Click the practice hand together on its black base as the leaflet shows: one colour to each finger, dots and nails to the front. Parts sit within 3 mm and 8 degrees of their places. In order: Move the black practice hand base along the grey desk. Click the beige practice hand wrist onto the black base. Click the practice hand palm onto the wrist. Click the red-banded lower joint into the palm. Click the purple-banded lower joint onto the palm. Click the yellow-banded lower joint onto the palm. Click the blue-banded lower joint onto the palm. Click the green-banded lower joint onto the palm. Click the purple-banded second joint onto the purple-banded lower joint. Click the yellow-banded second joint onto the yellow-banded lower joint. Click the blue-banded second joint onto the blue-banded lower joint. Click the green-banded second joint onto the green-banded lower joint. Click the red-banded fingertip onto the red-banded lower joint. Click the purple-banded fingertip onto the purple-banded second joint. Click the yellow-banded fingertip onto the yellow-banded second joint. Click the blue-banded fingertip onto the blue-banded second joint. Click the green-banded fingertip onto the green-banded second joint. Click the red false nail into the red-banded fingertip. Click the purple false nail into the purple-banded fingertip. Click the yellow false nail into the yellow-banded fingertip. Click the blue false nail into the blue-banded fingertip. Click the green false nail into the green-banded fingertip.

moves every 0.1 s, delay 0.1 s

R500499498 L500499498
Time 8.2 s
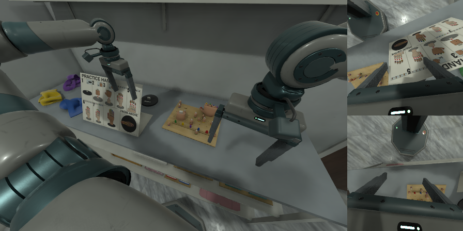C545 R543582292500600500415500553128e621498262 L435589374500600500415500553128e367523324 E532545

R500498499 L500497498
R500493499e500495501 L500492498e501493501
R500486499e500487501 L500485499e501485501
R500478498e500479501 L500477499e501478501
R501472498e500475500 L500471498e501473501
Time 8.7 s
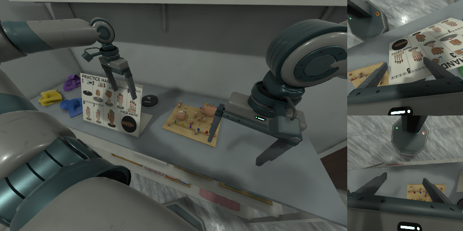C546 R543582292500600500415500553128e621496262 L435589374500600500415500553128e367521323 E532545

R501467498e500473499 L500467498e502470500
R501469499e500474499 L500468498e502470500
R500473498e500476501 L501472498e501473501
R500475498e500476502 L501475498e501474501
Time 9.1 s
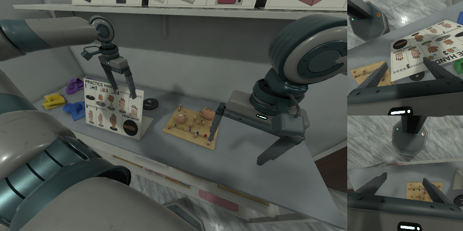C545 R543580292500600500415500553128e621496261 L435587374500600500415500553128e367520323 E532545

R500474498e500475502 L500474499e501474501
R500473499e500475501 L500473499e501473501
R500473499e500475501 L500472498e501474501
R500474498e500476501 L500473498e501474501
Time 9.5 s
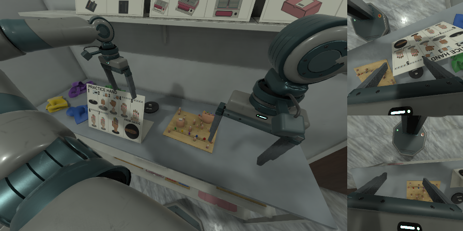C545 R543580292500600500415500553128e621496261 L435587374500600500415500553128e367521323 E532545

R501474498e500476501 L500474498e501474501
R501475498e500476502 L500475498e501475501
R501474499e500475502 L500474498e501474501
R500473499e500474501 L500472498e501472501
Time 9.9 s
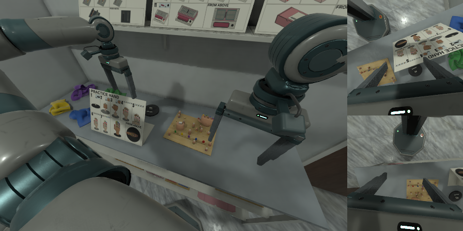C545 R543580292500600500415500553128e621497261 L435587374500600500415500553128e367522323 E532545

R500474498e500475502 L500473498e501473501
R500478498e500477503 L500477498e501476502
R500485498e500483504 L501485498e500483502
hold
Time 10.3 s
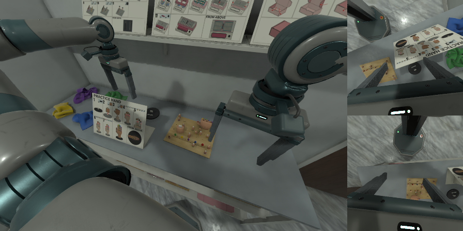C545 R543581292500600500415500553128e621497262 L435588374500600500415500553128e367522323 E532545

L500497499
hold
hold
hold
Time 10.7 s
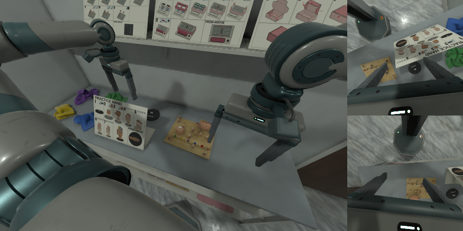C545 R543582292500600500415500553128e621498262 L435589374500600500415500553128e367523324 E532545

hold
B500500499
B498501493
B495502484
B491504473
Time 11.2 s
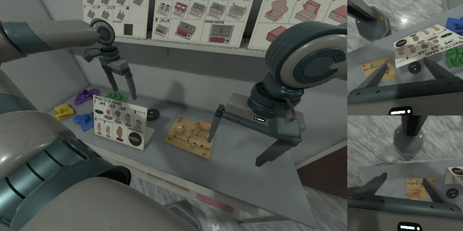C546 R543582292500600500415500553128e621498261 L435589374500600500415500553128e367523324 E532545

B488506464
B485507455
B483508447
B480510439
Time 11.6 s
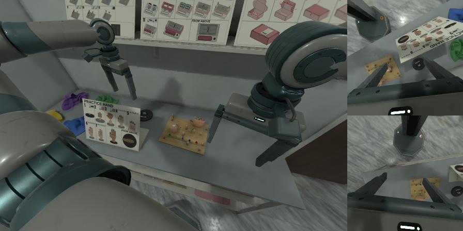C546 R543582292500600500415500553128e621497259 L435589374500600500415500553128e368523325 E532545

B478511432
B477512427
B476513423
B474514419
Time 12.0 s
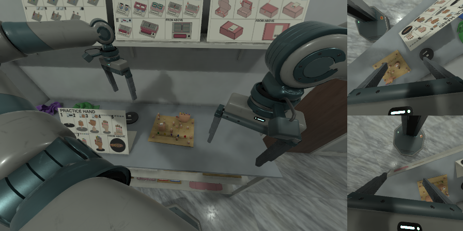C545 R543582292500600500415500553128e621498262 L435589374500600500415500553128e366523323 E532545

B474514417
B474514416
B474513417
B474513418
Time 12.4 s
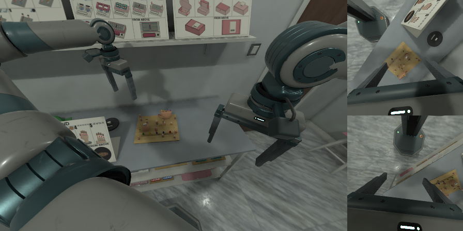C545 R543582292500600500415500553128e621498257 L435589374500600500415500553128e369523326 E532545

B475513421
B476513425
B478511431
B480510437
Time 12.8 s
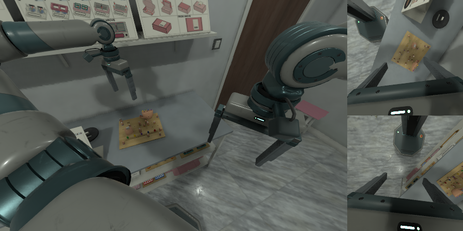C545 R543582292500600500415500553128e621498259 L435589374500600500415500553128e368523326 E532545

B483509444
B485508452
B487506461
B490504470
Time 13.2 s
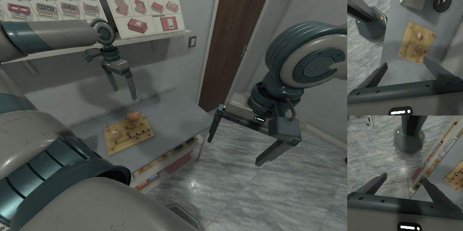C545 R543582292500600500415500553128e621498260 L435589374500600500415500553128e368523325 E532545

B494503480
B497501490
hold
R501500499
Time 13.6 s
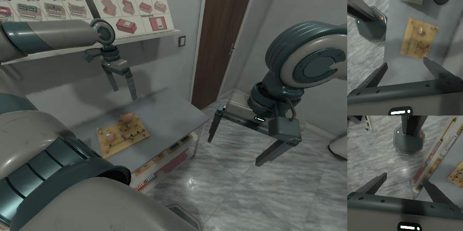C545 R543582292500600500415500553128e621498262 L435589374500600500415500553128e367523324 E532545

hold
hold
hold
E504500
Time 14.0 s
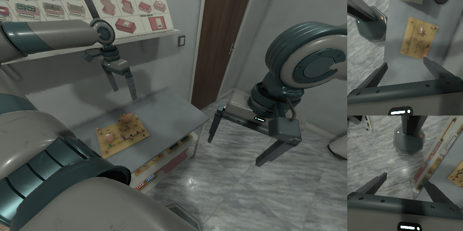C545 R543582292500600500415500553128e621498262 L435589374500600500415500553128e367523323 E532545

E523498
E552495
E577492
E584492
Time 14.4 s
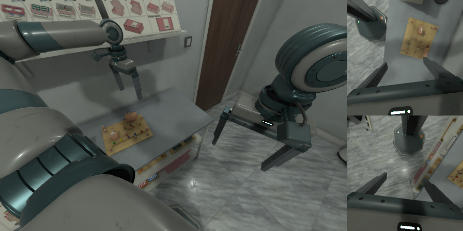C545 R548582289500600500420500560128e623498252 L447589379500600500420500559128e374523333 E537545

E567494
hold
hold
hold
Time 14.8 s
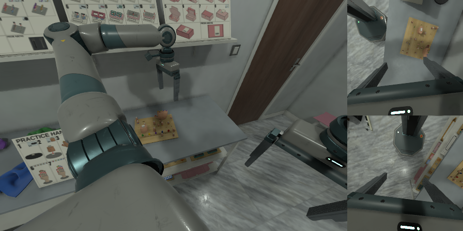C543 R564583270500600500442500581128e624498213 L495590387500600500441500581128e412524366 E554543

hold
hold
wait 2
L494509503500494500500
L487521509500487500500
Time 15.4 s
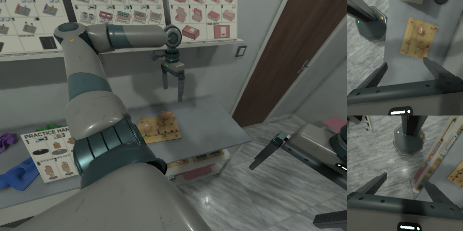C543 R564583270500600500443500582128e624498212 L496590387500600500442500582128e414524367 E555543

L479536516500479500500e488527500
L474546521500474500500e485512494
L470553524501470500500e489499492
L468556526501467500500e491493492
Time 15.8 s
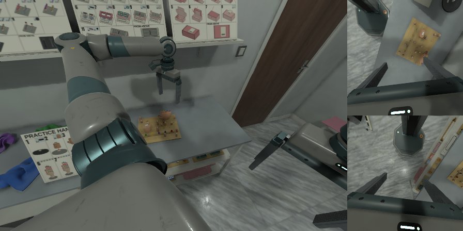C543 R564583270500600500443500582128e624498212 L490603393500600499424501565128e410530366 E555543

L467558526501466500500
L467558527501466500500
L467559527501466501500
L467558527501467501500
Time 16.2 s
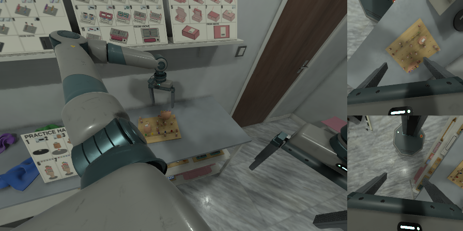C543 R564583270500600500443500582128e624499212 L479623403500600499405501530128e407529364 E555543

L469556526501468500500
L471551524501470500500
L477540518501476500500
L484527512501484500500
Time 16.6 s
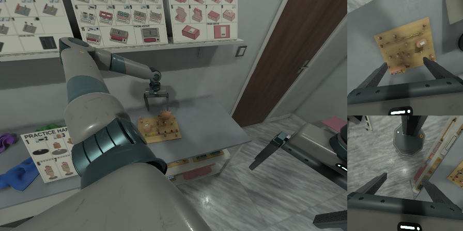C543 R564583270500600500443500582128e624499212 L468643412500600499400500492128e408534366 E555543

L491514506501491500500
hold
hold
hold
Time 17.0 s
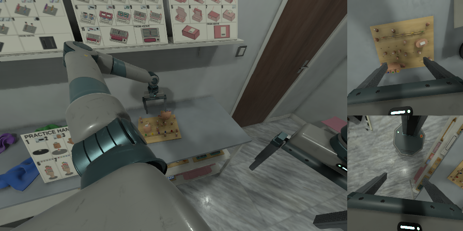C543 R564583270500600500443500582128e624499212 L465648415500600500402500481128e408537367 E555543

hold
hold
L500498498
L500497497
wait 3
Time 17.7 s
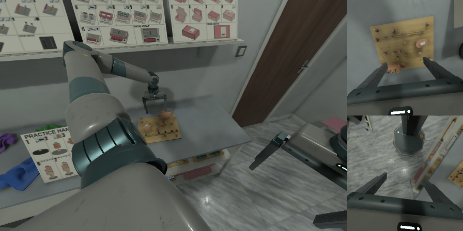C543 R564583270500600500443500582128e624499212 L465648414500600500402500481128e408537367 E555543

L485500497500507500460
L469501495500515500460
L448502492500525500460
L434503490500531500460
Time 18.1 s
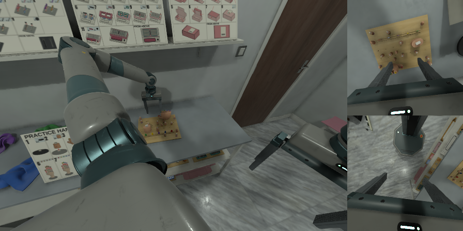C543 R564583270500600500443500582128e624498211 L459648413500600500400500491088e407534366 E555543

L424504490500535500460
L421504490500537500483
L420504490501537500500
L421504489501538501500
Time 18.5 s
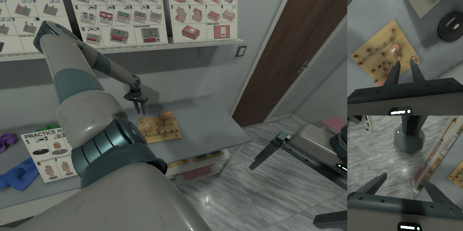C543 R564583270500600500443500582128e624499212 L434650410501600500405501532034e403523359 E555543

L421504489501538501500
L421504489500538501500
L420505489500537501500
L420505489500535501500
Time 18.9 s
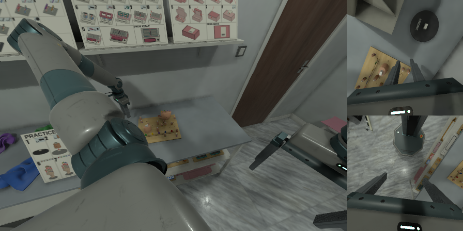C543 R564583270500600500443500582128e624499212 L407652407501600500428500570034e395521351 E555543

L421507489500530501500
L424508490500523501500
L434508491500514501500
L448506492500507501500
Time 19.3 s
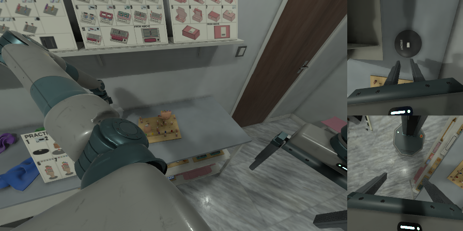C543 R564583270500600500443500582128e625499212 L378655404501600500457500590034e384529342 E555543

L468503494
hold
hold
hold
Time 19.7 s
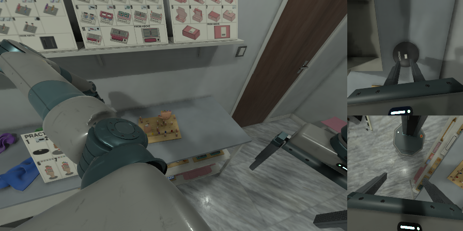C543 R565583270500600500443500582128e625499212 L370657402500600500459500591034e383532340 E555543

L500499499
hold
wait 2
L500499500
hold
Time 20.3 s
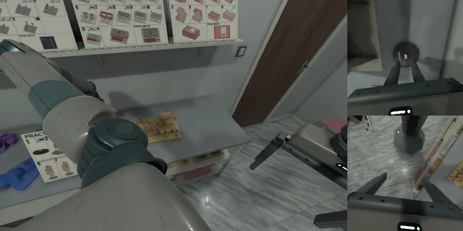C543 R565583270500600500443500582128e625499212 L370657402500600500459500591034e383532340 E555543

hold
hold
L498513499500502500500
L497528499501504500500
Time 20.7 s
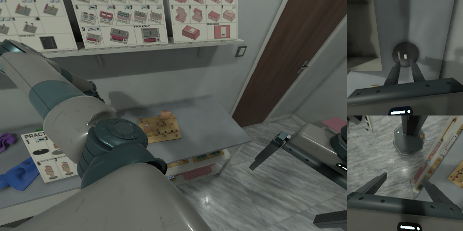C543 R565583270500600500443500582128e625499212 L370657403500600500459500591034e383532340 E555543

L496541499500504500500
L496546500500504500500
L497544500
L499538500
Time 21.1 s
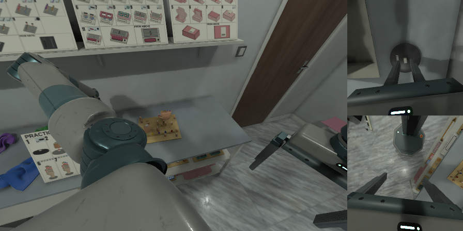C543 R565583270500600500443500582128e625499212 L368673403500600499463501593034e384544345 E555543

L500527499
L500518499
L499509499501500500500
hold
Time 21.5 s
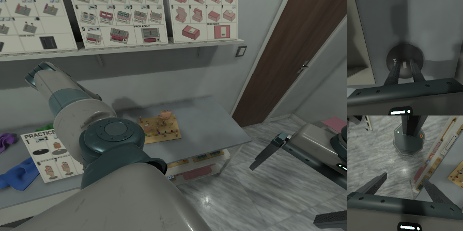C543 R564583270500600500443500582128e625499212 L368680403500600500464500593034e386550348 E555543

hold
hold
L500500499
L500498498500500500466
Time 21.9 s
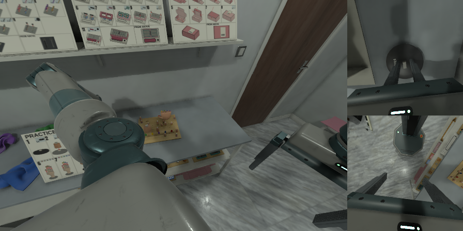C543 R564583270500600500443500582128e624499212 L368680404500600500464500593034e386550349 E555543

hold
hold
hold
hold
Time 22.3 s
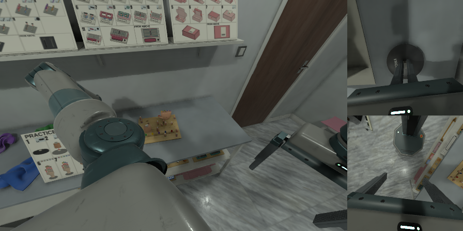C543 R564583270500600500443500582128e625499212 L368680403500600500463500593012e386550348 E555543

hold
L500485500
L500471500e496480493
L499456499e493471489
L499448497e492467485
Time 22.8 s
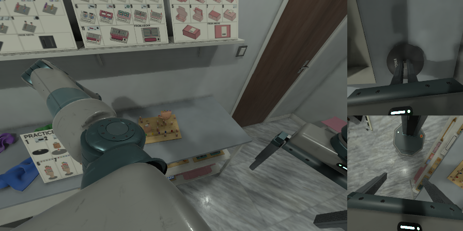C544 R565583269500600499442500582128e625499210 L369677402500600499464501593012e386548346 E555543

L500441496e492465482
L501443498
L501445499
L504450500
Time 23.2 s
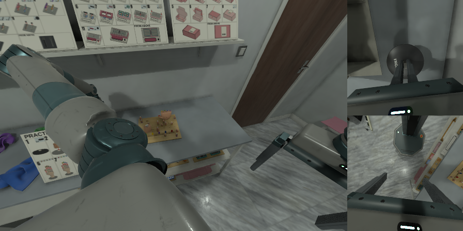C543 R565583269500600500443500582128e625499211 L368659402500600499464500593012e383535341 E555543

L518456501
L534463502
L552475503
L563484503
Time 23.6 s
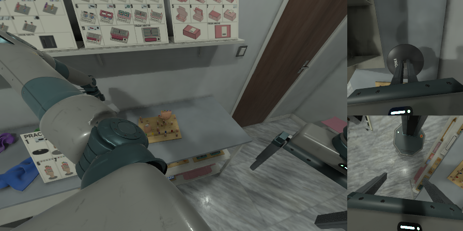C543 R565583269500600500443500582128e626499211 L376647403499600500464500593012e384525337 E555543

L569491504e518488519
L570493504e520491522
L569494504
L569494503
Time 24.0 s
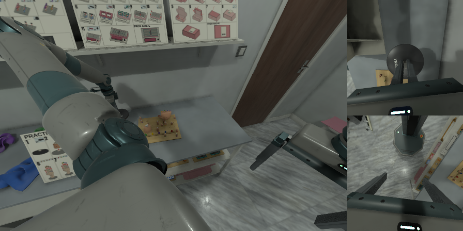C543 R565583269500600500443500582128e625499211 L398646405499600500463500593012e389520342 E555543

L570493503
L570492504
L571492504
L570493504
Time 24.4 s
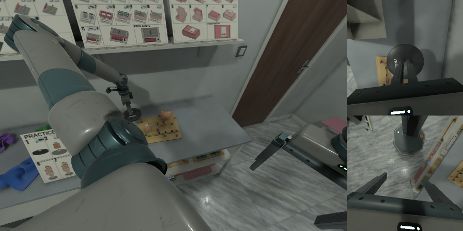C543 R565583269500600500443500582128e625499211 L425646408499600500463500593012e397520351 E555543

L570493504
L569493504
L570493504
L570493504
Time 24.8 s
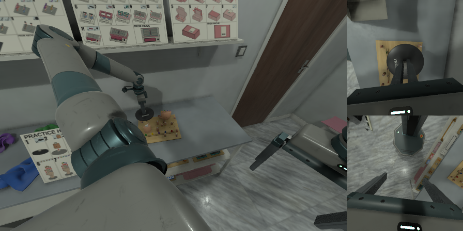C543 R564583269500600500443500582128e625498211 L448646410499600500463500593012e402528359 E555543

L570493504
L566492504
L547492502
L525492500
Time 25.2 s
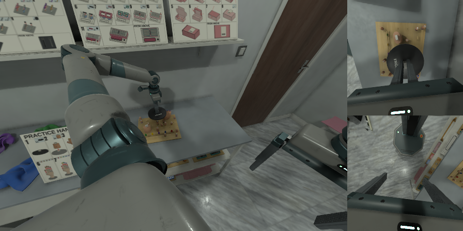C544 R564583269500600500443500582128e624498210 L470646412499600499464500593012e407543366 E555543

hold
L500492498
hold
hold
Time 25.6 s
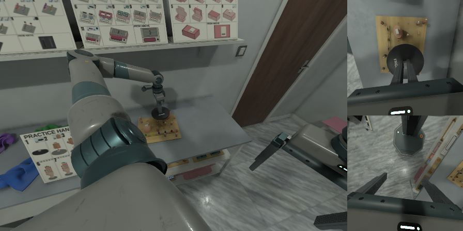C543 R564583269500600500443500582128e624498211 L472646412500600500464500593012e408544367 E555543

hold
L501492498
L501492497
L501492497
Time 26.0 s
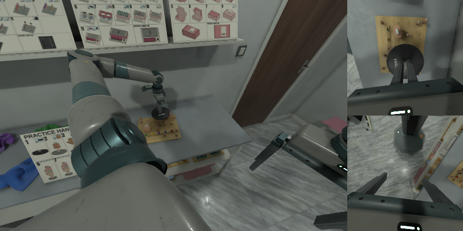C544 R564583269500600500443500582128e624498210 L472646412500600500464500593012e408544367 E555543

hold
hold
hold
L523492500
L546492502
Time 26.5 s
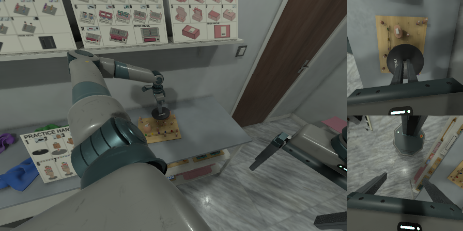C543 R564583269500600500443500582128e624498211 L472646412500600500464500593012e408544367 E555543

L567493503
L571494504
L572494504e553565519
L571493504e559555517
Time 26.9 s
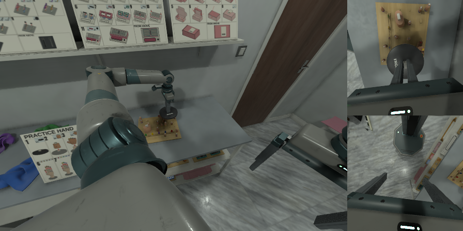C543 R564583269500600500443500582128e624498211 L490646414499600500464500593012e417563373 E555543

L571492503e564546515
L571492503e568539513
L571492503e571532510
L571492503e573525508
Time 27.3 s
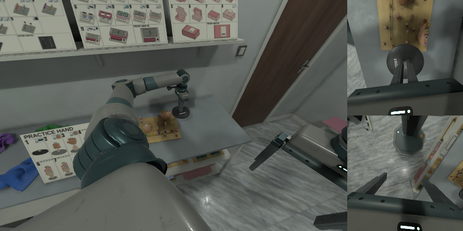C544 R564583269500600500443500582128e624498211 L517646416499600499463500593012e443583379 E555543

L571492503e573517505
L568495503e572513502
L559505502e563512498
L546518501e551513495
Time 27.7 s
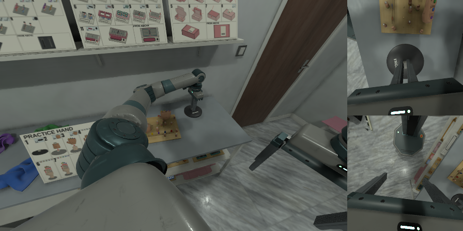C544 R564583269500600500443500582128e623498211 L537646418499600499463500593012e461588380 E555543

L528529500e533515493
L513534499e519515493
L503536498e510515493
L499536498e508515493
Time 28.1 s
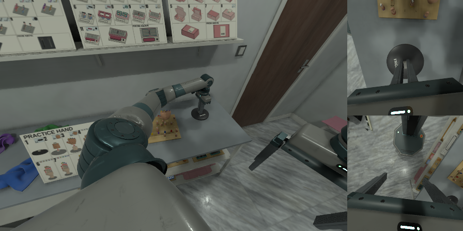C544 R563583269500600500443500582128e623498211 L549658419500600500463500593012e474594378 E555543

L500536497e509516492
L500534497e510516492
L500526497e509512494
L499517498e508508496
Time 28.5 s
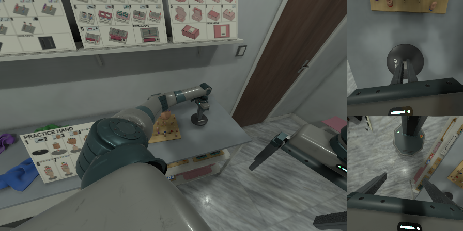C544 R563583269500600500443500582128e623498211 L550674419500600500464500593012e476600375 E555543

L500509498e507504497
L499505498e506503498
Le506501499
hold
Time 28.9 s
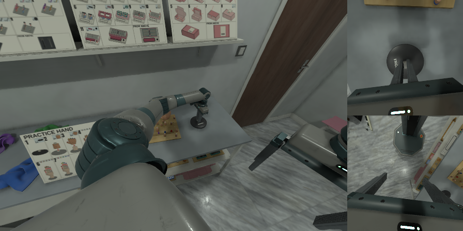C544 R563583269500600500443500582128e623498211 L550679419500600500464500593012e477602374 E555543

hold
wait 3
L499491498
hold
hold
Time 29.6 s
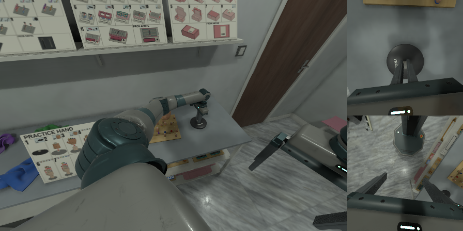C544 R563583269500600500443500582128e623498211 L550680419500600500464500593012e477602374 E555543

hold
L499497498500500500514
hold
hold
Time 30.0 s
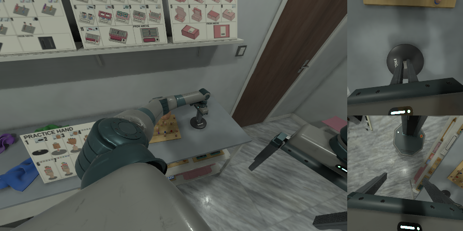C543 R563583269500600500443500582128e623498211 L550679419500600500464500593025e477602374 E555543

hold
hold
hold
hold
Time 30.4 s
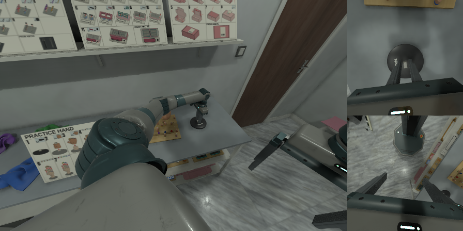C543 R564583270500600500443500582128e623498212 L550680420500600500464500593026e478602375 E555543

hold
hold
hold
hold
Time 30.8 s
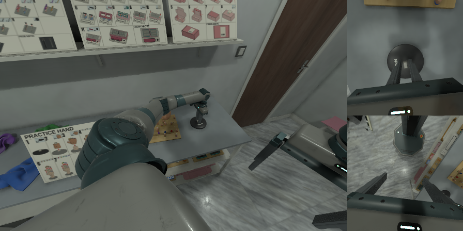C543 R564583270500600500443500582128e623498212 L550680420500600500464500593026e478602375 E555543

hold
L500499499
hold
L500499499
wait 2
L498482498
L493465497501497500500
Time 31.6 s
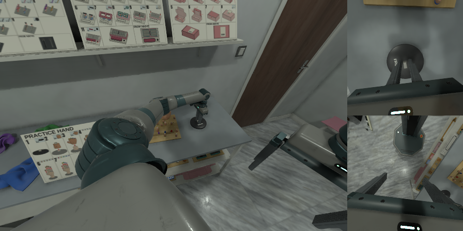C543 R564583270500600500443500582128e623498212 L550679420500600500464500593026e477602375 E555543

L477452494501488500500e468482511
L458450490500478500500
L442453487499467500500
L436457486499460500500
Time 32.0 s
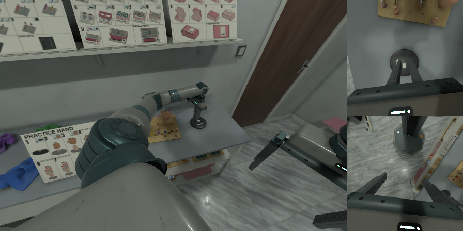C543 R563583270500600500443500582128e623498212 L541665418500600501449499586026e468597378 E555543

L437467485499454500500
L441476486499451500500
L447486487499449500500
L451491488499448500500
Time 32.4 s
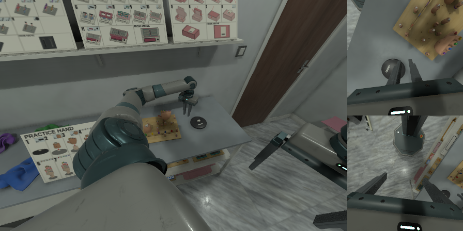C543 R564583270500600500443500582128e624498212 L521654413500600501412500548026e445590378 E555543

L454496489499448500500
L455497489499448500500
L456498489499449500500
L457498490499449500500
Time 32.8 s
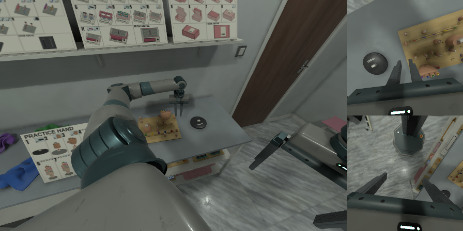C543 R564583270500600500443500582128e624498212 L505653410500600501401500488026e429583375 E555543

L458498490500449500500
L458499490500448500500
L458498489500448500500
L457498489499448499500
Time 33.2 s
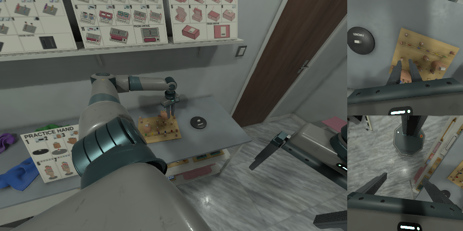C543 R564583270500600500443500582128e624498212 L491653407500600501426500433026e416568372 E555543

L457498490499449499500e488433493
L457498490500449499500e491439491
L456498489500449500500
L455498489500450500500
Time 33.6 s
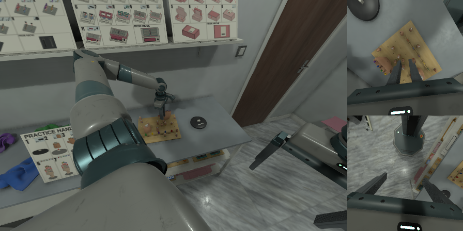C543 R564583270500600500443500582128e624498212 L476653404500600501477501403026e411544370 E555543

L460498490500461500500
L467498492500473500500
L473498493500483500500
L476499494500486500500
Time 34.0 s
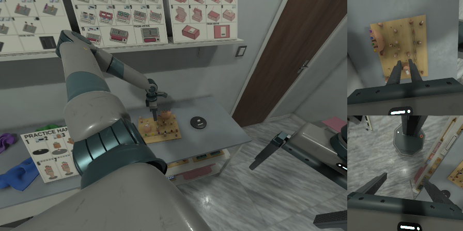C543 R564583270500600500443500582128e624498212 L462653401500600501524501403026e409528366 E555543

L476499494500487500500
L476499494500487500500e511475499
L471498492500490500500e519467500
L466498491500493500500e517470499
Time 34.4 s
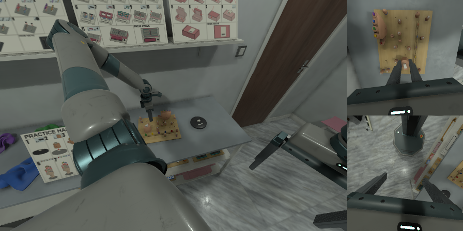C543 R564583270500600500443500582128e624499212 L453653399500600501538500408026e412519364 E555543

L471498493500496500500
L482498496
hold
hold
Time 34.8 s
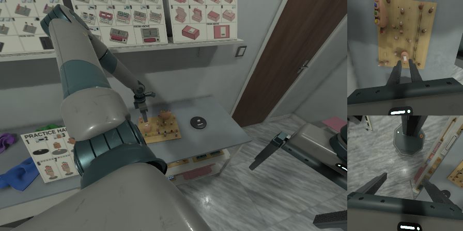C543 R564583270500600500443500582128e624499212 L446653398500600501541500409026e413514363 E555543

hold
L500499498
hold
L500503498
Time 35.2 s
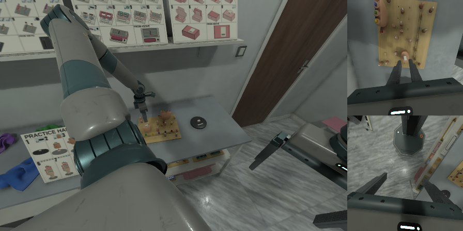C543 R564583270500600500443500582128e624499212 L446653397500600500541500409026e413514363 E555543

L500514499
L500525499
L500531499
L500530499e505526513
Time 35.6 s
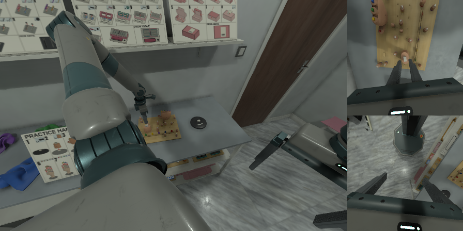C543 R564583270500600500443500582128e624499212 L446659398500600500541500409026e414518365 E555543

L500527499e515517515
L499523498e521512516
L500519498e521509514
Le514506509
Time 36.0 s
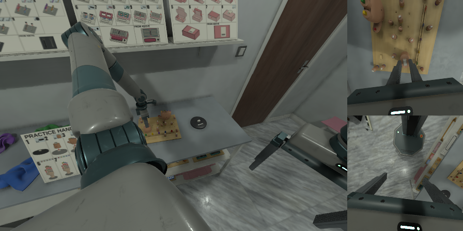C543 R564583270500600500443500582128e624498212 L446668397500600500541500409026e417524369 E555543

L500504499
hold
hold
L499499498500500500474
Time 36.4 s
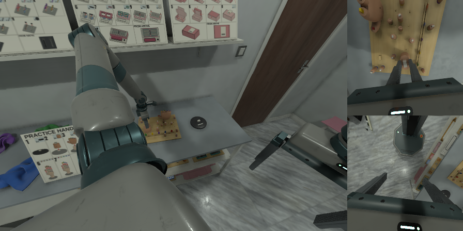C543 R564583270500600500443500582128e624498212 L446670398500600500541500409026e421525372 E555543

hold
hold
hold
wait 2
L500484499
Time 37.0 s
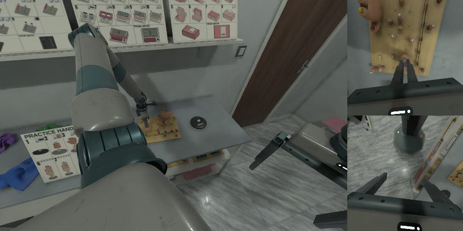C543 R564583270500600500443500582128e624498212 L446670398500600500541500409011e421525372 E555543

L500468499
L500452499
L500446497
L500444497
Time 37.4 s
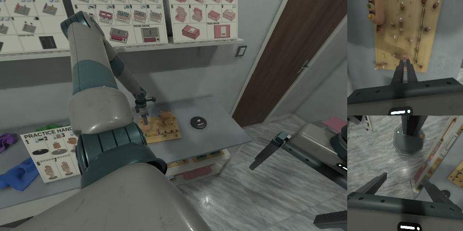C543 R564583270500600500443500582128e624498211 L446660397500600500541500409011e422518369 E555543

L502445498500502500500
L510451501500511500500
L522460504499522500500
L537476508499534500500
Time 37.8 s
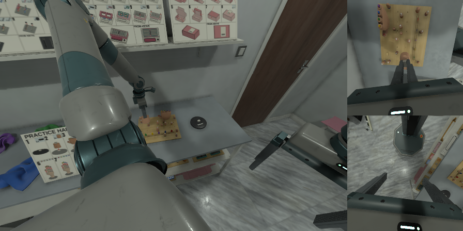C543 R564583270500600500443500582128e624498212 L448642398500600501535501406011e420504361 E555543

L546491510500543500500
L551502511500548500500e505530520
L553506511500550500500e506536523
L553507511500550500500e506540523
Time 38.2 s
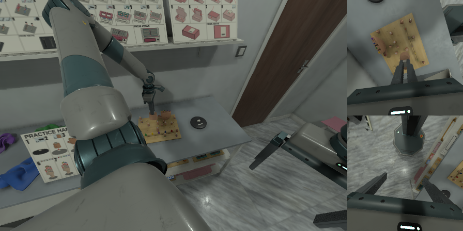C543 R564583270500600500443500582128e624498212 L465640402499600500478499402011e420510365 E555543

L553507511501549499500e508544523
L549506510501546499500
L546505509501543499500
L543504508500540499500e518532518
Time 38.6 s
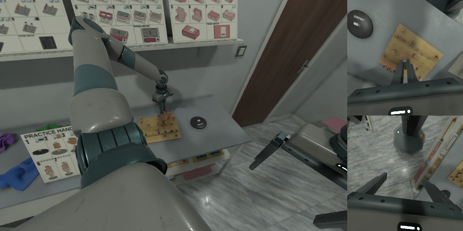C543 R564583270500600500443500582128e624498212 L483642406499600500429499430011e423524372 E555543

L541504508500539499500e529520518
L541504508500539499500e538507517
L545505509500542499500
L550505510501546499500
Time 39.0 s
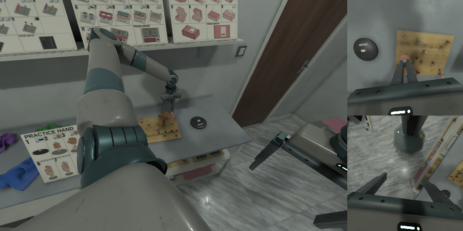C543 R564583270500600500443500582128e624498212 L497645410499600500405499470011e435528378 E555543

L553506510500549499500
L554506510500550499500
L554506510500550499500
L555506511501550499500
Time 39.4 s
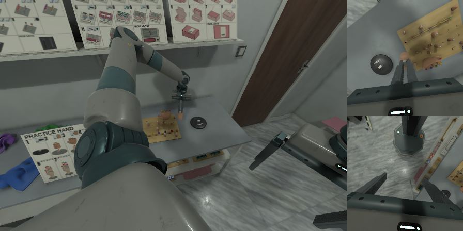C543 R564583270500600500443500582128e624498212 L513647413499600499402499521011e449529382 E555543

L558506512501550499500e565507505
L561506512501548499500e571507502
L554505510500538499500e570501497
L542503507500526499500e564494492
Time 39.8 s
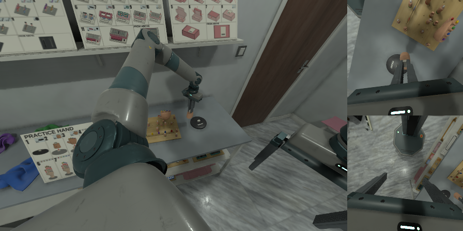C543 R564583269500600500443500582128e623498212 L535650418499600499433500574011e476531384 E555543

L531502506501516499500e561489488
L526500504501513500500e566487483
L523499504501511500500e570487478
L517497504501508500500e554491481
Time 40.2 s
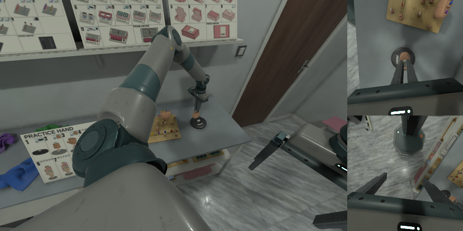C543 R564583269500600500443500582128e623498212 L545651420500600499448501585011e497526379 E555543

hold
hold
hold
hold
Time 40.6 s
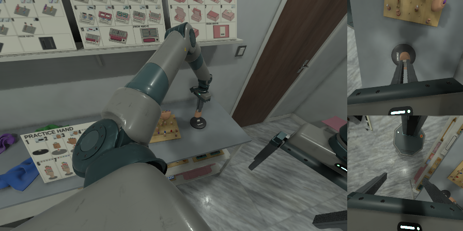C543 R563583270500600500443500582128e623498212 L547651422500600500451500587011e503525376 E555543

hold
L500498498501500500500
hold
L500498498
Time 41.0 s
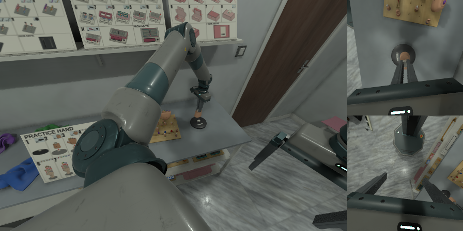C543 R564583270500600500443500582128e623498212 L547651421500600500451500587011e504524376 E555543

hold
hold
hold
L498498498 B501499500
L497498498 B502499499
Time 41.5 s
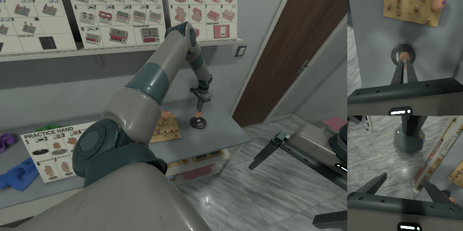C543 R563583270500600500443500582128e623498212 L547651421500600501451500587011e504524376 E555543

L495498498 B503499499
L495498498 B504499499
L492498498 B505498500
L491498498 B505497499
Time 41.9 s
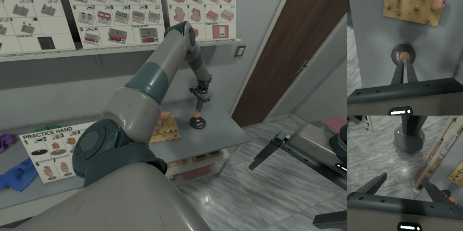C543 R564583270500600500443500582128e623498212 L546651421500600501451499587011e503524376 E555543

L490498498 B506497499
L490498497 B506497499
L489498497 B507497499
L487499497500499500500 B508496499
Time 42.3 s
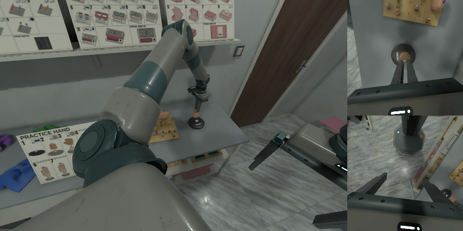C543 R564583270500600500443500582128e623498212 L543651421500600501451500587011e501522377 E555543

L486498497 B509496499
L485498497 B510495498
L483498497 B510495498
L482498497 B511495498
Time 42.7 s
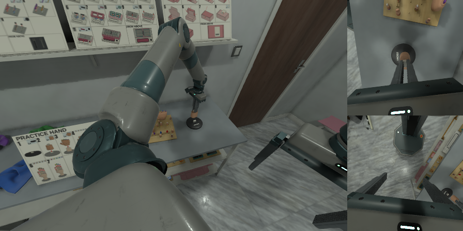C543 R564583270500600500443500582128e624498212 L538651420500600501450500587011e497520377 E555543

L481498497 B511495498
L480498497 B512494498
L480499496500499500500e491497501 B512494498
L479498496e490496501 B513494498
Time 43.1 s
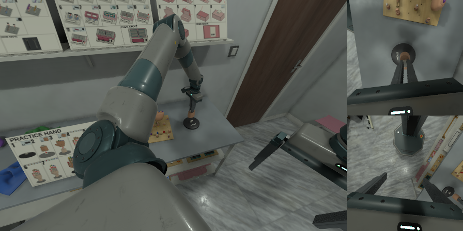C543 R564583270500600500443500582128e624498212 L531651420500600500450500587011e493519378 E555543

L479498496e490496501 B514494498
L477498496 B514494498
L477499496 B514493498
L476498496500499501500 B515493498
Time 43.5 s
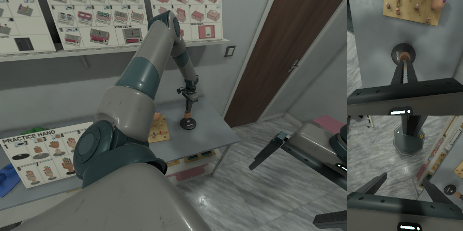C543 R564583270500600500443500582128e624498212 L524651419500600501449500586011e488516378 E555543

L476498496 B515493498
L476498496 B515493497
L475499496500499500500 B515493497
L473498495 B516493497
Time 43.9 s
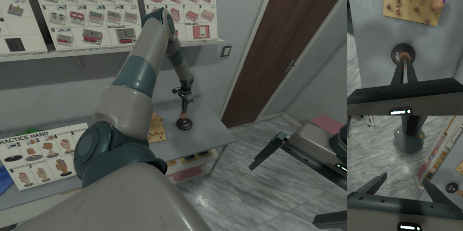C543 R564583270500600500443500582128e624498212 L516651418500600501449499586011e483515379 E555543

L474498495e485497501 B516492497
L473498495e486497500 B517492498
L474498495e486497500 B516492498
L474498495500499500500e484498500 B516493497
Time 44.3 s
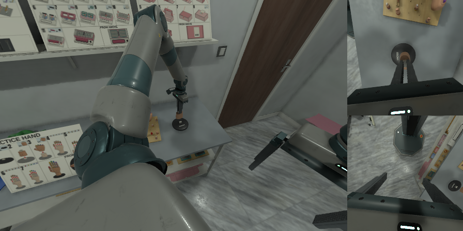C543 R564583270500600500443500582128e624498212 L508651417500600501448500585011e477513378 E555543

L474498496e484499501 B516493497
L473498495 B517493497
L473499496 B516492498
L474499495500499501500 B516492498
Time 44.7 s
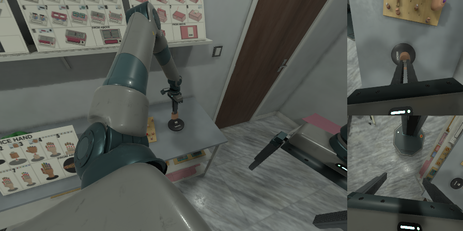C543 R564583270500600500443500582128e624498212 L499651416500600501447500585011e471511378 E555543

L474498494 B516492497
L475497495 B516493497
L475498495500499500500 B516493498
L474499495 B515493498
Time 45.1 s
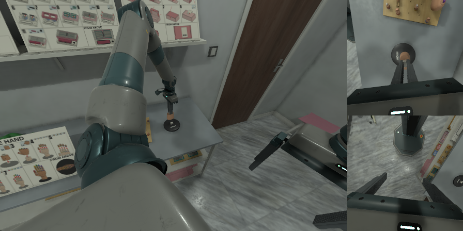C543 R564583270500600500443500582128e624498212 L490651415500600501447499585011e465510378 E555543

L475499495e485500499 B515493497
L476498495e487499498 B515493497
L477498495e488499498 B515493498
L478498495500499500500 B514493498
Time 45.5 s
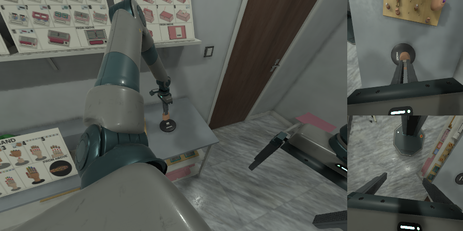C543 R564583270500600500443500582128e624498212 L482651413500600500446500584011e459509377 E555543

L478498495 B513494498
L478498495 B513494498
L479499495 B512494498
L480499496 B512494498
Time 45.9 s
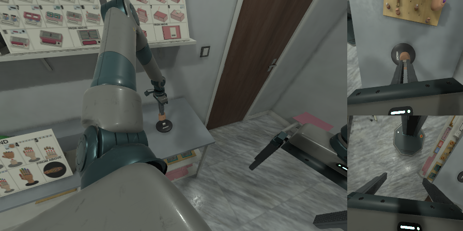C543 R564583270500600500443500582128e624498212 L474651412500600500445500584011e453508376 E555543

L482498496500499501500 B511495498
L483498496 B511495498
L483498496 B510495498
L484499496 B510496499
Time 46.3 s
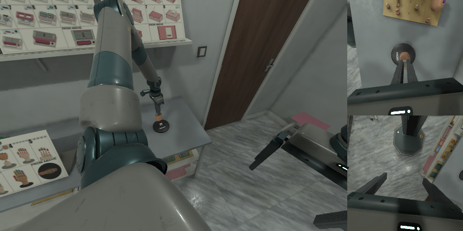C543 R564583270500600500443500582128e624498212 L467651411500600500445500583011e448508375 E555543

L485498496 B509496499
L487499497e494500499 B508496499
L488499496e495500499 B507496499
L489498496e495500499 B506497499
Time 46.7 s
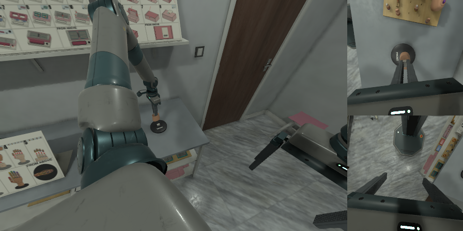C543 R564583270500600500443500582128e624498211 L463651410500600500444500583011e445508374 E555543

L490498497e494501499 B506498499
L491498497e495501499 B505498499
L492499498e496502500 B505498499
L494499498e497501500 B504498499
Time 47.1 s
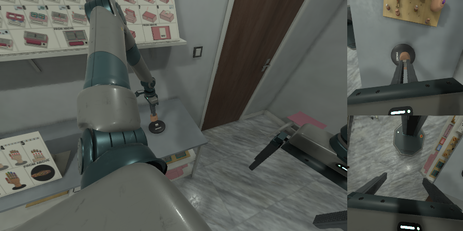C543 R564583270500600500443500582128e624498212 L459651410500600500445500583011e443508373 E555543

L495498497e497501500
Le498501500 B501499500
L497498498
hold
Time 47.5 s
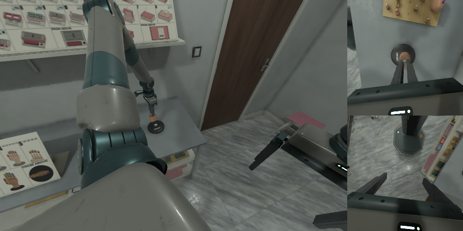C543 R564583270500600500443500582128e624498212 L457651409500600500444500583011e441508373 E555543

hold
hold
hold
L500498498
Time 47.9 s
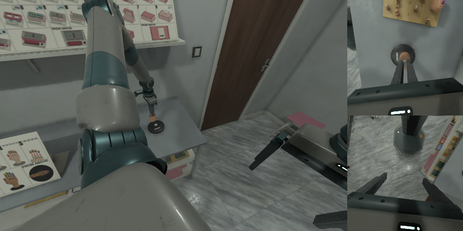C543 R564583270500600500443500582128e624498212 L457651410500600500444500583011e441508373 E555543

hold
hold
hold
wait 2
L498497499
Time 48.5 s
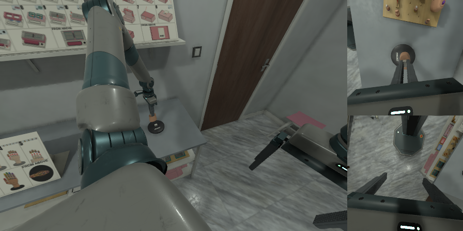C543 R564583270500600500443500582128e624498212 L457651409500600500445500583011e441508373 E555543

L497496499
L495495499500499500500
L494494499e491501498
L493494499500498500500e488501497
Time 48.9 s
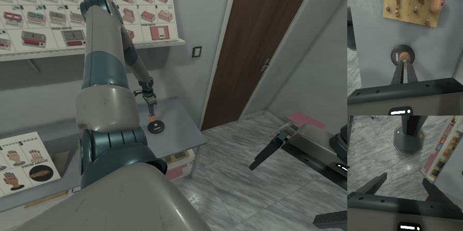C543 R564583270500600500443500582128e624498212 L456650410500600500444500583011e440507372 E555543

L492493498e486501496
L491493498500498500500e485501495
L489493497e483501494
L488493497500498500500e481502494
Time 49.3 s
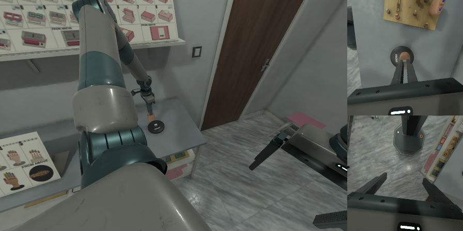C543 R564583270500600500443500582128e624498212 L454648410500600500442500582011e436507371 E555543

L488493496e478503493
L488494496500498500500e478504493
L489496495500498500500e477507493
L490498495e476509493
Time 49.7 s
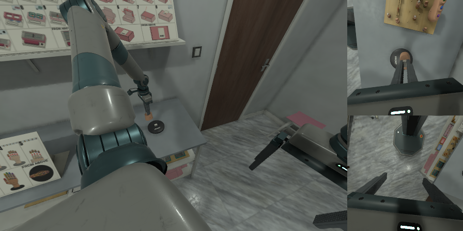C543 R564583270500600500443500582128e624498212 L450647409500600500441500581011e429507368 E555543

L491500494500498500500e475512493
L492500494e474514493
L494502493e474516493
L496503494e474518494
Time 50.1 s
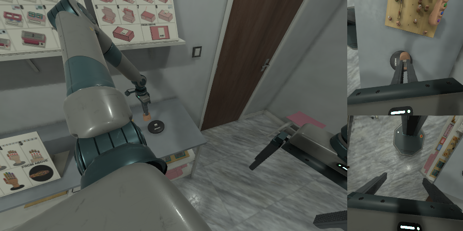C543 R564583270500600500443500582128e624498212 L446647407500600500439500579011e418511364 E555543

L498504493e475521494
L499505494e477522495
L501505494e477525495
L503505495e479525496
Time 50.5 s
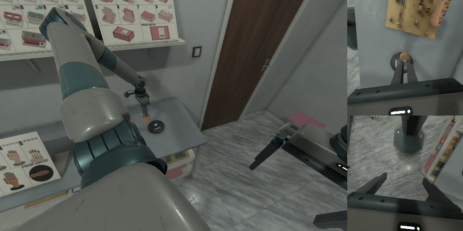C543 R564583270500600500443500582128e624499212 L446649406500600500439500579011e411516362 E555543

L505506496500501500500e481527497
L506506496501502500500e485526498
L507506497e486527498
L509505497500502500500e488527499
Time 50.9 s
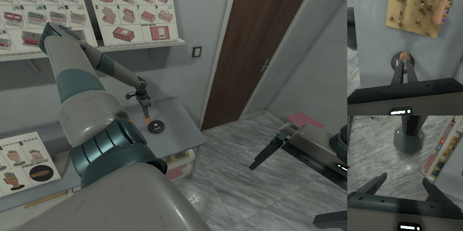C543 R564583270500600500443500582128e624499212 L448652404500600500440500580011e403526360 E555543

L511505498500502500500e491528501
L512505499500503500500e493528502
L513504500e496527503
L514503501500503500500e497525503
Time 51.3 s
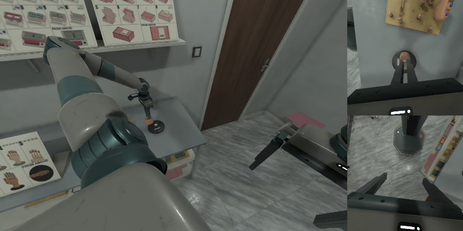C543 R564583270500600500443500582128e624499212 L452654404500600500443500582011e400535360 E555543

L515502502500503500500e499525504
L516501503501504500500e501524505
L516500504501503500500e502523505
L517499504501503500500e504521506
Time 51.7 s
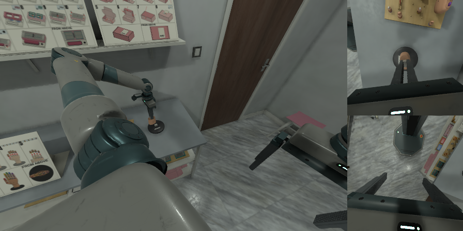C543 R564583270500600500443500582128e624498212 L457655406500600500446500584011e400543361 E555543

L517498505500503500500e506520507
L517497505500503500500e508517508
L517496506500503500500e509517509
L516495506500503500500e509514508
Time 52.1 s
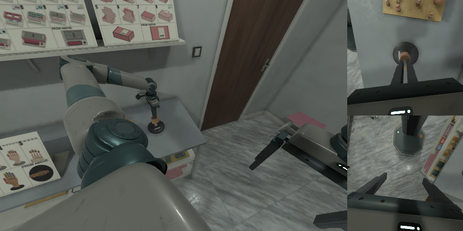C543 R564583270500600500443500582128e624498212 L463655408500600500448500586011e401547363 E555543

L516494507500503500500e509512508
L514493507500503500500e509510508
L514493506e509509508
L513492506501502500500e509507507
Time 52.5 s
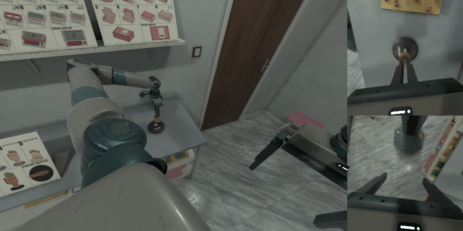C543 R564583270500600500443500582128e624498212 L469653411500600500452500588011e404552366 E555543

L512492506e509506507
L511492505500502500500e509505506
L509493505e509505505
L507494504500501500500e508504504
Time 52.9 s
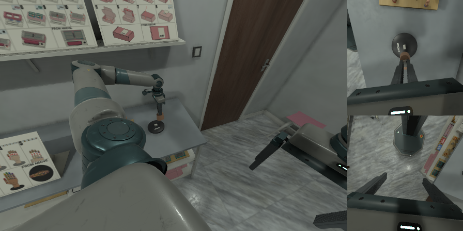C543 R564583270500600500443500582128e624498212 L472651413500600500453500588011e406553367 E555543

L506494503e506503504
L505495502e506503503
L503496501500501500500e505502502
L502497500e504502502
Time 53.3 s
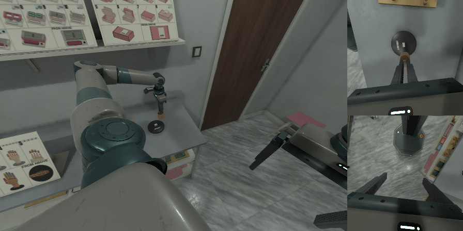C543 R564583270500600500443500582128e624498211 L474649415500600500454500589011e408554368 E555543

Le503501501
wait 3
L501498498
B500500501
L503498498 B500500502
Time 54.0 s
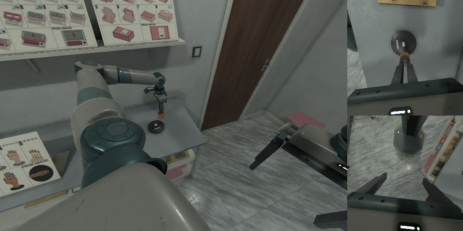C543 R564583270500600500443500582128e624498212 L475649415500600500455500589011e408554369 E555543

L504499499 B500500503
L506499499501501500500 B500500504
L508498499 B501501505
L509498498500502500500 B501501506
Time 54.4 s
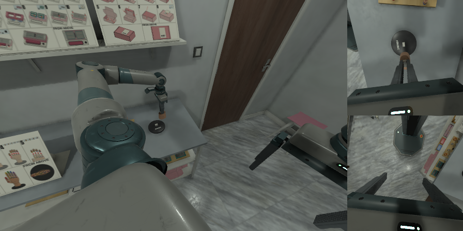C543 R564583270500600500443500582128e624498212 L476649415500600500455500589011e409555369 E555543

L511498498500502500500 B501501507
L512499498500502500500 B500500508
L513498498500502499500 B501501509
L514498497500502499500 B501501510
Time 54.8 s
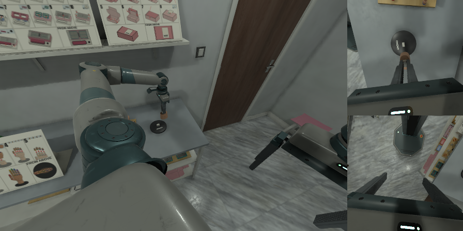C543 R564583270500600500443500582128e624498211 L479649414500600500457500590011e411556370 E555543

L516498498500503500500 B501501510
L518499498500503500500 B500501511
L519498497500503500500 B501501512
L520498497500503500500 B501501513
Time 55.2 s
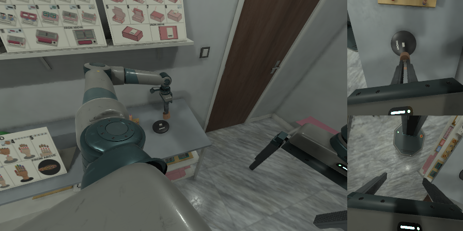C543 R564583270500600500443500582128e624498211 L485649414500600500460500591011e415557373 E555543

L521498496501503500500e517504510 B501501514
L523498496501503500500e518502510 B501501515
L523499495500503500500 B502501516
L525498495500504500500 B502502516
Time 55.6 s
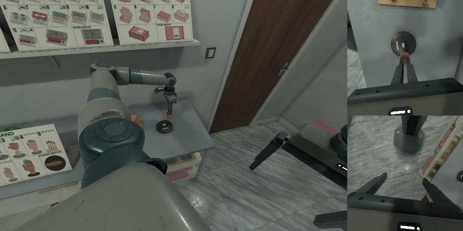C543 R564583270500600500443500582128e624498213 L493649413500600500463500593011e420558376 E555543

L526499495500504500500 B501502517
L527498495500504500500 B501502517
L527498494500504499500 B501501518
L529498493500505499500 B502501519
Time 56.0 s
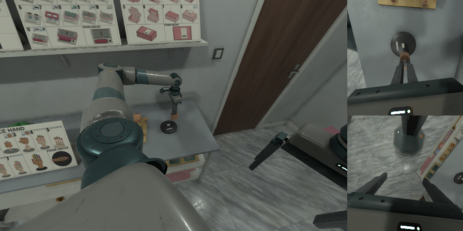C543 R564583270500600500443500582128e624498211 L501650412500600500467500594011e426560378 E555543

L531499492500505500500 B502502520
L531499492501505500500 B502502520
L532499492501505500500 B501502521
L532498491500505500500 B501502522
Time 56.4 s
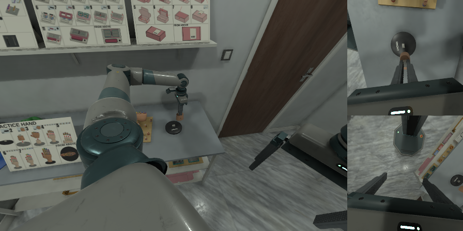C543 R564583270500600500443500582128e624498213 L512650410500600500473500596011e434562381 E555543

L533497489500505500500 B502502522
L534498489500505500500 B502502522
L535498488500505500500 B502502523
L535499488500506500500 B502502523
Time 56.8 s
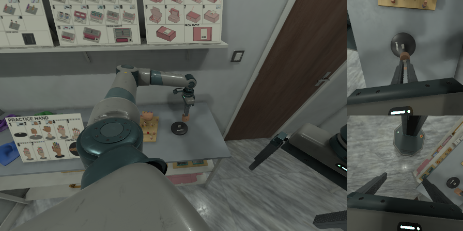C543 R564583270500600500443500582128e624498212 L523649408500600500478500598011e443563383 E555543

L535498487500506499500 B502502524
L536498486500506499500e535502505 B502502524
L536498485501506499500 B502502524
L537498484501506500500 B502502525
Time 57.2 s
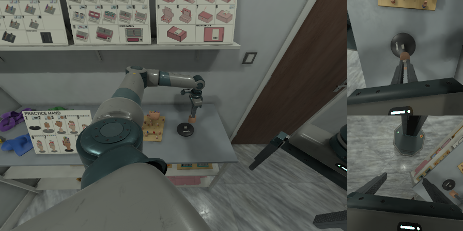C543 R564583270500600500443500582128e624498213 L536650403500600499486501599011e454565385 E555543

L537498483501506500500 B502502525
L537498483500506500500 B502502525
L536498482500506500500 B502503526
L536499481500506500500 B502503526
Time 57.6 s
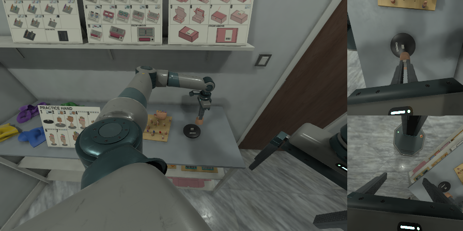C543 R564583270500600500443500582128e623498212 L547649399500600500492500600011e464566386 E555543

L536499480500506500500 B502502526
L536498479500506500500 B502502526
L537497478500506499500 B502502526
L536498478500506499500 B502503526
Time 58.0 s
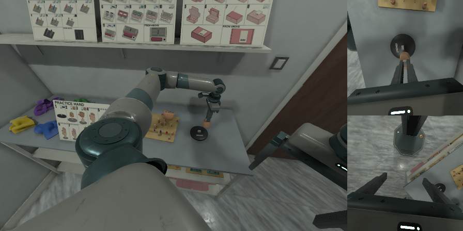C543 R564583270500600500443500582128e623498213 L561649392500600500500500600011e478568385 E555543

L535499478500506499500e538501494 B502502526
L534499477500506500500 B502502526
L535498476501506500500 B502502526
L534498475501506500500 B502503526
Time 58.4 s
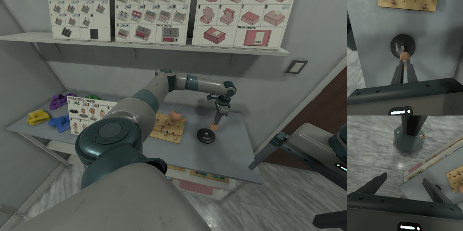C543 R564583270500600500443500582128e623498213 L574650385500600500508500600011e489568383 E555543

L533498475501507500500 B502503526
L532498475500506500500 B502502526
L532498474500506499500 B502502526
L532499473500506499500 B502502525
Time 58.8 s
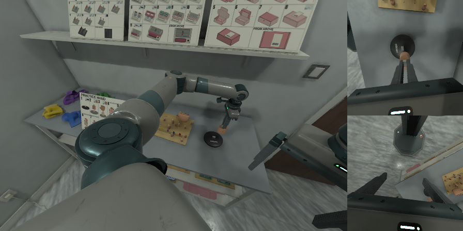C543 R563583270500600500443500582128e623498212 L584650378500600500514500599011e500569381 E555543

L531499472500506499500 B502502525
L530499473500506500500e535500485 B502502525
L529498473500506500500 B502503525
L528498473500506500500 B502503524
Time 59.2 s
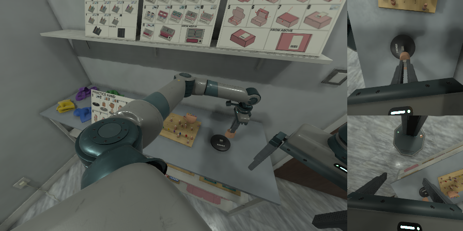C543 R563583270500600500443500582128e623498212 L595650369500600500521500598011e510570377 E555543

L527498473500506500500 B502502523
L526498473500506500500 B502502523
L525498472501505500500 B502502523
L524498473501505499500 B502502522
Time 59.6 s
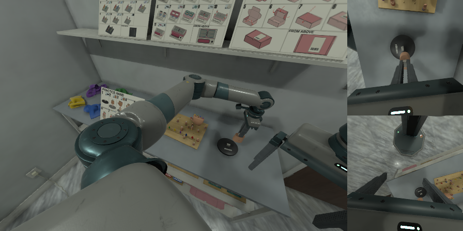C543 R563583270500600500443500582128e623498213 L606649359500600500529501596011e522570370 E555543

L523498474500505499500 B501502522
L522498474500505499500 B501502521
L521499474500505500500e527500480 B502501521
L520499474500505500500e526499480 B502501520
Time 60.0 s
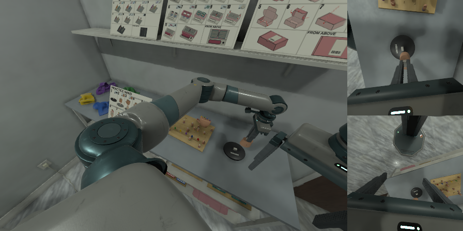C543 R563583270500600500443500582128e623498212 L613649351500600500534500594011e529571366 E555543

L520499475500505500500 B502502520
L519498475500505500500 B501502519
L517498476500504499500 B501502518
L515498477500504499500 B501502517
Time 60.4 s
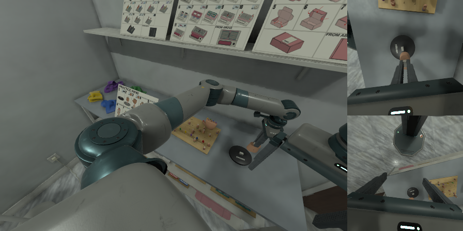C543 R563583270500600500443500582128e622498213 L621650342500600500540500592011e537571358 E555543

L514498478500504500500 B502501517
L514499478500504500500 B502501516
L514499479501504500500 B501501515
L513499480 B501502514
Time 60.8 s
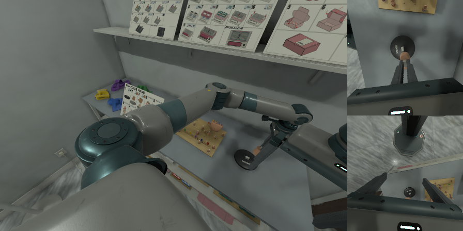C543 R563583270500600500443500582128e623498212 L626649336500600499544501590011e543571354 E555543

L511498481501503500500 B501501514
L510498483500503500500 B501501513
L509499483500503500500 B501501512
L509499484500503499500 B501501511
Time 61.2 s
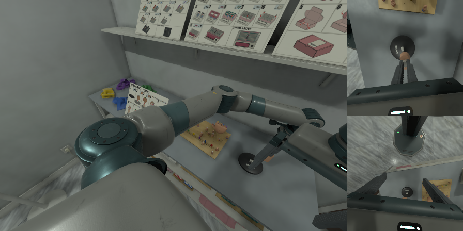C543 R563583270500600500443500582128e623498213 L630649329500600500548500588011e548572348 E555543

L508499485e511499487 B501501510
L507499487500502500500e511499486 B501501509
L506498488500502500500e510498487 B501501508
L505498489500502500500 B500501508
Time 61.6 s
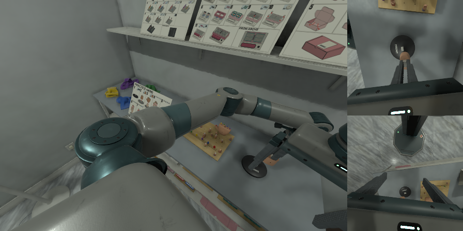C543 R563583270500600500443500582128e623498213 L633650324500600500550500587011e551571344 E555543

L504498490500502500500 B500500507
L503498491 B500500506
L503498492500501500500 B501500505
L502499493500501500500 B501501504
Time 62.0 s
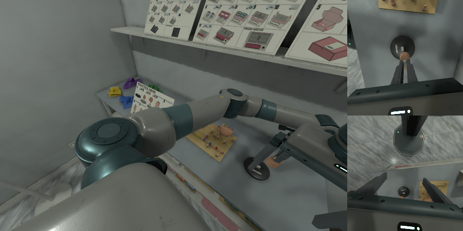C543 R563583270500600500443500582128e623498212 L635650321500600500552500586011e553571342 E555543

L501499496
L500499497 B500500502
hold
L499498498
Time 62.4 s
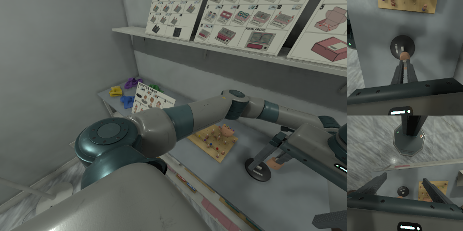C543 R563583270500600500443500582128e623498212 L636650319500600500553500585011e554571340 E555543

hold
hold
hold
L486506504500502500500
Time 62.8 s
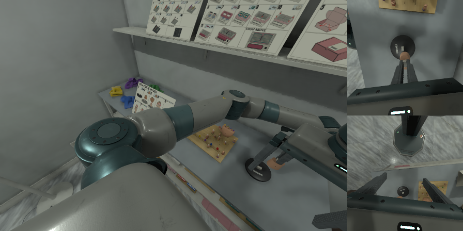C543 R563583270500600500443500582128e623498212 L636650319500600500553500585011e554571340 E555543

L474514508500504500500
L471525510500504499500
L477531508
L487532504
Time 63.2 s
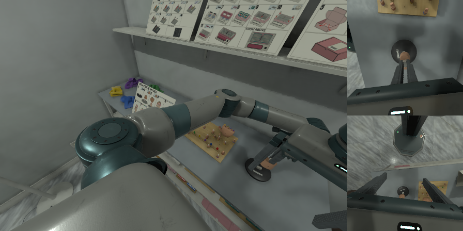C543 R563583270500600500443500582128e623498212 L629655322500600500556500583011e549574346 E555543

L494527501500501501500
L498521499
L499515498
hold
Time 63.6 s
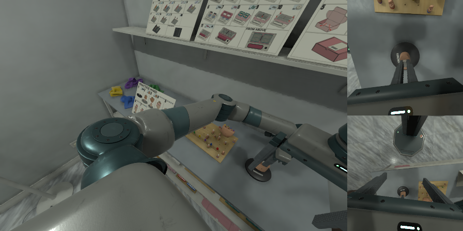C543 R563583270500600500443500582128e623498212 L627665322499600500556500583011e547580346 E555543

L499503500500500499500
hold
L499499500
hold
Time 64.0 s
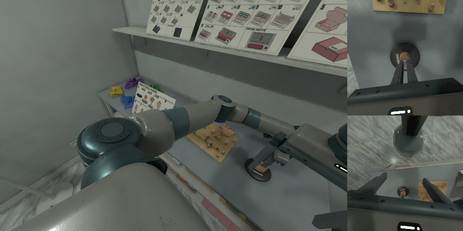C543 R563583270500600500443500582128e623498212 L627667322500600500556500583011e547582346 E555543

hold
hold
L498498500
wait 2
L498503501
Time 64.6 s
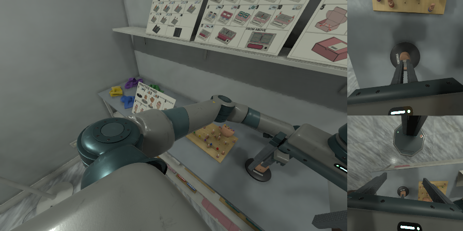C543 R563583270500600500443500582128e623498212 L627667322500600500557500582011e546582346 E555543

L498508500
L498512500
L498513500
L498514501
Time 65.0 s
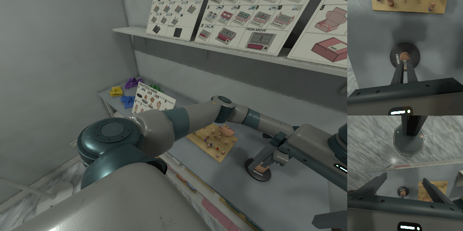C543 R563583270500600500443500582128e623498213 L628668323500600500557500582011e547582346 E555543

L498513501
L497505501e501500500
L497498501
L497497501
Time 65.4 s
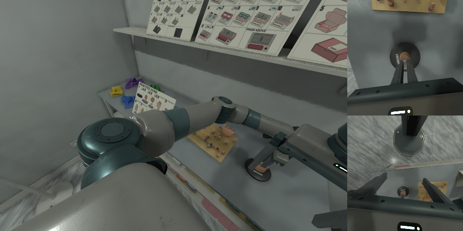C543 R564583270500600500443500582128e623499213 L628668323500600500557500582011e548582346 E555543

hold
hold
hold
hold
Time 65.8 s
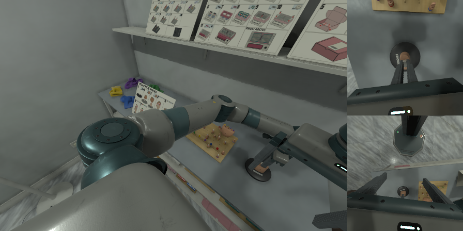C543 R563583270500600500443500582128e622498212 L627668322500600500557500582011e547581346 E555543

L498497501500500500512
hold
hold
hold
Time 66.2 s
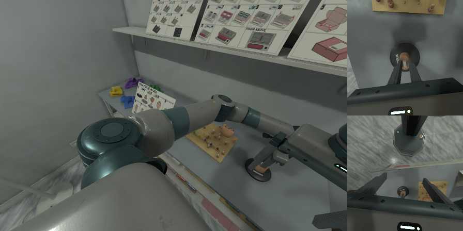C543 R563583270500600500443500582128e623498212 L627667323500600500557500582023e547581346 E555543

hold
hold
hold
L498483501
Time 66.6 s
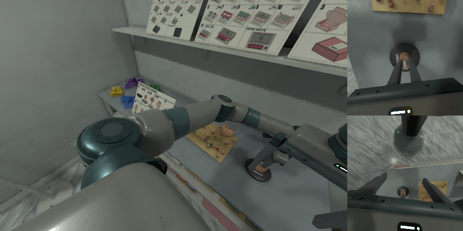C543 R563583270500600500443500582128e623498212 L627667323500600500557500582023e547581346 E555543

L496468505500500500527
L489458522500501500500
L481459539500502500500
L474464556500503500500e471476536
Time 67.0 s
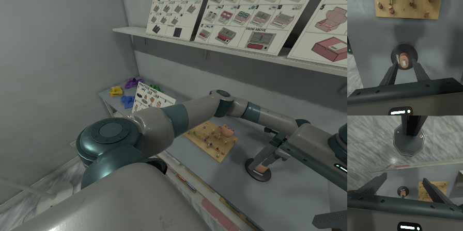C543 R563583270500600500443500582128e623498213 L625657327500600500557500582050e545577350 E555543

L471469563500504500500e469480535
L470476566500506501500e466484532
L469483567500508501500e465489529
L469490568500509501500
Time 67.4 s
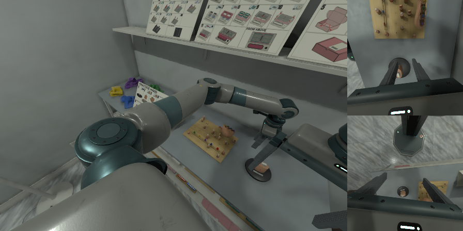C543 R563583270500600500443500582128e623498212 L616648348500600500562500579050e534570362 E555543

L468495569500509500500
L469497569500508500500
L469499567500506500500
L473499557e480497512
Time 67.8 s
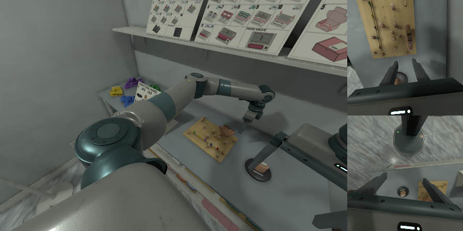C543 R563583270500600500443500582128e623498212 L604646375500600500570500571050e519568373 E555543

L479499545
L488498526501501500500
L494498512
hold
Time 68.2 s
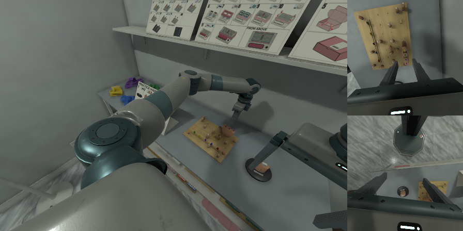C543 R563582270500600500443500582128e623498212 L599645387500600499571500570050e515566375 E555543

hold
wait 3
L500499498
hold
hold
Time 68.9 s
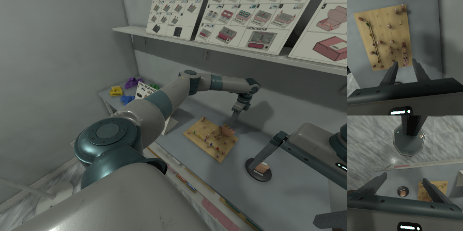C543 R563583270500600500443500582128e623498212 L599645387500600500571500570050e514566375 E555543

hold
L500511498
L500524499
L500537499
L499542499
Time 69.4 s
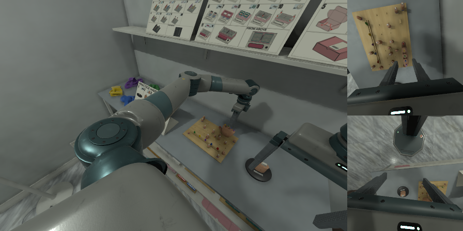C543 R563583270500600500443500582128e623498212 L599649387500600500571500570050e515568375 E555543

L499543499
L499542499
L499534499
L500525499
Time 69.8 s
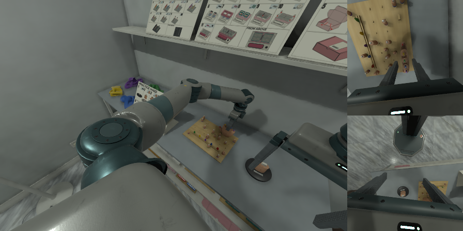C543 R563583270500600500443500582128e623498212 L599664387500600500571500570050e517576372 E555543

L499513499
L499505499
hold
hold
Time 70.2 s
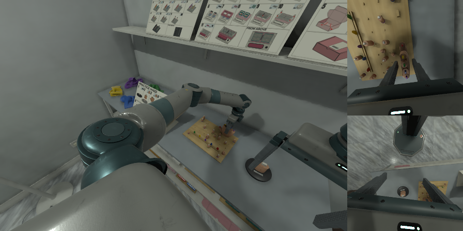C543 R563583270500600500443500582128e623498212 L599671387500600500571500570050e518580371 E555543

hold
L500499499500500500460
L500499499500500500460
L500499498500500500468
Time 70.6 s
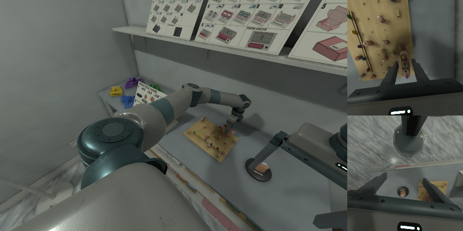C543 R563583270500600500443500582128e623498212 L599671387500600500571500570032e518580371 E555543

Le505498497
hold
hold
hold
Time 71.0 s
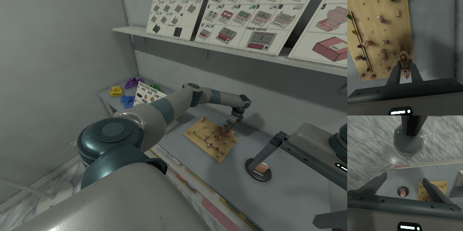C543 R563583270500600500443500582128e623498212 L599671387500600500571500570027e518580370 E555543

hold
L499482499
L500466497
L505450490
L511448478500498500500
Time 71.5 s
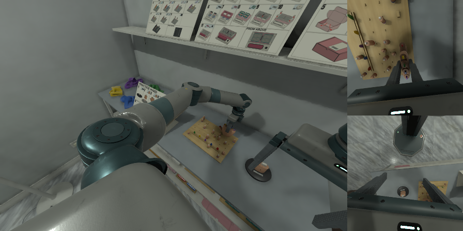C543 R563583270500600500443500582128e623498212 L599665386500600500571500570027e516576372 E555543

L523457460500496500500e522481492
L533469444500495501500e532485483
L539479433500494501500e540490476
L541483429500494500500
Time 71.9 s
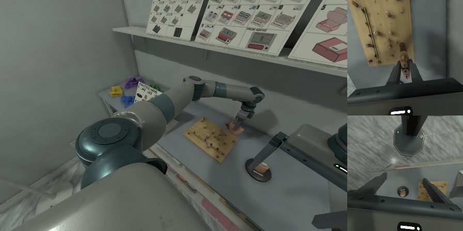C543 R563583270500600500443500582128e623498212 L607652373500600500568500573027e525570369 E555543

L541482429500493500500
L540482430500493500500
L540484431500494500500
L539487432500495500500e544496456
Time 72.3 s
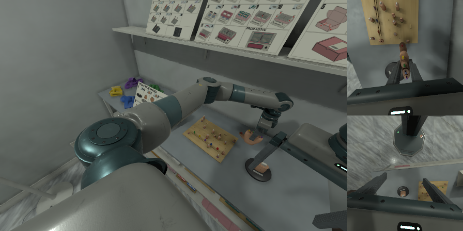C543 R563583270500600500443500582128e623498212 L620647352500600500563500578027e535569361 E555543

L538490434500496499500e544495454
L536493437500496499500
L534497440
L532500443
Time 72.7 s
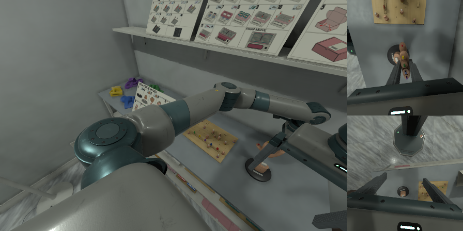C543 R563583270500600500443500582128e622498212 L633644330500600500558500581027e550567347 E555543

L528501450500499499500
L523501459
L514500474
hold
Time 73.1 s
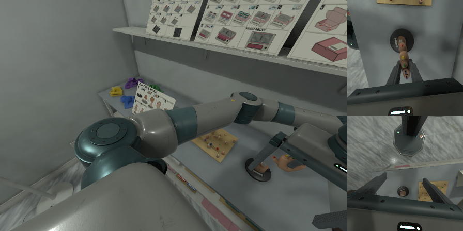C543 R563583270500600500443500582128e622498213 L644644312500600500557500582027e560568331 E555543

hold
hold
hold
hold
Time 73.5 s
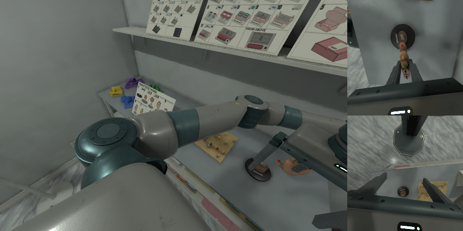C543 R563583270500600500443500582128e623498212 L646645309500600500557500582027e562569327 E555543

L498498500
L497498501
hold
hold
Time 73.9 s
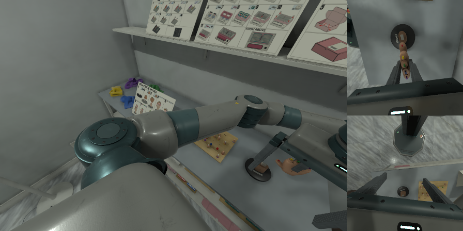C543 R563583270500600500443500582128e622498213 L645645310500600500557500582027e562569328 E555543

hold
hold
L487501507e496500511
L476504515e486502527
L466506523e477504540
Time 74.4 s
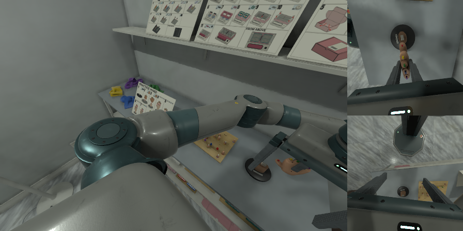C543 R563583270500600500443500582128e622498213 L644645311500600500557500582027e559569332 E555543

L461507526e474506542
L460508526499500501500
L463509524
L474512516
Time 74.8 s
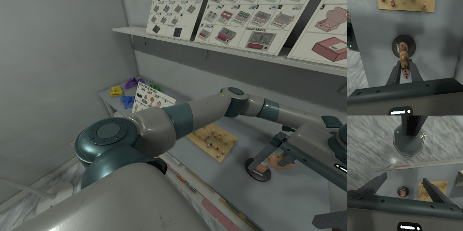C543 R563583270500600500443500582128e623498212 L633647318501600500557499582027e552570344 E555543

L486514508
L495514502
L499512500
L499508499
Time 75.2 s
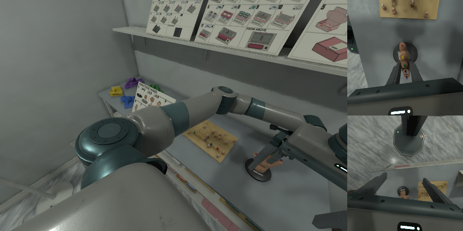C543 R563583270500600500443500582128e623498212 L627653322500600499557500582027e546574349 E555543

hold
hold
hold
hold
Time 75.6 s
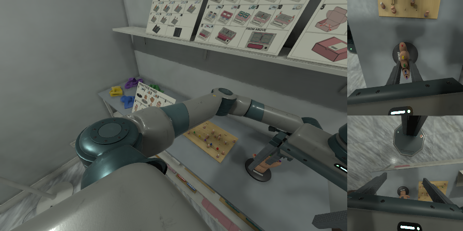C543 R563583270500600500443500582128e623498212 L627655322500600500557500582027e547574349 E555543

L498503500
L498508500
L498512500
L498513500
L498514500
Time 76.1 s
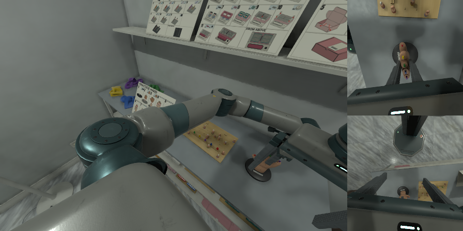C543 R563583270500600500443500582128e623498213 L627656323500600500557500582027e547575349 E555543

L498512500
L498505500
L498498500
L498497500
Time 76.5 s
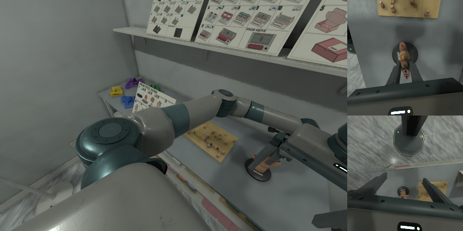C543 R564583270500600500443500582128e624499213 L628656323500600500557500582027e548576349 E555543

hold
hold
hold
hold
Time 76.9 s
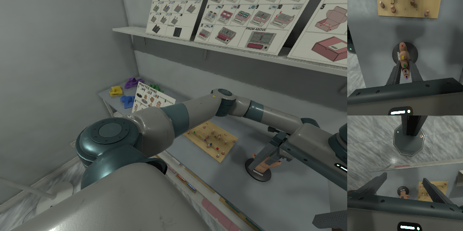C543 R563583270500600500443500582128e622498212 L627656322500600500557500582027e546575349 E555543

L498497500500500500512
hold
hold
L499499499
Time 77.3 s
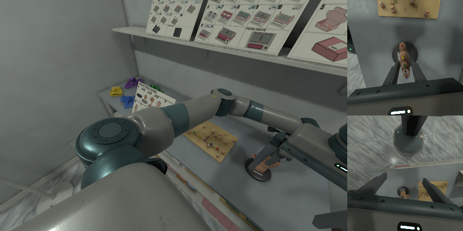C543 R563583270500600500443500582128e623498212 L627655323500600500557500582039e546575349 E555543

hold
hold
hold
hold
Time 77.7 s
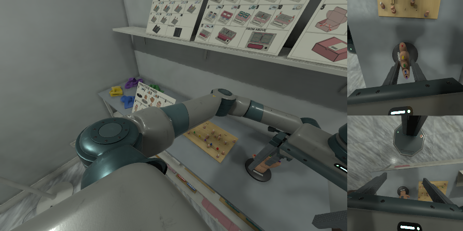C543 R563583270500600500443500582128e623498212 L627655323500600500557500582039e546575349 E555543

L499499499
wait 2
L499483499e503490500
L499467499e504479502
L497452502
L490450507500501500500
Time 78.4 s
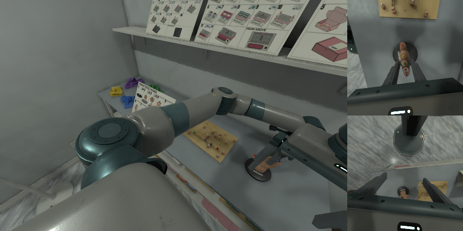C543 R563583270500600500443500582128e623498212 L627649322500600500557500582039e546569350 E555543

L473460521500505500500
L457475536500509501500
L444492548500513501500
L440502553500517501474e443499545
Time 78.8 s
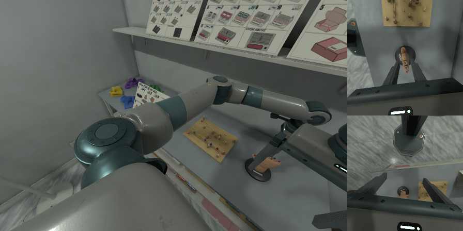C543 R563583270500600500443500582128e623498213 L618637330500600500562499578039e535564362 E555543

L439512553500521501500e441503541
L440518551500525501500e440506536
L441524549500527501500e440510531
L442526549500528501500e442510526
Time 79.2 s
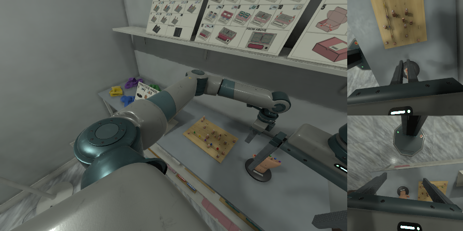C543 R563583270500600500443500582128e623498212 L600640346500600500577500564013e520565373 E555543

L443528548500528501500e443509522
L443527548500526500500e442508519
L443528548500522500500e442507516
L445527547500516500500
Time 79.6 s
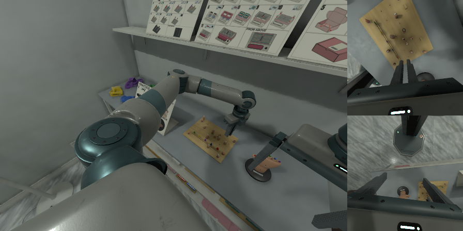C543 R563583270500600500443500582128e623498212 L578651365500600500595500532013e493568383 E555543

L452524540500510500500
L463519531
L478511518
L490504508
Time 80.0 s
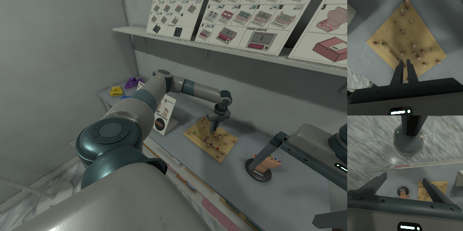C543 R564583270500600500443500582128e623498212 L564658378500600500598500520013e481570385 E555543

hold
hold
hold
hold
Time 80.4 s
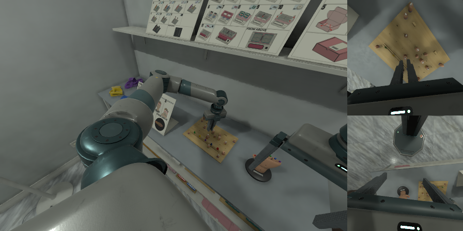C543 R564583270500600500443500582128e623498212 L561660380500600500598500520013e479570385 E555543

hold
hold
L501498498
hold
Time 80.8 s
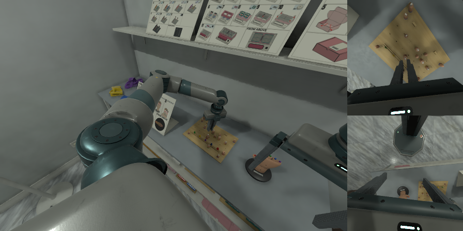C543 R564583270500600500443500582128e623498212 L561660380500600500598500520013e479570385 E555543

hold
hold
hold
L499510498500498500500
L499521498500495500500
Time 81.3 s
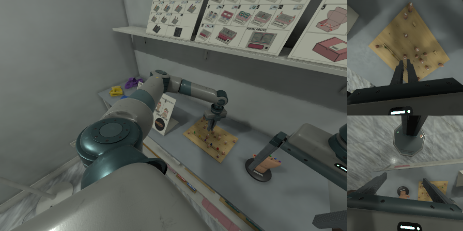C543 R564583270500600500443500582128e623498212 L562659380500600500598500520013e479570385 E555543

L499531498500494501500
L500532499
L500527499500498500500
L500520499
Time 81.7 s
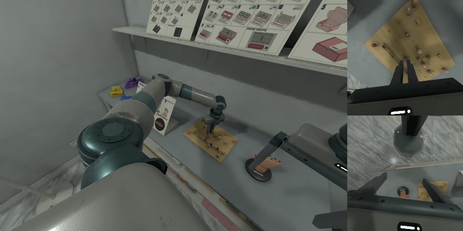C543 R564583270500600500443500582128e623498212 L561670380499600500597501526013e481575384 E555543

L499511499
hold
hold
hold
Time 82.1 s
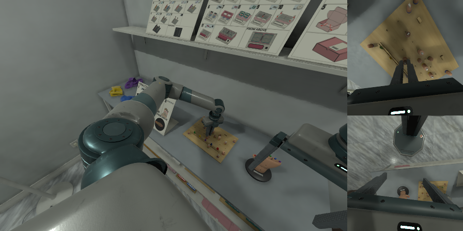C543 R564583270500600500443500582128e623498212 L561674380500600500597500526013e481577383 E555543

L500499499500500500487
hold
hold
hold
hold
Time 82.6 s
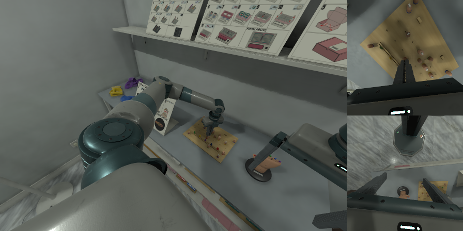C543 R564583270500600500443500582128e623498212 L561674380500600500597500526003e481578383 E555543

hold
L500482498
L500465498e498482504
L502448497501499500500
L505443493500497500500
L517443482500489500500
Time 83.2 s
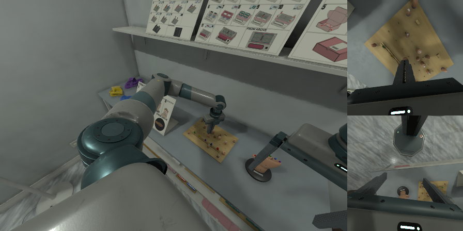C543 R564583270500600500443500582128e623498212 L562665380500600500596500526003e480573384 E555543

L531447469500481501500
L544452457500475501500e549484493
L551455451500471501500e558483489
L554458449500470500500
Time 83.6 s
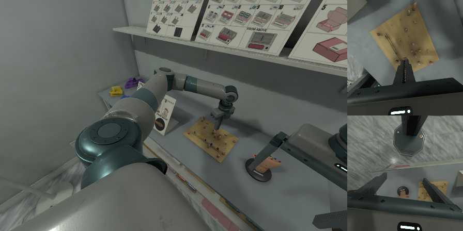C543 R564583270500600500443500582128e624498212 L571647372500600500590500544003e488566384 E555543

L554460448500470500500
L555465446500473500500
L557472445500477500500
L558484443500484500500e568494465
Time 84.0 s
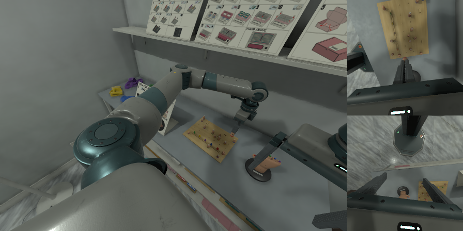C543 R563583270500600500443500582128e623498212 L592632352499600500567500574003e514560376 E555543

L559493444500490499500e566496461
L550502451500494499500
L539507462
L522507477
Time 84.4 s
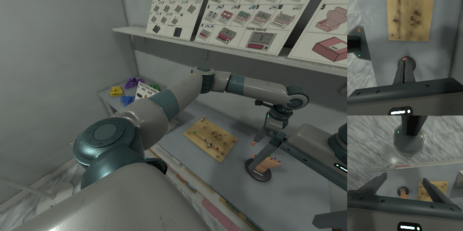C543 R563583270500600500443500582128e622498212 L610630335499600500557501582003e533559364 E555543

hold
hold
hold
hold
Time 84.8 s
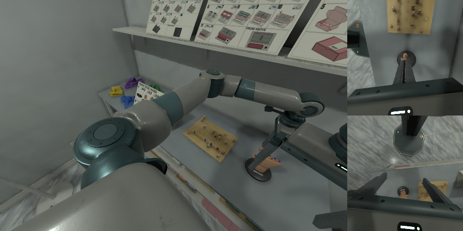C543 R563583270500600500443500582128e623498212 L615632331500600500556500583003e536560362 E555543

hold
hold
L500510499
L499521500
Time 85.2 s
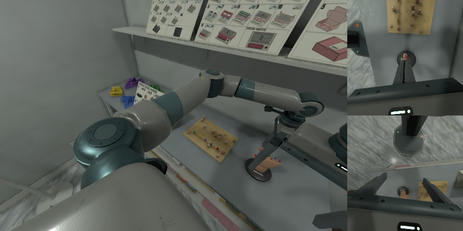C543 R563583270500600500443500582128e623498212 L615632331500600500556500583003e535560362 E555543

L499531500
L499532500
L499527500
L499520499
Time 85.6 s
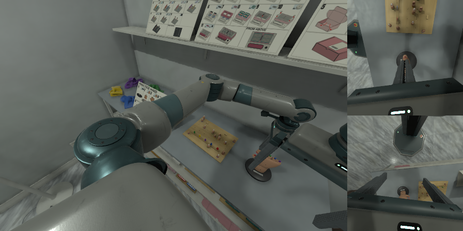C543 R563583270500600500443500582128e623498212 L615640331499600500556501583003e536566362 E555543

L499514499
L499511499
hold
hold
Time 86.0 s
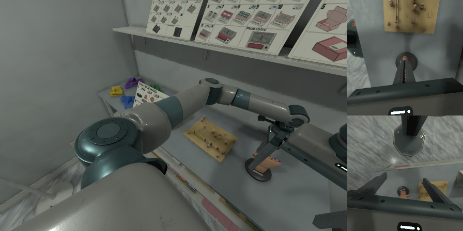C543 R563583270500600500443500582128e623498212 L615646331500600500557500582003e536569361 E555543

hold
hold
L500507499
L500510499
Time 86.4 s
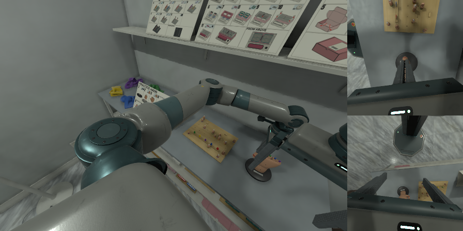C543 R564583270500600500443500582128e623498212 L615647331500600500557500582003e536570361 E555543

hold
hold
L499502499
L499498499
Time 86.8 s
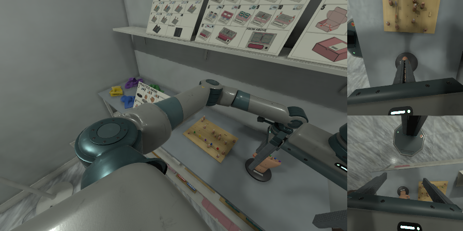C543 R564583270500600500443500582128e623498213 L615648331500600500556500583003e536570361 E555543

hold
hold
hold
hold
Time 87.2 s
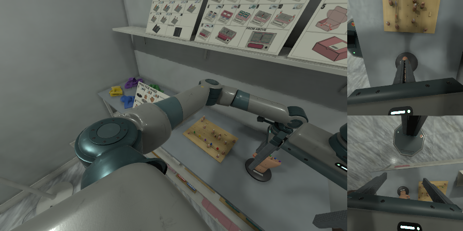C543 R563583270500600500443500582128e623498212 L615648331500600500557500582003e535570361 E555543

hold
L500498499500500500510
hold
hold
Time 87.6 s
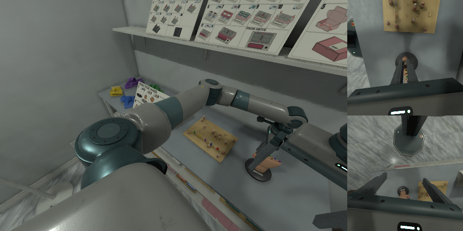C543 R563583270500600500443500582128e623498212 L615648331500600500557500582013e535570361 E555543

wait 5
L498499499
hold
L498499500
hold
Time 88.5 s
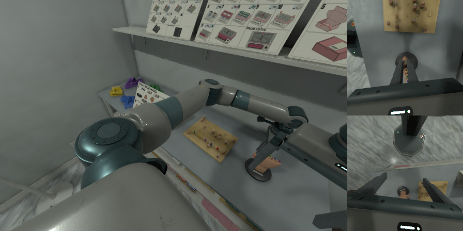C543 R563583270500600500443500582128e623498212 L615647331500600500557500582013e536570361 E555543

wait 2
L499484499e502489500
L497470503500498500500
L486464517501493500500
L473472534500487500500
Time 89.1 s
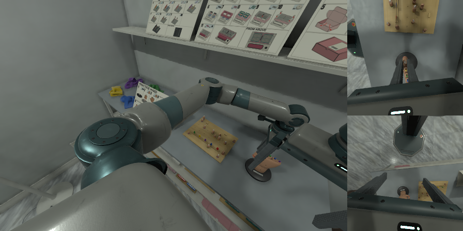C543 R563583270500600500443500582128e623498212 L614642332500600500555500583013e534566363 E555543

L462484549500480500500
L457494558500474500500e451497532
L455505560500467500500e451501529
L455512560500461500500e452506525
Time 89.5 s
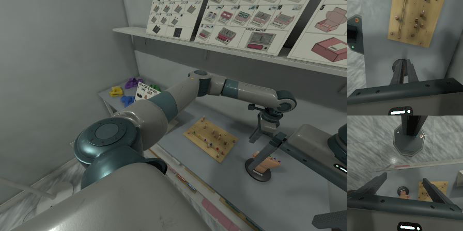C543 R563583270500600500443500582128e623498212 L602637348500600500534500594013e518564374 E555543

L456519557500456501500e453509521
L457523555500454501500
L458525554500452500500
L459525555500452500500
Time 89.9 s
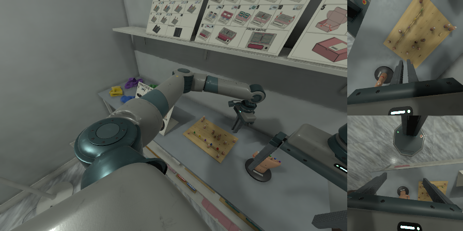C543 R563583270500600500443500582128e623498212 L589643366500600500489500599013e505566379 E555543

L459526555500453500500
L459526555500456500500e465512507
L459527555501464500500e468508506
L459526554501474500500
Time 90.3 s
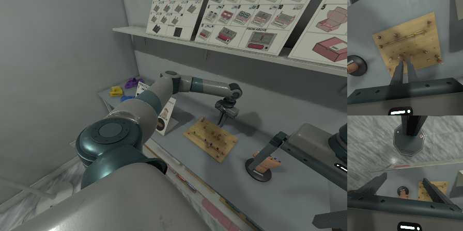C543 R563583270500600500443500582128e623498212 L575652385500600499438501578013e491571383 E555543

L465522546501485500500
L472517536
L483510521
hold
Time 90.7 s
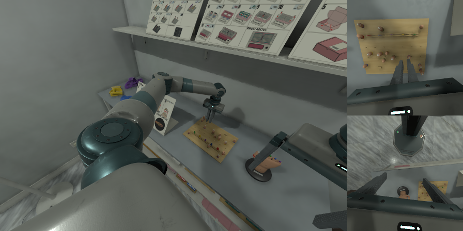C543 R564583270500600500443500582128e623498212 L562661403500600500421500561013e481573384 E555543

hold
hold
hold
hold
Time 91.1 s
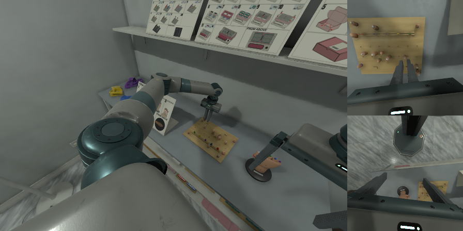C543 R564583270500600500443500582128e623498212 L561661404500600500421500561013e480573384 E555543

hold
hold
L500498498
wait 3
L500509499500499500500
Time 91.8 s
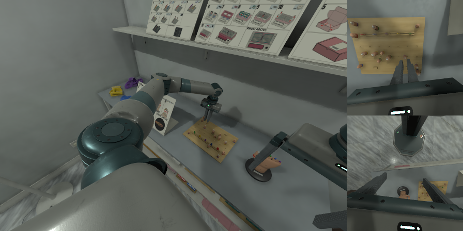C543 R564583270500600500443500582128e623498212 L561661404500600500421500561013e480573384 E555543

L500520498500498500500
L500530498
L500532499
L500527499500499500500
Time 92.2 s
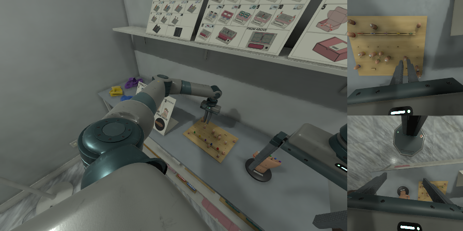C543 R564583270500600500443500582128e623498212 L561667404500600500420500560013e481576384 E555543

L499520499
L500511498
hold
hold
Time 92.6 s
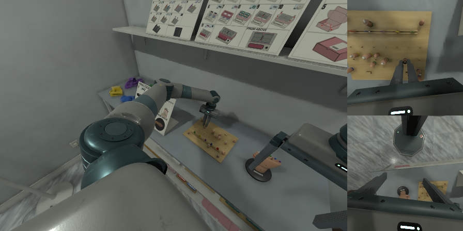C543 R564583270500600500443500582128e623498212 L561675404500600500419500559013e483580382 E555543

hold
L500498499501500500487
hold
hold
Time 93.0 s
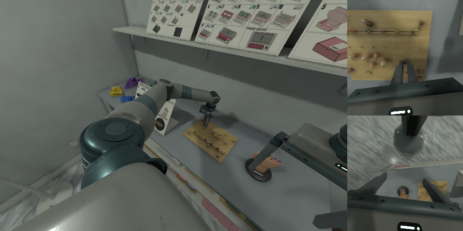C543 R564583270500600500443500582128e623498212 L561676404500600500420500559004e483581382 E555543

hold
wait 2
L499483498e500491502
L499468498e497483504
L500452498500501500500
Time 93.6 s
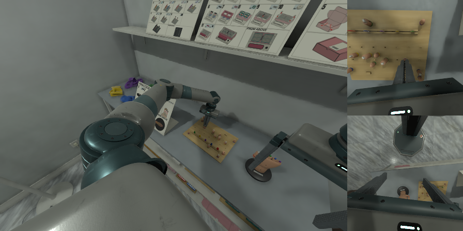C543 R564583270500600500443500582128e623498212 L561674404500600501419499559003e482578383 E555543

L502448494499503500500
L513449482499510500500
L525454468500519500500
L537462455500527501500
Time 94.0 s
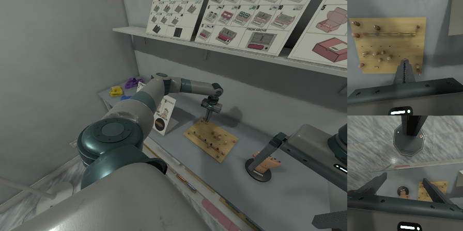C543 R564583270500600500443500582128e623498212 L562659403501600500422500562003e481573384 E555543

L544468447500532501500e540488494
L547471444500534500500e546488492
L547472442500535500500e548489489
L546472442500536500500e550491486
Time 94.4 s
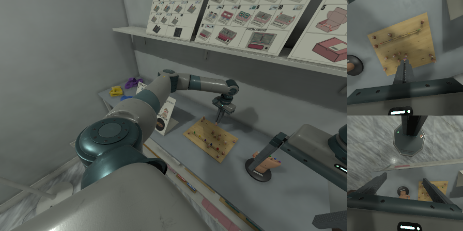C543 R564583270500600500443500582128e623498212 L576647387500600500448500585003e492568383 E555543

L546472442499536500500e553490483
L547473442499536500500e554489480
L547473442500535500500e554489477
L547472442500535500500e556488473
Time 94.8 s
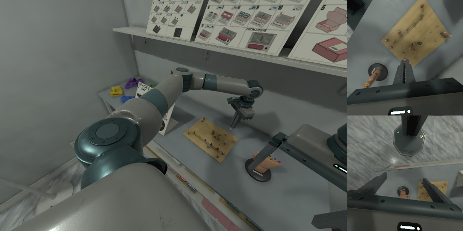C543 R563583270500600500443500582128e623498212 L594637365500600500494500600003e513563376 E555543

L547472442500534499500e556486470
L546475443500532499500
L545480443500528499500
L544486445500523499500
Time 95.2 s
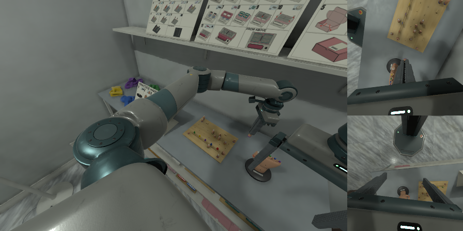C543 R563583270500600500443500582128e623498212 L609629348500600500529500596003e526559369 E555543

L543490447500518500500
L541495450500513499500
L538499453501509499500e543500456
L533501458501506499500e536500459
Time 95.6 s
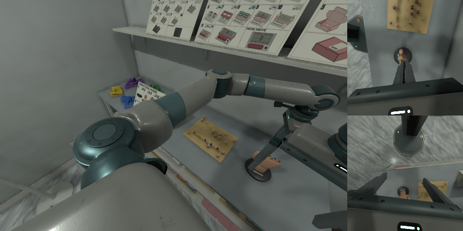C543 R563583270500600500443500582128e623498212 L624625330499600499551501586003e543558356 E555543

L527501465500504499500e530500464
L517501478
L507501490500501499500
hold
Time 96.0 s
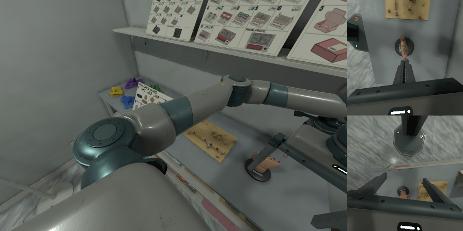C543 R563584270500600500443500582128e623498213 L635627317500600500556500583003e553558344 E555543

hold
hold
L499498499
hold
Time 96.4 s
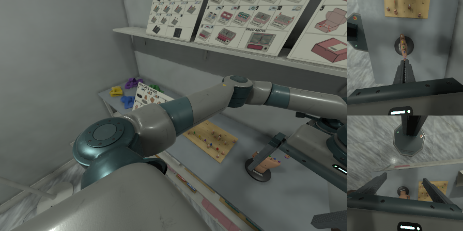C543 R563584270500600500443500582128e623498213 L635627317500600500556500583003e553558343 E555543

L499506499
L498519500
L497529500
L497531500
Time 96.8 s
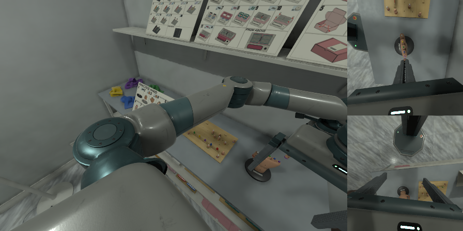C543 R563584270500600500443500582128e623498213 L635630317500600500556500583003e553561343 E555543

L498526500
L499519500
L499512499
hold
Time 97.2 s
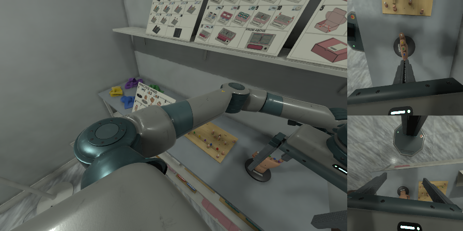C543 R563584270500600500443500582128e623498213 L634639317500600500556500583003e553565343 E555543

hold
hold
hold
L499507499
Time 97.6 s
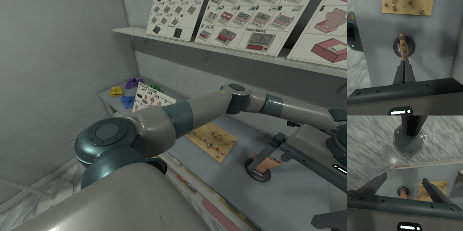C543 R563584270500600500443500582128e623499213 L635639317500600500556500583003e554566343 E555543

L499509499
L499509499
hold
L499501499
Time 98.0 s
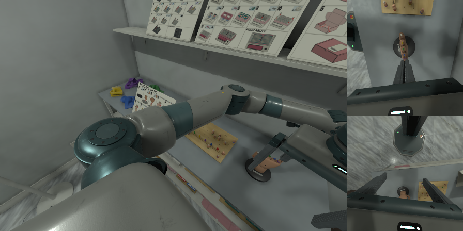C543 R564584270500600500443500582128e623499213 L635641317500600500556499583003e554567343 E555543

L499498499
L499497499
hold
hold
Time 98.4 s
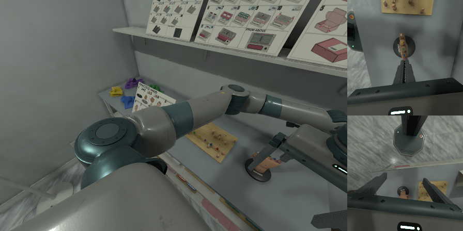C543 R563584270500600500443500582128e623498213 L635641317500600500556500583003e553567343 E555543

hold
L499497499500500500510
hold
hold
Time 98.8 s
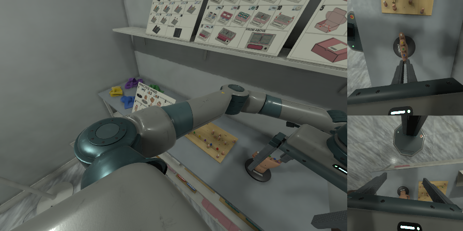C543 R563584270500600500443500582128e623498213 L635640317500600500556500583013e553566342 E555543

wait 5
L498499500
hold
hold
hold
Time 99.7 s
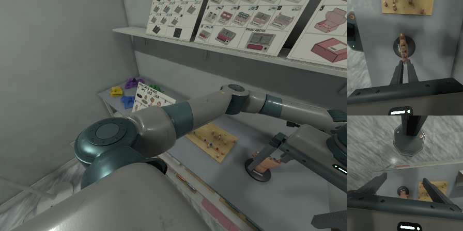C543 R563584270500600500443500582128e623498213 L634640317500600500556500583013e553567343 E555543

L493485505500497500500e497491506
L486473513500492500500e490484516
L472472530500482500500e475483533
L459483545500472500500
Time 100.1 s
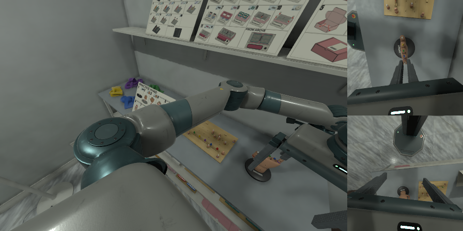C543 R563583270500600500443500582128e622498213 L631633321500600500549500587013e549562348 E555543

L452497553500461500500
L452506552499454500500
L457515546499450500500
L463519540499449500500e465512527
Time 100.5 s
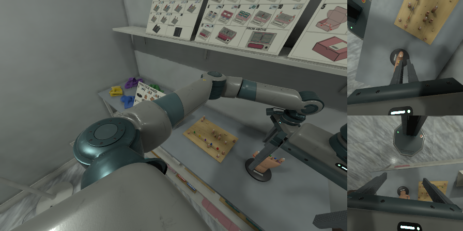C543 R563583270500600500443500582128e623498212 L617633337501600500508500600013e537562360 E555543

L467522534500449501500
L470523532500449501500
L470524531500449501500
L471525531500449500500
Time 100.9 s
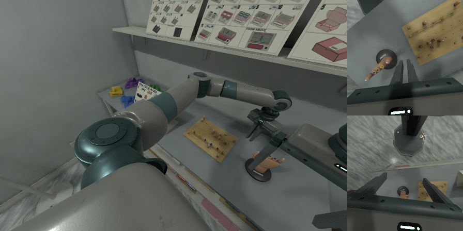C543 R563583270500600500443500582128e623498212 L606641349500600500450500587013e525566370 E555543

L469525532500449500500e470515514
L467526535500450500500e468514514
L462528541500455500500e462514515
L458530545500462500500e461516514
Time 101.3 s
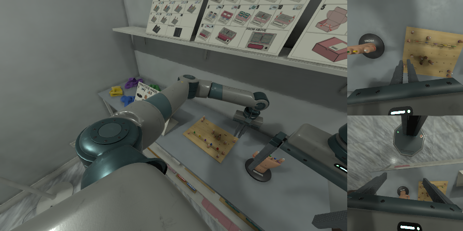C543 R563583270500600500443500582128e623498212 L594652363500600500407500537013e510573376 E555543

L461527542500475500500e462512512
L468521534500487500500
L480512520
L490504509
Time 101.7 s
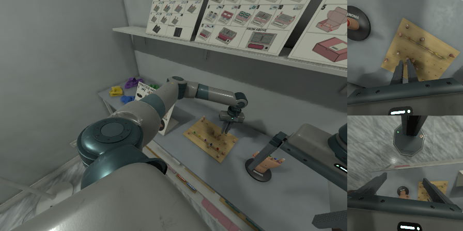C543 R563583270500600500443500582128e623498212 L583660375500600499401500515013e500576379 E555543

hold
hold
hold
hold
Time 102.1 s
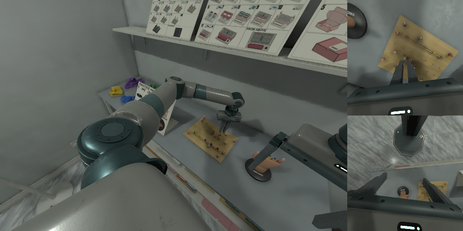C543 R563583270500600500443500582128e623498212 L581660376500600500401500515013e497576380 E555543

hold
L501499498
L501498497
hold
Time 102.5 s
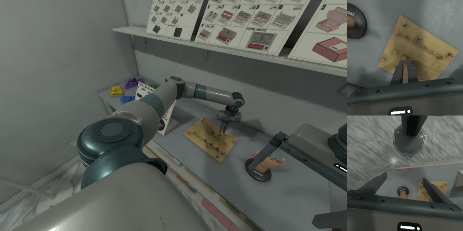C543 R563583270500600500443500582128e623498212 L582660376500600500401500515013e498576380 E555543

hold
hold
hold
L500510499500499500500
L500521499500498500500
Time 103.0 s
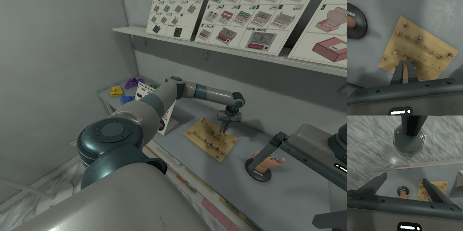C543 R563583270500600500443500582128e623498212 L582661376500600500401500515013e498576380 E555543

L500531499
L500532499501498500500
L500527499
L500520499
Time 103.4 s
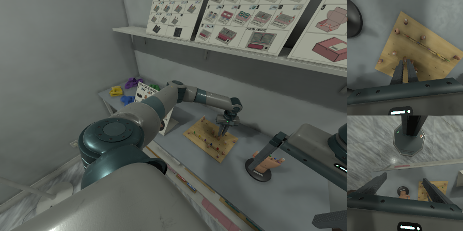C543 R563583270500600500443500582128e623498212 L582670376500600500401500513013e499581378 E555543

L500511499
hold
hold
hold
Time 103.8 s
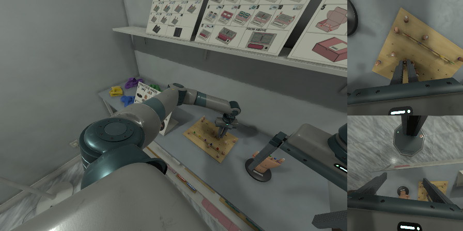C543 R563583270500600500443500582128e623498212 L582675376500600500401500513013e500584377 E555543

L500498499500500500487
hold
hold
hold
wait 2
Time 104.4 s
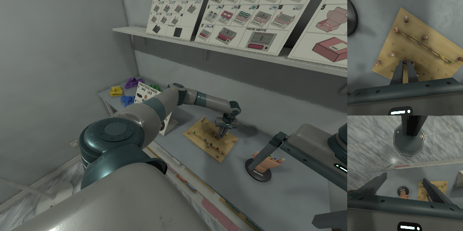C543 R563583270500600500443500582128e623498212 L582675376500600500401500513004e500584377 E555543

hold
hold
L499484498
L500468498
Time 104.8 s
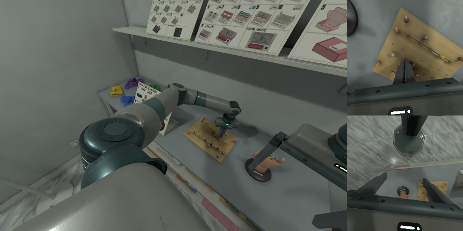C543 R563583270500600500443500582128e623498212 L582674376500600500401500513003e500584377 E555543

L500453498500501500500e498476507
L501449496500505500500e499473507
L506448490500517500500
L512452483500530500500
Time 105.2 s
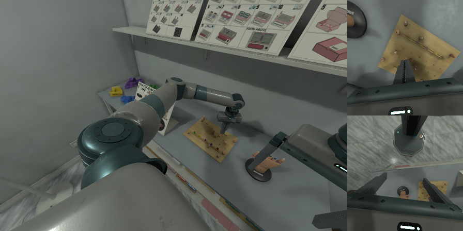C543 R563583270500600500443500582128e623498212 L583657375501600500402500519003e498575380 E555543

L517459477500541501500
L519466474500546501500
L520470473500548501500
L520471473500549500500e526485492
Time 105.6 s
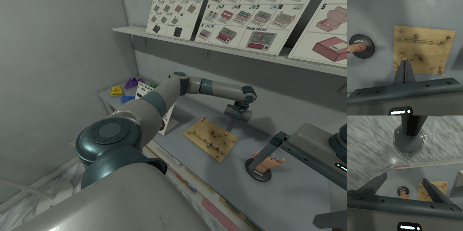C543 R563583270500600500443500582128e623498212 L589645367500600500424500565003e505569379 E555543

L520472473500549500500e524482492
L520472473500549500500
L520473472500549500500
L521473471500549500500
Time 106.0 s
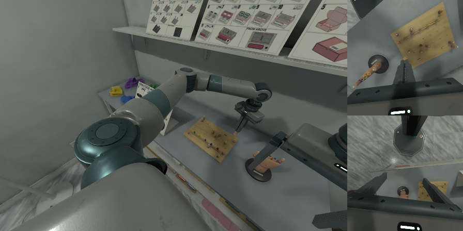C543 R563583270500600500443500582128e623498212 L596636359500600500473500596003e513563376 E555543

L524473467500549500500
L528475463500548500500
L532479457500544500500e541488476
L536483453500538500500
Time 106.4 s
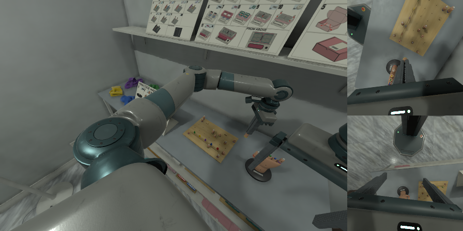C543 R563583270500600500443500582128e623498212 L605627347500600500529500596003e524559371 E555543

L537490451500528500500
L537496452501519499500
L532499457501511499500
L526500465500507499500
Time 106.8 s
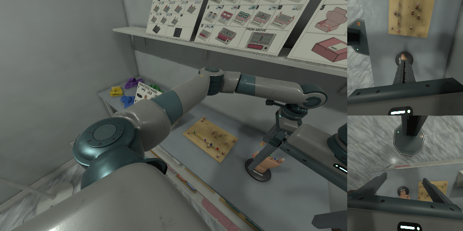C543 R563583270500600500443500582128e623498212 L616626333499600500553500585003e535558363 E555543

L516500478
L507500489
hold
hold
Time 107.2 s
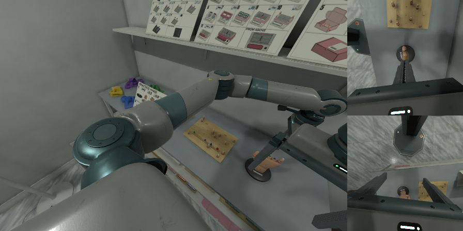C543 R563583270500600500443500582128e623498213 L622626326500600500557500582003e542558356 E555543

hold
hold
hold
L495510502
L492520504e497509503
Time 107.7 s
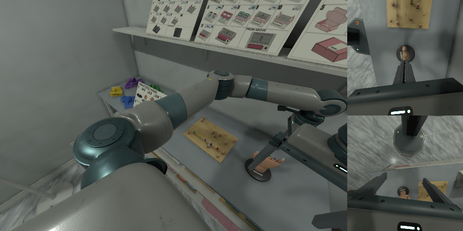C543 R563583270500600500443500582128e623498213 L622626326500600500557500582003e542559356 E555543

L492526504
L495523502
L498518500
L499513499
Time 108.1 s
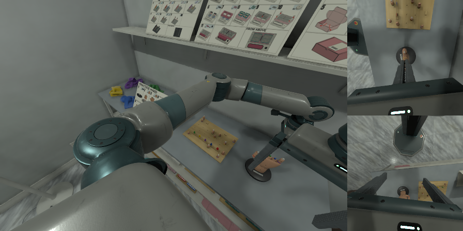C543 R563583270500600500443500582128e623498212 L620634327500600500557500582003e541562357 E555543

L499508499
L499505499
hold
hold
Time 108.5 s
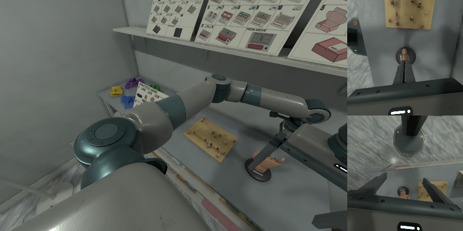C543 R563583270500600500443500582128e623498213 L621636327500600500557500582003e541563358 E555543

hold
L499507499
L499510499
hold
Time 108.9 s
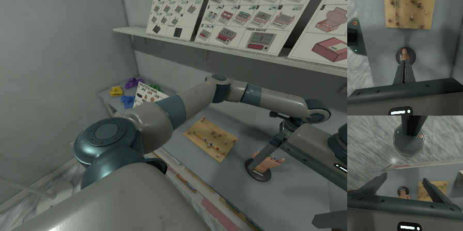C543 R564583270500600500443500582128e623498213 L621636327500600500557500582003e541564357 E555543

hold
L499502499
L499498499
hold
hold
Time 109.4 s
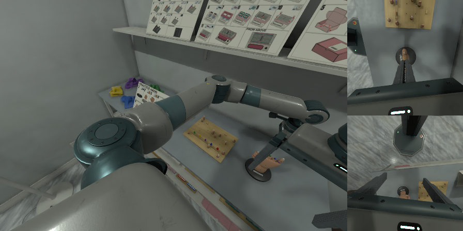C543 R564583270500600500443500582128e623498212 L621637327500600500557500582003e541564357 E555543

hold
hold
hold
L499498499500500500510
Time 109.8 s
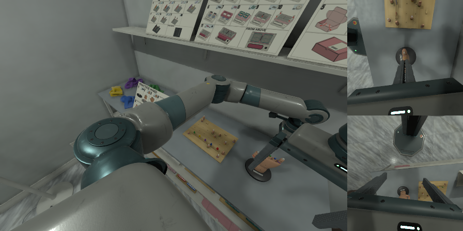C543 R563583270500600500443500582128e623498212 L620637327500600500557500582003e541564357 E555543

hold
L499498499
hold
hold
hold
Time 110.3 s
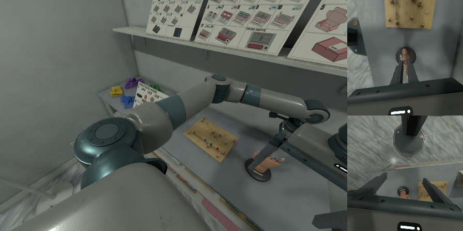C543 R563583270500600500443500582128e623498212 L620637327500600500557500582013e541564357 E555543

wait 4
L495485507500496500500
L490473516500490500500
L480471535500476500500
L471482550500463500500e467491528
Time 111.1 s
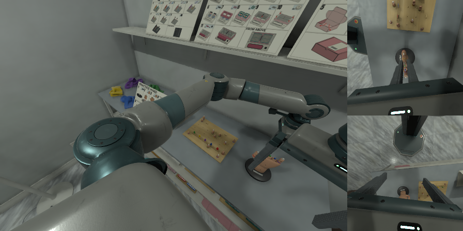C543 R563583270500600500443500582128e622498212 L618632330500600500551500586013e539562359 E555543

L466494559500454500500e463495530
L468501557500450500500
L471506549500449500500
L475507543500448500500
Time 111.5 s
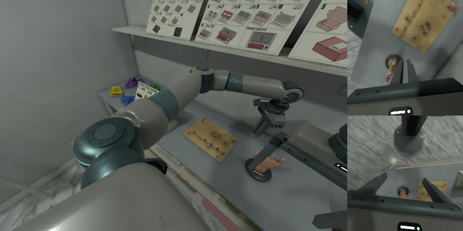C543 R563583270500600500443500582128e623498212 L608629349500600500500500600013e527559369 E555543

L477510538500448501500
L479511536500448501500
L480512535500448501500e481507509
L480512535501449500500e480506509
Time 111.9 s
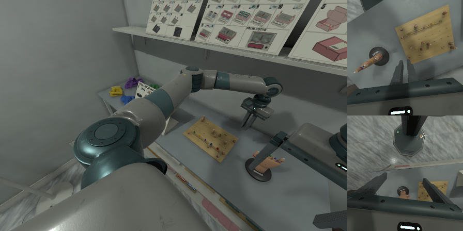C543 R563583270500600500443500582128e623498212 L601633363500600500441500581013e517562374 E555543

L480512535501449500500e482506508
L480512534501449500500e483508507
L481512533500448500500e483509506
L481512534500448500500e482507506
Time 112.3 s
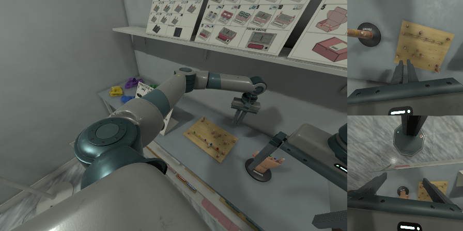C543 R563583270500600500443500582128e623498212 L594638375500600500405500532013e510564378 E555543

L481512534500448500500
L480512534501448500500
L481512533501448500500
L480512534501448500500
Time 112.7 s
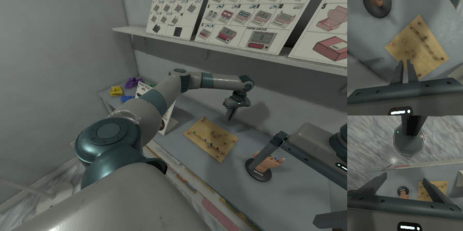C543 R563583270500600500443500582128e623498212 L587642387500600500404500471013e503566380 E555543

L480512534500449500500
L480512534500449499500e489505503
L480512533501449499500
L481512533501448500500
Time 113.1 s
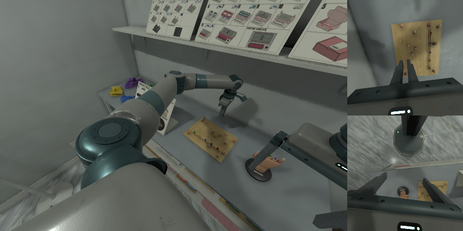C543 R563583270500600500443500582128e623498212 L580647401500600499445500417013e497569381 E555543

L480512536501448500500
L478514539500449500500
L473518546500453500500
L470522552501459500500
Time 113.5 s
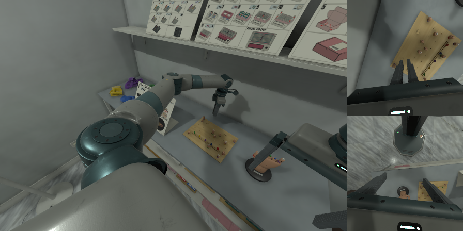C543 R563583270500600500443500582128e623498212 L574652412500600499495499400013e495572382 E555543

L472521550501472500500e507509496
L476518541501485500500e510508495
L486510525e511502496
L493504511e508502497
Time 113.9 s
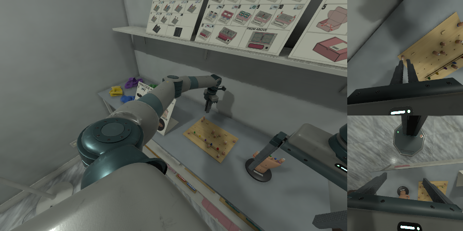C543 R564583269500600500443500582128e623498212 L565659429500600499527499404013e495575381 E555543

hold
L499498499501500500500
hold
L499500498501499500500
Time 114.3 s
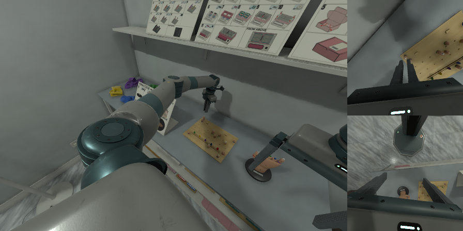C543 R563583270500600500443500582128e623498212 L564660431500600500528500404013e496575381 E555543

L500507498501495500500
L499516497500490500500
L499526497500488500500
L499531497500489500500
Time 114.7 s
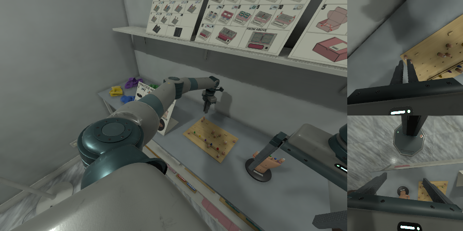C543 R564583270500600500443500582128e623498212 L563665430500600500536500407013e497578380 E555543

L500529498501493500500
L499523498501496500500
L499512499
hold
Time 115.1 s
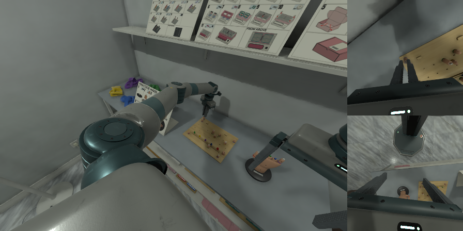C543 R563583270500600500443500582128e623498212 L563674430500600500542500409013e499582378 E555543

hold
hold
L499498498500500500487
hold
hold
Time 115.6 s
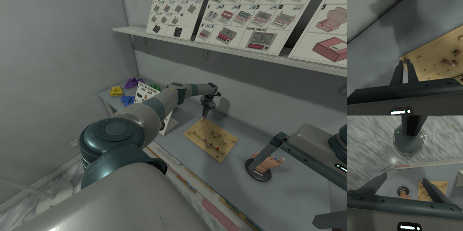C543 R563583270500600500443500582128e623498212 L563674430500600500542500409011e500583378 E555543

hold
L500498498
hold
hold
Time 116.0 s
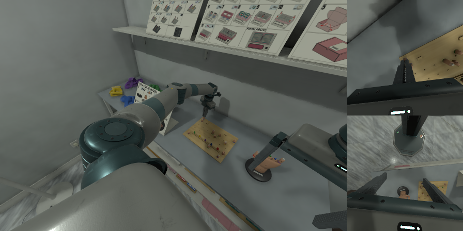C543 R563583270500600500443500582128e623498212 L563674430500600500542500409003e500583377 E555543

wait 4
L499497497
hold
hold
hold
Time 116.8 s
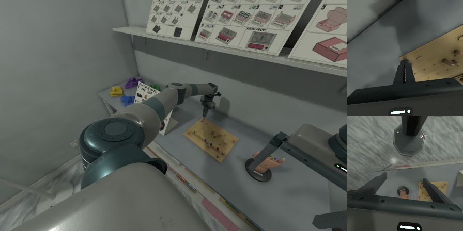C543 R563583270500600500443500582128e623498212 L563674430500600500542500409003e499583378 E555543

L500482498500508500500
L500465498500516500500
L501449496500525500500
L501446492500531500500e488474509
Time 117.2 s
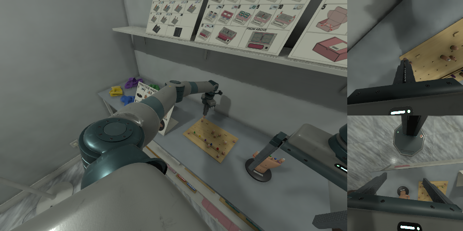C543 R563583269500600500443500582128e623498212 L564668430500600501532501405003e497581379 E555543

L506453480499539500500e490476507
L511465469499546500500e494482505
L516478458499551501500e499490502
L519485454500552500500e501494501
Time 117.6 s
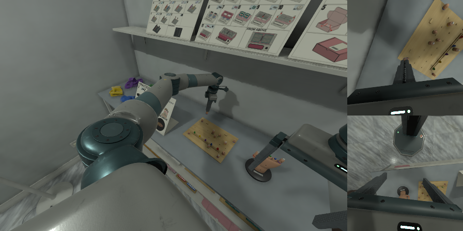C543 R564583270500600500443500582128e623498212 L566653423500600501485501401003e492572382 E555543

L520489451500552500500
L519489451499552500500
L519489451499553501500
L520488451499553501500
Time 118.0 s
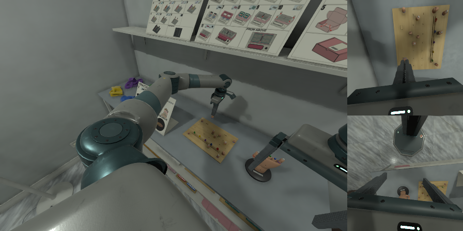C543 R564583270500600500443500582128e623498212 L574649406500600501425501434003e492570383 E555543

L522487451500553500500e517493497
L522487452500552500500
L522486453500552500500
L522485453499552501500
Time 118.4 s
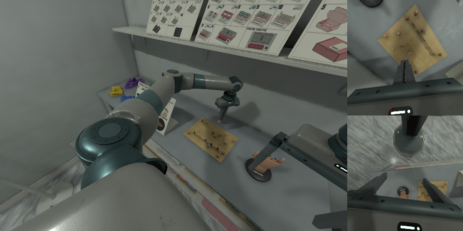C543 R563583270500600500443500582128e623498212 L581645392500600501401501484003e495568382 E555543

L524484453499552501500
L524483454500552500500
L525482454500553500500e530491490
L525481455500553500500e531489489
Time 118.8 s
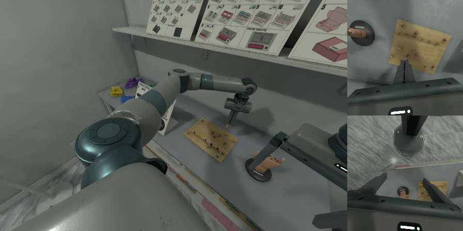C543 R563583270500600500443500582128e623498212 L589640376500600500410500545003e503567380 E555543

L526480455500552500500e534488487
L527479456500552500500
L528479456500552500500
L529477455500553500500
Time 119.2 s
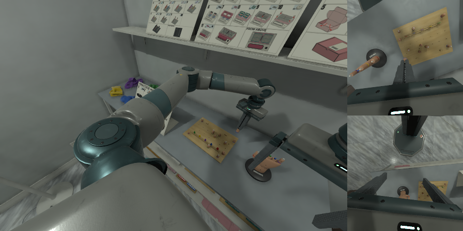C543 R563583270500600500443500582128e623498212 L598634361500600500454500589003e513563377 E555543

L532477453500552500500
L535477450500551500500e544488473
L539478447500547500500e547488468
L541480445500541500500e549489463
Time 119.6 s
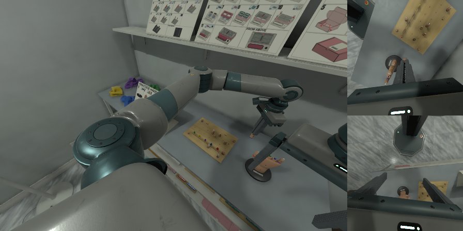C543 R563583270500600500443500582128e623498212 L611626343500600500521500598003e530558367 E555543

L540485446500532500500e547491461
L540487449500524499500
L535491455500517499500
L529493463500512499500
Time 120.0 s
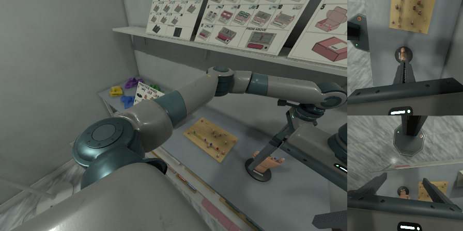C543 R563583270500600500443500582128e622498212 L625621326499600500551500586003e545555354 E555543

L518495476
hold
L501499497500501499500
hold
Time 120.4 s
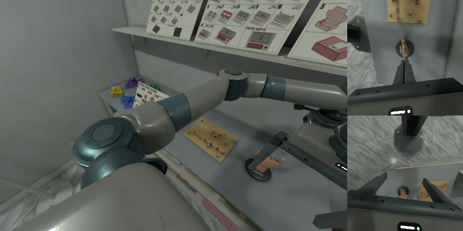C543 R563583270500600500443500582128e622498212 L630620320500600500556500583003e549554349 E555543

hold
L498510500
L498521500
L498531500
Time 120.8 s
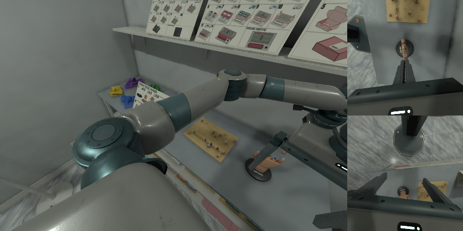C543 R563583270500600500443500582128e623498212 L630621320500600500557500582003e549555349 E555543

L498532500
L499527500
L499521500e503511496
L499515500
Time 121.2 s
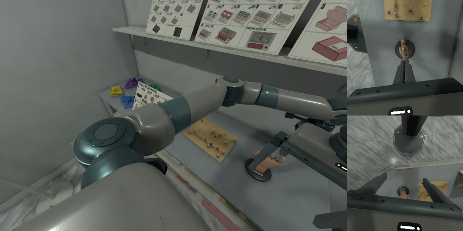C543 R563583270500600500443500582128e623498212 L630632320500600500557500582003e549561349 E555543

L499511500
L499507499
hold
hold
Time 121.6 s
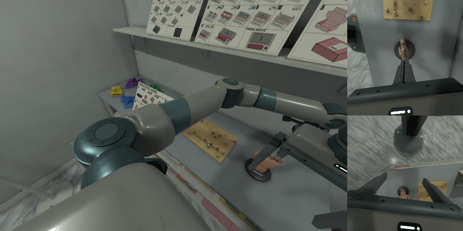C543 R563583270500600500443500582128e623498213 L630636321500600500557500582003e549563349 E555543

hold
L499506499
L499509499
L498509499
hold
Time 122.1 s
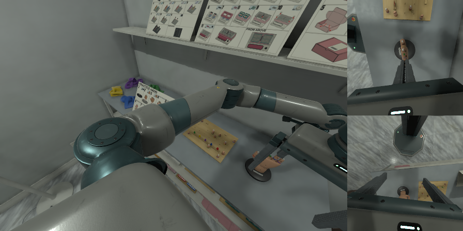C543 R564583270500600500443500582128e623498213 L630636321500600500557500582003e550564348 E555543

L499502499
L499497499
L499496499
hold
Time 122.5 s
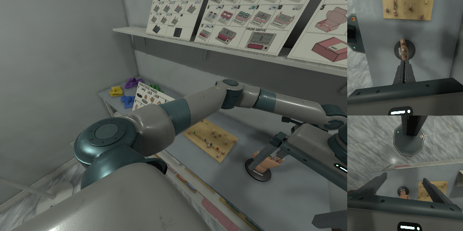C543 R563583270500600500443500582128e623498212 L630637320500600500557500582003e549564348 E555543

hold
L499501499
L499505499
hold
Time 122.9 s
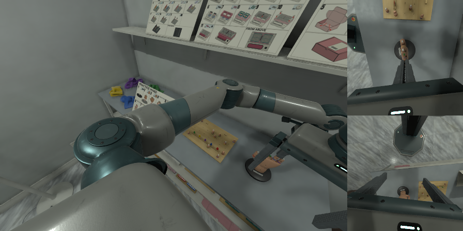C543 R563583270500600500443500582128e623498212 L630637320500600500557500582003e549564348 E555543

hold
L499506499
hold
hold
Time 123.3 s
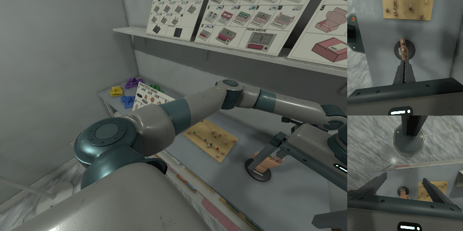C543 R564583270500600500443500582128e623498213 L630637321500600500557500582003e550565348 E555543

hold
L499501499
L499498499
L499497499
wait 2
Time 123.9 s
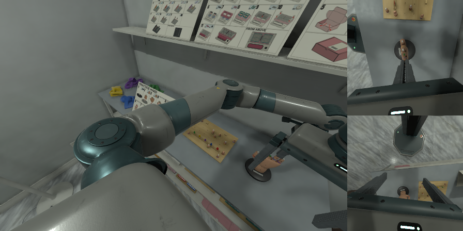C543 R563583270500600500443500582128e623498212 L630637320500600500557500582003e549564348 E555543

hold
L499497499500500500510
hold
hold
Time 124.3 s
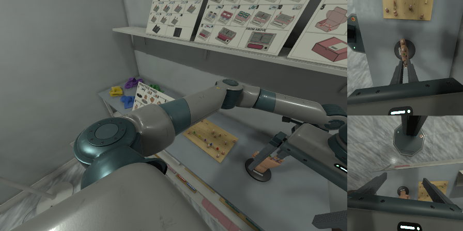C543 R563583270500600500443500582128e623498212 L630636320500600500557500582013e549564348 E555543

hold
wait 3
L498499499
hold
L496492503
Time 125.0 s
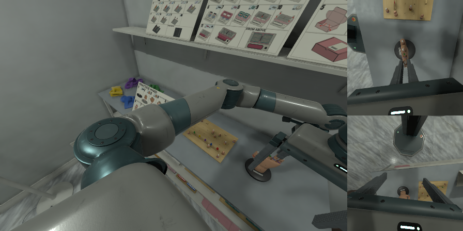C543 R563583270500600500443500582128e623498212 L630637320500600500557500582013e549564348 E555543

L492478509
L481471523500501500500e483482521
L466477540500502500500
L454491555500504500500
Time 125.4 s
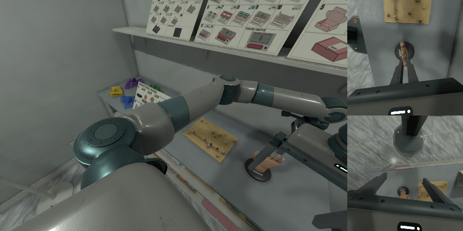C543 R563583270500600500443500582128e622498213 L625629327500600500558500582013e543559355 E555543

L449504561500505500500
L449515562500506500500
L451525560500506501500e448511535
L452531558500506501500
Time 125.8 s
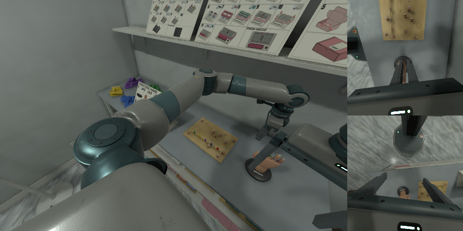C543 R563583270500600500443500582128e623498212 L608633348501600500563499578013e525562370 E555543

L453535556500507501500
L453536556500507500500
L453536556500507500500
L453535557500506500500e455513516
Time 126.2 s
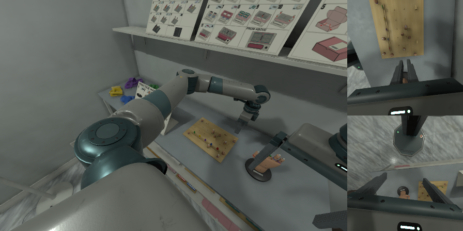C543 R563583270500600500443500582128e623498212 L592645367500600500569500573013e508567378 E555543

L453534557500505500500
L458530552
L464524544
L475516530
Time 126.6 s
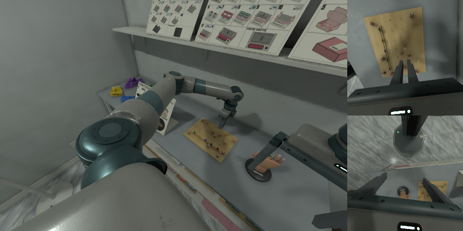C543 R563583270500600500443500582128e623498212 L577657386500600499572500569013e494571382 E555543

L486508516501500500500
hold
hold
hold
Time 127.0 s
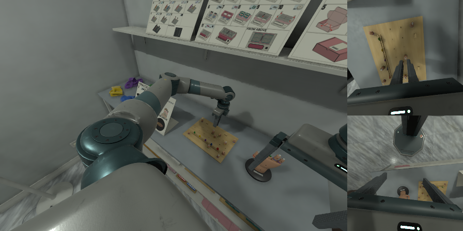C543 R564583270500600500443500582128e623498212 L574659390500600500572500569013e491572383 E555543

hold
hold
hold
hold
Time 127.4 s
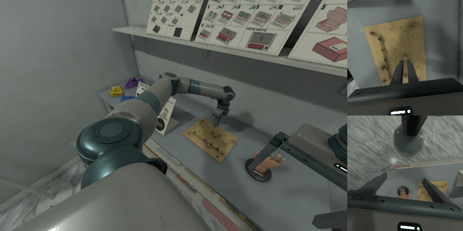C543 R563583270500600500443500582128e623498212 L574659390500600500572500569013e491572383 E555543

hold
L501509499500501500500
L502520499500502500500
L502531500
L501533499501502500500
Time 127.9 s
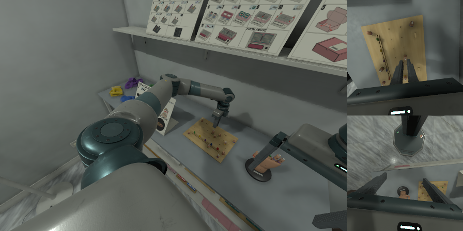C543 R564583270500600500443500582128e623498212 L574663390500600500573500569013e491574382 E555543

L500528499501501500500
L499520498
L500510499
hold
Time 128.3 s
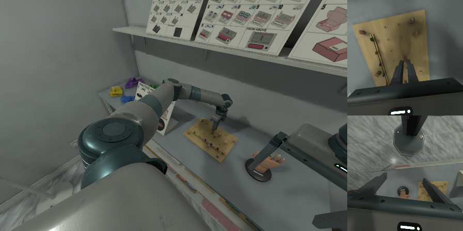C543 R563583270500600500443500582128e623498212 L574673390500600500574500568013e493579380 E555543

hold
hold
L499499499500500500487
hold
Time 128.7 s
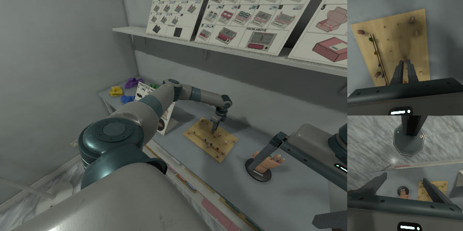C543 R563583270500600500443500582128e623498212 L575674391500600500574500568012e494580380 E555543

hold
hold
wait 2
L500483498e502490502
L500468498e500483504
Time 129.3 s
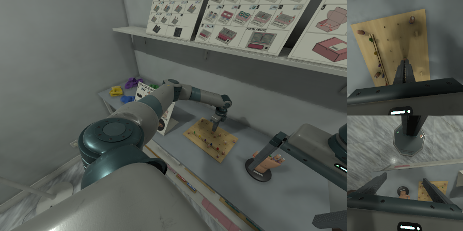C543 R563583270500600500443500582128e623498212 L574674391500600500574500568003e494580380 E555543

L502452495e499475506
L506447490500499500500
L516447477500497500500
L526450464500495501500
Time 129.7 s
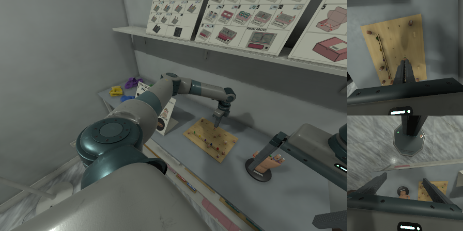C543 R563583270500600500443500582128e623498212 L576658389501600501573499568003e492572382 E555543

L535454453500494501500
L538456448500494501500
L540457446500493500500e544483486
L539458446499493500500e544482484
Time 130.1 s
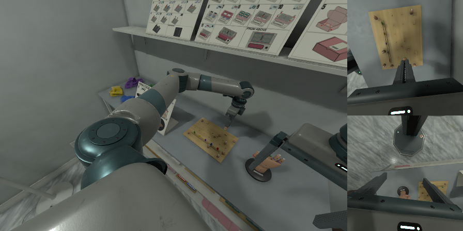C543 R564583270500600500443500582128e623498212 L587643374500600501568500573003e501566381 E555543

L539458446499493500500e547479481
L539459446499493500500
L539463446500494500500
L540468445500495500500
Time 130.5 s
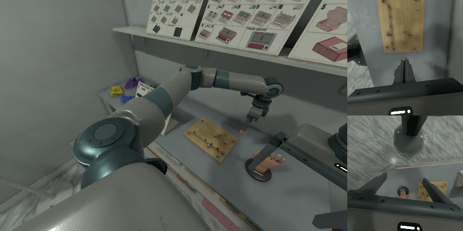C543 R563583270500600500443500582128e623498212 L601629356500600500562500579003e516559375 E555543

L539476446500496500500
L539483447500496500500
L537492448e545497464
L536497450e542499463
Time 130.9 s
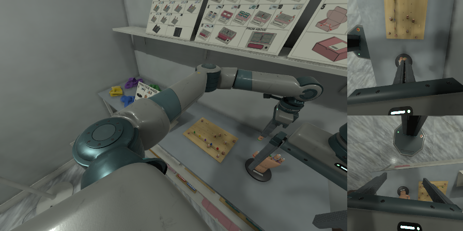C543 R563583270500600500443500582128e623498212 L615621338499600500558501582003e532555365 E555543

L532500456500499499500e536498466
L526501465
L516501478
hold
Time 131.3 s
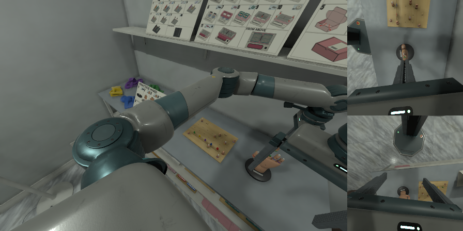C543 R563583270500600500443500582128e622498213 L626622324499600500557501582003e545555354 E555543

hold
hold
hold
hold
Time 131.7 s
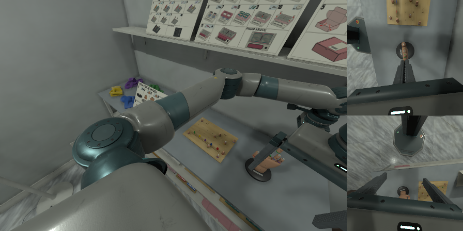C543 R563583270500600500443500582128e623498212 L627622323500600500557500582003e547555352 E555543

hold
hold
L498499499
hold
hold
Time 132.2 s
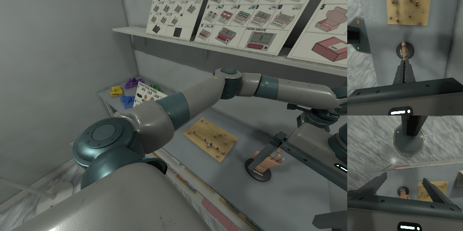C543 R563583270500600500443500582128e623498212 L627622322500600500557500582003e547555352 E555543

hold
L496512502
L493524504
L493532504
L496530502
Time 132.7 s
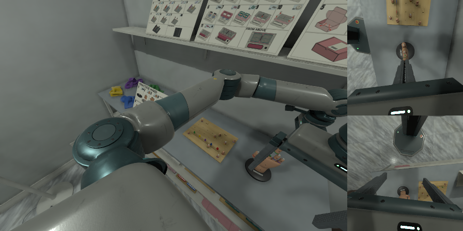C543 R563583270500600500443500582128e623498212 L625627323500600500557500582003e545559353 E555543

L498523500
L498517499
L499509499
hold
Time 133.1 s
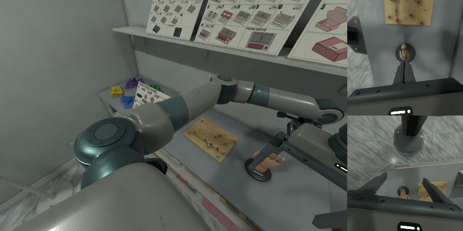C543 R563583270500600500443500582128e623498212 L625634324500600500557500582003e545562353 E555543

hold
L499505499500500500500
hold
L499504499
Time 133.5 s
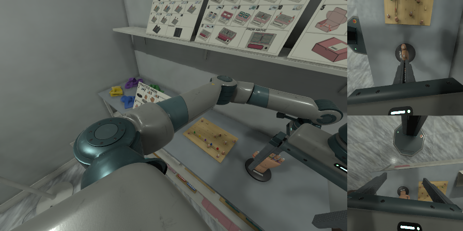C543 R564583270500600500443500582128e623498213 L625634324500600500557500582003e545563353 E555543

hold
L499507499
L499510500
L499511499
L499508499
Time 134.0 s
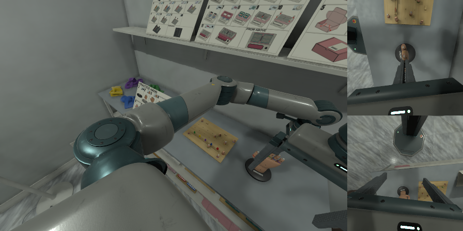C543 R564583270500600500443500582128e623498213 L625635324500600500557500582003e546563353 E555543

L499503499
L499500500
L499499500
hold
hold
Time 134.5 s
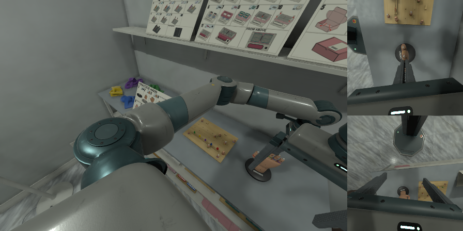C543 R564583270500600500443500582128e623498212 L625635324500600500557500582003e545563353 E555543

hold
L499499499500500500510
hold
hold
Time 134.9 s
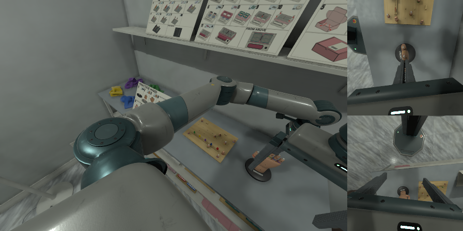C543 R563583270500600500443500582128e623498212 L625635324500600500557500582006e545563353 E555543

hold
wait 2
L494484501500501500500
L486472504500503500500e492483510
L466471511500506500500
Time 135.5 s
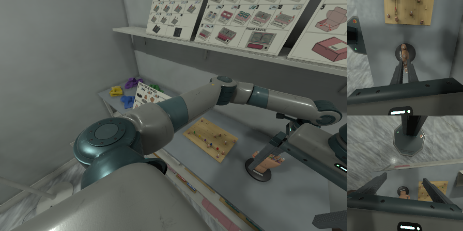C543 R563583270500600500443500582128e623498212 L625635324500600500557500582013e545563353 E555543

L447482517500510500500
L433500522500514500500
L431514523500516500500
L435531521500518501500
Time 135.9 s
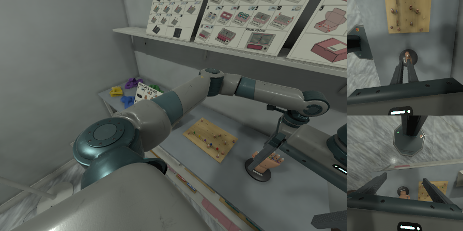C543 R563584270500600500443500582128e623498213 L610628329501600500565499576013e533559365 E555543

L442543519500519501500e452521527
L448552516500520501500
L451555515500520501500
L453556514500519501500
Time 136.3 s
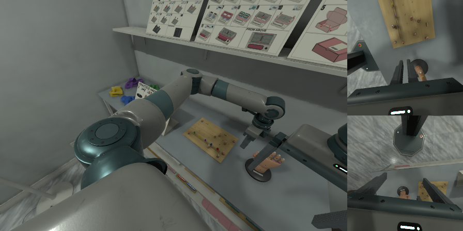C543 R563583270500600500443500582128e623498212 L590641336501600501580499560013e515565375 E555543

L455553514500518501500
L463544511500515500500
L472532508500511500500
L484518504500506500500
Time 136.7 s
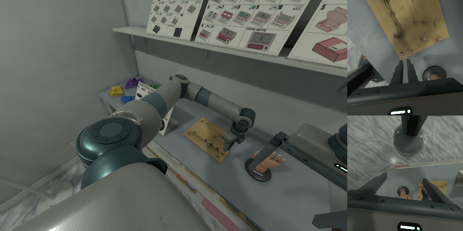C543 R563583270500600500443500582128e623498212 L575659341500600500591500541013e501574379 E555543

L493507501
hold
hold
hold
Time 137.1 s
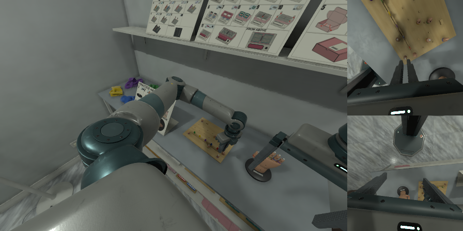C543 R564583270500600500443500582128e623498212 L571664342500600500593500536013e498576380 E555543

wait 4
L501499499
hold
hold
hold
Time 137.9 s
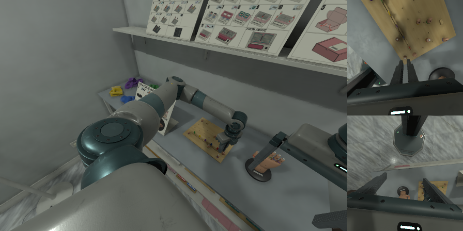C543 R563583270500600500443500582128e623498212 L571664342500600500593500536013e498576380 E555543

L499510498
L499521498
L499530498e505514495
L499532499
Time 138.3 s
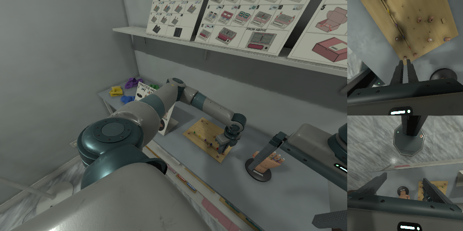C543 R564583270500600500443500582128e623498212 L571668342500600500593500536013e498578380 E555543

L499527499
L500521499
L500511499
L499505499
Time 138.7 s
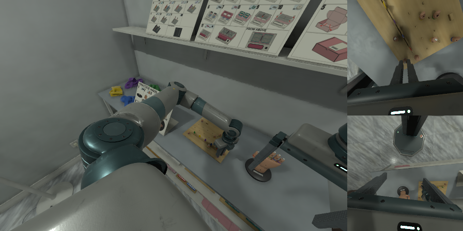C543 R563583270500600500443500582128e623498212 L571677342500600500593500536013e499582378 E555543

hold
hold
hold
L500499499500500500487
hold
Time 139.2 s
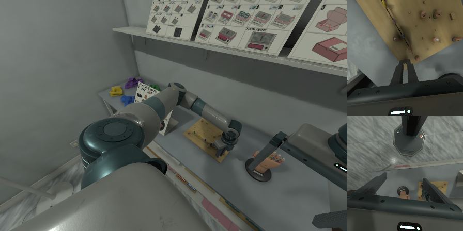C543 R563583270500600500443500582128e623498212 L571678342500600500593500536013e499583378 E555543

hold
hold
hold
hold
L500483499
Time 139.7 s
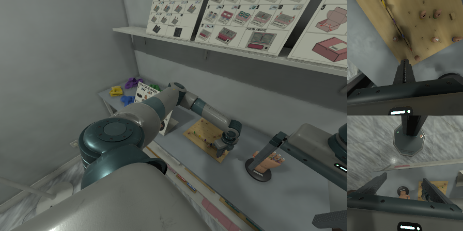C543 R563583270500600500443500582128e623498212 L571678342500600500593500536003e499583378 E555543

L500467499
L503451498500498500500
L507445495500496501500
L520442491500491501500e521472499
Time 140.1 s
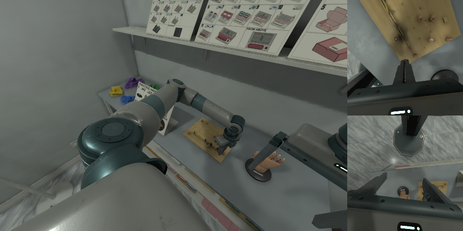C543 R563583270500600500443500582128e623498212 L572665342500600500592499538003e499577380 E555543

L533442485500486500500e534472493
L544442481500481500500
L549443479500479500500
L551443478500478500500
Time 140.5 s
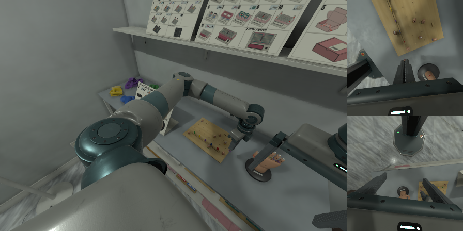C543 R564583270500600500443500582128e623498212 L583648337500600500585500553003e507570378 E555543

L551444478500479500500
L552447477500480500500
L554453477500482500500
L557464476500485500500e552479463
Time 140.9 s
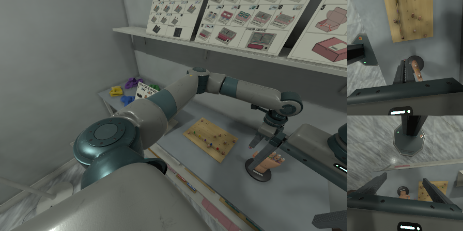C543 R563583270500600500443500582128e623498212 L601629330500600500569500572003e524561371 E555543

L559474475501488499500
L558486476501491499500
L556494476
L549499480500497499500
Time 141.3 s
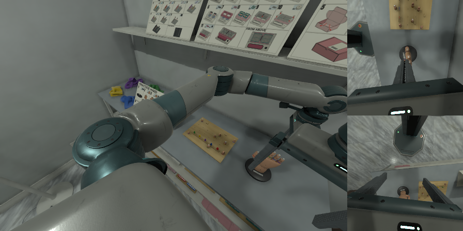C543 R563583270500600500443500582128e623498212 L623621321499600500558501582003e545555354 E555543

L540501483
L525502490501499498500
hold
hold
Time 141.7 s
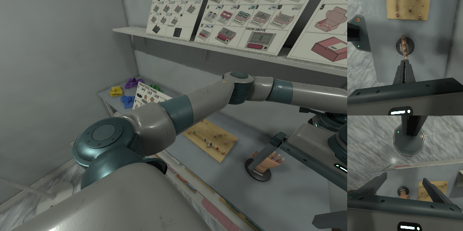C543 R563583270500600500443500582128e622498213 L634621317500600500556500583003e553555344 E555543

L499499500
hold
L499501500
L499513499
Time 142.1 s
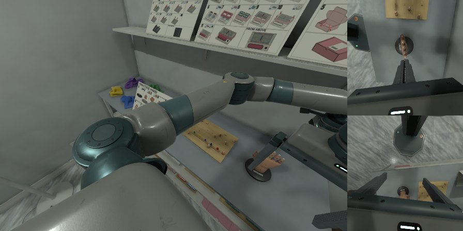C543 R563583270500600500443500582128e623498212 L635621317500600500557500582003e553555344 E555543

L498525500
L498532500
L498530500e503517496
L499523500e501511497
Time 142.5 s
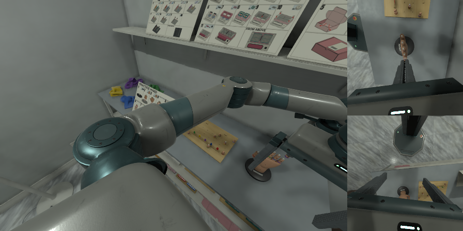C543 R563583270500600500443500582128e623498212 L634631317500600500557500582003e553561343 E555543

L499516499
hold
L499505499
hold
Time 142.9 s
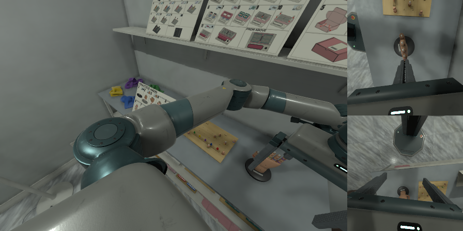C543 R563583270500600500443500582128e623498213 L635634317500600501557499582003e554562343 E555543

L499504500
hold
hold
L499507500
L499510500
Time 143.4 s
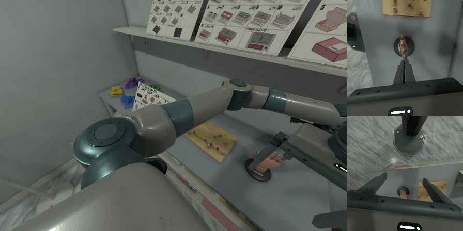C543 R564583270500600500443500582128e623498213 L635634317500600500557499582003e554562343 E555543

hold
hold
L499502499
L499499499
L499498499
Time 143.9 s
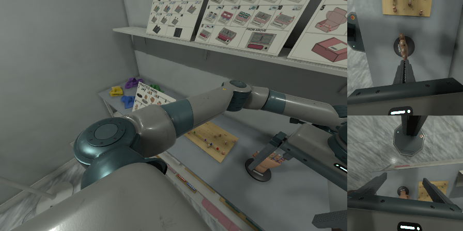C543 R564583270500600500443500582128e623498213 L635635318500600500557500582003e554563343 E555543

hold
hold
hold
L499498499500500500510
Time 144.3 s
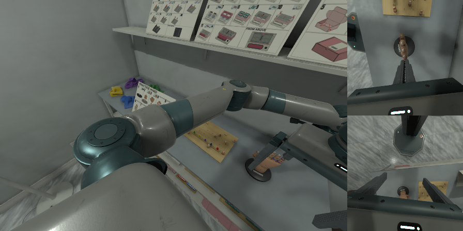C543 R563583270500600500443500582128e623498212 L634635317500600500557500582003e553562343 E555543

hold
hold
hold
hold
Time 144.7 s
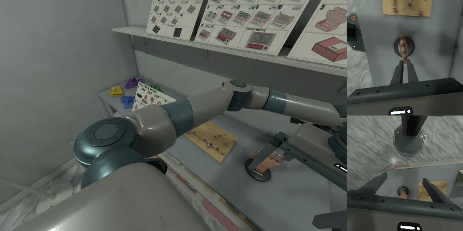C543 R563583270500600500443500582128e623498212 L635635317500600500557500582013e554562343 E555543

hold
hold
hold
L497499501
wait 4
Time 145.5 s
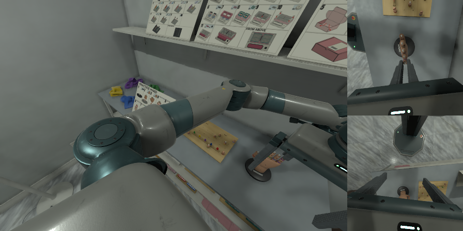C543 R563583270500600500443500582128e623498212 L634635318500600500557500582013e553562343 E555543

L495485504500499500500
L488473512500498500500
L474471529500495500500
L459483544499492500500e463493543
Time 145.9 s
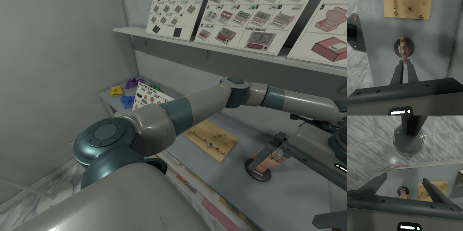C543 R563583270500600500443500582128e622498213 L631629322500600501555499584013e549559348 E555543

L451503554499489500500e452503549
L450519555499486500500e451512545
L454537550500484500500e456522536
L459548544500482501500e460527528
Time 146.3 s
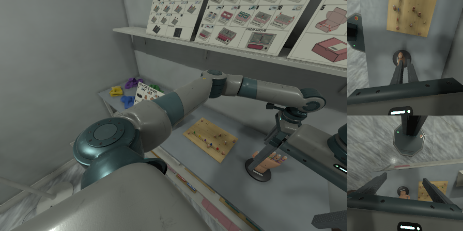C543 R563583270500600500443500582128e623498212 L617631337500600500544500590013e537560361 E555543

L462555540500481501500e463530522
L463557540500482501500e463529519
L461553542500485500500
L459547544500489500500
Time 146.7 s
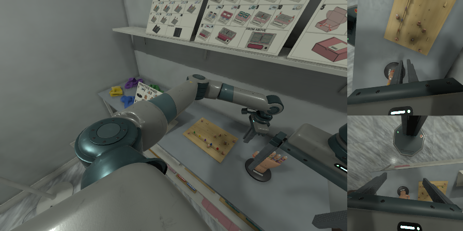C543 R563583270500600500443500582128e623498212 L602652354500600500521500598013e520571372 E555543

L462535541500493500500
L469524534
L481512520
L491504509
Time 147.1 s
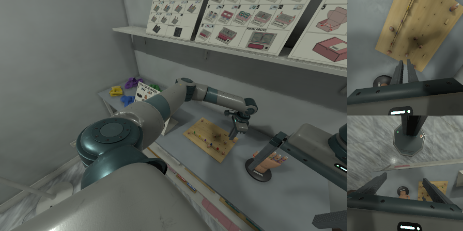C543 R563583270500600500443500582128e623498212 L592662365500600499515501599013e510576375 E555543

L497500501501500500500
L499499499
hold
L499501499
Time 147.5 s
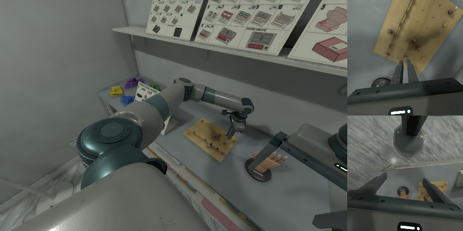C543 R563583270500600500443500582128e623498212 L590663367500600500515500599013e508576377 E555543

L500510499
L500521498
L500529498
L500531499e507515493
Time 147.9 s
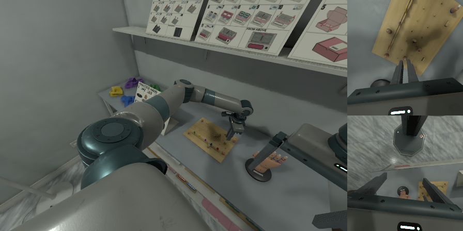C543 R563583270500600500443500582128e623498212 L591667367500600500515500599013e508578376 E555543

L500527499
L500520499
L500511499
hold
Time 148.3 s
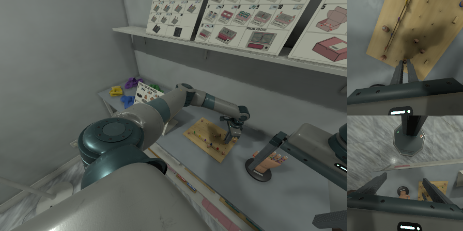C543 R563583270500600500443500582128e623498212 L591676367500600500515500599013e510582374 E555543

hold
hold
L499499499500500500487
hold
hold
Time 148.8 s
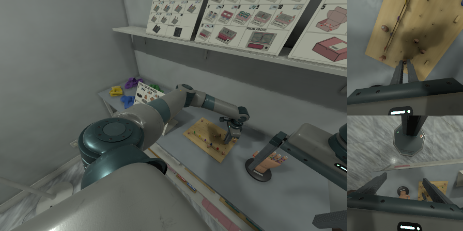C543 R563583270500600500443500582128e623498212 L591677367500600500515500599008e510583374 E555543

hold
hold
hold
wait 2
L500498498
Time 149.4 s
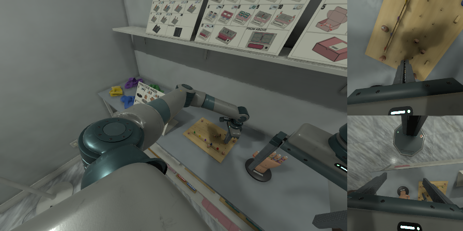C543 R563583270500600500443500582128e623498212 L591677367500600500515500599003e510583374 E555543

hold
L501498497
hold
hold
hold
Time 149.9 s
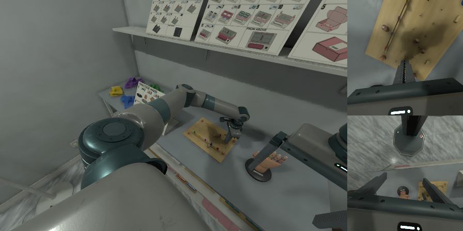C543 R563583270500600500443500582128e623498212 L591677366500600500515500599003e510583374 E555543

L499483499
L499467499
L501450498500501500500
L503443494500503500500
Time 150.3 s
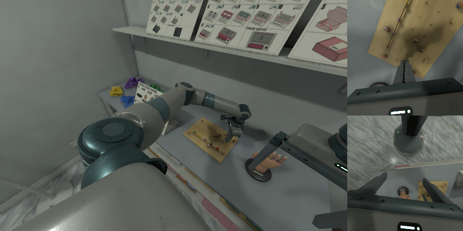C543 R563583270500600500443500582128e623498212 L591671366500600500515500599003e509581375 E555543

L509437486500508500500e509468503
L515433478500513500500e517466499
L520430471500517501500e523463495
L522430468500518501500
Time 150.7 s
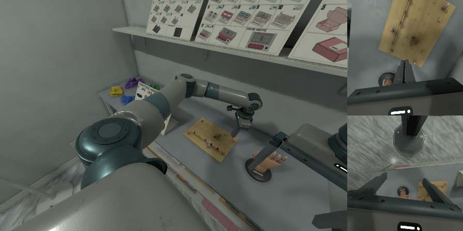C543 R563583270500600500443500582128e623498212 L595647361501600500528500596003e512568376 E555543

L524431465500518501500
L525434464500518500500
L528444459500516500500
L532455454500514500500e542477475
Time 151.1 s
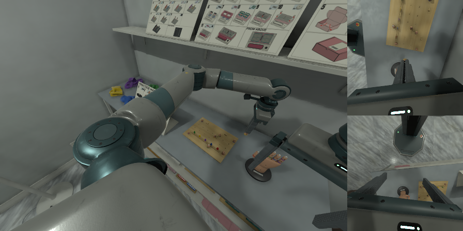C543 R563583270500600500443500582128e623498212 L604624349500600500548500588003e522557372 E555543

L535472450500510500500e546484469
L536484450500507500500e544491467
L533495455e539496468
L527499462e533502472
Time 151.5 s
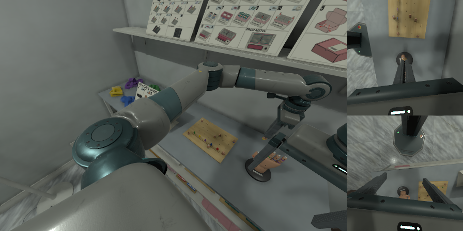C543 R563584270500600500443500582128e623498213 L616618333499600500556500583003e536552362 E555543

L516500475500501499500e521502481
hold
hold
hold
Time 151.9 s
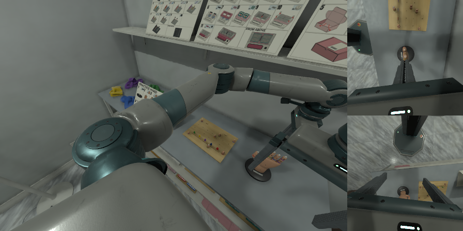C543 R563583270500600500443500582128e623498213 L621618327500600500557500582003e541552358 E555543

hold
hold
hold
L499513500
L498526500
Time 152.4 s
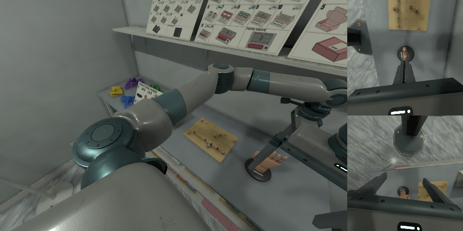C543 R563583270500600500443500582128e623498212 L621617327500600500557500582003e541552358 E555543

L497533501
L498530501
L499522500
L499516499
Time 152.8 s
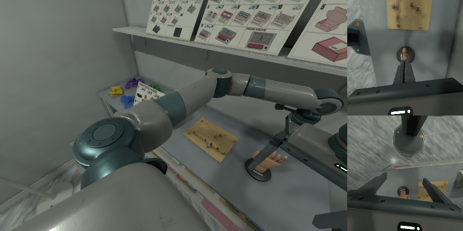C543 R563583270500600500443500582128e623498212 L620628327500600500557500582003e541559358 E555543

L499508498
hold
hold
hold
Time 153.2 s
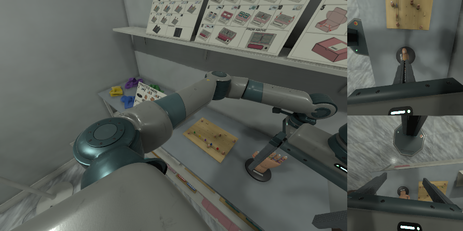C543 R563583270500600500443500582128e623498213 L621630327501600500557499582003e541560358 E555543

hold
L499507499
L499509499
L499510499
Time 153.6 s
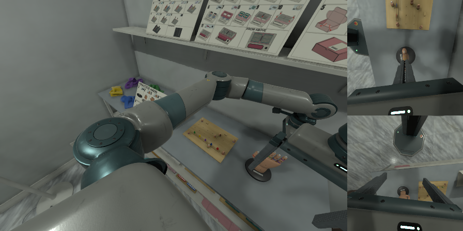C543 R564583270500600500443500582128e623498213 L621630327500600500557500582003e541560358 E555543

L499508499
L499501499
L499498499
hold
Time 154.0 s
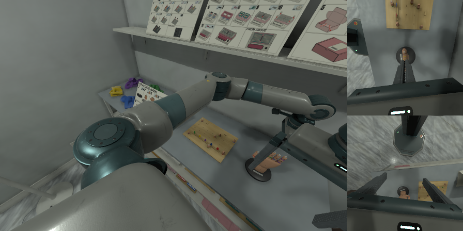C543 R564583270500600500443500582128e623498212 L621631327500600500557500582003e541561358 E555543

L499497499
hold
hold
hold
L499497499500500500510
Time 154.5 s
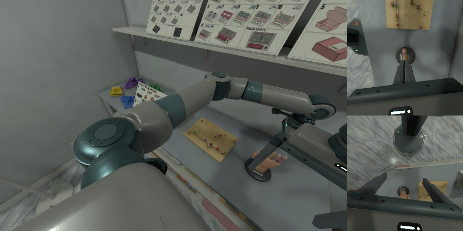C543 R563583270500600500443500582128e623498212 L620631327500600500557500582003e540561358 E555543

hold
hold
hold
hold
hold
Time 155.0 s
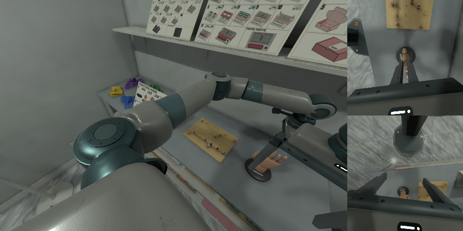C543 R563583270500600500443500582128e623498212 L620631327500600500557500582013e541561358 E555543

L499500499
hold
L499500499
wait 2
L494485505500496500500e496491504
L486473514500491500500e490482511
L471471531500481500500
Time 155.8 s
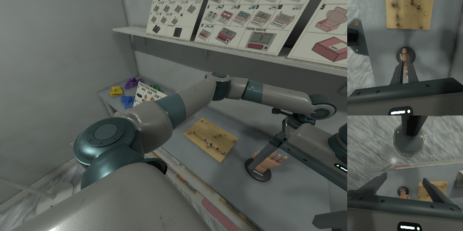C543 R563583270500600500443500582128e623498212 L619629328500600500555500584013e539558359 E555543

L457483546500470500500
L450496556500459500500
L450506557500453500500
L456514552499449501500e454509527
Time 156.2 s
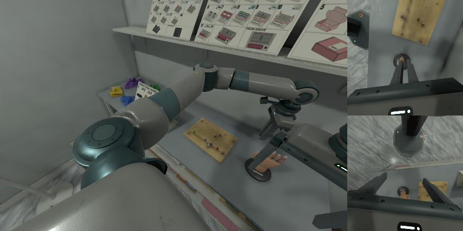C543 R563583270500600500443500582128e623498212 L608623341501600500528499596013e527556369 E555543

L461518547499448501500e458509522
L466521543500447501500
L468523541501448501500
L470523541501448500500
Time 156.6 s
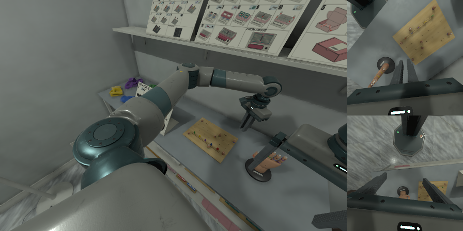C543 R563583270500600500443500582128e623498212 L593630360500600500460500592013e508560379 E555543

L471522542500447500500
L471522543500447500500e471511509
L472522543500447500500e473511507
L473523543501448500500e476510506
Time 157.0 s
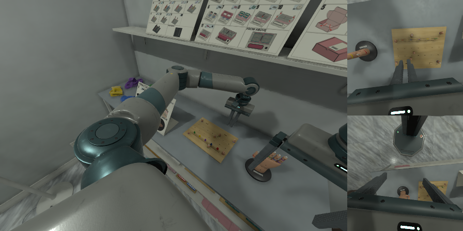C543 R563583270500600500443500582128e623498212 L583638375500600500414500551013e497564382 E555543

L474523544501448500500e477510505
L475523544501448500500
L476522545500447500500
L476523547500447500500
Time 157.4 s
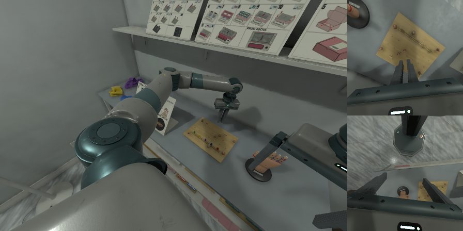C543 R563583270500600500443500582128e623498212 L574646390500600500400500491013e489567384 E555543

L476524550501448500500
L474527556501454500500
L473528561501462500500e497512497
L475525557501476499500e504510498
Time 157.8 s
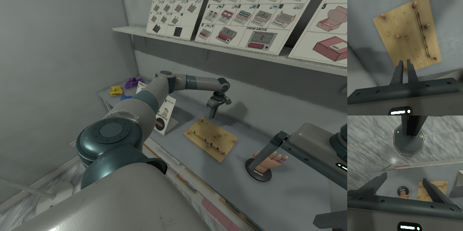C543 R564583270500600500443500582128e623498212 L567654405499600499419499441013e486571384 E555543

L480520546501488500500
L488511527
hold
hold
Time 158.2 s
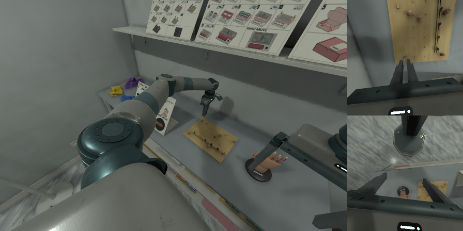C543 R564583269500600500443500582128e623498212 L559663423500600499434499425013e487575383 E555543

hold
hold
hold
hold
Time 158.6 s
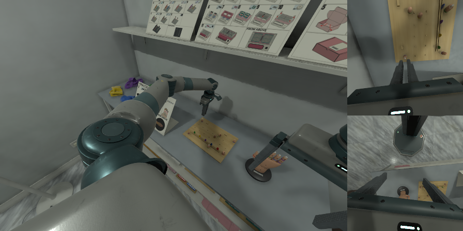C543 R564583270500600500443500582128e623498212 L559663423500600500434500425013e487575383 E555543

hold
L501497498
hold
hold
hold
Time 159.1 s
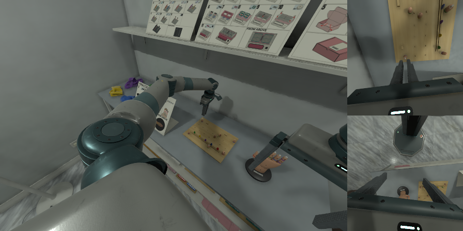C543 R564583270500600500443500582128e623498212 L560663423500600500434500425013e487574383 E555543

L499509498500499500500
L499520498
L498531498
L499532498
L499527498
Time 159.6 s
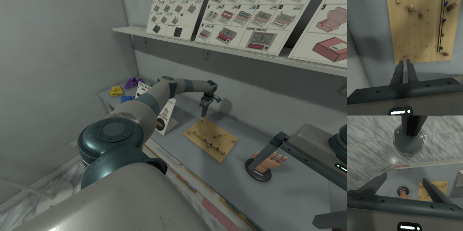C543 R564583270500600500443500582128e623498212 L559668423499600499434499424013e488578382 E555543

L499520498
L500511498501500499500
hold
hold
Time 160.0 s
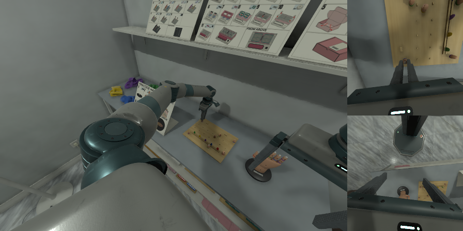C543 R564583270500600500443500582128e623498212 L559677423500600500435499424013e490582380 E555543

L499498499
hold
L499498499500500500487
hold
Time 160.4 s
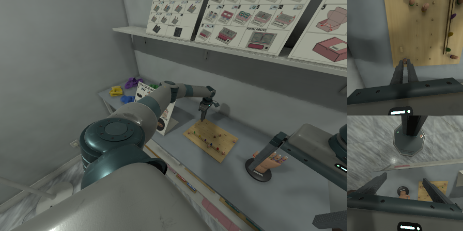C543 R564583270500600500443500582128e623498212 L559677423500600500435500424013e490582381 E555543

hold
hold
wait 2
L500483498
L500467498
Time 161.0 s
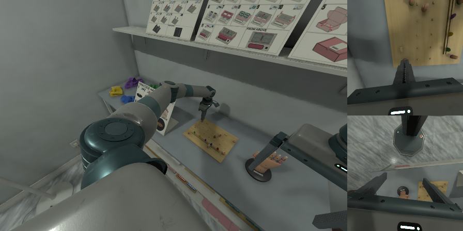C543 R564583270500600500443500582128e623498212 L559677423500600500435500424003e490582380 E555543

L502451494500504500500e492476507
L504446487500510500500e494474508
L512451472500524501500e497476505
L518459459500537501500e501481503
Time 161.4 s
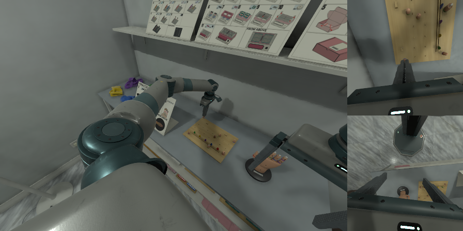C543 R564583269500600500443500582128e623498212 L560662421501600501429501429003e486575383 E555543

L524466449500546501500e508486501
L526469445499549501500e512489499
L527471444499550500500e516488499
L527472444499551500500
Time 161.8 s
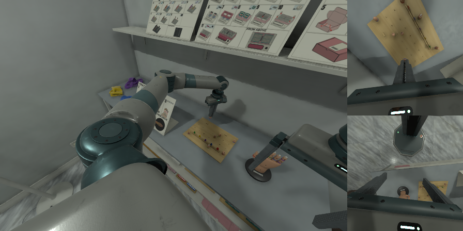C543 R564583270500600500443500582128e623498212 L568650405500600501403500474003e486569384 E555543

L528472445499551500500
L528472446499551501500
L530471446500550501500
L530472447500550500500
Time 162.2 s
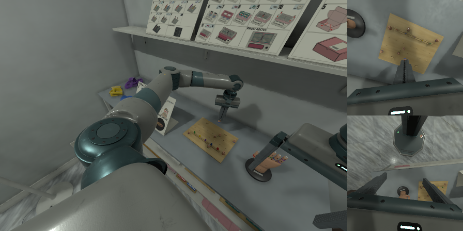C543 R564583270500600500443500582128e623498212 L578641386500600500406500535003e492565383 E555543

L531471447500550500500e535487490
L532472448499550500500e538484488
L533472449500550500500
L534472450500550500500
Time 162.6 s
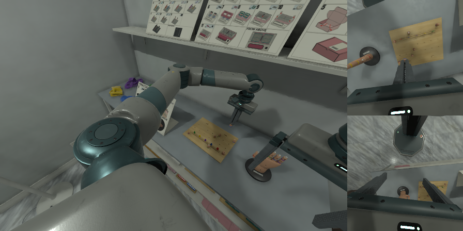C543 R563583270500600500443500582128e623498212 L589631369500600500442500581003e503561381 E555543

L535471450500551500500
L536472450500550500500
L539474449500549500500
L542477447500546500500e551488469
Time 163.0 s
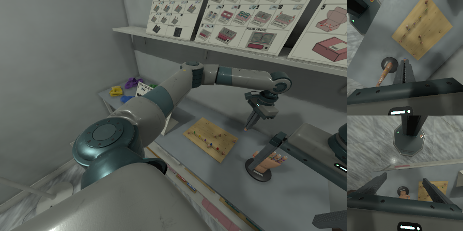C543 R563583270500600500443500582128e623498212 L603621350500600500506500600003e521555373 E555543

L544482447500540500500e552490464
L544487448500532499500e550491462
L543493450500524499500
L541498453500517499500
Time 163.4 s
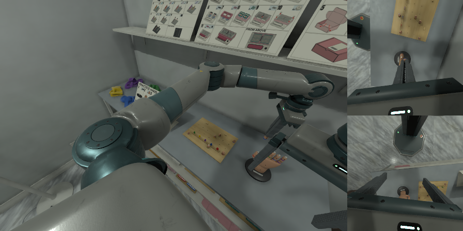C543 R563583270500600500443500582128e623498212 L618616333500600500546501589003e538552360 E555543

L536500459501512499500
L529502466501508499500
L518501478
hold
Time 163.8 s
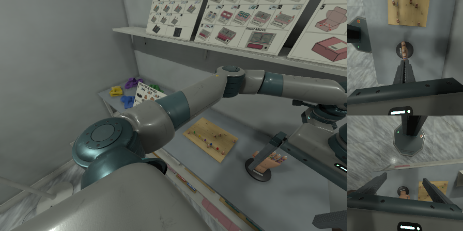C543 R563583270500600500443500582128e622498213 L629617321500600500556500583003e549552349 E555543

hold
L499499500
hold
L499501500
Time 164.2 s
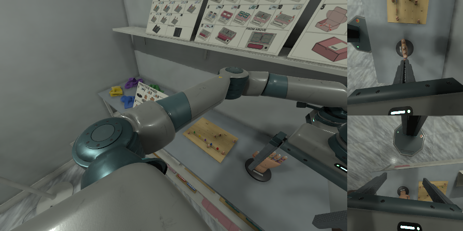C543 R563583270500600500443500582128e623498212 L630617320500600500556500583003e550552348 E555543

L498512500
L498525500
L497531500
L498529500e500516499
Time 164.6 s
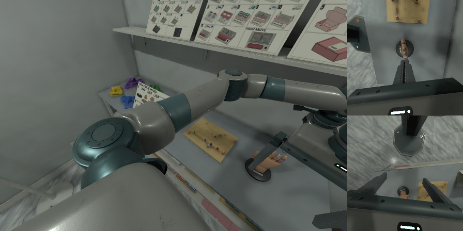C543 R563583270500600500443500582128e623498212 L630622320500600500556500583003e550555349 E555543

L498522500500501500500e501511498
L499516500
L499508499
hold
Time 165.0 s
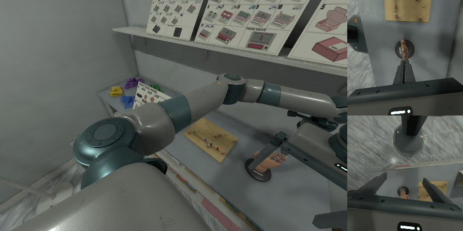C543 R563583270500600500443500582128e623498213 L630629321500600500557500582003e550559349 E555543

hold
hold
L499497500
L499489499
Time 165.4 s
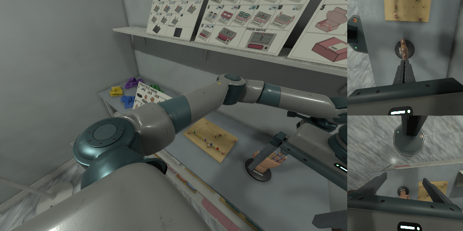C543 R564583270500600500443500582128e623498213 L630629321500600500557500582003e550559348 E555543

L499480499
L500472499
L499469499
L499471498
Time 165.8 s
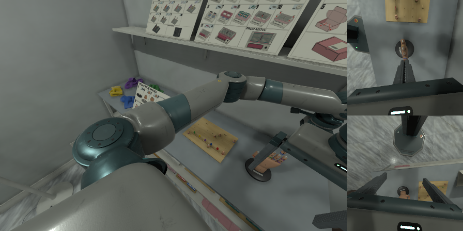C543 R563583270500600500443500582128e622498212 L630623320500600500557500582003e549556348 E555543

L499480498
hold
hold
L499499500
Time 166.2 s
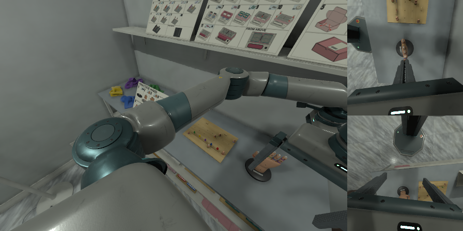C543 R563583270500600500443500582128e623498212 L630617320500600500557500582003e550553348 E555543

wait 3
L498499500
L498499501
hold
hold
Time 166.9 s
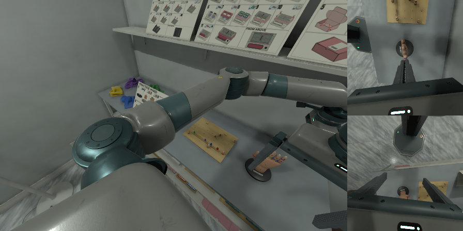C543 R563583270500600500443500582128e623498212 L630617320500600500557500582003e550553348 E555543

hold
L498513500
L497526500
L497533500e499518500
L498529500
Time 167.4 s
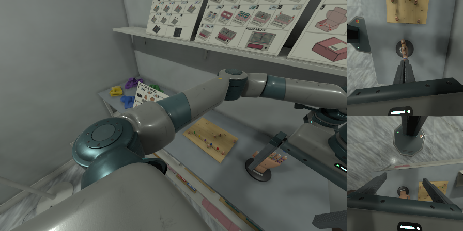C543 R563583270500600500443500582128e623498212 L630621321500600500557500582003e550555349 E555543

L499522500
L499516499
L499509499
hold
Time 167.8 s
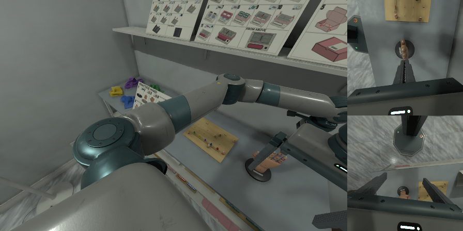C543 R563583270500600500443500582128e623498213 L630629321500600500557500582003e550559349 E555543

hold
hold
hold
L498508500
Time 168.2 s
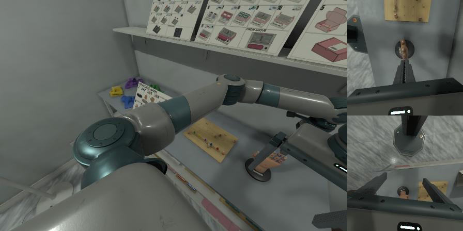C543 R564583270500600500443500582128e623498213 L630629321500600500557500582003e550559349 E555543

L498511500
L498511500
hold
hold
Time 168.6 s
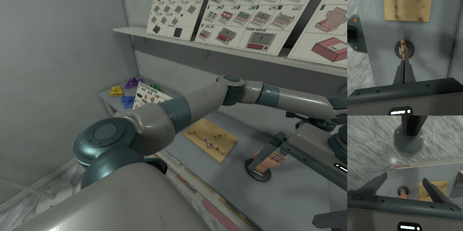C543 R564583270500600500443500582128e623498213 L630630321500600500557500582003e550560349 E555543

hold
L498509500
hold
L498510500
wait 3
L498511500
hold
hold
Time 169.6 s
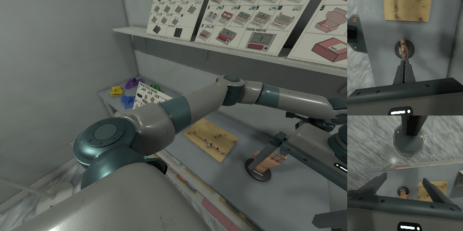C543 R564583270500600500443500582128e624498213 L631630321501600500557499582003e550560349 E555543

hold
L498509500
L498507500
L498506500
hold
L498502500
L498499500
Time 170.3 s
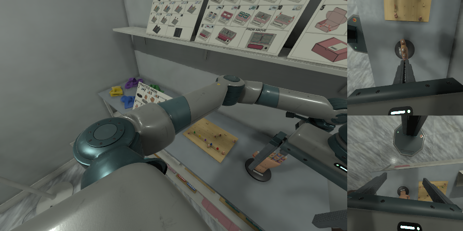C543 R564583270500600500443500582128e623498213 L630630321500600500557500582003e550560349 E555543

L498498500
hold
hold
hold
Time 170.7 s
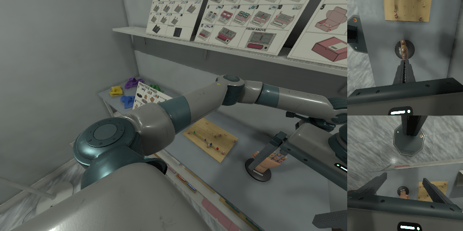C543 R563583270500600500443500582128e623498212 L630630321500600500557500582003e549560349 E555543

hold
L498498499500500500510
hold
hold
hold
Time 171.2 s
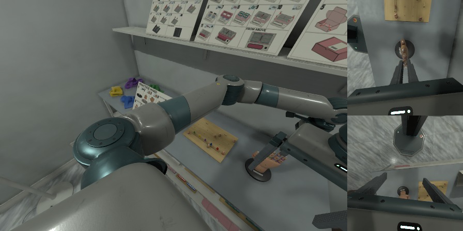C543 R563583270500600500443500582128e623498212 L630630321500600500557500582013e549560349 E555543

hold
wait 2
L492486504500502500500
L482475509500505500500
L463473520500512500500e471484532
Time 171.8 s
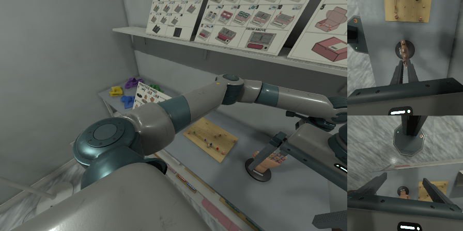C543 R563583270500600500443500582128e622498212 L628628321500600500558500582013e549560349 E555543

L446485530500519500500
L435501537500528500500
L433516537499535500500
L436530535499541501500
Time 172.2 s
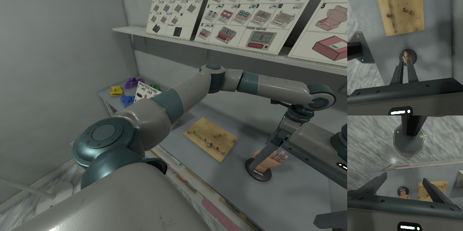C543 R563582270500600500443500582128e623498212 L609624333501600500579499561013e530556367 E555543

L440541532500544501500e446522532
L443547530500547501500e448520527
L444549529500547501500
L444550529500547501500
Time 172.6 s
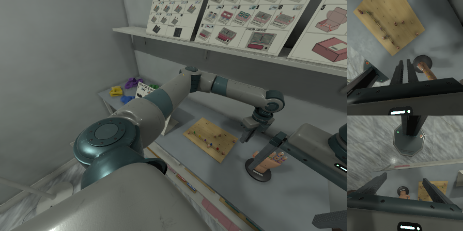C543 R563583270500600500443500582128e623498212 L591638342501600500598499518013e515562375 E555543

L445548530500544500500
L443545530500537500500
L443540531500527500500
L449531527500516500500
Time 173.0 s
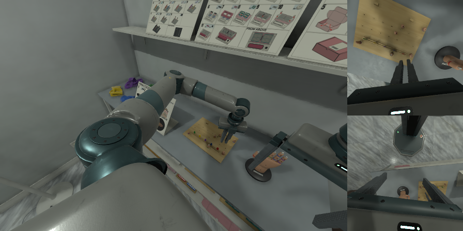C543 R563583270500600500443500582128e623498212 L570656354500600500594500466013e491570383 E555543

L459522521500508500500
L474512512
hold
hold
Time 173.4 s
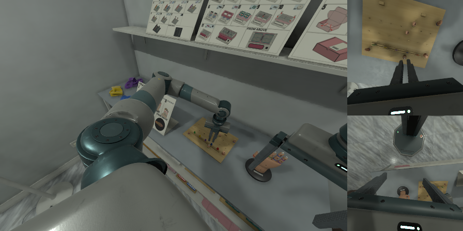C543 R564583270500600500443500582128e623498212 L559662360500600499591499459013e481572384 E555543

hold
L500499499
hold
hold
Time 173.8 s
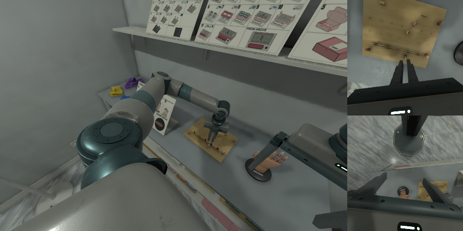C543 R564583270500600500443500582128e623498212 L559662360500600500591500459013e480572385 E555543

hold
L501499498
hold
hold
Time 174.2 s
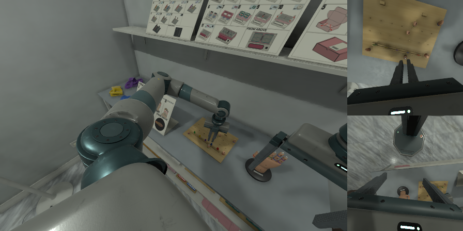C543 R564583270500600500443500582128e623498212 L559662360500600500591500460013e481572385 E555543

hold
hold
L500509498e505501499
L500520498e507509497
L500530498501501500500e508514496
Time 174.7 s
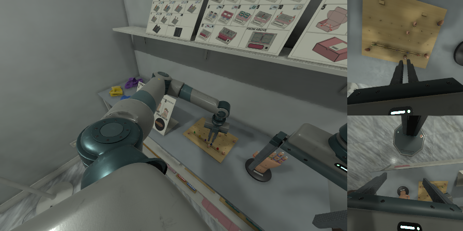C543 R564583270500600500443500582128e623498212 L559664360500600500591500460013e481572385 E555543

L499532498e506516496
L500527499
L499520499500500500500
L500511499
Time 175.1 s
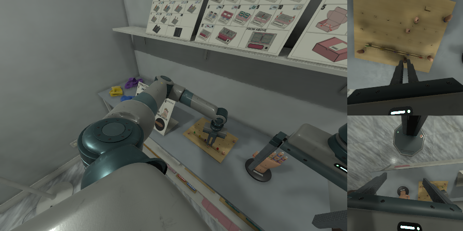C543 R564583270500600500443500582128e623498212 L559674360500600500591500459013e483577383 E555543

hold
hold
hold
L499499498500500500487
hold
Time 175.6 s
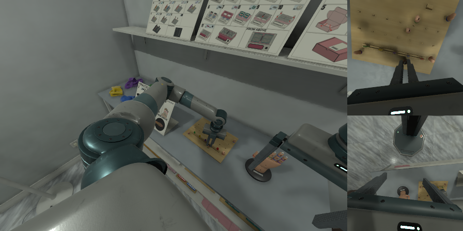C543 R564583270500600500443500582128e623498212 L559677360500600500591500459013e483578383 E555543

hold
L500499499
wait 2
L500482499
L501465498501499500500
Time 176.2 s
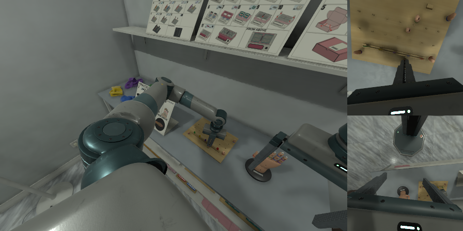C543 R564583270500600500443500582128e623498212 L559677360500600500591500459003e483578383 E555543

L506448496501495500500
L513441491500488500500
L528440483500476500500
L541441475500464501500e542478495
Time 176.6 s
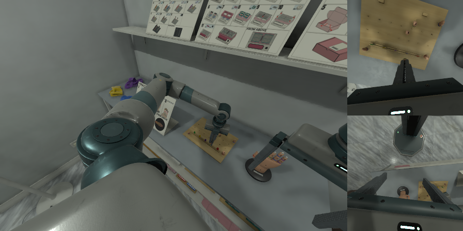C543 R564583270500600500443500582128e623498212 L562660358501600500594499467003e485571384 E555543

L551443470500457501500e555479490
L555443469500454500500e559477486
L555443468500453500500
L554443468500453500500
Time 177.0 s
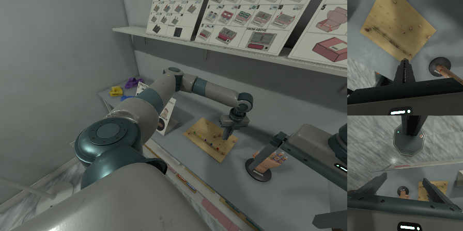C543 R564583270500600500443500582128e623498212 L577643350500600500600500509003e498565382 E555543

L554446467500454500500
L556451467500457500500
L558460466500464500500
Re501503500 L559471465501471500500e559483462
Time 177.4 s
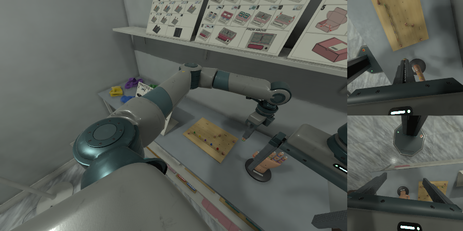C543 R563583270500600500443500582128e623498212 L596625340500600500580500560003e518557374 E555543

L559483465501480499500e556490459
L556492467501487499500e552495457
L550498471500492499500e544499459
L541502476
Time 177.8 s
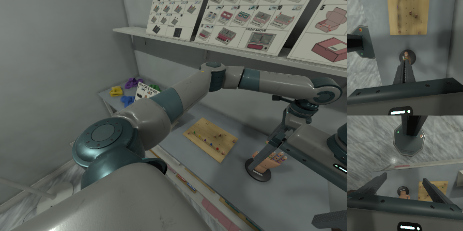C543 R563584270500600500443500582128e623498213 L616617329499600500560501580003e537553361 E555543

L526502485
L512501493501499499500
hold
L498499500500500499500
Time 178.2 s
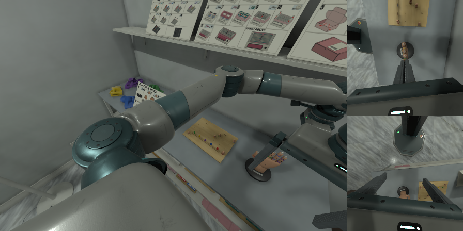C543 R563583270500600500443500582128e622498213 L627617323499600500557501582003e547552352 E555543

L498499500
L498501500
L495510501
L492520503
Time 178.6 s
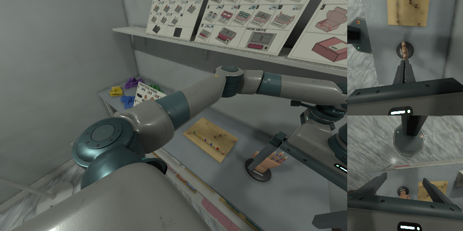C543 R563583270500600500443500582128e623498212 L627618323500600500557500582003e547553352 E555543

L492525504
L495523503
L497518501
L498514499
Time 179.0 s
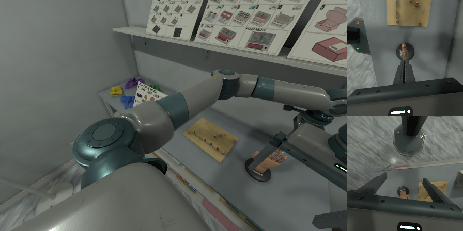C543 R563583270500600500443500582128e623498212 L625625324500600500557500582003e545557353 E555543

hold
L499505499
hold
hold
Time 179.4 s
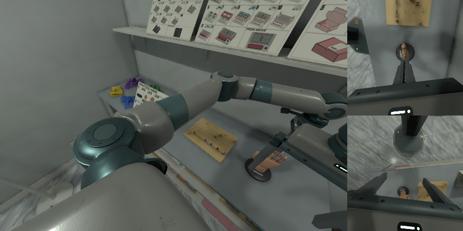C543 R563583270500600500443500582128e623498213 L625628324500600500557500582003e545559354 E555543

hold
L499507499
L499510499
hold
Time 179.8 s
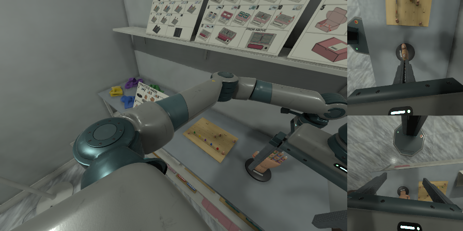C543 R564583270500600500443500582128e623498213 L625628324500600500557500582003e545559354 E555543

hold
L499502499
L499498499
hold
hold
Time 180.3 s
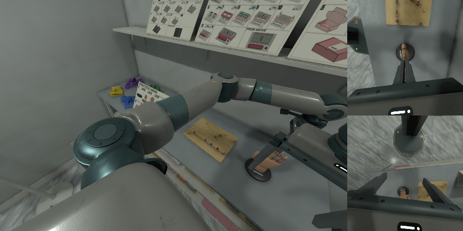C543 R564583270500600500443500582128e623498213 L625629324500600500557500582003e546560353 E555543

hold
hold
hold
L499498499500500500510
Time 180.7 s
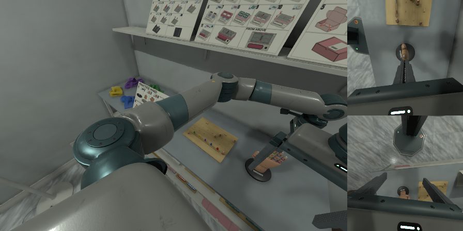C543 R563583270500600500443500582128e623498212 L625629324500600500557500582003e545559353 E555543

hold
hold
hold
hold
hold
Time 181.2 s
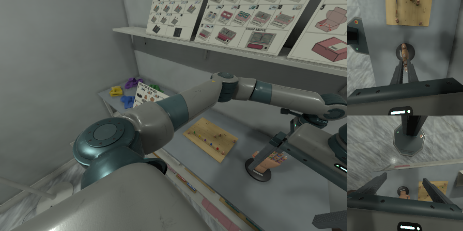C543 R563583270500600500443500582128e623498212 L625629324500600500557500582013e545559353 E555543

hold
hold
L498499500
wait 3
L491485503500495499500e494490507
L482473508500488499513
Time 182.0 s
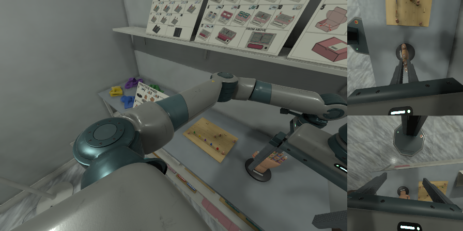C543 R563583270500600500443500582128e623498212 L624628324500600500556500583013e544559354 E555543

L462472520500474499500
L446484529500461500500
L439505533499452501500
L442521531499449501500e451515535
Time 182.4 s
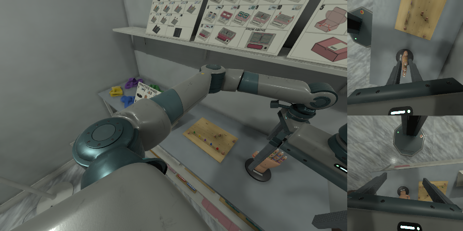C543 R563583270500600500443500582128e623498213 L612621331501600501527499596026e535555363 E555543

L451539526499447501500e457523527
L458551521500447501500e463529520
L464559517500447501500e467533515
L467562516500447501500
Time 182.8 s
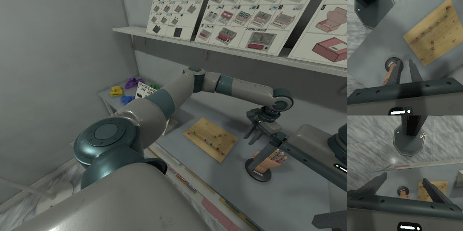C543 R563583270500600500443500582128e623498212 L596635340501600500466500594026e519561373 E555543

L468562516500448500500
L469560516500450500500
L474549513500459500500
L480537510500469500500
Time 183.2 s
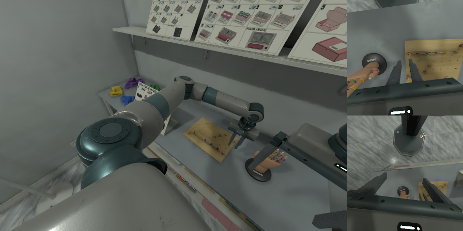C543 R563583270500600500443500582128e623498212 L585656345500600500418500557026e509574377 E555543

L489520504500482499500
L495509501
L499501499
hold
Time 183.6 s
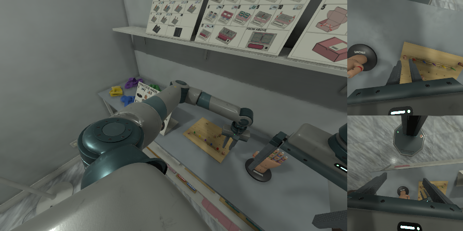C543 R563583270500600500443500582128e623498212 L581664347500600500408500538026e503580377 E555543

hold
hold
hold
L501498498
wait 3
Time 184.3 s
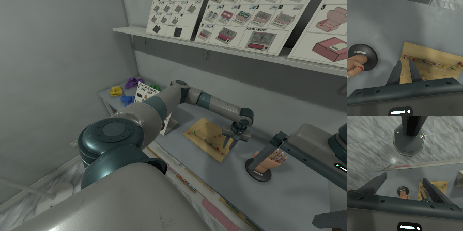C543 R563583270500600500443500582128e623498212 L582663347500600500408500538026e503580377 E555543

hold
L499510498500493500500
L499522496500487500500e504512495
L499537495500486501500e505519492
L499544496500490500500e506523490
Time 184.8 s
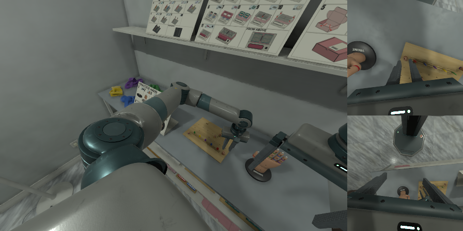C543 R563583270500600500443500582128e623498212 L582670346500600500404500528026e504583376 E555543

L499541498500494500500
L499533498
L499518499
hold
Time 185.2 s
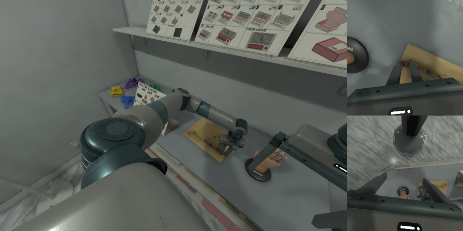C543 R563583270500600500443500582128e623498212 L582682346500600500403500523026e505589374 E555543

L499501499
hold
hold
L500499499500500500474
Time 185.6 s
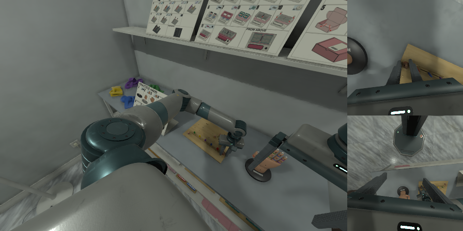C543 R563583270500600500443500582128e623498212 L582683346500600500403500523026e505590373 E555543

hold
hold
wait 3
L499482499
L500465499501502500500
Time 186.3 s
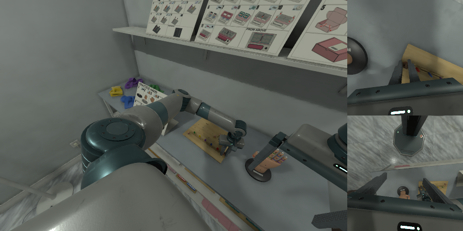C543 R563583270500600500443500582128e623498212 L582683346500600500403500523018e505590373 E555543

L502447498501508500500
L505440496500518500500e507467508
L510439494500531500500e512463506
L514442492500543501500
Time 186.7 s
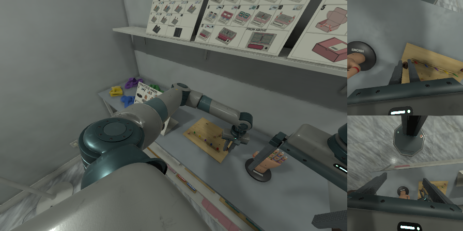C543 R563583270500600500443500582128e623498212 L583666346501600500406501535018e505583376 E555543

L516446491500550501500
L517449490500553501500
L517449491500553500500
L517449491500553500500
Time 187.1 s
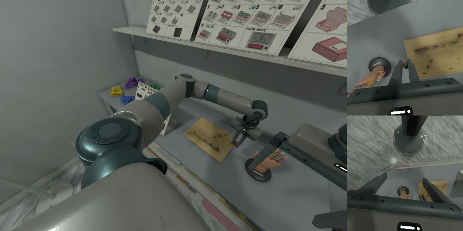C543 R563583270500600500443500582128e623498212 L588647343500600500441500581018e510571377 E555543

L518449490500553500500e522468493
L521451488500553500500
L529454485501552500500
L538461480501550500500
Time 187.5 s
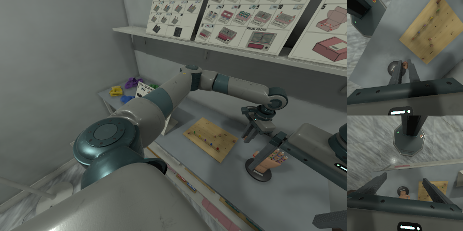C543 R563583270500600500443500582128e623498212 L595630340500600500500500600018e516560375 E555543

L547482477501538500500
L549505475500524500500
L536526482500511500500
L519534490
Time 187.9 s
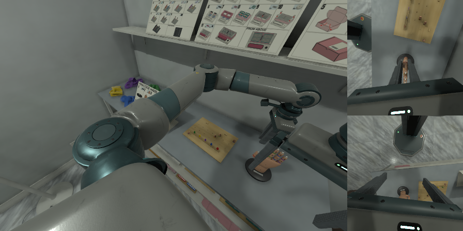C543 R563583270500600500443500582128e623498212 L610625333499600500542501591018e530556367 E555543

L505527497e504515495
Le500505499
hold
L498500499
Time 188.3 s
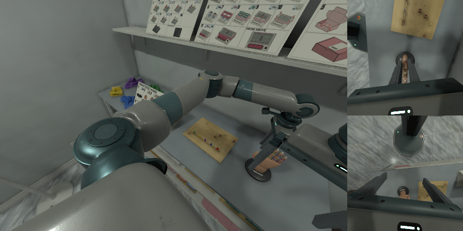C543 R563583270500600500443500582128e623498212 L613634331500600500543500590018e535561363 E555543

hold
hold
hold
hold
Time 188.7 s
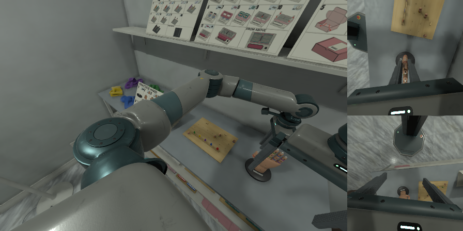C543 R563583270500600500443500582128e623498212 L613634331500600500543500590018e534561363 E555543

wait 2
L499513500
L499526500
L498534499
L499530499
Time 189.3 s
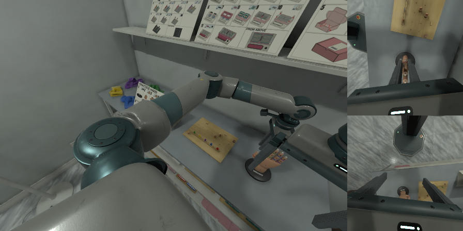C543 R563583270500600500443500582128e623498212 L613638332499600500543500590018e534563363 E555543

L499522499
L499516499
hold
hold
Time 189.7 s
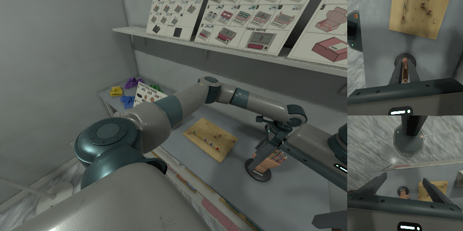C543 R563583270500600500443500582128e623498212 L613646331500600500543500590018e534568362 E555543

L498505500500500500500
L499504500
hold
hold
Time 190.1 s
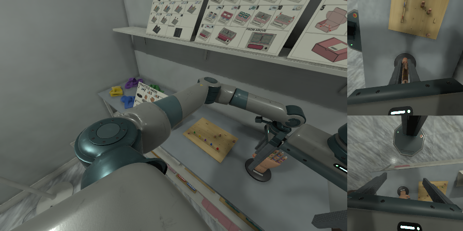C543 R564583270500600500443500582128e623498213 L614647332501600500543500590018e534569363 E555543

L498506499
L498509499
hold
hold
L499502499
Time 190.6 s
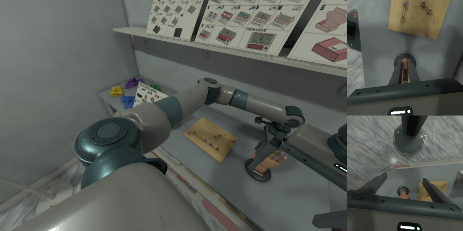C543 R564583270500600500443500582128e623498213 L614648332501600500543500590018e534569362 E555543

L499499499
L499498499
hold
hold
hold
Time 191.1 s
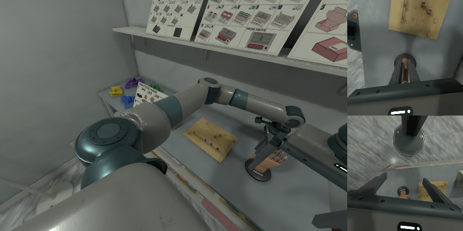C543 R563583270500600500443500582128e623498212 L613648332500600500543500590018e534569362 E555543

hold
hold
L499498499
L499497499
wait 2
L499497499500500500510
L499497499500500500508
hold
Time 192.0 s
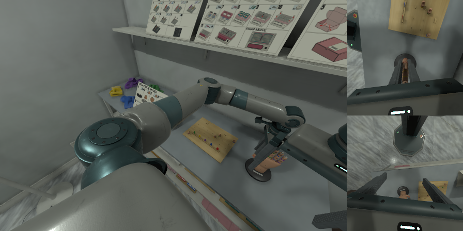C543 R563583270500600500443500582128e623498212 L613647331500600500543500590027e534569362 E555543

hold
hold
hold
hold
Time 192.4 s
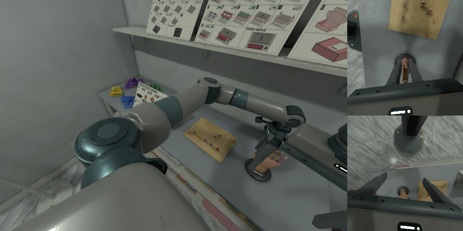C543 R563583270500600500443500582128e623498212 L613647332500600500543500590026e534569362 E555543

L498485499
L498469499
L499454499
L499449500e502470502
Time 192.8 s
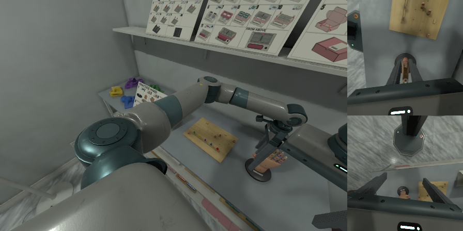C543 R563583270500600500443500582128e623498212 L613643331500600500543500590026e534567363 E555543

L495447502500501500500
L489449507500502500500
L472462518500506500500
L454478530500510500500
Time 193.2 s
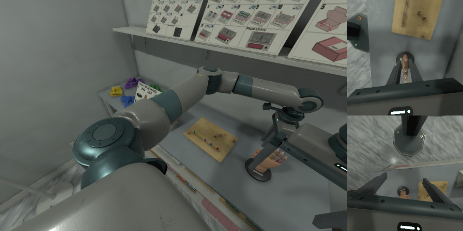C543 R563583270500600500443500582128e623498212 L612626332501600500544500590026e532556365 E555543

L441494540500514500500
L437505543500518501496e438504534
L438518542500521501500e439509529
L440527539500524501500e441513524
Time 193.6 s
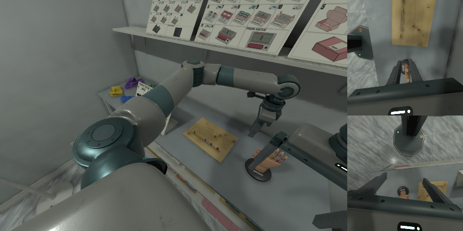C543 R563583270500600500443500582128e623498212 L592622346501600500559499580022e510555378 E555543

L443534537500525501500e442515520
L444536537500526501500
L444537537500526500500
L444537536500527500500
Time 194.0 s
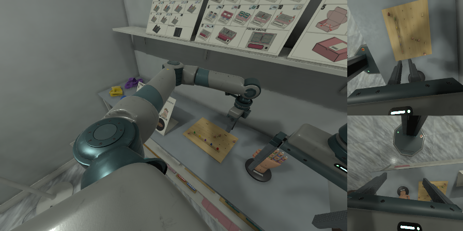C543 R563583270500600500443500582128e623498212 L573633359500600500581500559022e488560385 E555543

L444537536501527500500
L445538536501527500500
L445538537501526501500e449509501
L445537537500524501500e449507499
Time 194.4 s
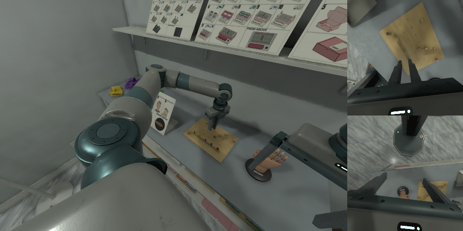C543 R564583270500600500443500582128e623498212 L554647372501600500595499531022e468565386 E555543

L444534537500519500500e450505497
L444533536500514500500e453503496
L452526532501508500500
L462519525501504500500
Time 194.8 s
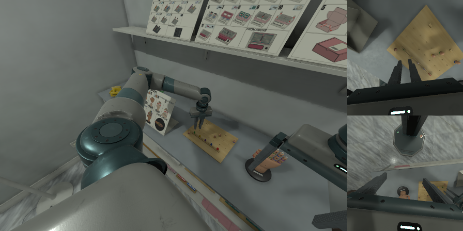C543 R564583270500600500443500582128e623498212 L537658384500600500599500511022e455566385 E555543

L477510515
hold
hold
hold
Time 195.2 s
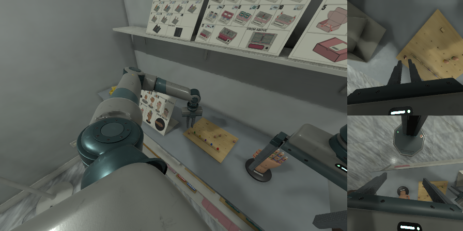C543 R564583270500600500443500582128e624498212 L527663390500600500600500507022e447566384 E555543

hold
hold
hold
L500512498
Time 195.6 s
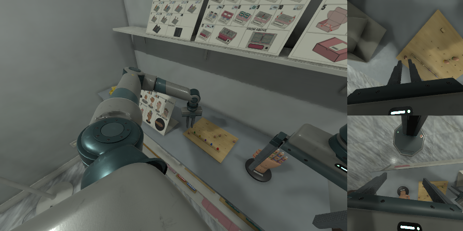C543 R564583270500600500443500582128e624498212 L527663391500600500600500507022e447566384 E555543

L501527498
L501540498
L500543498500501500500
L500537498
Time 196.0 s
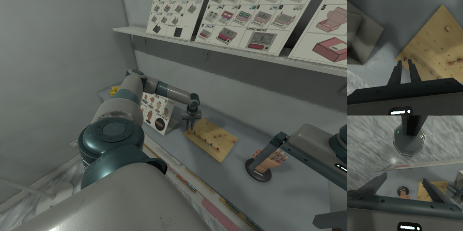C543 R564583270500600500443500582128e624498212 L528673390500600500600500507022e449569384 E555543

L500528498
L500515499
L499506499
hold
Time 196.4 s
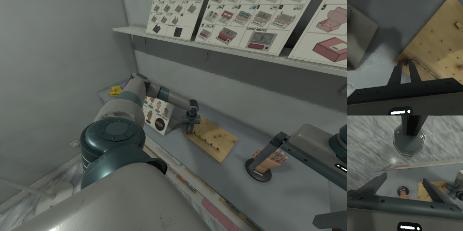C543 R564583270500600500443500582128e623498212 L527682390500600500600500506022e452574384 E555543

hold
L500499499500500500478
hold
hold
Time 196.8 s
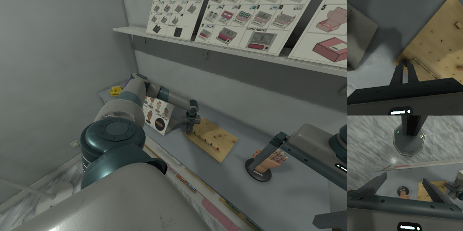C543 R564583270500600500443500582128e624498212 L527683390500600500600500506014e452575384 E555543

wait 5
L501499498
hold
hold
hold
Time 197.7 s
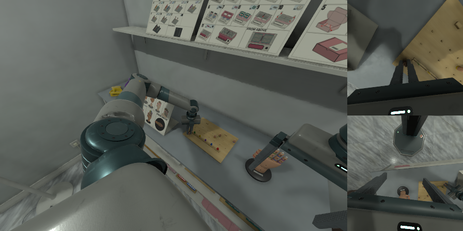C543 R564583270500600500443500582128e624498212 L528683390500600500600500506014e453575384 E555543

hold
L500482499
L501465498500499500500
L507450494500497500500e496480503
L516446486500495500500
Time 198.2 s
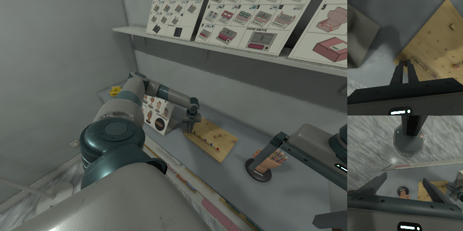C543 R564583270500600500443500582128e623498212 L528676390500600500600500507014e451573384 E555543

L533451475500491500500
L548457465500487501500
L558464458500484501500
L563465456500482501500e561495503
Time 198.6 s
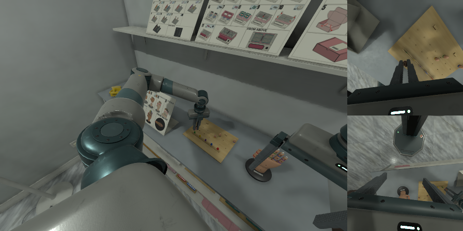C543 R564583270500600500443500582128e624498212 L540660382500600500598500518014e456568385 E555543

L562466455500482500500
L562465455500482500500
L561466455500482500500
L562466455500482500500
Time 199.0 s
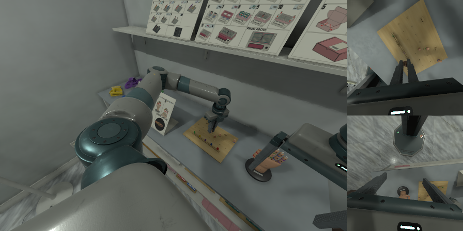C543 R564583270500600500443500582128e623498212 L561648367500600500592500539014e477566386 E555543

L562466455500482499500e569489485
L563465455500483499500
L563465455500483499500
L562466456500483500500
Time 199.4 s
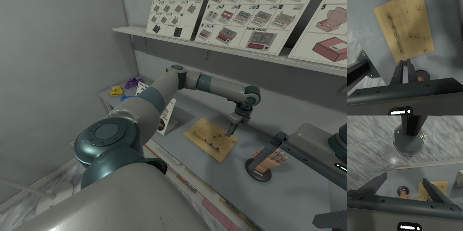C543 R564583270500600500443500582128e623498212 L583637353500600500582500558014e500563381 E555543

L562467455500482499500
L562468455500483499500
L564472454500484499500e567485457
L565478453500487499500
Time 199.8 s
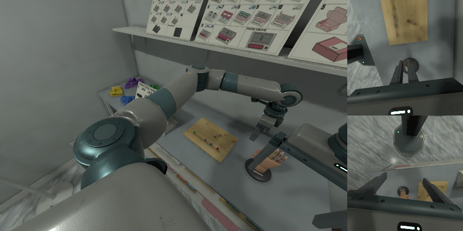C543 R563583270500600500443500582128e623498212 L604626338500600500568500573014e523559371 E555543

L566487453500490499500
L565495453501493499500
L556501460501495499500
L544504468501497499500
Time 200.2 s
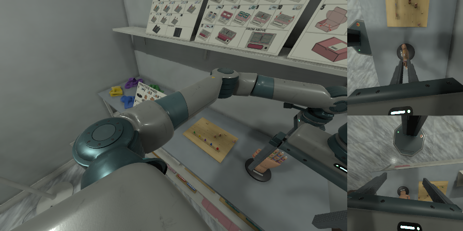C543 R563583270500600500443500582128e622498212 L629622320499600500558501581014e549555349 E555543

L526504481
hold
hold
hold
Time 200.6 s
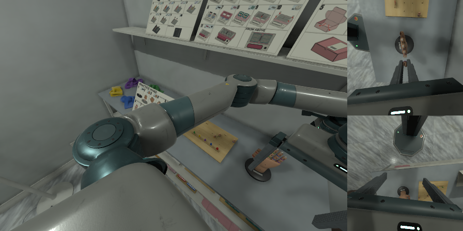C543 R563583270500600500443500582128e622498213 L636623316500600500557500582014e555556342 E555543

hold
hold
hold
hold
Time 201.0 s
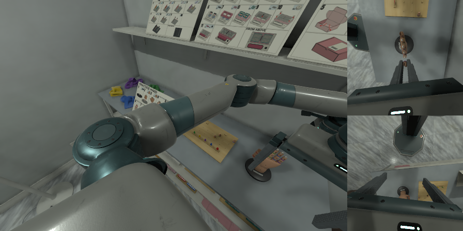C543 R563583270500600500443500582128e623498212 L636623316500600500557500582014e555556342 E555543

L498500501
hold
hold
hold
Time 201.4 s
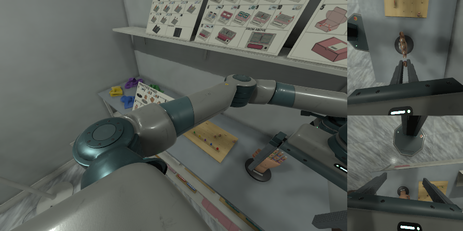C543 R563583270500600500443500582128e623498212 L636624316500600500557500582014e555557342 E555543

hold
L495510501e498504502
L492521503
L492526504
L495522503
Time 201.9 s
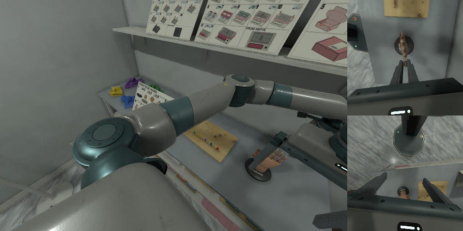C543 R563583270500600500443500582128e622498212 L635628317500600500557500582014e554557343 E555543

L498516501
L499513499
hold
hold
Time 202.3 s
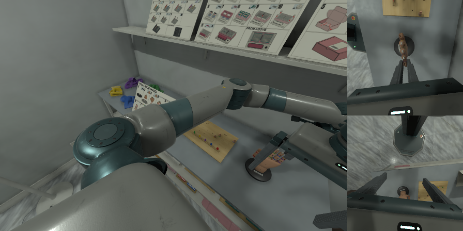C543 R563583270500600500443500582128e623498212 L635633317500600500557500582014e553561344 E555543

hold
hold
hold
L498506499
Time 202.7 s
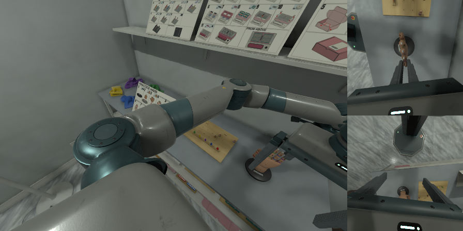C543 R563583270500600500443500582128e623498212 L635633317500600500557500582014e553561344 E555543

L498509499
hold
hold
L499501500
L499498500
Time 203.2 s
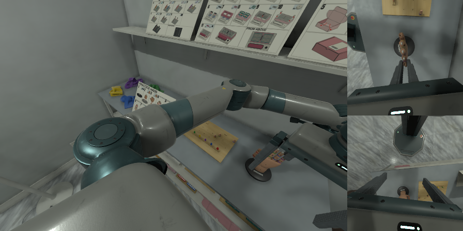C543 R564583270500600500443500582128e623498212 L635634318500600500557500582014e554562344 E555543

hold
hold
hold
hold
hold
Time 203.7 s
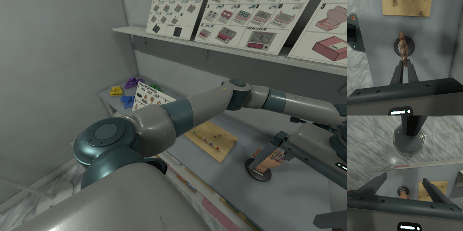C543 R563583270500600500443500582128e623498212 L634634317500600500557500582014e553562343 E555543

L499498499
L499497499
hold
hold
L499497499500499500510
L498497499500499500508
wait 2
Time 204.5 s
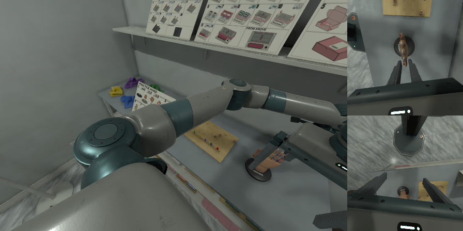C543 R563583270500600500443500582128e622498212 L634634317500600500557500582022e553561344 E555543

L499500500
hold
hold
hold
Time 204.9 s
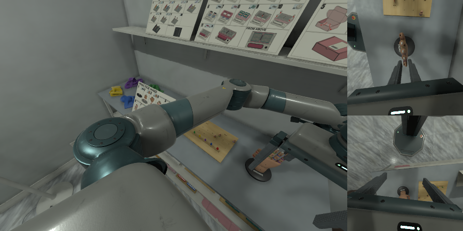C543 R563583270500600500443500582128e622498212 L634634317500600500556500583022e553562343 E555543

hold
hold
hold
L498499500
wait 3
L499483499
L497468501500500500503
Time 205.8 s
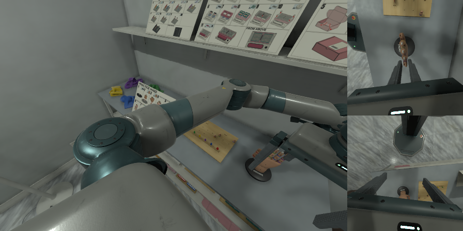C543 R563583270500600500443500582128e622498212 L634634317500600500556500583022e553562344 E555543

L487459512500495499500e490477515
L473464526500489500500e477479529
L460478543500482500500e463488542
L451494553499476500500e456498547
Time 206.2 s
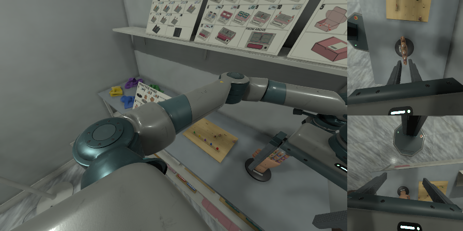C543 R563583270500600500443500582128e622498213 L629622323501600501550499587025e546554353 E555543

L448511556499468500500
L449525555499462501500
L452537550500458501500
L454545548500455501500
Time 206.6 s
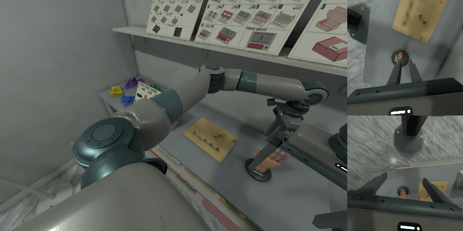C543 R563583270500600500443500582128e623498212 L615624339501600500520500598025e533556365 E555543

L456548546500454501500
L456550546500453500500e455526522
L456549546500455500500
L456548546500457500500
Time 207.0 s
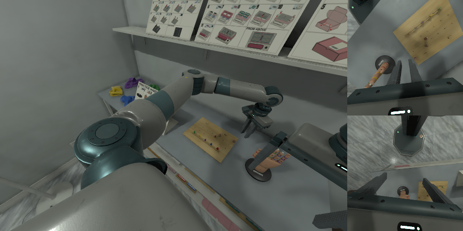C543 R563583270500600500443500582128e623498212 L598643357500600500460500592025e512568376 E555543

L455545547500464500500
L455540548500473500500
L460532543500484500500e465513509
L467522534e473507507
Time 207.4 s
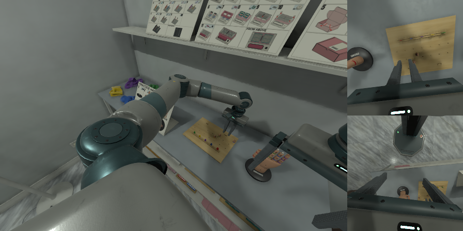C543 R563583270500600500443500582128e623498212 L584657372500600500429500570025e501574380 E555543

L480512520
hold
L498500501501500500500
hold
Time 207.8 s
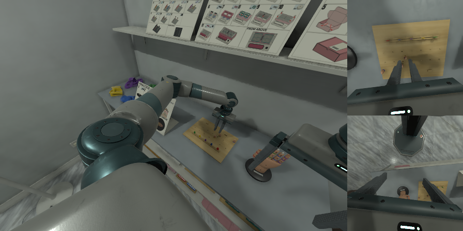C543 R564583270500600500443500582128e623498212 L576663381500600499425501566025e493575381 E555543

hold
L500512499
L500526500
L500540500
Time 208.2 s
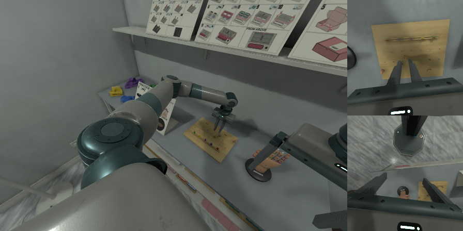C543 R563583270500600500443500582128e623498212 L576665381500600500425500566025e493577381 E555543

L500543499500499500500
L500537499
L500528499
L499516499
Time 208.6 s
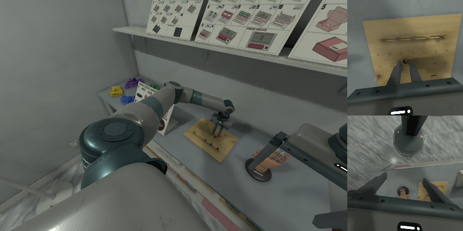C543 R563583270500600500443500582128e623498212 L576679382500600500424500565025e495584378 E555543

hold
hold
hold
L500498498500500500475
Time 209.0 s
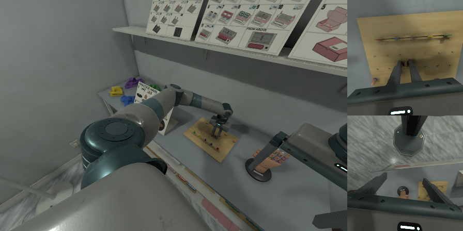C543 R563583270500600500443500582128e623498212 L576683382500600500424500565025e496586378 E555543

hold
hold
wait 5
L500499498
L501499498
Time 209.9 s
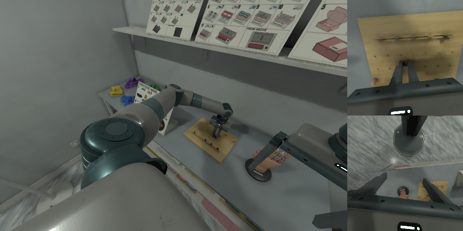C543 R563583270500600500443500582128e623498212 L576682381500600500424500565015e496586378 E555543

hold
L500498499
hold
hold
L499482499e501489503
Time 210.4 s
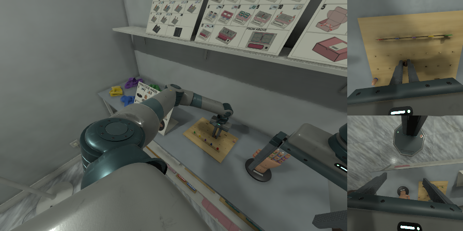C543 R563583270500600500443500582128e623498212 L576682381500600500424500565015e496586378 E555543

L500465498501501500500
L503448494500505500500
L508441488500512500500
L516436477500525500500
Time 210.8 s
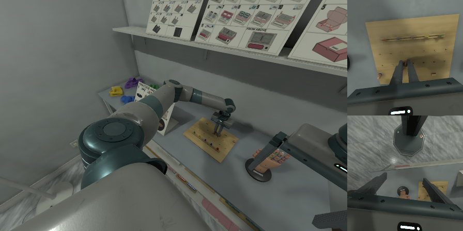C543 R563583270500600500443500582128e623498212 L577671380500600500426500567015e494580380 E555543

L525435467500537501500e523469499
L531435459500546501500e533468495
L533435457500549501500e538467492
L534435457500549501500e539469489
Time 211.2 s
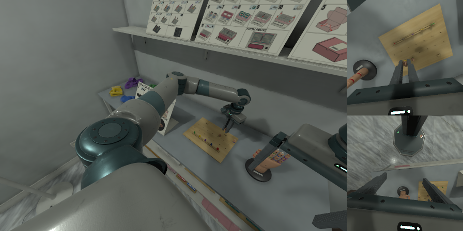C543 R564583270500600500443500582128e623498212 L585649370500600500461500592015e500570381 E555543

L533435457500549500500e539470487
L534438456500548500500e543469483
L535443453500545500500
L538454450500538500500
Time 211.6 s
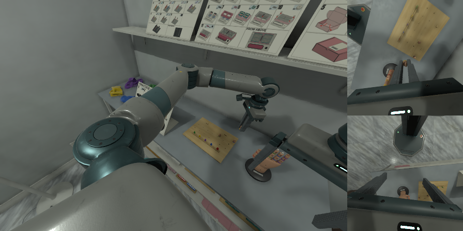C543 R563583270500600500443500582128e623498212 L599625354500600500525500597015e516556375 E555543

L540466448500530500500
L541480448500521500500
L540491449500514500500e548496465
Re502500502 L535497454500509500500e542497466
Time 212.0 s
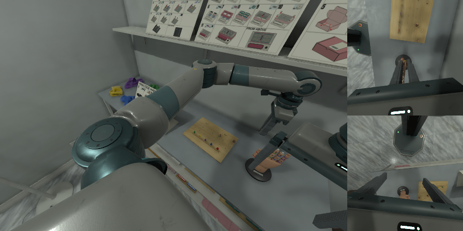C543 R563583270500600500443500582128e623498212 L612617337500600500552500585015e532552365 E555543

L529500461
L518501475500503499500
hold
hold
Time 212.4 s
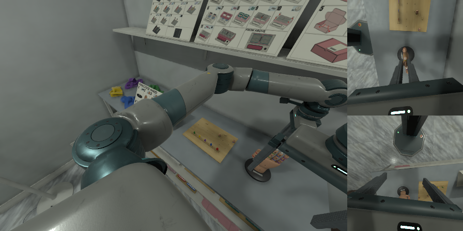C543 R563584270500600500443500582128e623498213 L620618327499600500556500583015e540552358 E555543

hold
hold
hold
hold
L499513499
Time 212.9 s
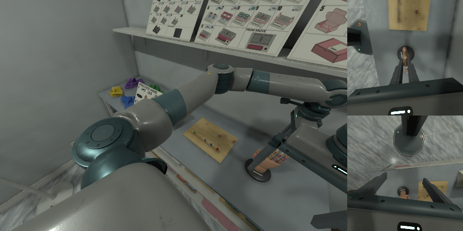C543 R563584270500600500443500582128e623498213 L621618327500600500557500582015e541553358 E555543

L499526500
L498533500
L499530500
L499523499
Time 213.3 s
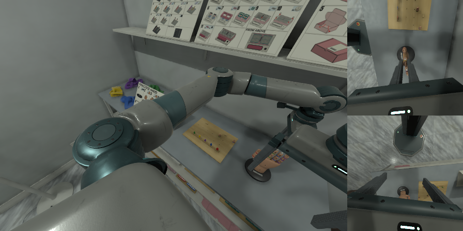C543 R563584270500600500443500582128e623498213 L621625327500600500557500582015e541557358 E555543

L499516499
hold
L498505499
hold
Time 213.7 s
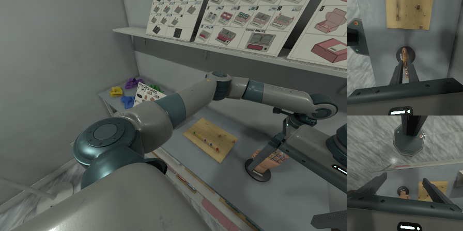C543 R563584270500600500443500582128e623498213 L621631327500600500557500582015e541560358 E555543

hold
hold
L499506499
L499508499
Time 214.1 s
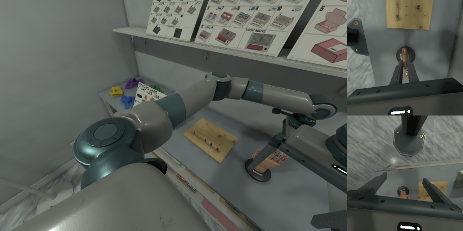C543 R563584270500600500443500582128e623499213 L621631327500600500557500582015e541561358 E555543

hold
hold
L499501499
L499498499
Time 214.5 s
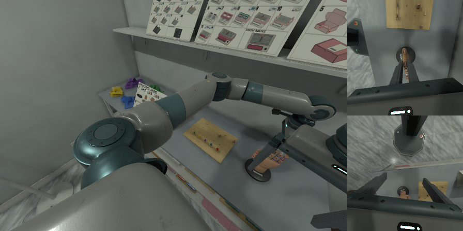C543 R564584270500600500443500582128e623499213 L621632327500600500557500582015e541561358 E555543

L499497499
hold
hold
hold
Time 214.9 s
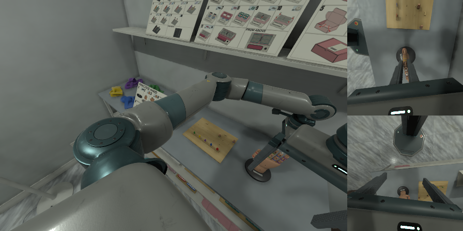C543 R563584270500600500443500582128e623498212 L620632327500600500557500582015e541561357 E555543

hold
L499497499500500500510
L499497499500500500508
hold
hold
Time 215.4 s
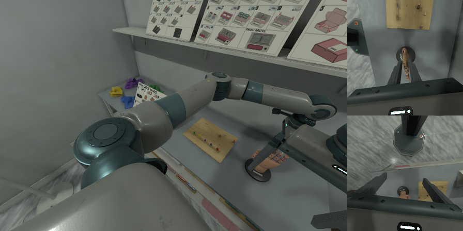C543 R563584270500600500443500582128e623498213 L620631327500600500557500582023e541561358 E555543

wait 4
L498500500
hold
hold
hold
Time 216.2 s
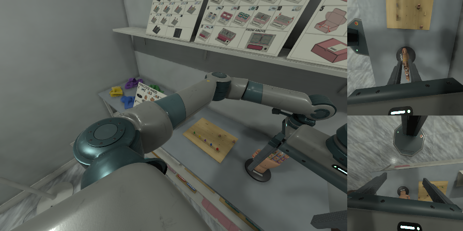C543 R563584270500600500443500582128e623498213 L620632327500600500557500582023e541561358 E555543

hold
L499484499e502490499
L497471501500498500500e501481501
L488470515500491500500
L476483531500482500500
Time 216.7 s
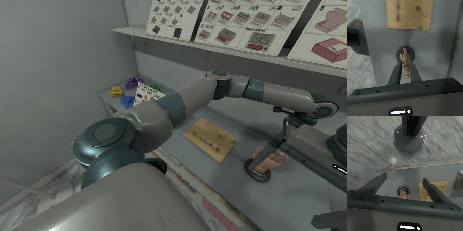C543 R563584270500600500443500582128e623498212 L620627327500600500556500583023e540558358 E555543

L469501549500472500500
L468516559500465500500
L474533560500459500500
L483544556500455500500e478524514
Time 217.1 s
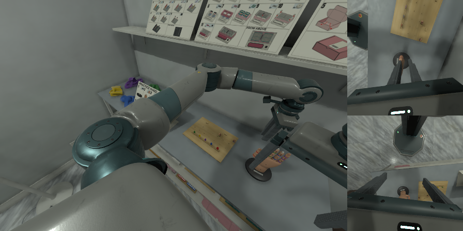C543 R563582270500600500443500582128e623497212 L611625344500600500525500597023e527557369 E555543

L491555548500453500500e487529506
L498561542501452500500e497532498
L501564538501452500500e502536493
L503562536501454500500e507535489
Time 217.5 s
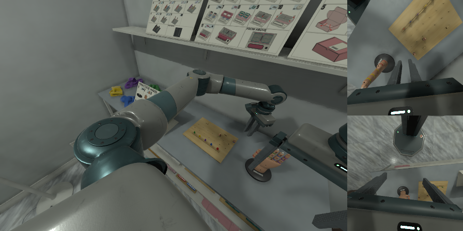C543 R563583270500600500443500582128e623498212 L608645361500600500470500595023e524569370 E555543

L503551530501462499500
L502537522501471499500
L502520512501483499500
hold
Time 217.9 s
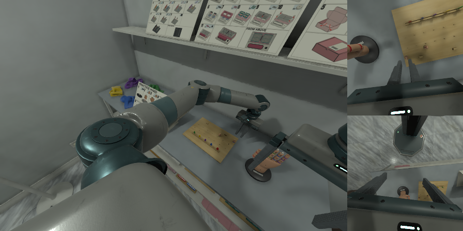C543 R563583270500600500443500582128e623498212 L608662371500600500432500573023e525577367 E555543

hold
hold
L499499499
L499501499
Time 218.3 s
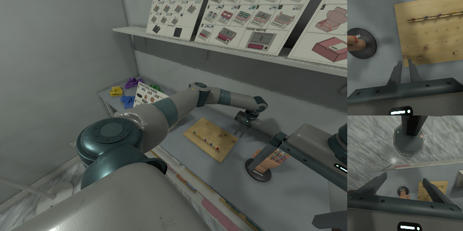C543 R563583270500600500443500582128e623498212 L609663372500600500429500571023e525577367 E555543

L499513499
L499527499
L499539498
L500543499
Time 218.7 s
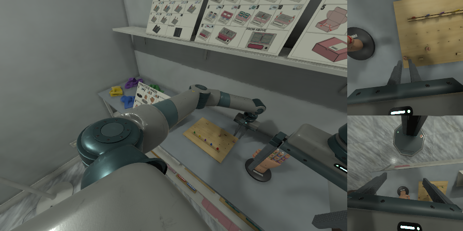C543 R563583270500600500443500582128e623498212 L609671372500600500429500571023e526582365 E555543

L500537499
L500528499
L499515499
L499506498
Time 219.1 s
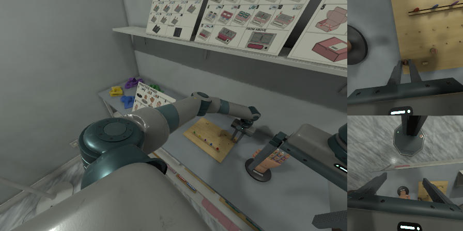C543 R563583270500600500443500582128e623498212 L609682372500600500429500571023e528588361 E555543

hold
hold
hold
L499499499500500500477
hold
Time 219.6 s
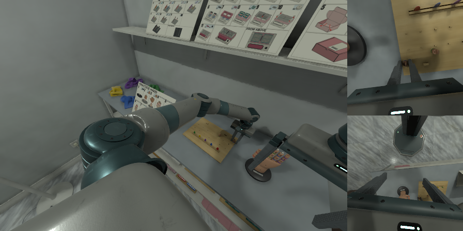C543 R563583270500600500443500582128e623498212 L609683371500600500430500571023e528588361 E555543

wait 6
L500498499
hold
hold
L499498499
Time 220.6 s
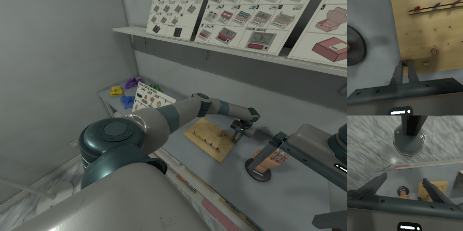C543 R563583270500600500443500582128e623498212 L609683371500600500430500571015e528588361 E555543

hold
hold
L499483499e501489503
L499466498
L498449495500504500500
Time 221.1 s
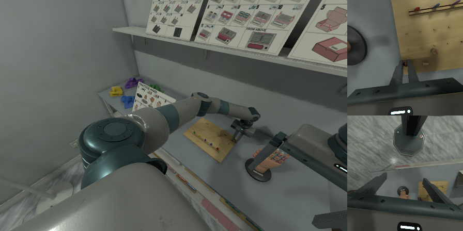C543 R563583270500600500443500582128e623498212 L609678371500600501429500571015e527585363 E555543

L496441489500511500500
L494436478500523500500
L493432468499536501500e494464513
L493431460499545501500e497462510
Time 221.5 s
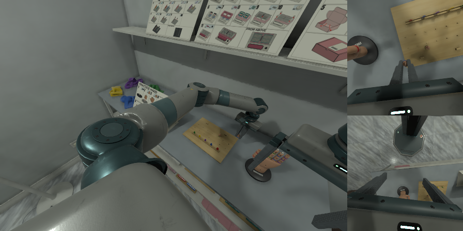C543 R563583270500600500443500582128e623498212 L608658366501600501447500585015e523574369 E555543

L493430457499549501500e502462506
L495430456500551501500e505463502
L498430456500551501500e511464497
L504434453500549501500e518466491
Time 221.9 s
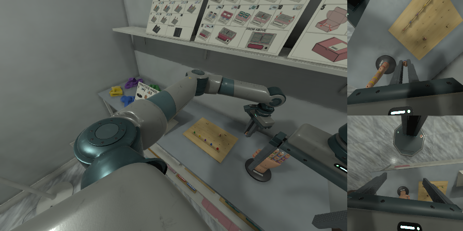C543 R563583270500600500443500582128e623498212 L606634352501600501503499600015e523561371 E555543

L511441450500545501500e526471485
L522456448500536501500e536477475
L531470448500527501500e542485468
L540484452500517501500e547493461
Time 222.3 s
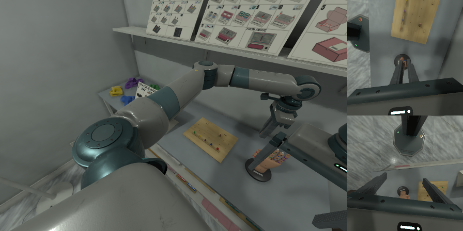C543 R563583270500600500443500582128e623498212 L611618337500600500544499590015e529553367 E555543

L544494457500511500500e546498458
L543499465500506499500e542501459
L536501472500504499500e533502464
L523500483e522501475
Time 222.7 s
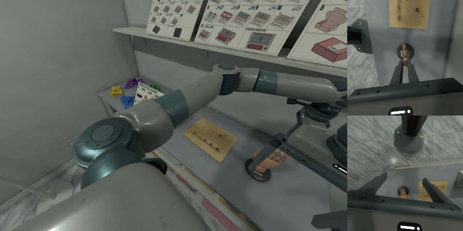C543 R563584270500600500443500582128e622498213 L625617323499600500556500583015e544552354 E555543

hold
hold
hold
hold
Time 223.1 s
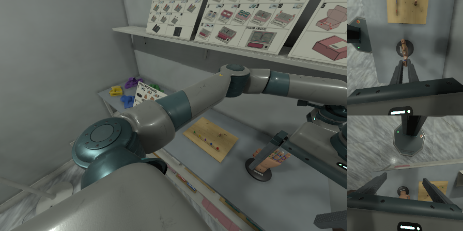C543 R563582270500600500443500582128e622497212 L630615320500600500557500582015e550550348 E555543

hold
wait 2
L499500500
hold
hold
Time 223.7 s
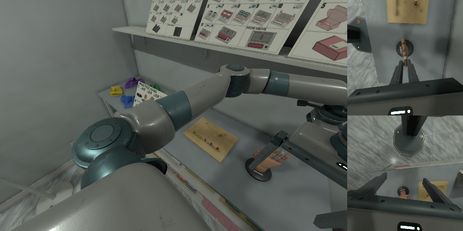C543 R563582270500600500443500582128e622498212 L630616320500600500557500582015e549550349 E555543

hold
L498512499
L498525499
L497533500
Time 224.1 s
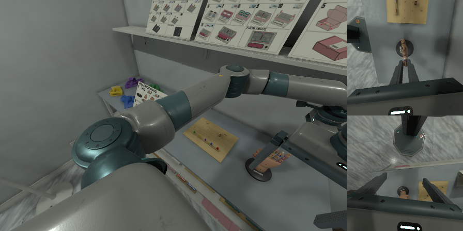C543 R563582270500600500443500582128e622498212 L630619320500600500557500582015e550552349 E555543

L498530500
L499522500
L499515499
L498508499
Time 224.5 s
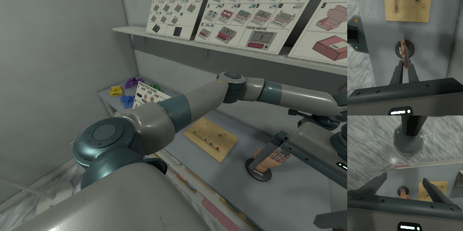C543 R563582270500600500443500582128e622498212 L630628320500600500557500582015e549557349 E555543

hold
hold
L499504500
hold
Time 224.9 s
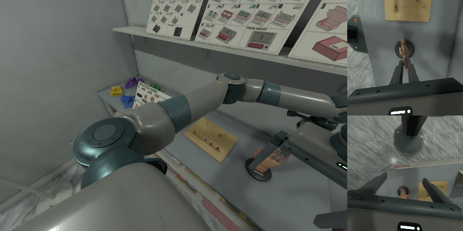C543 R563582270500600500443500582128e623498212 L630629321500600500557500582015e550558349 E555543

hold
L498506499
L498508499
L498509499
L499507500
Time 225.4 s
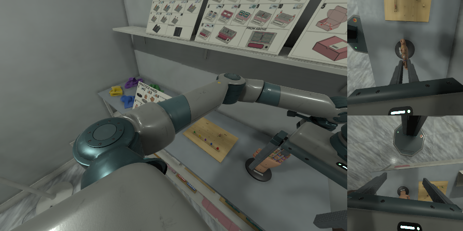C543 R563582270500600500443500582128e623498212 L630629321500600500557500582015e550559349 E555543

L499501500
L498498499
L498497499
hold
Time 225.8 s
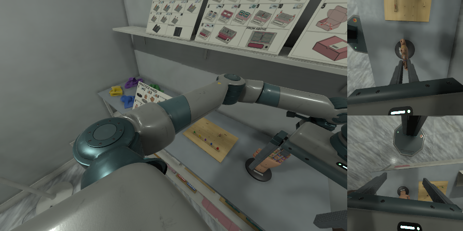C543 R563582270500600500443500582128e623498212 L630630320500600500557500582015e549559349 E555543

hold
hold
L499497499500500500510
L499497499500500500508
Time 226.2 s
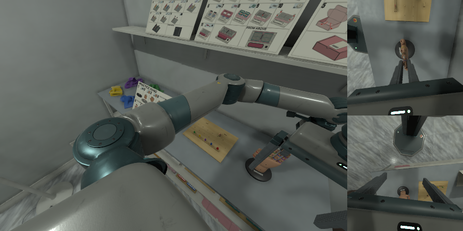C543 R563582270500600500443500582128e622497212 L630630320500600500557500582015e549559349 E555543

hold
hold
L499500500
hold
hold
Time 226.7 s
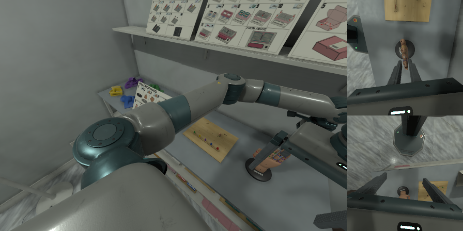C543 R563582270500600500443500582128e622498212 L630629320500600500557500582023e549559349 E555543

hold
L498484499
L496469501500499500500e498482502
L485461512500494499500e489478515
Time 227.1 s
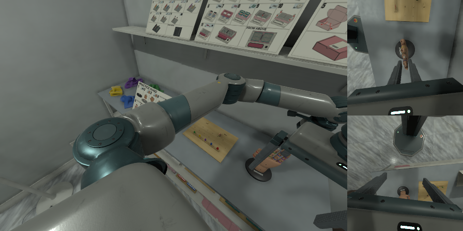C543 R563582270500600500443500582128e622498212 L630627320500600500557500582023e549558349 E555543

L471466524500488500500e475481527
L457481539500481500500e462492539
L450494548500475500500e454499543
L449513552499467500500e451508542
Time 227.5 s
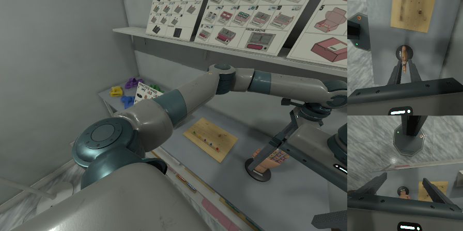C543 R563583270500600500443500582128e623498213 L620618329501600501544499590023e542553357 E555543

L453528551499461501500
L459542547499457501500
L466549544500455501500
L469554543500454501500
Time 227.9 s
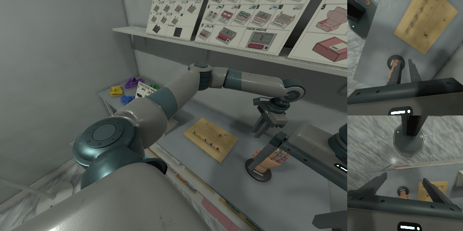C543 R563583270500600500443500582128e623498212 L605628346501600500499500600023e525556370 E555543

L472556544500454500500
L473555546500455500500e471529511
L475553549500458500500e475526508
L476548553501466500500
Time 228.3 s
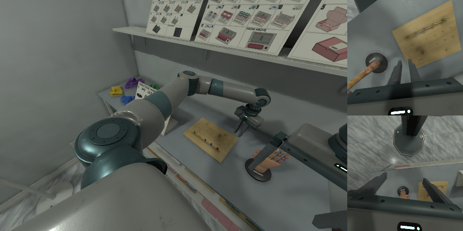C543 R563583270500600500443500582128e623498212 L595647362500600499447500585023e513567376 E555543

L477542554501475500500
L479531549501486500500
L484521540
L490511525501498499500
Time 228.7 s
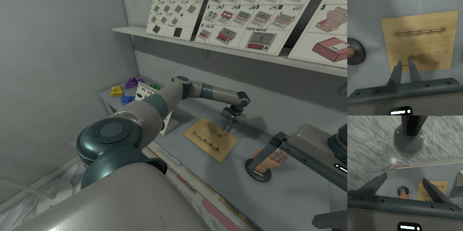C543 R563583270500600500443500582128e623498212 L588661380499600499426500567023e505574378 E555543

L495504511
hold
hold
hold
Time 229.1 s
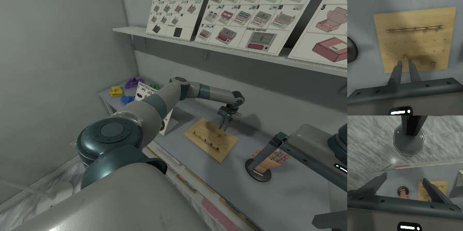C543 R563583270500600500443500582128e623498212 L586664385500600500425500566023e503576378 E555543

hold
hold
L500498498
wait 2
L500512498
L500527498
L500540498e511520491
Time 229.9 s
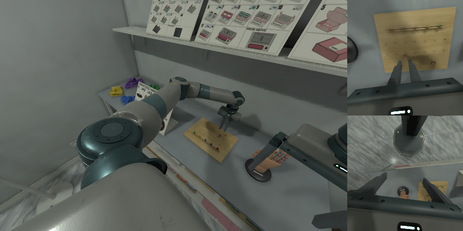C543 R563583270500600500443500582128e623498212 L586665385500600500425500566023e504578378 E555543

L500543499e512521490
L500537499
L499528499
L500515498
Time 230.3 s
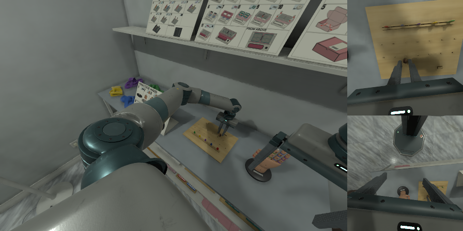C543 R563583270500600500443500582128e623498212 L586678384500600500425500566023e506583375 E555543

L500506499
hold
hold
hold
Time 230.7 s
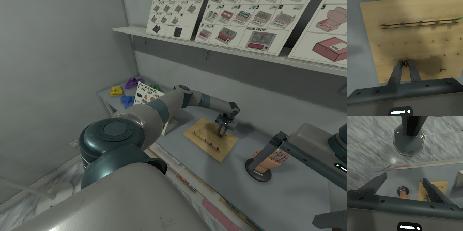C543 R563583270500600500443500582128e623498212 L586682385500600500425500566023e507585374 E555543

L499499498500500500477
hold
hold
L499498499
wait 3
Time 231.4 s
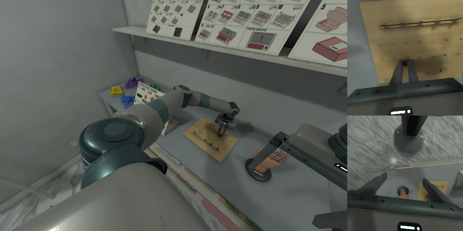C543 R563583270500600500443500582128e623498212 L586682384500600500425500566015e506585375 E555543

L500483499
L500468498500501500500
L501452495500503500500
L502445489500508500500e499473508
L506441477500519501500e502469506
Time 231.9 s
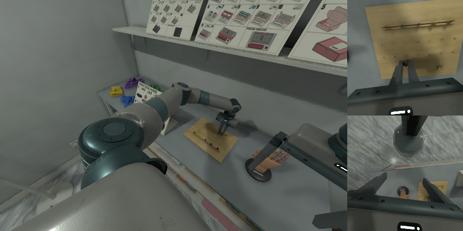C543 R563583270500600500443500582128e623498212 L587672384501600500426500568015e504579377 E555543

L510440466500530501500
L514440456500538501500
L517440452500542501500
L518440451500543501500
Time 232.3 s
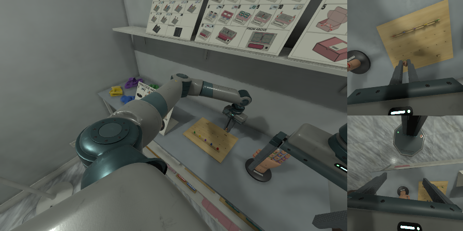C543 R563583270500600500443500582128e623498212 L590654375501600501448500586015e505571379 E555543

L519440451499544501500e525469492
L520440453499543500500
L523440454499543500500
L526445453500540500500
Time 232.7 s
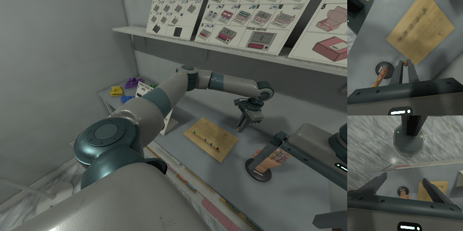C543 R563583270500600500443500582128e623498212 L597631357501600500504500600015e515557376 E555543

L530452452500536501500
L534464451500530501500
L539474451500523500500e548486467
L541486453500516500500e547491464
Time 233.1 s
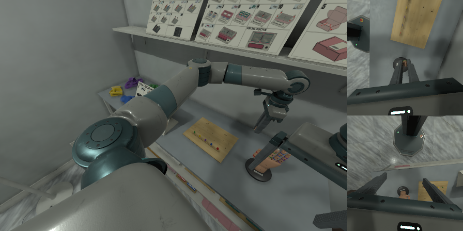C543 R563583270500600500443500582128e623498212 L606617343500600500541500591015e526552370 E555543

L541494456501510499500e546495462
L536500462500506499500e539499465
L530501469500504499500e531503470
L519500481e520503480
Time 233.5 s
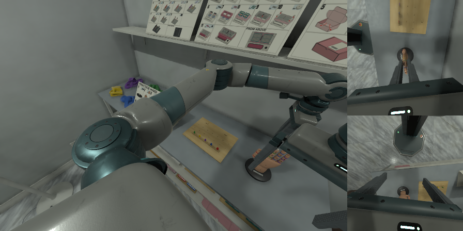C543 R563583270500600500443500582128e622498212 L620614328499600500555500584015e541549358 E555543

Le511502489
hold
hold
hold
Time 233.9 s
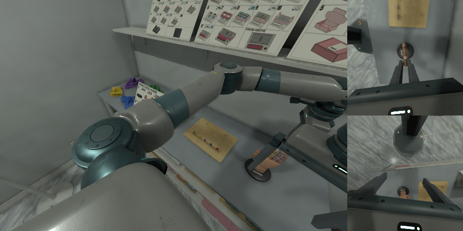C543 R563583270500600500443500582128e623498213 L625615324500600500557500582015e545550353 E555543

L499499499
hold
hold
L498500499
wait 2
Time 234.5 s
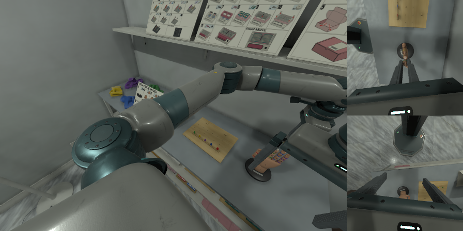C543 R563583270500600500443500582128e623498212 L625614323500600500557500582015e545549353 E555543

hold
hold
L499512499
L500525499
L499533499
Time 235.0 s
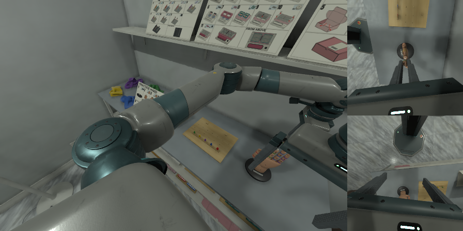C543 R563583270500600500443500582128e623498212 L625618323500600500557500582015e545552353 E555543

L500530500
L499523500
L499515500
L498508499
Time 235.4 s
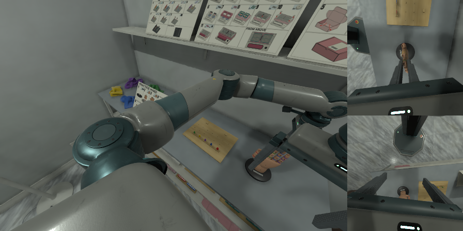C543 R563583270500600500443500582128e623498212 L625627323500600500557500582015e545557353 E555543

hold
hold
hold
hold
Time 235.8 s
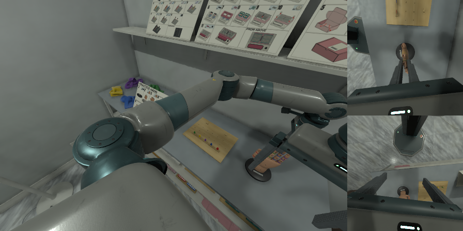C543 R563583270500600500443500582128e623498213 L626627324500600500557500582015e546558353 E555543

L499506499
L498509499
hold
hold
L499501500500500500500
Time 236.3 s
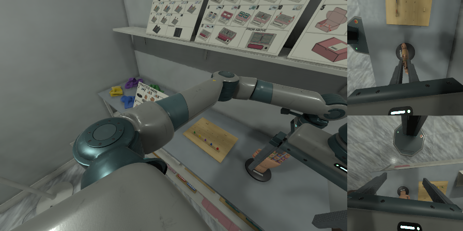C543 R564583270500600500443500582128e623498213 L626628324500600500557500582015e546558353 E555543

L499499499
L499498499
hold
hold
hold
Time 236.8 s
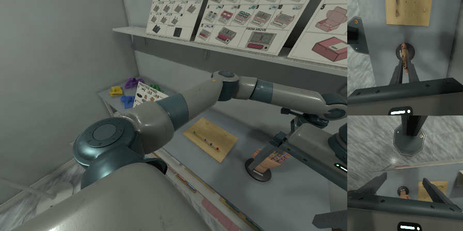C543 R563583270500600500443500582128e623498212 L625628323500600500557500582015e545558353 E555543

hold
L499498499500500500510
L499498499500500500508
hold
hold
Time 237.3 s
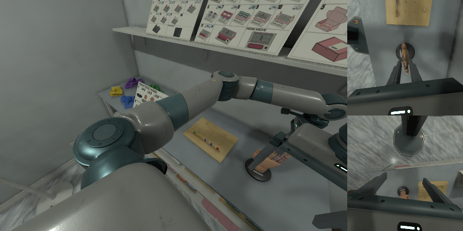C543 R563583270500600500443500582128e623498212 L625628323500600500557500582023e545558353 E555543

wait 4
L498499500
hold
hold
hold
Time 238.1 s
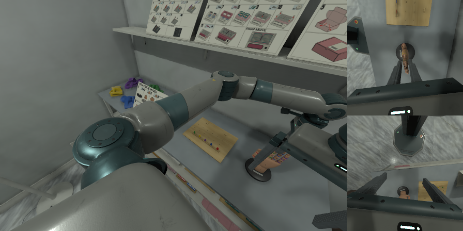C543 R563583270500600500443500582128e623498212 L625628323500600500557500582023e545558353 E555543

L499483500
L496468501e500482502
L482461510500501500500e486476514
L464468519500502500500
L447483531500503500500
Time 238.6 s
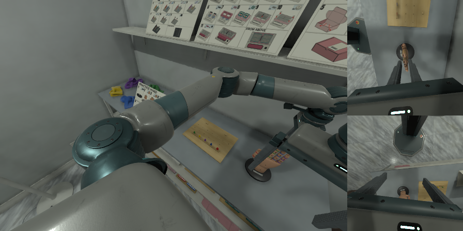C543 R563583270500600500443500582128e622498212 L624620324500600500557500582023e544553355 E555543

L438499536500505500489
L438520537500505500500
L442539533499506501500
L449553528499506501500e452530527
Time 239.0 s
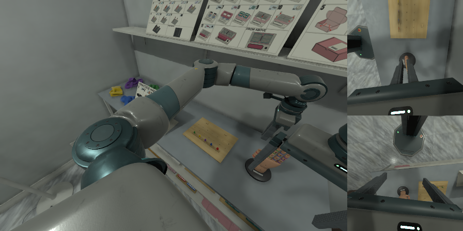C543 R563583270500600500443500582128e623498212 L605618335501600501561499580012e527552369 E555543

L455560525500506501500e457530521
L458562524500505501500
L458563523500505501500
L459562522500505501500
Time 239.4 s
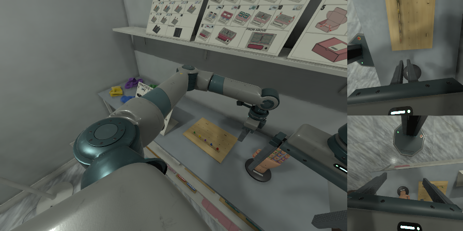C543 R563583270500600500443500582128e623498212 L587640346500600500566500575012e507565379 E555543

L461559521500505500500
L468548517500504500500
L477535512500503500500
L487519506
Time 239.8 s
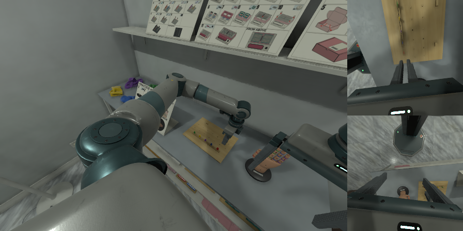C543 R563583270500600500443500582128e623498212 L576658353500600500570500571012e498573381 E555543

L494508502501501500500
hold
hold
hold
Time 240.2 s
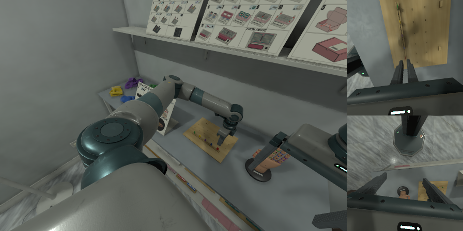C543 R564583270500600500443500582128e623498212 L573664355500600500571500570012e495575381 E555543

hold
hold
L501498498
Le503497500
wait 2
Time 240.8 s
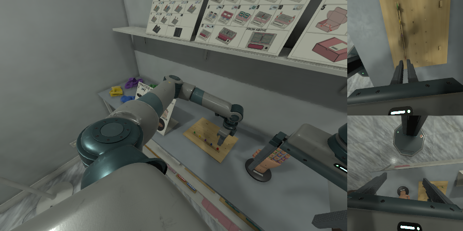C543 R563583270500600500443500582128e623498212 L573663354500600500571500570012e495574381 E555543

hold
L500510498
L500521498
L500532498500500500500
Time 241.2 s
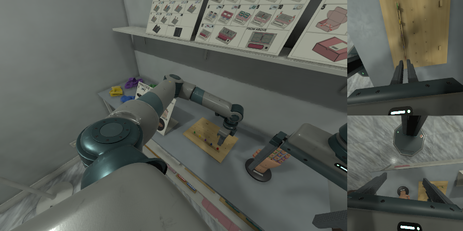C543 R564583270500600500443500582128e623498212 L573665354500600500571500570012e496576381 E555543

L500533498
L500529499
L499521499
L499512499
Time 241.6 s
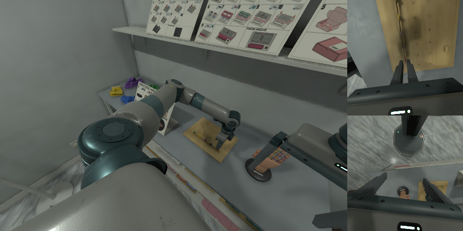C543 R563583270500600500443500582128e623498212 L573676354500600500571500570012e497581379 E555543

hold
L500500499
hold
L500499499500500500487
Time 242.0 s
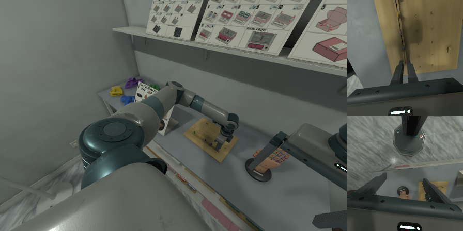C543 R563583270500600500443500582128e623498212 L573678354500600500571500570012e497582379 E555543

hold
hold
hold
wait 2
L500482499
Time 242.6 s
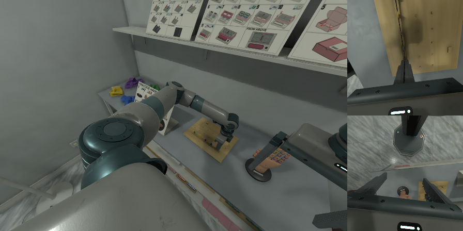C543 R564583270500600500443500582128e623498212 L573678354500600500571500570001e497582379 E555543

L500465498e499481505
L503448497e499472507
L506441494500498500500e505470505
L513434490499496501500e513469502
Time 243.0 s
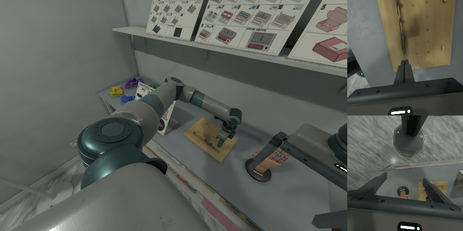C543 R563583270500600500443500582128e623498212 L574664354500600500571500570001e496575381 E555543

L521429486499494501500
L526426482499493502500
L529425480499493502500
L529425480498493502500
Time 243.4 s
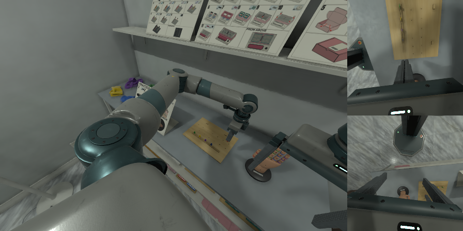C543 R563583270500600500443500582128e623498212 L582640349499600499565501576001e504564380 E555543

L532427479498493502500e537463487
L538434475498493501500
L546444470499494501500
L556463464499495501500
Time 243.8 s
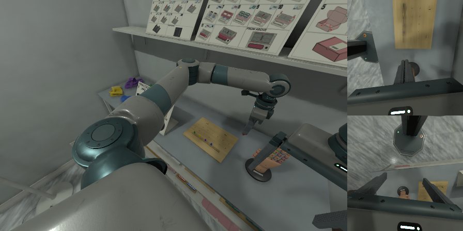C543 R563583270500600500443500582128e623498212 L593619342498600497559504580001e513554377 E555543

L561485462
L550514468e552508464
L534535478e533517475
L515545490
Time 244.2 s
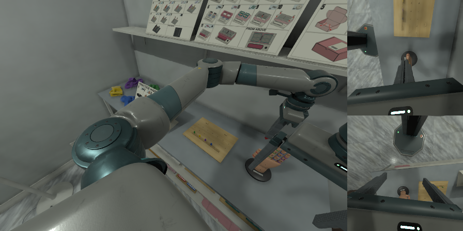C543 R563583270500600500443500582128e622498213 L612617331496600496557506582001e534552363 E555543

L504543497
L499529500
hold
L499504500
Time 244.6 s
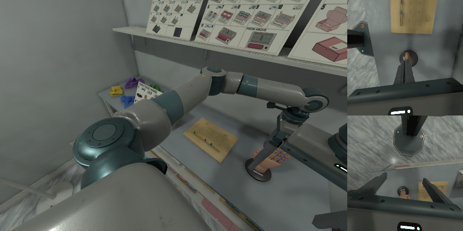C543 R563583270500600500443500582128e623498212 L614629329497600496557505582001e536558362 E555543

hold
hold
hold
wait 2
L498499500
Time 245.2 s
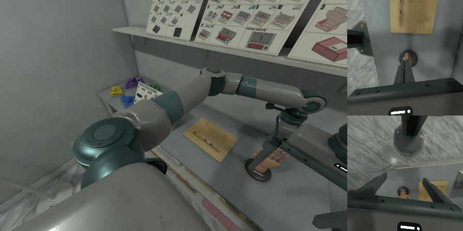C543 R563583270500600500443500582128e623498212 L614629330497600496557505582001e536558362 E555543

hold
hold
hold
L500510499
L500521499
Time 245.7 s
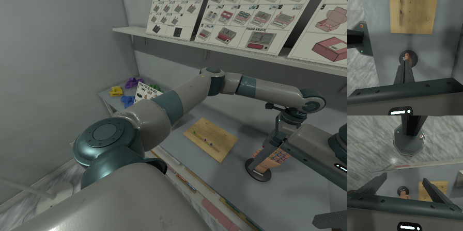C543 R563583270500600500443500582128e623498212 L614629330497600496557505582001e536558362 E555543

L500528498
L499526499
L499520499
L499514499
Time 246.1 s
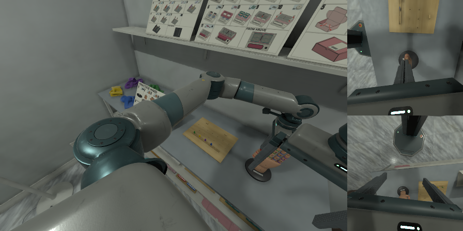C543 R563583270500600500443500582128e623498212 L614637330497600496557505582001e536563362 E555543

L499507499
hold
hold
hold
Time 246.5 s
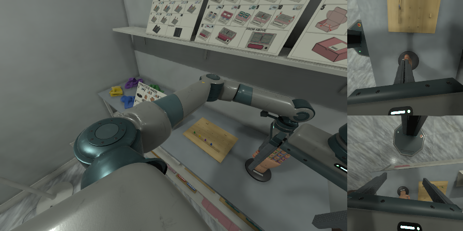C543 R563583270500600500443500582128e623498212 L614640330497600496557505582001e536565362 E555543

L499506500
L499509500
L499510499
L499509499
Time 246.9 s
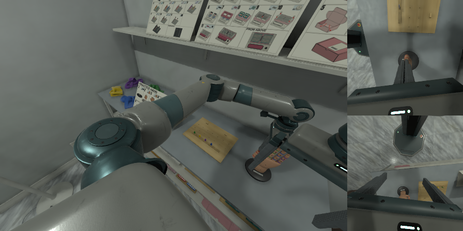C543 R564583270500600500443500582128e623498213 L614640330497600496557505582001e536565362 E555543

L499503499
L499499500
L499498500
hold
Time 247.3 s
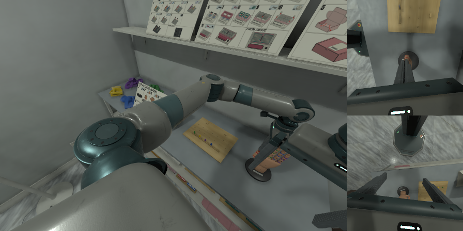C543 R564583270500600500443500582128e623498212 L614640330497600496557505582001e536565361 E555543

L498498499
hold
hold
L499498499500500500512
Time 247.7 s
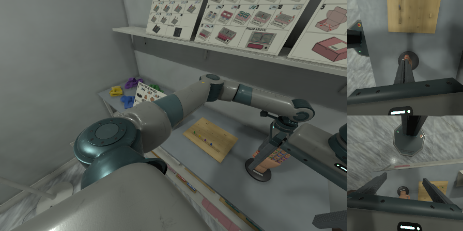C543 R563583270500600500443500582128e623498212 L614640330497600496557505582001e536565362 E555543

hold
hold
hold
hold
hold
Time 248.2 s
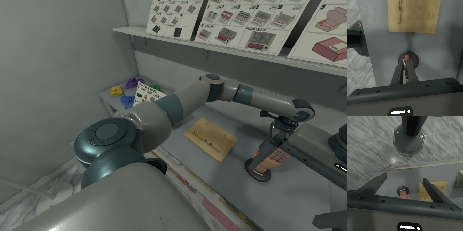C543 R563583270500600500443500582128e623498212 L614640330497600496557505582013e536565362 E555543

L499484499e503490499
L499468499e503480500
L499453499
L497450500
L491450505501500500500
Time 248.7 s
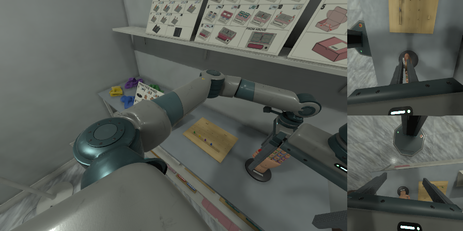C543 R563583270500600500443500582128e623498212 L614632330497600496557505582013e536559362 E555543

L481455513501501499500
L464469525502502499500
L450485536502503499500e451490533
L442506541503504499500
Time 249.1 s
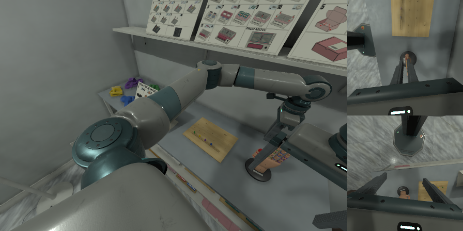C543 R563583270500600500443500582128e622498212 L608616334499600497558503582013e530551367 E555543

L443523541502505499500
L448541535501506499500
L455552531500506500500
L459558527500506501500
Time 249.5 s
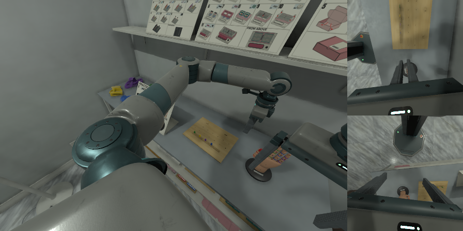C543 R563582270500600500443500582128e623498212 L590621348501600500562500579013e511553378 E555543

L461560527500506501500e462528511
L460560527501506500500
L459558528501506500500
L455553530500505500500
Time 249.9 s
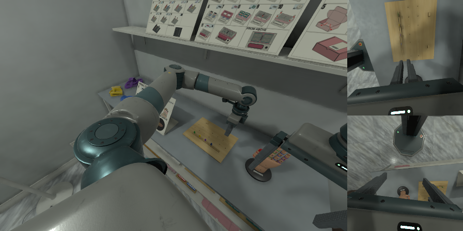C543 R563583270500600500443500582128e623498212 L574645359500600500568500573013e492566383 E555543

L453546532500504500500
L457534530
L464523524
L478512514
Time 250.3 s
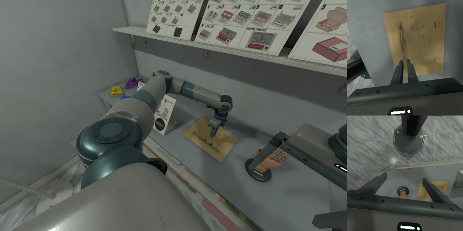C543 R564583270500600500443500582128e623498212 L560661369500600500571500570013e477571385 E555543

hold
hold
hold
hold
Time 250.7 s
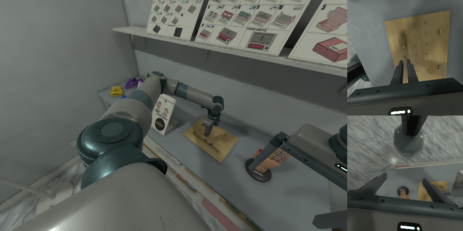C543 R564583270500600500443500582128e623498212 L556663372500600500571500570013e475572385 E555543

hold
L499498499
hold
L500498498
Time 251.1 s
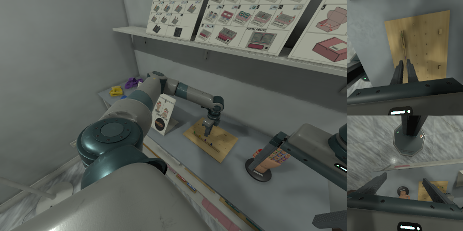C543 R564583270500600500443500582128e623498212 L556663372500600500571500570013e475572385 E555543

L500498498
hold
hold
L500510499e505503499
L500521498e507508498
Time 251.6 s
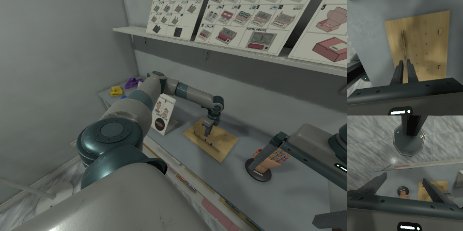C543 R564583270500600500443500582128e623498212 L556663372500600500571500570013e475572385 E555543

L500532498e509512497
L501533499e508516496
L500529499
L499521499
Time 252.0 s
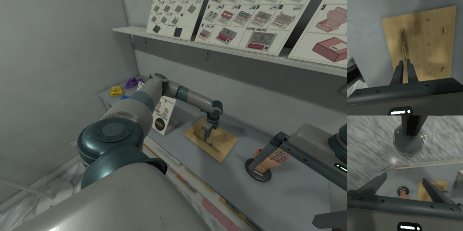C543 R564583270500600500443500582128e623498212 L556674372500600500571500570013e477576384 E555543

L500511498
hold
L500500499
hold
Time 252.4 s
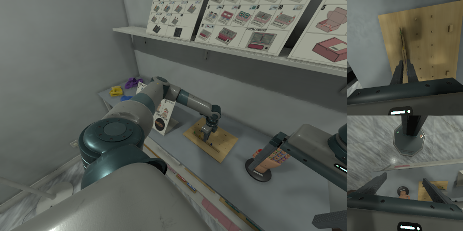C543 R564583270500600500443500582128e623498212 L556678372500600500571500570013e478578384 E555543

L499499499500500500487
hold
hold
hold
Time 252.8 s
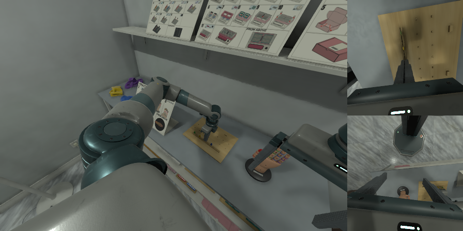C543 R564583270500600500443500582128e623498212 L556678372500600500571500570001e478578384 E555543

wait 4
L500499498
hold
hold
L500483498
L501466498
L507448495500499500500
L514442489500498500500
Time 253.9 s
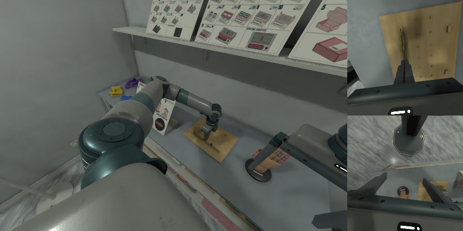C543 R564583270500600500443500582128e623498212 L556672371500600500571500570001e476575384 E555543

L528442478500497501500e526477501
L541445469499496501500e544478497
L551448461499496501500
L555448460499495501500
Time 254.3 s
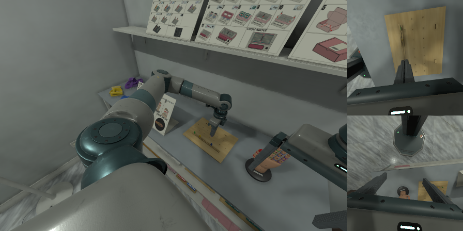C543 R564583270500600500443500582128e624498212 L566652364500600499569500573001e488567384 E555543

L555449459499495501500
L554449459499495501500
L554449459499495501500
Re502503500 L554449459499495501500e562475473
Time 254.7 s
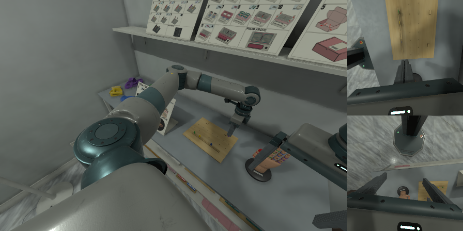C543 R563583270500600500443500582128e623498212 L583637353499600498565502576001e503562381 E555543

L555450459499495501500e563474469
L556452458499495501500e562475464
L559459456499496500500e561479459
L561467454499496500500e563484452
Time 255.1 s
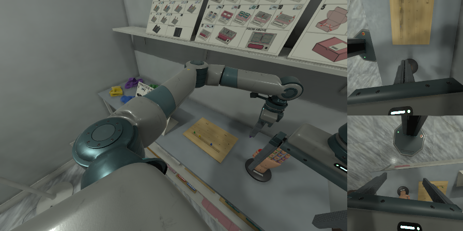C543 R563583270500600500443500582128e623498212 L602621339497600497560504580001e524553371 E555543

L564481452e564489444
L563492453500498500500
L554505460
L540512470
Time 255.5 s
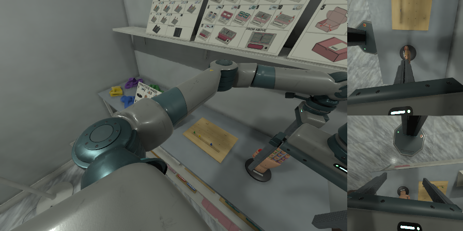C543 R563583270500600500443500582128e623498212 L626612322496600495557506582001e549548348 E555543

L522511484
L508507494
hold
hold
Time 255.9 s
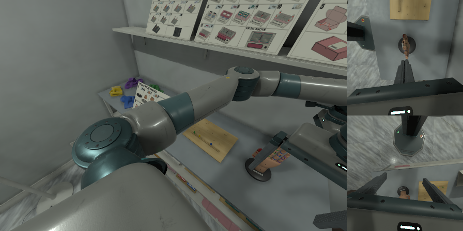C543 R563583270500600500443500582128e622498213 L634615316496600496557506582001e554550343 E555543

hold
hold
hold
hold
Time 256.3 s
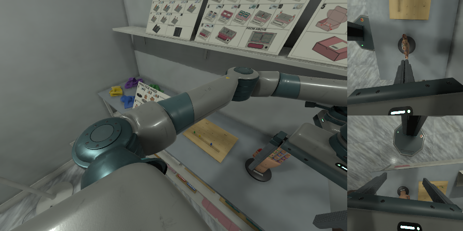C543 R563583270500600500443500582128e623498212 L634615316497600496557505582001e554550343 E555543

hold
L498500500
hold
hold
L499499500
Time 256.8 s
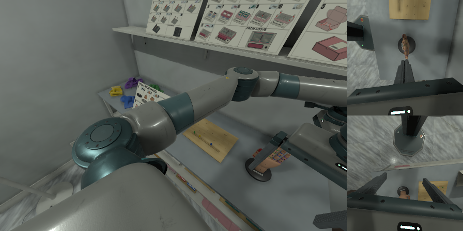C543 R563583270500600500443500582128e622498212 L634616317497600496557505582001e554550343 E555543

hold
L499504500
L499515499
L499524500
L499527500
L499522500
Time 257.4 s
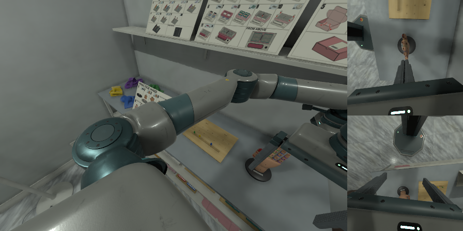C543 R563583270500600500443500582128e623498212 L634621317497600496557505582001e554554343 E555543

L498516499
L498509499
L498506499
hold
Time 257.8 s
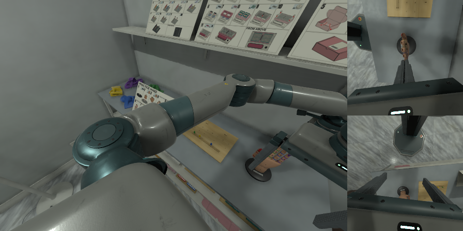C543 R563583270500600500443500582128e623498212 L634626317497600496557505582001e554557343 E555543

hold
hold
L499501500
L498497500
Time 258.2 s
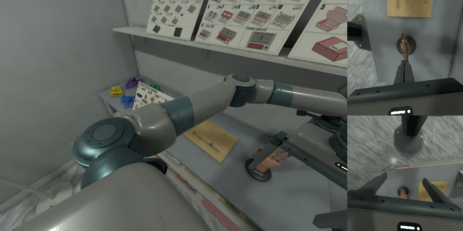C543 R564583270500600500443500582128e623498213 L635626317497600496557505582001e555557343 E555543

L498496501e501496499
hold
L498499500
L498503499
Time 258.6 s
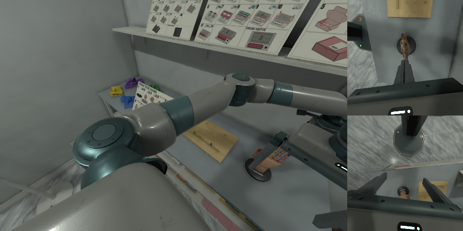C543 R563583270500600500443500582128e622498212 L634625317497600496557505582001e554556343 E555543

L498505499
L499506500
hold
hold
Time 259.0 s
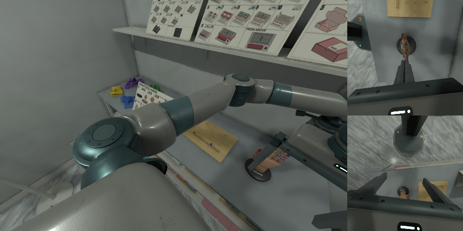C543 R563583270500600500443500582128e623498213 L634626317497600496557505582001e554557343 E555543

hold
L499501500
L498497500
L498496500
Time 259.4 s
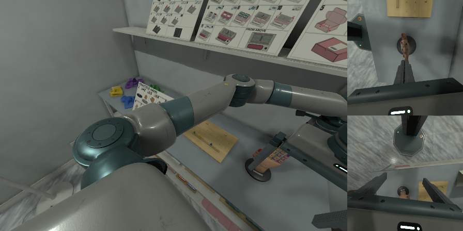C543 R564583270500600500443500582128e623498213 L635626317497600496557505582001e554557343 E555543

hold
L498499500
L498502499
L498505499
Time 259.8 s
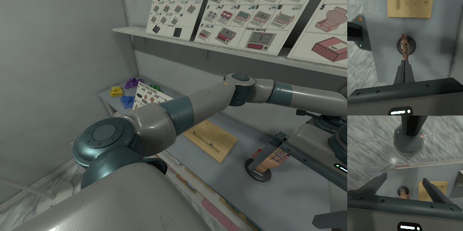C543 R563583270500600500443500582128e623498212 L634626317497600496557505582001e554557343 E555543

L499505499
L499504500
hold
hold
L499506500
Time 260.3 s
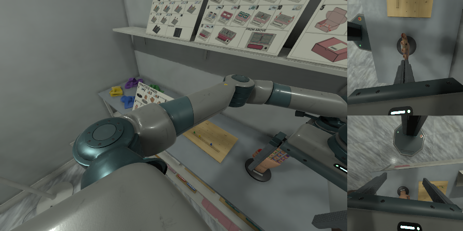C543 R563583270500600500443500582128e623498213 L634627317497600496557505582001e554557343 E555543

L499509500
L499510499
hold
hold
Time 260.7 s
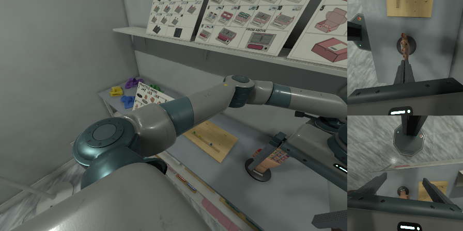C543 R564583270500600500443500582128e623498213 L635628317497600496557505582001e555558343 E555543

hold
L498503500
L498498500
hold
L499497500
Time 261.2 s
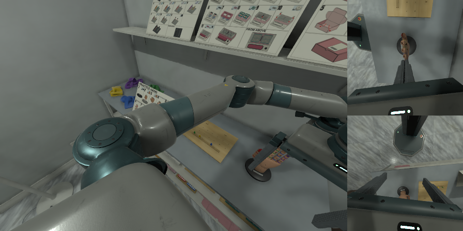C543 R564583270500600500443500582128e623498213 L634627317497600496557505582001e554558343 E555543

hold
hold
hold
L499498499500500499512
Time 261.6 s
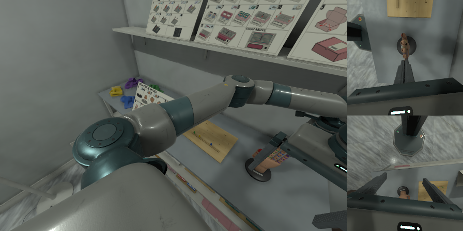C543 R563583270500600500443500582128e623498212 L634627317497600496557505582001e554557343 E555543

hold
hold
hold
hold
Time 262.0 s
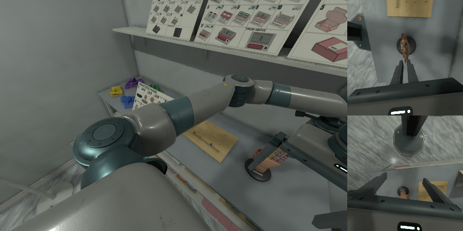C543 R563583270500600500443500582128e623498212 L634627316498600496557505582013e554557343 E555543

hold
L497482500
Re502504500 L493467503e498480503
L478462516501500499500
L458472530503501499500
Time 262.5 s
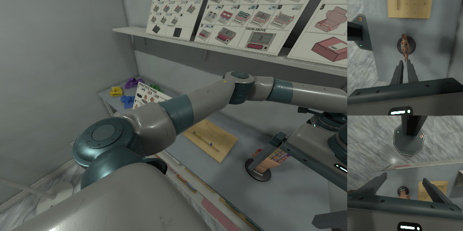C543 R563583270500600500443500582128e622498213 L632619318498600496557504582013e551552346 E555543

L442488543503502498500
L435501548502503498500e443502556
L434517548501504499500e440511552
L436529546501504500500e440515545
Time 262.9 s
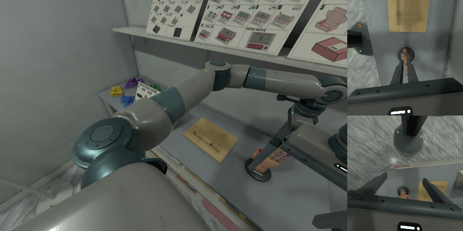C543 R563583270500600500443500582128e623499212 L613618333501600500559500581013e533551365 E555543

L439538543501505501500e442520538
L441542542500505501500
L442543541500505501500
L441543541500505501500
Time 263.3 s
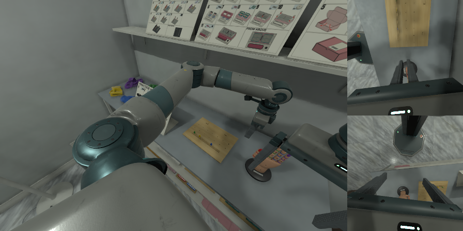C543 R563583270500600500443500582128e623498212 L595629346501600500563499577013e517556375 E555543

L441543541500505501500
L441543541500505501500e442518517
L442543540500504500500e441515514
L443542541500504500500
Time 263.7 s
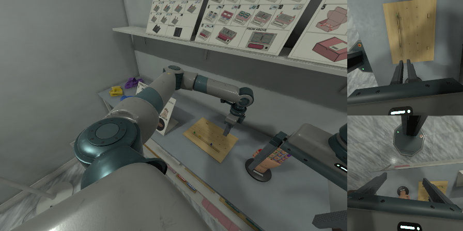C543 R563583270500600500443500582128e623498212 L572646362500600500568500573013e491565384 E555543

L442541541500504500500
L443537541
L449530536
L458522528
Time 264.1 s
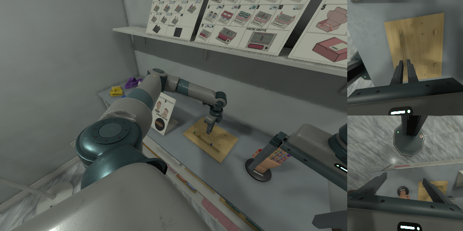C543 R564583270500600500443500582128e624498212 L553660376500600500571500571013e471569386 E555543

L474512516
L488505507
hold
hold
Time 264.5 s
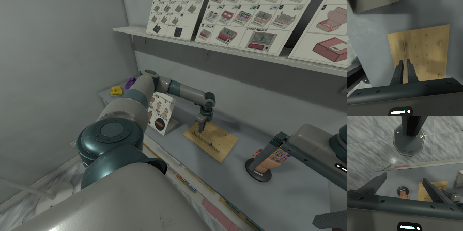C543 R564583270500600500443500582128e624499212 L547664381500600500571500571013e465570386 E555543

hold
hold
hold
hold
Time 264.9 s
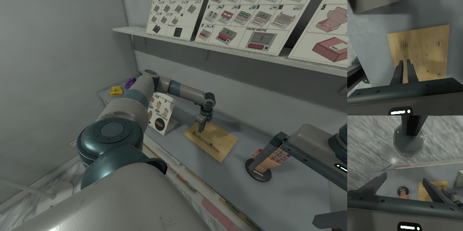C543 R564583270500600500443500582128e624499212 L547664381500600500571500571013e465570386 E555543

L501498498
hold
hold
hold
hold
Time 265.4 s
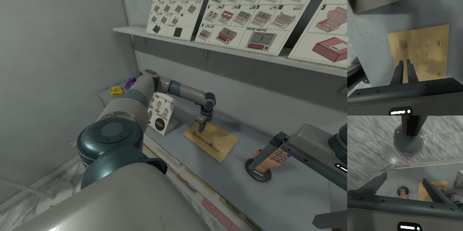C543 R564583270500600500443500582128e623499212 L547663381500600500571500571013e466570386 E555543

L499509499
L499521499
L499531499e510512498
L500533498
L500528499
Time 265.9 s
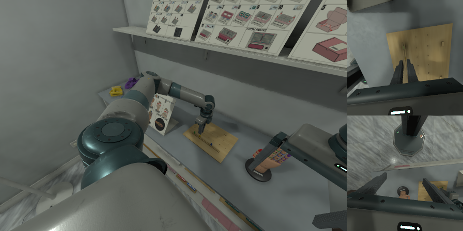C543 R564583270500600500443500582128e624499212 L547669381500600500571500571013e467572385 E555543

L500521498
L499511499
hold
hold
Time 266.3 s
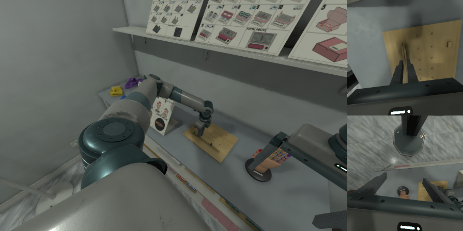C543 R564583270500600500443500582128e623498212 L547678381500600500571500571013e469576385 E555543

L500499499
L500499498500500500487
hold
hold
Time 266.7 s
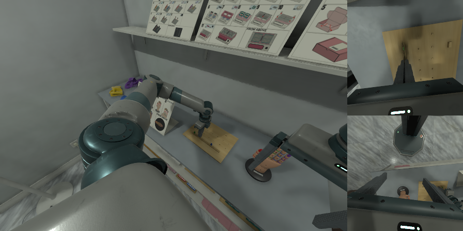C543 R564583270500600500443500582128e624498212 L547678381500600500571500571001e469576385 E555543

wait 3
L500484499
L501468498
L504452497
L509446492
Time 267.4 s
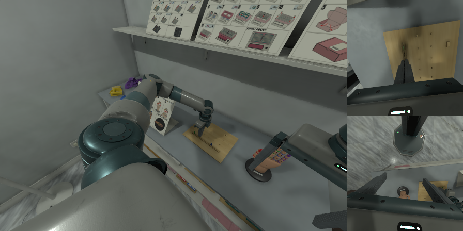C543 R564583270500600500443500582128e623498212 L547674380500600500571500571001e468574385 E555543

L521445483500498501500e517479503
L533446473499497501500e531479502
L542447466499496502500
L546448464499495501500
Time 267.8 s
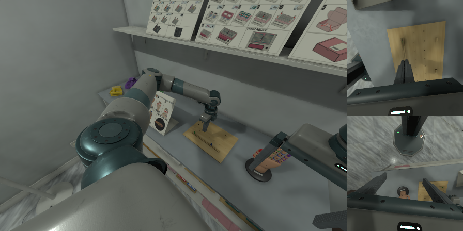C543 R564583270500600500443500582128e624498212 L555654375500600500569500572001e475565386 E555543

L547448463499495501500
L546449463499495501500
L546449463499495501500
L546449462499496501500
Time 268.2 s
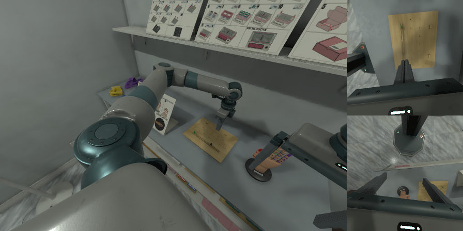C543 R564583270500600500443500582128e623498212 L569638364499600499565502576001e487560385 E555543

L547449462499496501500e556476484
L547450462499496501500e556475480
L548454462499495501500e555476477
L549461461e556481473
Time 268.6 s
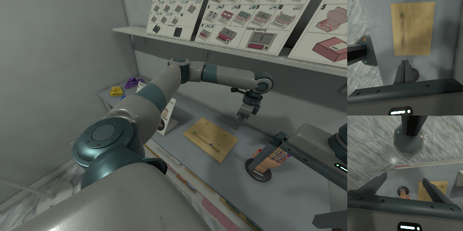C543 R563583270500600500443500582128e623498212 L585622352498600497561503579001e505553380 E555543

L550470460500497500500e557485469
L550478460500498500500e556490466
L549488461500498500500e553492464
L547495462
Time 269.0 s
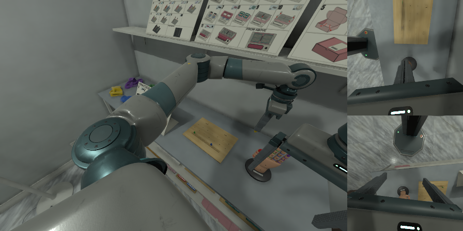C543 R563583270500600500443500582128e623498212 L602610339497600497558505581001e524547370 E555543

L541500467
L534501473500499499500
L521501483
hold
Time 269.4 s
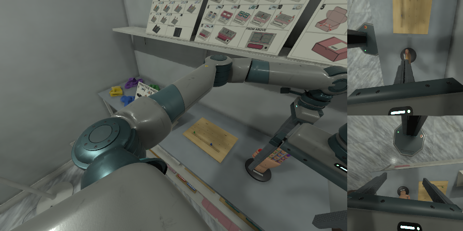C543 R563583270500600500443500582128e623498213 L617609328496600496557505582001e539546359 E555543

hold
hold
hold
L499499499
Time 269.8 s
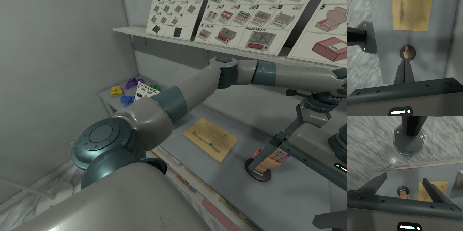C543 R563583270500600500443500582128e623498212 L620609326497600496556505582001e541546357 E555543

hold
L499506499
L499518499
L499529500
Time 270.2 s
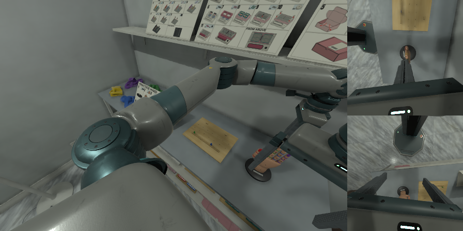C543 R563583270500600500443500582128e623498212 L620612326497600496556505582001e541547357 E555543

L499533500
L499529500
L499522499
L498513499
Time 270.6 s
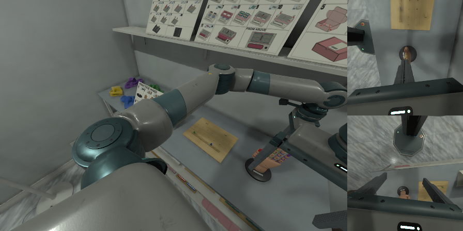C543 R563583270500600500443500582128e623498212 L620621326497600496556505582000e542553357 E555543

L498510500
hold
hold
hold
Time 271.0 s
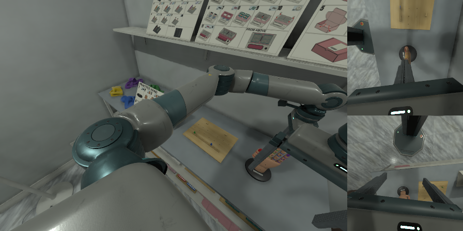C543 R564583270500600500443500582128e624499213 L621621326498600496557505582000e542554358 E555543

hold
L498505501
L498501501e501498500
L498500501
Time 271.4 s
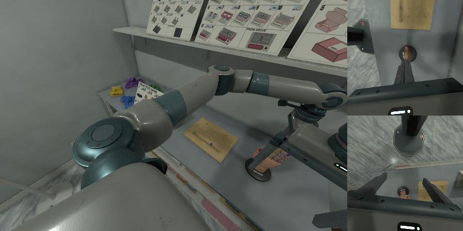C543 R564583270500600500443500582128e624499213 L621621326498600496556505582000e542554358 E555543

hold
L498503500
L498505500
L498507500
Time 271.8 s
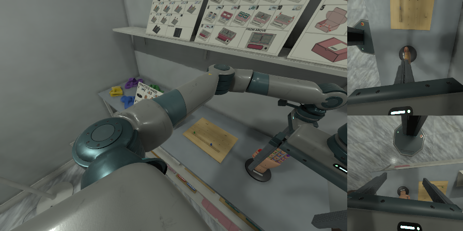C543 R563583270500600500443500582128e623499213 L620622326497600496556505582000e541553357 E555543

L499509500
L499510501
hold
hold
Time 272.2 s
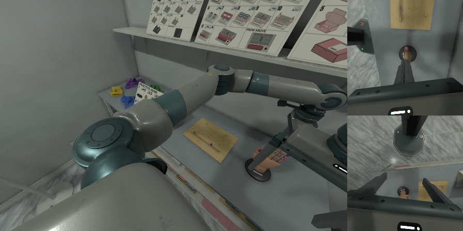C543 R564584270500600500443500582128e624499213 L621622326498600496557505582000e542554358 E555543

L498505501
L498501501
L498500500
hold
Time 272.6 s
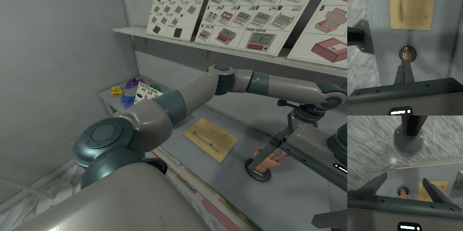C543 R564584270500600500443500582128e623499213 L620622326497600496556505582000e542554358 E555543

L498503499
L498505500
L498507500
L499509500
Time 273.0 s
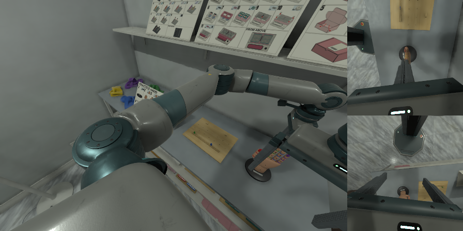C543 R563583270500600500443500582128e623499213 L620622326498600496556505582000e542554358 E555543

L499510500
hold
hold
L498505501
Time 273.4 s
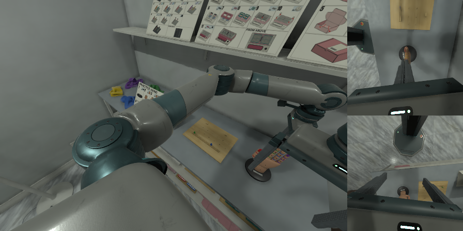C543 R564584270500600500443500582128e624499213 L621622326498600496556505582000e542554358 E555543

L498501501
L498500501
hold
L498503499
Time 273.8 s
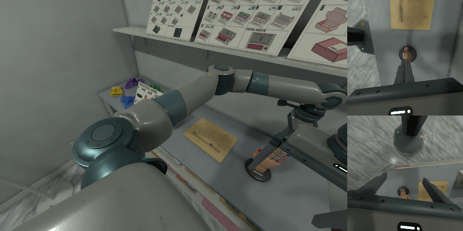C543 R564583270500600500443500582128e623499213 L620622326497600496556505582000e541554357 E555543

L498505499
L498507499
L499509500
hold
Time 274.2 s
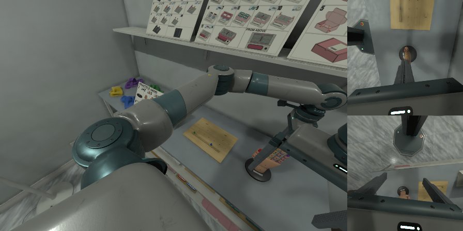C543 R563583270500600500443500582128e623499213 L620622326498600496556505582000e542554358 E555543

hold
hold
L498505500
L498501500
L498500500
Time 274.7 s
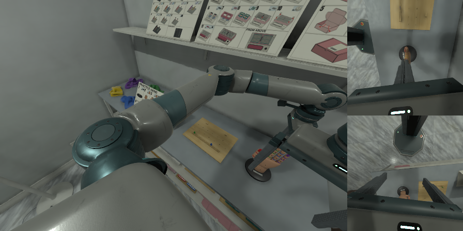C543 R564584270500600500443500582128e623499213 L620622326498600496556505582000e542554358 E555543

hold
L498503500
L498505500
L499507500
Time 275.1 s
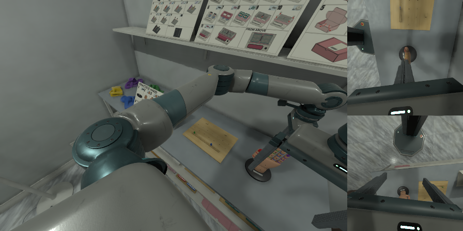C543 R563583270500600500443500582128e623499213 L620622326497600496556505582000e541554358 E555543

L499509500
hold
hold
L499501500e502498499
L498493500e501494499
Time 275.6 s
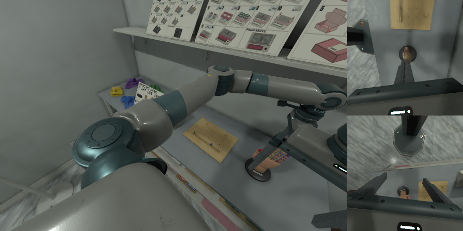C543 R564584270500600500443500582128e624499213 L621622326498600496556505582000e542554358 E555543

L499483500e502489498
L499474499e501485498
L498468498
L497469497
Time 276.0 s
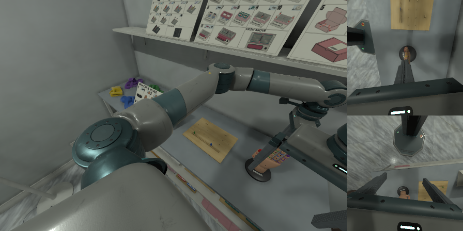C543 R563583270500600500443500582128e623499212 L620618326497600496556505582000e541551357 E555543

L498478498
hold
hold
hold
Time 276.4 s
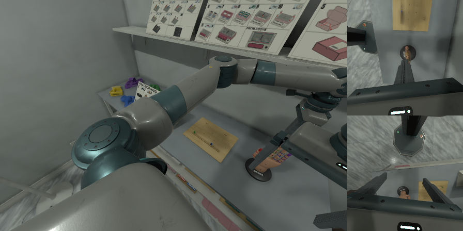C543 R563582270500600500443500582128e623498212 L620609326497600496556505582000e541546357 E555543

hold
hold
hold
hold
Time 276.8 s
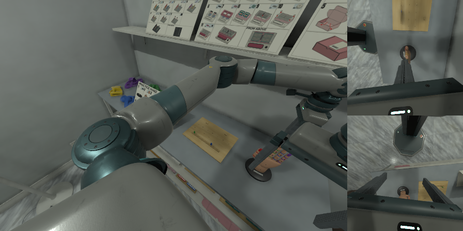C543 R563582270500600500443500582128e623498212 L620609326497600496556505582000e541545357 E555543

hold
hold
R514503493
R529506486500499500500e518514473
R545510479500498500500e525521457
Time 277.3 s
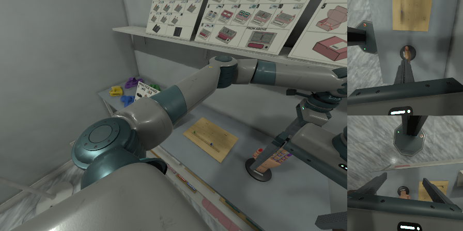C543 R567583268500600500442500582128e626500208 L620609326497600496556505582000e542546357 E555543

R554511475e525525450
R557513473500497500500e524529446
R558512474e520529445
R558512475500497499500e516528447 L498499500
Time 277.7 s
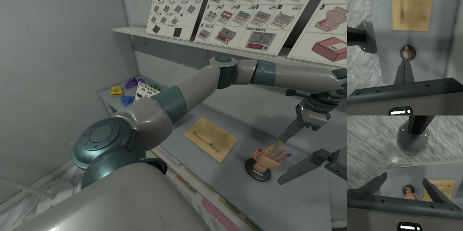C543 R584588261499600500440499580128e631507195 L620610326497600496556505582000e541546357 E555543

R559513478e513529452
R560515484500497498500e510528460
R561517490500497499500e508527470
R561518500500496499500
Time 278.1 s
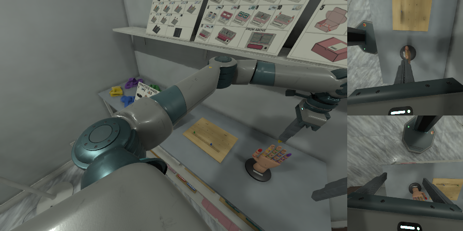C543 R607593254499600500437499578128e637519175 L620610326497600496556505582000e541546358 E555543

R560519509500496499500
R556520520500496499500
R553520528500496498500e506517522
R549520535500496498500e505514534
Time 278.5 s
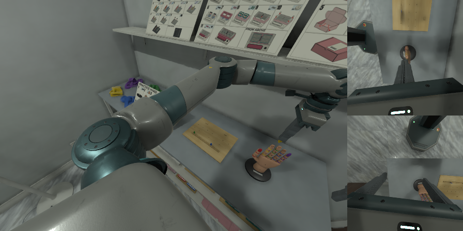C543 R625600258498600500434499575128e639525173 L620610326497600496556505582000e541546358 E555543

R547520540500496498500e504513539
R545520543500495499500
R545520544501495499500
R544520544501495499500
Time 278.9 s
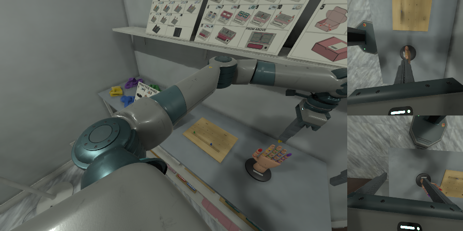C543 R644608272499600499429500571128e641531188 L619610326497600496556505582000e541546357 E555543

R543520543501496498500
R536517537501496498500
R528513530
R516506519
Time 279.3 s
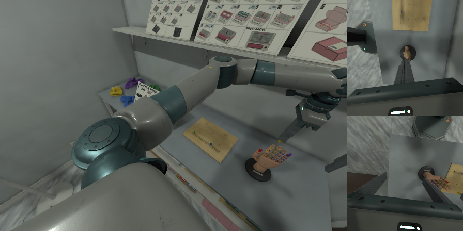C543 R656614283499600499426500568128e640536199 L619610326497600496556505582000e541546357 E555543

R506502510
hold
hold
hold
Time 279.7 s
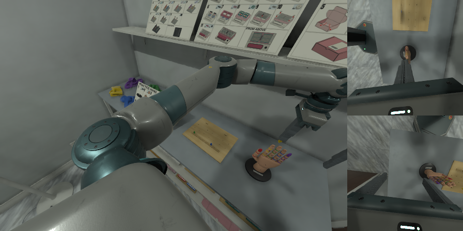C543 R659615287500600500426500567128e640538204 L619609326497600496556505582000e541546357 E555543

hold
hold
R498498501
R497497501
hold
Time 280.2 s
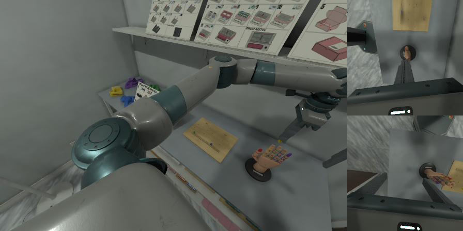C543 R659615287500600500426500567128e640538204 L619610326497600496556505582000e541546357 E555543

hold
hold
L499508500499500504500
L499516501498500509500
L499522500498500510500
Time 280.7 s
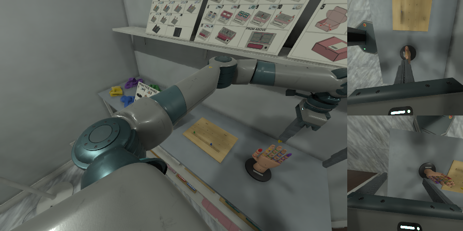C543 R659615287500600500426500567128e640538204 L619610326496600496556505582000e541546357 E555543

L500521500498500508500
L499518500
L498516500
L497510500
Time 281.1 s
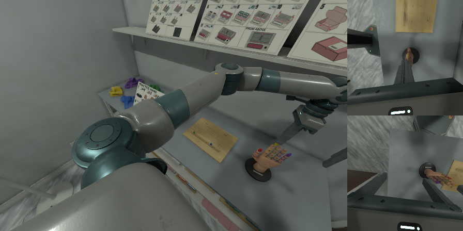C543 R659615287500600500426500567128e639538204 L619618326486599493555514582000e546552352 E555543

hold
hold
hold
L499499501
hold
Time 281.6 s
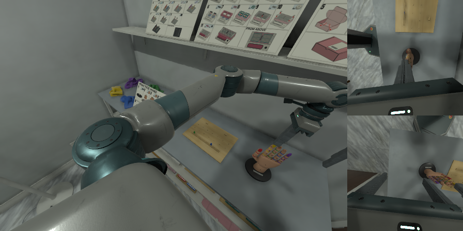C543 R659615287500600500426500567128e640538204 L619620326486599493555513582000e546553352 E555543

L499500501
hold
L499502500
L499503500
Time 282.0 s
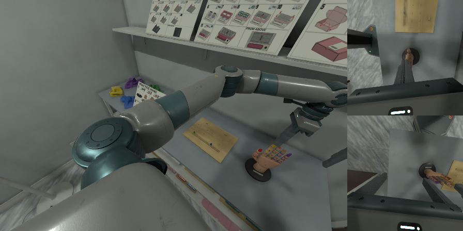C543 R659615287500600500426500567128e640538204 L620621326486599493555513582000e546553352 E555543

L499504500
L498504500
hold
hold
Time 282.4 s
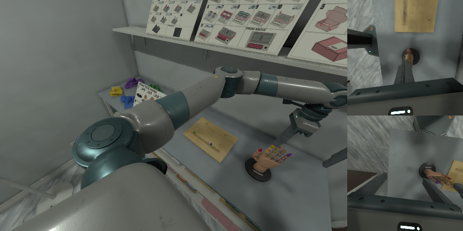C543 R659615287500600500426500567128e640538204 L620622326486599493555514582000e546554352 E555543

L498505499
L498509499
L498510499
L499509500
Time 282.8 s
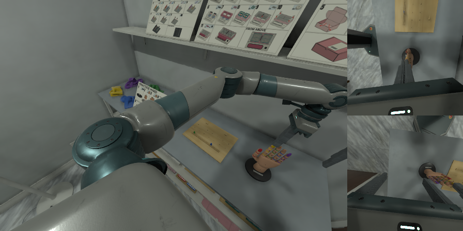C543 R659615288500600500426500567128e640538205 L620622326486599493555513582000e546554353 E555543

L499503501
L499499501
L499498501
L499498500
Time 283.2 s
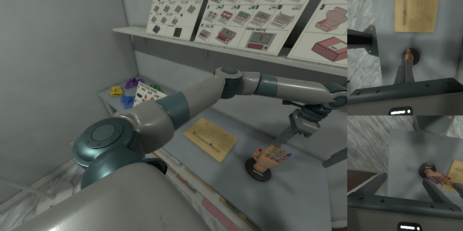C543 R659615288500600500426500567128e640538205 L620622327486599493555514582000e546554352 E555543

hold
hold
hold
L499498500500500500513
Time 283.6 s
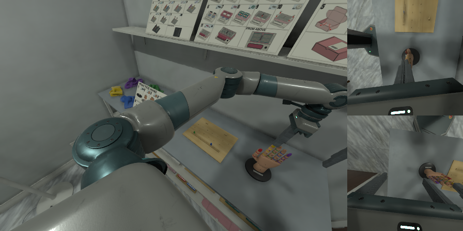C543 R659615287500600500426500567128e640538204 L620622326486599493555513582000e546554352 E555543

hold
hold
hold
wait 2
R499495487
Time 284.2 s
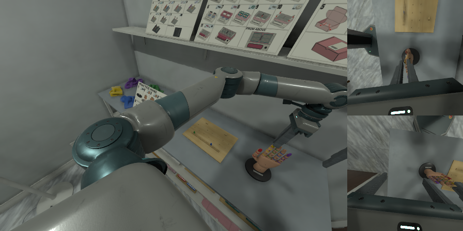C543 R659615287500600500426500567128e640538204 L620622327486599493555514582013e546554352 E555543

R500491474e503493479
R501485460 L498499499
R501482452
R501481447
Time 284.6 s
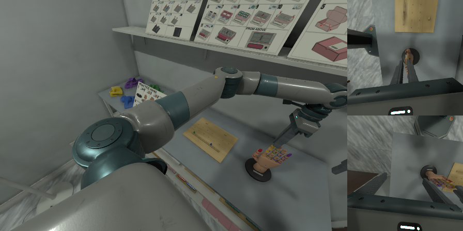C543 R659612279501600500426500567128e640536197 L620622326486599493555514582013e546554352 E555543

R501481446
R501482447499499501500
R500482450
R500485458
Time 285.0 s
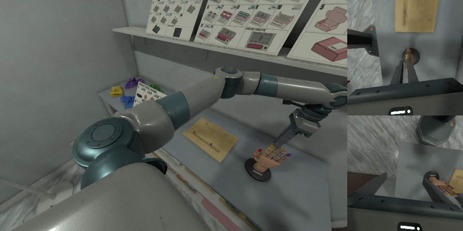C543 R660606261500600501426500567128e641533179 L620622327486599493555514582013e546554352 E555543

R499487468
R499492481
hold
hold
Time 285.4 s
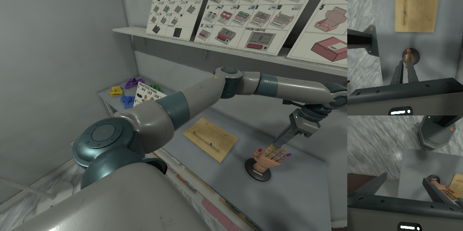C543 R661602250500600500425500566128e640532167 L620622327486599493555514582013e546554353 E555543

hold
hold
hold
hold
hold
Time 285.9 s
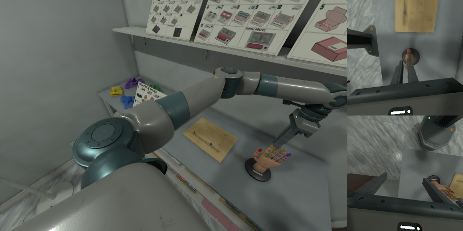C543 R661602250500600500425500567128e640532167 L620622327486599493555514582013e546554352 E555543

R498499499
hold
hold
R498498500
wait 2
L491486503501500499500
L482475506502501497500e484484516
L464474513503502494500e465484534
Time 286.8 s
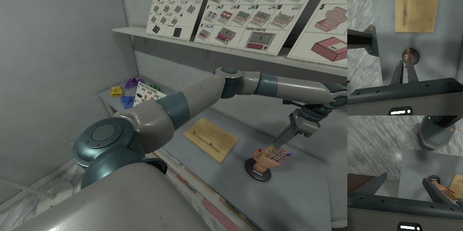C543 R661602250500600500425500567128e640532167 L619620327486599494556513582013e544552355 E555543

L449484518503503491500e448490546
L439502524503504491500e437502550
L437518527503505492500e436509545
Re500499504 L443537527502506495500
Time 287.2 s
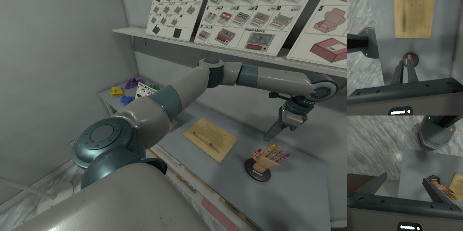C543 R661603250500600500425500567128e640533167 L605616332495600498559504581013e530550367 E555543

L451550525501506497500
L458559524500506499500
L462563524500506500500
L464563526500506500500
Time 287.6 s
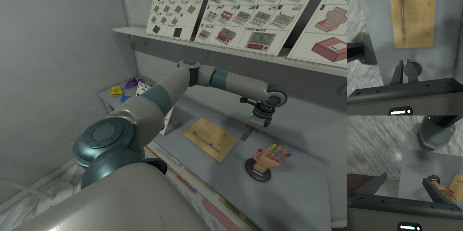C543 R661602250500600500425500567128e640532167 L587633342501600501565499576013e508560379 E555543

L464562528500506500500
L462557534500505500500
L460550539500504500500
L462538539e462513508
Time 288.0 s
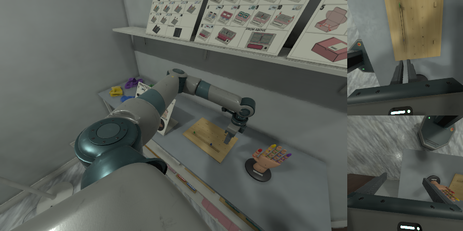C543 R661602250500600500425500567128e640532167 L576652350500600500570500572013e498568382 E555543

L467526533
L479513522
hold
L496500503
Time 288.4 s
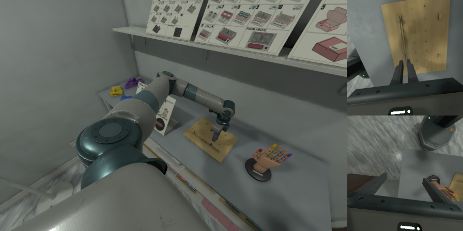C543 R661602250500600500425500567128e640531167 L564663363500600500571500570013e485571384 E555543

hold
L499499499
L499500499
L499508499
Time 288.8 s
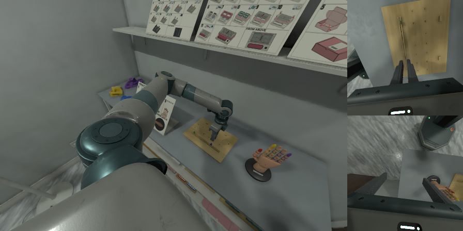C543 R661602250500600500425500567128e640532167 L564663363500600500571500570013e484571384 E555543

L500519499
L500529499
L500533499
L499530499
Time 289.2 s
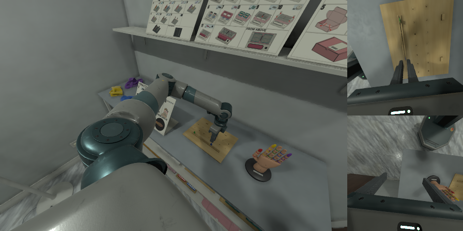C543 R661602250500600500425500567128e640532167 L564669363500600500571500570013e486574384 E555543

L499523499
L499514499
hold
hold
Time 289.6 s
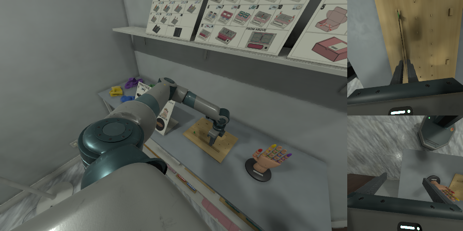C543 R661602250500600500425500567128e640531167 L564678363500600500571500570013e487579382 E555543

hold
L499499500500500500487
hold
hold
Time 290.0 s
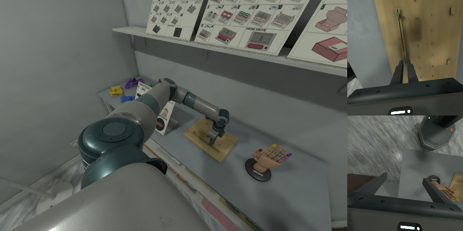C543 R661602250500600500425500567128e640531167 L564678363500600500571500570007e487579382 E555543

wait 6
L500499500
hold
hold
L499484500
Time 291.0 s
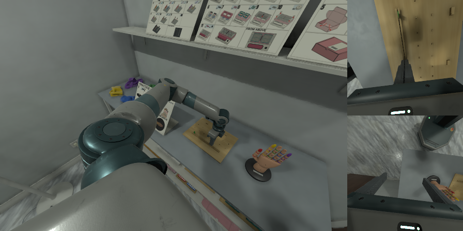C543 R661602250500600500425500567128e640531167 L564678363500600500571500570001e487579382 E555543

L500468499e499483504
L503451497e501475505
L508445493500499500500e507472504
L520442485499498501500
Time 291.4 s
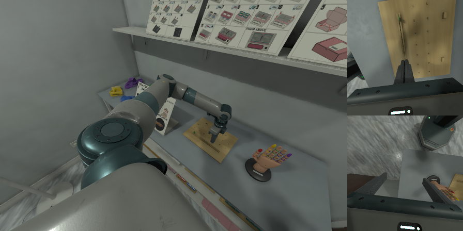C543 R661602250500600500425500567128e640532167 L565665362500600500571500571001e486572384 E555543

L531442478499496501500
L540442471499495501500
L544443469499495501500
L545443468499495501500
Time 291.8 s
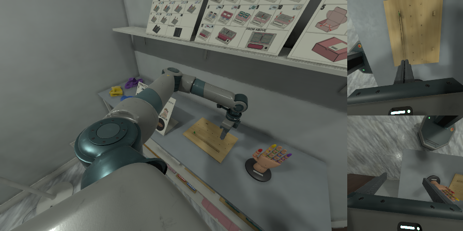C543 R661602250500600500425500567128e640532167 L576648356500600499568501574001e494566383 E555543

L545443468499495501500e553472482
L544442468499494501500
L544443468498494501500
L546447468498495501500
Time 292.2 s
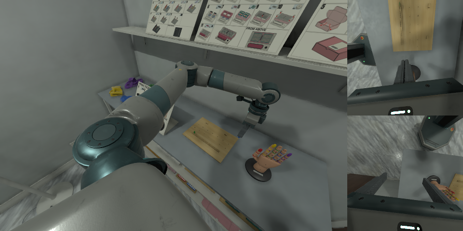C543 R661602250500600500425500567128e640531167 L593626344498600498562503579001e515554376 E555543

L548454467499495501500
L550465465
L551475464500497500500e553486460
L550486464
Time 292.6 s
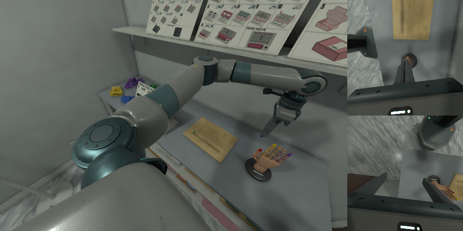C543 R661602250500600500425500567128e640531167 L608613334497600496558505581001e528549368 E555543

L549493466
L543499470500499499500
L535502476
L521502485500499499500
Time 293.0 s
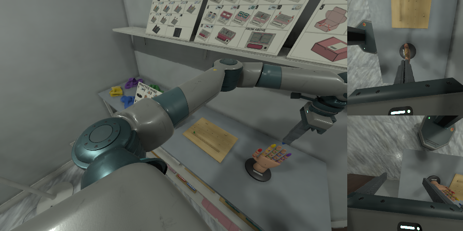C543 R661602250500600500425500567128e639531167 L626611322496600496557505582001e547547351 E555543

hold
L501499499
hold
hold
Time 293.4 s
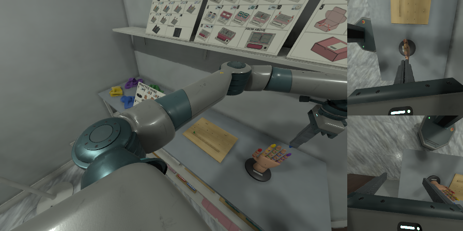C543 R661602250500600500425500567128e640531167 L629612320497600496556505582001e549548348 E555543

hold
hold
L498510500
L498521500
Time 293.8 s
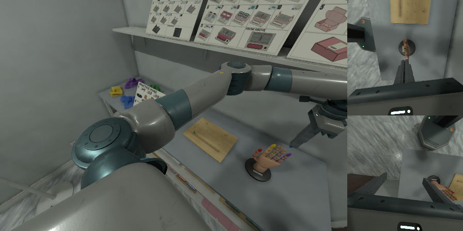C543 R661602250500600500425500567128e640531167 L629612320497600496557505582001e549548349 E555543

L498528501e502514498
L498526501e503514498
L498520500
L498513499
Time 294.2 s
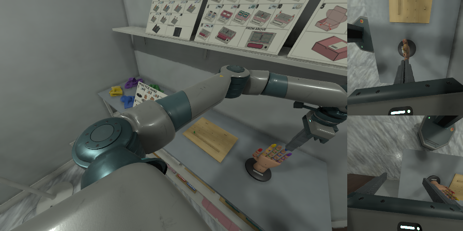C543 R661602250500600500425500567128e640532167 L629621320497600496557505582001e549551349 E555543

L498508500
hold
hold
hold
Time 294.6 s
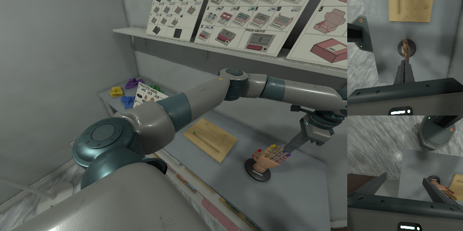C543 R661603250500600500425500567128e640532167 L630623320498600496557504582001e550554349 E555543

L498501501
L498497501
hold
L497497501
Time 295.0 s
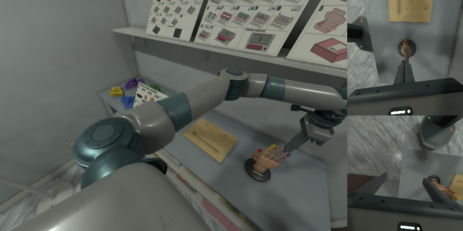C543 R661603250500600500425500567128e640532167 L629623320497600496557505582001e549554349 E555543

L497499500
L497502500
L498505500
L498506500
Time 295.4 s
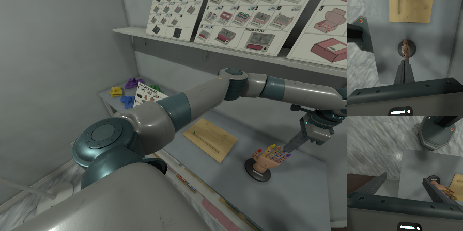C543 R661603250500600500425500567128e640532167 L629623320497600496557505582001e549554349 E555543

hold
hold
L498506500
L499509500
L499510500
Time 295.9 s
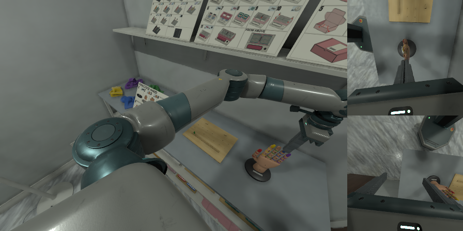C543 R661603250500600500425500567128e640532167 L629624320497600496557505582001e549555349 E555543

hold
L498509501
hold
hold
L498503501
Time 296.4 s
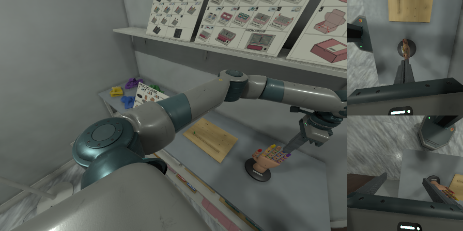C543 R661603250500600500425500567128e640532168 L630624320498600496557504582001e550555349 E555543

L498499501
R499499501 L498498501
L498498500
hold
hold
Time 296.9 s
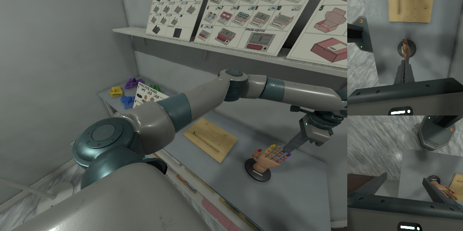C543 R661603250500600500425500567128e640532167 L629624320497600496557505582001e549555349 E555543

hold
L498498500
L498497500
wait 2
L498497500500500500512
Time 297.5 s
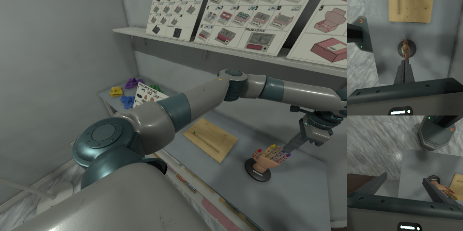C543 R661603250500600500425500567128e640532167 L629624320497600496556505582001e549555349 E555543

hold
hold
hold
hold
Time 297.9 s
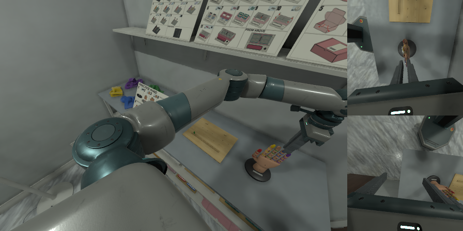C543 R661603250500600500425500567128e640532167 L629623320497600496557505582013e549554349 E555543

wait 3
L498500500
hold
L498500501
hold
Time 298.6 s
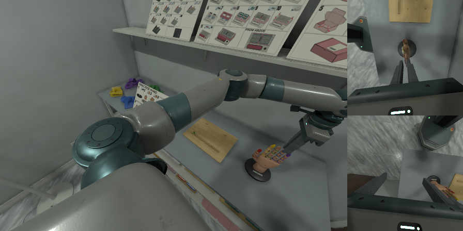C543 R661603250500600500425500567128e640532167 L629624320497600496557505582013e549555349 E555543

hold
L494484503
L488472508500501499500e492482509
L472470521501501498500
L455481534502502498500
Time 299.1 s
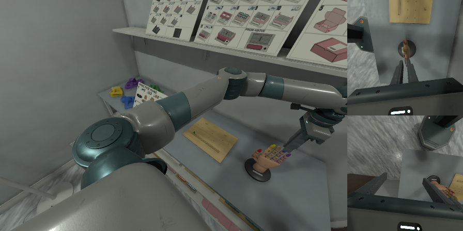C543 R661603250500600500425500567128e639532167 L627618322498600496557504582013e545549353 E555543

L443495544503502498500
L439505547502503499500
L439517546501503500500e443509542
L442526544501504500500
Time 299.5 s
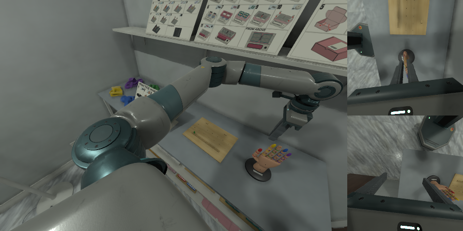C543 R661602250500600500425500567128e640531167 L612615334500600499559500581013e532548365 E555543

L444533542500504500500
L445536540500504501500
L445538540500504501500
L445538540500504501500e447519520
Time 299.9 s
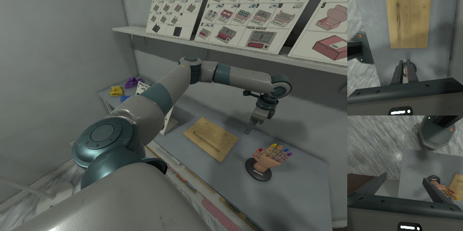C543 R661601250500600500425500567128e640531167 L593624348501600500562500578013e512553378 E555543

L446538540500504500500e446518517
L446538540500504500500e447514514
L446538540500504500500
L446538540500504500500
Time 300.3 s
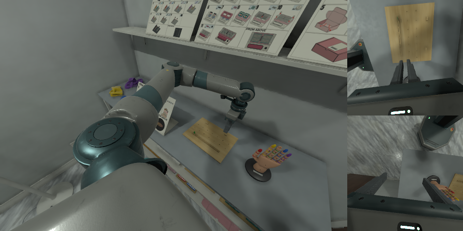C543 R661602250500600500425500567128e640532167 L574639362500600500566500575013e492560384 E555543

L446537540500504500500
L446537540500504500500
L446535540
L447532539501502500500
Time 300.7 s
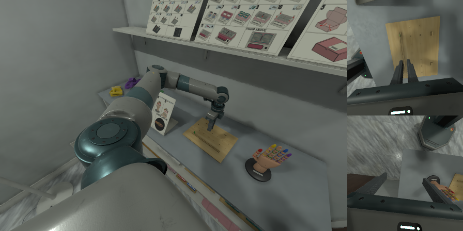C543 R661602250500600500425500567128e640532167 L556652376500600500570500572013e473565386 E555543

L453526534
L463519527e472502498
L478511516e486500499
L490504507e496498500
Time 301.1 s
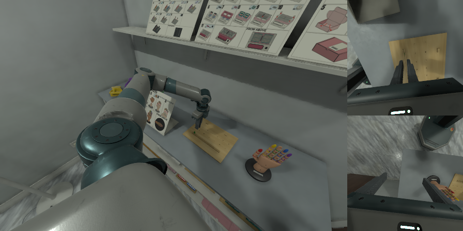C543 R661602250500600500425500567128e640532167 L540662388500600500571500570013e459568386 E555543

hold
hold
hold
hold
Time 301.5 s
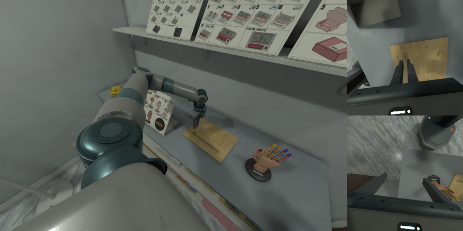C543 R661602250500600500425500567128e640532167 L537664390500600500571500570013e457567386 E555543

hold
hold
L501498498
hold
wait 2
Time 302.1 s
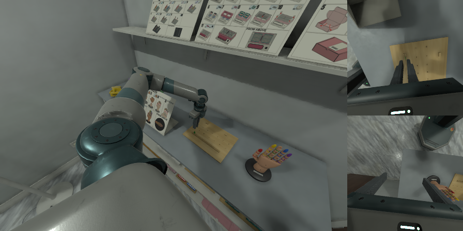C543 R661602250500600500425500567128e640532167 L538663390500600500571500570013e457567386 E555543

L499499499
hold
L499505499
L499516498
L500527498
L500533498
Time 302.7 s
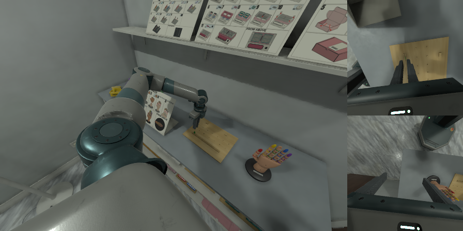C543 R661602250500600500425500567128e640532167 L538665390500600500571500570013e458568386 E555543

L500531498
L500525499500500500500
L499516499
hold
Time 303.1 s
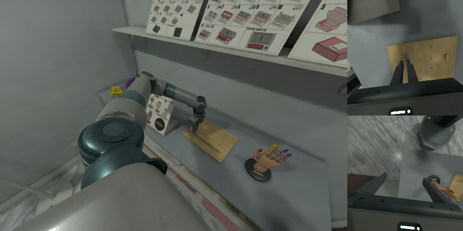C543 R661602250500600500425500567128e640532167 L538677390500600500571500570013e461573385 E555543

L499502499
hold
L500499499500500500487
hold
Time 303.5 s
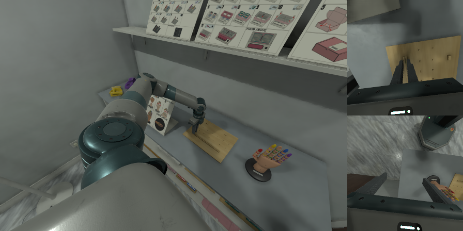C543 R661602250500600500425500567128e640532167 L538678390500600500571500570013e461574385 E555543

hold
hold
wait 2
L501482498
L504464496
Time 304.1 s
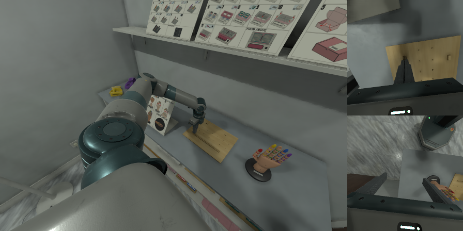C543 R661602250500600500425500567128e640532167 L538678390500600500571500570001e461573385 E555543

L516449487500499500500e505481503
L528445476500497500500e520480504
L541445467499497501500
L548447461499496501500
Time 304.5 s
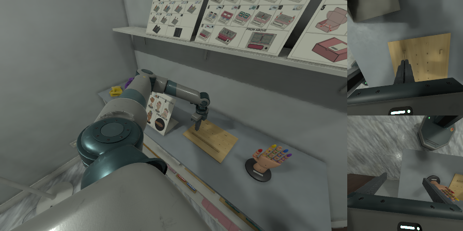C543 R661602250500600500425500567128e641532167 L543665386500600500570500571001e462568386 E555543

L551448459499496501500
L552449458499496501500
L551449458499496501500
L551449458499496501500e560481491
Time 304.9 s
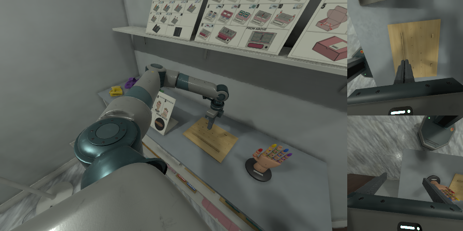C543 R661602250500600500425500567128e640531167 L559646373499600499567501574001e477562386 E555543

L551449458499496501500e561477488
L552449458499496501500
L552450458499496501500
L552449458499496500500
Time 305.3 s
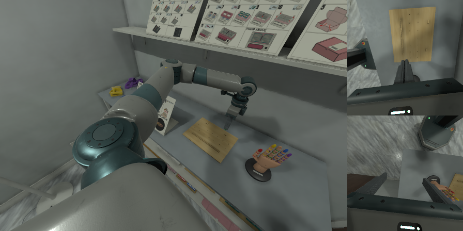C543 R661602250500600500425500567128e640531167 L577629359498600498563503578001e497555383 E555543

L552452457499496500500
L552457457499496500500e560476469
L553466456
L554475457499497500500
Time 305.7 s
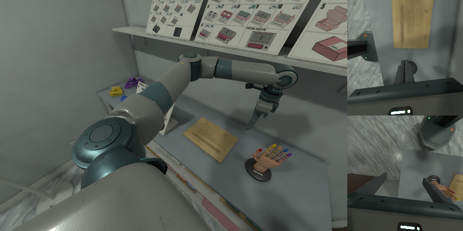C543 R661602250500600500425500567128e640531167 L598611343497600496559505581001e522545372 E555543

L553486458
L550493460
L544499464
L536501470
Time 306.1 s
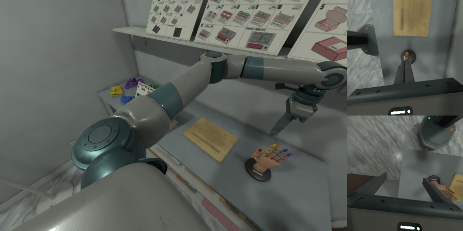C543 R661602250500600500425500567128e640531167 L614607331496600495557506582001e536544362 E555543

L522501481e524500476
hold
hold
L498499501500499499500
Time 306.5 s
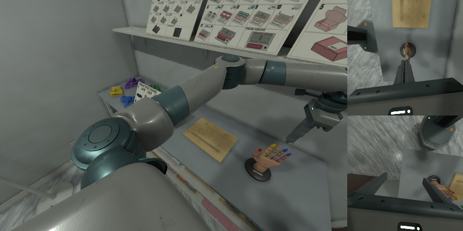C543 R661602250500600500425500567128e639531167 L624607323496600496557505582001e545544353 E555543

hold
hold
L499513501
L499525501
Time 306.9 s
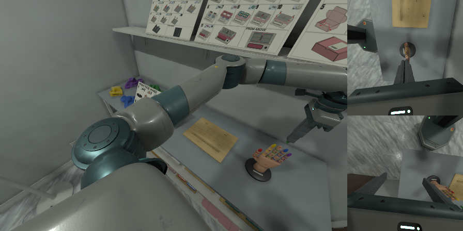C543 R661602250500600500425500567128e640531167 L624607323497600496556505582001e545544353 E555543

L498534501
L498532501
L498526501
L498517500
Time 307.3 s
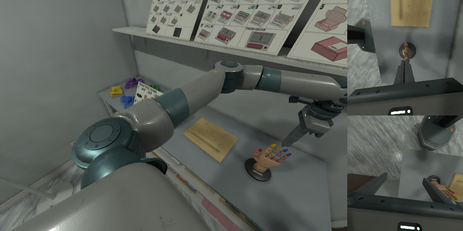C543 R661602250500600500425500567128e640531167 L624617323497600496556505582001e545549353 E555543

L498509500
L498506500
hold
hold
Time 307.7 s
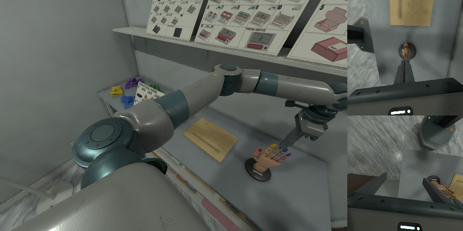C543 R661602250500600500425500567128e640532168 L625620323498600496556505582001e546552354 E555543

L498501501
L498497501
hold
L498497501
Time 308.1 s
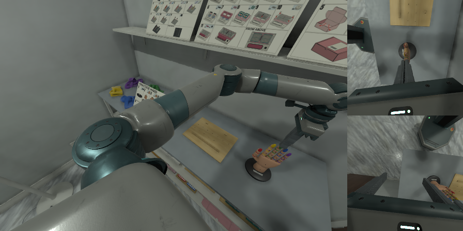C543 R661602250500600500425500567128e640531167 L625620323497600496556505582001e545552354 E555543

L498499500
L497501500
L498504500
L498506500
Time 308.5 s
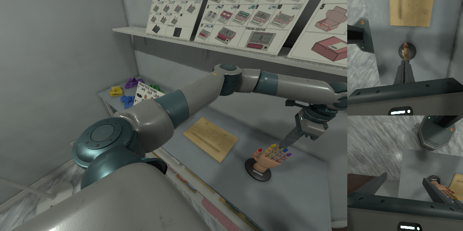C543 R661602250500600500425500567128e640531167 L624620323497600496556505582001e545552354 E555543

hold
hold
hold
Re501502503 L498501501e503498497
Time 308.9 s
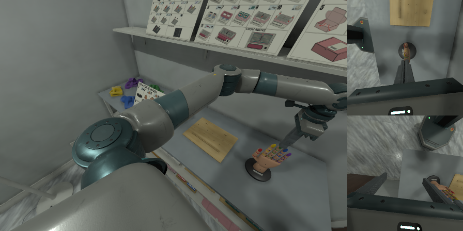C543 R661602250500600500425500567128e640532168 L625620323498600496556505582001e545552354 E555543

L498497501
hold
hold
L497499500
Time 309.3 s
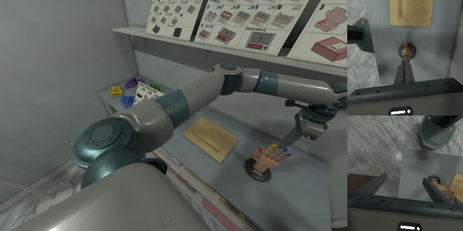C543 R661602250500600500425500567128e640532167 L624620323497600496556505582001e545551354 E555543

L497502500
L498505500
L498506500
hold
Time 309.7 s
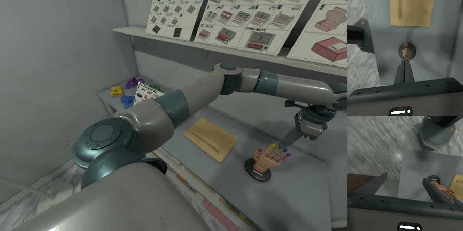C543 R661602250500600500425500567128e640532167 L624621323497600496556505582001e545551354 E555543

hold
L498506500
L499509500
L499510500
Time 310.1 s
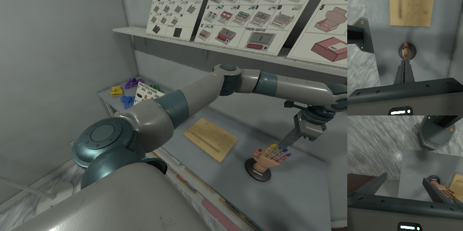C543 R661602250500600500425500567128e640532167 L624621323498600496556505582001e545552354 E555543

hold
hold
L498503501
L498499501
L498498500
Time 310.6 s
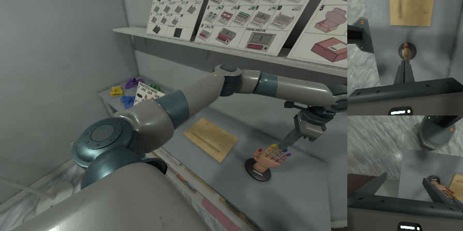C543 R661602250500600500425500567128e640532168 L625621323497600496556505582001e546552354 E555543

L498498500
hold
hold
hold
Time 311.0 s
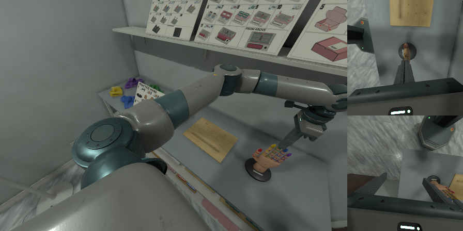C543 R661602250500600500425500567128e640532167 L624621323497600496556505582001e545552354 E555543

hold
L498497500
hold
hold
L498497500500500500512
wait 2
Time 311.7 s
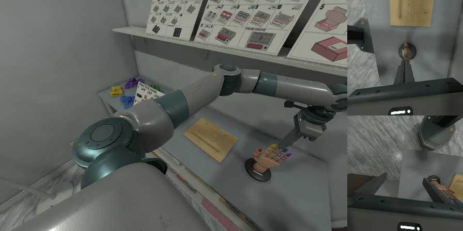C543 R661602250500600500425500567128e640532167 L624621323497600496556505582013e545552354 E555543

hold
hold
hold
hold
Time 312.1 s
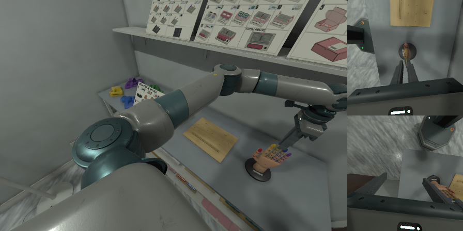C543 R661602250500600500425500567128e640532167 L624621323497600496556505582013e545552354 E555543

hold
L498500501
hold
L498500501
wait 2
L497486498
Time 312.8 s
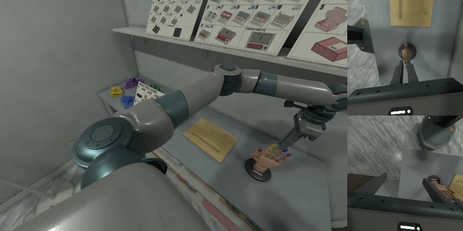C543 R661602250500600500425500567128e640532167 L624621323497600496556505582013e545552354 E555543

L496474494500500500540
L491470478500500500540
L484478459500500500540e505488494
L479488444500500500540e508491491
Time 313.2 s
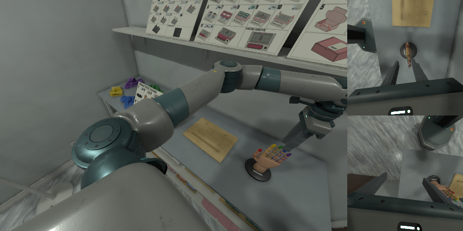C543 R661602250500600500425500567128e640532167 L623614319497600496556505583053e545549354 E555543

L477493438500500500540e508493490
L477497438500500500540
L478498442499500500535
L482498452
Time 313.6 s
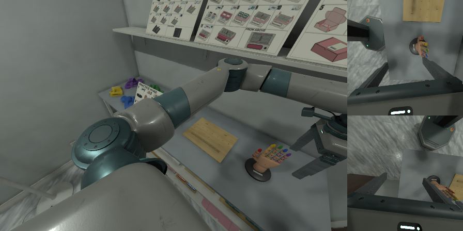C543 R661602250500600500425500567128e640532167 L616612299498600497556504583128e547545351 E555543

L486498466
L491498480
hold
hold
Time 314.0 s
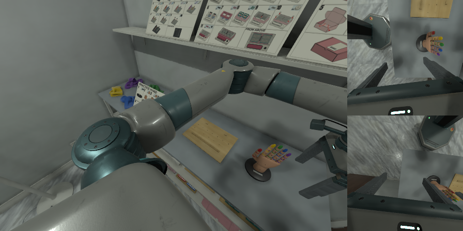C543 R661602250500600500425500567128e640532167 L612611287498600496556505583128e550545348 E555543

hold
hold
hold
hold
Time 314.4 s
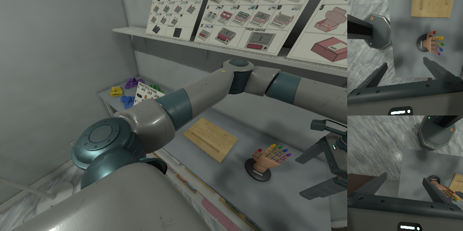C543 R661602250500600500425500567128e640532167 L612611287497600496556505583128e550545347 E555543

hold
hold
hold
hold
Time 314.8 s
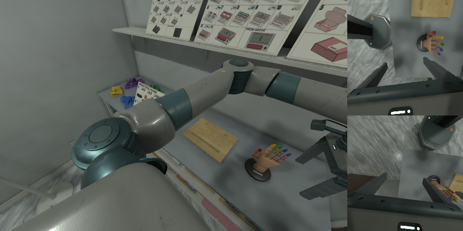C543 R661602250500600500425500567128e640532167 L612611287497600495556505583128e550545347 E555543

hold
hold
hold
hold
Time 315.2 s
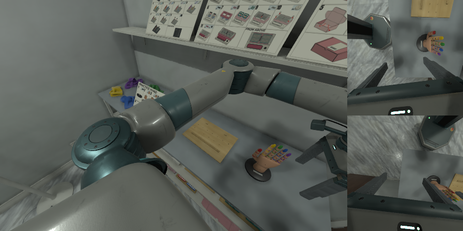C543 R661602250500600500425500567128e640532167 L612611287497600495556505583128e550545347 E555543

done
